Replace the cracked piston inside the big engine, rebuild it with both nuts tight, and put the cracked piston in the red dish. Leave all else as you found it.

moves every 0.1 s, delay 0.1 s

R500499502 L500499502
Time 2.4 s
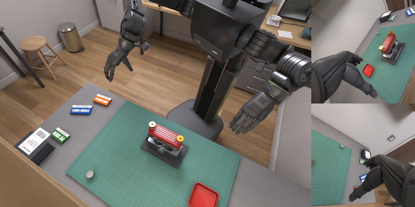C553 R466621378500600500419500442081t513490603i518589604m503590605r489590602l476588586e479569468 L572619322500600500581500558081t513510603i518411604m503410605r489410602l476412586e660605345

hold
Li501500500r500509501l500502501
Lm501500500r500536496l502520506
Li502500500m502500500r502554473l505545497
Lr502545457l506552474
Lr502522461l504534460
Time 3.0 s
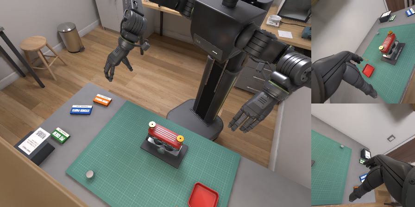C553 R466621378500600500419500442081t513490603i518589604m503590605r489590602l476588586e479569468 L572619322500600500581500558081t513510603i519411604m504410605r489445597l478433591e660605345

hold
Ll500501487
Lr500500498l501500498
Lr500499497l500500498
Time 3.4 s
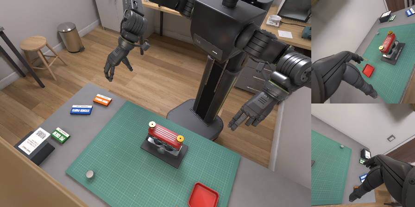C553 R466621378500600500419500442081t513490603i518589604m503590605r489590602l476588586e479569468 L572619322500600500581500558081t513511603i520411604m505410605r491467559l482468553e660605345

Ri501500500r500491501l500498501
Rm501500500r500464495l502480506
Ri502500500m502500500r502446473l505455497
Rr502456456l506448473
Rr502478462l504466460
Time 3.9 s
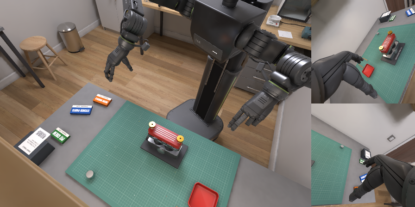C553 R466621378500600500419500442081t513490603i519589604m504590605r489555597l478567591e479569468 L572619322500600500581500558081t513511603i520411604m505410605r491466556l482467551e660605345

hold
Rr500500495l500500487
Rr500501496l500500496
Rr500501496l500500498 B502499504
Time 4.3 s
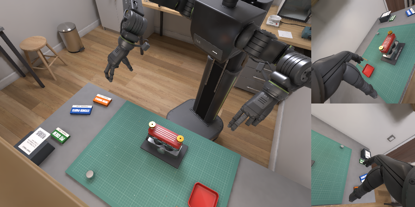C553 R466621378500600500419500442081t513489603i520589604m505590605r491533559l482533552e479569468 L572619322500600500581500558081t513511603i520411604m505410605r491466556l482467551e660605345

Rr500500498 B507497514
R500500501r500500499 B514495529
L499500500 B520493543
B526490554
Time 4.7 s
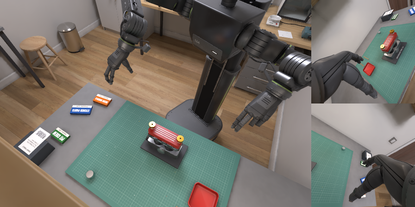C553 R467621370500600500422500437081t513489603i520589604m505590605r491534556l482533550e473569457 L577619321500600500578500563081t513511603i520411604m505410605r491466556l482467551e663604349

B530489562
B533488568
B535488572
B535488573
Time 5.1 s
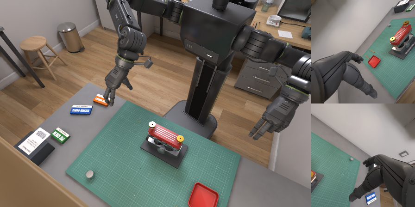C553 R471621342500600500436500423081t513489603i520589604m505590605r491534556l482533550e460569428 L589619315500600500564500577081t513511603i520411604m505410605r491466556l482467551e669605361

B534489570
B531490563
B527491555
B521492545
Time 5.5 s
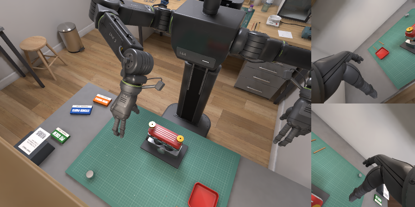C553 R483621314500600500453500412081t513489603i520589604m505590605r491534556l482533550e455569398 L603619312500600500547500588081t513511603i520411604m505410605r491466556l482467551e672605373

B515494532
B508497517
hold
hold
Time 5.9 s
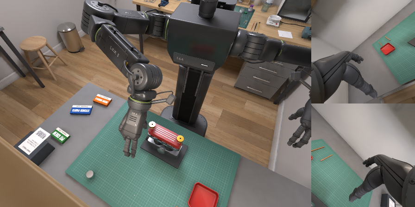C553 R489621304500600500461500408081t513489603i520589604m505590605r491534556l482533550e454569389 L609619312500600500539500592081t513511603i520411604m505410605r491466556l482467551e673605377

hold
hold
hold
hold
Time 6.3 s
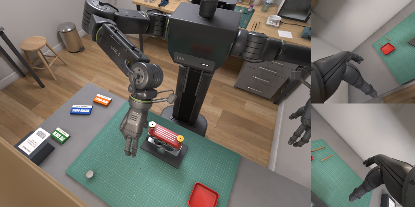C553 R489621305500600500461500408081t513489603i520589604m505590605r491534556l482533550e454569389 L609619313500600500539500592081t513511603i520411604m505410605r491466556l482467551e673605377

hold
hold
hold
hold
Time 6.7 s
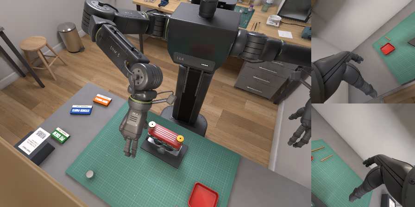C553 R489621305500600500461500408081t513489603i520589604m505590605r491534556l482533550e454569389 L609619312500600500539500592081t513511603i520411604m505410605r491466556l482467551e673605377

L499500501
L499502501501501501500
L499503502502502502500e499505499
L499505502502503503500
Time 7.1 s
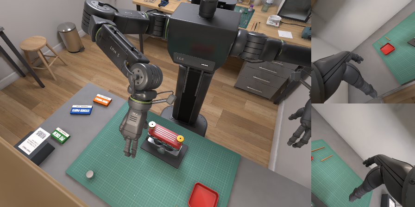C553 R489621305500600500461500408081t513489603i520589604m505590605r491534556l482533550e454569389 L609620312499600501540499592081t513511603i520411604m505410605r491466556l482467551e673605377

L498506502502504504500e498509499
L496508502503505504500e500512500
L494509502503507505500e498513498
L492511501504508507500e498516498
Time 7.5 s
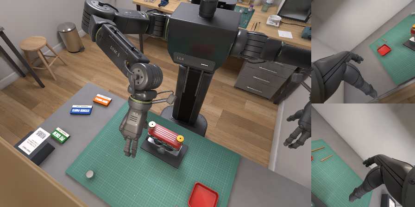C553 R489621305500600500461500408081t513489603i520589604m505590605r491534556l482533550e454569389 L608622313495600504545499590081t513511603i520411604m505410605r491466556l482467551e672608377

L490512501504509508500e497518497
L487512501504510509500e495520494
L482512502503512510500e493521491
L478512501503514511500e492522489
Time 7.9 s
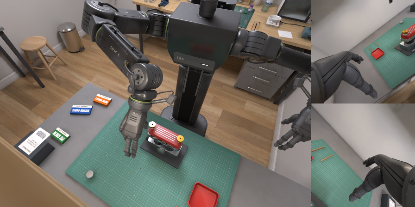C553 R489621305500600500461500408081t513489603i520589604m505590605r491534556l482533550e454569389 L604626313486598510554499584081t513511603i520411604m505410605r491466556l482467551e671614376

L473512501502515511500e490522486
L468510501502517512500e487522482
L463509502501518513500e484522479
L458507503501520513500e482521476
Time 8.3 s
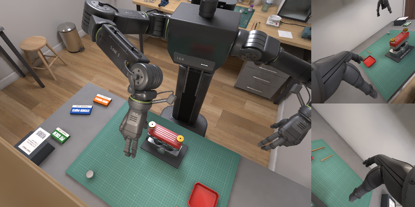C553 R489621305500600500461500408081t513489603i520589604m505590605r491534556l482533550e454569389 L593631313474595518571506570081t513511603i520411604m505410605r491466556l482467551e667623370

L454504504500522512500e480518472
L451501506498523512500e477514469
L448499507497524511500e475510466
L446497509496524510500e474506465
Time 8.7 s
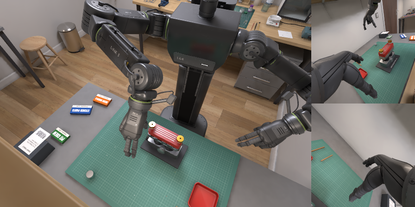C553 R489621305500600500461500408081t513489603i520589604m505590605r491534556l482533550e454569389 L578632314468591525584516551081t513511603i520411604m505410605r491466556l482467551e661628363

L446494511495525509500e472500463
L447493513494525507500e472494463
L450492514494524506500e472488464
L453493515493523504500e472482465
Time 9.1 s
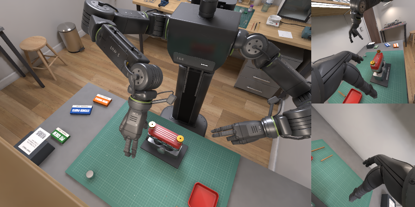C553 R489621305500600500461500408081t513489603i520589604m505590605r491534556l482533550e454569389 L560630318467590530594527523081t513511603i520411604m505410605r491466556l482467551e652628350

L457494514492522502500e473476467
L463495513491520499500e475471470
L468496511490518498500e475467473
L474498509490516496500e480463478
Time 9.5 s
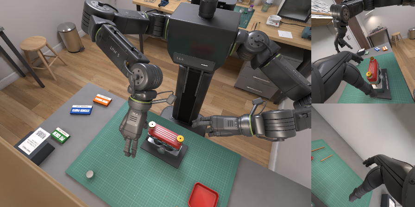C553 R489621305500600500461500408081t513489603i520589604m505590605r491534556l482533550e454569389 L544629322475593528596528492081t513511603i520411604m505410605r491466556l482467551e641618336

L479499506490514496500e480460481
L485500502490512494500e485461486
L490500499490510494500e486462489
Re501500498 L495500495490507493500e488462493
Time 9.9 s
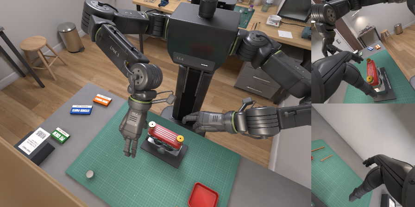C553 R489621305500600500461500408081t513489603i520589604m505590605r491534556l482533550e454569389 L538629323485597520594520474081t513511603i520411604m505410605r491466556l482467551e635604331

L499500493490505493500e490462496
L502500491490504494500e493465499
L504499489491503494500e495468501
L506498489492502495500e495471502
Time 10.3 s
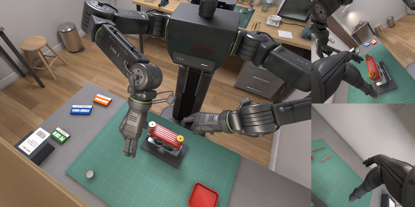C553 R489621305500600500461500408081t513489603i520589604m505590605r491534556l482533550e454569389 L539629319493599510594510467081t513511603i520411604m505410605r491466556l482467551e632592330

L506497489493501495500e495476502
L507497490494500496500e497479503
L506497492495500496500e498483503
L505497494e497487502
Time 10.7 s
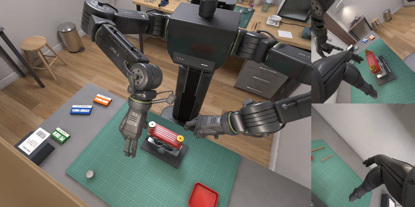C553 R489621305500600500461500408081t513489603i520589604m505590605r491534556l482533550e454569389 L541629315498600502594502466081t513511603i520411604m505410605r491466556l482467551e632584331

L503498497497500498500e499491502
hold
hold
L500499501500500500500
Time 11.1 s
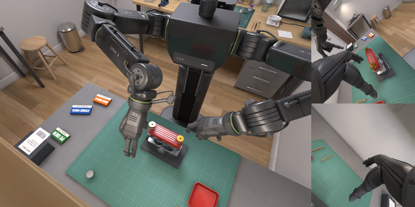C553 R489621305500600500461500408081t513489603i520589604m505590605r491534556l482533550e454569389 L542628314500600500594500466081t513511603i520411604m505410605r491466556l482467551e631582332

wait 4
L500499502
L500499503
hold
hold
hold
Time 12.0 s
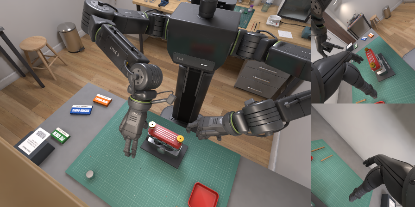C553 R489621305500600500461500408081t513489603i520589604m505590605r491534556l482533550e454569389 L542628314500600500594500466081t513511603i520411604m505410605r491466556l482467551e632581332

R504507514500516500500t500504501i500494501m500496500e511488498 L493504504500512500500t500496501i500507501m500504500
R508515526500533500500t500509501i500488501m500491500e527471497 L487509507500523500500t500491501i500512501m500509500
R511520535500544500500t500511501i500486501m500488500e544458495 L483513509500532500500t500489501i500514501m500512500
R510521538500548500500t500513500i500488500m500488500e551462493 L482514509500534500500t500487500i500512500m500512500
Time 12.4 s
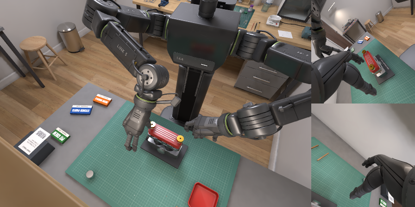C553 R491625311501600500436501423070t513497605i520578606m505582605r491534556l482533550e461561388 L539631315500600500584500446070t513503605i520422605m505418605r491466556l482467551e625583328

R509521539500550501500t500512500i500489500m500488500e550473490 L482514509500534500500t500488500i500511500m500512500
R509522539500550501500t500512500i500489500m500488500e548483488 L481514509500534500500t500488500i500511500m500512500
R509522539501550501500t500507500i500496500m500489500e548488487 L480514509500534500500t500493500i500504500m500511500e456508490
R510522539501550501500t500505500i500496500m500495500e543494487 L480514510500535500500t500495500i500504500m500505500e453500493
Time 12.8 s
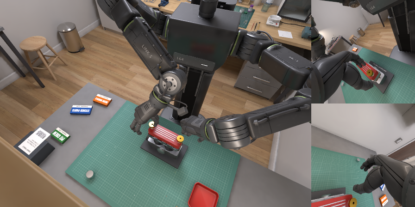C553 R495633324501600499404500472043t513511605i520566606m505567605r491534556l482533550e478553385 L532636318500600500555500417043t513489605i520435606m505433605r491466556l482467551e611587324

R510521539501550501500t500504500m500497500e537499487 L481514511500535500500t500496500m500503500e447482500
R510521537501547500500i500497500m500498500e531503489 L482513510500533500500i500503500m500502500e443465508
R507516527501533500500t501520496i499489498m500489497r500500498l501500498 L488510506499522501500t501480496i499511498m500511497r500500498l501500498e456469509
R503510515t500503500i500498500m500498500r500500499l501500500 L494506502t500497500i500502500m500502500r500500499l500500499
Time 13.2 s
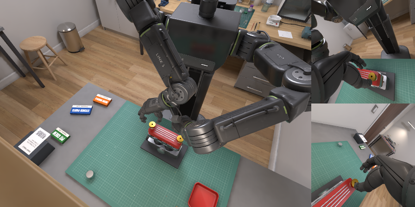C553 R498640335500600500402500522037t513514605i520563606m505564605r491534556l482533550e487552382 L527641321501600501522501403036t513486605i520437606m505436605r491466556l482467551e597582324

R502505506500506500500t500498500i500502500m500502500 L498503501499503500500t500502500i500498500m500498500
Rr500500501l500500501 Lr500500501l500500501
hold
hold
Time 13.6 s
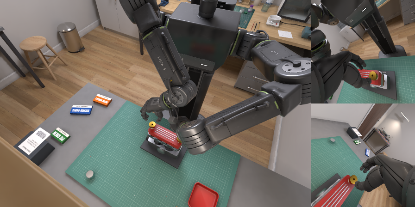C553 R498642337500600500405500531035t513516604i520563605m505564605r492534556l482533550e490553381 L526642321500600500517500401035t513484604i520437605m505436605r492466556l482467550e591577326

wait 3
R500499502
hold
hold
R499499502
hold
hold
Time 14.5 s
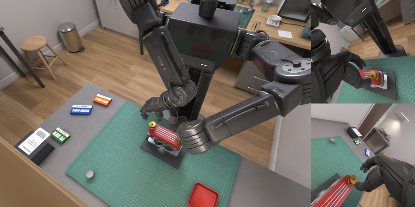C553 R498642337500600500405500531036t513515604i520563605m505564605r492534556l482533550e490552381 L526642321500600500517500402035t513485604i520437605m505436605r492466556l482467550e591577326

hold
R500509501500505500500 L500509501500505500500e493506499
R500518501500509500500 L500518501500509500500e489507500
R500523501500509500500e497520485 L500523501500509500500e486509499
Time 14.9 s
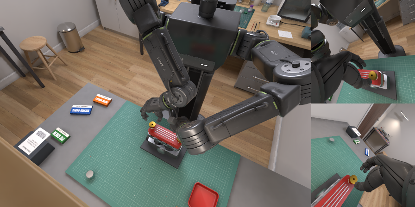C553 R498643337500600500406500534036t513515604i520563605m505564605r492534556l482533550e490553381 L526643321500600500514500401035t513485604i520437605m505436605r492466556l482467550e591578326

R500522501500507500500e495520487 L500521501500507500500
R499519501e493518489 L500519502
R500516502e495515491 L500516502
R500510502e496511494 L500510502e499510497
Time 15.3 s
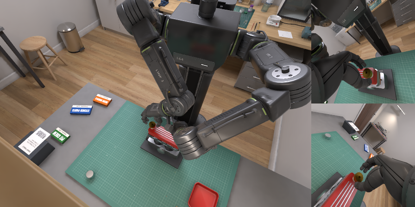C553 R498652337500600500409500541036t513515604i520563605m505564605r492534556l482533550e488560376 L526652321500600501507501400035t513485604i520437605m505436605r492466556l482467550e587581325

hold
R500501501
Rt500502500i500497500m500498500 Lt500498500i500503500m500502500
Rt500508500i500492500m500492500 Lt500492500i500508500m500508500
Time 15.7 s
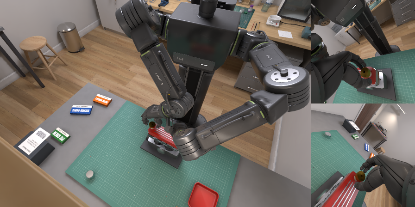C553 R498653337500600500409500541036t513515604i520563605m505564605r492534556l482533550e488561375 L526653321500600500507500400035t513485604i520437605m505436605r492466556l482467550e587583325

Rt500511500i500489500m500489500 Lt500489500i500511500m500511500
Rt500504500i500498500m500499500 Lt500496500i500502500m500501500
Rt501512497i499495498m500497498r500500498l500500498 Lt501489497i499505498m500504498r500500498l500500498
Rt502523492i499490496m500492496 Lt502478492i499510496m500509496l501500498
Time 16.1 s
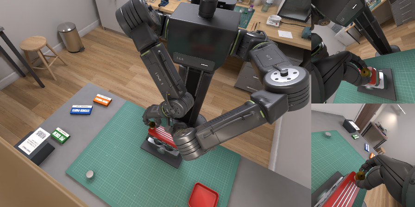C553 R498653337500600500409500541024t513521605i520557606m505558605r492534556l482533550e488561375 L526653321500600500507500400024t513479605i520443606m505442605r492466556l482467550e587583325

R500500501500498500500t503528489i499487495m499488495r500500497l501500498 L500499501500498500500t503473489i499514495m499513495r500500497
R499499502500488500500t503526490i499487496l501501498e493502501 L500499502500488500500t502475490l501499498e512505497
R499499502500476500500t504527489i498485496m500488496r500500498e486501503 L500499502499476500500t502474490i498515496m499514495r500500498
R499499502500462500500r500500498l501500498 L500499502499462500500r500500498l500500498e539511495
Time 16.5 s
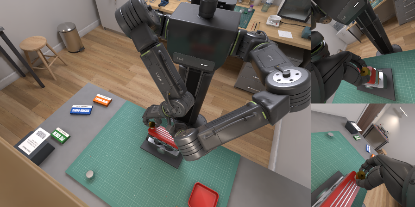C553 R498653337500600500406500534020t513524604i520556605m504556604r492534553l482533548e487561376 L526653321500600500514500401020t513476604i521444605m504443605r492466553l483467548e588583324

R499499501500452500500r500500498l500500498 L500499502500452500500r500500498l500500498e550516496
R499499501500447500500r500500498e479490514 L500499501500447501500t505474489r500500498
R500499501500449500500 L499499500500449501500e542501503
R500500501500465500500r500500498l500500498 L499499500500465501500r500500498l500499498
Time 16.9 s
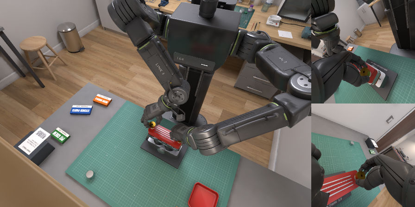C553 R498653337499600500402499478020t514523604i521555605m505556604r492534550l482533545e482558379 L526653321501600500565499424019t511476604i521445605m504443605r492466550l482467546e603586323

R500500501500482500500 L499499501501482501500
hold
Rt502527489r500501499l500501499 Li497514495r500499499l500499499
hold
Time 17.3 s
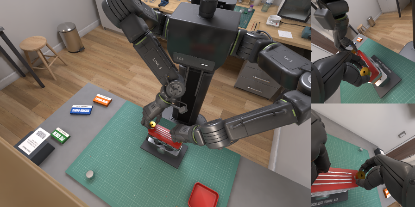C553 R498653337499600500410499456020t514523604i521556605m505556605r492533549l482533544e478557382 L526653321500600500581500441019t513476604i521444605m504444605r492466549l482466544e610585324

hold
R499500501500485499500e478509504 L499499500499485500500e508498502
R499500501500470499500i497486495r500501499l500501499e459515510 L499499500499469500500r500499499l500500499
R499500500500456499500 L499499500499455500500e511474509
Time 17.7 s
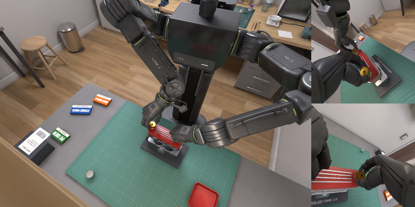C553 R498653337500600501418500443020t513523604i521556605m505556605r492535548l482535543e472559383 L526653321500600500589500454019t513476604i520444605m504444605r492465548l482465543e613584325

R499500501500449500500e445520523 L498500501500448500500
R500499501499452500500e445525525 L498499501500453501500
R499499501499463500500e452527523 L500499500500463501500e465438524
R499500501499472499500e465523519 L501499500500472500500t502472489m501510496r499499499e474461517
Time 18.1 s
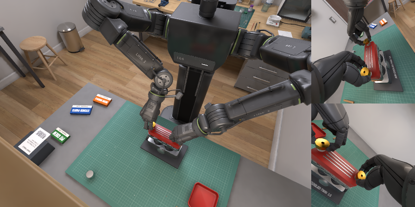C553 R498653337499600500460500408020t513523604i520556605m505556605r492535547l482535542e454566391 L526653321500600500600500507019t514477604i520445605m504446604r492465547l481465542e607564331

R499500500500477500500e474518516 L501499501501477500500
R500499500500479500500 L501499501500479500500
R500499500500479500500e481513515 L500500500500478500500
R500499500500475500500e480515517 L500500500499474500500t503477492i498511497m499509497e517532486
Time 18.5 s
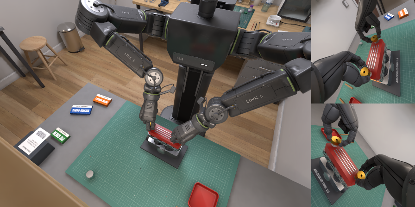C553 R498653337499600500487500401020t514523604i520556605m505555605r492535547l482535542e446571397 L526653321501600500594499533020t512477604i520445605m506444605r491464547l481465542e608565331

R500500501501462500500e476519522 L500499500499461500500t503480493i498510497m499508497e509536484
R500500501501450500500e478516523 L500499499499449500500t504476491i498511496m499510496
R500500501500446499500 L500499499499445501500t504474489i498513495m500511495
R500500501499449499500e492506510 L500499500499448501500t504472489i497514495m500511495
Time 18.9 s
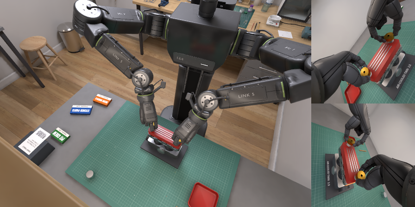C553 R498653338499600501538502408020t514524604i520556605m505556605r492535547l482535542e439576404 L526653321501600500564499577020t513477604i520445605m505445604r491464547l481465542e607574327

R500500500499453499500e489523505 L500499500499451501500m500510496e459496500
R500500500499452500500 L500499500500451500500e448482508
R500500500500448499500 L500499500500448499500e439471517
R501500501500442499500t500526489m499488495r499501499 L501499500500443499500e434468525
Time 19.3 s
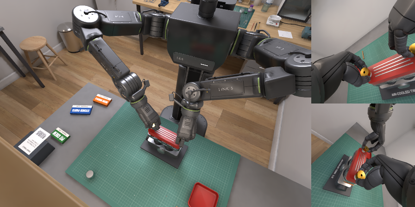C553 R498653337498600500583501444020t515524604i520557605m505556605r492535547l482535542e435585405 L526653321500600501510499599020t513477604i519445605m505445604r491464547l481465542e591570329

R501500501501437498500 L501499500500438499500e434474529
R501499501501433498500 L501499500499434499500e436480533
R502500501501431499500e529516457 L501499500499432499500e446494526
R502499501501436499500t499524490i498483495e535500457 L501499500500436499500e456501521
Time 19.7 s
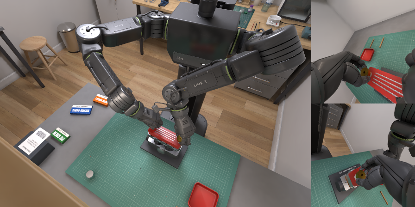C553 R498653337500600499598500517019t514525604i520557605m504557605r491536547l481535542e440595394 L526653321500600500438500579020t513477604i519445605m505445604r491464547l481465542e570562339

R503500502501443500500e541475459 L501499500500444500500e464503519
R502499502501459500500e537465469 L501499501500460500500e474501516
L501499501500477500500
L501499501
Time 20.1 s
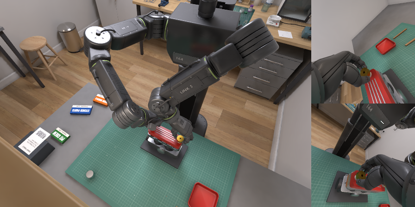C553 R498653337501600500576499565019t512524604i520556605m504556604r491536547l481535542e452587383 L526653321500600500407500537020t512477604i519445605m505444605r491464547l481465542e561563344

hold
R501499501500499501500
hold
hold
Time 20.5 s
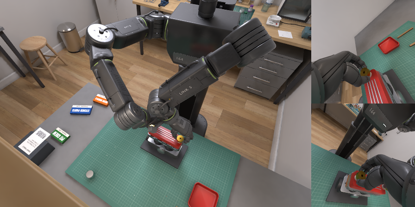C553 R498653337501600500575499567019t512524604i520556605m504556604r491536547l481535542e452586383 L526653321500600500406500534020t512477604i519445605m505444605r491464547l481465542e560563344

hold
hold
R502499501 L502499500
L503499500
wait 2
R502499501500501500500t502519494i498490497m501491497 L503499500500501500500t503479493i499509497m500508497
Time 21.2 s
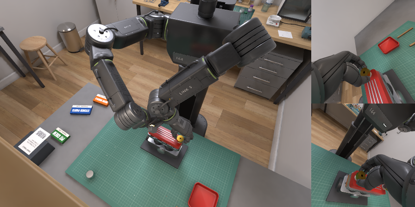C553 R498653337501600500574500567020t512524604i520556605m504556604r491536547l481535542e453586383 L526653321500600500406500534020t512477604i519445605m505444605r491464547l481465542e560563344

Rt500506499i500497499m500497499 Lt501494498i500503499m500502499
R502499501500502500500t500499500i500501500m500501500 L503499500500502500500t500501500i500499500m500499500
R502499501500504500500t500499500i500501500 L502499500500504500500t500501500i500498500m500498500
R502499501500516500500t500499499i500502500m500502500e493496507 L502499500500516500500t500501500i499498500m500498500e509501493
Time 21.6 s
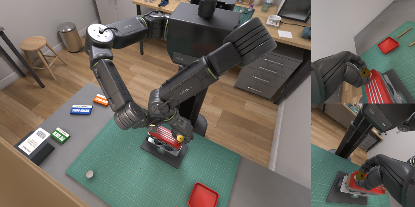C553 R498653337501600500576499565023t512521604i520557605m504557605r491536547l481535542e452586383 L526653321500600501407500536023t512480604i519444605m505444605r491464547l481465542e561562344

R501499501500531501500t500499500i500502500m500503500 L502500501500531500500t500501500i500497500m500497500e518501488
R501499501500547501500t500498500i500504500m500504500e471503529 L502500501500547501500t500502499i500497500m500497500
R501499501500559500500t500498500i500503500m500502500 L501499501500559501500i500498500m500498500
R501499501499565500500t500497500r500500501l500500501e466503542 L501498502500565501500e538491488
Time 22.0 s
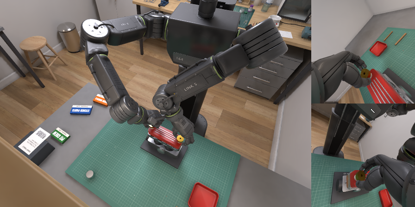C553 R498653337499600500595501531028t512520604i520560605m504560605r491536547l481535542e447585388 L526653320500600501428500569030t512483604i519441605m505440605r491464547l481465542e566562342

R501498501499567499500m501500500r500498505l501498504 L501499503500567500500e552504476
R502498500499565499500t501499500r500499504l500499503e489472529 L501499502500565500500e562517470
R504499499499562499500r500499506l500499504 L501500501500562501500i500499500r500500501l500500501e566524471
R504498500499551499500l500500502e533432500 L502499500500552501500t501500501r500502505l501502504e560526477
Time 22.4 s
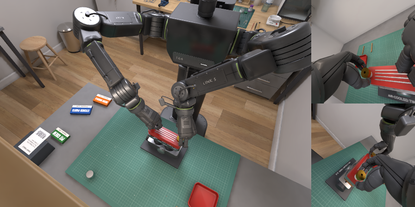C553 R498653337498600500584502446031t512517604i520561605m505561605r491535551l481534546e440576402 L526653321501600501508499600030t512483603i519441605m505440605r491464547l481465542e587563333

R502497502499538498500r500499504e538440494 L502499500499539501500i501499501m501499501r500501504l500501503e548525483
R501497503500528498500l501500501e527464495 L502499501499529501500r500502506l501501505
R501499503501524499500l500500501 L500500501500523501500i501499500e528515493
R500500502500523499500l500500501 L499500501500522501500r500501504l501501503e527517494
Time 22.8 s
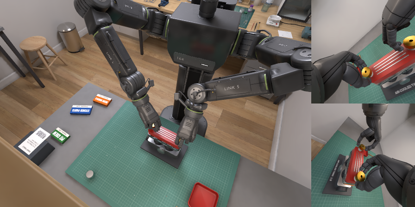C553 R498653338500600501556501417031t512517604i520561605m505561605r491534555l482534548e449561401 L526653321501600500548500588031t513483604i520439606m505439606r491466553l482467548e601569328

R500499500499523500500l500500501e476531505 L499500500500521500500l500501502
R500499499499531500500e473543503 L501500501500530500500l500500501e528514498
R500499499499545501500e482543493 L501500501501545500500l500500501e535517499
R500499500499555500500l501500501 L502500501501554500500e533516500
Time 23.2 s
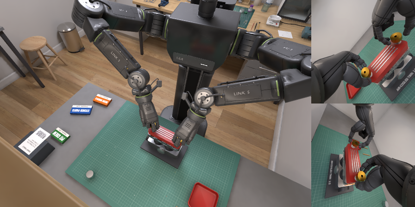C553 R498653338500600501530501405031t512517604i520561605m505561605r491534555l481534549e443569402 L526653321501600500570499571032t513483604i520439605m506439606r491466555l482467549e607573327

R500498500498555500500 L502499500501554501500
R501498500499550500500e523500469 L501498499500549502500e512509500
R501499501500549500500l500499501e536486466 L499498499500548502500e513532494
R501500501500551500500e551471464 L499499500500551501500
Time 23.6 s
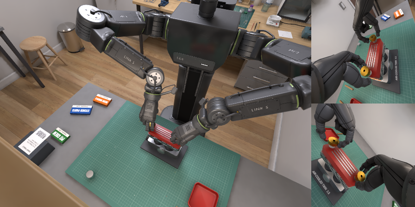C553 R498653337500600500468500405031t512517604i520561605m505561605r491534555l482534549e444576395 L527653321502600500599498516032t513483604i520438605m506439606r491466555l482467550e616576328

R501500501501555501500e564461466 L500499501500556501500
R500500501501561501500e571463469 L501499501501562502500
R500499502501565502500e575468474 L500498502501566502500
R499498502500568502500e571478479 L499498503501568502500
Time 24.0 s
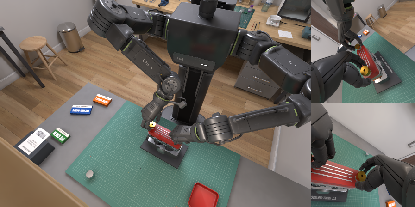C553 R498653337501600501416501447031t512517604i520561605m505561605r491534555l482533550e463565384 L527653320502600499587498451032t513483604i520438605m506439606r491466555l482467550e616591324

R500498501500567501500e553494481 L499499503501567501500i500502500e447508494
R501498501500560500500e538503485 L499499503501560501500m500501499e443486498
R501499501500549500500t500503501i500496500m500498501e529505489 L499499503500550500500t500496500i500503500e442461505
R500499501500531500500t500508500i500495500m500496500 L499498501499532500500t500493500i500505500e457460508
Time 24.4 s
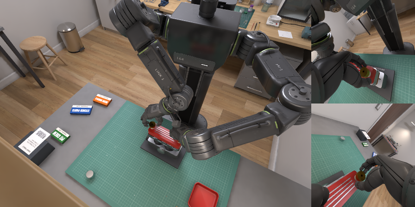C553 R498653337500600500404500527030t513518604i520561605m505560605r491534555l482533550e485561376 L526653321499600501522501402030t513482604i520440605m505439605r491466555l482467550e595592322

R500499502500516500500t500505500i500495500m500496500 Lt500495500
R501499502500506500500t500505500i500495500m500495500 L501498500499506500500t500496500i500504500
R501499501500499500500t500499500i500499500m500495500 L501499501500499499500t500499500i500501500e495495502
R500499501500485500500t500504499i499497499m500499499e493500502 L501500501500485499500t500494498i499503499m500503499r500500499l501500499
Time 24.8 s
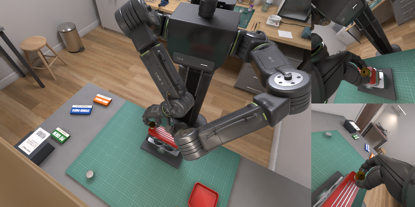C553 R498653337500600500408500540023t513521605i521557606m505557606r491534555l482533550e487562375 L526653321499600500508500400024t513478605i520442606m505439605r491466555l482467550e590585324

R500500501500468500500t501511497i498493498m500496498r500500498l501500498e484498505 L501500501499468499500t501492498i499504499r500500497l501500498e527502497
R500500501500451500500t502518495i498490498m500493497e485489511 L501500501499452500500e548513496
R501499501500440500500t501519494i499491497m500493497r500500497e480486515 L501499501500440500500t501492499i499505499m500504500l501500498e559517498
R501499501500434500500t501519494m500493497l501500498e467491519 L500499501500434501500t502491498i499506499m500505499r500500498l501500498
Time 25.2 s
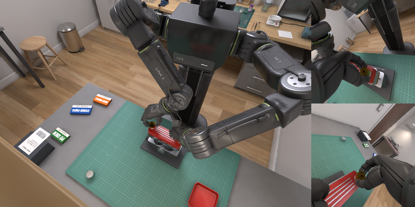C553 R498653337500600500400500501021t513522604i520556605m505556605r491533554l482533548e484560377 L526653321501600499546499411022t512476604i520443605m506440604r491467553l482467548e597585323

R501499501500433499500i499491497m500492497r500500498e448504521 L500499500500432501500t502490497i499507498r500500498
R500499501499434499500r500500498l500500498e442509524 L499499500500433501500t503489497i499509498m499508498r500500498l500500498e528467513
R500499501499437499500t501517495r500500498l500500498e438517527 L498499501500437501500t502487495i498511497m499508497r500500498l500500498
R500499501499449500500e445521525 L499499501500449502500t502486495r500500498
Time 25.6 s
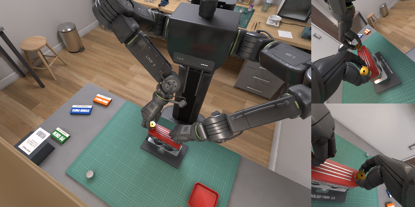C553 R498653337500600501437501422021t513523604i520556605m505556605r491533551l482533546e464560387 L526653321502600500598498481020t514476604i521443605m505442604r492467550l482467545e613577327

R500499500499463500500r500500498l500501498e455523521 L500499500499463502500t501484495m500506498r500499498l500499498e469441523
R500499500499473500500e466522517 L502499500500472501500i498508498m500504499r500499498e476462517
R500499500499477500500e471521516 L502499500500477500500e491487507
R501499500500478500500r500501498l500501499e473520516 L501499500500478500500
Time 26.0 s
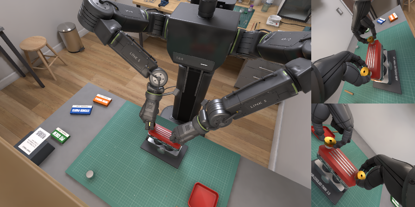C553 R498653337500600500469500405021t513523604i520556605m505556605r492533549l482534544e453566392 L526653321501600500599499517020t513476604i520444605m505443604r492466548l482466544e606562333

R501499500500477500500e475519517 L500500500499476500500e517525488
R501499500500465500500e472521522 L500500500499464500500e520542482
R500500501501451500500e472521527 L501499499499450501500
R500500501500445499500 L501499498499444501500
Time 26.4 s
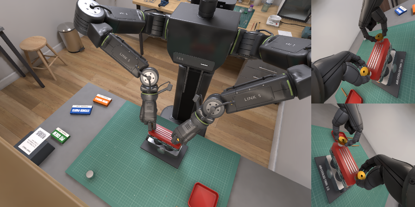C553 R498653337499600501504501400021t513523604i520555605m505556605r492534548l482535543e444573398 L526653322501600501587498549020t513476604i520443605m505442604r492466548l482466543e610568330

R500500501499448499500t501518494r500501499l500501499e492500514 L500499498499447501500
R500499500499453499500e495504506 L501499499499452500500
R500499499499454500500 L501499499499453500500t499483495r500499499l500499499e457491501
R501500499499452500500 L501500499499451499500e446478510
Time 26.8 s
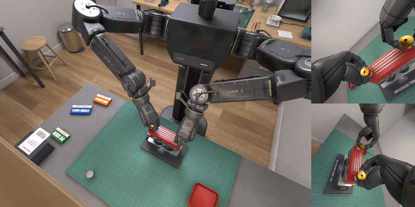C553 R498653338499600501561501421020t513524604i520556605m505557605r492535547l481536543e439575405 L526653321500600501541499591020t514477604i520444605m505444604r492466548l482466543e604575327

R501500500499449499500 L501500499500449499500e439469519
R501499501500442499500 L502500499500443499500e435469526
R501499501501438499500 L503499499500438499500e436475529
R502499501501440499500t498516495i498489497r500501500 L503499499499440499500e442481530
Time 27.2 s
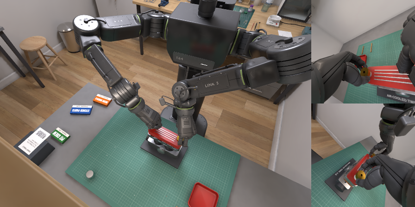C553 R498653337499600499596501472020t514524604i521557605m505557605r492535547l481536543e436588402 L526653321499600501480499598020t511477604i520445605m505444604r492465547l482465543e585566331

R502499501501449499500 L503499499499449499500r500499500e454490525
R503499501501466499500 L503499500499467499500
L503499500500483499500
Lt504482494i499506498
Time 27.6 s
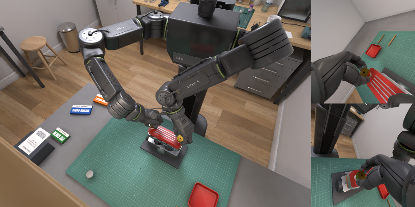C553 R498653337501600500597499526020t512524604i520556605m505557605r492536547l481536543e441595393 L525653321500600500432500573020t510478604i520445605m505444604r492464547l482465543e569561340

R502499501500498501500
hold
hold
R502499500500501500500t500509498i499495499m500495499 L503499500500501500500t502490498i499503499m500502499
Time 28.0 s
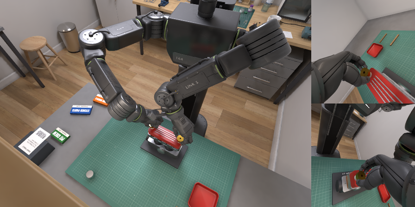C553 R498653337501600500596499529020t512523604i520556605m505557605r492536547l481536543e442596392 L526653321500600500430500571020t511478604i520445605m505444604r492464547l482465543e568562340

Rt501500500i500501500m500499500 Lt499500500i499500500m500500501
R502499501500502501500t500499500m500501500 L503499500500502500500t500501500i500499500m500499500
R502499501500504501500t500499500i500502500m500502500 L503500500501504500500t500501500i500498500m500498500
R501499501500516500500t500499500i500502500m500503500 L502500501501516500500t500501500i500497500m500497500
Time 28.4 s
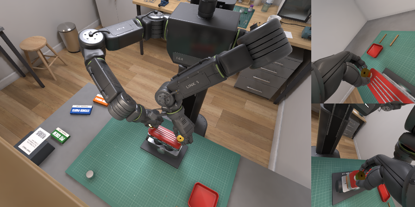C553 R498653337500600500596500527024t512521605i520557605m505557605r492536547l481536543e442596392 L526653321500600500431500572024t511481605i520445605m505443604r492464547l482465543e568561340

R501499501500531500500t500498500i500503500m500503500 L501500501500531500500t500501500i500497500m500496500
R501499501500547500500t500497500e483486527 L502499501500547500500i500497500m500498500e528494492
R501499501500557500500i500502500 L502499502500558500500t499500499m500501500e545503481
R502499501499559500500r500500503l500499503 L502499502500559500500e553509477
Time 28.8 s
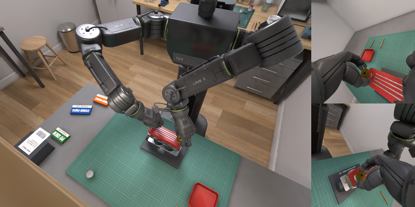C553 R498653337499600500599501487029t512519605i520560605m505561605r492536547l481536543e438594398 L526653321500600500464500593030t511483605i520441605m505440604r492464547l482465543e573559340

R503499500499556500500r500499503l501498504 L502500502500556500500m500501500e558520475
R503499500499551499500r500498506l500499503e510453507 L502500501500551500500t501501500i500499500m500499500r500500501l500500502e561529475
R502498502500547498500l501499504e509469503 L501499500500548501500r500502505l500501503e560533479
R503498503500545498500r500500503e500498502 L501499500500546501500t502500500l501502505e556533484
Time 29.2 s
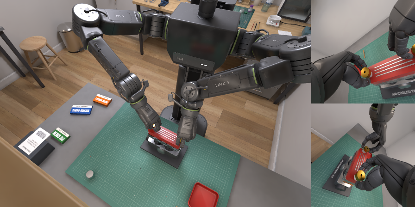C553 R498653337498600500570501429031t512518605i520561605m505561605r492534551l482534546e437579404 L526653321501600500529499596030t511482604i520440605m505441604r492464548l482465543e592564331

R502499501500546499500r500500502l501499502e494520498 L501499500500546501500m501499500r500501503l500501503e550527491
R500498499499553500500r500500502l500499502 L501500501500552500500r500500502l500500503e546524496
R499498498498558500500l500500501 L501500501500557500500r500500502l500500502e540521499
R500497498498557500500l500500501e520503469 L502500500500557501500m500499501
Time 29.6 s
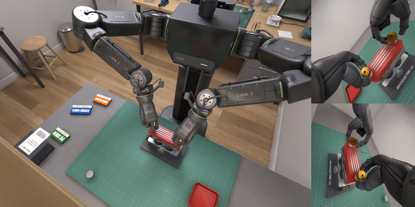C553 R498653338500600502520502402031t512518605i520561605m505561605r492534554l482533549e437581404 L526653321502600500578498563030t512482604i520440605m505440605r492466552l482467548e609574327

R501498499498553500500r500500501e526494466 L502499499500552502500r500500502e516509500
R501499500499550500500e536479463 L499498498500549502500r500500502l500500501e513528496
R501500501500552501500e550466462 L499499499501551502500e511549489
R501500501501556501500e563457462 L500499500501556501500
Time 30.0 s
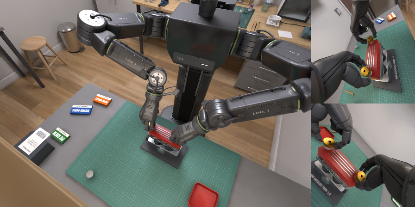C553 R498653337501600500457500409031t512518605i520561605m505561605r492534556l482533550e444580393 L526653321502600499600498505031t512482604i520439605m505439605r492466555l482467549e617579327

R500499501501561501500e573455466 L501499501501561502500
R500499501501565502500e579458472 L500498502501565502500
R499498501500568502500e579467478 L499499503501568502500e456523490
R500498501500568501500e562486482 L499499503501568501500i500501500e446507493
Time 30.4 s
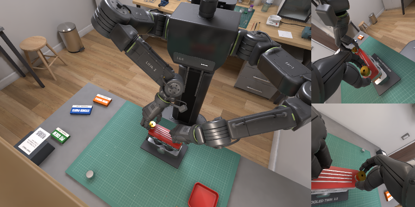C553 R498653337500600501408501461031t512518605i520561605m505561605r492534556l482533550e467565382 L527653320501600499578499437031t512482604i520438605m505438606r492466555l482467550e614594323

R500497501500562501500e543499485 L499499502501562501500e443489497
R501498501500552500500t501503500i500497500m500498500e532503488 L499499502500552500500t500499500i500501500e441464504
R501499501500535500500t501506500i500494500m500495500 L499498501499535500500t500493500i500507500e454461507
R501499501500518500500m500495500 Lt500499500i500501500m500502499
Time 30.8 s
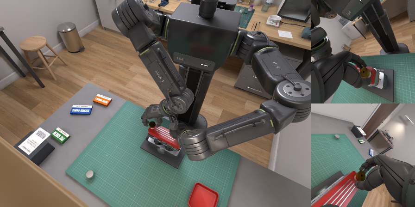C553 R498653337500600500406500534026t513520605i520559605m505559605r492534556l482533550e487561376 L526653321499600501514501401029t512481604i520441605m505438606r492466555l482467550e592588323

R501499502500507500500t500505500i500494500m500495500e506501498 L501498501499507499500t501494500i500502500m500505499r500500499l501500500e486487504
R501499501500501500500t500504499i499498499m500498499 L501499501499501499500t501490498i499504499m500508498r500500497l501500498
R500499501500488500500t501511497i498495498m500496498r500500498l500500499e494501501 L501500501500488500500t501489498i499505499
R500500501500472500500t502517494i498491497m500492496l500500498e482502504 L501500501500472500500t501489497i499506499m500508498e523501498
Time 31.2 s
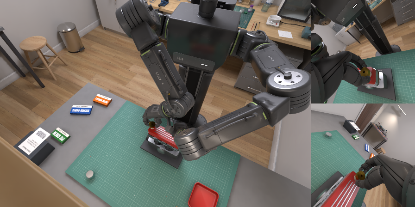C553 R498653337500600500407500537023t513522605i520557605m505557605r492534555l482533550e487561376 L526653321500600500511500401022t512477604i520443605m505442605r492466553l482467548e590584324

R500499501500454500500t502518494r500500497l501500498e483492510 L501500501500454500500r500500498l500500498e543510496
R500499501500442500500i499490497m500492497l501500498 L501500501499442500500t502488497i499506499m499509498r500500498e557515498
R500499501500435500500t500518495r500500498l501500498e470489518 L501499500500435500500t502486496i499507498m499510497r500500498l500500498
R500499501500432500500i499491498r500500498l500500498e450501521 L500499500500432501500t502485496i499508498r500500498l500499498
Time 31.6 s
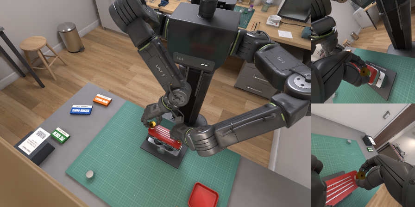C553 R498653337499600500401500485021t514523604i520556605m505556605r492534553l483533547e483559378 L526653321501600499559499419021t512476604i520443605m505442605r492466551l482467546e602586323

R500499501500433499500r500500498l500500498e440509524 L499500499500432501500r500500498e532471512
R500499501499435499500e436516528 L498500500500433501500t502487496r500500498l500499498
R500499501499446500500r500500498l500500498e442521527 L499499501500445502500r500499498e483436522
R500499500499460500500e453523522 L500499500500460502500e471440523
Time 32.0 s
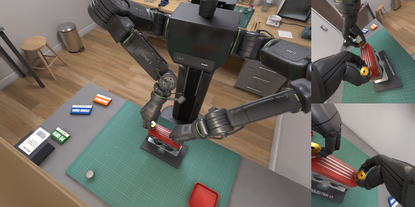C553 R498653337500600501442500419021t513523604i521556605m505557605r492534551l482533545e465560386 L526653321502600499599498487020t514476604i520443605m505444605r492466549l482466544e613577327

R500499500499471500500e464522518 L501499500500471501500t499485495m500507497l500499499e475460518
R500499500499476500500r500501498l500501499e470521516 L502499500500476500500e489483508
R501499500500478500500e473520516 L501500501500478501500t499484495r499499499
R500499500500478500500e475519516 L501500500500477501500e517523489
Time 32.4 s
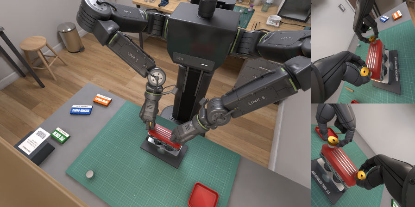C553 R498653338499600500479500402021t513523604i521556605m506556605r492534548l482534544e448569395 L526653321501600500597499526020t513476604i520443605m505443605r492465548l482465543e607562333

R501499500500467500500e472521522 L501500500499466501500e520540483
R500500500501452499500r499501499l500501499e471522527 L501499499499451500500e507540482
R500500501500445499500e479515524 L501499498499444501500
R500500501499447499500 L501499498499446501500
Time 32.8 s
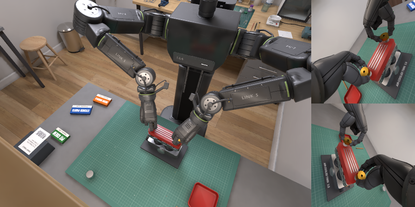C553 R498653338500600502528502404020t513523604i521556606m505557605r491535547l482535543e439576403 L526653321501600501572499569020t513476604i520443605m505443605r491465547l482465543e610574327

R500499500499452500500e495503507 L501499499499452501500e464501497
R501499499499454500500 L501499499499453500500e455490502
R501499499499453500500 L501500499499452499500e446478510
R501500500500450499500 L501500499499449499500e439470518
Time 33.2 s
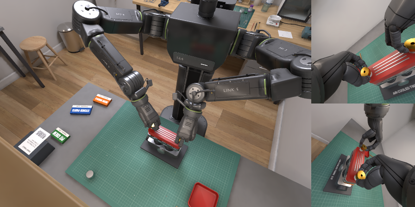C553 R498653337499600500571501429020t513523605i521556606m506557605r491535547l482535543e438577405 L526653321500600501529499596020t513477604i520444605m505444604r491465547l482465543e600574327

R501500500500443499500 L502500499499444499500e436469525
R502499501501438499500 L502499499499438499500e436475529
R502499501501440498500t499516495i498489497r500501500 L502499499499440499500e444485527
R503499501501447498500 L502499499499448499500m501505499r500499500e454491524
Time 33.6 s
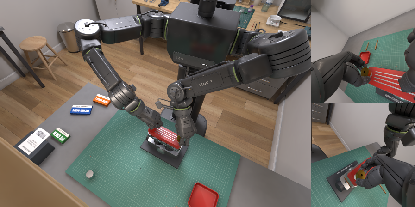C553 R498653337499600499600501497020t514524604i521557606m506557605r491535547l482535543e438593397 L526653321500600501455499589020t512478604i520445605m505445604r491465547l482465543e575563336

R503499501501464499500 L502499500500465500500e470495517
hold
L502499500500494500500
Lt504482495i499505499
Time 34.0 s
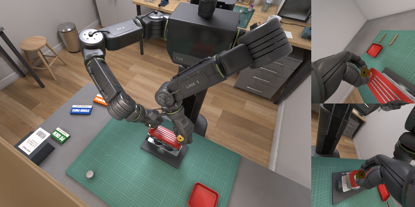C553 R498653337501600500596499528020t513524605i521556606m506557605r491536547l482535543e442596392 L526653321500600500430499571020t510478604i520445605m506444605r491464547l482465543e568561341

hold
hold
hold
Rt500514496i498492498m500494498 Lt504486496i499504498
R502499501500501500500t500505498i499497499m500498499 L503500500500501500500t501494499i500502499m500502499
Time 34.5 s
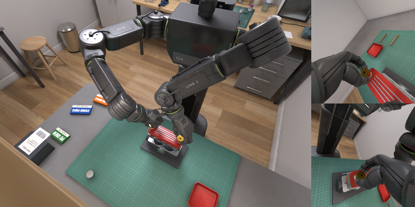C553 R498652337501600500596499528020t513523605i521556606m506557605r491536547l482535543e442596392 L526653321500600500430500571021t510478604i520445605m506444605r491464547l482465543e568561341

R502499501500502500500t500499500i500501500m500501500 L503500500500502500500t500501500i500499500m500499500
R501499501500504500500t500499500 L502499500500505500500
R501499501500516500500t500499500i500502500m500502500 L502499500500516500500t500501499i500498500m500497500
R501499501500531501500t500499500i500502500m500503500 L502499500500531500500t500501500i500497500m500497500
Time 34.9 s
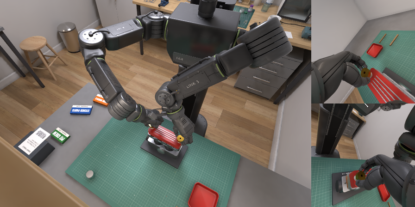C553 R498652337501600500597499526024t513521605i521557606m505558605r491536547l482535543e442596392 L526653321500600500432500573024t511480604i520444605m506443605r491464547l482465543e568561341

R501499501500547501500t500497500i500504500m500504500e483486527 L502500501500547500500t500502500i500496500m500496500e529495490
R502499501500557500500 L502500502500558500500t499501500e545504480
R502499500499559500500t500497500i500503500m500501500r500499501l500500501 L501499502500559500500e553510476
R503499500499556499500i500501500m500499500r500500503 L501499502500556501500i500499500r500500501l500500501e558519475
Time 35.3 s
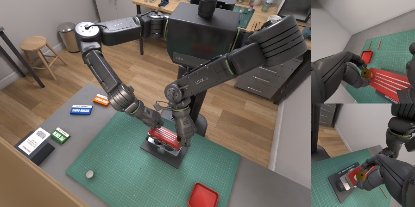C553 R498653337499600500595501469031t512518605i521561606m506562605r491536547l482535543e436588403 L526653321501600500482500598030t511483604i520440605m506439605r491464547l482465543e581560336

R502498501499551499500i499500500m500499500r500499503l500499503 L501500501500552501500t501500500i500499500r500502503l500502502e561529475
R502498502500547498500r500498504l501498505e509468503 L501500501500548501500t502500500r500503504l501502505e560533478
R503498502500544499500r500498505e500498501 L502500500500546501500r500501504l500501503e557534484
R502499501500546499500r500499504l500500503e494522498 L501499500500547501500r500500503e551527491
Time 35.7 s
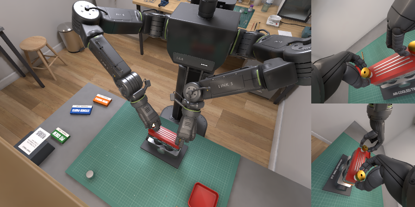C553 R498653337499600500565501424032t512517605i520562606m506561605r492535550l482534545e438576405 L526653321501600501536499593031t511483604i520439605m506439605r491466550l482466545e597567330

R500499499499553500500r500500503l500500501 L501499501500553500500r500500502l500500501e547525496
R499498498498559500500l500500501 L501500501500557500500r500500502e540521499
R501497498497557500500l500500501e519503469 L502499501500556501500l500500501
R501498499498553500500r500500501e526494466 L501499499500552502500r500500502l500500501e515509500
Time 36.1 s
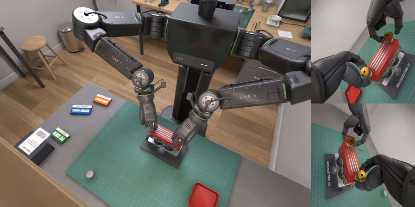C553 R498653338500600502511502401032t512517605i520562606m506561605r492534555l482533548e438582402 L526653321502600501583498556031t512483604i520439605m506439605r492466553l482467548e613575327

R501499500499550500500l500500501e536479464 L499498498500549502500l500500501e513528495
R501500501500552501500e550466462 L498499499500552502500e511550489
R501499501501556501500e562457463 L500499500501556502500r500500501l501500501
R500499501501561501500e572454467 L501498501501562502500
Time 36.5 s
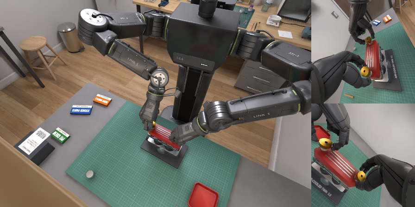C553 R498653337501600500443501418032t512517605i520562606m506561605r492534556l482533550e454572387 L526653321502600499599498489031t512483604i520439605m506439605r492466555l481467549e618588325

R500499501501565501500e579458472 L501498502501565502500
R499498501500568502500e579467478 L499498503501568502500l500501501e456522490
R499498501500568501500e562486481 L499499503501567501500e446506493
R501497501500562501500e544499485 L499499503501561501500i499501500e443488497
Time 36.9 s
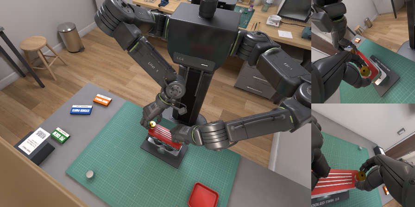C553 R498653337500600501404501470032t512517605i520562606m506561605r492534556l482533550e474562380 L527653320501600500571499429032t512483604i520438605m506438605r492466556l482467550e610596323

R501498501500552500500t500503500i500497500m500498500e532503488 L499499503500552500500t500498500i500502500e441464504
R501499501500535500500t500505500i500494500m500495500 L499499501499535500500t500493500i500507500e454462507
R500499502500518500500t500505500i500494500e513501496 L500498500499519500500t501499500i500501500
R501499502500507500500t500505500i500493500m500495500 Lt501494499i499502499m500504499r500500499l501500499e485487504
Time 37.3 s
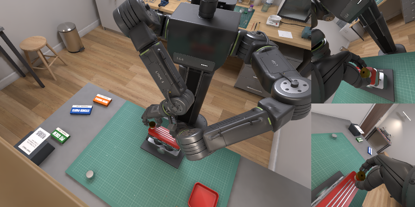C553 R498652337500600500407500537025t513520605i520558606m506558605r492534556l482533550e487561376 L526653321499600501511501401026t512479604i520442605m506439605r492466556l482467550e590586323

R501499501500501500500t500503499i500497499m500499499 Lt501489497i499504498m499508498r500500497l501500498
R501500501500488500500t501510497i499495498m500497498r500500499l501500499e493502500 L501499500499488500500i499505499
R500500501500472500500t501516495i498492497m499493497r500500497l501500498e482502503 L500499501499472499500t501493499m500505499l501500498e524501498
R500499501500454500500t501518495i498490497m499492497e483492509 L501499501499454499500t501492498i500505499m500506498r500500498l501500498e544510497
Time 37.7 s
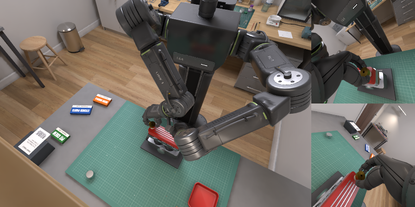C553 R498652337500600500407500537023t513522604i520557606m506557605r492534555l482533550e487561376 L526653321500600500511500401022t513476603i520443604m505441605r492466553l482467548e590584324

R500499501500442500500l501500498 L501500501500441500500t501491498r500500498e556517497
R501499501500435500500i499490497r500500498l500500498e470489518 L501499500500434501500t501489497i499506499m500507498r500500498l500500498
R501499501500432500500r500500498e450502520 L500499500500431501500t502487497i499507499m500508498r500500498l500500498
R500499501500433499500r500500498l500500498e440509524 L500499500500432501500t502488496m500509497r500500498e532470513
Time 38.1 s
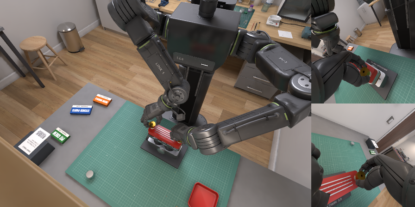C553 R498652337499600501406500465021t513523604i520557605m505556604r492534552l482533547e476558382 L527653321501600499574499433021t512475603i520442605m505441605r492466551l483467546e610584324

R500499501499435499500e436517528 L498500501500434501500i498509497r500500498l500499498
R500499501499446500500r500500498l500501498e442521527 L499499501500446502500r500499498e483437522
R500499501499460500500e453523522 L500498500500460502500i498508498m500507498e471441523
R500499500499471500500e464522518 L501499500500471501500t500486496l500499499e476461517
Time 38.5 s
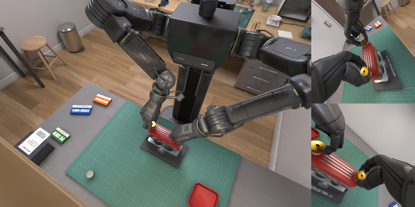C553 R498652337500600501448500415021t513523604i520556605m504556605r492533550l482534545e460562389 L526653321502600500600498494021t514477604i520444604m505443604r492466549l482467544e611570329

R500499500499476500500t500516495r500501498l500501498e470521516 L502499500500476501500e489484508
R500499500500478500500e473520516 L501499501500478501500r500499499
R500499500500478500500e475520516 L501499500500477501500e517523490
R501499500500467500500e472522522 L501500500499466500500e520540483
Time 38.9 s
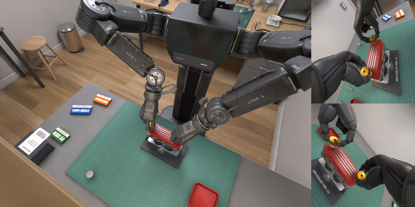C553 R498652338499600500479500402021t513523604i520556605m504556604r492534548l482535543e448569395 L526653321501600500597499526021t514476604i520443605m506443605r492465548l482466543e606562333

R500500500501452500500t499516495r500501499e471523527 L501499499499451500500
R500500501500445499500 L501499499499444501500e489529486
R500499501499447499500e491500515 L500499499499446501500r499499499l500499500
R500499500499453499500e494504507 L501499499499452501500e465504496
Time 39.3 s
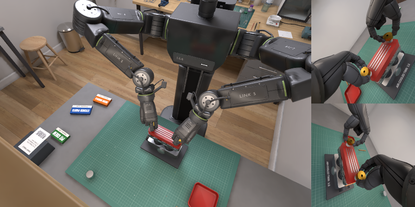C553 R498653338499600501536502407021t512524604i520557605m504557605r492535547l482535543e439575404 L526653321501600501566499575021t514477604i520443605m506443604r492465548l482466543e607574327

R500499499499454500500 L501499499499453500500e457492501
R500499499499453500500 L501499499499452499500e447479510
R501499499500450499500 L501499500500450499500e440470519
R501499500501443499500 L501500499500444499500e437472523
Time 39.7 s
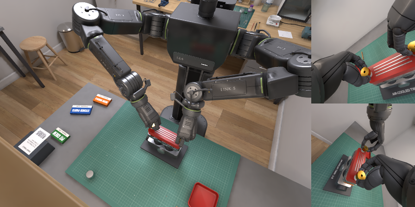C553 R498652337498600500580501440021t513523604i520557605m504556604r492535547l482535543e436584404 L526653321500600501515499599021t514477604i520444605m506444604r491464547l482465543e591569329

R501499500501438498500 L502500499499438499500e436476528
R502499501501440498500 L502499499499440499500t500484495i499506498m499504498e443483528
R502499501501447498500 L502499500499448499500e453488526
R503499501500465499500 L502499500500465500500
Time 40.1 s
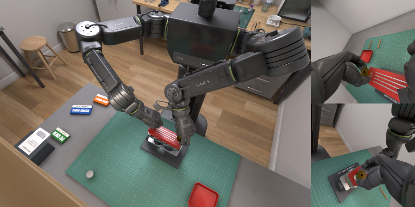C553 R498652337500600499600500505021t513524604i520557605m504557605r492535547l482535543e440594395 L526653321500600500448500585021t513478604i520445604m505444604r491464547l482465543e571562338

R503499501500482500500 Le484497510
hold
R502499501501498501500
hold
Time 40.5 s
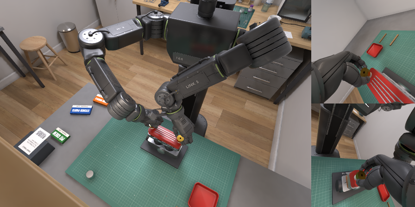C553 R498652337501600499596499528021t512524604i520557605m504557605r492535547l482535543e442595392 L526653321500600500430500571021t511478604i520445604m505444604r491464547l482465543e567561341

hold
R502499501
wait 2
R503499501 Lt503484495i499505499m501504499
hold
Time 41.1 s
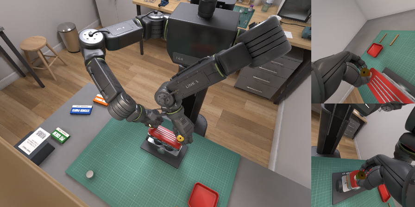C553 R498652337500600500596500528021t512523604i520556605m504556604r492535547l482535543e442595392 L526653321500600500430500571021t512478604i520445605m505443604r491464547l482465543e567561341

hold
Rt500509498i499494499m501496499 Lt502491498i499503499m500503499
R502499500500501500500t500501500i500499500m500499500 L503499500500501500500t500499500i500501500m499501500
R502499500500502500500t500499500i500501500m500501500 L503499500500502500500t500501500i500499500m499499500
R502499500500504500500i500502500m500502500 L502499500500505500500t500501500i500498500m500498500
R502499501500516500500t500499500i500503500m500503500 L502499500500516500500t500501500i500497500m500497500
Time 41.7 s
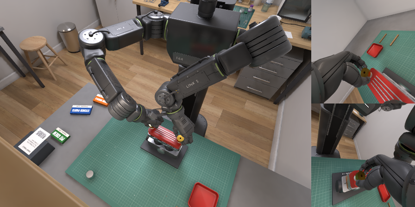C553 R498652337500600500596500527024t512521605i520557605m505557605r492535547l482535543e442595392 L526652321500600500431500572024t512480604i520444605m505443604r491464547l482465543e568560341

R502499501500531500500t500499500i500503500m500504500 L501500500500531500500i500498500m500499500
R501499501500547500500t500499500m500501500e482486528 L502500501500547500500e531498488
R501499501499557500500t500499499 L502499502500558500500t499499499e547506478
R502499501499559500500t500498500m500499500r500500501l500500501 L502499502500559500500e554510476
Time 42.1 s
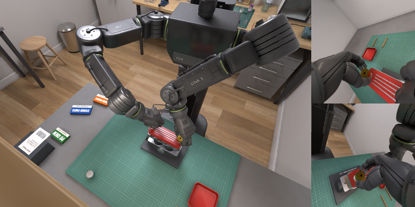C553 R498652337499600500599501487028t512519605i520560605m505560605r492535547l482535543e437591400 L526653321500600500464500593028t512482604i520442605m505441604r491464547l482465543e577559338

R503499500499556500500m500501500r500499503l500499503 L502499501500556500500e558519475
R503498501500551499500r500499506l500498505e510453507 L501500501500552500500e561529475
R502498502500547498500l500499503e508470503 L501499500500548501500m500499500r500500501l500500501e560532479
R502499502500544498500e500499502 L501500500500546501500t500501500i500499500r500502502l500502502e556533484
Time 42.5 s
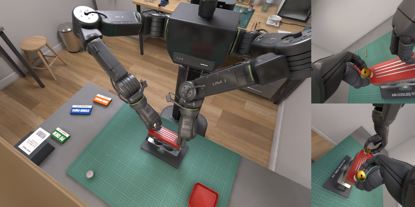C553 R498653337498600500575501434030t512518604i520561605m505560605r492534550l482534545e437579404 L526652321501600500522500597027t511481603i520442605m505441604r491464547l482465543e591564332

R502499501500546499500m501501501r500499502l500500501e494520498 L501499501500546501500t501501501r500502503e550527491
R500498500499553500500r500500502 L501500501500552500500i500499500m500499500l501501503e547526495
R500497498498559500500r500500502l501499503 L501500501500558500500i500499501r501502503l501501503e541520499
R501497498498557500500e518502470 L502500500501557501500i500499500l501500503
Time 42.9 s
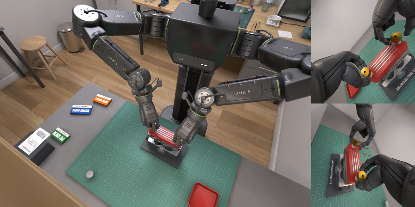C553 R498653338500600502520502402031t512517605i520561605m505561606r492534554l482533547e438582402 L526653321502600500577498563029t512482604i520441605m505440604r491466550l482466546e613575327

R501498499498553500500e526494466 L501499499500552502500i500499500m500499501r500500502l500501503e516509500
R501499500499550501500l500500501e537479463 L499497499500549503500r500500502e514529495
R501500501500553501500e550465462 L498498500500552502500e512550489
R501500501500556501500e563457463 L500498500501556502500
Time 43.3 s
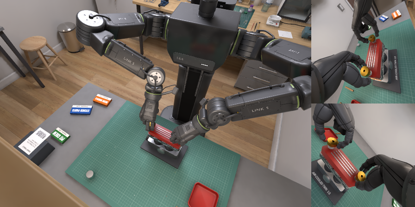C553 R499652337501600500464500407031t512517605i520561605m506561606r492534555l482533550e445579393 L526653321502600500599498512030t512482604i520439605m505439605r492467553l482467549e617578327

R500499500501561501500e573454467 L501499501501562502500r500500501
R499499501501565501500e579458473 L501499502501565502500l501500501
R499498501501568501500e579467478 L499499503501568501500i500501500e456522490
R500498501500568501500e562486481 L499499503501567501500r500499501e446506493
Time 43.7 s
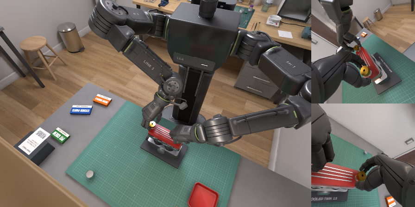C553 R498653337501600501408501461031t512517605i520561605m506561606r492534555l482533550e474562380 L527653320501600499578499437031t512482604i520438605m505439606r492467554l482468550e611596323

R501497501500561501500e544499485 L499498503501561501500e443487497
R501498501500552501500t501503500i500497500m500497500e532504488 L499499502500552500500t500498500i500502500r500499501e441463505
R500499501500535500500t501505500i500495500m500494500e522503493 L499498501499535500500t500495500i500504500e453460507
R500499502500518500500t500505500i500495500 L500497500499519500500i500504500
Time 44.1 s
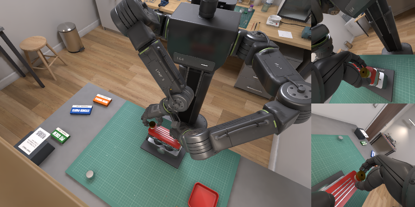C553 R498652337500600500405500530029t512519605i520559605m506560606r492534555l482533550e487561376 L526653321500600501518501402029t512481604i520440605m505439606r492466555l483468550e592588323

R501499502500507500500t500505500i500499500 Lt500496500i500505500e486487504
R502499501500501500500t500502500i499498500m500498499 Lt500498500i500505500
R501500501500488500500t501509498i499495499m499495498r500500499l500500499e493502500 L501500501499488500500i500501500m500502500
R500500501500472500500t501514495i499490497m499491496r500500497l501500498e482501503 L500500501499472499500t501494498i499503499m500504499r500500499l500499499e523502498
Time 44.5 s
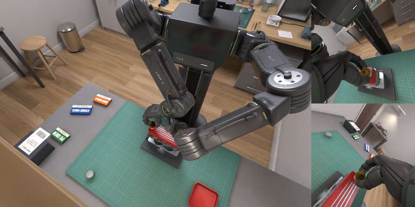C553 R498652337500600500408500539024t513522605i520558606m506558606r492534555l482533550e488561376 L526652321499600501508501400024t512478605i520443606m505439606r492466555l483468550e590584324

R500499501500454500500t501517495i499489497m499489496 L501500501500454499500t501490497i499505498m500505498r500500497l500500498e544511496
R501499501500442500500t500518495i499489497l501500498 L501500501500442500500e557518497
R501499501500435500500r500500498l500500498e471489519 L501499501500434501500t502490497i499506498m500505498l501500498
R501499501500432500500r500500498l500500498e452499521 L500498500500432501500t502489497i499507498r500500498l501500498
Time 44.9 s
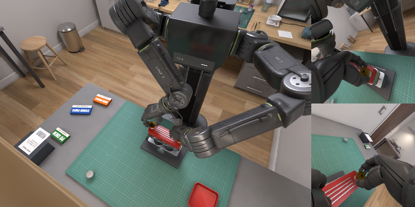C553 R498652337500600500400500495021t513523604i521556605m504556605r492534553l483533548e483559378 L526653321501600500551499414021t512476604i520443605m505441605r492466553l482467549e602586323

R500499501500433499500t501517494r500500498l500500498e442508524 L499499500500432501500t503488497i498509498m500507498r500500498e530468513
R500499501499435499500e436516527 L498499500500434501500t503486496i498510498m500508498r500500498l500500498
R501499501499446500500i498490497r500500498l500501498e443521526 L499499501500446502500r500500498l500500498e482434523
R500499501499460500500e453523522 L500498500499460502500t500485495m500505498r500500498e471440523
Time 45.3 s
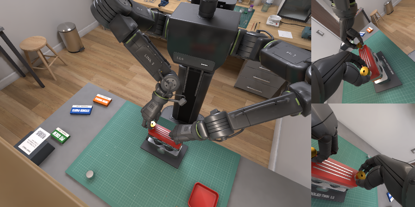C553 R498652337500600501442501419020t513523604i521556605m504556605r492534550l482533545e460562389 L526653321502600500599498487020t514476604i520443605m505443604r492466551l483467546e611570329

R500499500499471500500e464522518 L501499500500471501500t500484495m500504499r499500498l500500498e476461517
R500499500499476500500t500517495r499501498l500501499e470521516 L502499500500477500500e488483508
R501499500499478500500e473520516 L501499500500478500500
R501499500500478500500e475520516 L501499500499477500500e516522490
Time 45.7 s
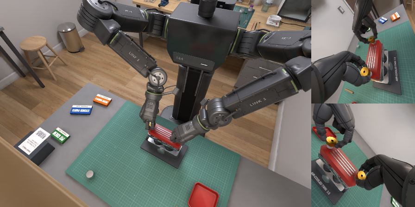C553 R498652337499600500476500403020t513523604i521556605m504556605r492534548l482534544e448569395 L526652321501600501597499523020t513476604i520444605m505442605r492467549l482467544e606562333

R501499500500467500500e473522522 L500500500499466500500t501487496i498508497r500499499l500499499e520540482
R501500501501452500500e471522527 L501499499499451500500t501486496
R500500501500445500500e478514524 L501499498499444501500t501487496e489528486
R500499501500447499500m501491497r500501499l500501499 L501499498499446501500t502485495r500499499l500499499
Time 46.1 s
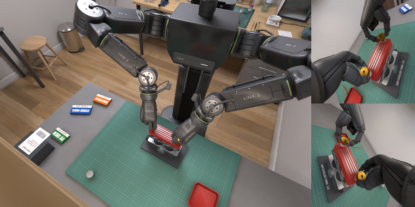C553 R498652338499600501519501402020t512523604i520555605m504556605r491535548l482534543e439576403 L526653322501600501578498563021t513476604i520443605m505442605r492466548l482466543e609573328

R500499500499452499500e495504507 L501499499499452501500t501484495e465503496
R501499499499454500500 L501499499499453500500r500499500e456490502
R501499499499453500500 L501499499499452499500t500483495r500499500l500499500e447477510
R501500500499449499500 L501499499500449499500i499508498e440469519
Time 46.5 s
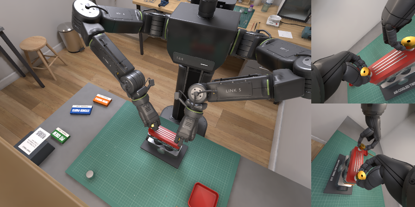C553 R498652337499600501565501424020t512523604i521555605m505556605r491535547l482535543e438577405 L526652321500600501536500593021t514477604i520444605m505443605r492465547l482465543e600573327

R501499500500443499500 L502499499500444499500e437472524
R501499501500437499500 L502499499500438499500e436475529
R502499501500440499500 L503499499499440499500e443483528
R502499501500447499500 L503499499499448499500e453488526
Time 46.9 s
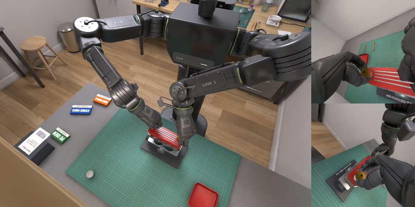C553 R498652337499600500598501479020t513523604i521556605m505556606r491535547l482535543e437591400 L526652321500600501472499596021t512477604i520445605m505444605r492464547l481465543e580564334

R503499501500465499500 L503499500499465500500
R503499501501481500500 L503499500500482500500e484497510
L503499500
R503499501500498501500
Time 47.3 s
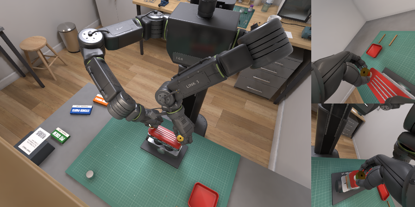C553 R498652337501600500596499528020t513523604i521556605m505556606r491535547l482535543e442595392 L526652321500600500430500572020t511477604i520445604m505444605r492464547l481465543e568561341

R502499501
hold
Rt500510497i499495498m500495498 Lt502490497i499503499m500502499
R502499501500501500500t500501500i500499500m500499500 L503499500500501500500t500499500i500501500m500501500
R502499501500502500500t500499500i500501500m500501500 Lt500501500i500499500m500499500
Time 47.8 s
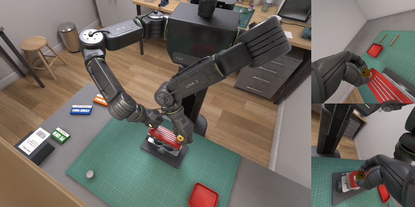C553 R498652337501600500596500529021t513522604i521555605m505556606r491535547l482535543e442595392 L526652321500600500430500571021t511478604i520445605m505443605r492464547l481465543e567560341

Rt500499500i500502500m500502500 L503499500500502500500t500501500i500498500m500498500
R501499500500509500500t500499500i500502500m500503500 L502499500500508500500t500501500i500497500m500497500
R501500500500522500500t500498500i500503500m500503500 L501500500500522500500t500501500i500497500m500496500
R501500501500538501500t500497500i500504500m500504500 L501500500500538500500m500499500
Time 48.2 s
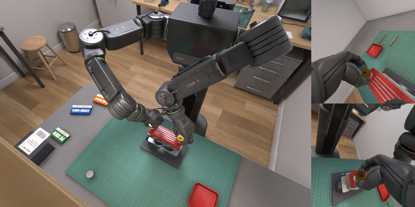C553 R498652337501600500597499525025t513520605i521557605m505558606r491535547l482535543e441595393 L526652321500600500433500574026t512481605i520443605m505442605r492464547l481465543e568560341

R501499501500552501500i500503500e483482529 L502500502501552500500t499500499e540502482
R502498501500558500500r500500503l500499503 L502499502500559500500t499500499e555513472
R503498501499557499500i499500500r500499503l501498504 L502499501500558500500e559518472
R503499500499554499500i499500500r500499506l501498505 L502499500500554501500t500501500m500499500r500500502l501502502e558521477
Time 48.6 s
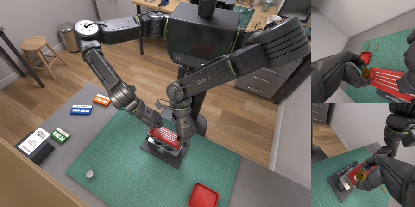C553 R498652337498600500593501462032t513517605i521561605m505562606r491535548l482535544e436586403 L526652321501600500489500599028t511482604i521441605m505441605r492464547l481465543e584561334

R502499501500550499500t500501500r500500504l500499503e511457505 L501499501500550501500t501501500i500499500r500501503l500501502e559527479
R502498503500547498500r500500502l500500502e506480502 L501499501500548501500t501500501i500498501r500503504l500502505e557530483
R502498502500546499500r500500502l500500501e497509500 L501499501500547501500r500501505l500501503e554529488
R501498500499550499500l500500501 L501500501500550501500e552530492
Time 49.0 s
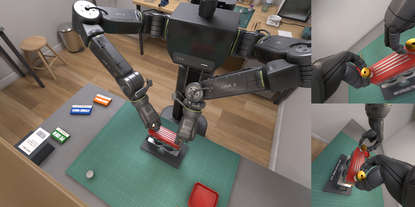C553 R498652338499600501561501421031t513517605i520561605m505562606r492535553l482533548e438576405 L526652321501600500542499591030t512483604i521440605m505440605r492466550l481466545e599568329

R500498498498557500500l500500501 L501500501500556500500t501500500i499500500m500499501l501500501e546527496
R500498498498559500500r500500502l500500501 L502500500500558500500r500500502l501500501
R501498499498555500500e521501467 L502499499500554501500e520509502
R501498500499551500500e530489465 L500498499500550502500l500500501e515519498
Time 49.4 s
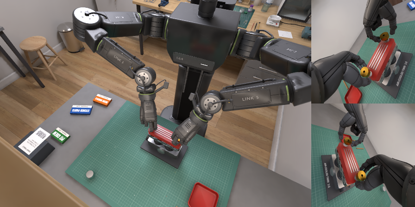C553 R498652337500600501493501400031t513518605i520561605m505562606r492534555l482533549e440582398 L527653321503600500591497540031t513482605i520439606m505439606r492466554l482467548e616576328

R501499501500551501500e542473463 L499498499500549502500r500500501l500500501
R501500501500553501500e556461462 L499498500501552502500l500500502
R501500500500556501500e566456465 L500499500501557502500
R500499500500561501500e574456470 L500499502501562502500
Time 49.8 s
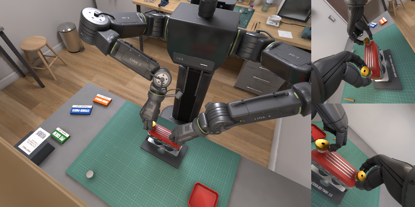C553 R499652337501600500444501417031t513518605i520561605m505562606r492534555l482533549e451574388 L526652321502600499599498490031t513482605i520439605m505438606r492466555l482467549e618584326

R499498501501566501500e579461476 L500499502501566502500
R499498502501568501500e575473480 L499499503501568501500
R500498501500566501500 L499499503501566501500e444505494
R501498501500558501500e539502486 L499499503501558501500e442479500
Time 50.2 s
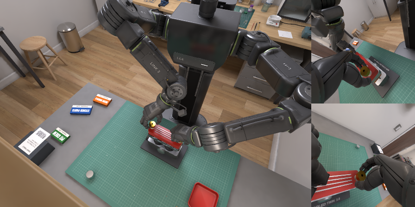C553 R498652337500600500402501479031t513518605i520561605m505562606r492534555l482533549e476561380 L527652320500600499565499424032t513482605i520438606m505438606r492466555l482467550e609596322

R501499501500546500500t500505500i500496500m500494500l501499501e528504490 L499499502500546500500t500495500i500505500e445459506
R501498501500528500500t500506500i500495500 L499498501499528500500i500505500e460463508
R501498502500513500500i500495500m500494500 L500497500t500495500i500506500
R501499502500505500500t500505500i500499500m500499499 L501498500499505499500t500495500i500506500
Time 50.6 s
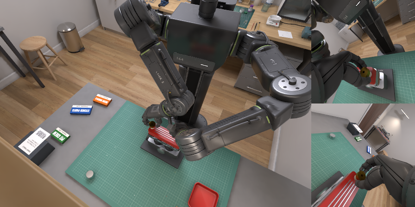C553 R498652337500600500407500537025t513521605i520558605m505558606r492534555l482533550e487561376 L526653321499600501511501401026t513479605i520442606m505438606r492466555l482467550e591587323

R501500501500497500500t500506498i499497499m500496498l500500499 L502499500499497499500t500497499i500502499m500502499e499494502
R501500501500482500500t501513496i499494498m500492497r500500498l500500498e490501501 L501500501499482500500t500493498i499505498m500505498r500500498l500500499e512496500
R500499501500464500500t501518494i499490497m500489496e481498505 L501500501500464500500t501490497i499507497m500506498l500500498e532504497
R500499501500448500500r500500498l501500498 L501500501500448500500t501490497m500505499r500500497l501500498e551514496
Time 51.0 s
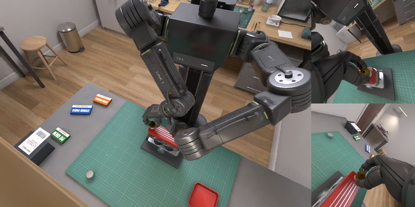C553 R498652337500600500406500534022t513523605i520558605m505558606r492534555l482532549e487561376 L526652321500600500514500401023t512477604i520443606m505440605r492466555l482467550e591583324

R500499501500438500500r500500498l501501498 L501499501500438500500t502488497i499508498m500505499l501500498e558514499
R501499501500434500500r500500498e466491520 L500498501500433501500t503487496i499509498m500506498r500500498l501500498
R501499501500433500500r500500498l500500498e448504521 L500498500500432501500t504486496i498510498m500507498r500500498l500500498e542482510
R501499501500433500500e440511525 L499499500500433501500i498511497m500508498r500500498l500500498
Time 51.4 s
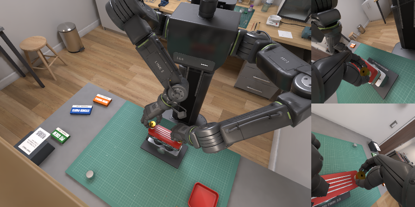C553 R498652337499600501409500458021t513523604i521556605m506557605r492534552l483533547e474558383 L527652321501600499580499440021t512475604i521443605m505441605r492466552l483467547e612584325

R501499501499438499500r500500498l500500498e437519527 L498499501500438501500r500500498l500500498
R501499501499452500500e446522525 L499498501500451502500t501486496m500506498r500500498e475434524
R500499501499465500500e457523520 L501498500500465502500e472448521
R500499500499474500500m499489496r500500498l500501498e467521517 L502499500500474501500t500483495m500503499r500499498l500499498e481472514
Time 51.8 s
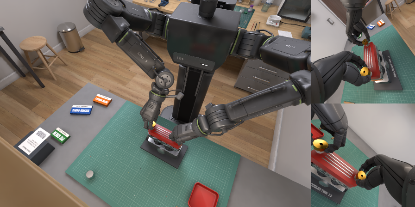C553 R498652337499600500457500410021t512523604i521556605m506557606r492534550l482533545e455564391 L526652321501600500600499505020t514477604i520444605m505444604r492466550l482467545e607563332

R501499500500477500500t502516495m499490497e471520516 L502499501500478500500e495492504
R501499500500478500500t501512497i499495499m499493498r500501498e474520516 L501499500500478500500
R501499500500475500500l500501499e475519518 L500500500499474500500e519530486
R501499500500461500500e471522524 L501500499499460500500t502487496i498509498r499499499l500499499e517543481
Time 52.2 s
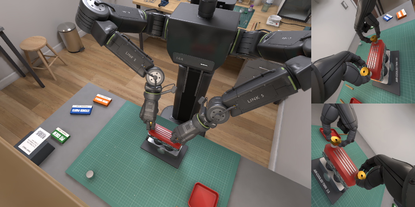C553 R498652337499600500481500402021t513523604i520556605m505557606r492534548l482534543e448570395 L526652321501600501596499528020t513476604i521444605m505442605r492465548l482466543e607562333

R501500500500448499500r500501499e472521527 L501499498499447501500t502485495i498510497m500505498
R500500501500445499500 L501498498499444501500
R500499500499449499500t501515496i499495499m501492497e492502512 L500499499498448501500
R500499499499454500500t501517494i498493498m501490496 L501499499499452500500e461498498
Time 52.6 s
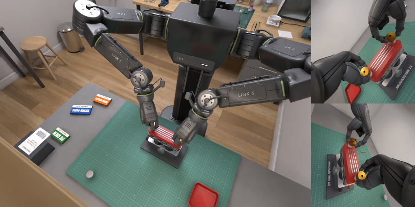C553 R498652338500600501541501409021t513523605i520556605m504557606r492536547l482535543e439575404 L526652321500600501562499579021t514477604i520444605m505443604r491465547l482465542e606574327

R501499499499454500500i498492498 L501499499499453500500e452486505
R501499499499451500500 L501499499500451499500e444474514
R501499500499447499500t499518494 L502499499500447499500e438469522
R501499500500440499500 L502499499500441499500e436473526
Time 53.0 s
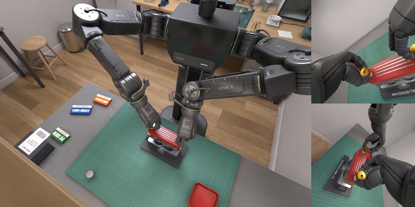C553 R498652337499600500583501445021t515523604i520556605m505556605r492536547l482535543e436585403 L526652321500600501509499600021t513477604i520445605m505444604r491465547l482465542e588567330

R502499500500438499500 L502499499499439499500e437478530
R503499501500441499500 L503499500499443499500e446486528
R503499501500453499500 L503499500499454499500e459492523
R503499501501471500500 L503499500500472499500t503482495i498507498m500502500r500499500
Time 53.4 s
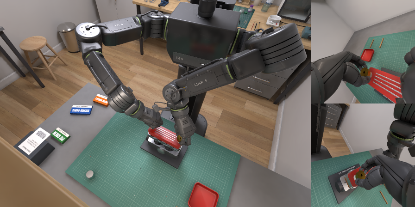C553 R498652337500600499600500504021t515523604i520557605m505556605r492536547l482535543e439593396 L526652321500600500450499586021t512478604i520446605m505444604r491465547l482465542e573561338

R503499501501487500500t497517494m500492497
L503499501500496500500
hold
hold
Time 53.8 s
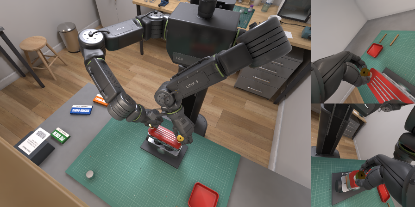C553 R498652337501600500596499528021t514523604i520556605m505556605r492536547l482535543e442595392 L526652321500600500430500572021t512478604i519445605m505444604r491464547l482465542e568561341

Rt498515496i499493498m500493498 L503499500t502485496i499507498
R502499501500501501500t499506498i500497499m500497499 L503499500500501500500t501494498i500503499m500501499
R502499501500502501500t500499500i500501500m500501500 L503499500500502500500t500501500i500499500m500499500
R502499501500505501500t500499500 L503499500500505500500t500501500
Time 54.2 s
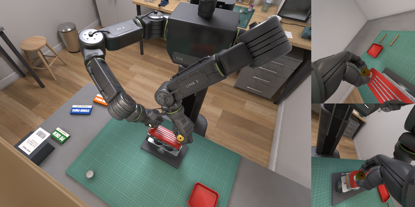C553 R498652337501600500596499527023t514521604i520557605m505556605r492536547l482535543e442595392 L526652321500600500431500572023t513479604i520445605m505443604r491464547l482465542e568560341

R502499501500516501500t500499500i500502500m500502500 L502499500501516499500t500501500i500498500m500498500
R501499501500531501500t500499500i500503500m500503500 L501499500501531499500t500501500i500497500m500497500e511491501
R501499501500547501500t500498500i500503500m500504500 L501500501500547500500t499501499i500497500m500497500e529496490
R501499501500557500500 L502500502500558500500m500499500e549508476
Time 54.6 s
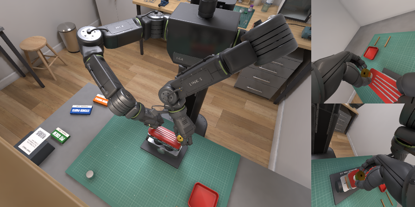C553 R498652337500600500600500504027t514520604i520559605m505559605r492536547l482535543e440594395 L526652320501600500449500586028t513482605i520442605m505441604r491464547l482465542e570559341

R502499501499558500500r500500501l500500501 L502499502500559500500e559516471
R503499500499555499500t499499500r500497503l500499503 L502499501500556501500i500499500r500500501l500500501e558518475
R503498501499551499500r500498505l501498504e510453508 L502500501500552501500i500499500m500499500r500502502l500501503e558524478
R502498502500548498500r500499503l500498505e508469503 L501500502500549501500i500499500r500502503e560532480
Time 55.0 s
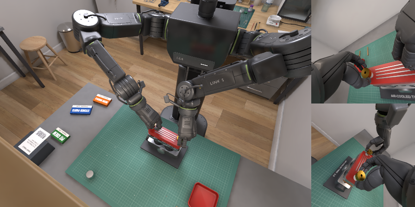C553 R498652337498600500575501434031t513518604i520561605m505561605r492533550l482534545e437580405 L526652321501600500522500597029t512482604i520440605m505440604r491464548l482465543e592564332

R503498503500546498500r500500502l500499502e500498501 L501500501500547500500t500500501i500499500m500499501r500502503l500501503e557534484
R502499501500548499500r500500502l500500501e495520497 L501499501500548500500r500502503l500500502e553530490
R500498499499555500500l501500501 L501500501500554500500r500501503l500500502e547525496
R499498498498559500500 L501500501500558501500e539518500
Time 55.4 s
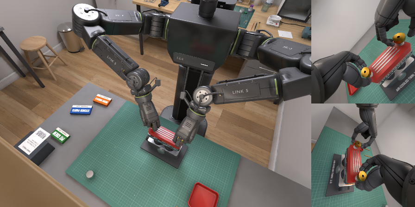C553 R499652338500600502535502406031t513518604i520561605m505561605r492533553l482533548e437579405 L526652321501600500567499574031t512483605i520439605m505439605r492467551l481466546e606572328

R500497498497557500500r500500502e520501469 L502500500500557501500r500500502l500500501e525508502
R501498499498552500500l500500501e527491465 L501499499500552502500l500500501e517514500
R502499500499550501500l500500501e538477463 L499498498500549502500r500500502l500500501e513530494
R501500501500552501500l500500501e550465462 L499498499501551502500r500499502l501501502
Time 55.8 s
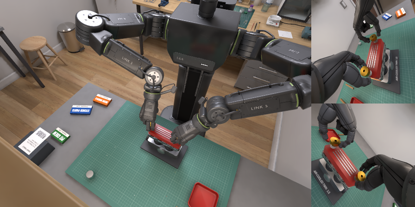C553 R499652337501600500463500407031t513518604i520561605m505561605r492533555l482533549e445579393 L526652321502600499599498511031t512482605i520439605m505439605r492467554l481466548e617579327

R501499501501555501500l500500501e561457464 L500498500501554502500l501501502
R500499500501560501500r500500501e571455468 L501498502501560502500
R499499501501564501500e578458473 L500499503501565502500
R499499501500567501500e580466479 L499499503501568501500i500501500
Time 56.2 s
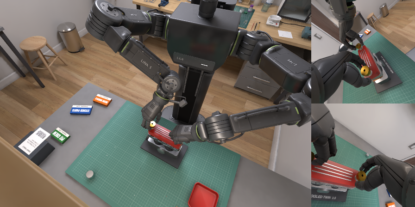C553 R499652337501600501412501452031t513518604i520561605m505561605r492533555l482533550e467564382 L527652320501600499584499445031t512482605i520438605m505439605r492466556l482467550e614593323

R500498501500567501500e562485482 L499499502501568501500e447510493
R501497501500562501500e544499485 L499499503501561501500m501500500e444489497
R501498501500552500500t500502500i500498500m500497500e532504488 L499499503500552500500t500497500i500502500e441463505
R501499501500535500500t500505500i500495500m500495500 L499498502499534500500t500494500i500505500e454458508
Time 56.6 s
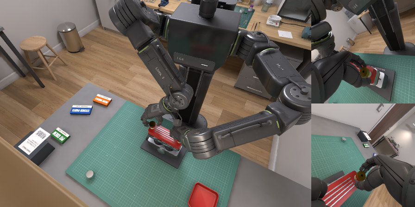C553 R498652337500600500402500518031t513518604i520561605m505561605r492533556l482533550e482560377 L526652321499600501531501405031t512482605i520439605m505439606r492466556l482467550e601595322

R500499502500518500500m500495500e513502496 L500497500499518500500
R501499502500507500500t500504500i500497500m500499500 L501498500499507500500t500495500i500505500e486487504
R501499501500501500500t499500500i500499500m500499500 Lt500499500i500501500m500501500
R501499501500488500500t500507498i499496499m500496498r500500499l500500499e493502500 L501500501499488500500t501493498i500503499m499504499r500500499
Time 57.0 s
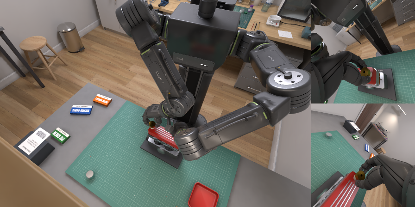C553 R498652337500600500408500540024t513521605i520558606m506558606r492533556l482533550e488561376 L526652321499600501508501400025t512478605i520443606m506439605r492466556l482467550e590585324

R500499501500472500500t501513496i499492498m499492497r500500498l500500498e482502503 L500500501500472499500t501488496i499506498m499506498r500500497l500500498e524503497
R500499501500454500500t501517494i498490497m499490496r500500497l501500498 L501500501500454499500t502484495i499509498m499508498e543510496
R501499501500442500500t501516495l501500498 L501499501500442500500m500507498l501500498e555516497
R501499501500435500500t501517495r500500497l501500498e471489518 L501499501499435501500t502489497i499507498m500505498r500500498l501499498
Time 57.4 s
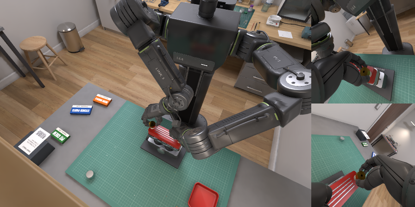C553 R498652337500600500400500504021t513523604i520557605m504556605r492533553l482533548e484560377 L526652321501600500543499410021t512476604i520443605m505441605r492466553l482467548e596585323

R501499501500432500500i499491498l500500498e452499521 L500499501499432501500t502488497i498508498m500506498r500500498
R500499501500433500500r500500498l500500498e442508524 L500499500500432501500t503486496i498509497m500507498r500500498l500500498e532471513
R500499501499435499500r500500498l500500498e436516528 L498499501500434501500t503485495i498511497m500508497r500500498l500500498
R501499500499446500500e442521526 L499499500500446502500t502485495m500508498r500500498
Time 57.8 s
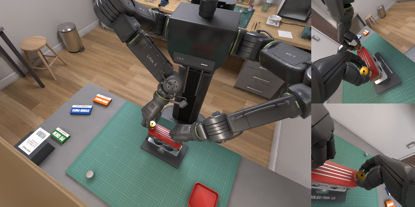C553 R498652337500600501428500431021t513523604i520557605m504556605r492533551l483533546e470558384 L526652321502600499595498469020t513475604i520443605m505442605r492466551l482466546e613581326

R500499500499460500500t500516495r500500498l500501498e453523522 L500498500500460502500m500506498r500500498l500500498e471441523
R500499500499471500500t500514496i499492498m501492498e464522518 L501498500500471501500t501483495i498509498m500505499r500499498e477462517
R500499500499476500500t500510497i499494498m501494498r499501498e470520516 L502499500500476500500e489484508
R501499500500478500500t500511497l500501499e473520516 L501499500500478500500
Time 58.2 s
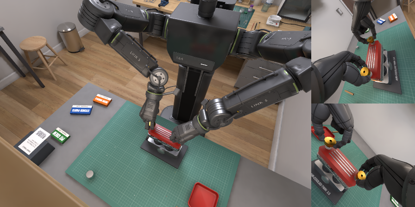C553 R498652337500600500472500404021t513523604i520556605m505556605r492533549l482534544e451567394 L526652321501600500598499520020t513476604i520444605m505443605r492466548l482466544e606561334

R501499500500478500500e475520516 L501500500499477500500t501484495r500499499l500499499e515522490
R501499500500467500500m500495499r500501499e472522522 L500500500499466500500t501485495e520540482
R501500501501452500500e470523527 L501499499499451500500t501484495i498510497
R500500501500445500500 L501499498499444501500r499499499
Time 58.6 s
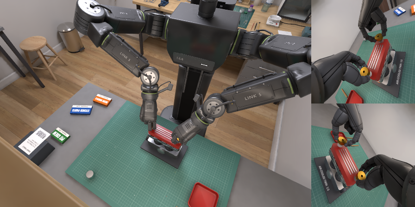C553 R498652337499600501502501400021t512522604i520556605m505556605r492534547l482534543e444572398 L526652322501600501588498548020t512476604i520444605m505442605r492465548l482466543e610567331

R500500501499446499500t501513497m501494498r500501500l500501500e490502515 L501499498499445501500t502484495l500499500
R500499500499451499500t501515496i499493498m501493497e494506507 L501499499499450501500
R501499499499453499500t501516495i499491498m500491496r500501500 L501499499499451500500e458496500
R501499499499451500500 L501499499499451500500e450485507
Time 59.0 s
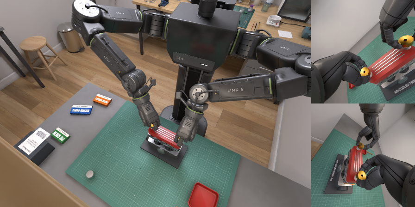C553 R498652338499600501561501421021t512523604i520556605m505557605r492535547l482535543e438576405 L526652321500600501541500591021t513477604i520444605m505443605r491464547l481465543e603573327

R501499500499448499500m500492497 L502499499500449499500e442474517
R501499500500442499500 L502500499500443499500e436470525
R502499500500438499500 L502499499500438499500e435475529
R503499500500440499500 L502499500499441499500e442482530
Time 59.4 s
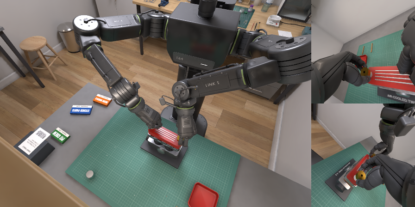C553 R498652337499600500596501472021t513523604i521556605m505557605r492536547l482535543e436588402 L526652321499600501479499598021t513477604i520444605m505444605r491464547l481465543e585566331

R503499501500449499500 L502499500499450499500e452487528
R503498501500466499500 L502498500500467499500
R503497501 L502496500500483500500e485495511
R503496501 L503496500
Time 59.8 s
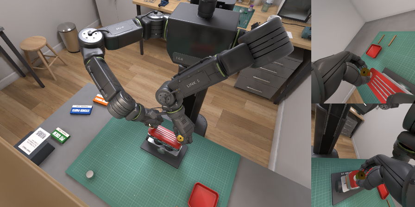C553 R498652337501600500597499526021t513523604i521556605m505557605r492536547l482535543e441595393 L526652321500600500432500573021t512477604i520445605m505444605r491464547l481465543e569561340

R503496501 L503496500t501482494i499508497
R502497501 Lt501485496i499507498m501503499
L501498501t501488497i499506499m501502499
R500499501500500501500 Lt502489497m501503499
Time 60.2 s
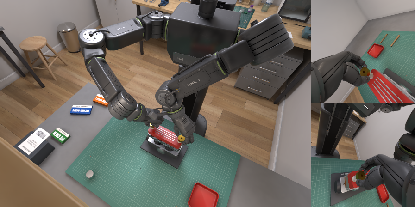C553 R499651337501600500596499528021t512523604i521556605m506557605r492536547l482535543e442595392 L526651321500600500430500571021t511476604i520444605m505442605r491464547l481465543e568559342

Li498507498m500504498
Lt503489497m500505498
hold
hold
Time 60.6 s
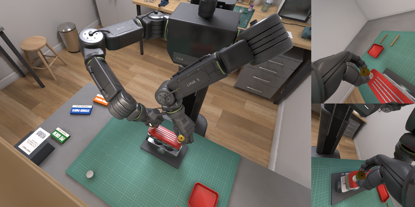C553 R498651337500600500596500528021t512523604i521556605m505557605r492536547l482535543e442595392 L526651321500600500430500571021t512476604i520443605m505442605r491464547l481465543e568559342

hold
R500499501
hold
hold
hold
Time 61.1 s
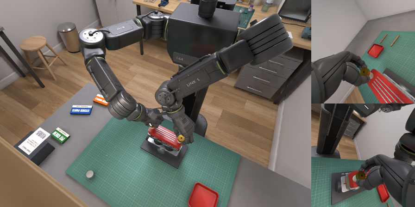C553 R498651337500600500596500528021t512523604i521556605m505557605r492536547l482535543e442595392 L526651321500600500430500571021t512476604i520443605m505442605r491464547l481465543e568559342

R498490501500502500500 L507495501500505500500
R493484500500506500500 L514493501500511500500
R480494498500516500500 L525502501500519500500
R467513496500526500500 L532517502500524500500t502487497i499508498e529500488
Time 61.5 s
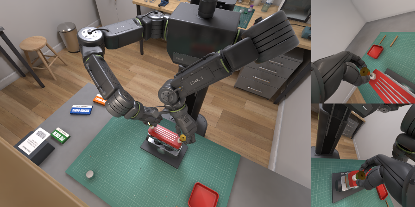C553 R496648337500600500597500524021t512523604i521556605m505557605r492536547l482535543e441594393 L529650321500600500436500577021t512476604i520443605m505442605r491464547l481465543e570558342

R459531494500531500500e482512525 L533533503500526500500t502485496i499509498m500506499e532519475
R458542494500531500500e485515523 L530544502500524500500t502483495i499510497m500507498e530534468
R464548494500527500500e489519517 L527550502500522500500e527544467
R470553496500523501500e493523512 L526552502500520500500i498511497e521543473
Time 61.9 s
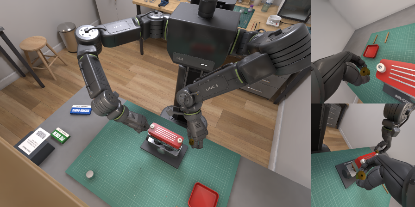C553 R481661334501600500599499485021t512523604i521556605m506557605r492536547l482535543e434599403 L540664321500600500464500593020t512476604i520444605m505442605r491464547l481465543e583565332

R475555497500519501500e497525507 L526552502500520500500t503484495e522545476
R478556498499517501500e499526504 L525551502500519500500e524548479
R483554499499514500500t502516495i498491497e502526500 L520549503500516500500e525551481
R488550499499510500500 L515545502500511501500e522552486
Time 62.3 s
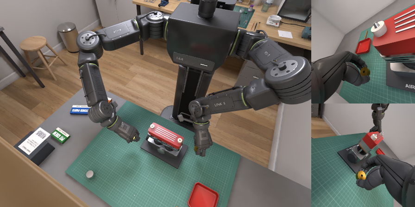C553 R473680333501600500593499464021t512523604i521556605m505557605r492536547l482535543e433608405 L548682322501600500486500599020t512476604i520444605m505442605r491464547l481465543e590582324

R493540500500506501500 L509535501e516543491
R497529501t502513496i498493498m500494498 L504525500t502488497i499508498m500505499e511533495
R500515501t500504499i499498499m500498499 L502513501t501496499i500503499m500502499e505519498
R501506501t500499500i500501500m500501500 L501505501t500501500i500499500m500499500e503509499
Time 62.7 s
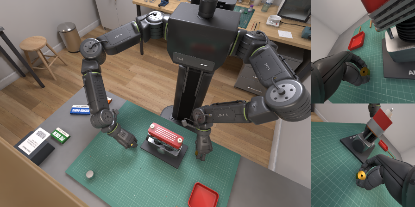C553 R471692333500600500591500459021t513523604i520556605m505557605r492536547l482535543e435613404 L551692321500600500491500600021t512476604i520443605m505442605r491464547l481465543e594593322

Rm500502500 Lt500501500i500498500
Rt500498500i500502500m500502500 Lt500501500i499498500m500498500
Rt500498500i500502500m500502500 Lt500502500i500498500m500497500
Rt500494500i500506500m500505500r500500501l500499501 Lt500507500i500495500m500494500r500501501l500501501
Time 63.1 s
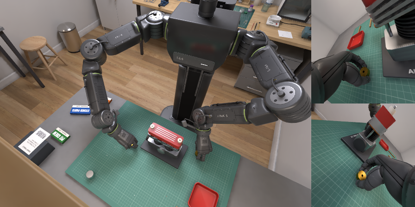C553 R471692333500600500591500459025t513521604i521558605m505559605r492536547l482535543e435614404 L551693322500600500491500600025t512478604i520441605m505440605r491464547l481465543e595595322

Rt500494500i500506500m500505500r500499504l500500502 Lt501509500i500494500m500494500l500500502
Rm500504500r500499503l500499503 Lt501510500m500497500r500501505l500501503
Rr500499506l501498505 Lt501504500r500501504l501502505
Lm500501500l501501503
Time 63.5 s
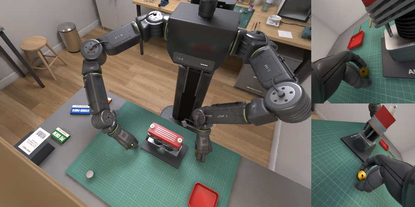C553 R471692333500600500591500459037t513515604i521564605m505564605r492535550l482535545e435614404 L551693322500600500491500600040t512487604i520436605m505434605r491465550l481465545e595595322

Rr500499504l500500502 Lt500498500r501502503
Rr500500502l500500501 Lr501501503l500500501
Rl500500501 Lt500499500r500500502
Ri499500500 Lr500499502l500501502
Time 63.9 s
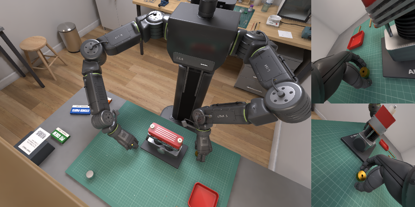C553 R471692333500600500591500459037t513514604i521564605m506564605r492534555l482533549e435614404 L551693322500600500491500600038t513486604i520435605m505435605r492467554l482467548e595595322

hold
hold
Rl500500501
hold
L500500500
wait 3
R501481501 L500482501500501500500
R502463501500502500500t500502500i500498500m500497500 L499464501500503500500t500497500i500503500m500502500
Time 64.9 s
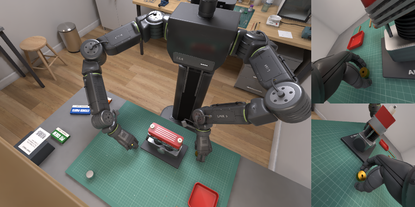C553 R471692333500600500591500459037t513514604i520564605m506564605r492534555l482533550e435613404 L550692321500600500491500600038t513486604i520435605m505435605r492466555l482467550e596594322

R509451502500511500500t500505500i500496500m500495500 L493452501500511500500t500495500i500505500m500504500e511460507
R517449504500520500500e490462513 L486449501500520500500m500504500
R523450505500527500500t500502500i500499500m500499500e494454512 L480450501500527500500i500501500m500501500e519462510
R526451506500530499500t501507499i500497500m500497499r500500499l500500499e499448508 L478450500500530500500t500492498i500504499m500504499r500500499l501500499e530477509
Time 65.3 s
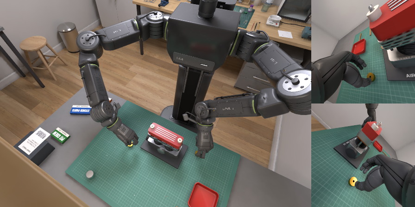C553 R474676333499600500584501446030t513518604i520561605m505560605r492534555l482533550e432600409 L547677322500600500507500600030t513482604i520440605m505439605r492466555l482467550e601580325

R527453506500531499500t500501500i501500500m500499500r500499500e503450505 L478451500500531500500t500498500i500501500m500501500r499500500l501500500e539490507
R529456506500532499500t500506499i500497500m500496499r500500499e505459504 L478451499500531500500t500493498i500505499m500504499r500500499l500500499e541498506
R529460506500532499500t499497501i500500501m500501501r500500501l500500501e505471502 L478453499500531501500t500503501i500499501m500500501r500500501l500500501e534499507
R528465505500532499500l500500501e506482497 L478458500499531501500
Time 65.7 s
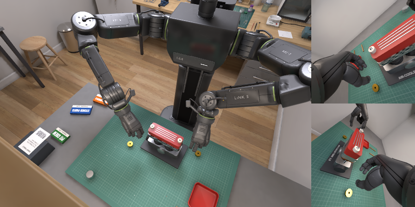C553 R483660335499600500559501419024t513522604i520559605m505558605r492534555l482533549e433585411 L539660321501600501542499591022t513477603i520443605m505441604r492466555l482467549e614577327

R526470504500533499500e507487492 L477467500499532501500
R526475504500533499500m500501500e509490486 L477477500500532500500i500499500
R526479504499533500500e513489480 L477485500500531500500t500501500e500496501
R525482504499531500500 L479489500500529501500e499504498
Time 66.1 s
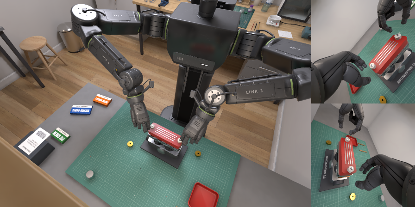C553 R491651337500600501529501404028t512519605i520560606m505559605r492534556l482533550e434581409 L532649321501600500570500572027t513480605i520441606m505441605r492466556l482467550e616573329

R518489503499522500500i500500499 L485495500500521501500e499507497
R510497502 L493500500e499507497
hold
hold
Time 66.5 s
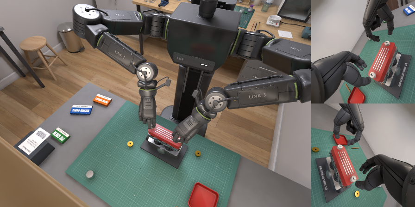C553 R498647337499600500501500400028t512519605i520560605m505560605r492534556l482533550e439578402 L526647321500600500586500550028t513481604i520440606m505441605r492466556l482467550e616574329

hold
hold
R500500501 L501500501
hold
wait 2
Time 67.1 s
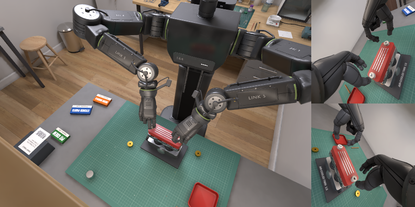C553 R498648337500600500500500400028t512519605i520560605m505560605r492534556l482533550e439579402 L526648321500600500587500550028t513481604i520440606m505441605r492466556l482467550e616575328

hold
R500500501
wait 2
R500511501 L500511501
R500521501 L500522501
R500525501 L501526501
R500521501 L501522501
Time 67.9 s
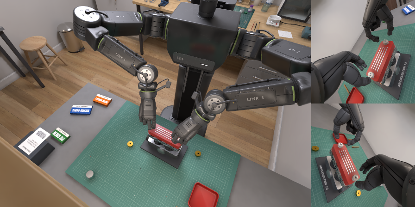C553 R498651338499600500500500400028t512519605i520560605m505560605r492534556l482533550e438581401 L526651321500600500587500550028t513481604i520440606m505441605r492466556l482467550e615577327

R501513501 L501513501
hold
hold
Rt500504500i500498500m500497500 Lt500497500i500503500m500503500
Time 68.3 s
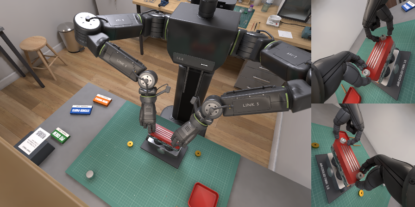C553 R498656337499600500500500400028t512519605i520560605m505560605r492534556l482533550e438585400 L526656321500600500587500550028t513481604i520440605m505441605r492466556l482467550e615581326

R500501501t500506500i500496500m500495500 Lt500495500i500505500m500505500
Li500505500m500505500
Rt500505500i500496500m500495500 Lt500499500i500501500m500501500
Rt501500499i500496500m500495500 Lt501495499i500503499m500502499r500500499
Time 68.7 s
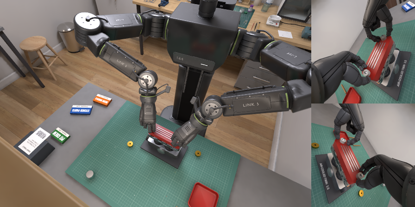C553 R498656337500600500500500400021t512523605i520558605m505555605r492534556l482533550e438585400 L526656321500600500587501550024t512479605i520442606m505443606r492466556l482467550e615581326

Ri500495500m500495500 Lt502490497i500504498m500504498r500500498l500500498
Ri500495500m500495500 Lt502488497i499506499m500506498r500500497l501500498
Rt501500500i500495500 Li499505499
Rt501499500i500495500 Lr500500498l501500498
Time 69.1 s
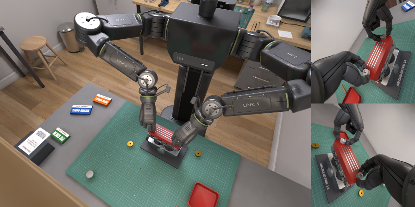C553 R498656337500600499500499400018t512522604i520555605m505550605r492534556l482533550e438585400 L526656321500600500587500550018t511476604i520445604m505446604r492466554l482467549e615581326

Ri500494500m500501500 Lr500500498
Rt500502500i500498499m500498499 Lr500500498l500500498
Rt500507499i499497499m500496499r500500498l501500499 Lr500500498l500500498
Rt501512498i499496498m499494498l501500498
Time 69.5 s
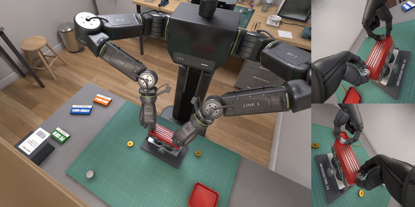C553 R498656337500600499500499400016t513522604i520551606m505550605r492534556l482533550e438585400 L526656321500600500587500550015t511475604i519446604m505448604r492466552l483467547e615581326

Rt501511497i499495498r500500497 Lr500500498l500500498
Rt501510497i499493498m499493497l500500498 L499500501
R500497501m500493497r500500498l500500498 L499496501
R500491501r500500498 L499491501r500499498l500499499
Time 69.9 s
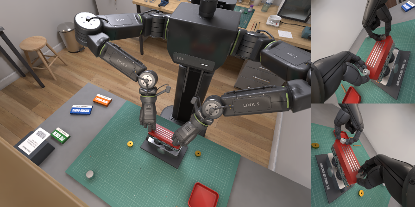C553 R498656337500600500500500400010t513527604i520551605m504547605r492534553l482533548e438585400 L526656321500600500587500550015t511475604i519446604m505448604r492467549l482467544e615581326

R500483501t500507498i499494498m500495498r500500498l500500498 L499483501t502489497i500504499m500502499
R500478502t500506499i499496499m500497499r500500498e501485506 L500478502t501493498m500502500e502484505
R500482502r500500498l500500498 L500482502t501492498r499499499l500499499
Rr500500498 Li499505499
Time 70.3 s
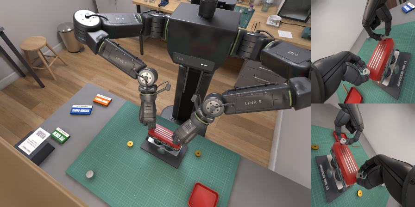C553 R498651337500600500500500400011t513526604i520550605m505547605r492534551l482533546e438581402 L526651321500600500587500550011t512472603i520447604m506449604r492466548l482466544e616577328

Rt500507498l500501498 Li499506499m499503499
L500499500t501493498r500499499l500499500
Rr499501499 Lt501492498i499507498
hold
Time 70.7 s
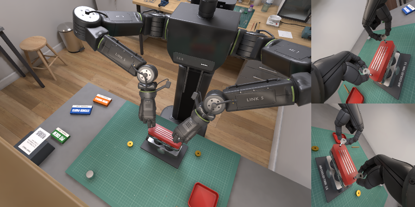C553 R497650337500600500500500400011t513526604i520550605m505547605r492534549l482534544e438580402 L526650321500600500587500550011t512472603i519447605m505450604r491465547l482465543e616576328

R493502495 L508501497
R479508484 L520506488
R467519476r500501499l500501499 L528519481e528523501
R463533473 L527534481
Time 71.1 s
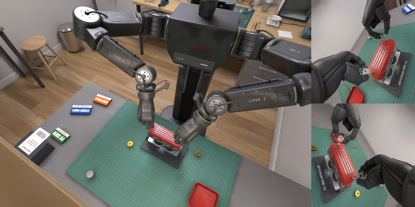C553 R493651334500600500500500400011t513526604i520550605m505547605r491535548l482534544e437582403 L530651318500600500587500550010t512472604i519447605m505451603r492464547l482465543e621579328

R463544473t500509498m500495498e497525495 L524547483
R464550474t500510497i499495498r500501499e500528491 L521553486e515543497
R465552475i499494498e502528489 L520555488
R466552476e504530487 L520556488t500492498i499507498m501502500
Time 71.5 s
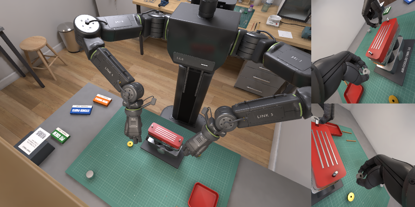C553 R481666324500600501500501400010t512526604i520550605m505547605r491536547l482535543e437591400 L538667312500600500587500550010t512472604i519447605m505451603r492464547l482465543e627593327

R470552478e506531486 L517554490
R475551483e507531485 L513550493
R483546489 L508542496
R491536495 L504531498t501491497i499508498m500502499
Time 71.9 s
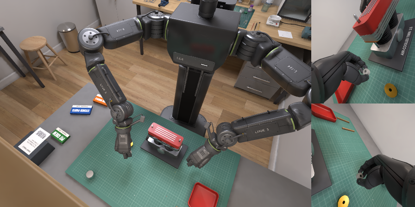C553 R471684317500600501500501400010t512526604i520550605m505547605r491536547l482535543e439601396 L543686308500600500587500550009t510471604i519448605m505452604r492464547l482465543e627604327

R497524499t500505499i499497499m500497499 L502520500t501496499i500504499m500501500
R500512501t501500500i500499500m500499500 Lt501501500i500500499m500499500
Rt500499500i500501500m500501500 Li500499500m500498501
Rt500499500i500502500m500502500 L500500501t501502500i499498500m500497500
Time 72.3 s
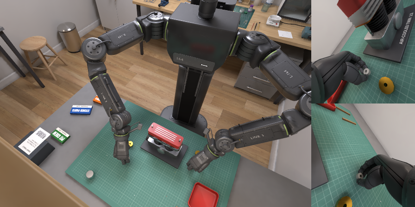C553 R469693316500600500500500400012t512525604i520550605m505547606r491536547l482535543e440606395 L544693308500600500587500550010t510472604i520447605m505452604r492464547l482465543e627608327

R500500501t500498500i500503500m500503500 Lt501503500i500498500m500496500
Rt500498500i500503500m500503500 Lt500504500i500497500m500496500
Rt500493500i500507500m500513500r500499503l500498502 Lt501508501i500492501m500492501r500500502l500502502
Rt500492500m500514499l500499502 Lt502509501i500491501r500501503l500501502
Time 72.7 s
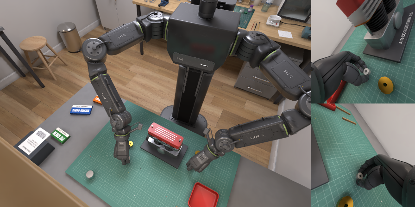C553 R469693316500600500500500400016t512523604i520553605m505549605r491536547l482535543e440606395 L544693308500600500587500550014t511474603i520445605m506448604r492464547l482465543e627608327

Rt500492500m500513499r500499506l501498505 Lt503509501i500491501m500495501r500502506l501502505
Rt500496500m500504500r500499504l500500503 Lt502507500i501493500r500500504l501501503
Rt500499500m500498500r500500503l500500502 Lt502505500i501494500m500499500r500500503l500500501
Rt500503500m500499500r500499503l500500503 Lm500499500r500500502l500501502
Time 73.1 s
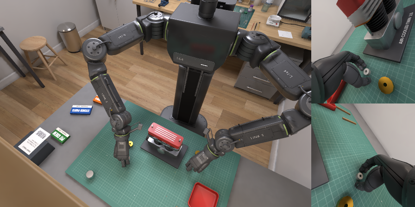C553 R469693316500600500500500400033t512515604i520559605m505563605r492534552l482533547e440606395 L544693308500600500587500550030t513482604i520438605m506441605r492466552l482467547e627608327

Rl501499503 Lt500499500i500499500r500501503l500500503
Rt501508499i499498500m500499500r500500501l501499501 Lt499497500m500501500
Rt501512498i499495499m500497499r500500498l501500498 Lt500492499i499503500m500503499r500500501l501500500
Rt501512498m500495499 Lt500487498i499506500m500505499r500500497l501500498
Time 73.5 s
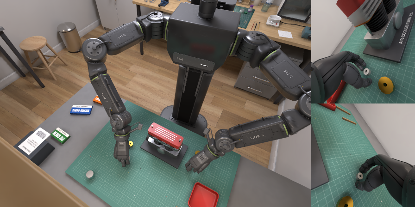C553 R469693316500600500500500400030t512518604i520559605m505562605r492534555l482533550e440606395 L544693308500600500587500550033t513484604i520435605m506441605r492466555l482467550e627608327

R500497501t500493501i500506500m500502501r500500501l500500501 L500497501r500500498
R499482504500501499500t499484502i500514501m500510502 L498481503500499500500t500499500i500501500m500497500l500500499
R497465508500503500500t499477501i500519500m500516501 L496462504500497500500t499515502i501491500m500486501r500500502l500500501
R492453518500506500500t500480500i500518500m500517500e487470520 L490448509500495500500t499524502i501484500m500480501e502472499
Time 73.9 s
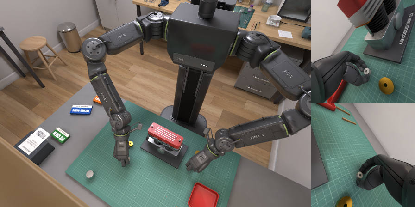C553 R469691316500600500500500400030t513519604i520561605m505562605r492534555l482533549e439605395 L544691308500600500587500550018t513473603i519440605m506445604r492466553l482467548e627607327

R487450529500509500500e482469531 L484442512500493500500m500483501e497470499
R483451535500511500500e481471538 L480440515500491500500t500512500r500500501l500500501e492470498
R482452538500512500500e482475542 L478441515500490500500l500500501e489471498
R482452538501513499500e483483545 L475445517500488500500e481473496
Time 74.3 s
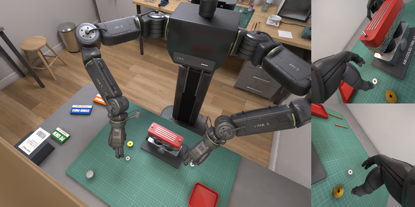C553 R464673325500600499489499401067t513500604i520579605m505579605r492534555l482533550e432593409 L538669312500600500581500558059t512496605i520425605m506424605r492466555l482467549e626595327

R483452538501513499500e485490547 L471451520500487500500e470473494
R482452538501513500500 L463461526500483500500
R482452538501513500500 L455470531500479500500
R482451538501513500500 L450476533500477500500e428483493
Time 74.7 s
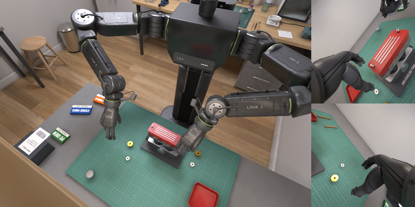C553 R459658337500600499475499403068t513499604i520579605m505579605r492534555l482533550e428590422 L529655318500600500572500569061t513498605i520424605m506424605r492466555l482467550e618588325

R483454536501512500500 L452480533500478500500e425475501
R488468526501508500500 L467487523500484500500e444475506
R495483514 L484496513e469483506
Le487492504
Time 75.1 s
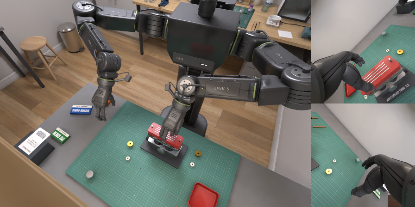C553 R452643348500600499462499408068t513499604i520579605m505579605r492534555l482533550e426588437 L513647328500600500552500585061t513498605i520424605m506424605r492466555l482467550e594580325

hold
hold
hold
hold
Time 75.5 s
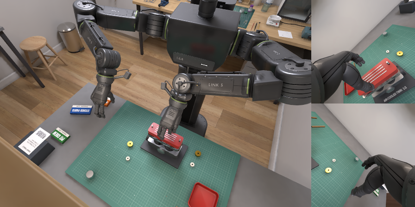C553 R452642349500600500461500408068t513499604i520579605m505579605r492534555l482533550e426588438 L512648329500600500550500587061t513498605i520424605m506424605r492466555l482467550e591578326

hold
L502510500
L502521500
L502529500
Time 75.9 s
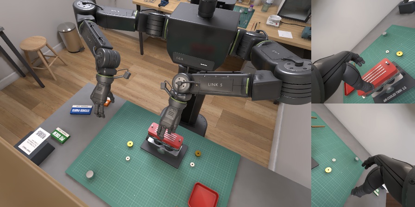C553 R452642350500600500461500408068t513499604i520579605m505579605r492534555l482533550e426588438 L512648329500600500550500587061t513498605i520424605m506424605r492466555l482467550e591578325

L501530501
L501526501
L502520502e495511498
L502511501
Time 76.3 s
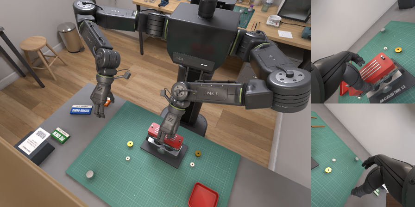C553 R452642349500600500461500408068t513499604i520579605m505579605r492534555l482533550e426588438 L512659329500600500550500587061t513498605i520424605m506424605r492466555l482467550e589585324

hold
hold
Lt500498500i500503500m500503500
Lt500493500i500509500m500508500
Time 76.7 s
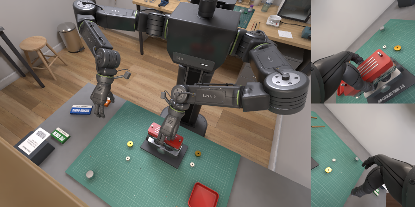C553 R452642349500600500461500408068t513499604i520579605m505579605r492534555l482533550e426588438 L512661329500600500550500587060t513497605i520425605m506424605r492466555l482467550e588586324

Lt500489500i500513500m500512500
Lt500489500i500512500m500512500
Lt500490500i500502500m500505500
Lt500495500i499503500m500503499
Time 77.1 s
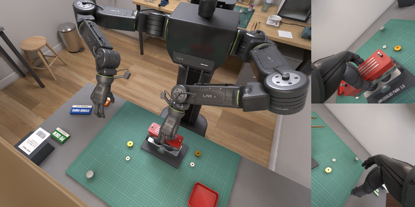C553 R452642349500600500461500408068t513499604i520579605m505579605r492534555l482533550e426588438 L512661329500600500550500587045t513490605i520433605m506433606r492466555l482467550e588586324

Lt501480497i499509499m499509497r500500498l500500499
Lt503468492i498517497m499516495l501500498
Lt503465489i498519496m499517494r500500497
L501495501t503464488i498521495m499519494l501500498
L501489501m500520494r500500498l500500498
L501480501r500500498l500500498
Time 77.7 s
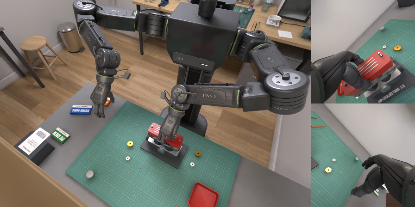C553 R452642349500600500461500408068t513499604i520579605m505579605r492534555l482533550e426588438 L512661329500600500550500586042t513488605i520434605m505434605r492466552l483467547e588586324

L501474501m500519494r500500498l500500498
L501470501e506481504
L501470501r500500498l500499498e505477506
L501478501e503480506
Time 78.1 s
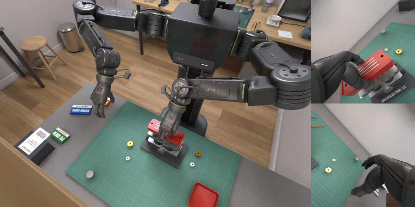C553 R452642349500600500461500408068t513499604i520579605m505579605r492534555l482533550e426588438 L512651329500600500550500586042t513489604i520434605m506434605r492467550l482467545e590579325

Le501487504
L502496500r500499499l500499499
hold
hold
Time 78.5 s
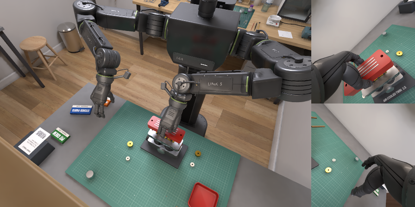C553 R452642349500600500461500408068t513499604i520579605m505579605r492534555l482533550e426588438 L512648329500600500550500587042t513489604i520434605m506434605r492466548l482465544e591576326

Lr499499499l500499499
L499499497500505500500
L496499491500513500500
L493499485500519501500
L492499482500523501500r500499499
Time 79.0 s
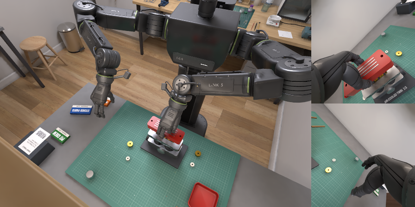C553 R452642350500600500461500408068t513499604i520579605m505579605r492534555l482533550e426588438 L511648328501600500555500583042t513489604i520434605m506434605r491465548l482465543e592576326

L491499481499524501500
L491500481499524501500
L491502481500524501500
L491505481500524500500e502506498
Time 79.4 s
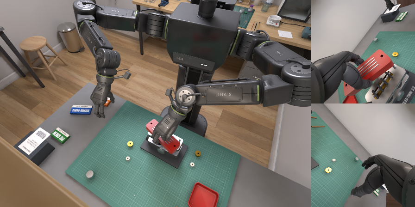C553 R452642349500600500461500408068t513499604i520579605m505579605r492534555l482533550e426588438 L507648321500600500576500565042t513489604i520434605m506434605r491464547l482464543e596579325

R511500497500501500500 L491508480500524500500e498507498
R530503491500502500500 L490510480499524501500e495512497
R547505485500503500500 L491512480499524501500e494518496
R556506482499503500500 L492515481499524501500e493525495
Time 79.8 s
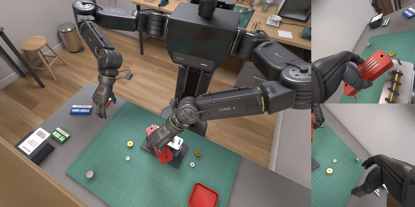C553 R458642348500600500460500409068t513499604i520579605m505579605r492534555l482533550e427586430 L503652314500600500593500537042t512489604i520434605m506434605r491464547l482464543e596583324

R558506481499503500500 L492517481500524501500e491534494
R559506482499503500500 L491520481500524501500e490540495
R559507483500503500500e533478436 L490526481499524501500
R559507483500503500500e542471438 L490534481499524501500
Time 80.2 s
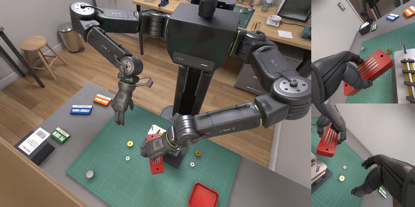C553 R477645341500600500456500410068t513499604i520579605m505579605r492534555l482533550e435580409 L500658307500600501600500509042t512489604i520434605m506434605r491464547l482464543e592596322

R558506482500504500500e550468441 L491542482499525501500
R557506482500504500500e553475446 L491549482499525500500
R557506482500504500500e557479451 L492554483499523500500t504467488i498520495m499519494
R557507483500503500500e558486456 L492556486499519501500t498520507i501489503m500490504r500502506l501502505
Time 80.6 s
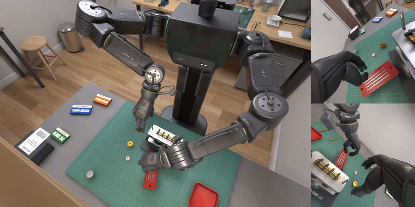C553 R495647335500600500452500412068t513499604i520579605m505579605r492534555l482533550e448572394 L496671300500600501599500483000t515461597i518451602m505450601r491464547l482464543e585609323

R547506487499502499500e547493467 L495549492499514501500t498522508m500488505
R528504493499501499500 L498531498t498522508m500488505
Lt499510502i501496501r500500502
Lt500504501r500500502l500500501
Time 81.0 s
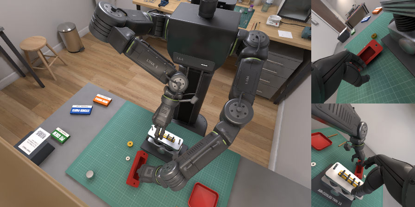C553 R512650329500600500449500414068t513499604i520579605m505579605r492534555l482533550e465568381 L494689296499600501594501465025t513479604i519441605m505441605r491466553l482467547e569623331

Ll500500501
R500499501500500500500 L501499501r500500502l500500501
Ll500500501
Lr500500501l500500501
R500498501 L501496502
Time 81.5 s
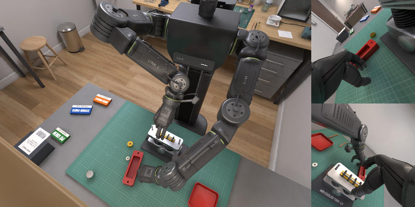C553 R512650329500600500449500414068t513499604i520579605m505579605r492534555l482533550e465568381 L494689296499600500594501465028t513481605i520440605m505441605r492466555l482467549e569623331

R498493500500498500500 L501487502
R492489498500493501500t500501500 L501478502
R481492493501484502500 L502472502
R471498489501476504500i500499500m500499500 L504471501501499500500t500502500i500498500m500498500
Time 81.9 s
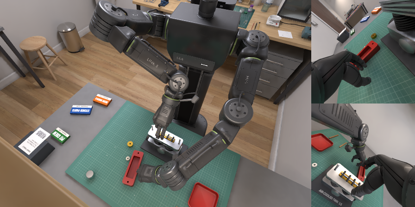C553 R510647329500600500454500411067t513499604i520579605m505579605r492534555l482533550e462567384 L494684296499600500594501465028t513481605i520440605m505441605r492466555l482467549e572620329

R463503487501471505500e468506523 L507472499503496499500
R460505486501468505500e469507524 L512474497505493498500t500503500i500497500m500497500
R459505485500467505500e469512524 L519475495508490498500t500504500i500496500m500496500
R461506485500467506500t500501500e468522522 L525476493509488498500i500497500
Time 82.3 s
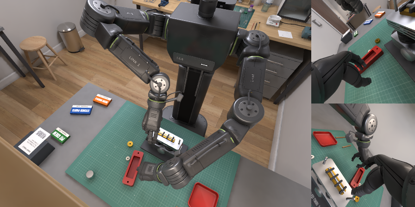C553 R497648324494600501487500401066t513500604i520578605m505578605r492534555l482533550e451570392 L497675295501600504595500470033t513483605i520438605m505438606r492466555l482467549e578615326

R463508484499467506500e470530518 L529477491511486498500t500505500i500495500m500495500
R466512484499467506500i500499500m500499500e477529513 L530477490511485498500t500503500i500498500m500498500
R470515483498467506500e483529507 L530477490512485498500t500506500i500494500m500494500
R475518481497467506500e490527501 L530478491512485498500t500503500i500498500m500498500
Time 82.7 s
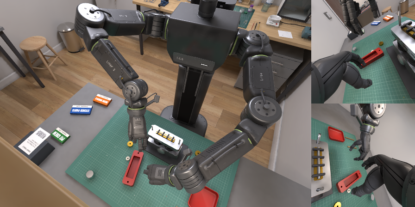C553 R486651319489599498522501402065t513501604i520578605m505578605r492534555l482533550e443577397 L505668293501599514599501484041t512487605i520434605m505434606r492466555l482467549e586612323

R480521480496467506500 L530477491512485499500t500507500i500493500m500493500
R484524478495467506500 L530478491512485500500t500502500i500498500m500498500e526490498
R489527477494467506500 L531478490512485500500t500507500i500493500m500493500
R492530476494467506500 L528480492510486501500t500506500i500494500m500494500
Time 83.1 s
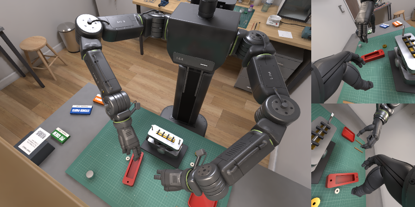C553 R477659310484598488562500421064t513501604i520578605m505578605r492534555l482533550e440590395 L516659289498595530600501505052t512493605i520428605m505428606r492466555l482467549e598607322

R494533476493467505500 L518487495507491500500
R496535476493467505500
R496535475492467504500 L502497501501499500500
R497533478493470503500
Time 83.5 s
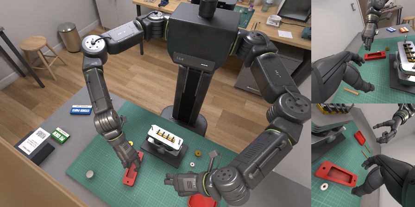C553 R475671300486596475587500451064t513501604i520578605m505578605r492534555l482533550e445609389 L522655287494593537599500515064t512499605i520423605m505422606r492466555l482467549e603606322

R498523487495480502500 L501499501
R500513495497490501500
hold
hold
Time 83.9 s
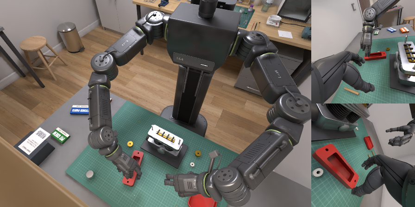C553 R475679295491594468596500472064t513501604i520578605m505578605r492534555l482533550e450617385 L522655287494593537599500516064t512499605i520422605m505422606r492466555l482467549e603606322

hold
hold
R501510502
R501519502
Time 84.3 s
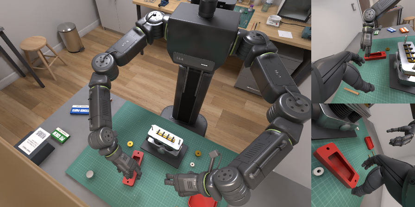C553 R474679295491594467596500472064t513501604i520578605m505578605r492534555l482533550e450617385 L522655287494593537599500516064t512499605i520422605m505422606r492466555l482467549e603606322

R501526503500499500500e511514495
R501526502
R501523502
R501517502
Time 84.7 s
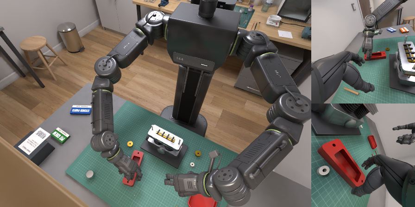C553 R475688296491594467596500473064t513501604i520578605m505578605r492534555l482533550e454623384 L522655287494593537599500516064t512499605i520422605m505422606r492466555l482467549e603606322

R500510502
hold
hold
Rt500504500i500496500m500497500
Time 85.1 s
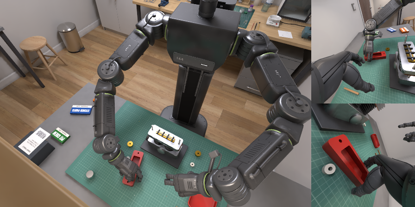C553 R475692296491594467596500473064t513501604i520578605m505578605r492534555l482533550e455624384 L522655287494593537599500515064t512499605i520422605m505422606r492466555l482467549e603606322

R501499502t500510500i500491500m500492500
Rt500513500i500487500m500488500
Rt500513500i500488500m500488500
Rt500503500i500496500m500494500
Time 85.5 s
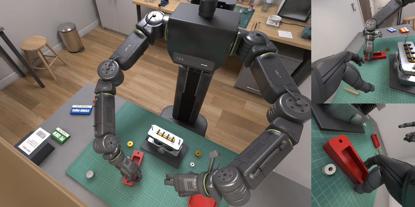C553 R475692296491594467596500473046t513510604i520568605m505569605r492534555l482533550e455624384 L522655287494593537599500516064t512499605i520422605m505422606r492466555l482467549e603606322

Rt500513499i500495500m500497499r500500499l500500499
Rt502529493i499488498m500491496r500500497l500500498
Rt503539488i498483497m500485495l501500498
R501498501t503536488i498482496l501501498
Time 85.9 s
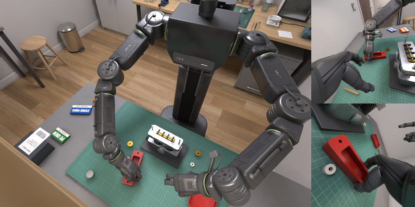C553 R475692296491594467596500473043t513512604i520567605m505568605r492534553l482533549e455624384 L522655287494593537599500515064t512499605i520422605m505422606r492466555l482467549e603606322

R501491501t504538487i498478495m499480494r500500498l501501498
R501484501r500500498
R500475502r500500498l500500498
R500472502
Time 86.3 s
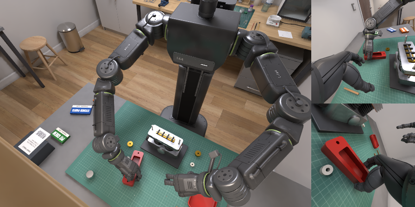C553 R475687296491594467596500473042t513513605i519567605m505567605r492534551l483534546e453622384 L522655287494593537599500515064t512499605i520422605m505422606r492466555l482467549e603606322

R500477502t504538486r500500498l500500498
hold
hold
Rr500501498l500501499
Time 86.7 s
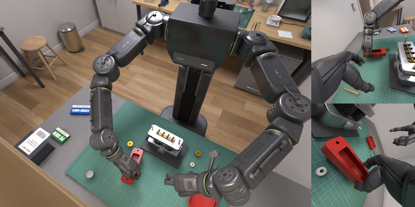C553 R475682296491594467596500473042t513513605i519567605m505567605r492534549l482534544e451619385 L522655287494593537599500516064t512499605i520422605m505422606r492466555l482467549e603606322

hold
hold
R502490501504505499500 L500497501503496501500
R504482500509509497500 L499494501507493501500
R506476499512513496500m500481495r499501499l500501499e507481488 L498493500509490502500
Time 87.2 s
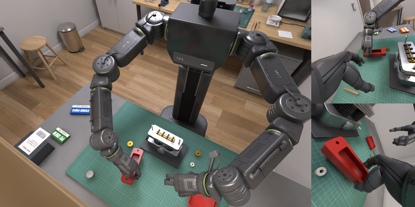C553 R475681296491595470595500470042t513513605i519567605m505567605r492535548l482535543e451617384 L522655287493592539598500518064t512499605i520422605m505422606r492466555l482467549e603606322

R507476499514514495500e509481489 L498492500510489502500
R506478499514515494500e510484488 L498492500510489503500
R506481500514515492500 L499493500510489503500
R506484500515516491500 L498492500510490504500
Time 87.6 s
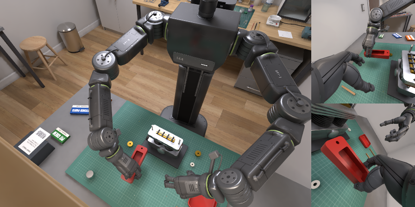C553 R477673295493599487589500454042t513513605i520567605m506567605r491536547l482536543e453611381 L521652287485586548595500530064t512499605i520422605m505422606r492466555l482467549e604607322

R506486500515517490500 L498492500509489504500
R506488499515518490500 L498492501509489504500
R506489499514518489500 L499493501509489504500
R506490500514518488500 L499493501509489505500
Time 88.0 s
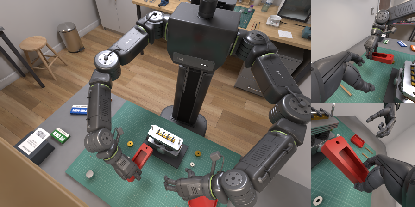C553 R479669295505600506578500437042t513513605i520567605m506567605r491536547l482536543e457610378 L519649287474580555591500542064t512499605i520422605m505422606r492466555l482467549e607608322

R505490501513518487500 L498493501509490505500
R505490501512518486500 L498492501509490506500
R505490501512518485500 L498492500509489506500e505502500
R505490501511518484500 L498492501509489506500
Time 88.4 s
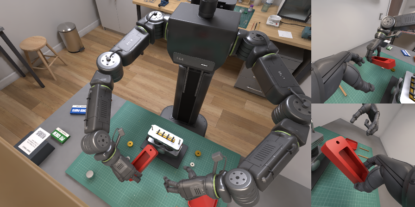C553 R481666295520596517564500423042t513513605i520567605m506567605r491536547l482536543e458610377 L519647286464572559585500552064t512499605i520422605m505422606r492466555l482467549e609609323

R505491501510518484500 L498493501508489506500
R505491502509519484500 L498493501508489506500
R505491502508519483500 L498493501508489507500e509511503
R504491503507518483500 L498492501508489507500e511512505
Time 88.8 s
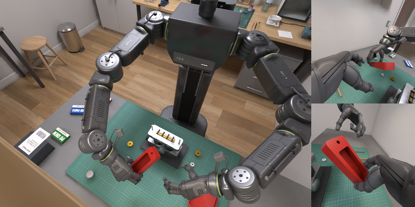C553 R484663295545587522543500410042t513513605i520567605m506567605r491536547l482536543e455612380 L517644286450562560577500564064t512499605i520422605m505422606r492466555l482467549e614610324

R504491503506518482500 L499493502507489507500e511510504
R505491503505518482500 L499493502507489508500
R505491503504518481500e486516516 L498493502507490508500
R505491503503518481500e486518519 L497493502507490508500e507513504
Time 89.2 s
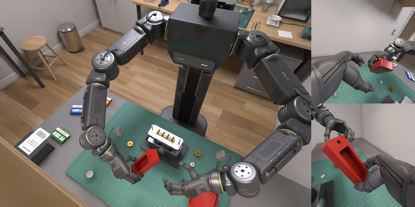C553 R487659295567573515522500402042t513513605i520567605m506567605r491536547l482536543e450615385 L516642286437552558567500574064t512499605i520422605m505422606r492466555l482467549e618613325

R505492503502518481500 L497493502506490508500
R506492504501518481500 L496495503506490508500
R506492504500518481500e488518522 L495495504505490508500
R506491504499518481500e490521522 L493496505505491508500
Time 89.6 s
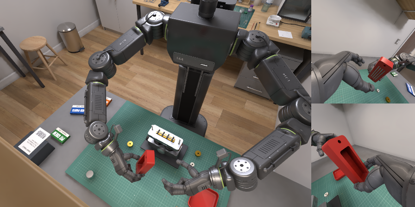C553 R489656295583556500500500400042t513513605i520567605m506567605r491536547l482536543e444620393 L515639286426541553558500581064t512499605i520422605m505422606r492466555l482467549e621616327

R506492504498518481500 L492497505505492508500
R506492504497518482500 L491499506505492508500
R507492503496518482500e498524519 L490499506504493507500
R507493503496516484500 L489500507504493507500
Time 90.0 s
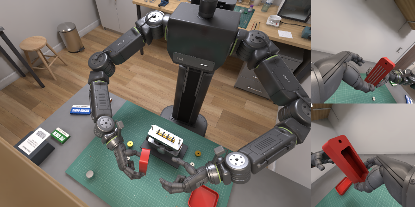C553 R491654295591538482481500402042t513513605i520567605m506567605r491536547l482536543e442626399 L512638287418532548550500586064t512499605i520422605m505422606r492466555l482467549e622619327

R505494503496513487500 L489500507503493507500
R504495503496510490500 L488501508503493508500
R503496503497507493500 L489500507503493507500
R503497502498504496500 L493500505502495505500
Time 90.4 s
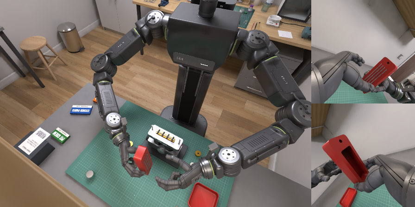C553 R493651295591521464463500407042t513513605i520567605m506567605r491536547l482536543e442633405 L507638289411521541542500591064t512499605i520422605m505422606r492466555l482467549e621623328

R502498501499502498500
L499499502
hold
hold
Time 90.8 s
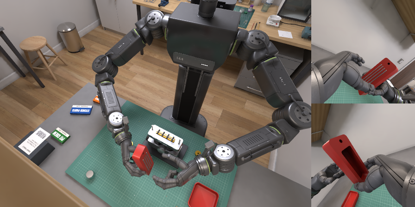C553 R493650295591518461461500408042t513513605i520567605m506567605r491536547l482536543e442634405 L506638290409518538539500592064t512499605i520422605m505422606r492466555l482467549e621624328

hold
hold
hold
R501498501 L500499502
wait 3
L491500506
L481502509
L474503512500501500500
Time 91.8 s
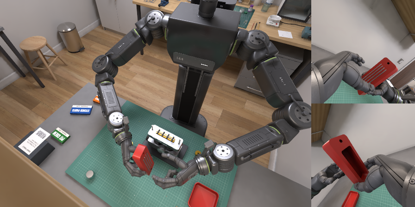C553 R494650295591518462461500408042t513513605i520567605m506567605r491536547l482536543e442634405 L504639291409518538539500592064t512499605i520422605m505422606r492466555l482467549e619624328

L474504512
L478504511
L483502508
L490501506
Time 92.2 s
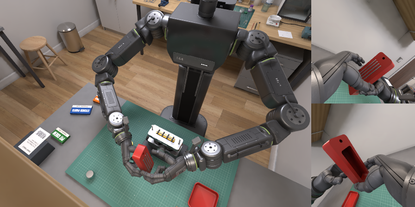C553 R493650295591518461461500408042t513513605i520567605m506567605r491536547l482536543e442634405 L495640294410518539540500592064t512499605i520422605m505422606r492466555l482467549e612624326

hold
hold
Lt500498500i500503500m500502500l500501501
Lt500493500i500508500m500508500
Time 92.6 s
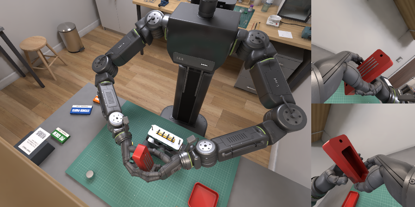C553 R494650295591518461461500408042t513513605i520567605m506567605r491536547l482536543e442634405 L493640295410518539540500592064t512499605i520422605m505422606r492466555l482467549e611624326

Lt500489500i500512500m500512500
Lt500489500i500512500m500512500
Lt500490500i500511500m500511500
Lt500501500i499500500m500501499
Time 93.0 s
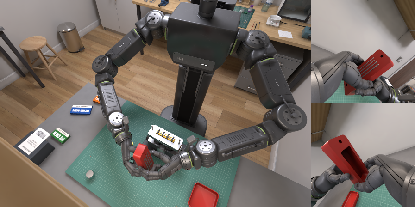C553 R494650295591518462461500408042t512513605i520567605m506567605r491536547l482536543e442634405 L493640295410518539540500592045t512490605i520433606m505433606r492466555l482468550e611624326

Rt506539486i499479495m499481495r500501500 Lt501487498i499505499m500506498r500500499l501499499
Lt503472494i498511498m500512496r500500497l501500498
Lt504464489i498518496m499517494
Lt503466490m499518494l501500498
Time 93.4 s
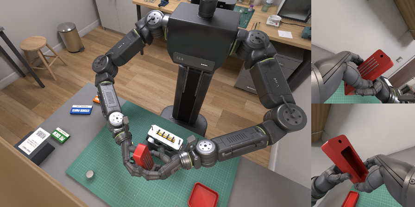C553 R494650295591518461461500408042t513512605i521567605m506567606r491536547l482536543e442634405 L493640295410518539540500592042t513488604i520433605m505433605r492466553l482467549e611624326

Lt503465489i499521496m499520494r500500498l501500498
Lr500500498
Lr500500498l500500498
hold
Lt503464488r500500498l500500498
Rt503521496i499489499m499490498
Rt501500500i500499500m500499500
Rt500499500i500501500m500501500 Lr500499498l500499499
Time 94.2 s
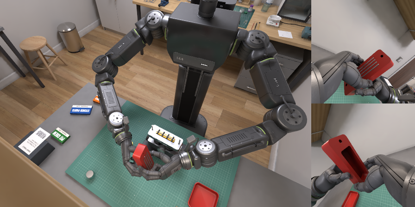C553 R494650295591518461461500408043t513512605i521567605m505567606r491536547l482536543e442634405 L493640295410518539540500592042t513488605i520434606m505433605r492467549l482467545e611624326

Rt500499500i500502500m500502500
Rt500499500i500502500m500502500
Rt500499500i500503500m500503500
Rt500492499i500508500m500507500r500499503l500499503
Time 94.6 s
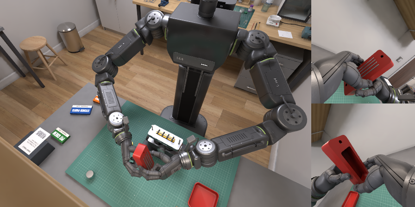C553 R494650295591518461461500408048t513509605i521569606m505569606r491536547l482536543e442634405 L493641295410518539540500592042t512488605i520434606m505434605r492466548l482466544e611624326

Rt500489500i500513500m500512500 Lm500519494r500499499l500499499
Rt500491500i499509500m500509500r500498506l500499503
Rt500496500i499503499m500504499r500500503l501498504
Ri499499500r500501503
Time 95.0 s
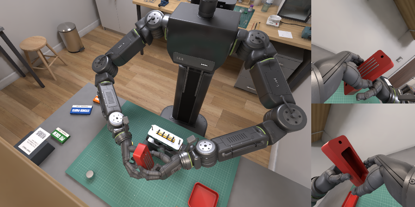C553 R493650295591518461461500408069t513499605i520580606m506580606r491534551l481534546e442634405 L493641295410518539540500592042t512488605i521434606m505434605r492465547l482465543e611624326

Ri500499500r500500502l500500502
R494501504r500500502l500500501
R482503509l500500501
R472503515501500502500r500500501
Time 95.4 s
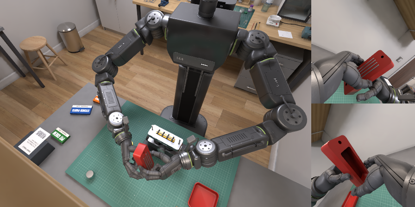C553 R493650295591518461461500408068t512499604i520579605m506579605r491535554l482533548e442634405 L493641295410518539540500592042t512488605i521434606m506434605r492465547l482465543e611624326

R466502520502499504500r500499501
R467496524503497508500l501500501 L501499501500501498500
R468491528505495514500 L503499499499504496500
R471485532507494520500 L504500498497508493500
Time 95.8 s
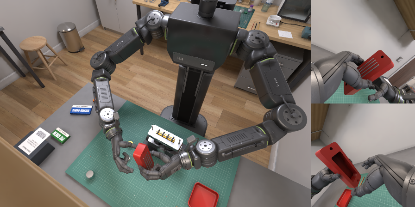C553 R482651301590522463462500408068t512499604i520579606m506579605r491534555l482533549e438633412 L493641295410518539540500592042t512488605i521434606m506434605r492465547l482465543e611623326

R472481536508493524500 L504503498495511491500
R475480537509493526500 L502506499493514489500
R478480537509494527500e485441522 L500508500491516487500
R482483534509496528500 L499510500490518486500t505464488r499499500
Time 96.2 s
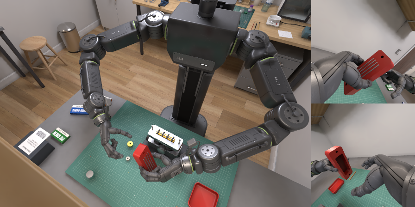C553 R472647313583548472469499405068t512499604i520579606m506579605r491534555l482533550e429614420 L494642295417529548551500586042t512488605i521434606m506434605r492465547l482465543e610621325

R487485532509498528500 L499511500489519486500
R494488529509501528500 L499511500489519487500
R499491526509504528500 L499512501488519487500
R504493523509507528500 L499512501487519488500
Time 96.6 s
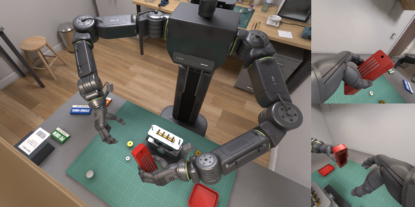C553 R466642326561577482471500404068t512499604i520579606m506579605r491534555l482533550e426595428 L494648295439550561571500571042t512488604i521434606m506434605r491464547l482465543e600618323

R508495520510509527500 L499511502486520489500
R511496518510510527500 L499512502486520490500
R513497517511510527500 L499512502485519490500
R513497517512510527500e512475469 L499512502484519491500
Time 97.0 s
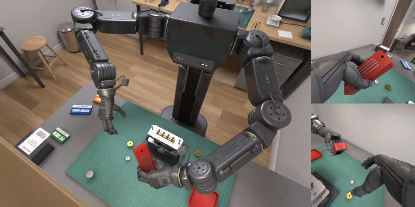C553 R467642332535593487463501407068t513499604i520579606m506579605r491534555l482533550e427590427 L494652295459565564584500554042t512488604i521434606m506434605r491464547l482465543e592617323

R513498518512510526500e516473464 L499511503484519492500
R511498515510509522500 L499512503483520493500
L499511503483520494500
R504498504503502506500 L499512504483519496500
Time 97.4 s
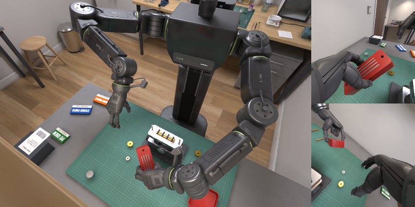C553 R470642338505600497451500413068t513499604i520579606m506579605r491534555l482533550e431582418 L494657295480580557594499533042t512488604i521434606m506434605r491464547l482465543e582615325

R502499502 L499512505483519497500t506464488
L499513505482519497500
L500512505482520498500
L501513504482520499500
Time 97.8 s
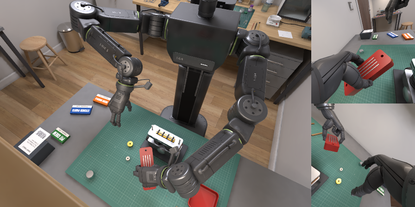C553 R470641339500600500450500413068t513499604i520579606m506579605r491534555l482533550e432580415 L494663296497592539600500508042t515489605i521434606m506434605r491464547l482465543e574614327

L501513504482519501500
L501513504482519502500t502464488i497520495m499518495
L501513505483519503500
L502513505484518503500e500503499
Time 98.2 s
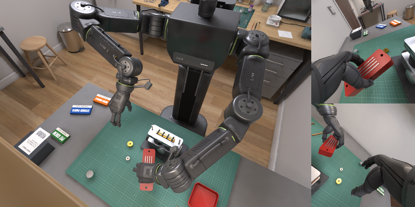C553 R470641339500600500450500413068t513499604i520579606m506579605r491534555l482533550e432580415 L494668296503598521599500487042t515489605i520434606m505434605r491464547l482465543e573615327

L502513504486516503500t501464488i499520495e501503500
L502513503489513503500e500504501
L501514502
L501512502497504501500t500464488
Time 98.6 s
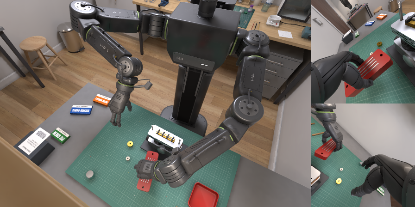C553 R470641339500600500450500413068t513499604i520579606m506579605r491534555l482533550e432580415 L494674297502600502594499466042t514489605i520434605m505435606r491464547l482465543e574617327

L501507502
hold
hold
hold
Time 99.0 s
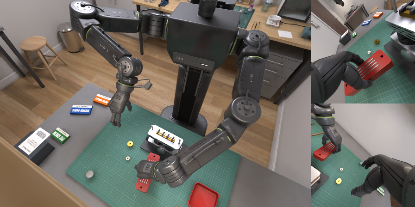C553 R470641339500600500450500413068t513499604i520579606m506579605r491534555l482533550e432580415 L494677297501600500593499464042t512489604i520435605m505434606r491464547l482465543e573618328

hold
hold
L502498501
hold
hold
L502499501
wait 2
R522503496e511492480 L501514501499498501500
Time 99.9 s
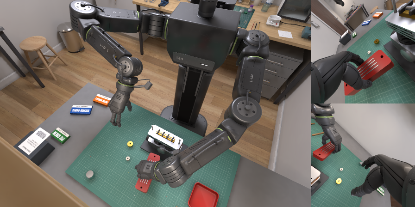C553 R470641339500600500450500413068t513499604i520579606m506579605r491534555l482533550e432580415 L494676297501600500593499464042t512489604i520435605m505434606r491464547l482465543e574618328

R542507492e524483461 L500528502498497501500t504463488
R557510488e536475448 L501535502
R561510487e542478446 L502531501499498501500
R561510487e548479448 L502523501
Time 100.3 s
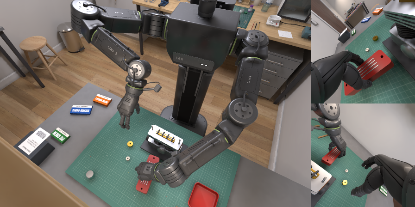C553 R484644336500600500450500413068t513499604i520579606m506579605r491534555l482533550e442573400 L494686297501600499594499467042t512489604i520435605m505434606r491464547l482465543e572623330

R560510488e551485451 L501516502t503472493i499514497m500514496
R560510488e557485455 Lt501490499i500505499m500505499
R557510489500501500500e554492461 Lt500501500i500499500m500499500
R540509493e538498474 Li500499500
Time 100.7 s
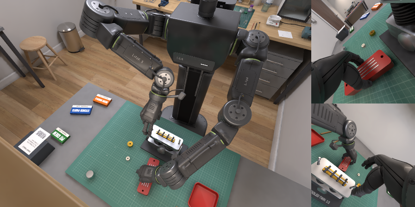C553 R502647332499600500450500414068t513499604i520579606m506579605r491534555l482533550e456568387 L494691297500600499595500467043t512490604i520435605m505434606r491464547l482465543e571626331

R521507497500500499500 Lt500501500i500498500m500498500
L500499502t500501500i500498500m500498500
Lt500505500i500494500m500495500r500501501l500500501
L500499502t500510499i500490500m500490499r500500503l501502502
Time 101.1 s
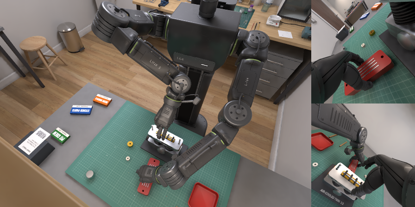C553 R512650329500600500449500414068t513499604i520579606m506579605r491534555l482533550e466568380 L494691297500600499595500467048t512492604i520432605m505431606r491464547l482465543e571626331

Lt501508500i500493500m500493500r500501503l500502504
Lt501503500r500501506l500501503
Lt501498500l500500502
R500506501 Lt500497500l501500501
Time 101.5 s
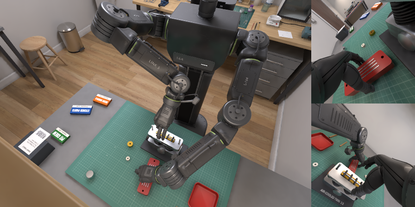C553 R512650329500600500449500414068t513499604i520579606m506579605r491534555l482533550e466568380 L494691297500600499594500467064t512500604i520424605m505423606r491466552l481467547e570626331

R500518501 Lr500500502l501500501
R500529501 Lm500500499l500500501
R500534501 Ll500500501
R500532501e506521488 Ll500500501
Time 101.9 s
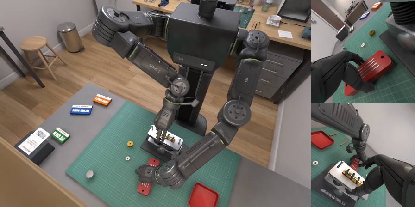C553 R512655329500600500449500414068t513499604i520579606m506579605r491534555l482533550e466571379 L494691297500600499595500467062t513498604i520424605m505424606r491466555l482467548e571626331

R500527501 Ll501500501
R500519501 Ll501500501
Ll500500501
Ll500500501
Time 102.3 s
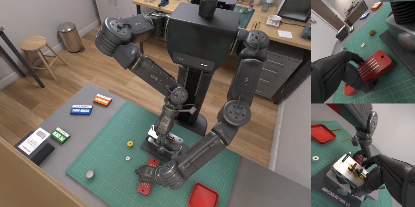C553 R512666329500600500449500414068t513499604i520579606m506579605r491534555l482533550e467578375 L494691297500600499595500467062t512498604i520424605m505424605r491466555l482467549e570626331

hold
R501500502t500506500i500495500m500494500
Rt500512500i500490500m500489500
Rt500512500i500489500m500488500
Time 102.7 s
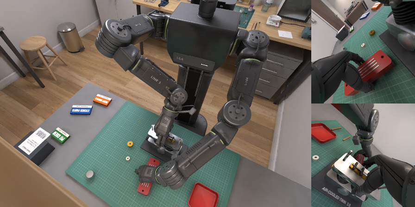C553 R512666329500600500449500414058t513504605i520575606m505574605r491534555l482533550e467578375 L494691297500600499595500467062t512498604i520424605m505424605r491466555l482467550e570626331

Rt500512500i500489500m500488500
Rt500505500i500499500m500498500
Rt501521497i499492499m499491498r500500498l500500498
Rt503535491i498485498m499485495
Rt503538490i498482498m499482495r500500497
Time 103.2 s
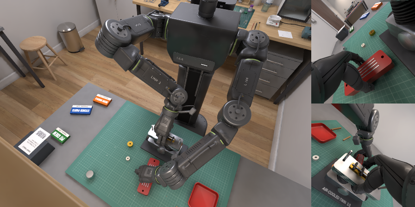C553 R512666329500600500450500414049t512509605i520571605m505571605r491534554l482533549e467578375 L494691297500600499595500467062t512498604i520424605m505424605r491466555l482467550e570626331

R500495501t504539488i498479496m500478494l501500498
R500488501i499478496r500500498
R500477501r500500498l501500498
R500467501r500500498l500500498
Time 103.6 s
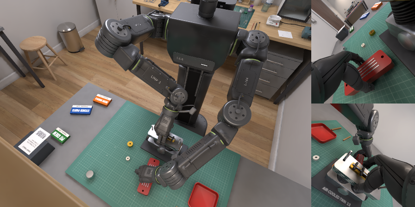C553 R512665329500600500450500414048t513510605i520570605m506570605r492534552l483533547e467578375 L494692296500600499595500467062t512498604i520424605m505424605r491466555l482467550e570626331

R500460501e497475513
R500456501i498480496r500500498l500500498e498472515
R501463501e498477513
R501477501e498489507
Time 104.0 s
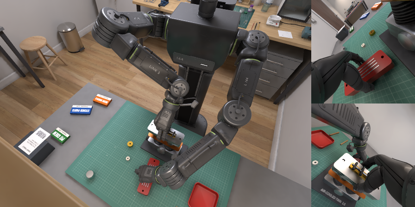C553 R512651329500600500449500414048t513510605i521570605m506570605r492534550l482533545e466568381 L494691297500600499595500467062t512498604i520424605m505424605r491466555l482467550e571626331

Rt503540487i498480497r500501498l500501499e499497502
hold
R500498501
hold
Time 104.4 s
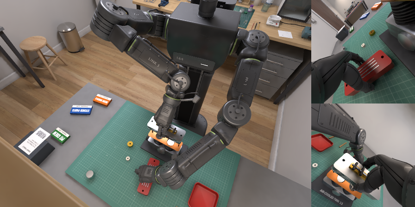C553 R512648329500600500449500414048t513510605i520570605m506570605r492534548l482534544e465567381 L494691297500600499594500467062t512498604i520424605m505424605r491466555l482467550e570626331

R497498503 L501496502
R482497512 L502481502
R464497522 L503465503501498500500t500498500
R450497530e458496538 L508460507503491499500t500492500i499503500m500504500
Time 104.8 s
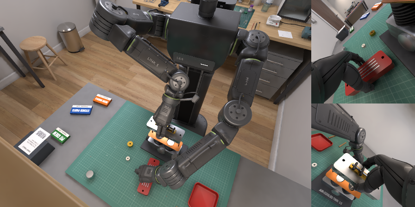C553 R510648330500600500449500414048t513510605i520570605m506570605r492535548l482534543e464567383 L494690297500600499594500467062t512498604i520424605m505424605r491466555l482467550e571625331

R443498534501500500500e455498546 L513464512505484499500t500498500i499502500m500502500
R442499535e456501550 L517469514507479499500i500501500e541475484
R444502534501501501500e458507552 L520471515508478499500
R451515530501501501500e460522544 L520471515508477500500
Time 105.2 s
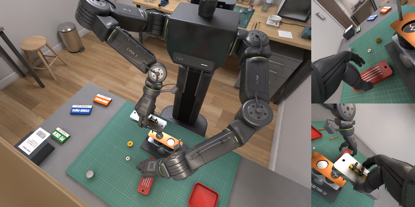C553 R491648341500600500450501414048t512510605i520570605m506570605r492535548l482534543e448566398 L497677299501600503598500482056t512494604i520426605m505426605r491466555l482467550e584617325

R458530525e464538534 L520472515508477500500
R465544520e468551525 L520471515509477501500
R471553517t505539487m498479494r500501499l500501499e474557520 L520472514509477501500
R478558515e480562516 L520471514508477502500
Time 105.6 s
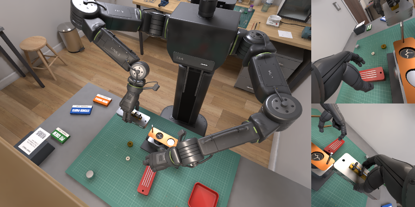C553 R476656350500600501449501414048t512510605i520570605m506570605r492535548l482534543e435577412 L504667305499599512599500510057t512495604i520426605m505426605r491466555l482467550e597606322

R483560512e487559511 L520471514508477502500
R490559508e493555504 L520471515508477503500
R496556504e500546497 L521473515508477503500
R500545502e502535494 L521476515507477503500
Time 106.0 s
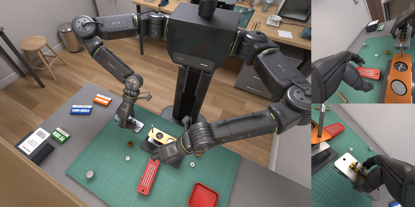C553 R468680354500600502449501414048t514510605i520570605m505570605r492535547l482535543e429601416 L511656310490597521591500540057t512495604i520426605m505426605r491466555l482467550e610594323

R501533501500500500500t501531492i499484498m500484496e503526495 L521480515507478504500
R502518501t500511499i500495500m500495499 L520486515507478504500
Rt500499500i500501500m500501500 L520491516507477505500
Rt500499500i500501500m500501500 L520496516506477505500
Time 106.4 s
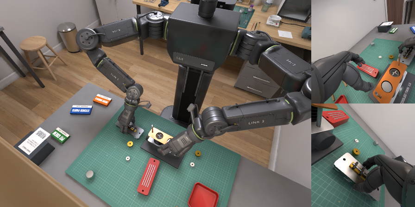C553 R468691355500600502449502414049t514509605i520571605m505570605r492535547l482535543e430608415 L518650315480595524577500564057t512495604i520426605m505426605r491466555l482467550e620591325

R501499500t500499500i500502500m500502500 L520499515505477505500
Rt500499500i500502500m500502500 L519505514505479505500
Rt500495499i500506500m500505500r500500501l500500501 L517511513504481505500
Rt499489499i500510500m500510500r500498503 L511511509503487504500
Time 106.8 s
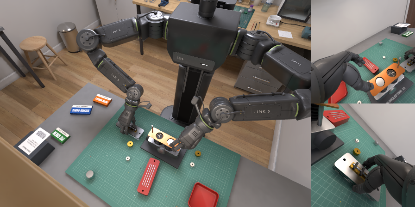C553 R469691354500600502449502414054t514506605i520573605m505573605r492535547l482535543e430608415 L524650320468592523557500582057t512495604i520426605m505426605r491466555l482467550e627595327

Rt499492500i500508500m500508500r500499505l500499503 L505508505
Rt499496500i500503500m500503500l501498505 L501504502
Ri500498500m500499500r500500502
Rt500502500i500497500r500500503l500500502
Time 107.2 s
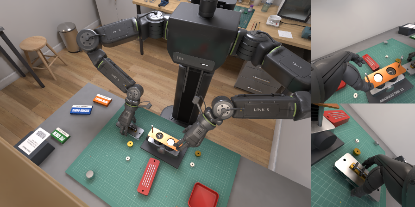C553 R469691354500600502449502414071t513498604i520582606m505581605r492534551l482534545e430608415 L526653321463590522550500586057t512495604i520426605m505426605r491466555l482467550e628598328

Rl500500501
Rr500500503l500500501
hold
Rl500500501
Rl500500501
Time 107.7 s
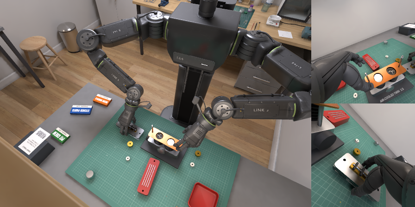C553 R469691354500600502449502414067t513500604i520579606m505580605r492534555l482533549e430608415 L526653321463591522550500586057t512495604i520426605m505426605r491466555l482467550e628598327

R500500501 L500500501
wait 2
R501483500 L500500501
R504466498499500499500t500504500i500498500m500497500
R514455493496500495500i500496500m500495500
R525454487494500491500e499483500
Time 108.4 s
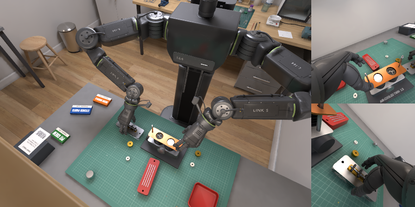C553 R469685354501600501449501414064t513501604i520578606m505578605r492534555l482533549e429604417 L526653321463590522550499586057t512495604i520426605m505426605r491466555l482467550e628598327

R534456482492500487500t500511500i500496500m500495499e501485493
R539457479491500485500t499501500i500499500m501499500e503486490
R541457478490500484500e505488487
R541456478490499484500
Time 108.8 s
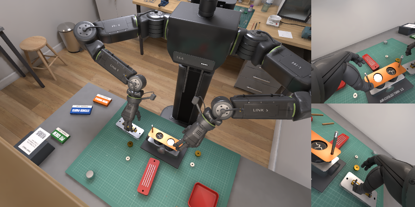C553 R481669347516598492449501414054t513507604i520574606m505574605r492534555l482533549e430599414 L526653321463591522550499586057t512495604i520426605m505426605r491466555l482467550e628598327

R542456478490499484500t500498500
R539459480490499485500
R528474486493500489500
R514489493
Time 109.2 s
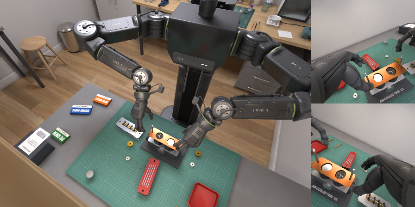C553 R494656340532593482449500414058t512504604i520574606m506574605r492534555l482533549e431597410 L526653321463591522550500586057t512495604i520426605m505426605r491466555l482467550e628598327

hold
hold
hold
hold
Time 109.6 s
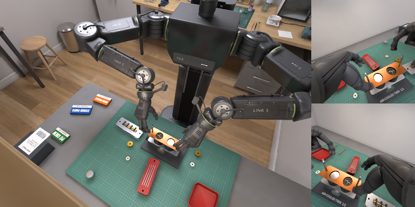C553 R498653337536591479449500414058t512504604i520574606m506574605r492534555l482533549e432597408 L526653321463591522550500586057t512495604i520426605m505426605r491466555l482467550e628598327

R501512502 L500511501
R501524502e502513495 L500524501
R500533501e502517495 L500532502e497513498
R500534501e501517495 L500534502e495520499
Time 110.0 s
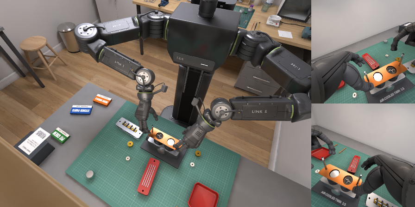C553 R498657338536591479449500414058t512504604i520574606m506574605r492534555l482533549e432599408 L526657321463591522550500586057t512495604i520426605m505426605r491466555l482467550e628600327

R500534501 L501534501e496520499
R501531502 L501532501
R500527501 L501527501
R500522501 L501522501
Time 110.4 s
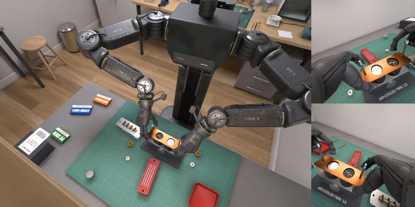C553 R498670338536591479449500414058t512504604i520574606m506574605r492534555l482533549e433607406 L526670321463590522550499586057t512495604i520426605m505426605r491466555l482467550e626608327

R500514501 L500513501
L500506501
hold
Rt500503500i500498500m500497500 Lt500497500i500503500m500503500
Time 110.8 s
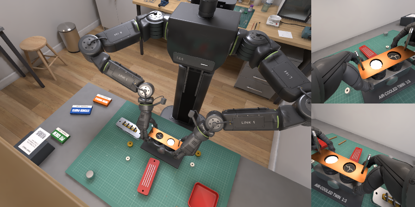C553 R498675338536591479449500414058t512504604i520574606m506574605r492534555l482533549e434610406 L526675321463590522550499586057t512495604i520426605m505426605r491466555l482467550e625611327

Rt500506500i500493500m500492500 Lt500494500i500508500m500508500
Ri500490500m500495500 Li500510500m500505500
Rt500505500i500496500m500495500 Lt500495500i500505500m500505500
Rt500505500i500495500m500495500 Lt500495500i500504500m500504500
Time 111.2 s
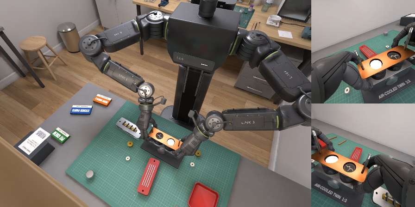C553 R498675338536591479449500414046t513509604i520567606m506569605r492534555l482533549e434610406 L526675321463590522550500586045t512490604i520434605m505432605r491466555l482467550e625611327

hold
Rt500501500i500499500m500499500 Li500503500m500501500
Rt500504500i500497500m500498500r500500499l500500499 Lt500496500i500503500m500501500r500500498l501500499
R500499501t500501500i500499500m499500500r500500501l500500501 Lt500499500i500501500r500501500l501500500
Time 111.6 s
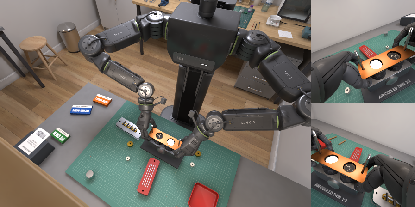C553 R498675338536591479449500414039t513513604i520564606m506565605r492534555l482533549e434610406 L526675321463590522550500586037t513486604i520437605m505435605r491466555l482467550e625611327

R500494501t500503500i500498500m500498500r499500500l501500500 L500494501i500499500
R500489501t500501500i500501500m500501500r500500501l500500501 L500489501r500500501l500500501
R501481501t499500500m500501500 L501481501r500500501
R501476501t500499500m500501500 L501475501
R500470501e498482502 L500470501
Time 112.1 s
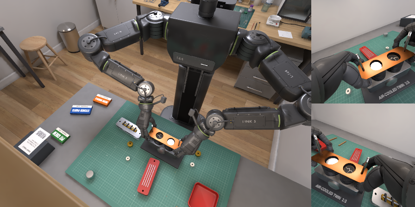C553 R498672338536591479449500414037t512515604i520564606m505564605r492534555l482533550e433608406 L526672321463590522550500586037t512486604i520436605m505435605r491466555l482467550e626609327

R500468501e498477502 L500468502e501478499
R500467501 L500467501
R501466501t500501500 L501466501
R501466501 L501466501
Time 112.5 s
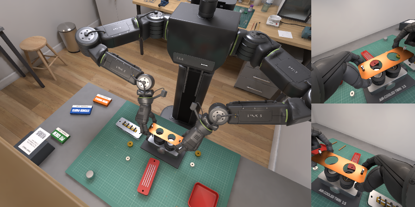C553 R498660338536591479449500414038t512514604i520564606m505565605r492534556l482533550e432599407 L526660321463590522550500586037t512486604i520436605m505436605r491466556l482467550e627600327

R501468501t501501500 L500468501
R500478502 L500478501
R500488501 L500488501
L500496501i499500499
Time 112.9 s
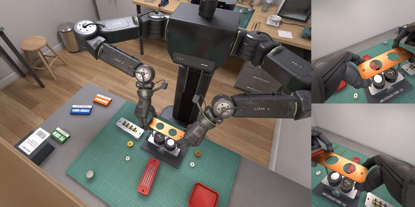C553 R498650338536591479449500414038t513514604i520564606m505565605r492534556l482533550e432595409 L526651321463591522550500586038t512486604i520436605m505436605r491466556l482467550e628596328

Rt500501500
Ri500499499
hold
hold
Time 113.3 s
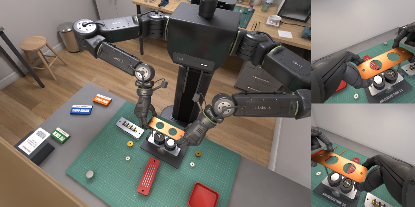C553 R498650338536591479449500414037t513514604i520564605m505565605r492534556l482533550e432595409 L526650321463591522550500586038t512486604i519436605m505436605r491466556l482467550e628596328

Li500501500
R496499494 L496499494i500501501
R489499481e501496497 L489499481
R483504470i500500501e503498494 L483504470i501501501
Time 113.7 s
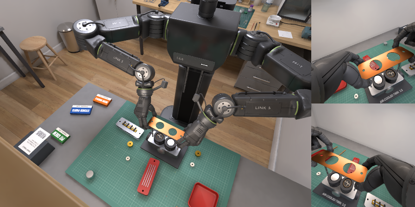C553 R497650337536591479449500414037t513515604i520564605m505565605r492534556l482533550e432595409 L526650321463590522550500586038t512486604i519436605m505436605r491466556l482467550e628596328

R480514466e504503491 L481514466e476503491
R481525469 L482525469
R484533473 L485533473
R486540477 L487540477
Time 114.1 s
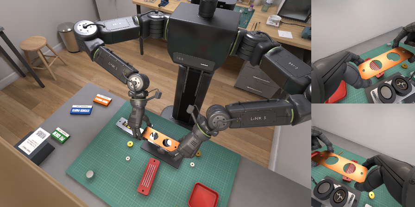C553 R490655325536591479450501414038t513515604i520564606m505565605r492534556l482533550e433597405 L518655309464590522551499586038t512486604i520436606m505436605r491466556l482467550e619598324

R488543479 L488543479t500499500
R488544480 L489544479e477525496
R488545481e510523486 L489544480e474523496
R490544483i500499499 L490544482i500501499
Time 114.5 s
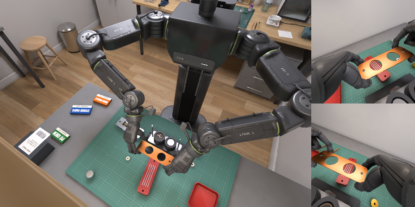C553 R486668318536591479450500414037t513515604i520564606m505565605r492534556l482533550e435604402 L515668302464590522551499586038t512486604i520436606m505436605r491466556l482467550e614605323

R492543487 L492543486
R495539492 L495538492
R498533497 L498532497t500498501
R499525500 L500524500
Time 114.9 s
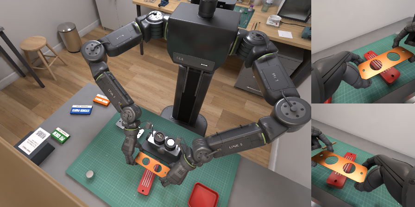C553 R483685312536591479450500414037t513515604i520564605m505565605r492534556l482533550e439614398 L511685296464590522551499586037t512486604i520436605m505436605r491466556l482467550e606615323

R501518501 L501518501
R501511501t500494500i500507500m500505500 L501512501t501505500i499494500m500494500
R500506501t500488500i500513500m500510500 Lt501512499i499488500m500490500
R500502501500499500500t500488500i500513500 Lt500512499i499488500
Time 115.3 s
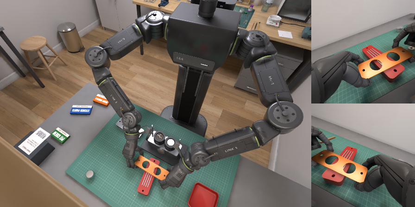C553 R483691312536591479449500414039t513514605i520565605m505565605r492534556l482533550e440617397 L511691296463590522550499586038t513486605i520435605m505435605r491466556l482467550e605618324

Rt500493500i500506500 Lt500507499i500494500
Rt500499500i500500501
Li501501500
Rt500501500i500499500
hold
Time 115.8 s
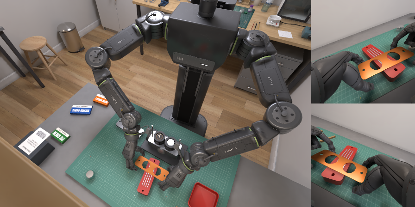C553 R483691312537591479450500413058t513504605i520575605m505574605r492534556l482533550e440618397 L511691295463590522550500586058t513496604i520425605m505426605r491466556l482467550e605618324

hold
hold
R501485501e498488498 L500486501e500489498
R502470502500500501500t500497500i500503500m500503500e496478499 L501472501t500496500i500504500m500503500e503480496
R506456505502499504500t500496500m500504500e495468498 L506461502499499499500i500502500m500501500e509472496
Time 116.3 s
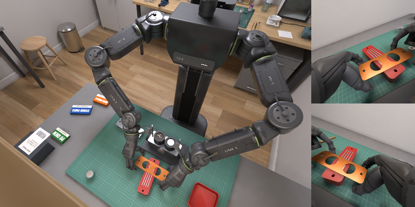C553 R483689312537591479450500413058t513504605i520575605m505574605r492534556l482533550e440617397 L511689295463590522550500586058t513496604i520425605m505426605r491466556l482467550e605618324

R511451509504498507500t500497500e496464498 L513457504498499497500t500494500i500503500m500503500r500500498l500500499
R517446514506497510500e500459494 L527459504497498495500t499497500i500504500m500504500r500499500l501500500
R521444517507496513500e505455491 L539462505496498492500t500495500m500503500r500500499l500500499e519480501
R525445520508495515500e510453488 L547465506495497491500t500499500r500500501l500500501e538472507
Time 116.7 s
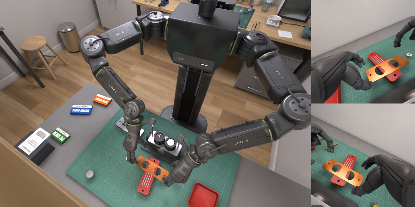C553 R486672315529594484452500412065t512501605i520578605m505578605r492534556l482533550e438605397 L517675296467592518549500587049t513491604i520430605m505430605r492466555l482467550e610608323

R527448521509494517500 L550465507495497490500
R528456523510494518500 L551466507495497490500
R529465524510494519500e528456479 L551466506495498489500
R530481525509494520500e538455474 L551466506496497489500
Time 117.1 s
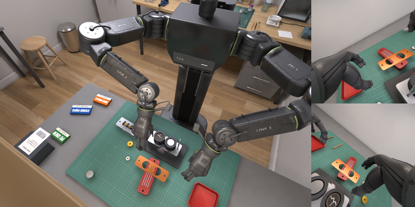C553 R495655322510599495458500409065t512501605i520578605m505578605r492534556l482533550e442590392 L534663297477597511545501589047t513490604i520431605m505430605r492466556l482467550e624598326

R529496524509494520500e548456471 L551466506496497489500
R527511522508494519500e553464470 L550466507496497489500
R522519519507495516500e549478473 L550467507496497489500
R514517513504497511500 L550467506496497489500
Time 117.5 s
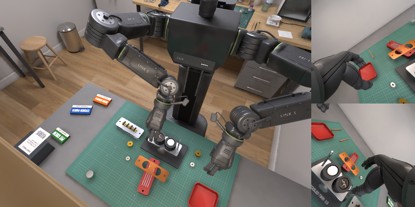C553 R505656331485599506465500406065t512501605i520578605m505578605r492534556l482533550e461573381 L555650299490599504542500591047t513490604i520431605m505430605r492466556l482467550e641590335

R506512508 L547468506496497489500
L532477505497498492500
hold
hold
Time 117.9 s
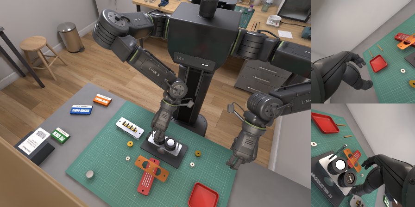C553 R506659333480598507466500406065t512501605i520578605m505578605r492534556l482533550e465573378 L567642300499600500539500592047t513490604i520431605m505430605r492466556l482467550e649589342

hold
hold
hold
R500510501 L500499502
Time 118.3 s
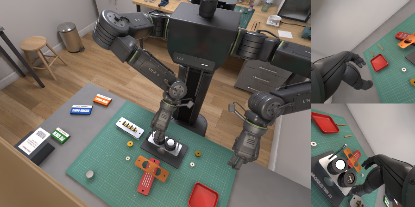C553 R506659333480598507466500406065t512501605i520578605m505578605r492534556l482533550e465573378 L568642300500600500539500592047t513490604i520431605m505430605r492466556l482467550e650589342

R499521501
R499529501
R499530501
R499526501e504517492
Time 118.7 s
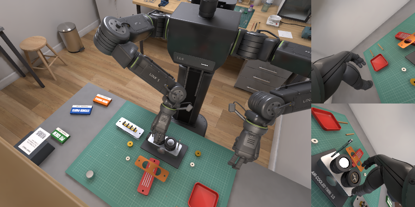C553 R506666333480598507466500406065t512501605i520578605m505578605r492534556l482533550e466577376 L568642300500600500539500592047t513490604i520431605m505430605r492466556l482467550e650589342

R500520502
R500511502
hold
hold
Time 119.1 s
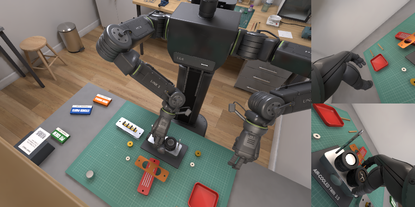C553 R506672333480598507466500406065t512501605i520578605m505578605r492534556l482533550e467582374 L568642300500600500539500592047t513490604i520431605m505430605r492466556l482467550e650589342

Rt500502500i500497500m500497500
Rt500508500i500491500m500492500
Rt500511500i500487500m500488500
R499499501t500511500i500489500m500488500
Rt500503500i500499500m500495500
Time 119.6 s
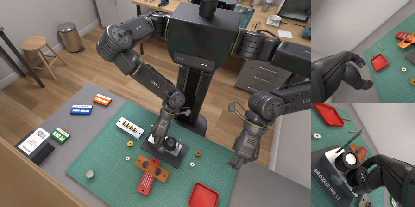C553 R506673333480598507466500406048t513508605i520569605m505569605r492534556l482533550e467582374 L568642300500600500539500592047t513490604i520431605m505430605r492466556l482467550e650589342

Ri500499500m500499500
Rt501510499i499496500m500497499r500500498l501500499
Rt501518498i499491499m500493498l501500498
Rt501519498i499491499m500492498r500500497
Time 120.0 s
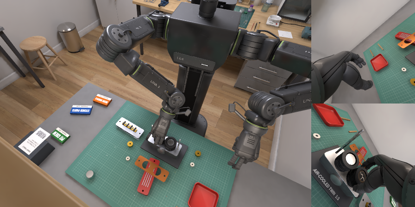C553 R506672333480598507466500406048t513508605i520568605m505568606r492534555l482533550e467582374 L568642300500600500539500592047t513490604i520431605m505430605r492466556l482467550e650589342

Rt500519497i499489498m500490497l501500498
Rm500490498r500500498l500500498
Ri499489499r500500498l500500498
Rr500500498l500500498
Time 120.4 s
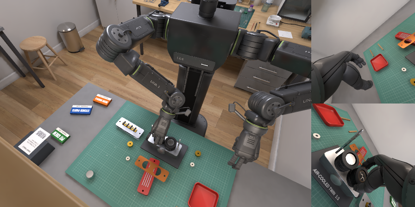C553 R506672333480598507466500406045t512509605i520567605m505567605r492534552l483533547e467582374 L568642300500600500539500592047t513490604i520431605m505430605r492466556l482467550e650589342

hold
Rt502519497r500500498l500500498
hold
hold
Rr499501498l500501499
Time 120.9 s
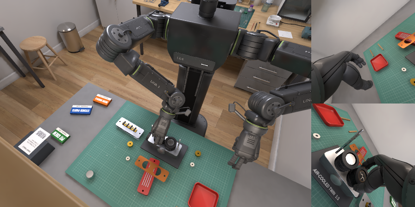C553 R506672333480598507466500406045t513509604i520567605m505567605r492534548l482534544e467582374 L568642300500600500539500592047t513490604i520431605m505430605r492466556l482467550e650589342

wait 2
R499492502
R499483502
R499472501r500501499l500501499
R499464501e496476511
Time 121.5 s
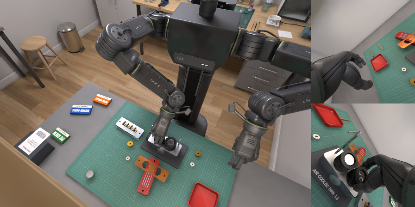C553 R506670333480598507466500406045t513509605i521567605m505567605r491535548l482534544e466581375 L568642300500600500539500592047t513490604i520431605m505430605r492466556l482467550e650589342

R500455502e496470514
R500448502e501460518
R499443501e504454523
R496444501e501459525
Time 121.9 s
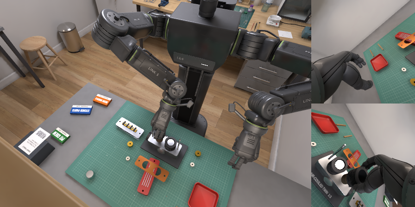C553 R506656333480598507466500406045t513509604i521567605m505567605r491535547l482535543e465571379 L568642300500600500539500592047t513490604i520431605m505430605r492466556l482467550e650589342

R486458499e492474524
R474477497e483490520 L496500503
R461501495e474507515 L479504511500501500500
R452519494e468520511 L460509521500503499500
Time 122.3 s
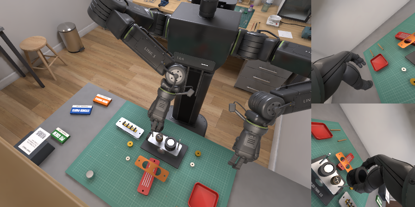C553 R502641332480598507466500406045t513509604i521567605m505567605r491535547l482535543e463560388 L568642300500600500539500592047t513490604i520431605m505430605r492466556l482467550e650589342

R450532494 L446513529
R451538494 L441515532500504500500e445490468
R454541495e469541507 L441516533e440493470
R455542495e467549509 L442515533500504501500e437497475
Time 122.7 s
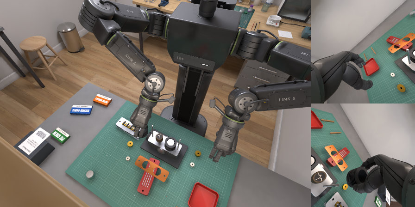C553 R483652329481598507466500406045t513509604i521567605m505567605r491535547l482535543e450571392 L549647310501600500542499591047t513490604i520431605m505430605r492466556l482467550e631585330

R455543495e467556513 L442515533500504501500e433499478
R454544495e471556515 L441515532500504501500e427493485
R454544495e477550515 L441515532500503500500e425492490
R455543495e483546514 L441515532500503500500e424489497
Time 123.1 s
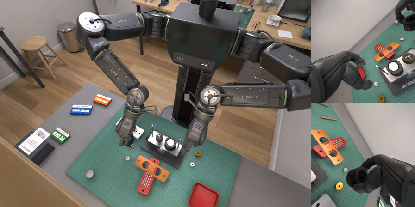C553 R468667327481598508466501406045t513509604i521567605m505567605r491535547l482535543e439589397 L529652321500600500546500589047t513490604i520431605m505430605r492466556l482467550e606583324

R463542496t500519497r500501500e490539509 L442515533500504500500e427496502
R473541497 L446514531e433503506
R485534498 L463511522500503501500e456507505
R494526499t500515499i499492499m500493499 L482508511
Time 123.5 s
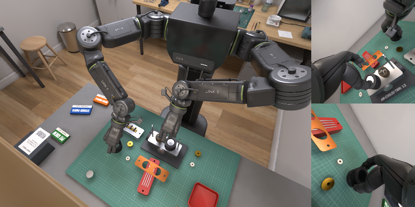C553 R456680325481598508466501406045t513509604i521567605m505567605r492536547l482535543e436599400 L511657330501600500549499587047t513490604i520431605m505430605r492466556l482467550e587582325

R501514500t500505500i500497500m500498500
R503506500t501500500i500501500m500501500
Rt501499500i500502500m500501500
Rt501499500i500502500m500502500
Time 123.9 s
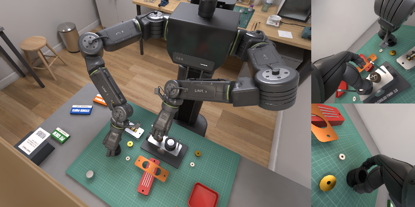C553 R455687325480598507466500406048t512508605i521568606m505568606r492536547l482535543e437603399 L506659333500600500550499586047t513490604i520431605m505430605r492466556l482467550e581584326

Rt500498500i500503500m500502500
Rt500495500i500506500m500506500r500499501l500499501
R501499501t500492500i500509500m500509500
Rt500495500i499507500r500497504l500498504
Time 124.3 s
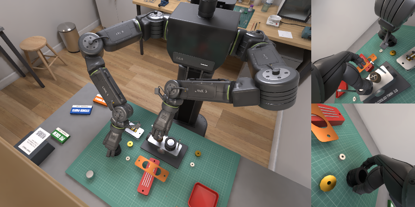C553 R454687325481598507466500406056t513504605i521573606m506573606r492536548l482535543e437603399 L506659333500600500551500586047t513490604i520431605m505430605r492466556l482467550e582584326

Rr500499506l500499503
Rr500499505l501499505
Rr500500503
Rr500500502l501500503
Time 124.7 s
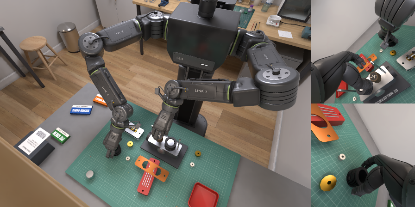C553 R454687325480598507466500406065t513501605i520578606m506578606r492534553l482533548e437603399 L506659333500600500551500586047t513490604i520431605m505430605r492466556l482467550e582584326

Rr500500502
Rl500500501
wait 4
R502499500
hold
L501500501
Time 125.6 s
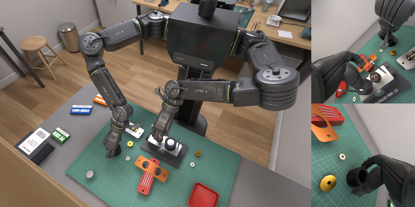C553 R454687325480598507466500406065t513500605i520578606m506579606r492534555l482533550e437603399 L506659333500600500551500586047t513490604i520431605m505430605r492466556l482467550e582584326

hold
hold
L501510501
L501521501
L501529501
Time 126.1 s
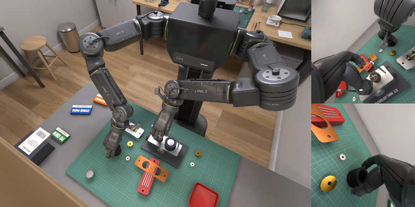C553 R455687325480598507466500406065t513500605i520578606m506579606r492534555l482533550e437603399 L506660333500600500551500586047t513490604i520431605m505430605r492466556l482467550e581584325

L501529500
L501525500e492516500
L501519501
L501512502
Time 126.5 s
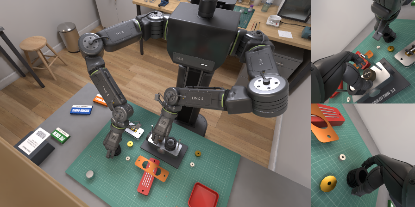C553 R455687325480598507466500406065t513500605i520578606m506579606r492534555l482533550e437603399 L506670333500600500550499586047t513490604i520431605m505430605r492466556l482467550e579591325

hold
hold
Lt500497500i500503500m500503500
L502499500t500492500i500509500m500508500
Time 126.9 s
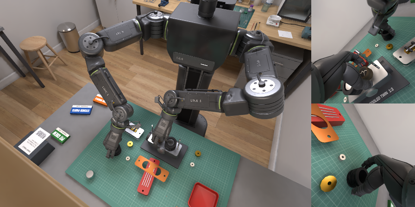C553 R455687325480598507466500406065t513500605i520578606m506579606r492534555l482533550e437603399 L506673333500600500551500586047t513490604i520431605m505430605r492466556l482467550e578593325

Lt500488500i500512500m500512500
Lt500489500i500511500m500512500
Lt500498500i499501500m500501500
Lt500494499i499502499m500501499r500500498l501500498
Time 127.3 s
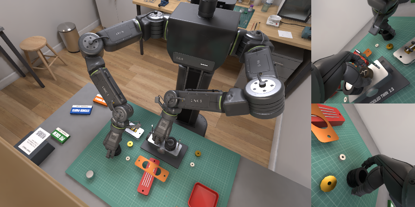C553 R455687325480598507466500406065t513500605i520578606m506579606r492534555l482533550e437603399 L506673333500600500550500586029t513482605i521441606m505440606r492466556l482467550e578593325

Lt501487497i499504499m500503498
Lt501485497i499506499m500505498r500500497
Lt501484496i499509498m500508498l501500498
Lt501484496i499510498m500509498r500500498
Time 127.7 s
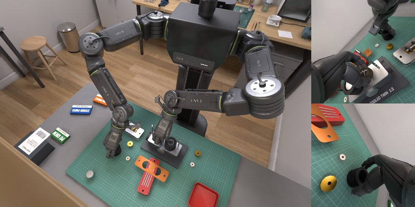C553 R455687325480598507466500406065t513500605i520578606m506579606r492534555l482533550e437603399 L506673333500600500551500586028t513480604i520440605m505439605r492466554l482467549e578593325

Li499511498r500500498l500500498
Lt501483496r500500498l500500498
Lm500509497r500500498
Lt502483495r500500498l500500498
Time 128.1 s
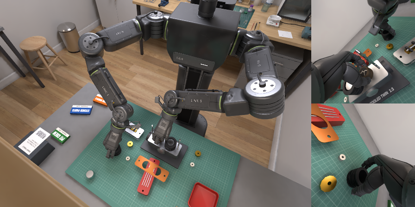C553 R455687325480598507466500406065t513500605i520578606m506579606r492534555l482533550e437603399 L506673333500600500551500586027t513480604i520441605m505440605r492466551l482467546e578593325

Lt502482495r500500498
R501491500 L501495501
R501477500 L501486501
R494470492500502500500t500504500i500496500m500495500 L503474498r500499499l500499499
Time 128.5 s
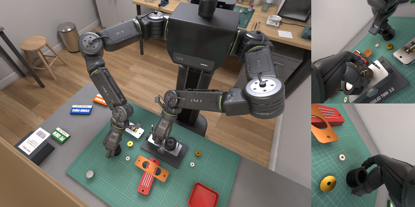C553 R455684325480598507466500406065t513500605i520578606m506579606r492534555l482533550e437602399 L506672333500600500550500586027t513481604i520441606m506440605r492467549l482467544e579592325

R483474479500504500500i500491500 L506464493
R473483467500506500500t500504500i500496500e511494484 L514461482e525473500
R468489460500507500500t500504500i500497500m500495500e515498479 L523463470
R466490458500508501500t500504500i500497500m500495500e518503476 L531468460r500499499l500499499
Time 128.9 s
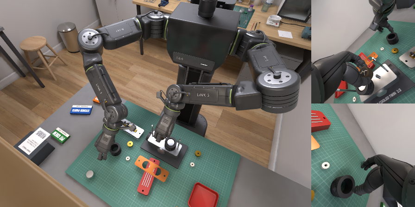C553 R447678315481598509460501408056t513505605i520572606m505573606r492534555l482533550e439599396 L509659328500600500551500586027t513481604i520441606m506440605r492466548l482466544e587583325

R466490458500508501500t500504500e520508473 L535470455
R468494460499508501500t500502500i500500499m500499500e524512472 L536481455
R470500465499507500500t500508500i500497500m500496499r500500499l500500499 L535500455499499500500
R478506474499505500500t500501500i500499500m500499500r500500501l501500500 L535518455t503482495r499499499
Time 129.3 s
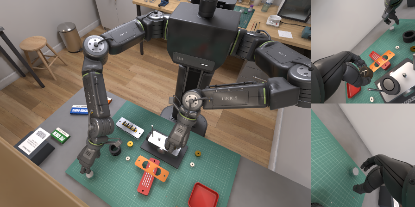C553 R436676303482598511453501412049t513508605i520570605m505570606r492534555l482533550e444600389 L520652314500600500551500586027t513481604i520441606m506440605r492465547l482465543e600579325

R487507485t500507499i500495500m500496499r500500499l500500499 L535528455
R495505495499501501500t500498500i500501500m500502500r500500501l500500501 L535531456e525520499
R499502500 L534531457e522519500
L534531457e520524500
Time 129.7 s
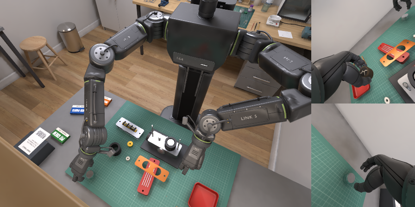C553 R432678297482598511450500413045t513511605i520568605m505568605r492534556l482533550e450605383 L533663296500600500550500587027t514481604i521441606m506440605r491464547l481465543e614587324

Rm500501500 L534532457e518530500
R501500501 L534532456e513527500
L534532456e508523500
L528526464e505520500
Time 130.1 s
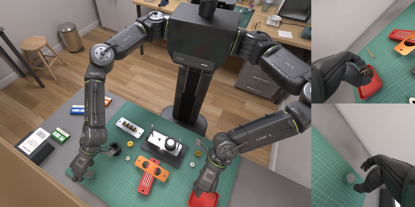C553 R432678297482598510450500413047t513510605i520569605m505569605r492534556l482533550e450605383 L543673282500600500550499587027t514481604i521441606m506440605r491464547l481465543e619594324

L517517479e503517500
L507508493e502513500
hold
L500500501
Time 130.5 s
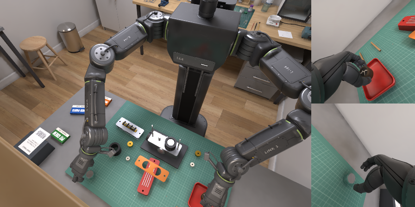C553 R432678297482598510450500413047t513510605i520569605m505569605r492534556l482533550e450605383 L549679274500600500550500587027t514481604i521441606m506440605r491464547l481465543e621600325

hold
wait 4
R500499502 Lt501482495
L500499502
R500499503
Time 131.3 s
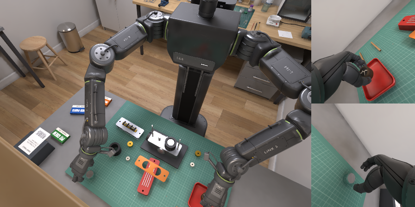C553 R432678297482598511450500413047t513510605i520569605m505569605r492534556l482533550e450605383 L549679274500600500550500587027t513481604i521441606m506440605r491464547l481465543e621600325

hold
R500499502
hold
hold
L499512500
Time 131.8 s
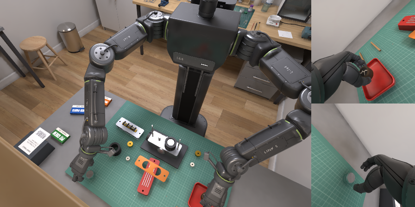C553 R432678297482598510450500413047t513510605i520569605m505569605r492534556l482533550e450605384 L549679274500600500550500587027t513481604i521441606m506440605r491464547l481465543e621600325

L498523500
L499528500
L499523500t501487497i499507498m499506498
L500514501t500495499i500503499m500502499
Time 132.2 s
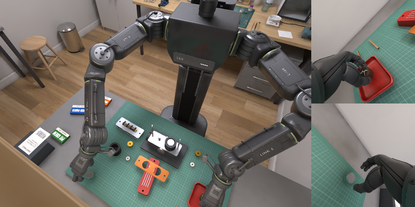C553 R432678297482598510450500413047t513510605i520569605m505569605r492534556l482533550e450605384 L548686274500600500550500587027t513481604i521441606m506440605r491464547l481465543e619604324

Lt500501500i500499500m500499500
L500501502t500501500i500499500
Lt500502500i500498500m500498500
Lt500502500i500498500m500498500
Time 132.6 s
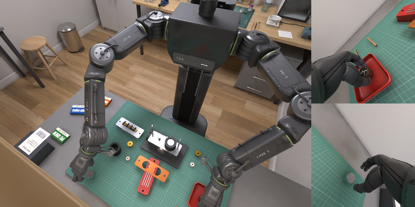C553 R432678297482598510450500413047t513510605i520569605m505569605r492534556l482533550e450605384 L548689274500600500550500587031t513483605i521439606m505438605r491464547l481465543e618607324

Lt500505500i500493500m500494500r500501501l500500501
Lt500507500i499492500m500493500
Lr500500504l501502504
Lr500501503l501501503
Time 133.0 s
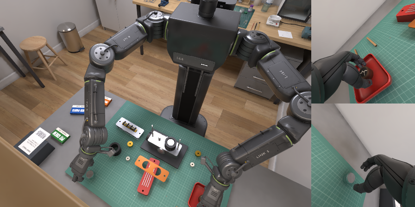C553 R432678297482598511450500413047t513510605i520569605m505569605r492534556l482533550e450605384 L548689274500600500550500587043t513488605i520433606m505432605r491465548l481465543e618607324

Lr500501506l501501505
hold
Lr500500504l500501503
Ll500500501
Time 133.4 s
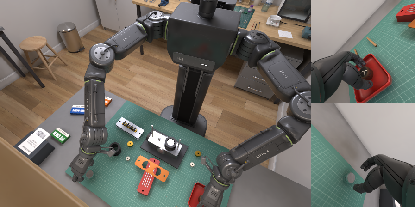C553 R432678297482598510450500413047t513510605i520569605m505569605r492534556l482533550e450605384 L548689274500600500550500587047t513490605i520431605m505431605r491466554l482467549e618607324

Ll500500501
Lr500500501
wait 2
R501509502
R501519502
R501526502
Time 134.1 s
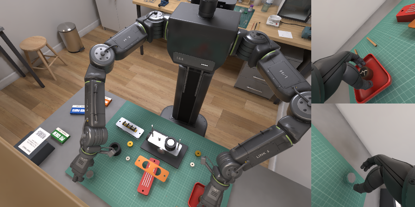C553 R432679297482598510450500413047t513510605i520569605m505569605r492534556l482533550e450606383 L548689274500600500550500587047t513490605i520431605m505431605r491466556l482467550e618607324

R500526501
R501522501
R501517502
R501510502
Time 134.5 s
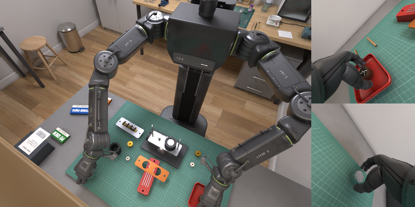C553 R432689297482598511450500413047t513510605i520569605m505569605r492534556l482533550e453613382 L548689274500600500550500587047t513490605i520431605m505431605r491466556l482467550e618607324

hold
hold
Rt500503500i500497500m500497500
Rt500508500i500492500m500492500
Rt500512500i500488500m500488500
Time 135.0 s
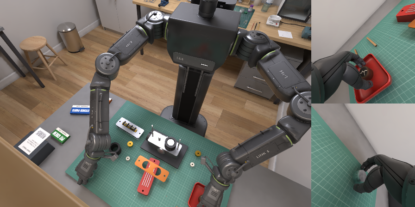C553 R432690297482598510450500413046t513510605i520569605m505569605r492534556l482533550e453614382 L548689274500600500550500587047t513490605i520431605m505431605r491466556l482467550e618607324

Rt500512500i500488500m500488500
Rt500504499i500498499m500498499r500500499l500500499
Rt501510497i499497498m500497498r500500498l500500498
Rt502518495i499494498m499495497r500500497l501500498
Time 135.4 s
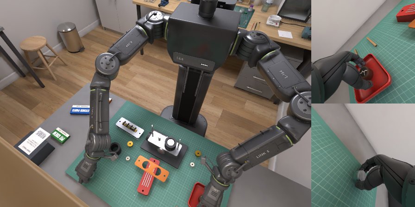C553 R432690297482598510450500413030t512517605i520559606m506559606r492534556l482533550e453614382 L548689274500600500550500587047t513490605i520431605m505431605r491466556l482467550e618607324

Ri499492499m499493498l501500498
Rt501516496i499490499m500491498r500500498l501500498
Rt501516496i499490498r500500498
Rr500500498l500500498
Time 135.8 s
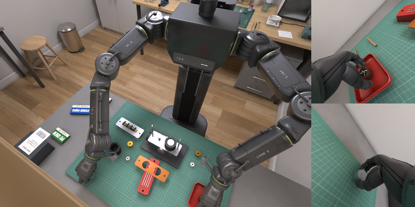C553 R432690297482598510450500413028t513520604i520560606m505560605r492534553l483533548e453614382 L548689274500600500550500587047t513490605i520431605m505431605r491466556l482467550e618607324

Rr500500498l500500498
hold
Rr500500498l500500498
hold
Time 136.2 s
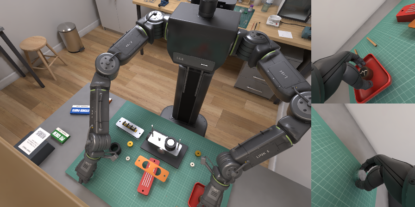C553 R432690297482598510450500413028t513519604i520560605m506560605r492534550l482533545e453614382 L548689274500600500550500587047t513490605i520431605m505431605r491466556l482467550e618607324

R500495502 L501491502
R500487502r500501498l500501499 L501475502
R507478505e493482503 L505462508e513477503
R519471511500499500500 L512455517500498500500
R532468517500498500500 L518454526500497500500
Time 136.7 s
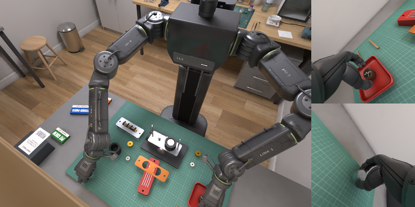C553 R433686298482598510450500413028t513519604i520560605m506560605r492534548l482534544e450608383 L549681275500600500550500587047t513490605i520431605m505431605r491466556l482467550e623600325

R543468522500497500500 L521453530500496500500
R549470525500497500500 L522454532501496500500
R551472526500497500500e492475509 L522454531501496500500e531481518
R551472526501496499500e496476506 L521454531501496499500e530482519
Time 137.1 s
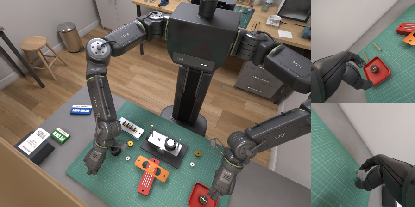C553 R445676304481598509453499412028t513519604i520560605m506560605r492534548l482534544e446601387 L555667283500600499546501589047t513490605i520431605m505431605r491466556l482467550e633595330

R551472526501496499500e499477503 L521454531500496499500e530485521
R551472526501497499500 L522454532500496499500e528487522
R551472526501497500500 L522454532501496500500
R552473526501497500500t500517496r499501499l500501499 L518462526
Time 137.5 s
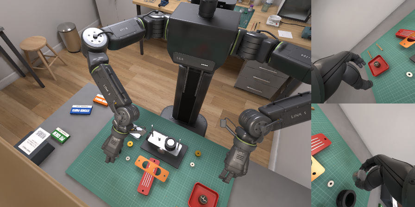C553 R465666313481598509457499410028t513519604i520560605m506560605r492534548l482534543e445590389 L564649295500600499541501591047t513490605i520431605m505431605r491466556l482467550e647589339

R552473526500496500500e511477494 L510477516
R552473526500496500500e518468491
R551472526501496499500e526457490
R551473526501497499500e533452490
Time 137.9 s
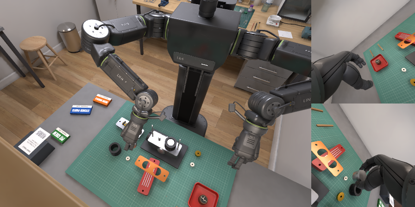C553 R483656322480598507461499408028t512519604i520559605m506560605r491535547l482535543e450580387 L567641300500600500540500592047t513490605i520431605m505431605r491466556l482467550e650588342

R552473527501497500500e539451491
R549483525501497500500e539461490 L501499502
R542499522e533480487
R530521516501498500500e524502482
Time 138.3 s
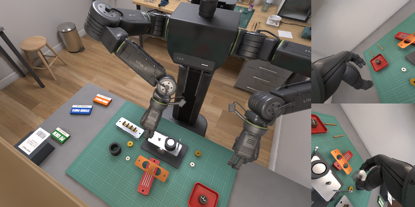C553 R499649329480598507464499407028t512519604i520559605m506560605r491535547l482535543e460568384 L568641300500600500540500592047t513490605i520431605m505431605r491466556l482467550e650588342

R516541509e514524478
R506544505e504533481
R501531503t502517495r500501500
R500515502 L499499502
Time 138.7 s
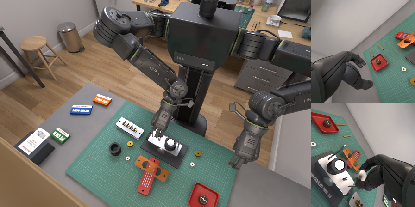C553 R506661333480598508466500406028t512519604i520559605m506560605r491535547l482535543e466575377 L568642300500600501540500592047t513490605i520431605m505431605r491466556l482467550e650588342

R500506502
hold
hold
R499500501
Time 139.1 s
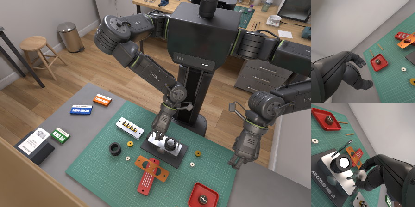C553 R507664333480598507466500406028t512519604i520559605m506560605r491536547l482535543e466576376 L568641300500600500540500592047t513490605i520431605m505431605r491466556l482467550e650588342

R499500501
hold
hold
R500503502
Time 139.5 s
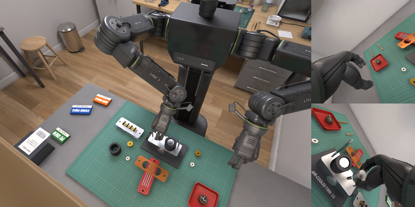C553 R506664333480598508466500406028t512519604i520559605m506560605r491536547l482535543e466576376 L568641300500600500540500592047t513490605i520431605m505431605r491466556l482467550e650588342

R500508502
R499511502
R499511501
R500510501
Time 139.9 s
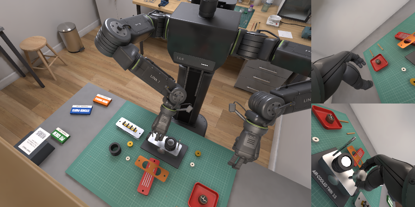C553 R506667333480598508466500406028t512519604i520559605m506560605r491536547l482535543e466578375 L568641300500600500539500592047t513490605i520431605m505431605r491466556l482467550e650588342

R500510501
R500507501
R499504502
R499502502t503517496m499491497
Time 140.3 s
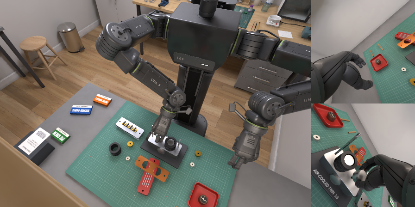C553 R506670333480598507466500406028t512519604i520559605m506560605r491536547l482535543e467581374 L568641300500600500540500592047t513490605i520431605m505431605r491466556l482467550e650588342

hold
hold
hold
R500502501
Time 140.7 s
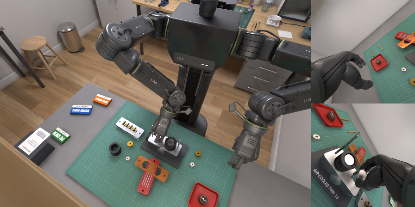C553 R506671333480598507466500406027t514520604i520560605m505559605r491536547l482535543e467581374 L568642300500600500540500592047t513490605i520431605m505431605r491466556l482467550e650588342

R500504501
R500505502
R500505502t500516496
hold
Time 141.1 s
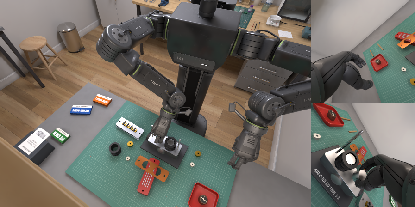C553 R506672333480598507466500406027t514520604i520560605m505559605r491536547l482535543e467583374 L568641300500600500540500592047t513490605i520431605m505431605r491466556l482467550e650588342

R500502502
hold
hold
hold
Rt500508498i499495499m500496499
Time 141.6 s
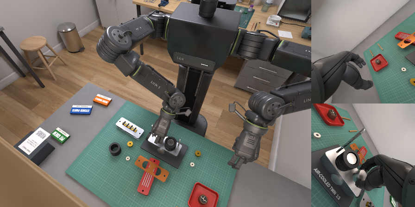C553 R506673333480598507466500406027t513520604i520560605m505559605r491536547l482535543e467583374 L568642300500600500540500592047t513490605i520431605m505431605r491466556l482467550e650588342

Rt499500500i500499500m500499500
Rt500499500i500501500m500501500
Rt500498500i500502500m500501500
Rt500498500i500502500m500502500
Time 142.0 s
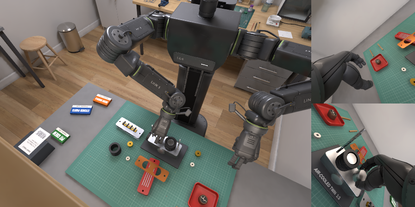C553 R506673333480598507466500406031t512518604i520562606m504561605r491536547l482535543e467583374 L568642300500600500539500592047t513490605i520431605m505431605r491466556l482467550e650588342

Rt500497500i500502500m500502500
Rt500492500i500507500m500508500r500498502l500499503
Rr500497503
Rm501505500r500499505l501498505
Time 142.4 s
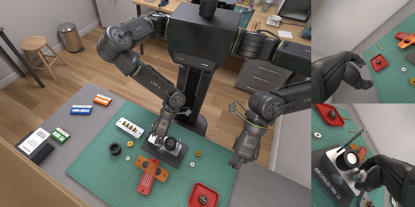C553 R506673333480598508466500406041t512513604i520566606m504566606r491535548l482534544e467583374 L568641300500600500540500592047t513490605i520431605m505431605r491466556l482467550e650588342

Rr500500503l500500503
Rr500500502l500500503
Rr500500502
R500490501e500492502
R500474501r500500502e498480507
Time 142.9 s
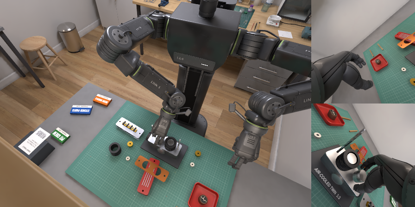C553 R506673333480598508466500406047t512510604i520569606m505569605r491534553l481534548e467583374 L568641300500600500540500592047t513490605i520431605m505431605r491466556l482467550e650588342

R499458501r500500502l501500501e495470513
R498448501e492465518
R491450500t500494500i500505500m500505500e492464521
R478459498t500491500i500509500m500509500r500500501l500499501e486469525
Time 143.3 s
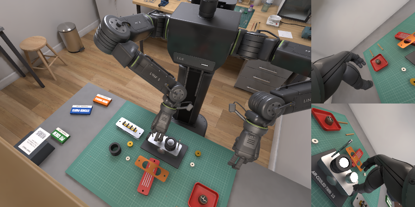C553 R506661333480598507466500406047t512509604i520569606m505569605r491534555l482534549e466575377 L568642300500600500540500592047t513490605i520431605m505431605r491466556l482467550e650588342

R465475496e478481525
R454492494e472495524
R449508493e470507520
R448521493e467523516
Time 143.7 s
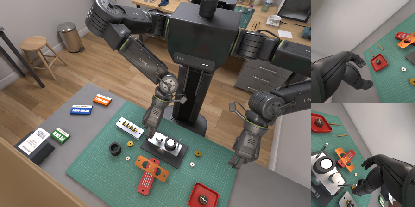C553 R494651331480598507466500406065t512501604i520578606m505578605r491534556l482533550e456567388 L568641300500600500540500592047t513490605i520431605m505431605r491466556l482467550e650588342

R449529493e463537515
R450533494e462544517
R450534494499500500500e464549520
R450534494e469549521
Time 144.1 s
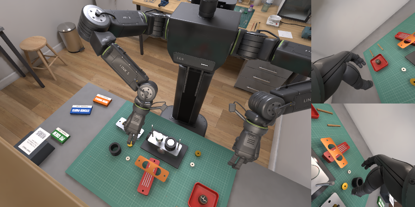C553 R479660328480598508466501406065t512500604i520578606m505578605r491534556l482533550e447577392 L568641300500600500540500592047t513490605i520431605m505431605r491466556l482467550e650588342

R449534494e475547520
R449534494e482538517
R459529496e489526512
R476519498e496516504
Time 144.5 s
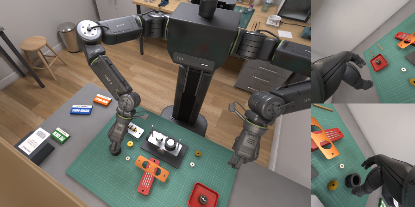C553 R459673326481598508466501406065t512500604i520578606m505578605r491534556l482533550e436595400 L567641300500600500540500592047t513490605i520431605m505431605r491466556l482467550e650588342

R491509499
R498503500
hold
hold
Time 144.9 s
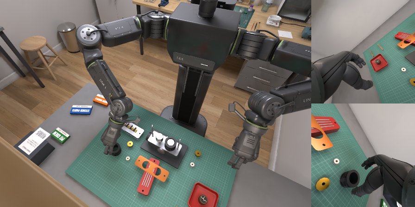C553 R455677325480598507466500406065t512500604i520578606m505578605r491534556l482533550e436596401 L567641300500600500539500592047t513490605i520431605m505431605r491466556l482467550e650588342

hold
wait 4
R500512501
R499524502
R499528502
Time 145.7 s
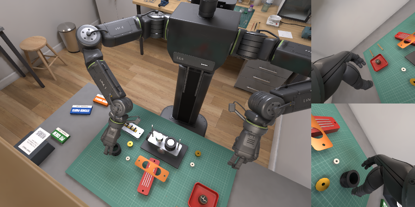C553 R455678325480598507466500406065t512500604i520578606m505578605r491534556l482533550e436597400 L568641300500600500540500592047t513490605i520431605m505431605r491466556l482467550e650588342

R499524502
R500514501
hold
hold
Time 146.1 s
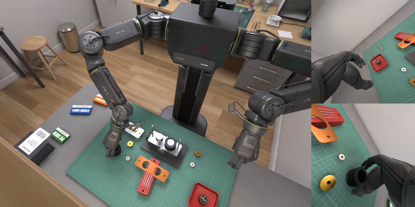C553 R454687325480598507466500406065t512500604i520578606m505578605r491534556l482533550e437603399 L567641300500600500540500592047t513490605i520431605m505431605r491466556l482467550e650588342

Rt500503500i500498500m500497500
Rt500509500i500492500m500492500
R500500502t500512500i500489500m500488500
Rt500512500i500489500m500488500
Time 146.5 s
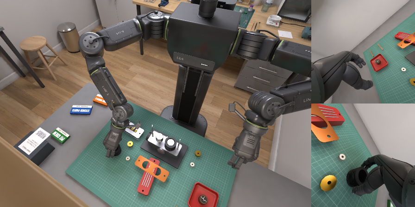C553 R455687325480598507466500406056t512505604i520574606m505573606r491534556l482533550e437603399 L567641300500600500540500592047t513490605i520431605m505431605r491466556l482467550e650588342

Rt500502500i499500500m500499500
Rt501508500i499499500m500498499r500500498l501500499
Rt501516498i499496499m500495498l501500498
Rt501518497i500493499m500492498r500500497
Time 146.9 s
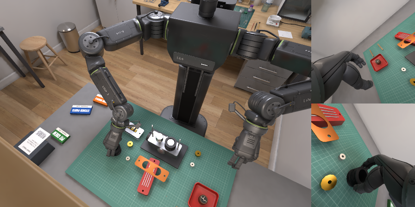C553 R455687325480598507466500406048t513510605i520570606m505570605r491534555l482533550e437603399 L567641300500600500540500592047t513490605i520431605m505431605r491466556l482467550e650588342

Rt501518497i500490499m500490498l501500498
Rt501518497i499489499m500488498r500500498l501500498
Rr500500498
Rr500500498l500500498
hold
Rm500490498r500500498l500500498
hold
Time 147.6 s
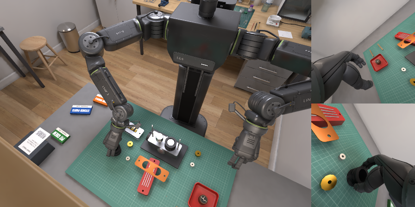C553 R455687325480598507466500406045t513511604i520569605m505569605r492533550l482533545e437603399 L567641300500600500540500592047t513490605i520431605m505431605r491466556l482467550e650588342

R500495501
R500487501t500518497r500501498l500501498
R507474501e500484500 Le499500499
R519463503e502477498
R532455506
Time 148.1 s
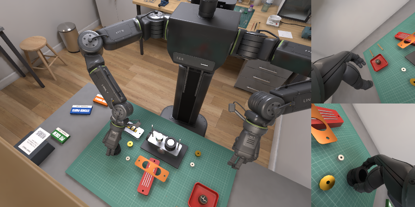C553 R455683325480598507466500406045t513511604i520569605m505569605r492534548l482534544e436601400 L567641300500600500540500592047t513490605i520431605m505431605r491466556l482467550e650588342

R541453507
R545452508r500501499l500501500
R547453508
R547453508e519466484
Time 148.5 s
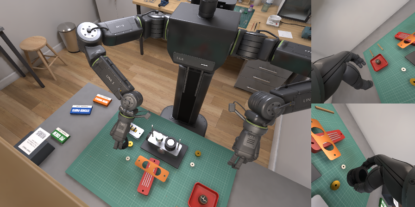C553 R467668327480598507466499406045t512511604i520569605m505569605r492534548l482534543e438592398 L568641300500600500540500592047t513490605i520431605m505431605r491466556l482467550e650588342

R548453508e527452482
R549453508e536441482
R550455509e541442484
R551461509e546447486
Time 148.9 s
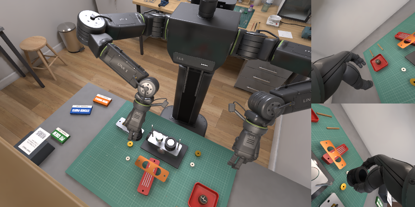C553 R486650330480598506466499406045t512511604i520569605m505569605r492535547l482535543e450572391 L567641300500600500539500592047t513490605i520431605m505431605r491466556l482467550e650588342

R552469509e549453487
R545487508e546467486
R533511506e533492481
R519534504e518518476
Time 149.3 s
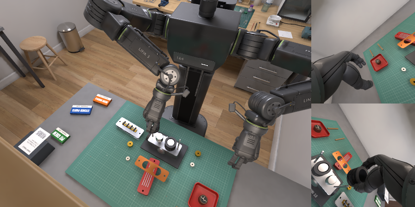C553 R501641332480598507466499406045t512511604i520569605m505569605r492535547l482535543e462561388 L568641300500600500540500592047t513490605i520431605m505431605r491466556l482467550e650588342

R508551503e509533474
R502549502e505532478
R500534502
R500516502
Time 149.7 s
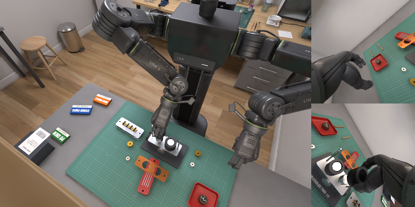C553 R506657332480598507466500406045t512511604i520569605m505569605r492535547l482535543e467570378 L567642300500600500540500592047t513490605i520431605m505431605r491466556l482467550e650588342

R500506502
R500502502
hold
R499500501
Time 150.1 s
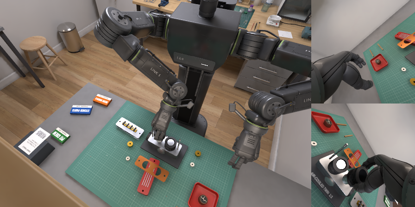C553 R506660333480598507466500406045t512511604i520569605m505569605r492535547l482535543e468571378 L568641300500600500539500592047t513490605i520431605m505431605r491466556l482467550e650588342

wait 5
R499499502
hold
hold
hold
R499504502
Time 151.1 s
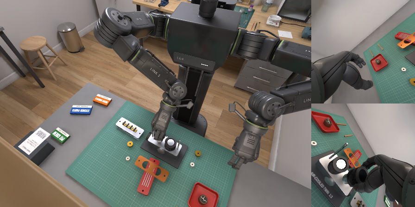C553 R506660333480598507466500406045t512511604i520569605m505569605r492535547l482535543e467571378 L568641300500600500540500592047t513490605i520431605m505431605r491466556l482467550e650588342

R500508502
R500511502
R500511501
R499508501
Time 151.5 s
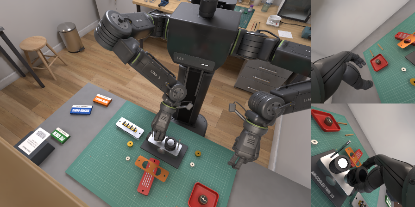C553 R506663333480598507466500406045t512511604i520569605m505569605r492535547l482535543e468574376 L568641300500600500540500592047t513490605i520431605m505431605r491466556l482467550e650588342

R499505501
hold
hold
hold
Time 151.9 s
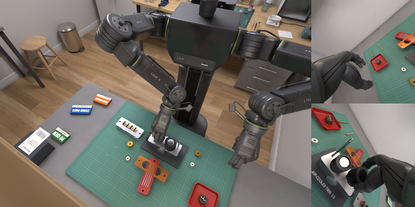C553 R506665333480598507466500406045t512511604i520569605m505569605r492535547l482535543e468575376 L568641300500600500540500592047t513490605i520431605m505431605r491466556l482467550e650588342

R500509502
R500517502
R500521501e506514492
R500518501
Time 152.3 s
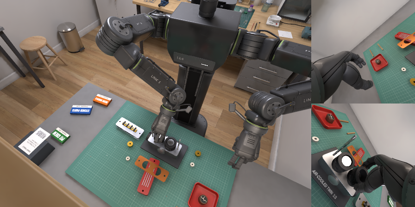C553 R506669333480598507466500406045t512511604i520569605m505569605r492535547l482535543e468577375 L568641300500600500539500592047t513490605i520431605m505431605r491466556l482467550e650588342

R499511501
hold
hold
hold
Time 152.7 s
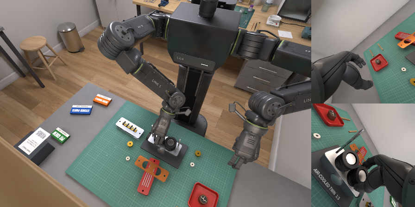C553 R506673333480598507466500406046t512511604i520569605m505569605r492535547l482535543e469580373 L568641300500600500540500592047t513490605i520431605m505431605r491466556l482467550e650588342

Rt501514498i499493499m500492498r500501500
Rt500505500i500498500m500497500
Rt500499500i500501500m500501500r500499500
Rt500499500i500502500r500499500
Rt500499500i500502500m500502500
Rt500498500i500503500m500503500
Rt500494500i500505500m500506500r500500501l500500501
Rt500491500i500507500m500507500l500499503
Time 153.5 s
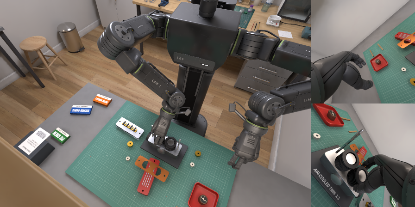C553 R506672333480598507466500406052t512508605i520572605m505572605r492535547l482535543e469580373 L568641300500600500540500592047t513490605i520431605m505431605r491466556l482467550e650588342

Rt500493500i500505500r500499505
Rr500499504l501498503
R500497502l501499503 L497501501t500503500i500497500m500497500
R500482502r500500502 L482510499501501503500t500506500i500495500m500495500
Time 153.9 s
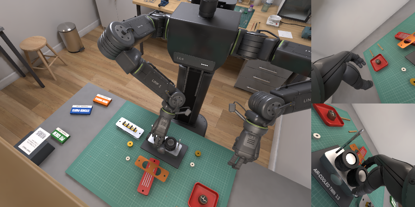C553 R506672333480598507466500406065t512500605i520578605m505578605r492534551l482533546e469580373 L568641300500600500540500592047t513490605i520431605m505431605r491466556l482467550e650588342

R499466501t501502500i500497500m500497500r500500504l500500503 L465521498503502507500i500495500m500495500
R497454499500501498500t501503500i500498500m500499500e491470517 L452529496504503510500
R494452497499501496500t501509501i499495501m500496500r499500501l500500501e487470521 L447532496504503511500
R487461492497503492500t500501500i500499500m500499500r499500501e479480523 L447533496504503511500
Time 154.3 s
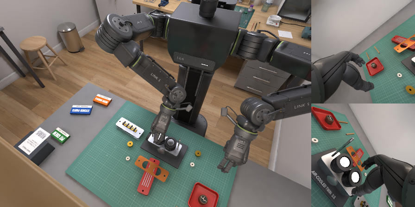C553 R506663333481598507466500406062t513501605i520576605m505577605r492534555l482533550e467574377 L558647299494600504541499591057t513496605i520426606m506426605r491466556l482467550e643589337

R481474486495504487500t500506500i500496500m500496499r500500499e470494524 L447533497505503512500
R475486481493505483500t500498500i500500499m500499500r500500501e464506524 L447534496505503512500
R472495479492505481500t500505500i500498500m500497500r500501500 L446534496505503512500
R470511478491505481500t500498499i500502500m500501500r500500501 L446533496505503511500
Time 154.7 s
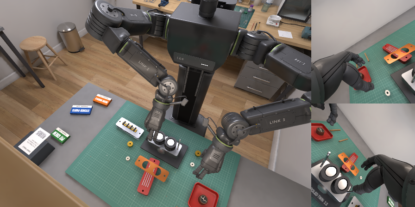C553 R500652327497600501461500408055t513506605i520573605m505574605r492534555l482533550e455570387 L537661297480597511545499589058t513496605i520425606m506425605r491466556l482467550e626595327

R471527478491506481500m500501500e476521511 L447533496505504511500e456526486
R471540478491506481500t500497500e472546509 L447533496505504512500e456527488
R472545479491506482500e473556509 L450532496505503511500
R472549479490506482500e474564511 L465524498503502508500
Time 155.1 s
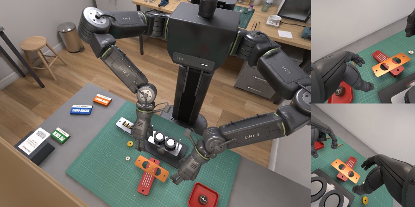C553 R492660319517598492456500410057t513505604i520574605m505574605r492534556l482533550e448578390 L520671296470594518549499587058t513496605i520425606m506425605r491466556l482467550e614602323

R473549481490505483500e483558509 L482514499
R482537488492504488500e490543507 L495506500500500502500
R491522496 L500502501
hold
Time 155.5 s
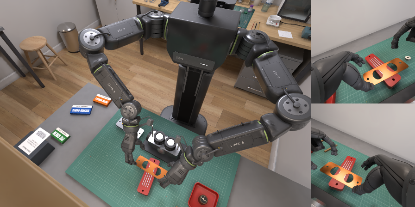C553 R483676312536591480450501413058t513504605i520575605m505574605r492534556l482533550e440599394 L511678295464591521550500586058t513496605i520425606m506425605r491466556l482467550e606608322

hold
R501500500
hold
hold
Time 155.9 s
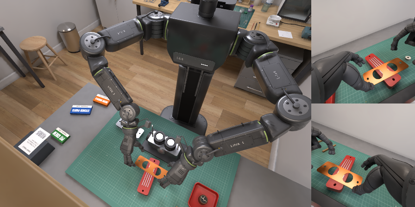C553 R483678311537591479450500414058t513504605i520575605m505574605r492534556l482533550e440600394 L511678295464591521550500587058t513496605i520425606m506425605r491466556l482467550e606608322

hold
hold
hold
R502500501 L501499501
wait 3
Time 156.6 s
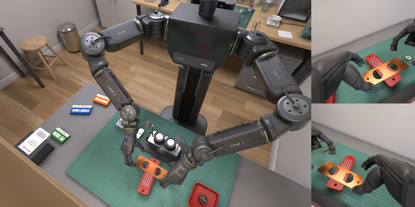C553 R483678311537591479450500414058t513504605i520575605m505574605r492534556l482533550e440600394 L511678295464591521550500587058t513496605i520425606m506425605r491466556l482467550e607608322

R500499501
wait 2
R501510501 L501511501
R501521502 L501521502
R501528502 L500528502
R500528501 L500529501
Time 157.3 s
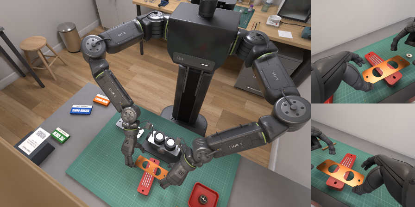C553 R483682312537591479450500414058t513504605i520575605m505574605r492534556l482533550e440603394 L511682295464591521550500586058t513496605i520425606m506425605r491466556l482467550e606610322

R500525501e505517496 L500525501
R501520501 L501520502
R501512502 L501511502
L501505501
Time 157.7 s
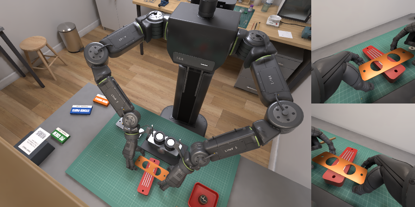C553 R483691312537591479450500413058t513504605i520575605m505574605r492534556l482533550e442609393 L511691295464591521550500586058t513496605i520425606m506425605r491466556l482467550e604616323

hold
Rt500502500i500497500m500497500 Lt500497500i500502500m500503500
Rt500507500i500492500m500492500 Lt500492500i500508500m500508500
Rt500501500i500499500m500499500 Lt500498500i500501500m500501500
Rt500504500i500498500m500498500r500500498l500500499 Lt500495500i500502500m500502500r500500498l501500499
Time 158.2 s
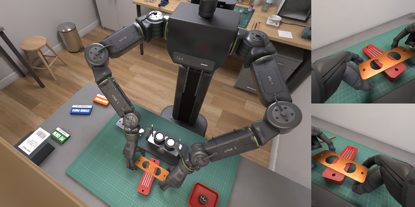C553 R483691312537591479450500414053t513506605i520572605m505572605r492534556l482533550e442611393 L511691295464591521550500587053t513494605i520428606m505428605r491466556l482467550e604618324

Ri500496500m500496500r500500499l500500501 Li500503500m500504500r500501500l501500500
Rt500503500i500495500m500495500l500500501 Lt500496500m500505500
Rt500504500i500495500m500495500r500500501 Lt500496500i500505500m500505500r500500501l500500501
Rt500504500i500497500m500497500 Lt500499500i500501500m500501500
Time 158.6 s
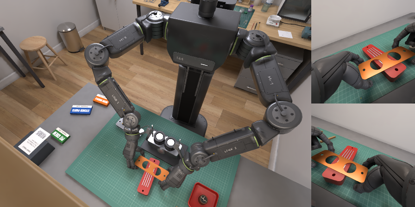C553 R483691312537591479450500414044t513510605i520567605m505566605r492534555l482533550e442611393 L511691295464591521550500587043t513489605i520433606m505433605r491467555l482467550e604618324

Rt500500499i500499500m500499500 Lt500496500i500502500m500502500r500499498l500500499
Rt500504499i500497499m500497499r500500499l500500499 Lt499500500i500501500m500501500r501500500l500501500
Rt500502500i500499500m500499500r500501500 Lt500496499i500503499m500503499r500500499l500500499
Rt500503500i500498500m500498500 Lt499500500i500501500m500501500r500500501l500500501
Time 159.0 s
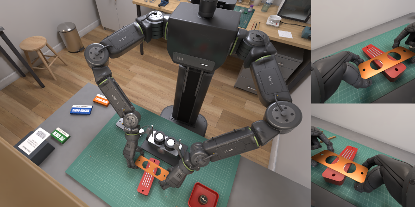C553 R483691312537591479450500414038t513513604i520564605m505564605r492534555l482533550e442611393 L511691295464591521550500587039t513486605i520435606m505435605r492466555l482467550e604618324

R500498500t499500500i500501500m500501500r500500501l501500500 L501498501i500501500
R500493500m500501500 L501493501t500501500
R500485501 L500485501
R501475501 L500475501e503481497
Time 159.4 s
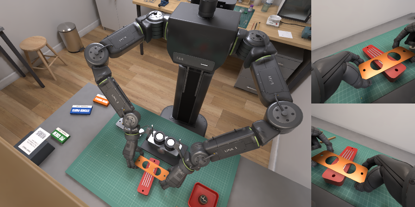C553 R483690312537591479450500414038t512514604i520564605m505564605r492534556l482533550e441609393 L511690295464591521550500587038t512486604i520436605m505436605r492466556l482467550e605616323

R501470501 L500470501e504478497
R501476501 L501476502t500499500e501482497
hold
hold
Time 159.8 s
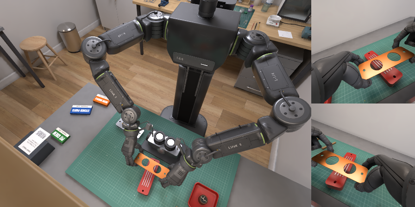C553 R483682312537591478450500414038t512514604i520565605m505564605r492534556l482533550e440604394 L511682295463591521550500587037t512486604i520436605m505436605r492466556l482467550e606611323

hold
Ri500499500
Ri500499501
R502491505 L502491505
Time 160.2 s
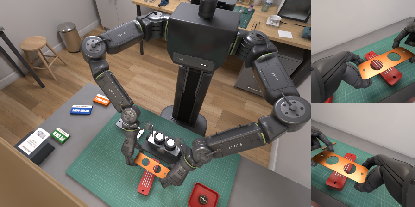C553 R483681312537591479450500414038t512514604i520564605m505564605r492534556l482533550e440604394 L511681295464591521550500587037t512486604i520436605m505436605r492466556l482467550e606610322

R506477511t501501500e497483505 L506478511e502496499
R509465517e494474509 L509465517t501499501e518482501
R512458520 L512458521i500501500e519476501
R513457522 L513457522
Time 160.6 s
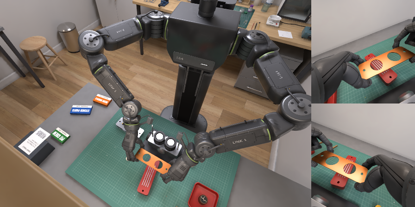C553 R485674315536591478450500414038t513514604i520564606m505564605r492534556l482533550e439599396 L513674299464591521550500587037t513486605i520436605m505436605r492466556l482467550e610607323

R512457522 L512457522
R513458523i500499499 L512458523
R514460524e497473513 L513460524t500498499
R516465527t500502501i500499499 L515464528
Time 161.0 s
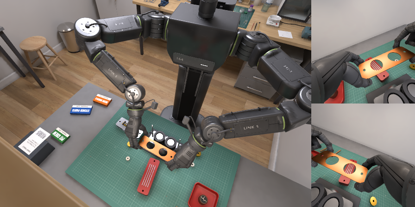C553 R490657324536591478449499414038t513514604i520564605m505564605r492534556l482533550e436588402 L518657307463591521550500587037t513486605i520436605m505436605r492466556l482467550e619598324

R518472532 L517472532
R519484533 L518484534
R517497531 L517497532
R514505524 L513505525e511503504
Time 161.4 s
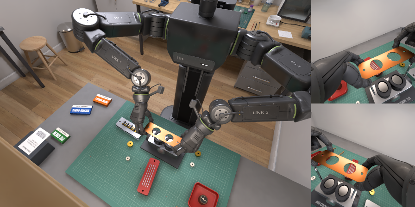C553 R495650333536591478450499414037t512515605i520564605m505564605r492534556l482533550e435584406 L523650317463591521550501587036t513485604i520436605m505436605r492466556l482467550e625595326

R508508514e500503498 L508508514
R503506506t501501499 L503506506i500502499
R501504502 L501504502t500500499
Lt500500499
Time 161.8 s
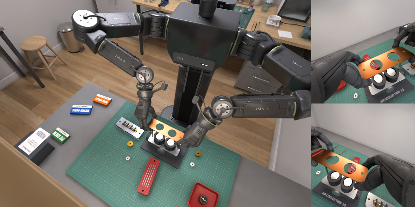C553 R498653337537591478450500414037t513515605i520564605m505564605r492534556l482533550e435585406 L526653321463591521550500587036t513485604i520437605m505436605r492466556l482467550e628596327

R500501501i499499500 Lt501500500
Rt500501500i499499501 Lt500500501
L500500501
hold
Ri500498500 Li500500501
R501500501t500501500i501498500 L500500501t500499500
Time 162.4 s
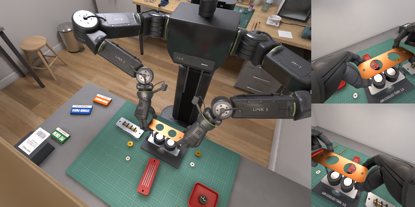C553 R498653337537591479450500414037t513515604i519564606m505564605r492534556l482533550e435586406 L526653321464591521550500587037t513486605i520437605m505436605r492466556l482467550e627596327

R501504502 L501504502i500499501
R501508502 L501508502
R501510502 L501510502
R501510501i500499499 L500510501
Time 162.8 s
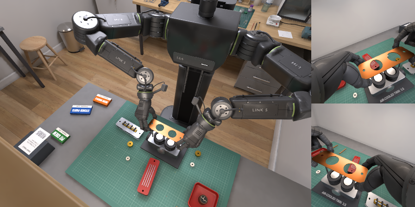C553 R498655338537591479450500414037t513514604i520564606m505564605r492534556l482533550e435587405 L526655321464591521550500587037t513486605i520435606m505436605r492466556l482467550e627598327

R501510501 L500510501t500498500
R500510501 L500509501
R500507501 L501507501t500498499
R500505501 L501505500i500501499
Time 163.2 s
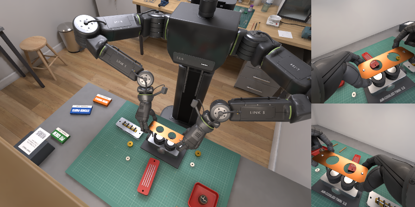C553 R498659338537591479450500414037t513514604i520563605m505564605r492534556l482533550e435590404 L526659321464591521550500586037t512485605i520435606m505436605r492466556l482467550e627600327

L501503500
R501502501 L501502501
Ri499500500
R501501502 L501501502t501500500
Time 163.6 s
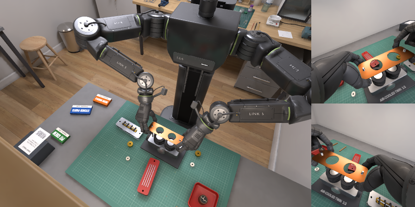C553 R498660338537591479450500414037t513515604i520564605m505564605r492534556l482533550e435591404 L526660321463591521550500587036t512485604i520436605m505436605r492466556l482467550e627601327

R500501502 L500501502
R499502502 L499502502t500500501i500500501
Ri501500500
R500502501 L500501500
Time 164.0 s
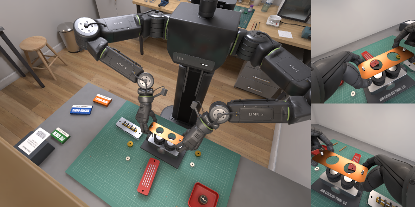C553 R498661338537591479450500414037t513515604i519564605m505564605r492534556l482533550e435591404 L526661321463591521550500587037t513485604i520435605m505436605r492466556l482467550e627601327

L501501500i500501500
Ri500499500
hold
hold
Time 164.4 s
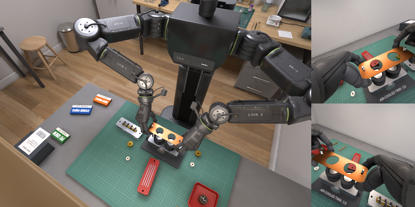C553 R498661338537591479450500414037t513515604i520564605m505564605r492534556l482533550e435592404 L526661321464591521550500587037t513486605i520435606m505436605r492466556l482467550e627602327

R501509501 L500509501i500501499
R501519501e503511493 L500518501t500500499
R500525501 L500525501
R500526501t499500500i500499501 L501526501i500501500e494514499
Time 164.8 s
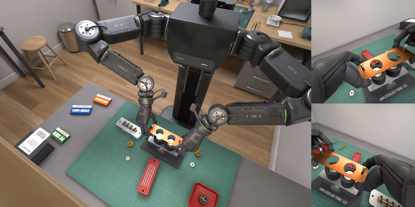C553 R498667338537591479450500414037t513515604i520564605m505564605r492534556l482533550e435595402 L526667321464591521550500587037t513486604i520436605m505436605r492466556l482467550e626605327

R500523501 L501523502t500499500
R501519501t500497500i500502500m500503500 L500519502t500503500i500497500m500496500
R501512502t500490500i500508500m500509500 L500512502t500509500i500490500m500491500
Rt500488499i500512499m500510500 Lt500512500i500487500m500490500
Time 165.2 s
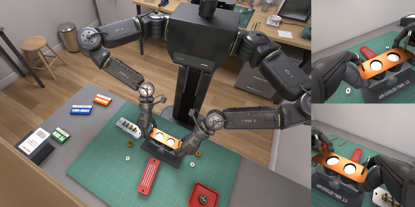C553 R498673338537591479450500414040t512513605i520565606m505565605r492534556l482533550e435599401 L526673321464591521550500586040t512487604i520435605m505434605r492466556l482467550e625608327

R500501501t500492500i500509500 Lt500508500i500492500
Ri500504499
hold
Ri500499500
hold
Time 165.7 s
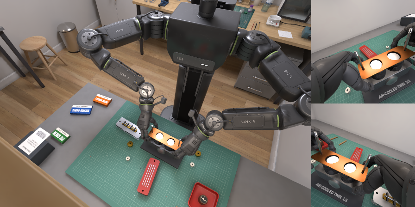C553 R498674338537591479450500414058t512504605i520575605m505574605r492534556l482533550e436600401 L526674321464591521550500587058t512496604i520425605m506426605r492466556l482467550e625609327

hold
R500491501 L501481501
R500482501 L500463501
R500476501e499481503 L500448501e505467501
R500476502t500497500i500503500m500503500 L499445501500502499500t500501500i500499500m500498500
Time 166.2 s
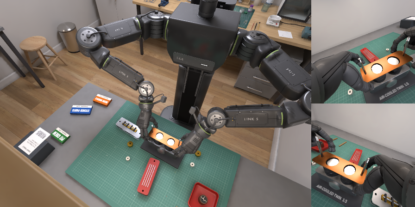C553 R498671338537591479450500414058t512504605i520574605m505574605r492534556l482533550e435599402 L526667321463591521550500587058t512497604i520425605m505426605r492466556l482467550e626606327

R497481503501500501500t500496500i500505500m500505500 L495452497499507498500
R494487505502500503500i500504500 L489463492498513496500
R488496507503501505500 L483477488496521495500
R483503510504501507500e495498509 L478488485495526494500
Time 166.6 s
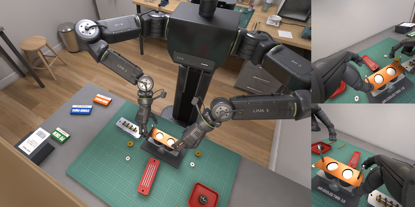C553 R497665339535592480450500414066t512500605i520579606m505579605r492534556l482533550e435593403 L524651320469592523558500581061t512497604i520424605m506424605r492466556l482467550e626594327

R480508512505501508500e493507512 L476497482494529494500
R479511513505501508500 L475504482493530495500
R478512514505501508500e493510513 L475513482491530496500
R478512514505501508500e494511513 L475522483491531496500
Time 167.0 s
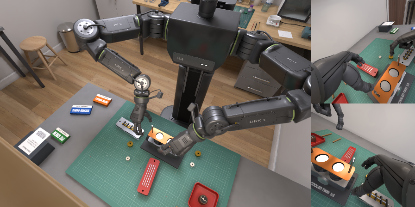C553 R488668343525596485448500414067t512500605i520579606m505579605r492534556l482533550e432595408 L515652313486596524585499553061t512497604i520424605m506424605r492466556l482467550e613589324

R479512513505501509500 L476528483491531497500
R479512513505501509500 L476531483491531497500
R479512513505501509500 L477532483490530498500
R479512513505501508500 L477533484490530499500e460537501
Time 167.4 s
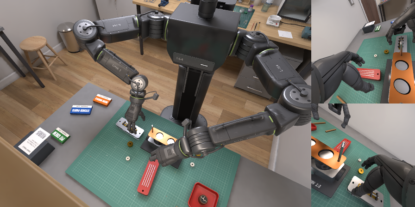C553 R481672347516598490448500415067t512500605i520579606m505579605r492534556l482533550e431597411 L508661307497598518597499523061t512497604i520424605m506424605r492466556l482467550e604598322

R478512513505501508500 L478533484490530500500e455536504
R479512513505501508500 L477533484490531501500
R478512514506501509500 L477532484490531502500
R480512513505501508500 L479531486490529503500
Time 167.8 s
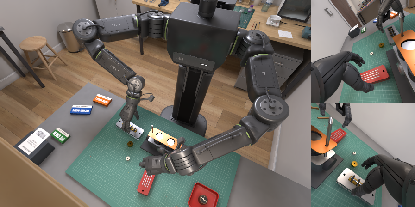C553 R473677352506600496447500416067t512500605i520579606m505579605r492534556l482533550e430597414 L499672300501600508599500486061t512497604i520424605m506424605r492466556l482467550e588610323

R487510509504501506500e497510506 L487524491493520502500
R494507505 L495515497
hold
hold
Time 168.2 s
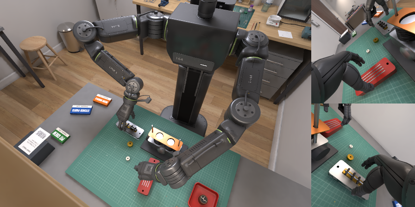C553 R468680355500600500446500416067t512500605i520579606m505579605r492534556l482533550e429600416 L494680297500600501594500465061t512497604i520424605m506424605r492466556l482467550e574619328

hold
hold
hold
R501513500 L501513500
R502526500 L502526500
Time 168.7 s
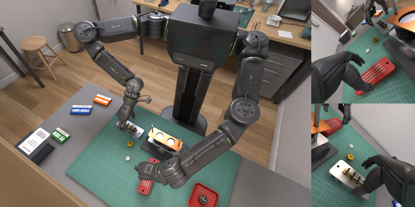C553 R468681355500600500446500416067t512500605i520579606m505579605r492534556l482533550e429601416 L494680296500600500594500465061t512497604i520424605m506424605r492466556l482467550e573620328

R502531501 L502531501500501500500
R502527501 L502527501
R502517501 L502517501
hold
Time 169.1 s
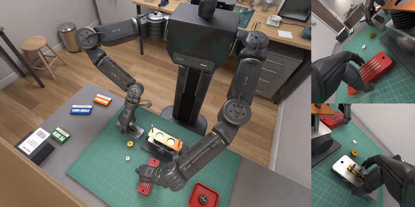C553 R469690355500600501446500416067t512500605i520579606m505579605r492534556l482533550e430607413 L494690296500600501593500464061t512497604i520424605m506424605r492466556l482467550e568626332

hold
Rt500502500i500498500m500497500 Lt500496500i500504500m500503500
Rt500508500i500493500m500491500 Lt500490500i500509500m500508500
Rt500512500i500489500m500488500 Lt500487500i500513500m500512500
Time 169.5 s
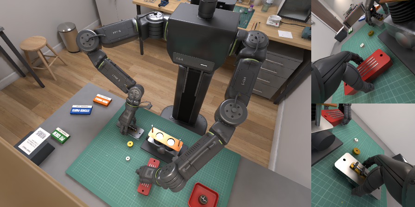C553 R469692355500600500446500416065t512501605i520578606m505578605r492534556l482533550e430607413 L495692296500600500593500464057t512496604i520426605m506425605r492466556l482467550e568626332

Rt500511500i500489500m500488500 Lt500487500i500512500m500512500
Rt500506500i500493500m500499500 Lt500498500i500501500m500500499
Rt501513499i499496500m500495499r500500498l500500499 Lt501483497i499506499m499505498r500500498l500500498
Rt502528495i499489499m499488497l500500498 Lt503468492i498513498m499511497l501500498
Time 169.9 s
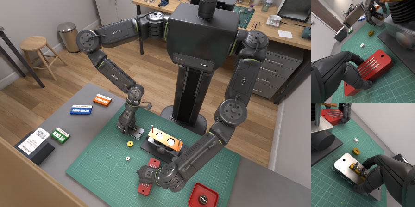C553 R469692355500600500446500416051t512507605i520570606m506571605r492534556l482533550e430607413 L495692296500600500593500464045t512490605i520433605m506432605r492466556l482467550e568626332

R501499501t503538489i498483497m499481495r500500497 Lt504462488i498519496m499517495r500500497
Ri498482497l500500498 Ll501500498
Rt504539488i498479496m500478494r500500498l501500498 Lt504462487i498523495m500520494r500500498
Rr500500498 Lr500500498l500500498
Rr500500498l501500498 Lr500500498l500500498
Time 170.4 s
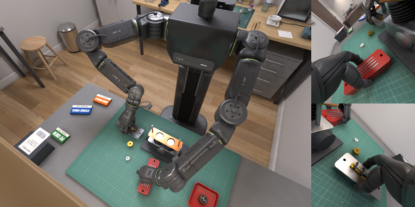C553 R469692355500600500446500416048t512510605i519570605m505570605r492534553l483533547e430607413 L495692296500600500593500464042t512487604i520433605m505433605r492466552l483467547e568626332

Rr500500498l500500498
Lt504461486r500500498l500500498
Rr500500498l500500498
hold
Lr500499498l500499499
R501499500r500501498l500501499 L503498502
hold
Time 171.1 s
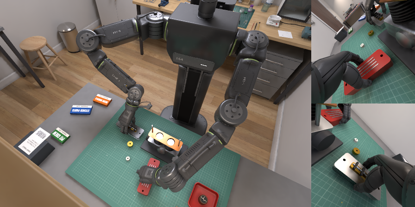C553 R469692355500600500446500416048t513510605i520570605m506570605r492533549l482533544e430607413 L495692296500600500593500464042t512487605i520433605m505433605r492466549l482467544e568626332

hold
Lr500499499l500499499
Rt503539487m499479494r499501499l500501500
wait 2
L502491501
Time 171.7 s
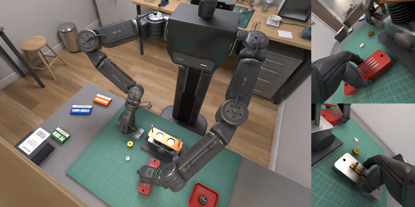C553 R469692355500600501446500416048t512509605i520570605m505570605r491535547l482535543e430607413 L495692296500600500593500464042t512487605i520433605m505433605r492465547l482465543e569626332

R501497500 L503481501500499500500e509488493
R501490500 L511468501499494500500e533478483
R502480500 L521458503500489500500e551471478
R503463501 L532451505500484501500e563464477
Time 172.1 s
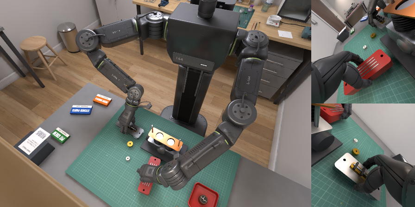C553 R468690354500600500446500416048t512510604i520570605m505570605r491535547l482535543e430607413 L496685296501600499595499468042t512487605i520433605m506433605r492465547l482465543e573622329

R505448500 L539449506501481501500e565460483
R509439497500499500500 L541449507501480501500
R514437493 L542450506501479500500
R519438490 L541452506501479500500
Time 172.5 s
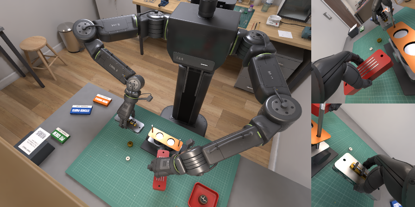C553 R471671353500600500446500416048t512510604i520570605m505570605r491535547l482535543e429596417 L511666298500600499600500493042t512487605i520433605m506433605r492465547l482465543e601605322

R524439488500499500500e512460484 L542455505501478500500
R529444486e520448475 L544461505501477500500e547464511
R534451483500499500500e529442469 L545466505500476500500
R542466477500499500500e540446458 L547473505500476500500
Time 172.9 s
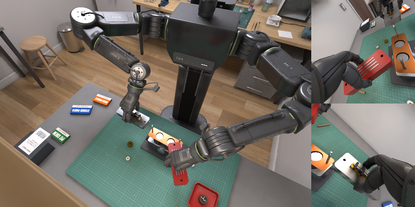C553 R480651348500600500447500415048t512510604i520570605m505570605r491535547l482535543e434580409 L525652299500600499598500520042t512487605i520433605m506433605r492465547l482465543e618592325

R550481473500498500500e547459450 L548479505500475500500
R555492470e554469447 L549484505501474500500
R557496469500498500500e557478450 L550487505501473500500
R557496468e555488455 L550488506500473500500
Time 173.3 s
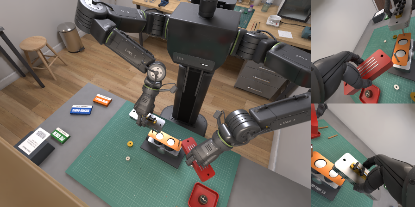C553 R498647337500600501448501414048t512510604i520570605m505570605r491535547l482535543e452567392 L542646300499600500587501549042t512487605i520433605m506433605r492465547l482465543e634587331

R553497471500498500500e549497462 L550488506500473499500
R537499481 L549489506500473499500
R518501491 L546489505500475499500
R505502498 L531492504500482499500
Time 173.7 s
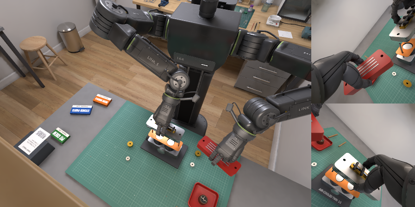C553 R512647330499600502450501414048t512510604i520570605m505570605r491535547l482535543e464566382 L557643302499600500570501571042t512487605i520433605m506433605r492465547l482465543e645588338

R499502501499500499500 L515495503
hold
L501499501
hold
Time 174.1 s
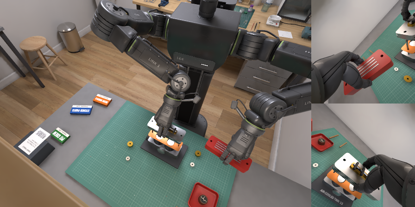C553 R512648329500600501450501414048t512510604i520570605m505570605r491535547l482535543e465567381 L563641302500600500562500579042t512487605i520433605m506433605r492465547l482465543e650590342

hold
hold
hold
Lt505461486i499521495m499518495r499499500
Rt502539488i499480497r500501500
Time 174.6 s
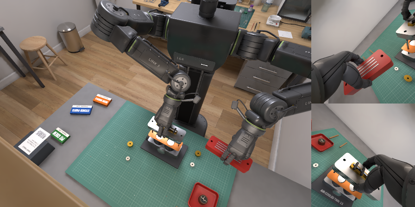C553 R512648329500600501450501414048t512510604i520570605m505570605r491535547l482535543e465567381 L563641302500600500562500579042t512487605i520433605m506433605r492465547l482465543e650590342

R498499502 L498499501
R498499503
hold
hold
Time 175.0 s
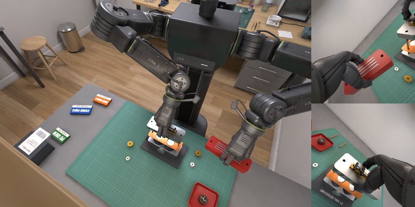C553 R512648329500600501450501414048t511510604i520570605m506570605r491536547l482535543e465568381 L563642302500600500562500579042t512487605i521433605m505433605r491464547l482465543e650589342

L499499502
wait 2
R500503501500501500500
R500507501500503500500
R500508501
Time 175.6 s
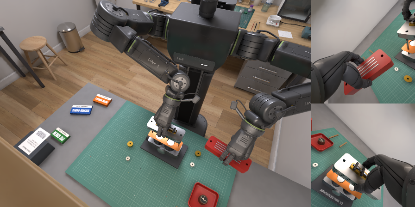C553 R512649329500600501450501414048t511510604i520570605m506570605r491536547l482535543e465568381 L563642302500600500562500579042t512487605i521433605m505433605r491464547l482465543e650589342

R500506501t505539488
R499504501
R499502501
R500501501
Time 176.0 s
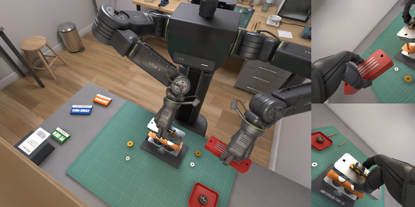C553 R512652329500600501447501415048t511509604i520570605m506570605r491536547l482535543e465570380 L563642302500600500562500579042t512487605i521433605m505433605r491464547l482465543e650589342

R501500502
hold
R500499503
R499499503
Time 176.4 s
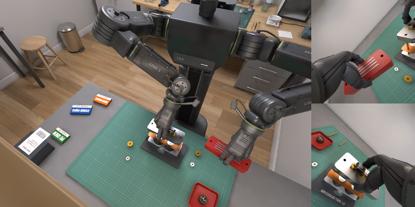C553 R512652329500600501448501415048t511510604i520570605m506570605r491536547l482535543e466570379 L563642302500600500562500579042t512487605i521433605m505433605r491464547l482465543e650589342

R498499503
hold
R499499501
hold
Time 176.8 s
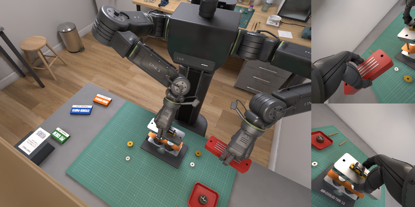C553 R512652329500600501448501415048t512510604i520570605m506570605r491536547l482535543e465570379 L563642302500600500562500579042t512487605i521433605m505433605r491464547l482465543e650589342

hold
Lt506461485i497521495
hold
hold
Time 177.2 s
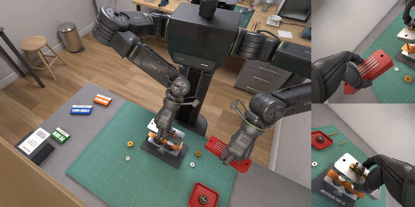C553 R512653329500600501448501415048t512509605i520570605m506570605r491536547l482535543e465570379 L563642302500600500562500579042t512487605i521433605m505433605r491464547l482465543e650589342

R500500501
R500502500
R501503500t505539488
R500502500
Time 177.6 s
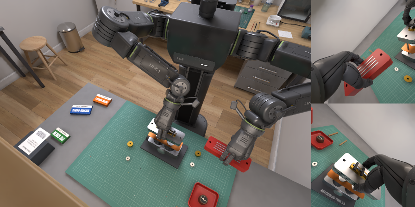C553 R512653329500600501448501415048t512509604i520570605m506570605r491536547l482535543e466571379 L563642302500600500562500579042t514487605i519433605m505433605r491464547l482465543e650589342

R498501501 Lt502462486i498523495
R496500503
hold
hold
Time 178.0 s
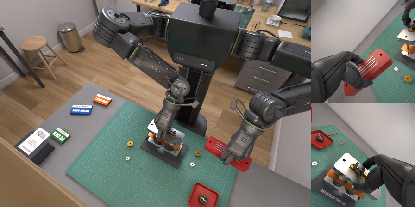C553 R512654329500600501448501415048t512509605i520570605m506570605r491536547l482535543e465571379 L563642302500600500562500579042t514487605i519433605m505433605r491464547l482465543e650589342

R501499501
R503499500
hold
R502499501
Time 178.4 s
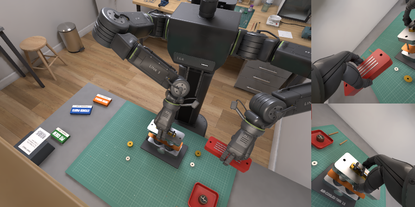C553 R512654329500600501448501415048t512509605i520570605m506570605r491536547l482535543e466572379 L563642302500600500562500579042t514487605i519433605m505433605r491464547l482465543e650589342

R499499503
R497499504t506539488 Lt502462486i499522495
R497499505e501497501
Re501496501
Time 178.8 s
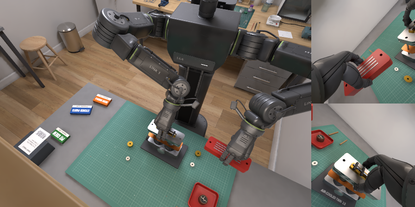C553 R512655329500600501448501415048t512509605i520570605m506570605r491536547l482535543e465572379 L563642302500600500562500579042t513487605i519433605m505433605r491464547l482465543e650589342

R501498503
R503498501
R503499501
R501499501
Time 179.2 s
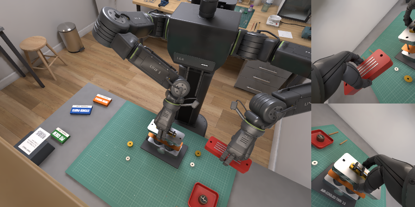C553 R512655329500600501448501415048t512510605i521570605m506570605r491536547l482535543e466571379 L563642302500600500562500579042t512487604i520433605m505432605r491464547l482465543e650589342

R500499501
R499499501
hold
hold
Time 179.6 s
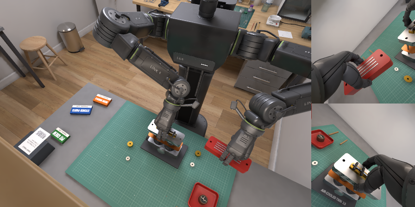C553 R512655329500600501448501415048t512510605i520570605m506570605r491536547l482535543e466571378 L563642302500600500562500579042t512487604i520433605m505432605r491464547l482465543e650589342

R499507502
R499516502
R499523502
R500524502
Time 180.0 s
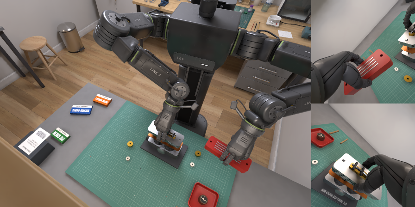C553 R512659329500600501448501415048t512509605i520570605m506570605r491536547l482535543e466573378 L563642302500600500562500579042t512487604i520433605m505432605r491464547l482465543e650589342

R500521502
R500516502
R500509502
hold
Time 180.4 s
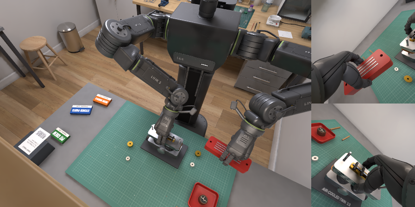C553 R512666329500600501448501415048t512510605i520570605m506570605r491536547l482535543e467579375 L563642302500600500562500579042t512487604i520433605m505432605r491464547l482465543e650589342

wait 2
R500500502t503521497i499490499m499489498
Rt500499500i500499500m500499500
Ri500501500m500501500
Rt500499500i500502500m500501500
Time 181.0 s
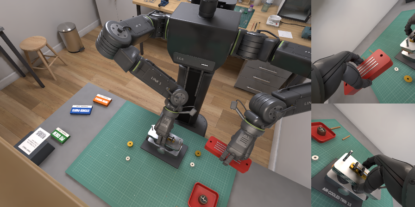C553 R512667329500600501448501415049t512509605i521570605m506571605r491536547l482535543e467580375 L563642302500600500562500579042t512487604i520433605m505432605r491464547l482465543e650589342

Rt500499500i500502500m500502500
Rt500498500i500502500m500502500
Rt501491499i500508500m500508500r500500501l500500502
Rt501491500i500510500m500510500r500498505l500499503 Lt502462486m500519495
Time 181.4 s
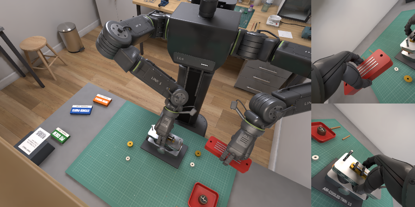C553 R512667329500600501448501415055t512506605i521573605m506574605r491536547l482535543e467580375 L563642302500600500562500579042t512487604i520433605m505432605r491464547l482465543e650589342

R499499501t501494500i499507500m500507500r500499504l500498505
Ri499501500m500501500
R499491501t500501500i499497500m499497500r500500502l500500502e502492502
R499476501l501500501
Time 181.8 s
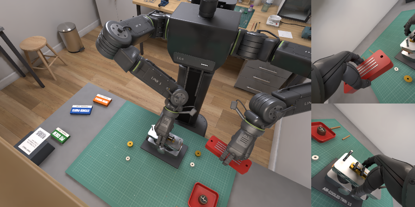C553 R512666329500600501448501415070t513498604i520580606m506581605r491535552l482533548e467579375 L563642302500600500562500579041t509486604i520433605m506432606r491464547l482465543e650589342

R494465503t500506500i500496500m500496500r500499504l501500502
R485461506500499500500t500511500i500492500m500491500 Lt507463487i498522495
R471467511500498500500t500512500i500489500m500488500 L488499508500499500500
R458476515500497500500t500512500i500489500m500488500e464482536 L469501517500498500500
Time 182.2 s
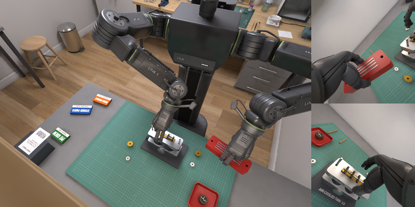C553 R509656330500600501448501415056t513506605i520574606m505574605r492534555l482533550e465573379 L563642302500600500562500579041t510486604i520433605m506432606r491464547l482465543e650589342

R447483518500496500500t500511500i500489500m500488500e459487542 L452503526500497500500
R443486519500495500500t500503500i500499500m500498500e457491548 L443505531500496500500
R442486520500495500500t501515497i500493499m500493498r500500498l500500499e454502553 L441505533500496500500
R443487521500496500500t500501500i500496500m500497500r500500499l500500501e453514557 L441505533500495500500
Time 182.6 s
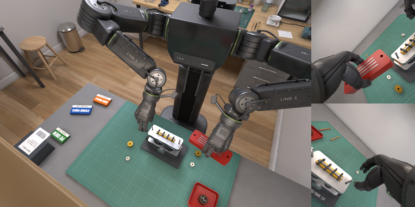C553 R489649337500600500453501412034t513518604i520564606m505563605r492534555l482533550e447568398 L544643312500600500558500582042t511487604i520433605m506432606r491464547l482465543e633585331

R443487521500496500500t500506499i500495499m500495499l500499500e454524561 L442505533500495501500t506462486
R443487520500496501500t501517495i499489497m500490497r500500499l500500499e458531564 L442505533500496501500e428492482
R443487520500496501500t500504500i500497500m500498500r500500501l501500500e466533564 L442505533500496501500e424486491
R443487520500496501500t499494501i500502501m500503501e473535563 L442505532500496501500e421479500
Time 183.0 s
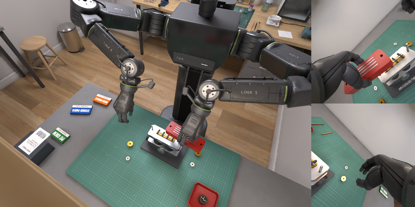C553 R471645342500600500457500410013t514529602i519555604m505555603r492534554l482533549e434574414 L527645321500600500554499584042t512487604i520433605m506432606r491464547l482465543e615582326

R454489517500496500500l500500501 L453504526500496500500e433479506
R472493511 L472505516e459488505
L490504507
R500498500500500501500 L501504501500500501500
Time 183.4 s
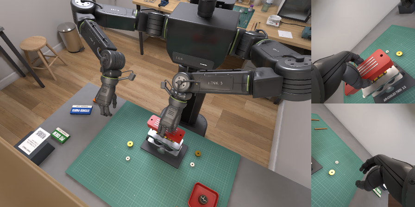C553 R456642348501600500461500408028t512519604i519559605m505560605r492534555l482533550e427584434 L511648330501600500550499587042t512487604i520433605m506432606r491464547l482465543e590576326

hold
hold
hold
hold
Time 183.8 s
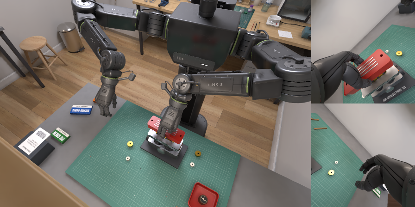C553 R457642347500600500461500408028t512519604i519560605m505560605r492534555l482533550e427584434 L512648329500600501550499586042t512487604i520433605m506432606r491464547l482465543e590576326

hold
hold
hold
Lt506462486
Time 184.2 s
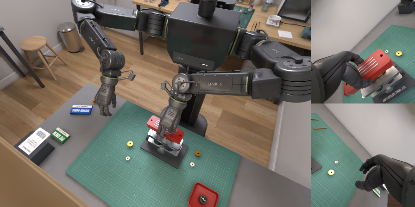C553 R457642347500600500461500408028t512519604i519560605m505560605r492534555l482533550e427584434 L511648330500600501550500586042t512487604i520433605m506432606r491464547l482465543e590576326

R502499501 L502499500
R503499500 L503499500
hold
R503499500
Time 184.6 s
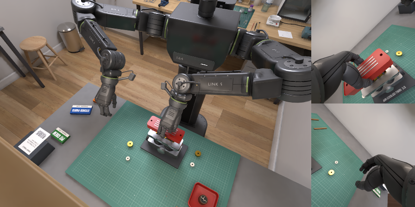C553 R457642347500600500461500408028t512519604i519560605m505560605r492534555l482533550e427584433 L512648329500600500550500586042t514487605i520433605m506433606r491464547l482465543e591576326

hold
hold
L502503501499501499500
L503507500498501498500
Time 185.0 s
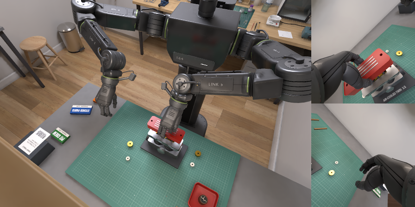C553 R457641347500600500461500408028t512519604i519560605m505560605r492534555l482533550e427584433 L512649329500600500551500586042t514487605i520433605m506433606r491464547l482465543e591576326

L503509500
L502508500
L501505500
L501503500
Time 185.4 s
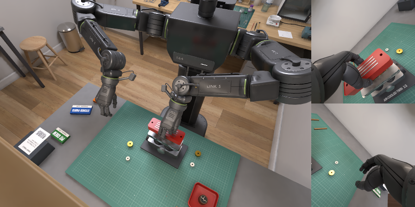C553 R457642347500600500461500408028t512519604i519560605m505560605r492534555l482533550e427584433 L512651329502600499551500586042t514487605i520433605m506433606r491464547l482465543e590577326

hold
L502501501
hold
L502500502t503462486
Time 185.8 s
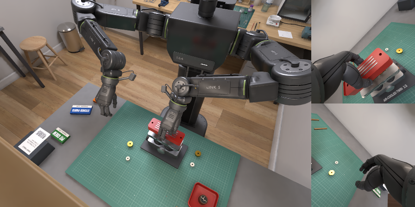C553 R457641347500600500461500408028t512519604i519560605m505560605r492534555l482533550e427584433 L512652329502600499551500586042t514487605i520433605m506433606r491464547l482465543e590578326

hold
L500499502
L500499501
L501500500
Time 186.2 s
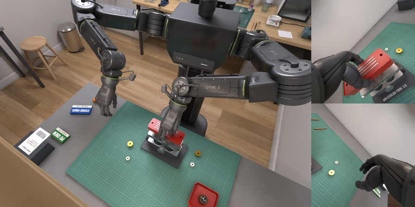C553 R457642347500600500461500408028t512519604i519560605m505560605r492534555l482533550e427584433 L512652329502600499551500586042t513487605i520433605m506433606r491464547l482465543e589578326

hold
hold
hold
L502501500
L502503499
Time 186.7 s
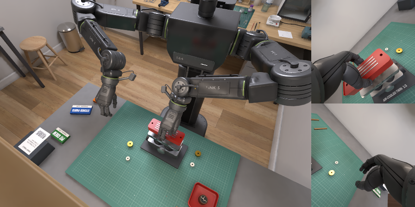C553 R457641347500600500461500408028t512519604i519560605m505560605r492534555l482533550e427584433 L512653329502600499551500586042t513487605i520433605m506433606r491464547l482465543e589579325

L502504498
L502503498
L500502500t502462486
L498502501
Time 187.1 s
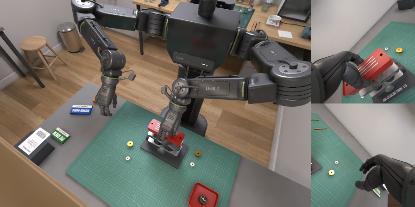C553 R457641348500600500461500408028t512519604i519560605m505560605r492534555l482533550e427583433 L512654329502600499551500586042t514487605i520433605m506433606r491464547l482465543e589579325

hold
hold
L502502501
L504502500500501500500
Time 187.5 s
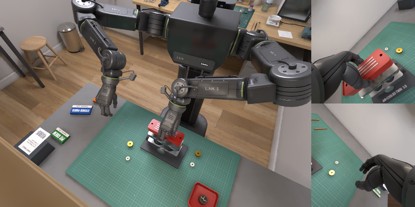C553 R457641347500600500461500408028t512519604i519560605m505560605r492534555l482533550e427583433 L512654329502600499551500586042t513487604i520433605m505433606r491464547l482465543e589580325

L505502500
hold
L502502502
L500501503e495499501
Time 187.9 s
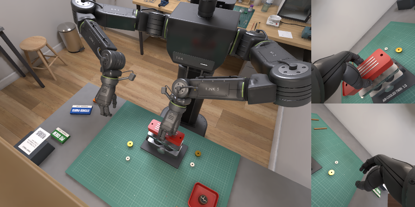C553 R457642347500600500461500408028t512519604i519560605m505560605r492534555l482533550e427584433 L512654329502600499552500586042t513487604i520433605m506433606r491464547l482465543e589580325

L499501503e495498501
L500500503
L503499502
L505499500
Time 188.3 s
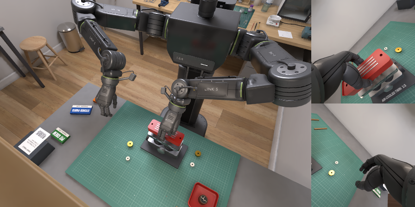C553 R457642347500600500461500408028t512519604i519560605m505560605r492534555l482533550e427584433 L512655329502600499551500586042t513487604i520433605m505433606r491464547l482465543e588579325

hold
L503500500
L502500500
L501500500
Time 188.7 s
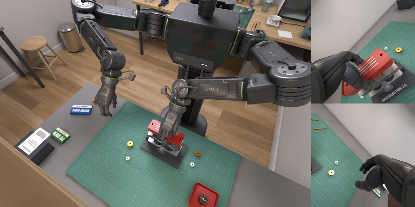C553 R457641347500600500461500408028t512519604i519560605m505560605r492534555l482533550e427584433 L512655329502600499551500586042t513487604i520433605m506433606r491464547l482465543e589579325

hold
Lt501462486
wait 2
L501507501
L502515501
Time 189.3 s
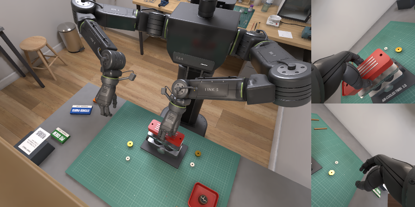C553 R457642347500600500461500408028t512519604i519560605m505560605r492534555l482533550e427584433 L512655329502600499551500586042t513487604i520433605m506433606r491464547l482465543e589580325

L502518501
L502515500
L502509500
hold
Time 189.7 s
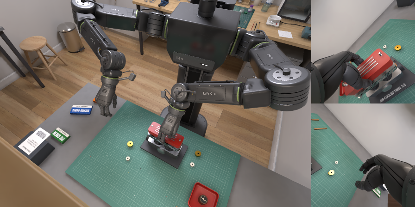C553 R457642347500600500461500408028t512519604i519560605m505560605r492534555l482533550e427584433 L512660329502600499551500586042t513487604i520433605m506433606r491464547l482465543e588583324

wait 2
Lt501470491i498516497m500514496
Lt500489498i499506499m500505499
Lt500501500i500499500m500499500
Lt500501500i500499500m500499500
Lt500501500i500498500m500498500
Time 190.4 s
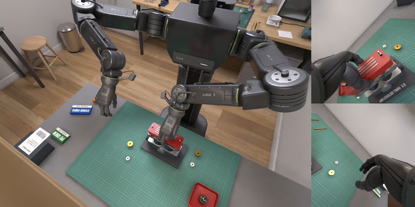C553 R457642347500600500461500408028t512519604i519560605m505560605r492534555l482533550e427584433 L512661329502600499551500586044t513489604i520432605m506432606r491464547l482465543e587584324

L501500501t500501500i500498500m500498500
Lt500505500i500494500m500495500r500501501l500500501
Lt500511500i500490500m500490500r500500503l500500502
Lt500508500i500493500m500493500r500502505l500501503
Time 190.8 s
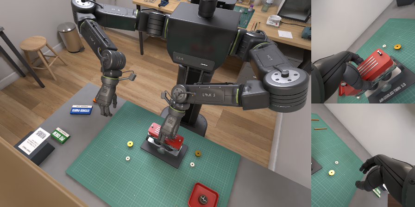C553 R457641347500600500461500408028t512519604i519560605m505560605r492534555l482533550e427584433 L512662329502600499552500586056t513495605i520425605m506426606r491464548l481465544e587584324

Lt500504500i500498500m500497500r500501503l501502505
R502501499500499500500 L502496501t500499500i499500500r500502506l501502505
R506515488500496500500 L502483500t500490500i500504500m499504499r500501503e505488502
R511530476500491500500 L506470497500502500500t500498500i500502500m499502500r500500503e513479504
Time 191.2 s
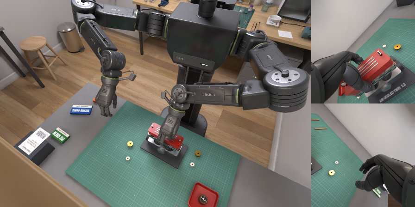C553 R457643346500600500462500407028t512519604i519560605m505560605r492534555l482533550e427584432 L512660329502600499552500586061t513497605i520423605m506424606r491466554l482467549e588583324

R514542468500488500500 L521473487500509501500t500494500i500507500m500506500e537482502
R516546465499487500500 L538485476500517501500t500492500i500511500m500510500e561491501
R516547464499487500500 L550495468501523501500t500489500i500512500m500512500e576500504
R517548464499487501500 L553502467501524501500t500489500i500511500m500511500e576506508
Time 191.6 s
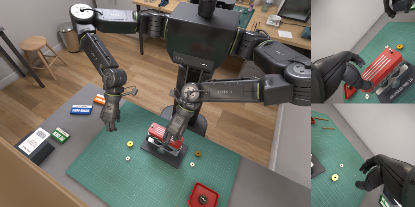C553 R462658334500600501476501403028t512519604i519560605m505560605r492534555l482533550e430587417 L522653322501600499565500576041t513488605i520434605m505434605r491466555l482467550e605578325

R516548465499486500500 L546516472501521501500t500490499i500505500m500505499r500500499e563518508
R515548465499486500500 L537533477500517500500t500501500m500502500r500500501e545532504
R514548465499487500500 L529548482500513500500t500501500i500501500m500501500
R513545466499488500500 L523556485500511500500t501488497i499508498m500508498r500500499l500500499e521544500
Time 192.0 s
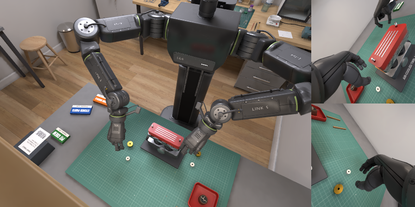C553 R466673323500600501490501400028t512519604i519560605m505560605r492534555l482533550e433593406 L535660314500600500579500561030t513482604i520439605m505439605r491466555l482467550e622584327

R510533477499491500500 L521559488500509500500t500498500i500501500m500501500r501500500l500500501
R506519489 L519556490500508500500t500490498i500505499m500505499r500500499l500500499
L514540494500506500500t499506501i501497501m500497501r500500501l500500501
R500502501 L507523498
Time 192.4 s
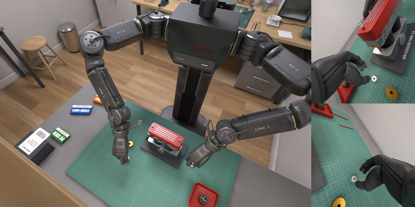C553 R470684315500600500500500400028t512519604i519560605m505560605r492534555l482533550e439600396 L542680309500600500586500551019t513475603i520444605m505443605r492466555l482467550e627598327

R500500501
hold
Li500499500
hold
hold
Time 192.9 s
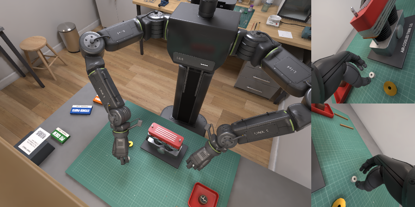C553 R470684315500600500500500400028t512519604i519560605m505560605r492534555l482533550e439600396 L543684308500600500587500550028t512481604i520441605m505441605r492466556l482467550e627601327

hold
hold
R499500502 L499499501
hold
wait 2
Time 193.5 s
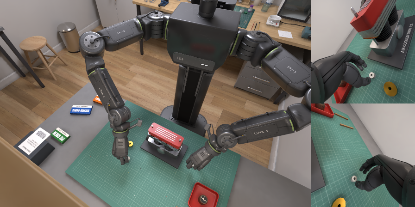C553 R469684316500600500500500400028t512519604i519560605m505560605r492534555l482533550e439600396 L543684308500600500587500550028t512481604i520440605m505441605r492466556l482467550e627601327

hold
R500511501 L500511502
R500521502 L500521502
R500526502 L499526502
R500521501 L499521501
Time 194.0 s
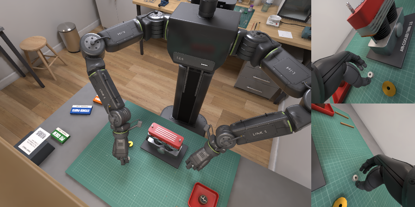C553 R469687316500600500500500400028t512519604i519560605m505560605r492534555l482533550e439603395 L543687309500600500587500550028t512481604i520440605m505441605r492466556l482467550e627603327

R500513501 L500513501
hold
hold
Rt500502500i501497500m500498500 Lt500498500i500503500m500503500
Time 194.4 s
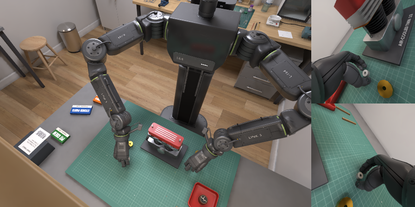C553 R469693316500600500500500400028t512519604i519560605m505560605r492534555l482533550e440607395 L543693309500600500587500550028t512481604i520440605m505441605r492466556l482467550e626608327

Rt500504500i501495500m500496500 Lt500496500i500505500m500505500
Rm500496500
Rt500504500i500494499m500496500 Lt500496500i500506500m500505500
Rt500503500i500493499m500496500 Lt500496500i500507499m500505500
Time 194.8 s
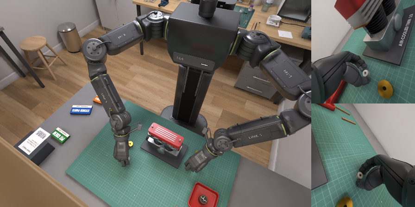C553 R469693315500600499500499400022t512522604i520558606m505556605r492534555l482533550e440607395 L542693308500600500587500550021t513477604i520442606m505445605r492466556l482467550e626608327

Rt500503500m500496500 Lm500505500
Ri500495500m500496500 Lt500497500i499508499m500505500
R501501501t501503500i500496500m500496500 Lt500497500
Ri500496500m500496500 Lt500501500i500504500m500501500
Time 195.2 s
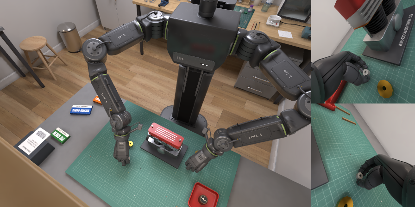C553 R469693316500600500500500400015t512525604i520552605m505552605r492534555l482533550e440607395 L543693309500600500587500550013t513474604i520447605m505450605r492466556l482467550e626608327

Rt501500500i499500500m500501500 Lt500497499i500500499m500502499r500500499
Rt501505499i499498499m500499499r500500499l500500499 Lt501493498i499502499m500504498r500500498l501500498
Rt502510497i499496498m500498498r500500497l501500498 Lt501488496i499504498m500505497
Rt502512497i499495498m500496498 Lt501489497m500505498r500500497
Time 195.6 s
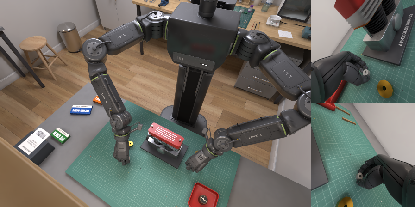C553 R469693316500600500500500400013t511525604i520551605m505550605r492534555l482533550e440607395 L543693309500600500587500550012t513474604i520448605m505451605r492466555l482467549e626608327

Rl501501498 Ll501500498
Ri499495499m500497499r500500498l501500498 Li499505499r500500498
Rr500500498 Lr500500498l501500498
Rr500500498l500500498
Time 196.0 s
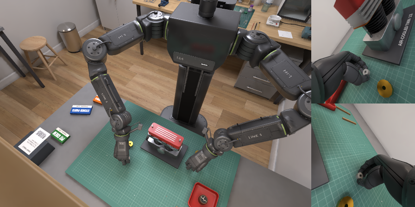C553 R469693316500600500500500400010t511527604i520550605m505548604r492534552l483533547e440607395 L543693309500600500587500550010t513473604i520449605m506451605r492466552l483467547e625608327

Rt502511497i499494498r500500498l500500498 Lr500500498l500500498
hold
R500497501r500500498l500500498 L501497501r500500498l500500498
R500488501 L501491501
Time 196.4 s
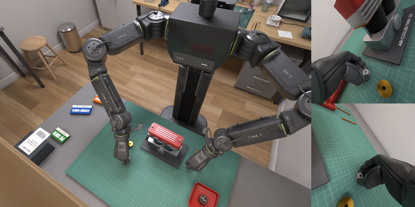C553 R469693316500600500500500400010t511527604i520550605m505548604r492533550l482533545e440607395 L543693309500600500587500550010t513473604i520449605m506451605r492466550l483467545e626608327

R504474503e497481502 L499479502t501492498i499504499m499504499r500499498l500499499e500483499
R510459508t502506498i499496499m500498500r500501499l500501499e495472505 L496464504t500494499i500503499m499503499l500499499e498485499
R518451515e494469509 L492453508e499468500
R525448521t502507498e494470511 L488447511r500499499l500499499
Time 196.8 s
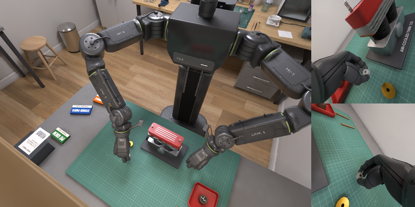C553 R471683317500600500500500400010t512527604i520551605m505548604r492534548l482534544e439602396 L542685309500600500587500550011t513473604i520448605m505451605r492466548l482466544e627604327

R530448525t502508498i499494498m499497499r500501499l500501499e495470512 L486445512t500493498
R533449526t501510497i499493498e497470511 L484445512t501491497i499504499m500504498
R535450527m500496498 L483445513t501493498m500503499r499499499l500499500
R535450528r499501499 L483446514t501492497m500504498
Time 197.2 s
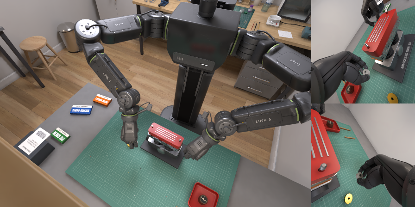C553 R481666325500600499500499400010t512527604i520551605m505547604r492535547l482535543e436591401 L537666313500600500587500550010t512473604i520448605m505451605r492465547l482466543e626592327

R537453529 L479450517t500493498m500503498
R540457532i499493498 L472458523t500494498e477473499
R535469527 L473471521m500503499
R521484518 L482486514
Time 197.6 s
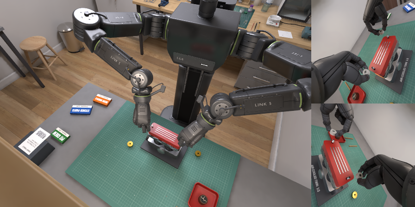C553 R496648336500600499500499400009t512527604i521551606m506547604r491536547l482535543e438581403 L528648320500600500587500550011t512473604i520449605m505451605r491464547l482465543e619579328

R509497508 L492497506
R503502502t502508498i498494498m499497499r500501500 L498502502
Rt502506499i498495498m499498499 L501503501
hold
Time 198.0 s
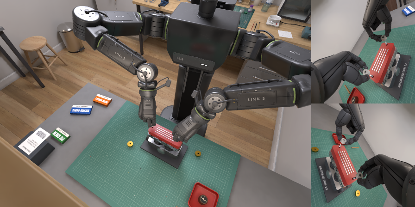C553 R498648337500600500500500400009t512527604i520551606m505547604r491536547l482535543e438580402 L525648321500600500587500550011t512473604i520449605m505451605r491464547l482465543e617579327

hold
hold
hold
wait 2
R500506501 L501506501
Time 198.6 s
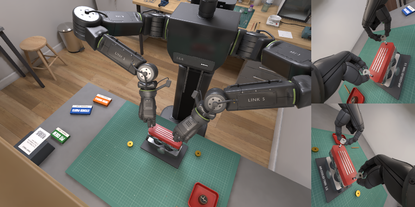C553 R498648337500600500500500400010t512526604i520551605m505547604r491536547l482535543e438580402 L526648321500600500587500550011t512473604i520449605m505451605r491464547l482465543e617579327

R499511501e501504496 L501511501
R499513501 L501513500
R499510500 L500510500
R500507501 L500507501
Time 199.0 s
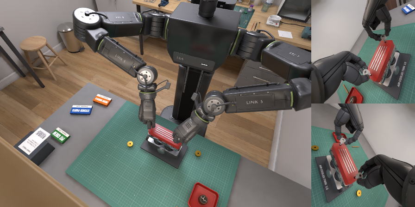C553 R497652337500600500500500400010t512526604i520551605m505547604r491536547l482535543e438581401 L526652321500600500587500550011t512473604i520449605m505451605r491464547l482465543e617581326

L500504502
R501502502t500507498i500495499m500499500
hold
hold
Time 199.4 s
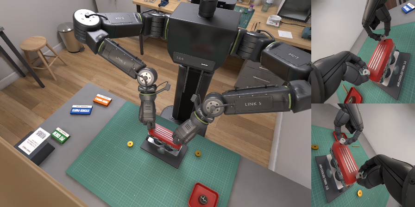C553 R497653337500600500500500400010t512527604i520551606m505547604r491536547l482535543e438582401 L526653321500600500587500550011t512473604i520449605m505451605r491464547l482465543e617582326

hold
R500502500t502507498i498493498m500497499 L501502500
R501504499 L501504499
R501505499 L501505499
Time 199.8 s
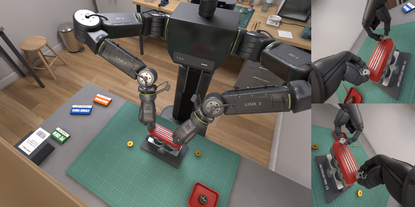C553 R497654337500600500500500400009t511527604i521551606m505547604r491536547l482535543e438583401 L526654321500600500587500550011t512473604i520449605m505451605r491464547l482465543e617582326

R501504499 L501504499
R499502501 L499502501
R497501503 L497501502
L497501503
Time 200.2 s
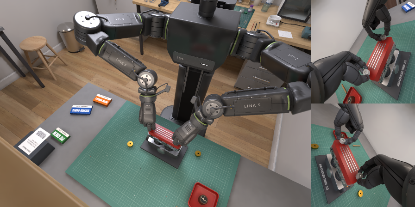C553 R497655337500600500500500400009t511527604i520550606m505546604r491536547l482535543e438584400 L526655321500600500587500550011t512474604i520449605m505452605r491464547l482465543e616584325

hold
R501500501 L501500501t502491498
R503500500t501509498i499492497 L504500500t502490498
R504500500t501510497 Lt502491498
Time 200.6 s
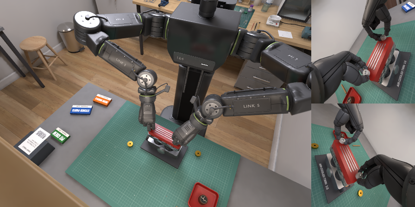C553 R497655337500600500500500400009t512527604i520550606m505546604r491536547l482535543e438584401 L526655321500600500587500550010t512474604i520449605m505452605r491464547l482465543e616584325

R503500501t501507499i499494498m500499500 Lt501494499m500502499
R500500503t503508498 L500500503t501494498
R497500504m500499499 L497500504
R497500504 L497500504
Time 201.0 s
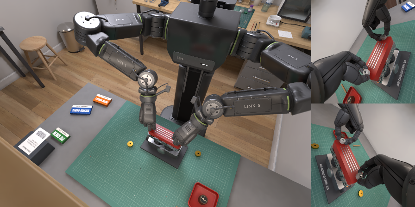C553 R497655337500600500500500400008t511527604i521551606m505546604r491536547l482535543e438584400 L526656321500600500587500550011t513473604i520449605m505451605r491464547l482465543e616584325

R499500503 L499500503
R502500502i498492497 L502500502t501492498m500503499
R504500501t502508498i498491497m500498499 L504500501t501491497i499504498m500504498
R503500500i498490497 L503500501t502490497i499505498
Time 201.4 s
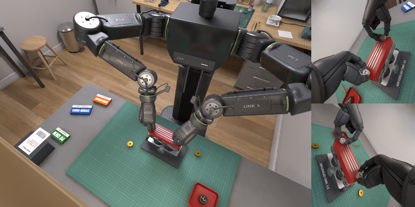C553 R497656338500600500500500400008t512528604i521551606m505546604r491536547l482535543e438584401 L526656321500600500587500550010t512473604i520449605m505451605r491464547l482465543e616584325

R502501501t502510497m500497499 L501500501t501495499i499504499m500503499
R500501501t503510497 L500500501
L499500501
R499500501i497490497
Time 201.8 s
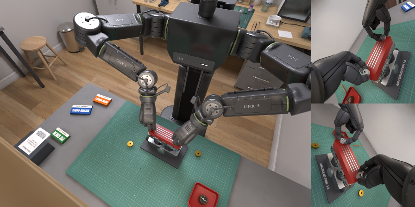C553 R497656337500600500500500400007t511528604i521550606m504546604r491536547l482535543e438585400 L526656321500600500587500550011t512473604i520449605m505451605r491464547l482465543e617584325

Rt503507498i497492497m501499499
Rm501499500 L500500501
hold
Rm500499500
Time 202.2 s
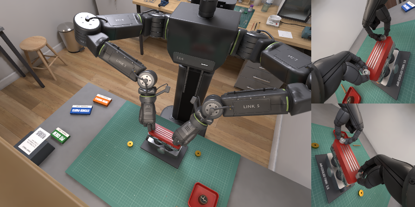C553 R497656337500600500500500400008t512527604i520551606m505546604r491536547l482535543e438585400 L526656321500600500587500550011t512474604i520449605m505451605r491464547l482465543e616585325

hold
Rt501504499i499496499 Lt500497499i500502499m500501499
Rt499500500i500499500m501500500 Lt500499500i500499500m500500501
Rt500499500i500501500m500501500 Lt500501500m500499500
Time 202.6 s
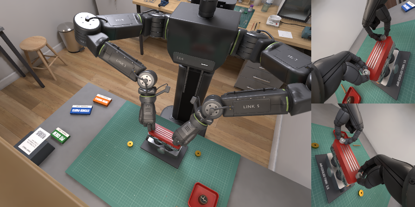C553 R497656337500600500500500400009t512527604i520551606m505546604r491536547l482535543e438585400 L526656321500600500587500550012t512474604i520448605m505451605r491464547l482465543e616585325

Rt500498500i500502500m500502500 Lt500502500i500498500m500498500
Rt500498500i500502500m500503500 Lt500502500i500498500m500497500
Rt500497500i500503500m500504500 Lt500503500i500497500m500497500
Rt501493500i500508499m500512500r500499503l500499503 Lt500506500i500494500m500491500r500501503l500501502
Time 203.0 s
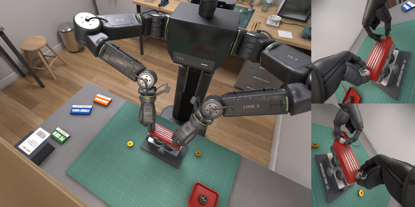C553 R497656337500600500500500400013t512525604i520553606m505548604r491536547l482535543e438585400 L526656321500600500587500550016t512476604i520446605m505449605r491464547l482465543e616585325

Rt501495500m500511501 Lt501504500
Rt501496500i500504499r500498506l501498505 Lt501503500i500496500r500501506l501502504
Rr500500503l500500503 Li500497500r500501504l500501502
Rr500501503l500500503 Li500496501r500500503l501502503
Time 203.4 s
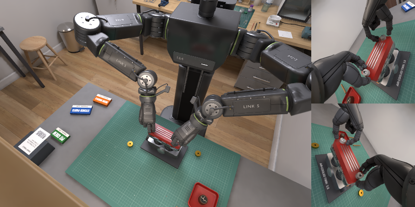C553 R497656337500600500500500400028t512519604i520560605m505559605r491535552l482533547e438585400 L526656321500600500587500550026t513481604i520443605m505441605r491466552l482467547e616585325

Rr500500502 Lr500500502l501501502
R500492501500499500500m500501500r500500502 L501493501500499500500t500501500i501495501m500499500l501501502
R498480500500497500500l501500501 L503480501500497500500r500500502e503488504
R493478499500491500500t500495500i500505500m500505500r500499501 L507476501500490500500t500505500i500492500m500495500l500500501e506486505
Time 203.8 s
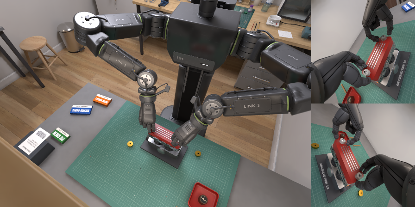C553 R497655337500600500501500400028t512519604i520560605m506560605r491535554l481534549e438585400 L526655321500600500586500550029t513481604i520439606m505440605r491466554l482468549e617584325

R486489499500482500500 L514482502499482500500i500496500e507490505
R480504498500474500500e489498521 L520494502499475500500i500498500e506498503
R476512497500471500500r500499501l500499501e490503519 L522504501500471500500r500501500l500499501e504504500
R475517496500470500500e490511515 L523515500500470500500e500509497
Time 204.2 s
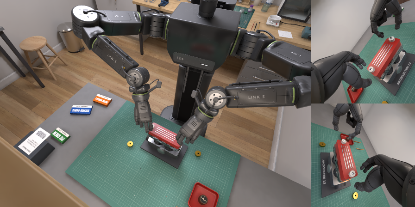C553 R491653336500600501527501404038t512514604i520565605m506564605r492534555l482533549e434582408 L532650321500600500570500571038t513485604i520435606m505435605r491466555l482468550e620581327

R475522496500469500500e491518510 L524527500500470500500
R475528496499469500500 L524536501500470500500
R475533495499469500500 L523541502500470500500
R475537495499470500500 L523543502500470499500e483524492
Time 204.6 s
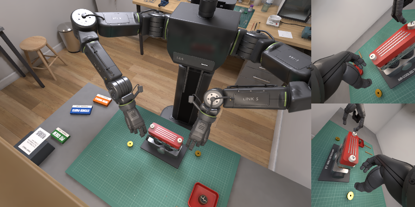C553 R483660335500600501556501417038t512514604i520565605m506564605r492533556l482532550e432587411 L539659321499600500544500590038t513486604i520435606m505435605r491467555l482467550e619586326

R476541496499469500500 L523544502500470499500e477518493
R476543497499469500500 L523544501500470499500e474511493
R476544497499469500500 L524544501499470500500e472511494
R481537498499474500500 L520537501499475500500e476510495
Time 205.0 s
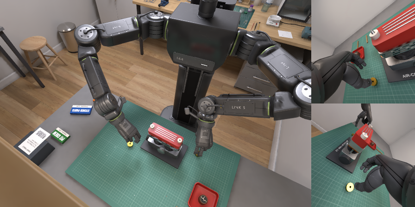C553 R474675333500600501582501443038t512514604i520565605m506564605r492533556l482532550e431601409 L547675321500600501509499600038t513486604i520435606m505435605r491467555l482467550e613593323

R490525500499484500500 L512524501e484507497
R497512501 L505512501
L502504501
hold
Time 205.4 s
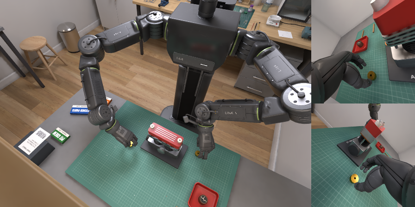C553 R471683333500600500591500459038t512514604i520565605m506564605r492533556l482532550e433610406 L551683321500600500492500600038t513486604i520435606m505435605r491467555l482467550e606596322

R501499501500500500500
hold
hold
hold
hold
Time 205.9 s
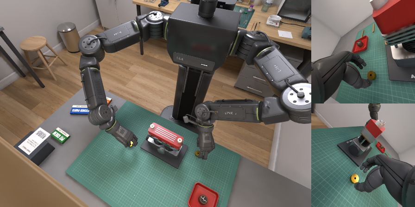C553 R471683333500600500591500459038t512514604i520565605m506564605r492533556l482532550e433610406 L551683321500600500492500600038t513486604i520435606m505435605r491467555l482467550e606596322

R500511501 L501511501
R500522501 L501521501
R500526501 L501525501
R501521501 L500521500500499500500
R501512501 L501513501
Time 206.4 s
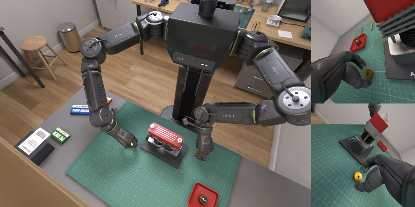C553 R470689333500600500591500459038t512514604i520565605m506564605r492533556l482532550e434614405 L551689321500600500492500600038t513486604i520435606m505435605r491467555l482467550e605600322

L501506501
hold
Rt500503500i500498500m500497500 Lt500497500i500504500m500503500
Rt500509500i500492500m500492500 Lt500492500i500509500m500509500
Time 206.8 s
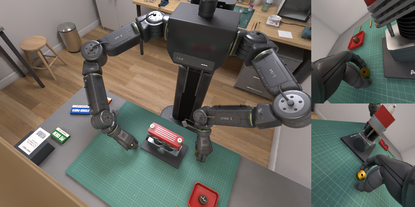C553 R470692333500600500591500459038t512514604i520565605m506564605r492533556l482532550e435616405 L551692321500600500491500600038t513486604i520435606m505435605r491467555l482467550e604603322

Rt500512500i500489500m500488500 Lt500488500i500513500m500512500
Rt500508500m500492500 Lt500497499i499503499m500502499
Rt501503499i499500500m500499499r500500499l500500499 Lt501493499i499503499m500502499r500499499l500500499
Rt501509497i499499499m500499498r500500498l501500498 Lt501488497i499505498m500504498r500500497l501500498
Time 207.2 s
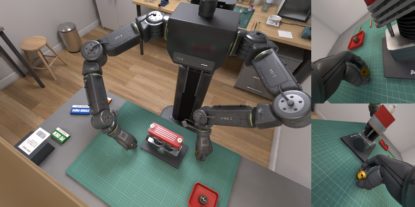C553 R471692333500600500591500459023t512521605i521557605m506556606r492533556l482532550e435616405 L551692321500600500491500600024t513480604i520443606m505443605r491467555l482467550e604603322

Rt502514495i499497498m499496497r500500497 Lt501486497i499507498m500506498
Rt501512497i499495499l501501498 Lt501486497i499508498m500508498r500500498l501500498
Rt500512497i499492498m500492498r500500498l501500498 Lt501487496i499509498r500500498l501500498
Rr500500498l501500498 Lr500500498
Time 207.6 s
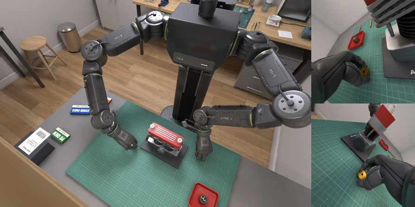C553 R470693333500600500591500459021t513524603i520559605m505557605r492533553l482533548e435616405 L551692321500600500491500600021t513477604i520443605m505443605r492466553l482467548e604603322

Rr500500498l500500498 Lt501486496i499508498r500500498l500500498
Rr500500498l500500498
Lr500500498l500500498
Rr500500498l500500498
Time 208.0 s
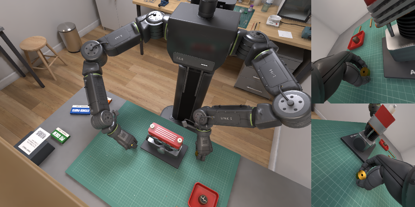C553 R470693333500600500591500459021t513523604i520557605m506556605r492533551l482533545e435616405 L551692321500600500491500600021t512477604i520444605m505444605r492467550l482467546e604603322

hold
Lr500499498l500499498
hold
Ri499494499r500501499l500501499
hold
R501499500
Lr500499500l500499500
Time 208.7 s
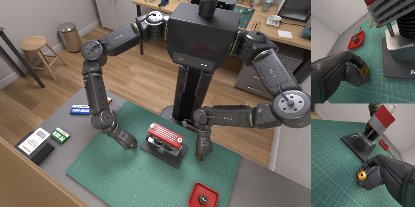C553 R470693333500600500591500459021t513523604i520557605m506556605r492534548l482534543e435616405 L551692321500600500491500600021t512477604i520444605m505444605r492466547l482466543e604603322

Rr500501499l500501500
R501499501
hold
R501495501 L500496501t502486496r499499499e498494499
R501488501m499494498r499501499 L500489501
R503475502500497500500e497485501 L499477501500498500500
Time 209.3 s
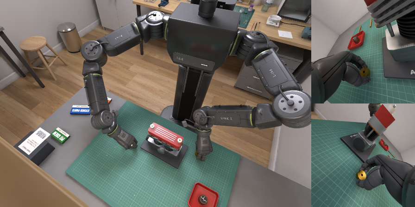C553 R471692333500600500591500459021t513523604i520557605m506556605r492535547l482535543e435616405 L551692321500600500491500600021t512477604i520444605m505444605r492465547l482465543e604603322

R507460502500492500500e497479499 L496464501500494500500e496469500
R513449503500486500500e499475496 L491453501500487500500e477453504
R517444503500480500500e501476493 L483448501500478500500e461441508
R521443504500476500500e505477488 L478447501500471500500e452439515
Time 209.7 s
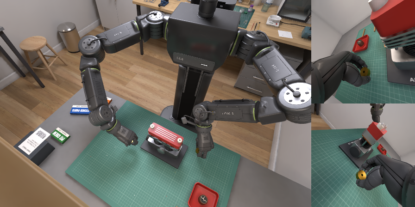C553 R473678333500600500595500469021t512523604i520557605m505556605r491536547l482535543e434607405 L549679321500600500481500598021t513477604i520444605m505444605r491464547l482465543e598587323

R524444505500471500500e508479483 L475446501500468500500e452442521
R528448505500468500500e513481478 L474447501500467500500e455446526
R532454506500464500500e517482473 L474449501500466500500e456452530
R534461506501462500500e523477468 L473455501500465500500e456459532
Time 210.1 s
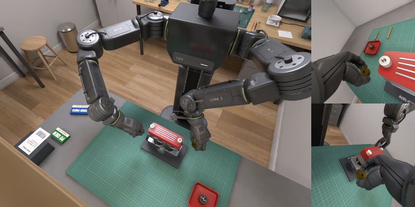C553 R481660334500600499600500504021t512523604i520557605m505556605r491536547l482535543e437600399 L540661321500600500447500585021t513477604i520444605m505444605r491464547l482465543e583568331

R534467506501461500500e528472466 L472462501500464500500e454468534
R534474506501461500500e534463465 L472471501500463500500e452477535
R535480506500461500500e545450465 L472478501500463500500e449486537
R528487505500469500500e544451471 L477486502500470501500e457493531
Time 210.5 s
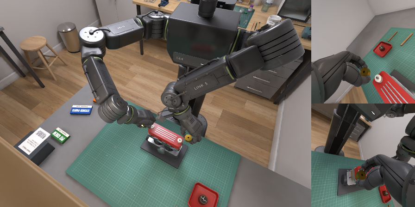C553 R492650336500600500590500543021t512523604i520557605m505556605r491536547l482535543e444592390 L532650321501600500419501558021t513477604i520444605m505444605r491464547l482465543e571560340

R516494503500482500500e531468482 L486494502500482501500
R507500502 L495500502
R502503501 L499503501
hold
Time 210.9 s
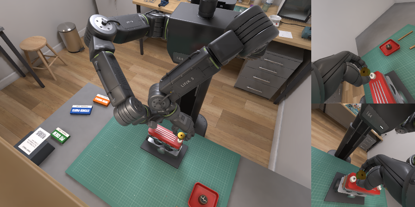C553 R499647337500600500575500566021t512523604i520557605m505556605r491536547l482535543e455579383 L526647321500600500406500535021t513477604i520444605m505444605r491464547l482465543e560558348

Rt499512497i499493498
L501500501
hold
hold
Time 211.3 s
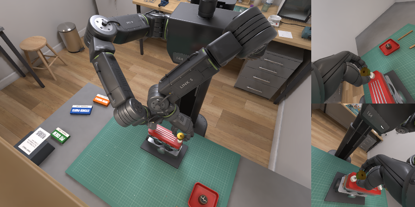C553 R498648337500600500575500567021t511523604i520557605m505556605r491536547l482535543e455579383 L525648321500600500406500534021t513477604i520444605m505444605r491464547l482465543e560558348

hold
Rt502513497i499494499
hold
L502500501
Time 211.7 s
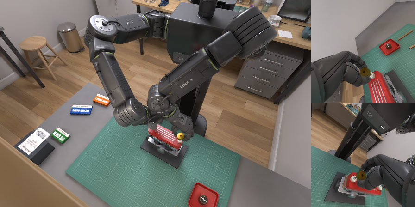C553 R498648337500600500575500566021t511523604i520557605m505556605r491536547l482535543e455579383 L525648321500600500406500535021t513477604i520444605m505444605r491464547l482465543e560558348

hold
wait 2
R500506501 L502505501e501508493
R498511501 L502511501e500512490
R498512501 L502513501e500513490
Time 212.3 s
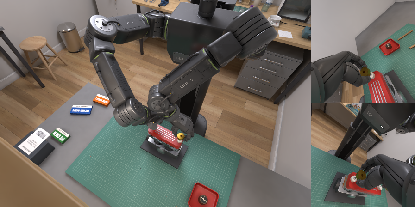C553 R498649337500600500575500567021t511523604i520557605m505556605r491536547l482535543e455580382 L526649321500600500406500534021t513477604i520444605m505444605r491464547l482465543e560560346

R499509501 L501510500
R500505501
R501503501 L501502501
hold
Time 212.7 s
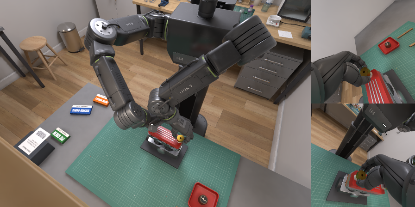C553 R498652337500600500575500566021t511523604i520557605m505556605r491536547l482535543e455581382 L526653321500600500406500535021t513478604i520445605m505444605r491464547l482465543e560562345

hold
hold
L501500501
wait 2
R501499501500513500500t502514496i499492498m501491497 L501500501500513500500t501483495m500507497e508503492
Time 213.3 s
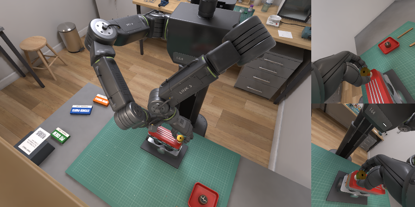C553 R498653337500600500575500567021t511524604i520557605m505557605r491536547l482535543e455582382 L526653321500600500406500535021t513478604i520445605m505444605r491464547l482465543e560562345

R501499501500528500500i499491497e478510517 L502500501500528500500t501482495e518503486
R501500501500544500500t503515495e463520529 L501500501500544500500e525498486
R500499501500555500500e459521537 L501500500500555500500
R500499501500561500500 L501500500500561500500e531490491
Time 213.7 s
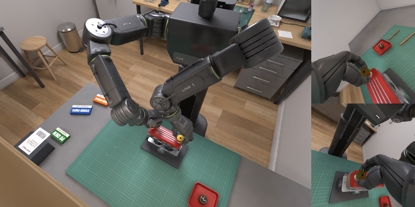C553 R498653337500600500593500537021t511524604i520557605m506557605r491536547l482535543e445586390 L526653321500600500424500565020t513478604i520445605m505445605r491464547l482465543e567561341

R500499501500563500500e474492538 L501500501500563500500e540495485
R501499500500562499500 L501500501500562500500e553509475
R501499500499560499500e495468524 L501500501500560501500
R502499500499549499500 L502500500500549501500e550515480
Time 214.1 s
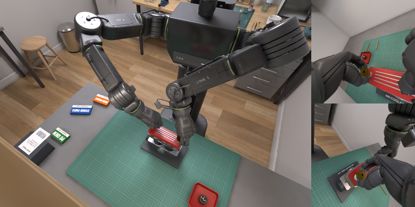C553 R498653337499600501596501472021t512524604i521557605m506557605r491536547l482535543e439582400 L526653321501600500479500598020t513477604i520444605m505444605r491464547l482465543e578560337

R502498501499536499500 L501500501500536501500e541516484
R501499500499526499500e526457495 L501500500500527500500e535520485
R501499500500523500500e531459492 L501500500500523500500e532521488
R501499501500522500500e524471494 L501500500500522500500e530521489
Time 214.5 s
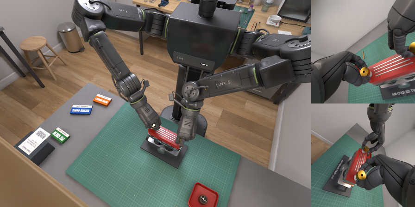C553 R498653337500600500571500430021t513523604i520556605m506556605r491536547l482535543e444568402 L526653321500600500529500596020t513477604i520444605m505444605r491464547l482465543e593565331

R502500502501524500500e502498500 L501500500500525501500e531520492
R502500502501536500500e473537505 L501500500500536501500e539523494
R500499500500550500500e469553501 L500500501500549500500e544522496
R498498499498560500500t505516496i499494499m499491497 L501500501500557500500e543525498
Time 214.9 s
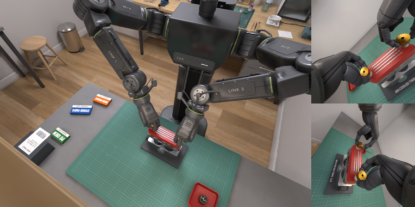C553 R498653338499600502547502412021t510523604i520556604m506557605r491536547l482535543e446565402 L526653321500600500558500582020t513477604i520444605m505444605r491464547l482465543e605572328

R499498499497562500500 L502501501501560500500e531517500
R500498500498558500500e521506468 L501500500500556501500e518514500
R501499500499553500500e533492465 L500500499500552502500t500485495i498510498m499510497e513528495
R501499501500552501500m500494497e548475464 L499500500500551502500e510546492
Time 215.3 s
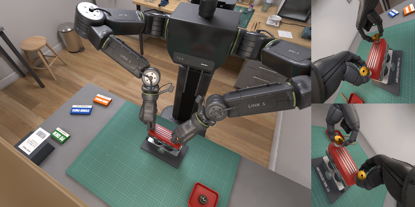C553 R498653337501600500471501404021t512522604i520556605m505555605r491536547l482535543e447574393 L526653321502600500598498519020t513476604i521443605m505443605r491464547l482465543e618580327

R501499501501556501500e564462465 L500500500501556501500
R500499500501561501500e570463468 L501500500502560501500
R500499500500563501500e569472473 L501500501502563501500t500483494m501507497
R500499501500564502500e564482478 L500500501502564501500e459521491
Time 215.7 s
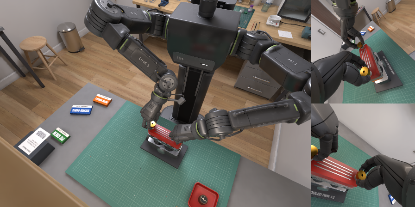C553 R498653337501600500418501443021t512523604i520556605m505556605r491536547l482535543e468563382 L526653321501600499589498454020t513476604i520443606m504444605r491464547l482465543e615595323

R500499501501564501500e554493481 L500500502502564501500e449507493
R500499501501561501500e539502484 L499500502501561500500t500485495m500510497e444490497
R500498501501553500500e530505487 L499500503501554499500e442469502
R500499501500540500500e524504491 L499499503500540499500e447458508
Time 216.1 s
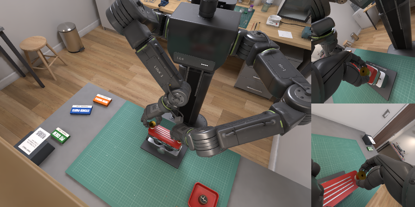C553 R498653337500600500401500514021t511523604i520556605m505556605r491536547l482535543e484561376 L526653321499600500534500406020t511476604i520444606m505443605r491464547l482465543e597593322

R501498501500524500500 L500499502500523499500
R501498502 Lt503483495i499507498m500508498
hold
hold
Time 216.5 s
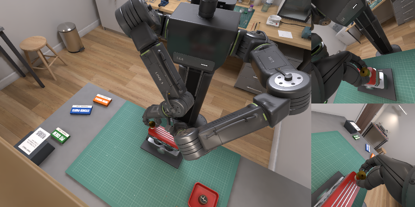C553 R498653337500600499408500540021t511523604i520556605m505556605r491536547l482535543e487561376 L526653321499600501508501400020t511477604i520445606m505444605r491464547l482465543e590586324

Rt505517495i498493498
R500499501t504513496i499494498m500494498 Lt502486496i499506498m500507497
Rt501505499i500498500m500498500 Lt501495499i500502499m500503499
R500499501500499500500t499500500i501500500m500501500 L500500501500499500500t500501500i500499500m500499500
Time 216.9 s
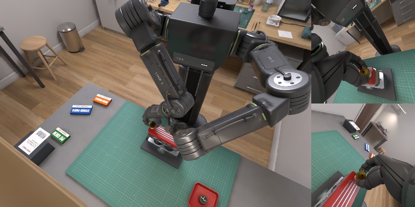C553 R498653337500600500409500541021t512523604i520556605m505556605r491536547l482535543e487561376 L526653321500600500507500400020t511477604i520444605m505444605r491464547l482465543e589585324

R500499501500498500500t499499500i500501500m500501500 L500500501500498500500t500501500i500499500
R500499501500496500500t499498500i500502500m500502500 L500499501500496500500t500501500i500498500m500498500e500496501
R500499502500486500500t500498500i500503500m500502500e490502501 L501499501499486500500t500502500i500497500m500497500e509496500
R500499502500472500500t500497500i500503500m500503500e484500504 L501499501499473500500t500504500i500496500m500496500e524502498
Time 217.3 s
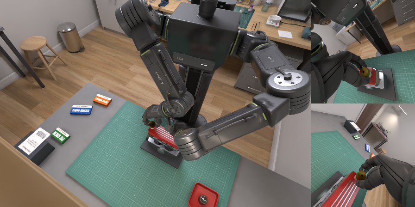C553 R498652337500600500407500537025t511521605i521558605m505559605r491536547l482535543e487561376 L526653321500600501511501401025t511479604i520442605m505442606r491464547l482465543e590584324

R500500502500457500500i500502500 L501499501500457500500t500503500e543512496
R500499501500446500500t500497500m500501500r500500501l500500501 L500499502500445500500t501502500r500501503l501502502e552512498
R501499501500439500500r500500502e474489516 L501499501500439500500l500501502
R501499502500436500500t501499500r500499503e457499519 L500498501500436501500m501500500r500502506l500502505e545491507
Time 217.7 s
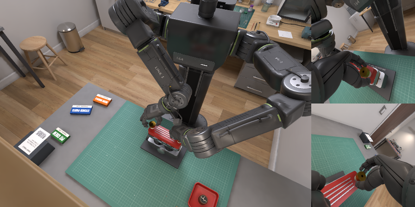C553 R498653337500600500400500495030t511518605i521561605m505561605r491536547l481535543e482559379 L526653321501600500551499414031t511482604i520439605m505438606r491464547l482465543e602586323

R500500502500436500500t501500500i499500500l501498503e441512521 L499498502500435501500l500500503
R499500502499438499500r500499505l500499503e437518525 L497498502500437502500r500500503e514459515
R499499502499449499500r500500504l501499505e445521524 L498498502500449502500r500500502l501500501
R499499502499463500500e456521520 L499498503500463502500l501501502
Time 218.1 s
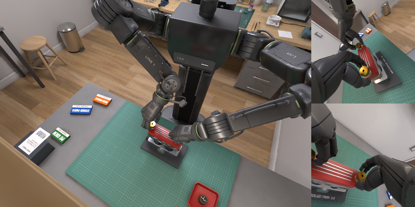C553 R498652337500600501438501422031t512517605i520561605m505561605r491534552l481533546e461562388 L526653321501600499598499482031t512482604i520439605m506438606r491466553l482466548e613573328

R499499501499473500500r500500502l501499502e465521517 L501498502500473501500r500500502e471453519
R500500501499477500500l500500501e470522515 L502499501501477500500e478469514
R500500501500478500500r500500501l500500501e473521515 L501499502501478500500l500500501e492490505
R500500501500476500500r500500501 L500500503501476500500
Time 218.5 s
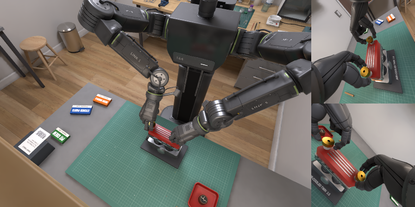C553 R498652337500600500466500406031t512517605i520561605m505561605r491534554l482533549e452567392 L526653321500600500599500513031t512482604i520439605m506438606r491466555l482467549e606561333

R500500501500465499500e471520523 L499500503500464500500e523542482
R500500501500452499500e468524529 L499499500499450501500e518552478
R500500501500446500500r500499501e470525528 L500497497498444501500
R499499501500446499500 L500497497498445502500
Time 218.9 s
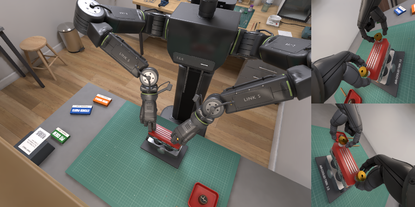C553 R498653337500600501505501400031t512517605i520561605m505561605r491534555l482533550e442574400 L526653322502600501586498550031t512482604i520439605m506438606r491466555l482467550e611571329

R498499500499450499500e491506511 L499498500498449501500
R499498499498453499500e489523505 L500499501499452500500e457495500
R501498498499454499500 L500499501500453500500e449480507
R501499500499450499500 L500500501500450499500e439468517
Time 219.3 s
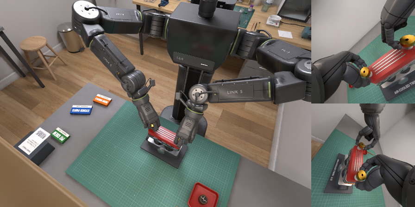C553 R498653337499600501567501426031t512517605i520561605m505561605r491534556l482533550e436582405 L526653321500600500533500594031t512482604i520439605m506438606r491466555l482467550e598573327

R500499501500443499500 L500500501500444499500e433465525
R501499502500438498500 L501499501499439499500e432470530
R502498502500435498500 L501498501499436499500e436479532
R503498501500439498500 L501498501499439499500e446488528
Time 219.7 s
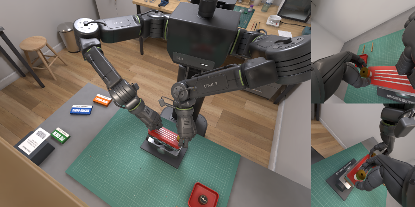C553 R497653337499600501599501484031t512517605i520561605m505561605r491534556l482533550e438594398 L526653321500600500467500595031t512482604i520439605m506438606r491466555l482467550e576563336

R503499501499447499500t501501500e526505465 L501499501500447500500i500501500m500501500
R503499501499462500500t501506500i500495500m500495500e523494473 L501499501500462500500t501495501i500506500m500506500e476504509
R502499501500478500500 L501499501500478500500t501491501
R502499501500490501500t500505500i500495500m500495500e509493491 L501499501500490500500t500496500i500506500m500506500
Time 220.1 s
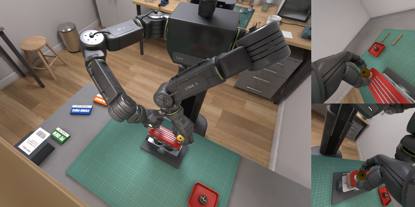C553 R498653337501600500591500542026t513520605i520559605m505559605r491534556l482533550e445595389 L526653321500600500421500561027t512481605i520442606m506441606r491466555l482467550e566563340

Rt500501500i500499500m500499500 Lt500501500i500505500m500506500
R501499501500507501500t500508498i500496499m500497499r500500499 L501500501500507500500t501492498i499504499m500504498
R500500501500522500500t501515496i499493498m500494497r500500497l500500498e490495512 L501500501500522500500t502484496i498506498m499506497r500500498l501500498
R500499501500539500500t501519494i499491498m500492497l501500498 L500499501500539500500t502478493i498507497m499508496
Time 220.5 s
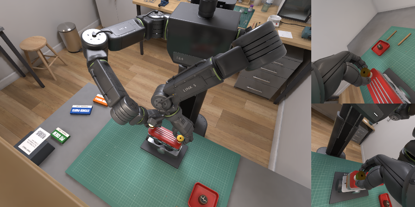C553 R498653337500600500591500542023t513521605i520557605m505557605r491534555l482533550e444593390 L526653321500600500420500560023t512480605i520445606m506445606r491466555l482467550e566562341

R500499501499552500500i499492498 L501499501500552500500r500500498e527490494
R501499501500560500500t502518495i499491498m500490497r500500498l501501498e480480534 L502499501500560500500i499509498r500500498l501500498e540495486
R501499500500564500500t503517495m500489496r500500498 L502499501500564500500r500500498e555508475
R502499500499557499500i498490497r500500498l500500498 L502499501500557500500t500481494i499510497r500500498l500500498
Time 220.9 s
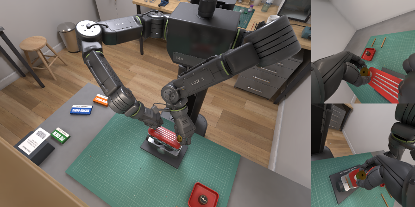C553 R498653337499600500600501491021t512524604i520556605m505558605r491534553l482533548e439589398 L526653321500600500461500592021t514478605i520445605m505445605r491466553l482467548e573559339

R502499500499543499500r500500498l500500498 L502499501500543501500e543510483
R502499501499532499500 L501499501500532501500t499481495m500509497r500500498l500500498e534510488
R501499500500526499500m499491497r500500498l500500498 L501499501500526500500e532515488
R501499500500524500500 L501499501500524500500e533519487
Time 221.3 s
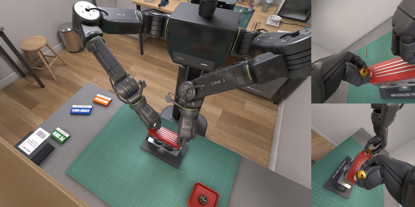C553 R498653337500600500576500435021t513523604i520556605m506556605r492533550l482534545e441571403 L526653321500600500522500598021t514478605i520444605m505444605r492466550l482467545e591564332

R501499501500524500500e534456490 L502499501500523500500t499481494r500499498l500499499e533521488
R501499502500524501500i499492498r500501498l500501499e520476494 L502499500500524501500e533522489
R502499502500524500500 L502499500500525501500e531519493
R501499501500525500500e478528505 L501499500500525500500
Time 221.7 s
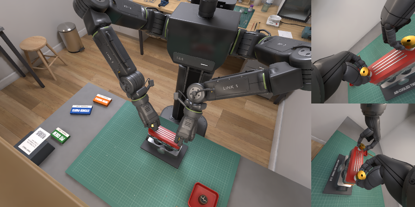C553 R498653337499600501555501416021t512523604i520556605m505556605r492534548l482534544e448562401 L526653321500600500549500587021t513478605i520444605m505444606r492466549l482466544e602570328

R500499500499526500500e476535504 L500499501500525500500m500509496r500499499l500499499e525512498
R500499500499527500500t505518495r500501499l500501499e481534500 L501499501500526500500e525514498
R500499500500538500500 L501500501501537500500t500487496i499508498m500507497r500499499e529518498
R500499500500550500500 L502500501501549500500r500499499l500499499
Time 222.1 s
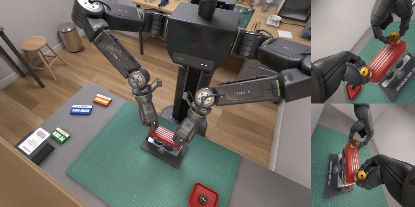C553 R498653337500600500526501403021t513523605i521555605m505556605r492535547l481535543e441573402 L526653321501600500574500568021t511477605i520444605m505444606r492465548l482465543e611575327

R501499500499554500500 L502500501501553500500t501485496i499509498m500508497e515500503
R501498500499551500500e526498468 L501499500500550501500t501483495i499511497m500510496e512512499
R501499501499549500500e536486467 L500499500500548502500m500512496e514537492
R501499501500553501500e553470465 L500499500500552502500
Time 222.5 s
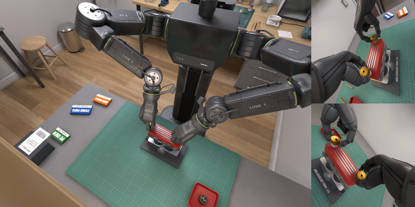C553 R498653337501600500472501404021t514522605i521556605m505555605r492535547l481536543e446574395 L526653321502600500598498520021t511477604i520443606m506443605r492464547l481465542e616576328

R501499500500558501500t501519494i498491497m500493497r500501500e568462466 L501499501501559501500t502482495m499510497
R501499500501563501500e571467469 L502499501501564501500
R500499501500565501500e571474475 L501499502501566501500
R500499501500566501500e565483480 L501499502501566501500
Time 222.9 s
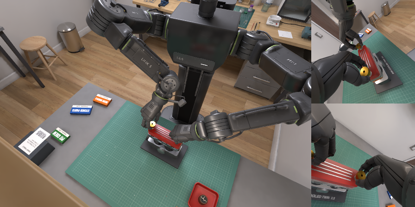C553 R498653337501600500413501450020t513522605i520555605m505555605r492536547l481536543e471562381 L526653321501600499585499447021t512476605i521443606m505443606r492464547l481465542e613594323

R500498501500565501500 L501499502501565500500e445505494
R500498501500558500500e533505486 L500499502501559500500t502484495i498512496m500511495e443483499
R500499501500548500500e526505489 L499499502500549500500e441459506
R501498501500531500500 L500498502500531500500t503486496i498509497m500510496e456461508
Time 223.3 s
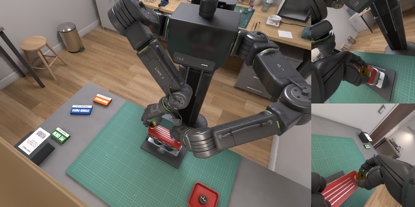C553 R498653337500600500402500521020t512522605i520555605m505556605r492536547l481536543e485561376 L526653321500600501526501404020t511477605i521445605m505444605r492464547l481465542e595591322

R501498501500516500500t505519494i498492498 L501498501499515500500t502487497i498507499m500507498
hold
Li498507498
Lt501486496i499508497m501507497
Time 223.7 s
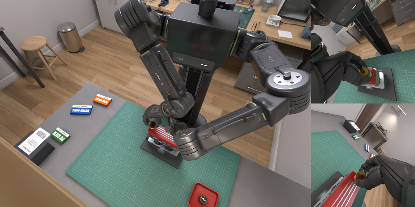C553 R498653337500600500409500540021t513523605i520556605m505556605r492536547l481536543e487562375 L526653321500600500507501400021t512478605i520444606m504444605r492464547l481465542e589585324

R500499501 Lt501484496i499509497m501508497
Lt501482495i499510497m501509496
Rt502514496i499493498m500494498 Lt501486496i498508498m500507497
Rt501505499i500498499m500498499 L501499501500499500500t500495499i499502499m500503499
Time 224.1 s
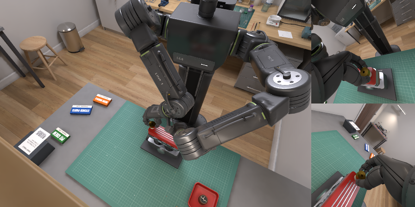C553 R498653337500600500409500541021t513523605i520556605m505556605r492536547l481536543e487562375 L526653321500600500507500400020t512478605i521445605m505444605r492464547l481465542e589585324

R500499501500499500500t500499500i500501500m500501500 Lt500501500i500499500m499500500
R500499501500498500500t500499500i500501500m500501500 L501499501500498500500t501502500i500499500m500499500
R500499501500496500500t500498500i500502500m500502500 L500499501500496500500t501502500i500498500m500498500
R500499501500485500500t500498500i500503500m500502500e490501502 L500499501500484500500t501502500i500498500m500498500
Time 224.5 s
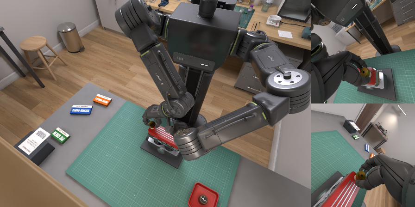C553 R498653337500600500408500540024t513521605i520557605m504557605r492536547l481536543e487561375 L526653321500600500508500400024t511480605i521443605m505443606r492464547l481465542e589585324

R500500501500471500500t501497500i500504500m500504500 L500500501500470500500t500504500i500496500m500496500r500501501l500501501e526504497
R500500502500455499500m500503500e482493510 L501500501499455500500t500503500l501502502e544512496
R500499502499444500500t500498500m500501500r500500501l500500501 L501499502500445500500r500502505l500501503
R501499502499439500500r500497503l501498503e471490518 L501499502500439500500t501500500i499499500r500501504l501502504e553505503
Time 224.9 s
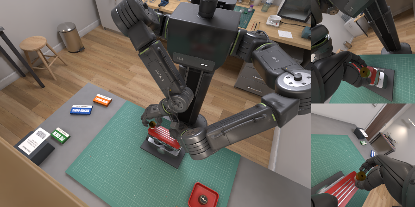C553 R498653337500600501401500511030t513518605i520561605m504561605r492536547l481536543e484560377 L526653321500600500537500407031t512483605i521440605m505439606r492465548l481466543e597585323

R501499502500437500500m501500500r500498505l501497504e455501519 L500498501500436501500l500501505
R500500502500436500500r500499503l500499503e441512521 L499498501500435501500m500501500r500500502e532476511
R499500501500438499500r500500502l500500502e437518525 L497498502500438501500
R499499501499450499500r500501503l500500501e446520524 L497498503500450502500r500500502l501500502e491447517
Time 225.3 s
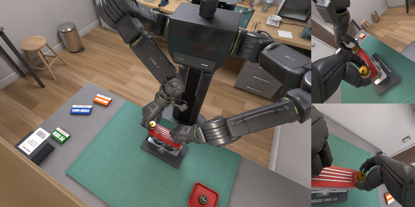C553 R498653337500600501420500440031t513517605i520562605m505561605r492534551l482533546e470559384 L527653321501600499591498458032t513483605i520438606m505438606r492466552l482467548e613583325

R499499502499464500500l500500501e457521520 L499498503500464502500
R499499501499474500500r500501503l500500501e466521516 L501498502500474501500r500500502e472455518
R500500501499478500500r500500502l500500501e470521514 L502499501501478500500e478470513
R500500500500479500500r500499502l501499503e473520515 L501500502501479500500e492491504
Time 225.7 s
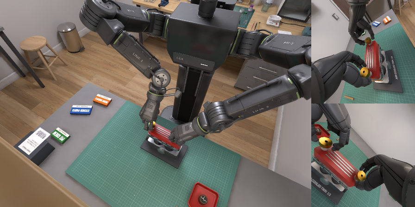C553 R498652337500600500463500407032t513517605i520562605m505561605r492535554l482534548e452567392 L526653321500600499599500510031t513483605i520438606m505439606r492466554l482467550e606562333

R500500501500477500500 L500500502501476500500r500500501
R500500501500465499500e472519523 L499500502500464500500e524543482
R500499501500452499500e468524529 L500498500499450501500e517548480
R500500501500446499500e471524528 L500497498498444501500
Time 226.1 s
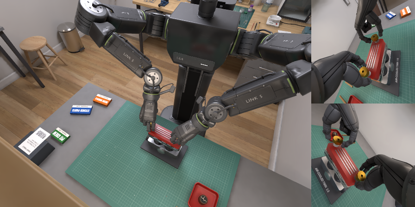C553 R498653337500600501497501400032t513517605i520562605m505561605r492534556l482532550e442574400 L526654322502600501590498543032t513483605i520438606m505439606r492466555l482467550e611571329

R499500501500446499500 L500497498498445502500m501500499
R498499501499450499500e492507510 L499498500499449501500
R499498499498453499500e489523505 L500499501499452500500e457494500
R501498498498454499500e487541501 L500500501500453500500e448480507
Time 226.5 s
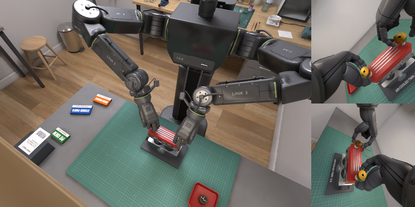C553 R498653338499600502557502418032t513517605i520562605m505561605r492534556l482533550e437578405 L526653321500600500546500589031t513483605i520438606m506439605r492466555l482467550e602575326

R501499500499450499500 L500500502500450499500e437467518
R500499501500443499500 L500500501500444499500e434469523
R501499502500438499500 L501499501499439498500e432472530
R502498502500435498500e519525466 L501499501499436499500e436479532
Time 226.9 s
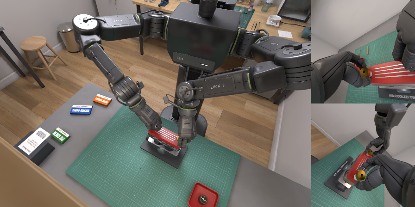C553 R497653337498600501590502457032t513517605i520562605m505561605r492534556l482533550e435590403 L526653321499600501495499600031t513483605i520438606m506439605r492466555l482467550e586567331

R503498501500439498500 L501498501499440499500e447489528
R503498501500447499500t500501500i500499500m500499500e527502465 L501498501500447500500t500498500i500501500e462500517
R503499501500462499500t500506500i500495500m500495500e523493473 L501498501500462500500t500494500i500506500m500504501
R502499501500478500500 L501499501500478500500
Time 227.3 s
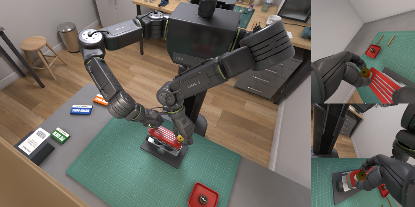C553 R498653337500600500594499534031t513518605i520561605m505561605r492534556l482533550e444595390 L526653321500600500426500567030t513482605i520439606m506439605r492466555l482467550e567562340

R502499500499490501500t500505500i500494500m500495500e509492491 L501500501500490500500t500494500i500506500m500505500
R501499501499496501500t499500500i500494500m500499500 L501499501500496500500t500499500i500506500m500506500
R501500501500507501500t499502499i499499499m500499499 L501500501500507500500t500495499i500503499m499503499
R500500501500522500500t500509497i499497498m500496498r500500499l500500499 L501500501500522500500t501488497i499506498m499505498r500500498l500500498
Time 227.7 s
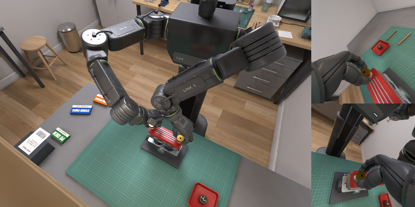C553 R498652337500600500588500547023t513521605i521556606m505557606r492534556l482533550e446593388 L526653321500600500417500556023t512480605i520444606m506444606r492466555l482467550e565563340

R500500500500539500500t501516495i499495498m500493497r500500497l500500498e481494524 L500500501500539500500t502480494i499508497m499507497
R500499501500552500500t501514497l501500498 L501499501500552500500t502479493m500507497r500500497e526489495
R501499501500561500500t502513497i499493499l501500498 L501499501500561500500i499509497m500508497l501500498e539494487
R501499500500564500500t502514496i498492498m499491497r500500498l501500498e487466531 L502499501500564500500r500500498e555508476
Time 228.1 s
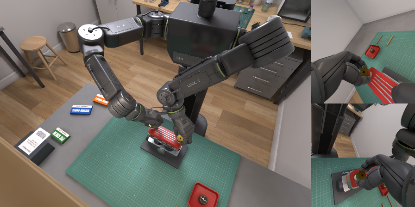C553 R498653337500600500599500510021t512523604i521557605m506557605r492534554l482533549e440591395 L526653321500600500445500583020t513478605i520445605m505445605r492466553l482467549e570560340

R502498500499556499500t503515496i498490498m499490497r500500498l500500498 L501499501500556500500t500481494i498510497r500500498l501500498
R502498500499543499500t502516495i498490497r500500498l500500498 L501499500500542501500r500500498l500500498
R501499500499531499500r500500498l500500498 L501499501500531501500e533509489
R501499501500525500500t501518494m500493497r500500498e522457495 L501499501500525501500r500500498l500500498e532514488
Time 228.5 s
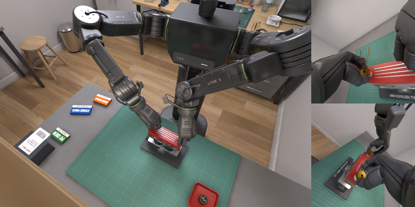C553 R498653337499600500584501445021t514523604i520556605m505556605r492534551l483533546e438579403 L526653321501600500509500600020t514477604i520444605m505445605r492466551l483467546e586562334

R501499500500523500500 L501499501500523500500e532518487
R501499501500523500500r500501498l500501498e534455490 L502499500500523500500e532520488
R501499502500523500500e521474494 L501499500500523500500t500484495i499510497m500508497r499499498l500499499e532522489
R501499502500524500500 L501499500500524501500t500483495e532520492
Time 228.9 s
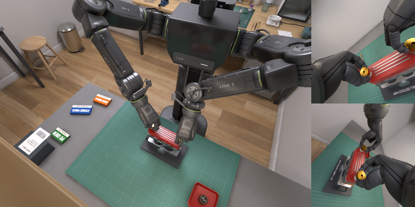C553 R498653337500600500561500421020t514523604i520556605m505556605r492534549l482533544e449561401 L526653321500600500541500591020t513477604i520444605m505445605r492466549l482467545e599569329

R501499501500525500500e480526505 L501499501500524500500t500482495i499511497m500509497l500499499
R500499500499526500500i499492498r499501499l500501499e476534504 L501499501500525500500t500481494r500499499l500499499e525511498
R500499500499526500500e480534501 L501499501500525500500e524513498
R500499500499535500500 L501499501501534500500e529519497
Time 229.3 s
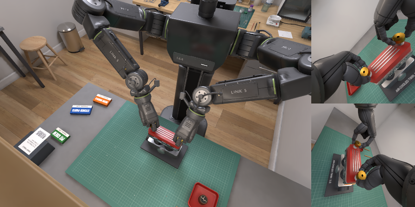C553 R498653338500600501536501407020t513523604i520556605m505556605r492535548l482534543e442570403 L526653321501600500566500575020t513477605i521445605m505445605r492465547l482466543e608573327

R500499500500548500500 L502500501501547500500
R500498500500554500500 L502500501501553500500
R501498500499552500500e524500469 L501499500500551501500e511505501
R501499500499547501500e532490468 L500499500500546502500t501484495i497512496m500511496r500499500e514529495
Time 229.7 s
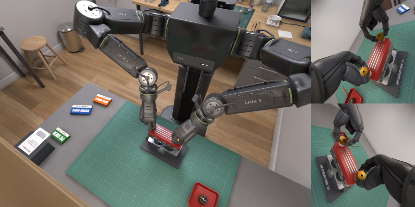C553 R498653337501600501483501402021t513523604i521556605m505556605r491535548l482535543e445575395 L526653321502600500595498530020t512476604i521444606m505443606r492465547l482465543e615575328

R501499500500549501500e548474466 L500499500500549501500e513553489
R501499500501556501500e564461466 L501499500501556501500
R500499500501562501500e570465468 L502499500501563501500
R500499501500565501500e572471474 L501499501502566501500
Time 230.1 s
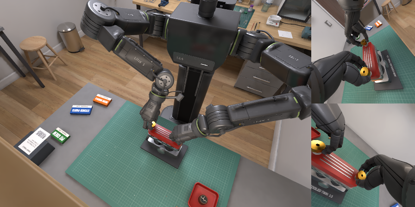C553 R498653337501600500435501424020t513523604i521556605m505556605r491535548l482535543e457568386 L526653321502600499598498479020t513477605i520444605m505445605r492464547l482465543e618588325

R499499501500566501500e568480479 L501499502502566501500
R500498501500566501500e552493482 L500499502502566500500e447507493
R500498501500560501500e536503485 L500499502501561500500e444488498
R500499501500552500500e528506488 L499499503501553500500e440462504
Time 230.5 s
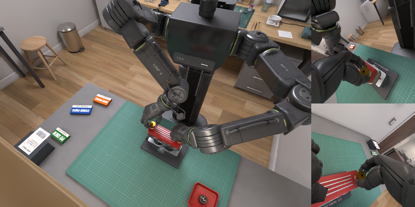C553 R498653337500600500400500501020t513523604i521555605m505556605r491535548l482535543e482561377 L526653321500600500546500411020t512476604i520444605m505443606r492464547l482465543e601596322

R500498501500536500500e521503493 L500498502500536499500e451458508
R500498501500520500500 L501498501499519499500
Lt501485496i499508498m501507497
L501498501500502500500t500487496m501506497
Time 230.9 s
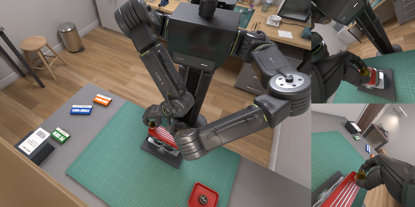C553 R498653337500600500408500540020t512523604i521555605m505556605r491535548l482535543e488562375 L526653321500600500508500400020t512478605i519445605m505445605r492464547l482465543e589585324

Lt501485496
Lt501484496i499510498m500509497l500499500
Lt502482495i499511497
hold
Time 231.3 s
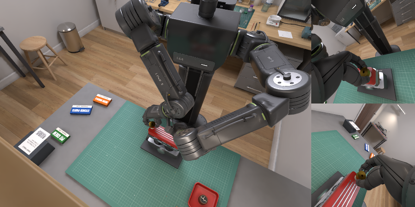C553 R498653337500600500409500541020t512523604i521555605m505556605r491535548l482535543e488561375 L526653321500600501507501400021t511477605i520445606m506444605r492464547l482465543e589585324

R500498502 Lt503482494m500510496
R499498502
Rt503518495i498491498m500493498r500501499l500501500
hold
hold
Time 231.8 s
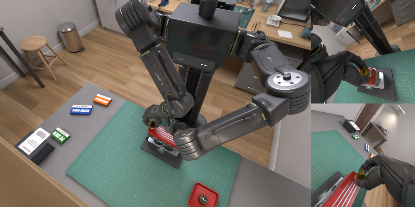C553 R498653337500600500409500541021t512522604i520555605m505556605r491536547l482535543e487561375 L526653321500600501507501400020t511477604i520445606m506444606r492464547l482465543e589585324

L501499501
hold
R500499502t502512496i499495498m500496498 Lt503488497i498507498m499507498
R500499502500499500500t500503500i500499500m500499500 L501499501499499500500t501497500i500502500m500502500
Rt500499500i500501500m500501500 L501499501499498500500t500501500i500499500m500499500
R500499502500498500500t500499500i500502500m500502500 Lt500501500i500499500m501499500
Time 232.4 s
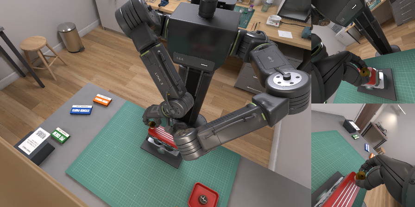C553 R498653337500600500408500540022t513521605i520556606m505556605r491536547l482535543e487561376 L526653321500600500507500400022t511478605i520444606m506443606r492464547l482465543e589585324

R500499502500494500500t500499500i500502500m500502500 L500499501500494500500t500502500i500498500m500498500
R500499501500482500500t500498500i500503500m500503500e487502502 L500500501500482500500t500502500i500498500m500498500
R500499501500468500500t500496500i500504500m500503500 L500500501500467500500t501504499i500495499m500496499r500500501l500500501e529505497
R500500501500453500500 L501500502500453500500t501503500m500497499r500501504l501503503e546511497
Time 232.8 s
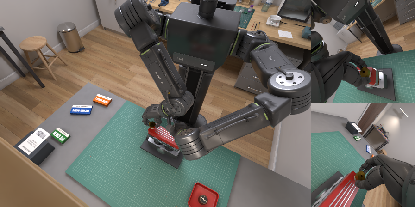C553 R498653337500600500405500532026t513519605i520558606m505558605r491536547l482535543e486561376 L526653321500600500515500401026t511480605i521442606m506441606r492464547l482465543e591585324

R500500501500443500500t500498500r500500501l500500501e477489515 L501499502500443500500i499497500m500499500r500501503l500501503
R501499502500438500500t500500499m500501500r500497503l501498503 L501498502500438500500t501500500i499499500m499500500r500502505l501502504e551501504
R501499502500436499500t500501500r500498505l500499503e449504520 L500498501500436501500r500500503
R500499502500436499500r500499503l501498505e439513523 L498498501500435501500i500501500l500501503e529474511
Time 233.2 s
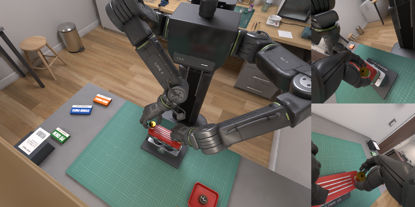C553 R498653337499600501408500462032t513517604i520561606m505561605r492534549l482534544e475557382 L527653321501600499577498436032t512483604i520438605m506438606r492466552l482467547e611585324

R499500502499441499500r500500502l500499503e436520525 L497499502500439502500r500500502
R498499501498454500500r500500502l500500502e448521523 L497498503500453502500
R499500502499466500500l500500501e459521519 L499497503500467502500l501500501e475447519
R499499501499475500500r500500502l500500501e467521516 L501498502500475501500r500500501e474458517
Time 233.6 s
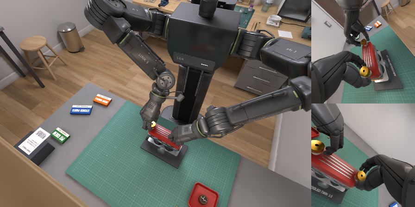C553 R498653337500600500451500413031t513517605i520561606m505561605r492534552l482533548e456564390 L526653321501600499600499497031t512482604i520439605m505438605r492466554l482467549e609567330

R500499500500478500500r500500502l500500501e471521515 L502499502501478500500e482475511
R500500500500479500500l500500501 L501499503501479500500r500501501e497495502
R500500501500475499500r500500502e474519518 L500500503501475500500e516522490
R501500501500462499500e468525526 L500500501500461500500e524548480
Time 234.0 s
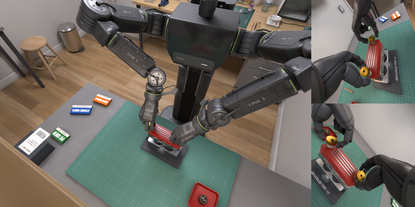C553 R498653337499600500474500404031t513517605i520561606m505561605r492534554l482533549e449569394 L526653321501600500598499521031t512482604i520439605m505438605r492466555l483467550e606561333

R500500501500450499500l501500501e467527530 L500499499499448501500
R499500501500446500500e475520526 L500497497498444501500
R498499502499447499500 L499497499498446502500
R499498501499450499500e492508509 L499498501499450501500
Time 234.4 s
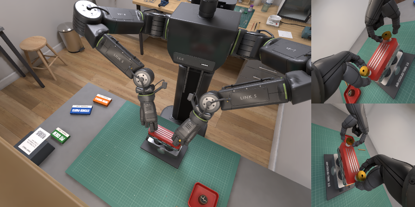C553 R498653338499600502533502406031t513517605i520561606m505561605r492534556l482533550e438577404 L526653321501600501568499573031t512482604i520439605m505438605r492467555l483467550e608575327

R500498498498453499500e489527504 L500499501499452500500e456493500
R501498498499454499500 L501500501500453499500e447479509
R500499500499449499500 L500500501500449499500e436466520
R500499502500442499500 L500499501500442499500e434469524
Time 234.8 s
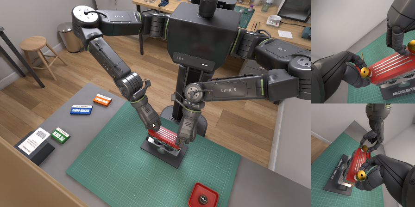C553 R498653337498600501579502438032t513517605i520561606m505561605r492534556l482533550e435587405 L526653321500600501517499599031t512482604i520439605m505438605r492467556l483467550e591569329

R501499502500437498500 L501499501499438499500e433473530
R503499501500435498500 L501499501499436499500e437481532
R503499501500441498500i499499500e524515463 L501499501499441499500e450491526
R503499501499449499500t500503500i499497500m500498500e526502466 L500498501500449500500t500499500i500502500m500502500
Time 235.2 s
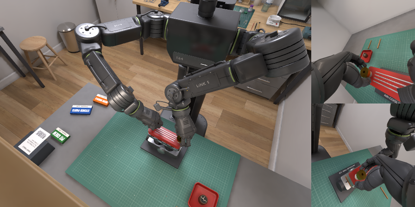C553 R497653337500600500600500508032t513517605i520561606m505561605r492534556l482533550e440596394 L526653321500600500447500585031t512482604i520439605m505438605r492467556l483467550e570562339

R502499501500465500500t500506500i500494500m500495500e521492475 L500498502500465500500t500494500i500505500m500505500e479506507
R502499501500481500500 L501499501500481500500t500491500i500505500m500505500
R501498501500492501500t500506500i500494500m500495500 L502499501500492500500t500496500i500506500m500505500
Rt500502499i500498499m500499499e504496496 L501499501500498500500t500502500i500506500m500505500
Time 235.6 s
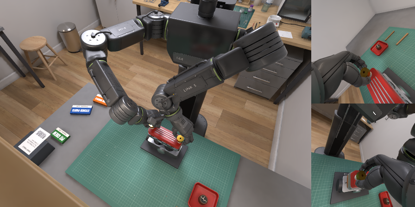C553 R498653337501600500590499544024t513521605i520558606m505558605r492534556l482533550e445594389 L526653321500600500419500558024t512479605i520443605m505442605r492467556l483467550e566563340

R501499501500510501500t500509497i499495498m500496498r500500499l500500499 L501500501500510500500t501497499i500502499m500501499
R501500501500525500500t501515495i499492497m500493497r500500497l500500498 L501500501500525500500t501489497i499504498m500503498r500500499l500500499
R500499501500542500500t501519494i498490497m500491497e480492526 L501499501500542500500t502481495i499506497m500505497r500500497l500500498
R500499501499555500500l500500498 L501499501500555500500t501479494i499508498m500507497e528489494
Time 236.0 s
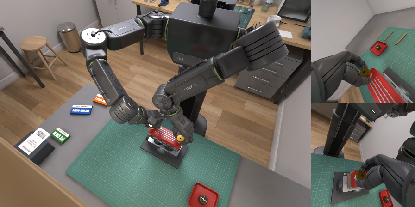C553 R498653337500600500595500530021t513523604i520556605m505558605r492534554l482533549e442592392 L526653321500600500428500570022t513479604i520445605m505444605r492467555l482467549e568561341

R501499500499562500500t502516495r500500498l501500498 L501499501500562500500t501481495l501500498e542497484
R501499500499564500500r500500498 L501499501500564500500t500482495r500500498l501500498e556510474
R501498499500554499500m500490496r500500498l500500498 L501499500500554500500i498509497m500508497r500500498
R501498500499540499500e508459509 L502499500500540501500i498510497r500500498l500500498
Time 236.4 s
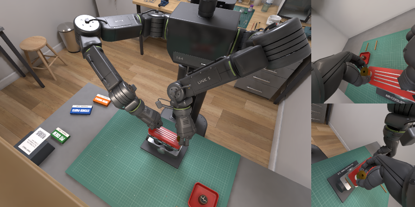C553 R498653338499600500595501468021t513524604i520557605m505558605r492534552l483533547e437585401 L526653321501600500483500599021t513477604i521444605m505444605r492467552l483467547e579560336

R501499500499530499500m500491497r500500498l500500498 L501499500500529501500e532510489
R501499500499525500500 L501499501500525500500r500500498l500500498e532515488
R500499500500524500500 L501499501500524500500e533520487
R499499500500523500500t500517495r500501498l500501499e531460491 L502499500500523501500e533521488
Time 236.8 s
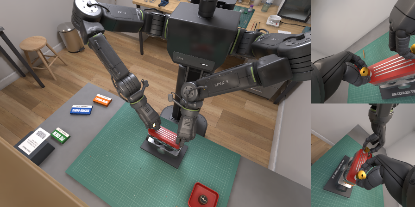C553 R498653337500600500570500429021t514523604i520556605m506557605r492533550l482533545e445566402 L526653321501600500530500595021t513477604i520444605m505444605r492467550l483467545e594566330

R500499501501523500500 L501499500500524501500r499499498l500499499e533522490
R500499501500524500500 L501499500500524501500
R500499501499525500500e477530506 L500499501500525500500
R499498500499526500500t502517495m499492497r500501499l500501499e475536505 L501499501500524500500e524512497
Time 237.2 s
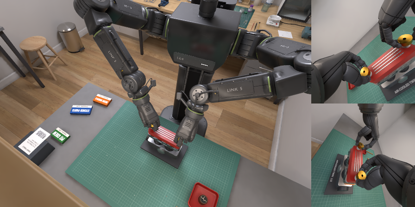C553 R498653338500600501551501414021t513523604i520556605m506557605r492534548l482534544e448562401 L526653321500600500553500585021t514477604i520444605m505444605r492466548l482466544e603571328

R498498500499528500500e481534500 L501499501500527500500e526515498
R499499500500539501500 L501500501500538500500e530519498
R499499500500551501500 L502500501501550500500
R499498500499554501500 L502500501500553500500t499483494r500499499l500499499e514499503
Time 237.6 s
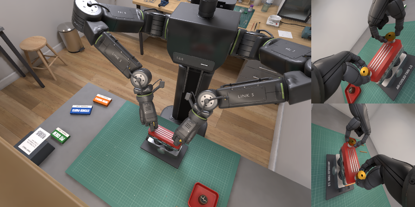C553 R498653338500600501511501401021t514523604i520556605m505557605r492535547l482535543e442575400 L526653321501600500583499556020t513477604i520444605m505443605r491466548l482466544e614576327

R499498501499550500500e525497469 L500499500500549501500e511511499
R500499501499547500500e535485468 L499499500500546502500t500486496i498512497m500511497e514537492
R500499501500551501500t499518494r499501500e552470466 L500499500500551501500
R500499501501558501500e567462466 L501499500501558501500
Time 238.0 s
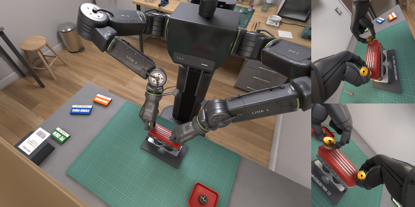C553 R498653337501600500458501409021t515523604i520556605m505556605r492535547l482535543e448574392 L526653321501600499600499506020t512477604i520444605m505443605r492465547l482465543e617579327

R499499501501563501500e570467470 L501499501501564501500t500483495m500508497r500499500
R499499502500565501500e570474475 L500499501502566501500
R499499502500565501500e564483480 L500499502502566501500
R499498502500564501500t499518494i499492498e548496483 L500499502502565500500t500486495m500511496e446506494
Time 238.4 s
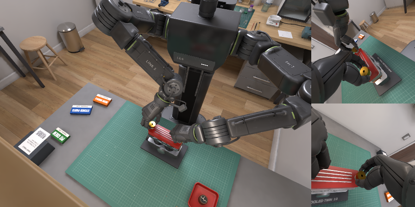C553 R498653337501600500405501468021t514522604i520555605m505556605r491536547l482535543e477560379 L526653321500600499573499431020t512476604i520443606m505442606r492465547l482465543e609596322

R499498502500558501500e533505486 L499499503501558500500e443484499
R500499502500548500500e524506489 L499499503501549499500e441460507
R500498502500531500500 L500498502500531499500t503485495e456462508
hold
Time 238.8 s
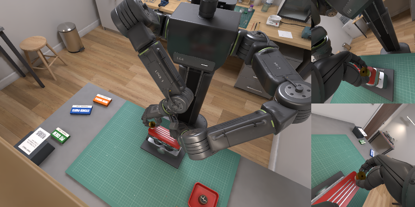C553 R498653337500600500406500534021t512522604i520555605m505556605r491536547l482535543e487561376 L526653321500600501514501401020t510478604i520445605m506444605r492464547l482465543e591587323

Lt504483495i499508497m499509497
hold
hold
R500499503t502514496i499495499m500495498 Lt502487497i499507498m500507498
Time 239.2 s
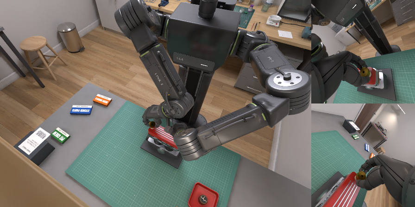C553 R498653337500600500409500541021t512522604i520555605m505556605r491536547l482535543e487562375 L526653321500600500507500400020t511477604i520445605m504443605r492464547l482465543e589585324

R500499503500498499500t500505499i500498500m500498500 L500499502500499500500t501496499i499502499m500502499
Rt500499500i500501500m500501500 L500499502500498500500t500501500i500499500m501500500
R500499502500495500500t499499500i500501500m500501500 L500499502500496500500t500501500i500499500m500499500
R500500502500484500500t499499500i500502500m500502500e490502501 L500499502500485500500t500502500i500498500m500498500
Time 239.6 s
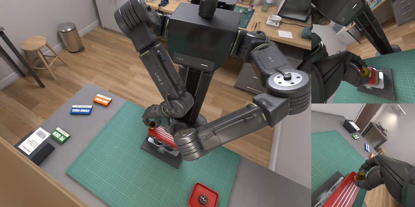C553 R498653337500600500408500540024t512520605i520556605m505557605r491536547l482535543e487561376 L526653321500600501508501400023t511479604i520443605m505442605r492464547l482465543e589585324

R500500501500470500500t499498500i500502500m500503500 L501499501499471500500t500502500i500498500m500497500e526503497
R500500501500455500500t499497500i500503500e482493509 L501500501499455500500t500503500i500497500m500497500e544512496
R500499501500444500500m500501500 L501500501500444500500t501503500i500497500r500500501l500500501
R500499502500438500500r500500501l500500501e471490518 L501499501500438500500r500502503l500501504e552503503
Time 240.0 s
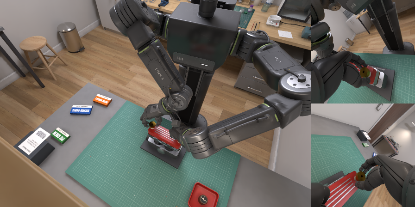C553 R498653337500600500400500494030t511517605i520559605m505560605r491536547l482535543e482559378 L526654321501600499552499415029t511482604i521440605m505439605r492464547l482465543e602587323

R501499502500436499500t501500500i500501500m500501500r500499504l500500502e455501520 L500498501500436501500r500501505
R500499502500436499500m500501500r500499503l500498504e441512522 L499498502500435501500t501500500r500501503l500501502e532476512
R499500502500438499500r501497504l501497504e439519525 L497498502500438502500i499500500l500500501
R499500501499450500500i499501500r500498503l501498504e446519524 L497498503500450502500r500500502l500500501
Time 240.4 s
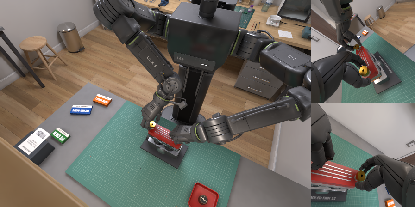C553 R498653337500600501433501426031t512517605i520560605m505561605r491534551l482534546e464560386 L526654321502600499597498476031t512483604i520439605m505438606r492466551l481466546e614579326

R499500502499464500500r500499503l501499503e458521519 L499498503500464502500e477447518
R499499501499474500500r500500502e466521516 L501498502500474501500r500501502l500500501e473456518
R500499501499478500500e470521515 L502499502501478500500r500500502l500500501e480472513
R500499500499479500500r500500501l500500501e473520515 L501499502501479500500r500500502l501501503e493491504
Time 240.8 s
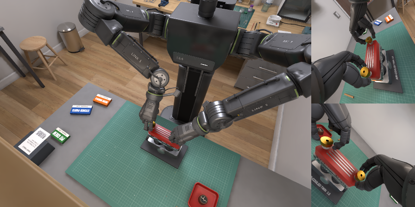C553 R498653337500600500466500406031t512517605i519561605m505561605r492533554l482532549e451567392 L526653321500600499599500513031t512482604i520439605m505439605r492466554l481466548e606562333

R500500501500477500500r500500501 L500500502501476500500
R500500501500465499500e470522523 L499500502500464500500m501500500r500500501e524544482
R500500501500452499500r500501501e467526530 L500499500499450501500
R499500501500446499500e471524528 L500497497498444501500e497535485
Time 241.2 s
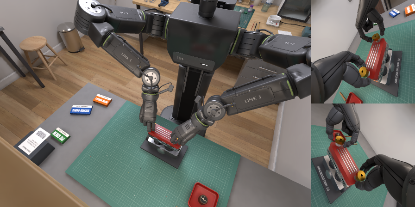C553 R498653338500600501497501400031t512517605i519561605m505561605r492533555l482532550e445572397 L526654322502600501590498543031t512482604i520439605m505439606r492466555l482467550e609567330

R499499502500447499500 L499497498498445502500
R499499501499450499500e493506509 L499498501499449501500e466506494
R500498498498452499500e490523505 L500499501499452500500e457493500
R501498498499454499500e487541501 L501499501500453500500e449480508
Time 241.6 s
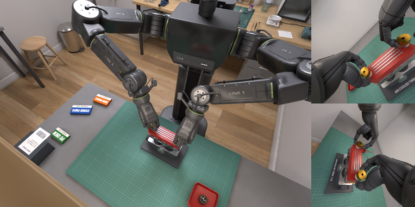C553 R498653338499600501562502422031t512517605i519561606m505561605r492534555l482533550e437578405 L526653321500600500539500592031t512482604i520439605m506438606r492466555l482467550e602575326

R500498500499450499500 L500500502500450499500e440468517
R500499502500443499500 L500500501500444499500e434469523
R501499502499438498500 L501499501499439499500e432472529
R502499502500435498500e519524465 L501499501499436499500e436479532
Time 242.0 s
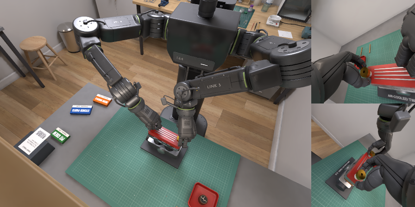C553 R497653337498600501594502466032t512517605i520562606m505561605r492534555l482533550e435590404 L526654321500600501486499599031t512482604i520439605m506438606r492466555l482467550e587567330

R503499501500439498500 L501498501500440499500e447489527
R503499501500447499500t500501500i501499500e527502464 L501498501500447500500m500501500e462499518
R503498501499462500500t500506500i500494500e523494472 L500498501500462500500t501494500i500506500m500506500
R502499501499478500500e515489484 L501499501500478500500t501491500i500510500
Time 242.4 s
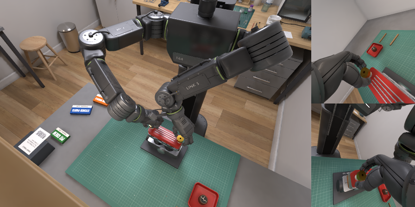C553 R498653337500600500592499539030t512519605i520560606m505561605r492534555l482533550e444595390 L526653321500600500423500563029t512482604i520440605m506440606r492466555l482467550e567563340

Rt500505500i500494500 L501499501500490500500t500496500i500504500m500506500
R501499501500496501500t500505500i500499500 Lt500502500i500502500m500506500e495501502
R501499501500507501500t501505499i500497499m500498500 L501500501500507500500t501493498i500503499m499504498l500500499
R501499500500522501500t501509497i499495498m500496499r500500498l500501498 L501500501500522500500t502485496i499506498m499506497r500500498l500500498
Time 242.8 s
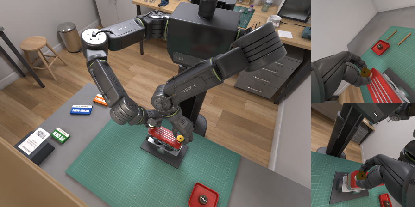C553 R498653337500600500589500545024t512522605i520557606m505561605r492534555l482533550e445593388 L526653321500600500419500558024t512481605i520444605m506444606r492466555l482467550e565563341

R501500501500539500500t501513496i499492498m500494498l501500498e482493523 L501500501500539500500t502480494i499508497m499508496l501500498
R501499501500552500500r500500497 L501499501500552500500t501486497i499505499m500504498r500500497l501500498e527491493
R501499501500560500500t502513497i499491498m500495499l501500498 L501499501500560500500i499506499m500505498l501500498e540496485
R501499500500564500500r500500498 L501499501500564500500t501485496i499507498m500506498r500500498e555510474
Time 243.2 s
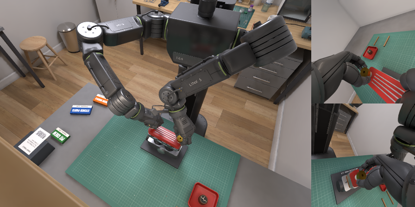C553 R498653338499600500600501491021t511524604i521557606m505559604r492534553l483533548e439588398 L526653321501600500461500592021t513478604i520444605m505445605r492466553l483467547e573560339

R501499500499556499500t503515495i498489497m500493498r500500498l500500498 L501499501500556500500t500483495i499509497m500507497r500500498l500500498
R501499500499542499500t503516495r500500498l500500498 L501499501500542501500i499510497r500500498l500500498
R501499500499530499500r500500498 L501499501500530501500r500500498e532509489
R501499500499525499500r500500498l500500498 L501499501500525501500r500500498l500500498e531514488
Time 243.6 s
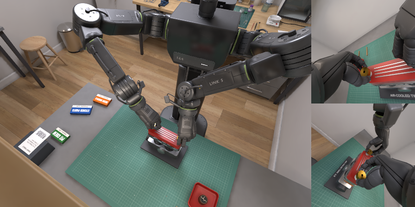C553 R498653338500600500579500439021t513524604i521556606m505558604r492534550l482533545e439576403 L526653321500600500517500599021t513478604i520444605m505445605r492466550l482467545e588563333

R501499500500523500500 L501499501500523500500e531517487
R501499500500523501500r500501498l500501498e534455490 L501499501500522500500t499488497i499507498m500506498r500499498l500499499e529519488
R501499501500523501500e524471493 L501499500500523500500t499489497l500499499e531521490
R501499501500523500500 L501499500500524501500t500487497i499508498e532521492
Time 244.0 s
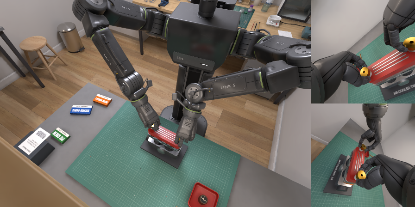C553 R498653338500600500559500419020t513524604i521556606m505557604r492535548l482534543e448561401 L526653321501600500544500590021t513478604i520444605m505444605r492466548l482466544e599569329

R500499501500524500500t501515495i498490497m500496499r500501499l500501499 L501499501500524501500t500485496i498509498m500507498r499499499l500499499
R500499500499525500500t501513496i498492498m500497499e476534504 L501499501500524500500t500483495i498510497m500508497e528517496
R500499500499526500500t501512497m500497499e479535502 L501499501500525500500
R499499500499535500500r499501499 L501500501500533500500t499489497i499508498m500506498r500499499l500499500e527516498
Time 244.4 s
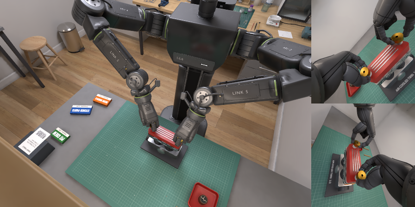C553 R498653338500600501537501407021t512524604i520556606m505558605r492535547l482535543e444567402 L526653321500600500565500576021t513478604i520444605m505444605r491465547l482466543e606573327

R499499500500547500500 L502500501501546500500t499488497e525508502
R499499500500553500500t501514496i498490497 L502500501501553500500t500486496i499509497m500507497
R500499500499552501500t501516495m500496499 L501499500500551501500t500485495i499511496m500509496e510502502
R500499500499548501500t501518494i498489497m500495499e530493468 L500499499500546502500t500486496m500511496e512525495
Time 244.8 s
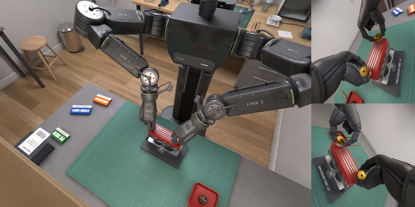C553 R498653338501600501484501401021t513523605i520556606m505557604r491536547l482535542e443575398 L526653321502600500595498532021t512476604i520442605m505443606r491464547l482465543e614575328

R500499501500549501500m500496499e545476466 L500500500500548501500i498512497e513550490
R500499501501555500500e562462466 L501499500501555501500m500509497
R499499500501561501500e568464468 L501499501501562501500
R499499501500565501500e571470473 L501499501502565501500
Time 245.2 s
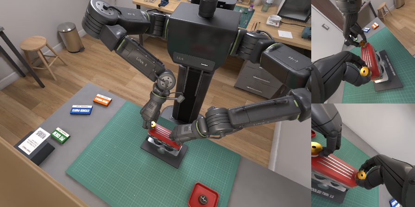C553 R498653337501600501430501429021t513523604i520556606m505557605r491536547l482535542e456569387 L526653321501600499596498472021t513476604i520443605m505444605r491464547l482465543e618587325

R499499501500566501500e567479478 L500499502502566501500
R498499501500566501500e555491482 L500499502502566500500e448511493
R499499501500561501500e538503485 L500499503501562500500e444492497
R499499502500553500500e528506488 L499499503501554500500e440466503
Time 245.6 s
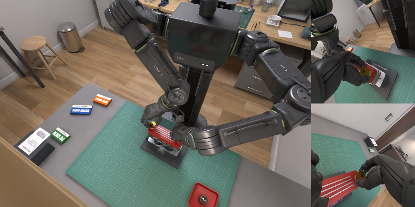C553 R498653337500600500400500499021t513522605i520555606m505556605r491536547l482535542e479560378 L526653321499600500548500412021t512476604i520443605m505443606r491464547l482465543e606597322

R499499502500538500500e520504492 L499499502500539499500e449459508
L500498501
R500499502500508500500 Lt501487496i499509497m500507497
R500499502 L501499501500502500500t501490497i499507498m500506498
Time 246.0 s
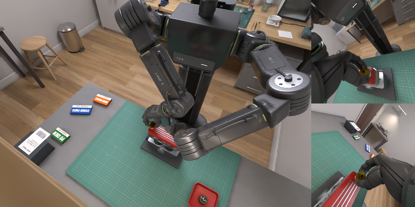C553 R498653337499600500409500540021t512523604i520555606m505557605r491536547l482535542e487562375 L526653321500600500507500400021t511477604i520444605m505444605r491464547l482465543e589586324

Lt501488497i499508498m500507498
Lt502486496i499510497m500508497
Rt502513496i499494498m500497499 Lt501490497i499507498m500506498
R500499502500499499500t500504499i500498499m500499499 Lt500497499i500502499m500502499
R499499502500498499500t500499500i500501500m500501500 L500499502500498499500t500501500i500499500m500499500
Rt500499500i500501500m500502500 Lt500502500i500498500m500499500
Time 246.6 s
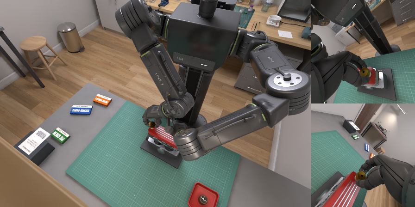C553 R498653337499600500409500541022t512522604i520556605m505557604r491536547l482535542e487561375 L526653321499600500507500400022t511478604i520443605m505443605r491464547l482465543e589585324

R500499502500495500500t500499500i499502500m500502500 L500499502500495500500t500502500i500498500m500498500
R500500502501483500500t500498500i500503500m500503500e488503501 L501499501500483500500t500502500i500498500m500497500
R500500502500469500500t500497500i500504500m500503500 L501500501499469500500t500502500i500498500e528504497
R500500501500454500500m500501500 L501500501499454500500t500502500e545510497
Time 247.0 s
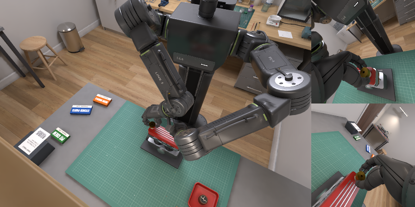C553 R498653337500600500404500529027t512519605i520558606m505560604r491536547l482535542e485561376 L526653321500600500519500402027t511480604i520441605m505440606r491464547l482465543e594585323

R500499501500444500500e478489514 L500499502500444500500t501502500r500502502l500500502
R501499501500438500500 L500498502500438501500i500499500r500502505l500502504e550499504
R501499502500436499500i500501500r500499503l500499501e451503520 L500498501500436501500r500501504l501503504
R500500502500436499500l500499504e440513523 L499498501500435501500t501500500r500500503l501502504e532477511
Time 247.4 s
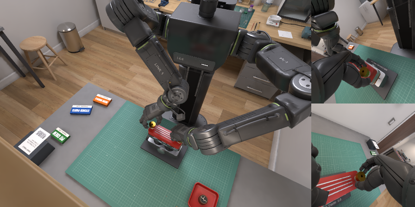C553 R498653337500600501407500464031t512517605i520561606m505560605r491536547l482535542e475558382 L527654321501600499576499435031t512482604i520439605m505439606r492466550l481466545e610585324

R499500502499439499500m500501501r500498506e436520526 L498499502500438501500r500500502l501500503
R499499502499452500500l501499505e447520523 L497498503500452502500l500500501
R499499502499465500500r500500503e458521519 L499497503500465502500r500500502l500500501e476447518
R499499501499474500500r500500502l501499503e466521516 L501498502501474501500l500500501e473457517
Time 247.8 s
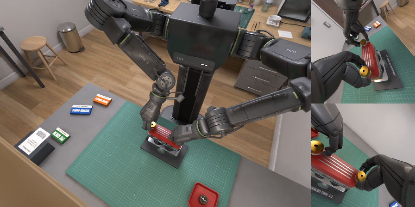C553 R498653337500600501446501416032t512517605i520562606m505561605r491534552l482533547e460562388 L526654321501600499600499491031t512482604i520439605m505439606r492466553l482467548e612573328

R500500500499478500500r500500502e470521515 L502499502501478501500r500500502e481474512
R500500500500479500500e474520515 L501500502501479500500r500500502e496494503
R500500501500476500500r500500501l500500501 L500500503500476500500l500500501e515521491
R500500501500463499500e470522525 L499500502500463500500e524546481
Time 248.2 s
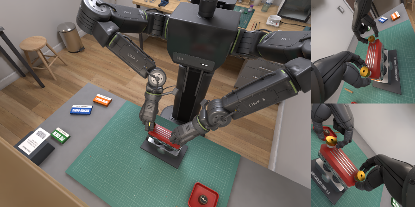C553 R498653337499600500473500404032t512517605i520562606m505561605r491534555l482532549e449569394 L526654321501600500598499520031t512482604i520439605m505439606r492466555l482467549e606562333

R500500501500451499500e467525530 L500498499499449501500
R499500501500446499500e472523527 L500497497498444501500e494532486
R499499502500447499500 L499497499498446501500
R499499501499450499500e493506509 L499498501499449501500e464505495
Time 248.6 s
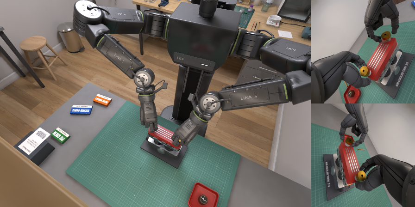C553 R498653338499600502524502403032t512517605i520562606m505561605r491534555l482532550e439576403 L526654321501600501575499566031t512482604i520439605m505439606r492466555l482467550e610574327

R500497498498453499500e489524505 L500499501499451501500e456493500
R501498498498454499500 L501500501500453500500e448479508
R500499500499449499500 L500500501500450499500e438468518
R500499502500443499500 L500500501500444499500e432466526
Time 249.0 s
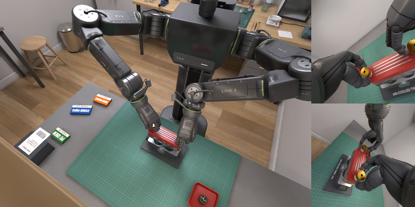C553 R498653337499600501578501437032t512517605i520562606m505561606r491534555l482532550e435586405 L526653321499600501518499598031t512482604i520439605m505439606r492466555l482467550e592570328

R501499502500437498500 L501499501499438499500e432472530
R502498502500435498500i500499500 L501499501499436499500e437480531
R503499501500440498500 L501498501500440499500e448490527
R503499501500448499500t501502500i500498500m500498500e527501465 L500498501500448500500i500501500m500502499
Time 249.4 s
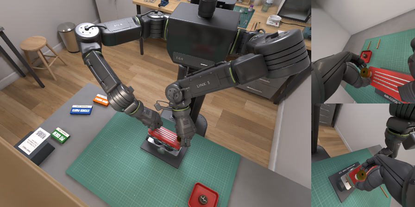C553 R497653337500600500600500506032t512517605i520561606m505562606r491534555l482532550e440596395 L526654321500600500448500586031t512482604i520439605m505439606r492466555l482467550e571562338

R503499501500464500500t501506500i500494500m500494500e522494474 L500498502500463500500t500494500i500505500m500506499
R502499501499480500500e515490483 L501499501500480500500t500491500m500505500
R501499501499491501500t500505500i500494500m500494500 L502499501500491500500t500496500i500505500m500504500e493501502
Rt500501499i500498499m500498499 Lt500502500i500505500m500504500
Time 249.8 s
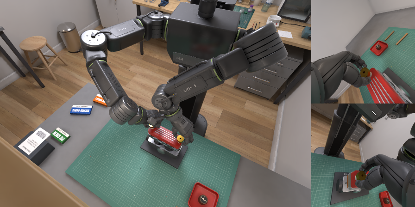C553 R498653337501600500589499545024t513521605i520557606m505558606r491534555l482532550e445594388 L526653321500600500418500558023t512479605i520443605m505443605r492466555l482467550e565563340

R500499500500508501500t500508498i499495499m500496498l500500499 L501500501500509500500t500499500i500503500m500503500
R500499500500524500500t501515496i499493498m500493497r500500497l501500498 L501500501500524500500t501491498i499503499m500503499r500500499l501500499
R500499500500541500500t501518494i498491497m500490496e481491525 L500500501500541500500t502483496i499505498m500505498r500500497l501500498
R500499501500554500500t501517495i498490497l501501498 L500499501500553500500t502479494i498507498m500506497e528491493
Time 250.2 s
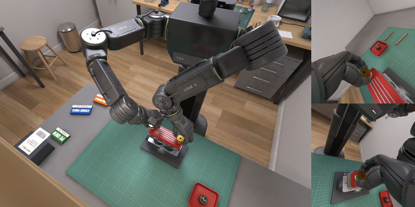C553 R498653337500600500593500537022t513523604i521556606m505558606r491534555l482532549e444593390 L526653321500600500424500565022t513480605i520445606m505445605r492466555l482467550e566562341

R501499500500561500500i498490497m499489496r500500498l501500498 L501499501500561500500i499508498m500507497l501500498e542498484
R501499500499564500500r500500498 L501499500500563500500t501482495i499509498m500508497r500500498l501500498e555511474
R501499499499555499500r500500498l500500498 L501499500500554500500t500482495i499510497r500500498
R501498500499541498500r500500498l500500498 L501499500500541501500r500500498l500500498
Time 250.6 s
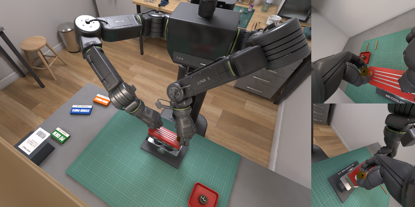C553 R498653338498600500592502462020t514524604i521556605m505557605r492534551l483533547e438582402 L526653321501600500491500600020t514477604i520444606m505445605r492466552l483467547e583562334

R500499500499530498500 L501500501500530501500e531509489
R500499500499525499500r500501498l500501498 L501499501500524500500t499482494r500500498l500500498e530513489
R500499500500523500500 L501499501500522500500e530517488
R500499500500523501500e533456490 L501499501500522500500e530519489
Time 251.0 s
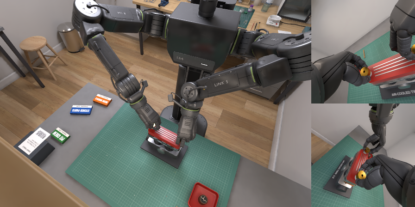C553 R498653338500600500574500433020t515523604i521556605m505557605r492534550l482533545e441572403 L526653321500600500525500597020t513477604i521444605m505445605r492466550l482467545e591564331

R500499501501523501500t498517495r500501498l500501499e522473494 L501499500500522501500r500499498l500499499e531521490
R500499501500524500500 L501499500500523501500e530521492
R500499501499525499500e480525506 L500499500500524500500e529518494
R499499500499526499500e475534506 L500499501500525500500e528517496
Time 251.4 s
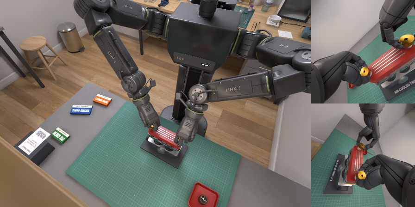C553 R498653338500600501550501414020t513523604i520555605m504557605r492535547l482535543e446565402 L526653321500600500553500585020t513477604i521444605m505445605r492466548l482466544e604572327

R498499500499527500500e480534502 L500499501500526500500
R498499500499536501500 L501500501500535500500t500483495m500509496r499499499l500499499e528514499
R498499500499549501500 L501500501501548499500e525507502
R499499500499554500500 L501500501501553500500
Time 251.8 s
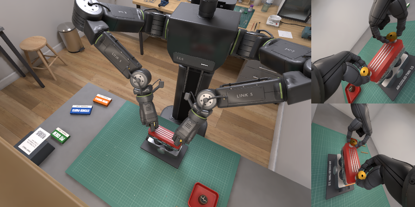C553 R498653338500600501523501403020t514523604i521555605m504556605r492535547l482535543e441573402 L526653321500600500576500565020t512477604i521444605m505444605r492465548l482466544e611575327

R499498500499552500500e522503470 L500499500500550501500e511503501
R499498501499547500500t498518494m501492497r500501500e529493469 L499499500500546502500e513527495
R499499502500550501500e545476467 L499499500500549501500e513551489
R499499502500556501500e563462466 L500499500501556501500
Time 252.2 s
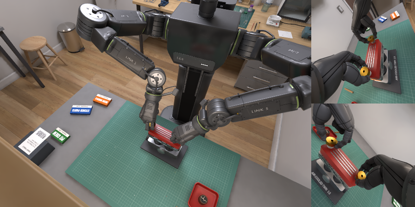C553 R498653337501600501463501407020t514523605i521555605m505556605r492536547l482535543e448574392 L526653321501600499599499510020t512476604i521444605m505444605r491465547l482465543e616578327

R498499502500562501500e572462469 L501499501501562501500
R498499502500565501500e571470474 L501499502502565501500
R498499502500566501500e565481479 L500499503502566501500
R499498502500566501500e552494482 L500499503502566500500t499486495i498513496m500511496r500499500e447508493
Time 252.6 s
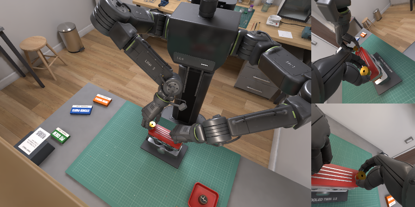C553 R498653337501600501407501463021t512522604i521555605m506556605r492536547l482535543e475561380 L526653321500600499577499436020t513475604i521443606m505443605r491465547l482465543e610596323

R499498503500560501500e536504485 L500499503501561500500e443489497
R500498503500552501500e527506488 L499499504501553499500e440464504
R500499503500536500500e519504492 L500498502500537499500t503485495i498510497e451461508
R501499503500519500500t502519494i499493498m499492497
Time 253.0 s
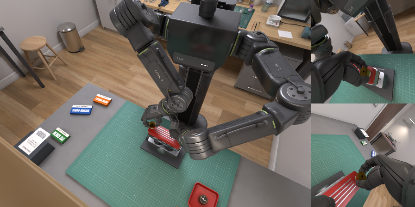C553 R498653337500600500403500525021t511522604i520554605m506556605r492536547l482535543e484561376 L526654321499600500524501403020t510477604i521445605m505444605r491464547l482465543e596592322

R501498503500507500500 Lt504483495i498508498m500509497
hold
hold
Rt503517495i498493498 Lt503485496m500509497
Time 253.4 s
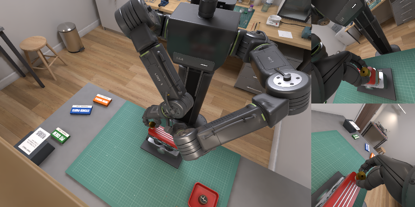C553 R498653337500600500409500541021t511522604i521554605m506556605r492536547l482535543e487561375 L526654321500600500507500400020t511477604i521444605m505444605r491464547l482465543e589586324

R500499503500498500500t501508498i499497499m500496499 L501499502500499500500t501493499i499504499m500504499
Rt499500500i500501500m500501500 L501499502500498500500t500501500i500500499m500500499
R500499503500495500500t499499500 L501499502500495500500t500501500i500499500m500499500
R500499502501483500500t499499500i500502500m500502500e488503501 L501499501500483500500t500502500i500498500m500498500
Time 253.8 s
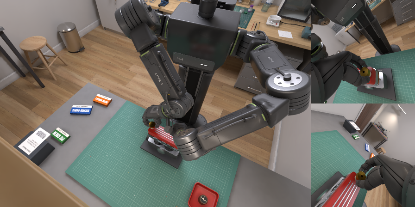C553 R498653337500600500408500540023t512521604i521555605m506557606r492536547l482535543e487561375 L526653321500600500508500400022t511478604i521444605m505443605r491464547l482465543e590585324

R500500502500468500500t499499500i500502500m500503500e482501504 L501500501500469500500t500502500i500498500m500498500e526503498
R500500501500452500500t499497500i500504500m500504500 L501500501500453500500t500503500i500496500m500497500e545510497
R500500501500441500500t500497500e476489515 L500499501500441500500i500497500m500497500
R501499501500435500500t500497499e468490519 L500499501500434500500e553500504
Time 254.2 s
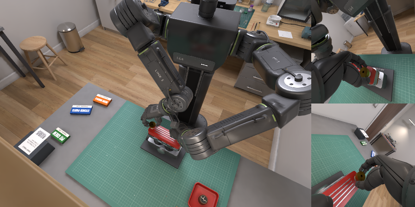C553 R498653337500600500400500509028t511518605i521558605m506560606r492536547l482535543e483560377 L526654321500600500538500408027t511480604i521441605m505440605r491464547l482465543e598586323

R501499502500432499500t500499500r500500501l500500501e449505521 L499498502500432501500
R500499502500432499500t501501500i500501500r500498503l500500502e439512525 L498498503500432501500
R499500502499435499500i499501500r500499503l500499502e433521529 L497498503500434502500m500501500e491432522
R499500502499448500500m499500500r500498505l501498505e443524527 L498498502500448502500e472430525
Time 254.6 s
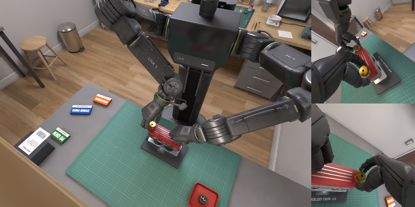C553 R498653337500600501431501428032t512517605i521561605m506562606r492535549l482535544e462561387 L526654321502600499596498473031t510482604i521439605m505438606r491464547l482465543e611574327

R499499502499463500500r500500503e456524522 L501497502500464502500t501500500r500500501l500501502e474450521
R499499501499474500500r500500503l500500503e468522517 L502497502501475501500r500500503l500501503e484475512
R501499500499479500500r500500502l500500502e473520516 L502499502501479500500t502500500i499500500r500501503l501502504e501499500
R501500500500480500500e476519515 L501500501500479500500r500502505l501501504
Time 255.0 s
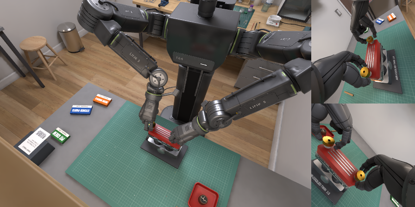C553 R498653338500600500468500405031t512517605i520561605m505562606r492535553l482533548e452567392 L526654321501600500599500515031t511482604i521439605m505439606r491464548l482466544e605561333

R501500501500480500500e478519515 L500500501499479501500r500501503e520529488
R500500501500474499500r500500501 L499499501499473501500r500500503l500500503e519537485
R500500502500460499500e476518524 L499499500500458500500r500500502e510542483
R499500502501448500500e476518525 L500498500500447500500
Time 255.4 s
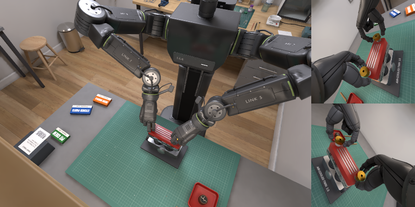C553 R498653337500600500493500400031t512517605i520561605m505562606r492534554l482533550e444573398 L526654322501600500592499540031t512482604i520439605m505439606r491465553l482467548e611569330

R499500501500446499500 L500498500499445501500r500500501
R499499500499449499500e493504509 L499498501498449501500r500500501e464503495
R500498498498452499500e490521504 L500499501499451500500e455491501
R501498498499451499500e486546501 L501500501500450500500r500501501e444476509
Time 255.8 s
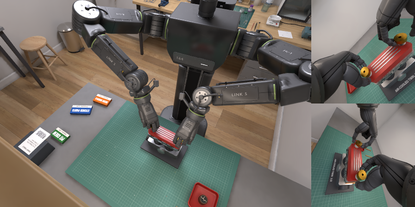C553 R498653338499600501558502419031t512517605i520561605m505562606r492534555l482533550e437578405 L526653321500600500545500589031t512482604i520439605m505439606r491466555l482467550e602576326

R500498500499448499500 L501500501500448499500e436466519
R499499502500442498500 L500500501500442499500e430464527
R500499503500436498500 L500499501499437499500e431472531
R502499502500432498500 L501499501499433499500e435480533
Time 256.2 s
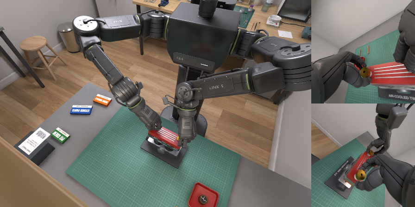C553 R497653337499600501595502469032t512517605i520562605m505562606r492534555l482533550e436594401 L526654321500600501482499598031t512482604i520439605m505439606r492466556l482467550e580565333

R503499501500431499500e530511457 L502498501499432499500e446493526
R504499501500437499500e535495457 L501498501500438500500e457500521
R504499501500446499500t500502500i500498500m500498500e540470460 L500498501500447500500t500499500i500501500m500502500e465502518
R502498500500463500500t500505500i500495500m500494500e534465472 L500499501500463500500t500495500i500507500m500505500e475502514
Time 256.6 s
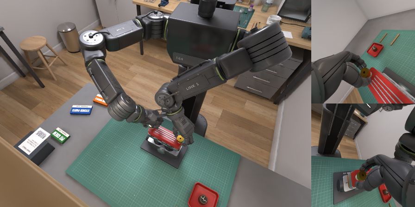C553 R497653337500600500593500538032t512517605i520561605m505562606r492534555l482533550e443596390 L526654321500600500423500564031t512482604i520439605m505439606r492466556l482467550e567563340

R500497500499480501500t500505500i500495500 L500498501500480500500i500505500m500506500
R500498501499492501500t500505500i500495500m500494500e511487493 L501499502500492500500t500498500i500505500m500506500
Rt500499500i500494500m500499500 Lt500501500i500505500m500506500
R500500501500510501500t501508498i500496499m500496498e498494503 L501500501500509500500t501492498i500504499m500503498e504502496
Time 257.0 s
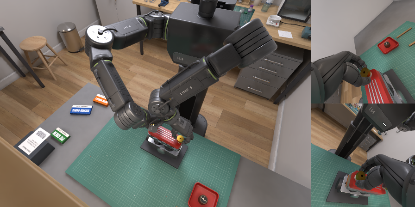C553 R498653337501600500575499566024t512521605i520557606m505557606r492534555l482533550e452587383 L526653321500600500407500536024t512480605i520443605m505444606r492466556l482467550e561563344

R500500501500524501500t502517495i499493498m500492497r500500498l500501498 L501500501500524500500t502482496i499507498m500506497r500500498l500500498e514502490
R500500501500540500500t502523492i498491496m500489495l501500498e477499523 L500500501500540500500t503474491i498510496m500509495l501500498e522499488
R500500501500552500500t502521493i498491497r500500498e468507532 L500499501500552500500r500500497
R500499500500559500500r500500498l501500498 L501499500500559500500t501475491i498512496m500510496l501499498e530489492
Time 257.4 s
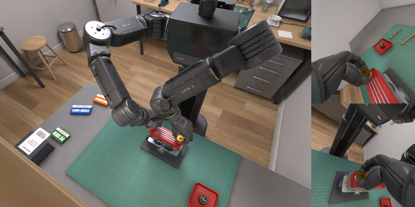C553 R498653338500600500592500540021t512523604i520555605m505557605r492534553l482533548e446586390 L526654321501600500422500562020t513478604i520445605m505446605r492466554l482467548e566562341

R500499500500562500500t503521493i499489497m499487495r500500498e471498538 L501499501500561500500t501476492r500500498e537492488
R500499500499562500500r500500498l500500498 L501499501500562500500r500500498l500500498e551506477
R500499500499562499500r500500498l500500498e492470526 L501499501500561501500r500500498l500500498e557511475
R501499500499551499500r500500498 L501499501500551501500e552514479
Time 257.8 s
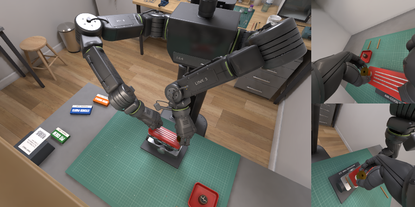C553 R498653338499600501597502477020t512524604i521556605m505558605r492534551l483533546e439584399 L526654321501600500475500597020t514477604i520445605m505446605r492466552l482466546e577560337

R501498500499538498500 L501499501500538501500t500477492r500500498l500500498e542515484
R501499500499527499500i497488496r499500498l500501498e523459496 L501499501500527500500e535517487
R501499500499523500500e530457492 L501499501500522500500e531519488
R500499501500521501500e527466492 L501499501500521500500r500499498l500499499e530520489
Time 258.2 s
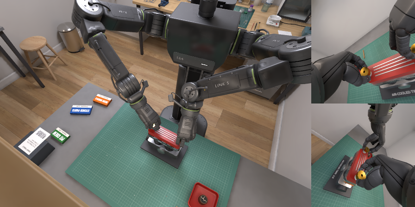C553 R498653337500600500573500432020t513523604i521555605m505556605r492534549l482533544e443569402 L526654321500600500526500596020t514477604i520444605m505445605r492467549l482466544e592565331

R500499502501522500500t502522492r500501499l500501499e512485497 L501499501500522500500e530520491
R502501503501532500500e481525505 L500499501500533500500e537520493
R501500501500546500500e466555505 L500500501501546500500e545521496
R498498500498558501500 L501499501501557500500t498477492r500499499l500499499e546521499
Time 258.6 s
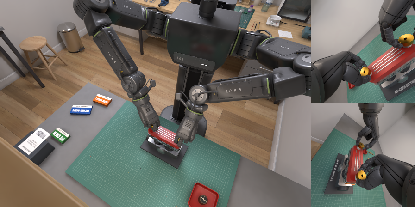C553 R498654338500600502551502414020t511524604i521555605m504557605r492535548l482535543e447564401 L526654321501600500553500585020t514477604i520444605m505445605r492466548l482465543e603572327

R497498499497563501500t507521493i498490497r500501499 L502500502501561501500e537519500
R499498500498559501500 L502499501500557501500e522511501
R499498500498553500500e526499467 L500499501500551502500e515521498
R500499501499548500500e537484467 L499499501500547502500t497480493i498516495m500513495r500499500e512536494
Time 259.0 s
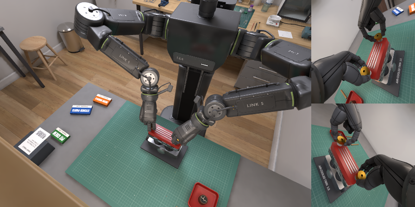C553 R498653337500600501477501403020t512523604i521555605m505555605r492536547l482535543e445576394 L526654321502600500597498524019t514475604i520442606m505444605r492465547l482465542e617579327

R499499501500545501500e545471470 L500499501500545502500
R500499501500539501500e547469475 L500499502501539501500
R499498502500526501500 L500499502500526501500t495479491
L500499503
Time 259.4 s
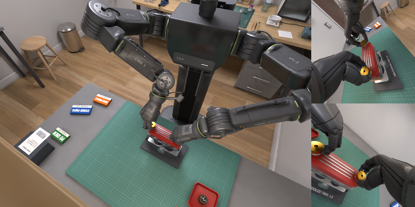C553 R498653337501600500433500426019t510523604i521554605m505555605r492536547l482535543e459567385 L526654321500600500597500476019t516476605i519443605m504446605r492464547l482464542e618591325

Rt509523492m500489496 L501499503500505500500t493479491
hold
hold
R499499502501516500500e520491492 Lt492479492
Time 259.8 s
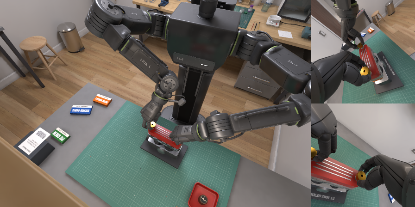C553 R498653337500600500428500430020t509523604i521554605m505556605r492536547l482535543e461566385 L526654321499600500595501469019t516476604i519443605m504446605r492464547l482464542e618592325

R499499502501529500500e532487487
R500499502500527501500
R500499502500516501500 Lt491479492
Rt510524491
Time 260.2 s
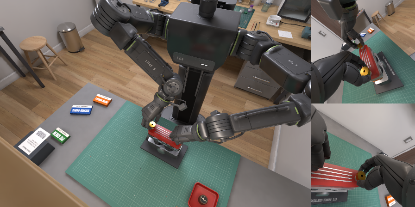C553 R498653337500600500414500449020t510523604i521554605m505555605r492536547l482535543e468563382 L526654321499600501595501469019t515476604i519443605m504445605r492464547l482464542e618592325

hold
hold
L500499502499516499500
Rt512524491i497490496 L501499503499529499500t500482494i499516495
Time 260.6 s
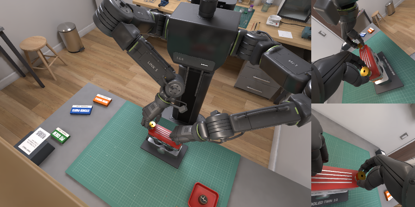C553 R498653337500600500412500453020t509523604i521554605m505555605r492536547l482535543e469563381 L526654321499600500595501469018t507475603i519443605m504446605r492464547l482464542e618592325

L501499504500528500500t506485496i499517495
Lt508488497
Lt512487496i498513496
Lm500506497
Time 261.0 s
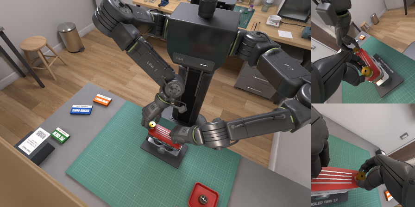C553 R498653337500600500412500453020t511521604i520553604m505554605r492536547l482535543e469563381 L525654320498600500583501445009t502469601i520444606m504450604r492464547l482464542e615596323

Lt511483494i498515495m500508496
hold
hold
Lt506492498i499508498m500504498
Lt500501500i499500500m500499500
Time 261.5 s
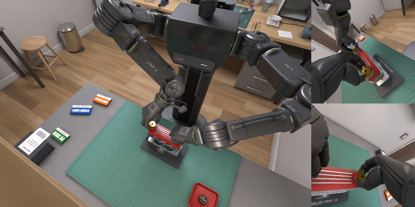C553 R498653337500600500412500453020t511521604i520553604m505554605r492536547l482535543e469563381 L525653320498600500583502444008t503468601i520444606m504451604r492464547l482464542e615596323

Lt500501500i499499500
Rt511525491i498491498m500491496 Lt501502500i500499500m500499500
Lt502502500i500499499m500499499
Lt502503500i500498499m501498499
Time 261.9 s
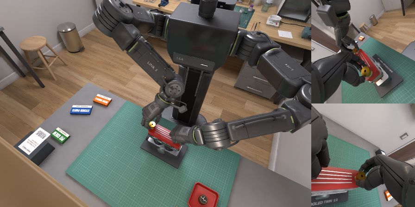C553 R498653337500600500412500453020t512522604i520554605m505555605r492536547l482535543e469563381 L526653321499600500583501444015t501471601i520441606m503446605r492464547l482464542e615596323

Lt506512502i500492500m501491500r500500502l500501503
Ri497489496 Lt511520503i500488500m502484500r500501503l500501502
Lt514521502i500492500m502483500r500502506l501502505
Lt507510501i500497500m501491500l501502503
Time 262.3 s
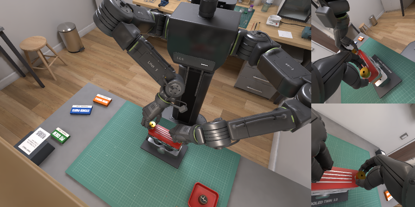C553 R498653337499600500412500453020t513523604i520555605m506556605r492536547l482535543e469563381 L526653321499600500583501444039t508485604i520432606m505435605r492465549l481465544e615596323

Lt502502500m500499500r500500503l501502503
Lt499497500m500503500r500500502l500501502
Rt505513497i499494499m500494498
Rt500499500i500499500m500499500 Lr500500502l500500501
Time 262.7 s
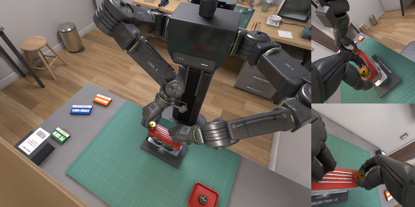C553 R498653337500600500412500453020t513523604i520555605m506556605r492536547l482535543e469563381 L526653321499600500583501444047t512491604i520431606m506431605r492466554l482468548e615596323

Ri500501500m500501500 Ll500500501
Rt500499500i499502500m500502500 Lr500500501
Rt501499500i499502500m500502500
Rt501498500i500502500m500503500
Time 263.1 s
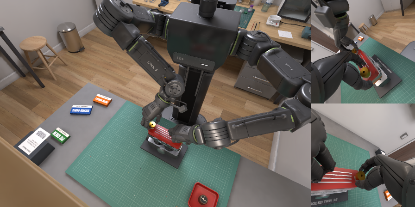C553 R498653337500600500412500453025t513520605i520558606m506558606r492536547l482535543e469563381 L526653321499600500583501444046t512490604i520431606m506431605r492466555l482468549e615596323

Rt501492500i500508500m500508500r500500502l500500502
Rt500490500i500510500m500509500r500499503l500499502
Rt499493500i500508500r500498506l500498505
Rl500499503
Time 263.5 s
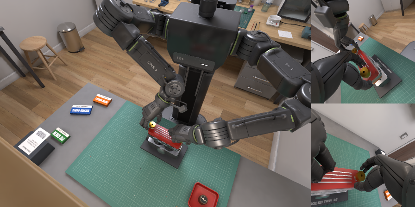C553 R498653337500600500412500453043t513512605i520567606m506567606r492535550l482534545e469563381 L526653321499600500583501444046t512490604i520431606m506431605r492466555l482468549e615596323

Rr500500503
Rr500500502l500500501
R499492501r500500502l500500501 L501493501
R499481501e498488509 L501481500
R494471503500497500500t500499500i500501500m500501500r500500502l500500501e497478518 L505471498500497499500t500501501i500499500m500499501
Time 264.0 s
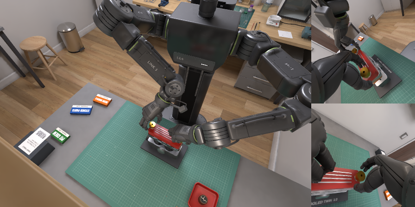C553 R498653337500600500412500453044t512511605i520568606m506568606r492534554l482533548e469563381 L526653321499600500583501444046t512490604i520431606m506431605r492466555l482468549e615596323

R486467506500494500500r500500501l501499502e494470528 L512467495500494499500
R477467509500489500500t500497500i500503500m500503500e483472536 L521467491500489500500t500503500i500497500m500497500
R468468512500485500500l501500501e470479544 L530468486500485500500
R462469513500482500500t500495500i500505500m499505500e460487551 L535469483500482500500t500504500i500496500m500496500
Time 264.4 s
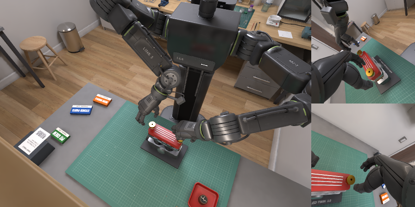C553 R494642338500600500415500448047t512510605i520569606m506569606r492534555l482532549e467554390 L530643319500600500586500449049t512491605i520430606m506430606r492466555l482468549e619591325

R459470514500481500500e457494555 L537470481500481499500
R459470515500480500500t500495500i500504500m500505500e454504558 L537470481500480499500t500504500i500496500m500496500
R459471515500480500500i500503500e450519559 L538470481500480500500
R466476513500484500500e458524548 L531476485500484500500
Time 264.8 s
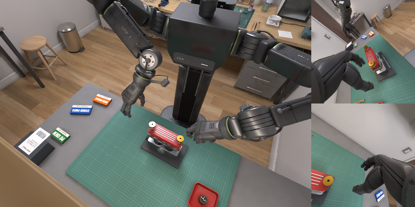C553 R479630343500600500431500428058t512504605i520574606m505575606r492534555l482533550e448552415 L544631311500600500596500473058t512496605i520425606m506425605r492466555l482468549e636587332

R479486508e475518528 L519485491
R491494504500496501500 L508494497500496499500
hold
hold
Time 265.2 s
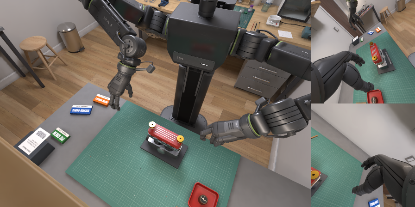C553 R471626346500600500440500420060t512503605i520576606m506576606r492534555l482533550e441557422 L550626308500600500599500484060t512497605i520424606m506424605r492466555l482468549e639586335

hold
hold
hold
R500500501 L499499501
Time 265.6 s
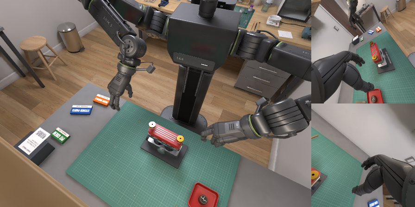C553 R472625346500600500440500420060t512503605i520576606m506576606r492534555l482533550e441557422 L551626308500600500599500484060t512497605i520424606m506424605r492466555l482468549e639586335

L498499501
hold
hold
hold
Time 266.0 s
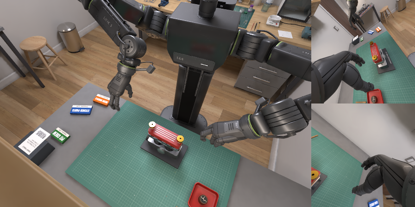C553 R472626346500600500440500420060t512503605i520576606m506576606r492534555l482533550e441557422 L550626308500600500599500484060t512497604i520424606m506424605r492466555l482468549e639586335

hold
hold
hold
hold
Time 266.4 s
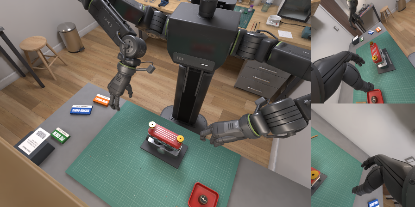C553 R472626346500600500440500420060t512503605i520576606m506576606r492534555l482533550e441557422 L550626308500600500599500484060t512497605i520424606m506424605r492466555l482468549e639586335

hold
hold
hold
hold
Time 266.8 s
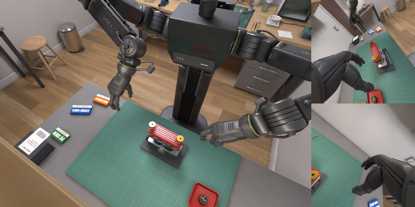C553 R472626346500600500440500420060t512503605i520576606m506576606r492534555l482533550e441557422 L550626308500600500599500484060t512497604i520424606m506424605r492466555l482468549e639586335

done
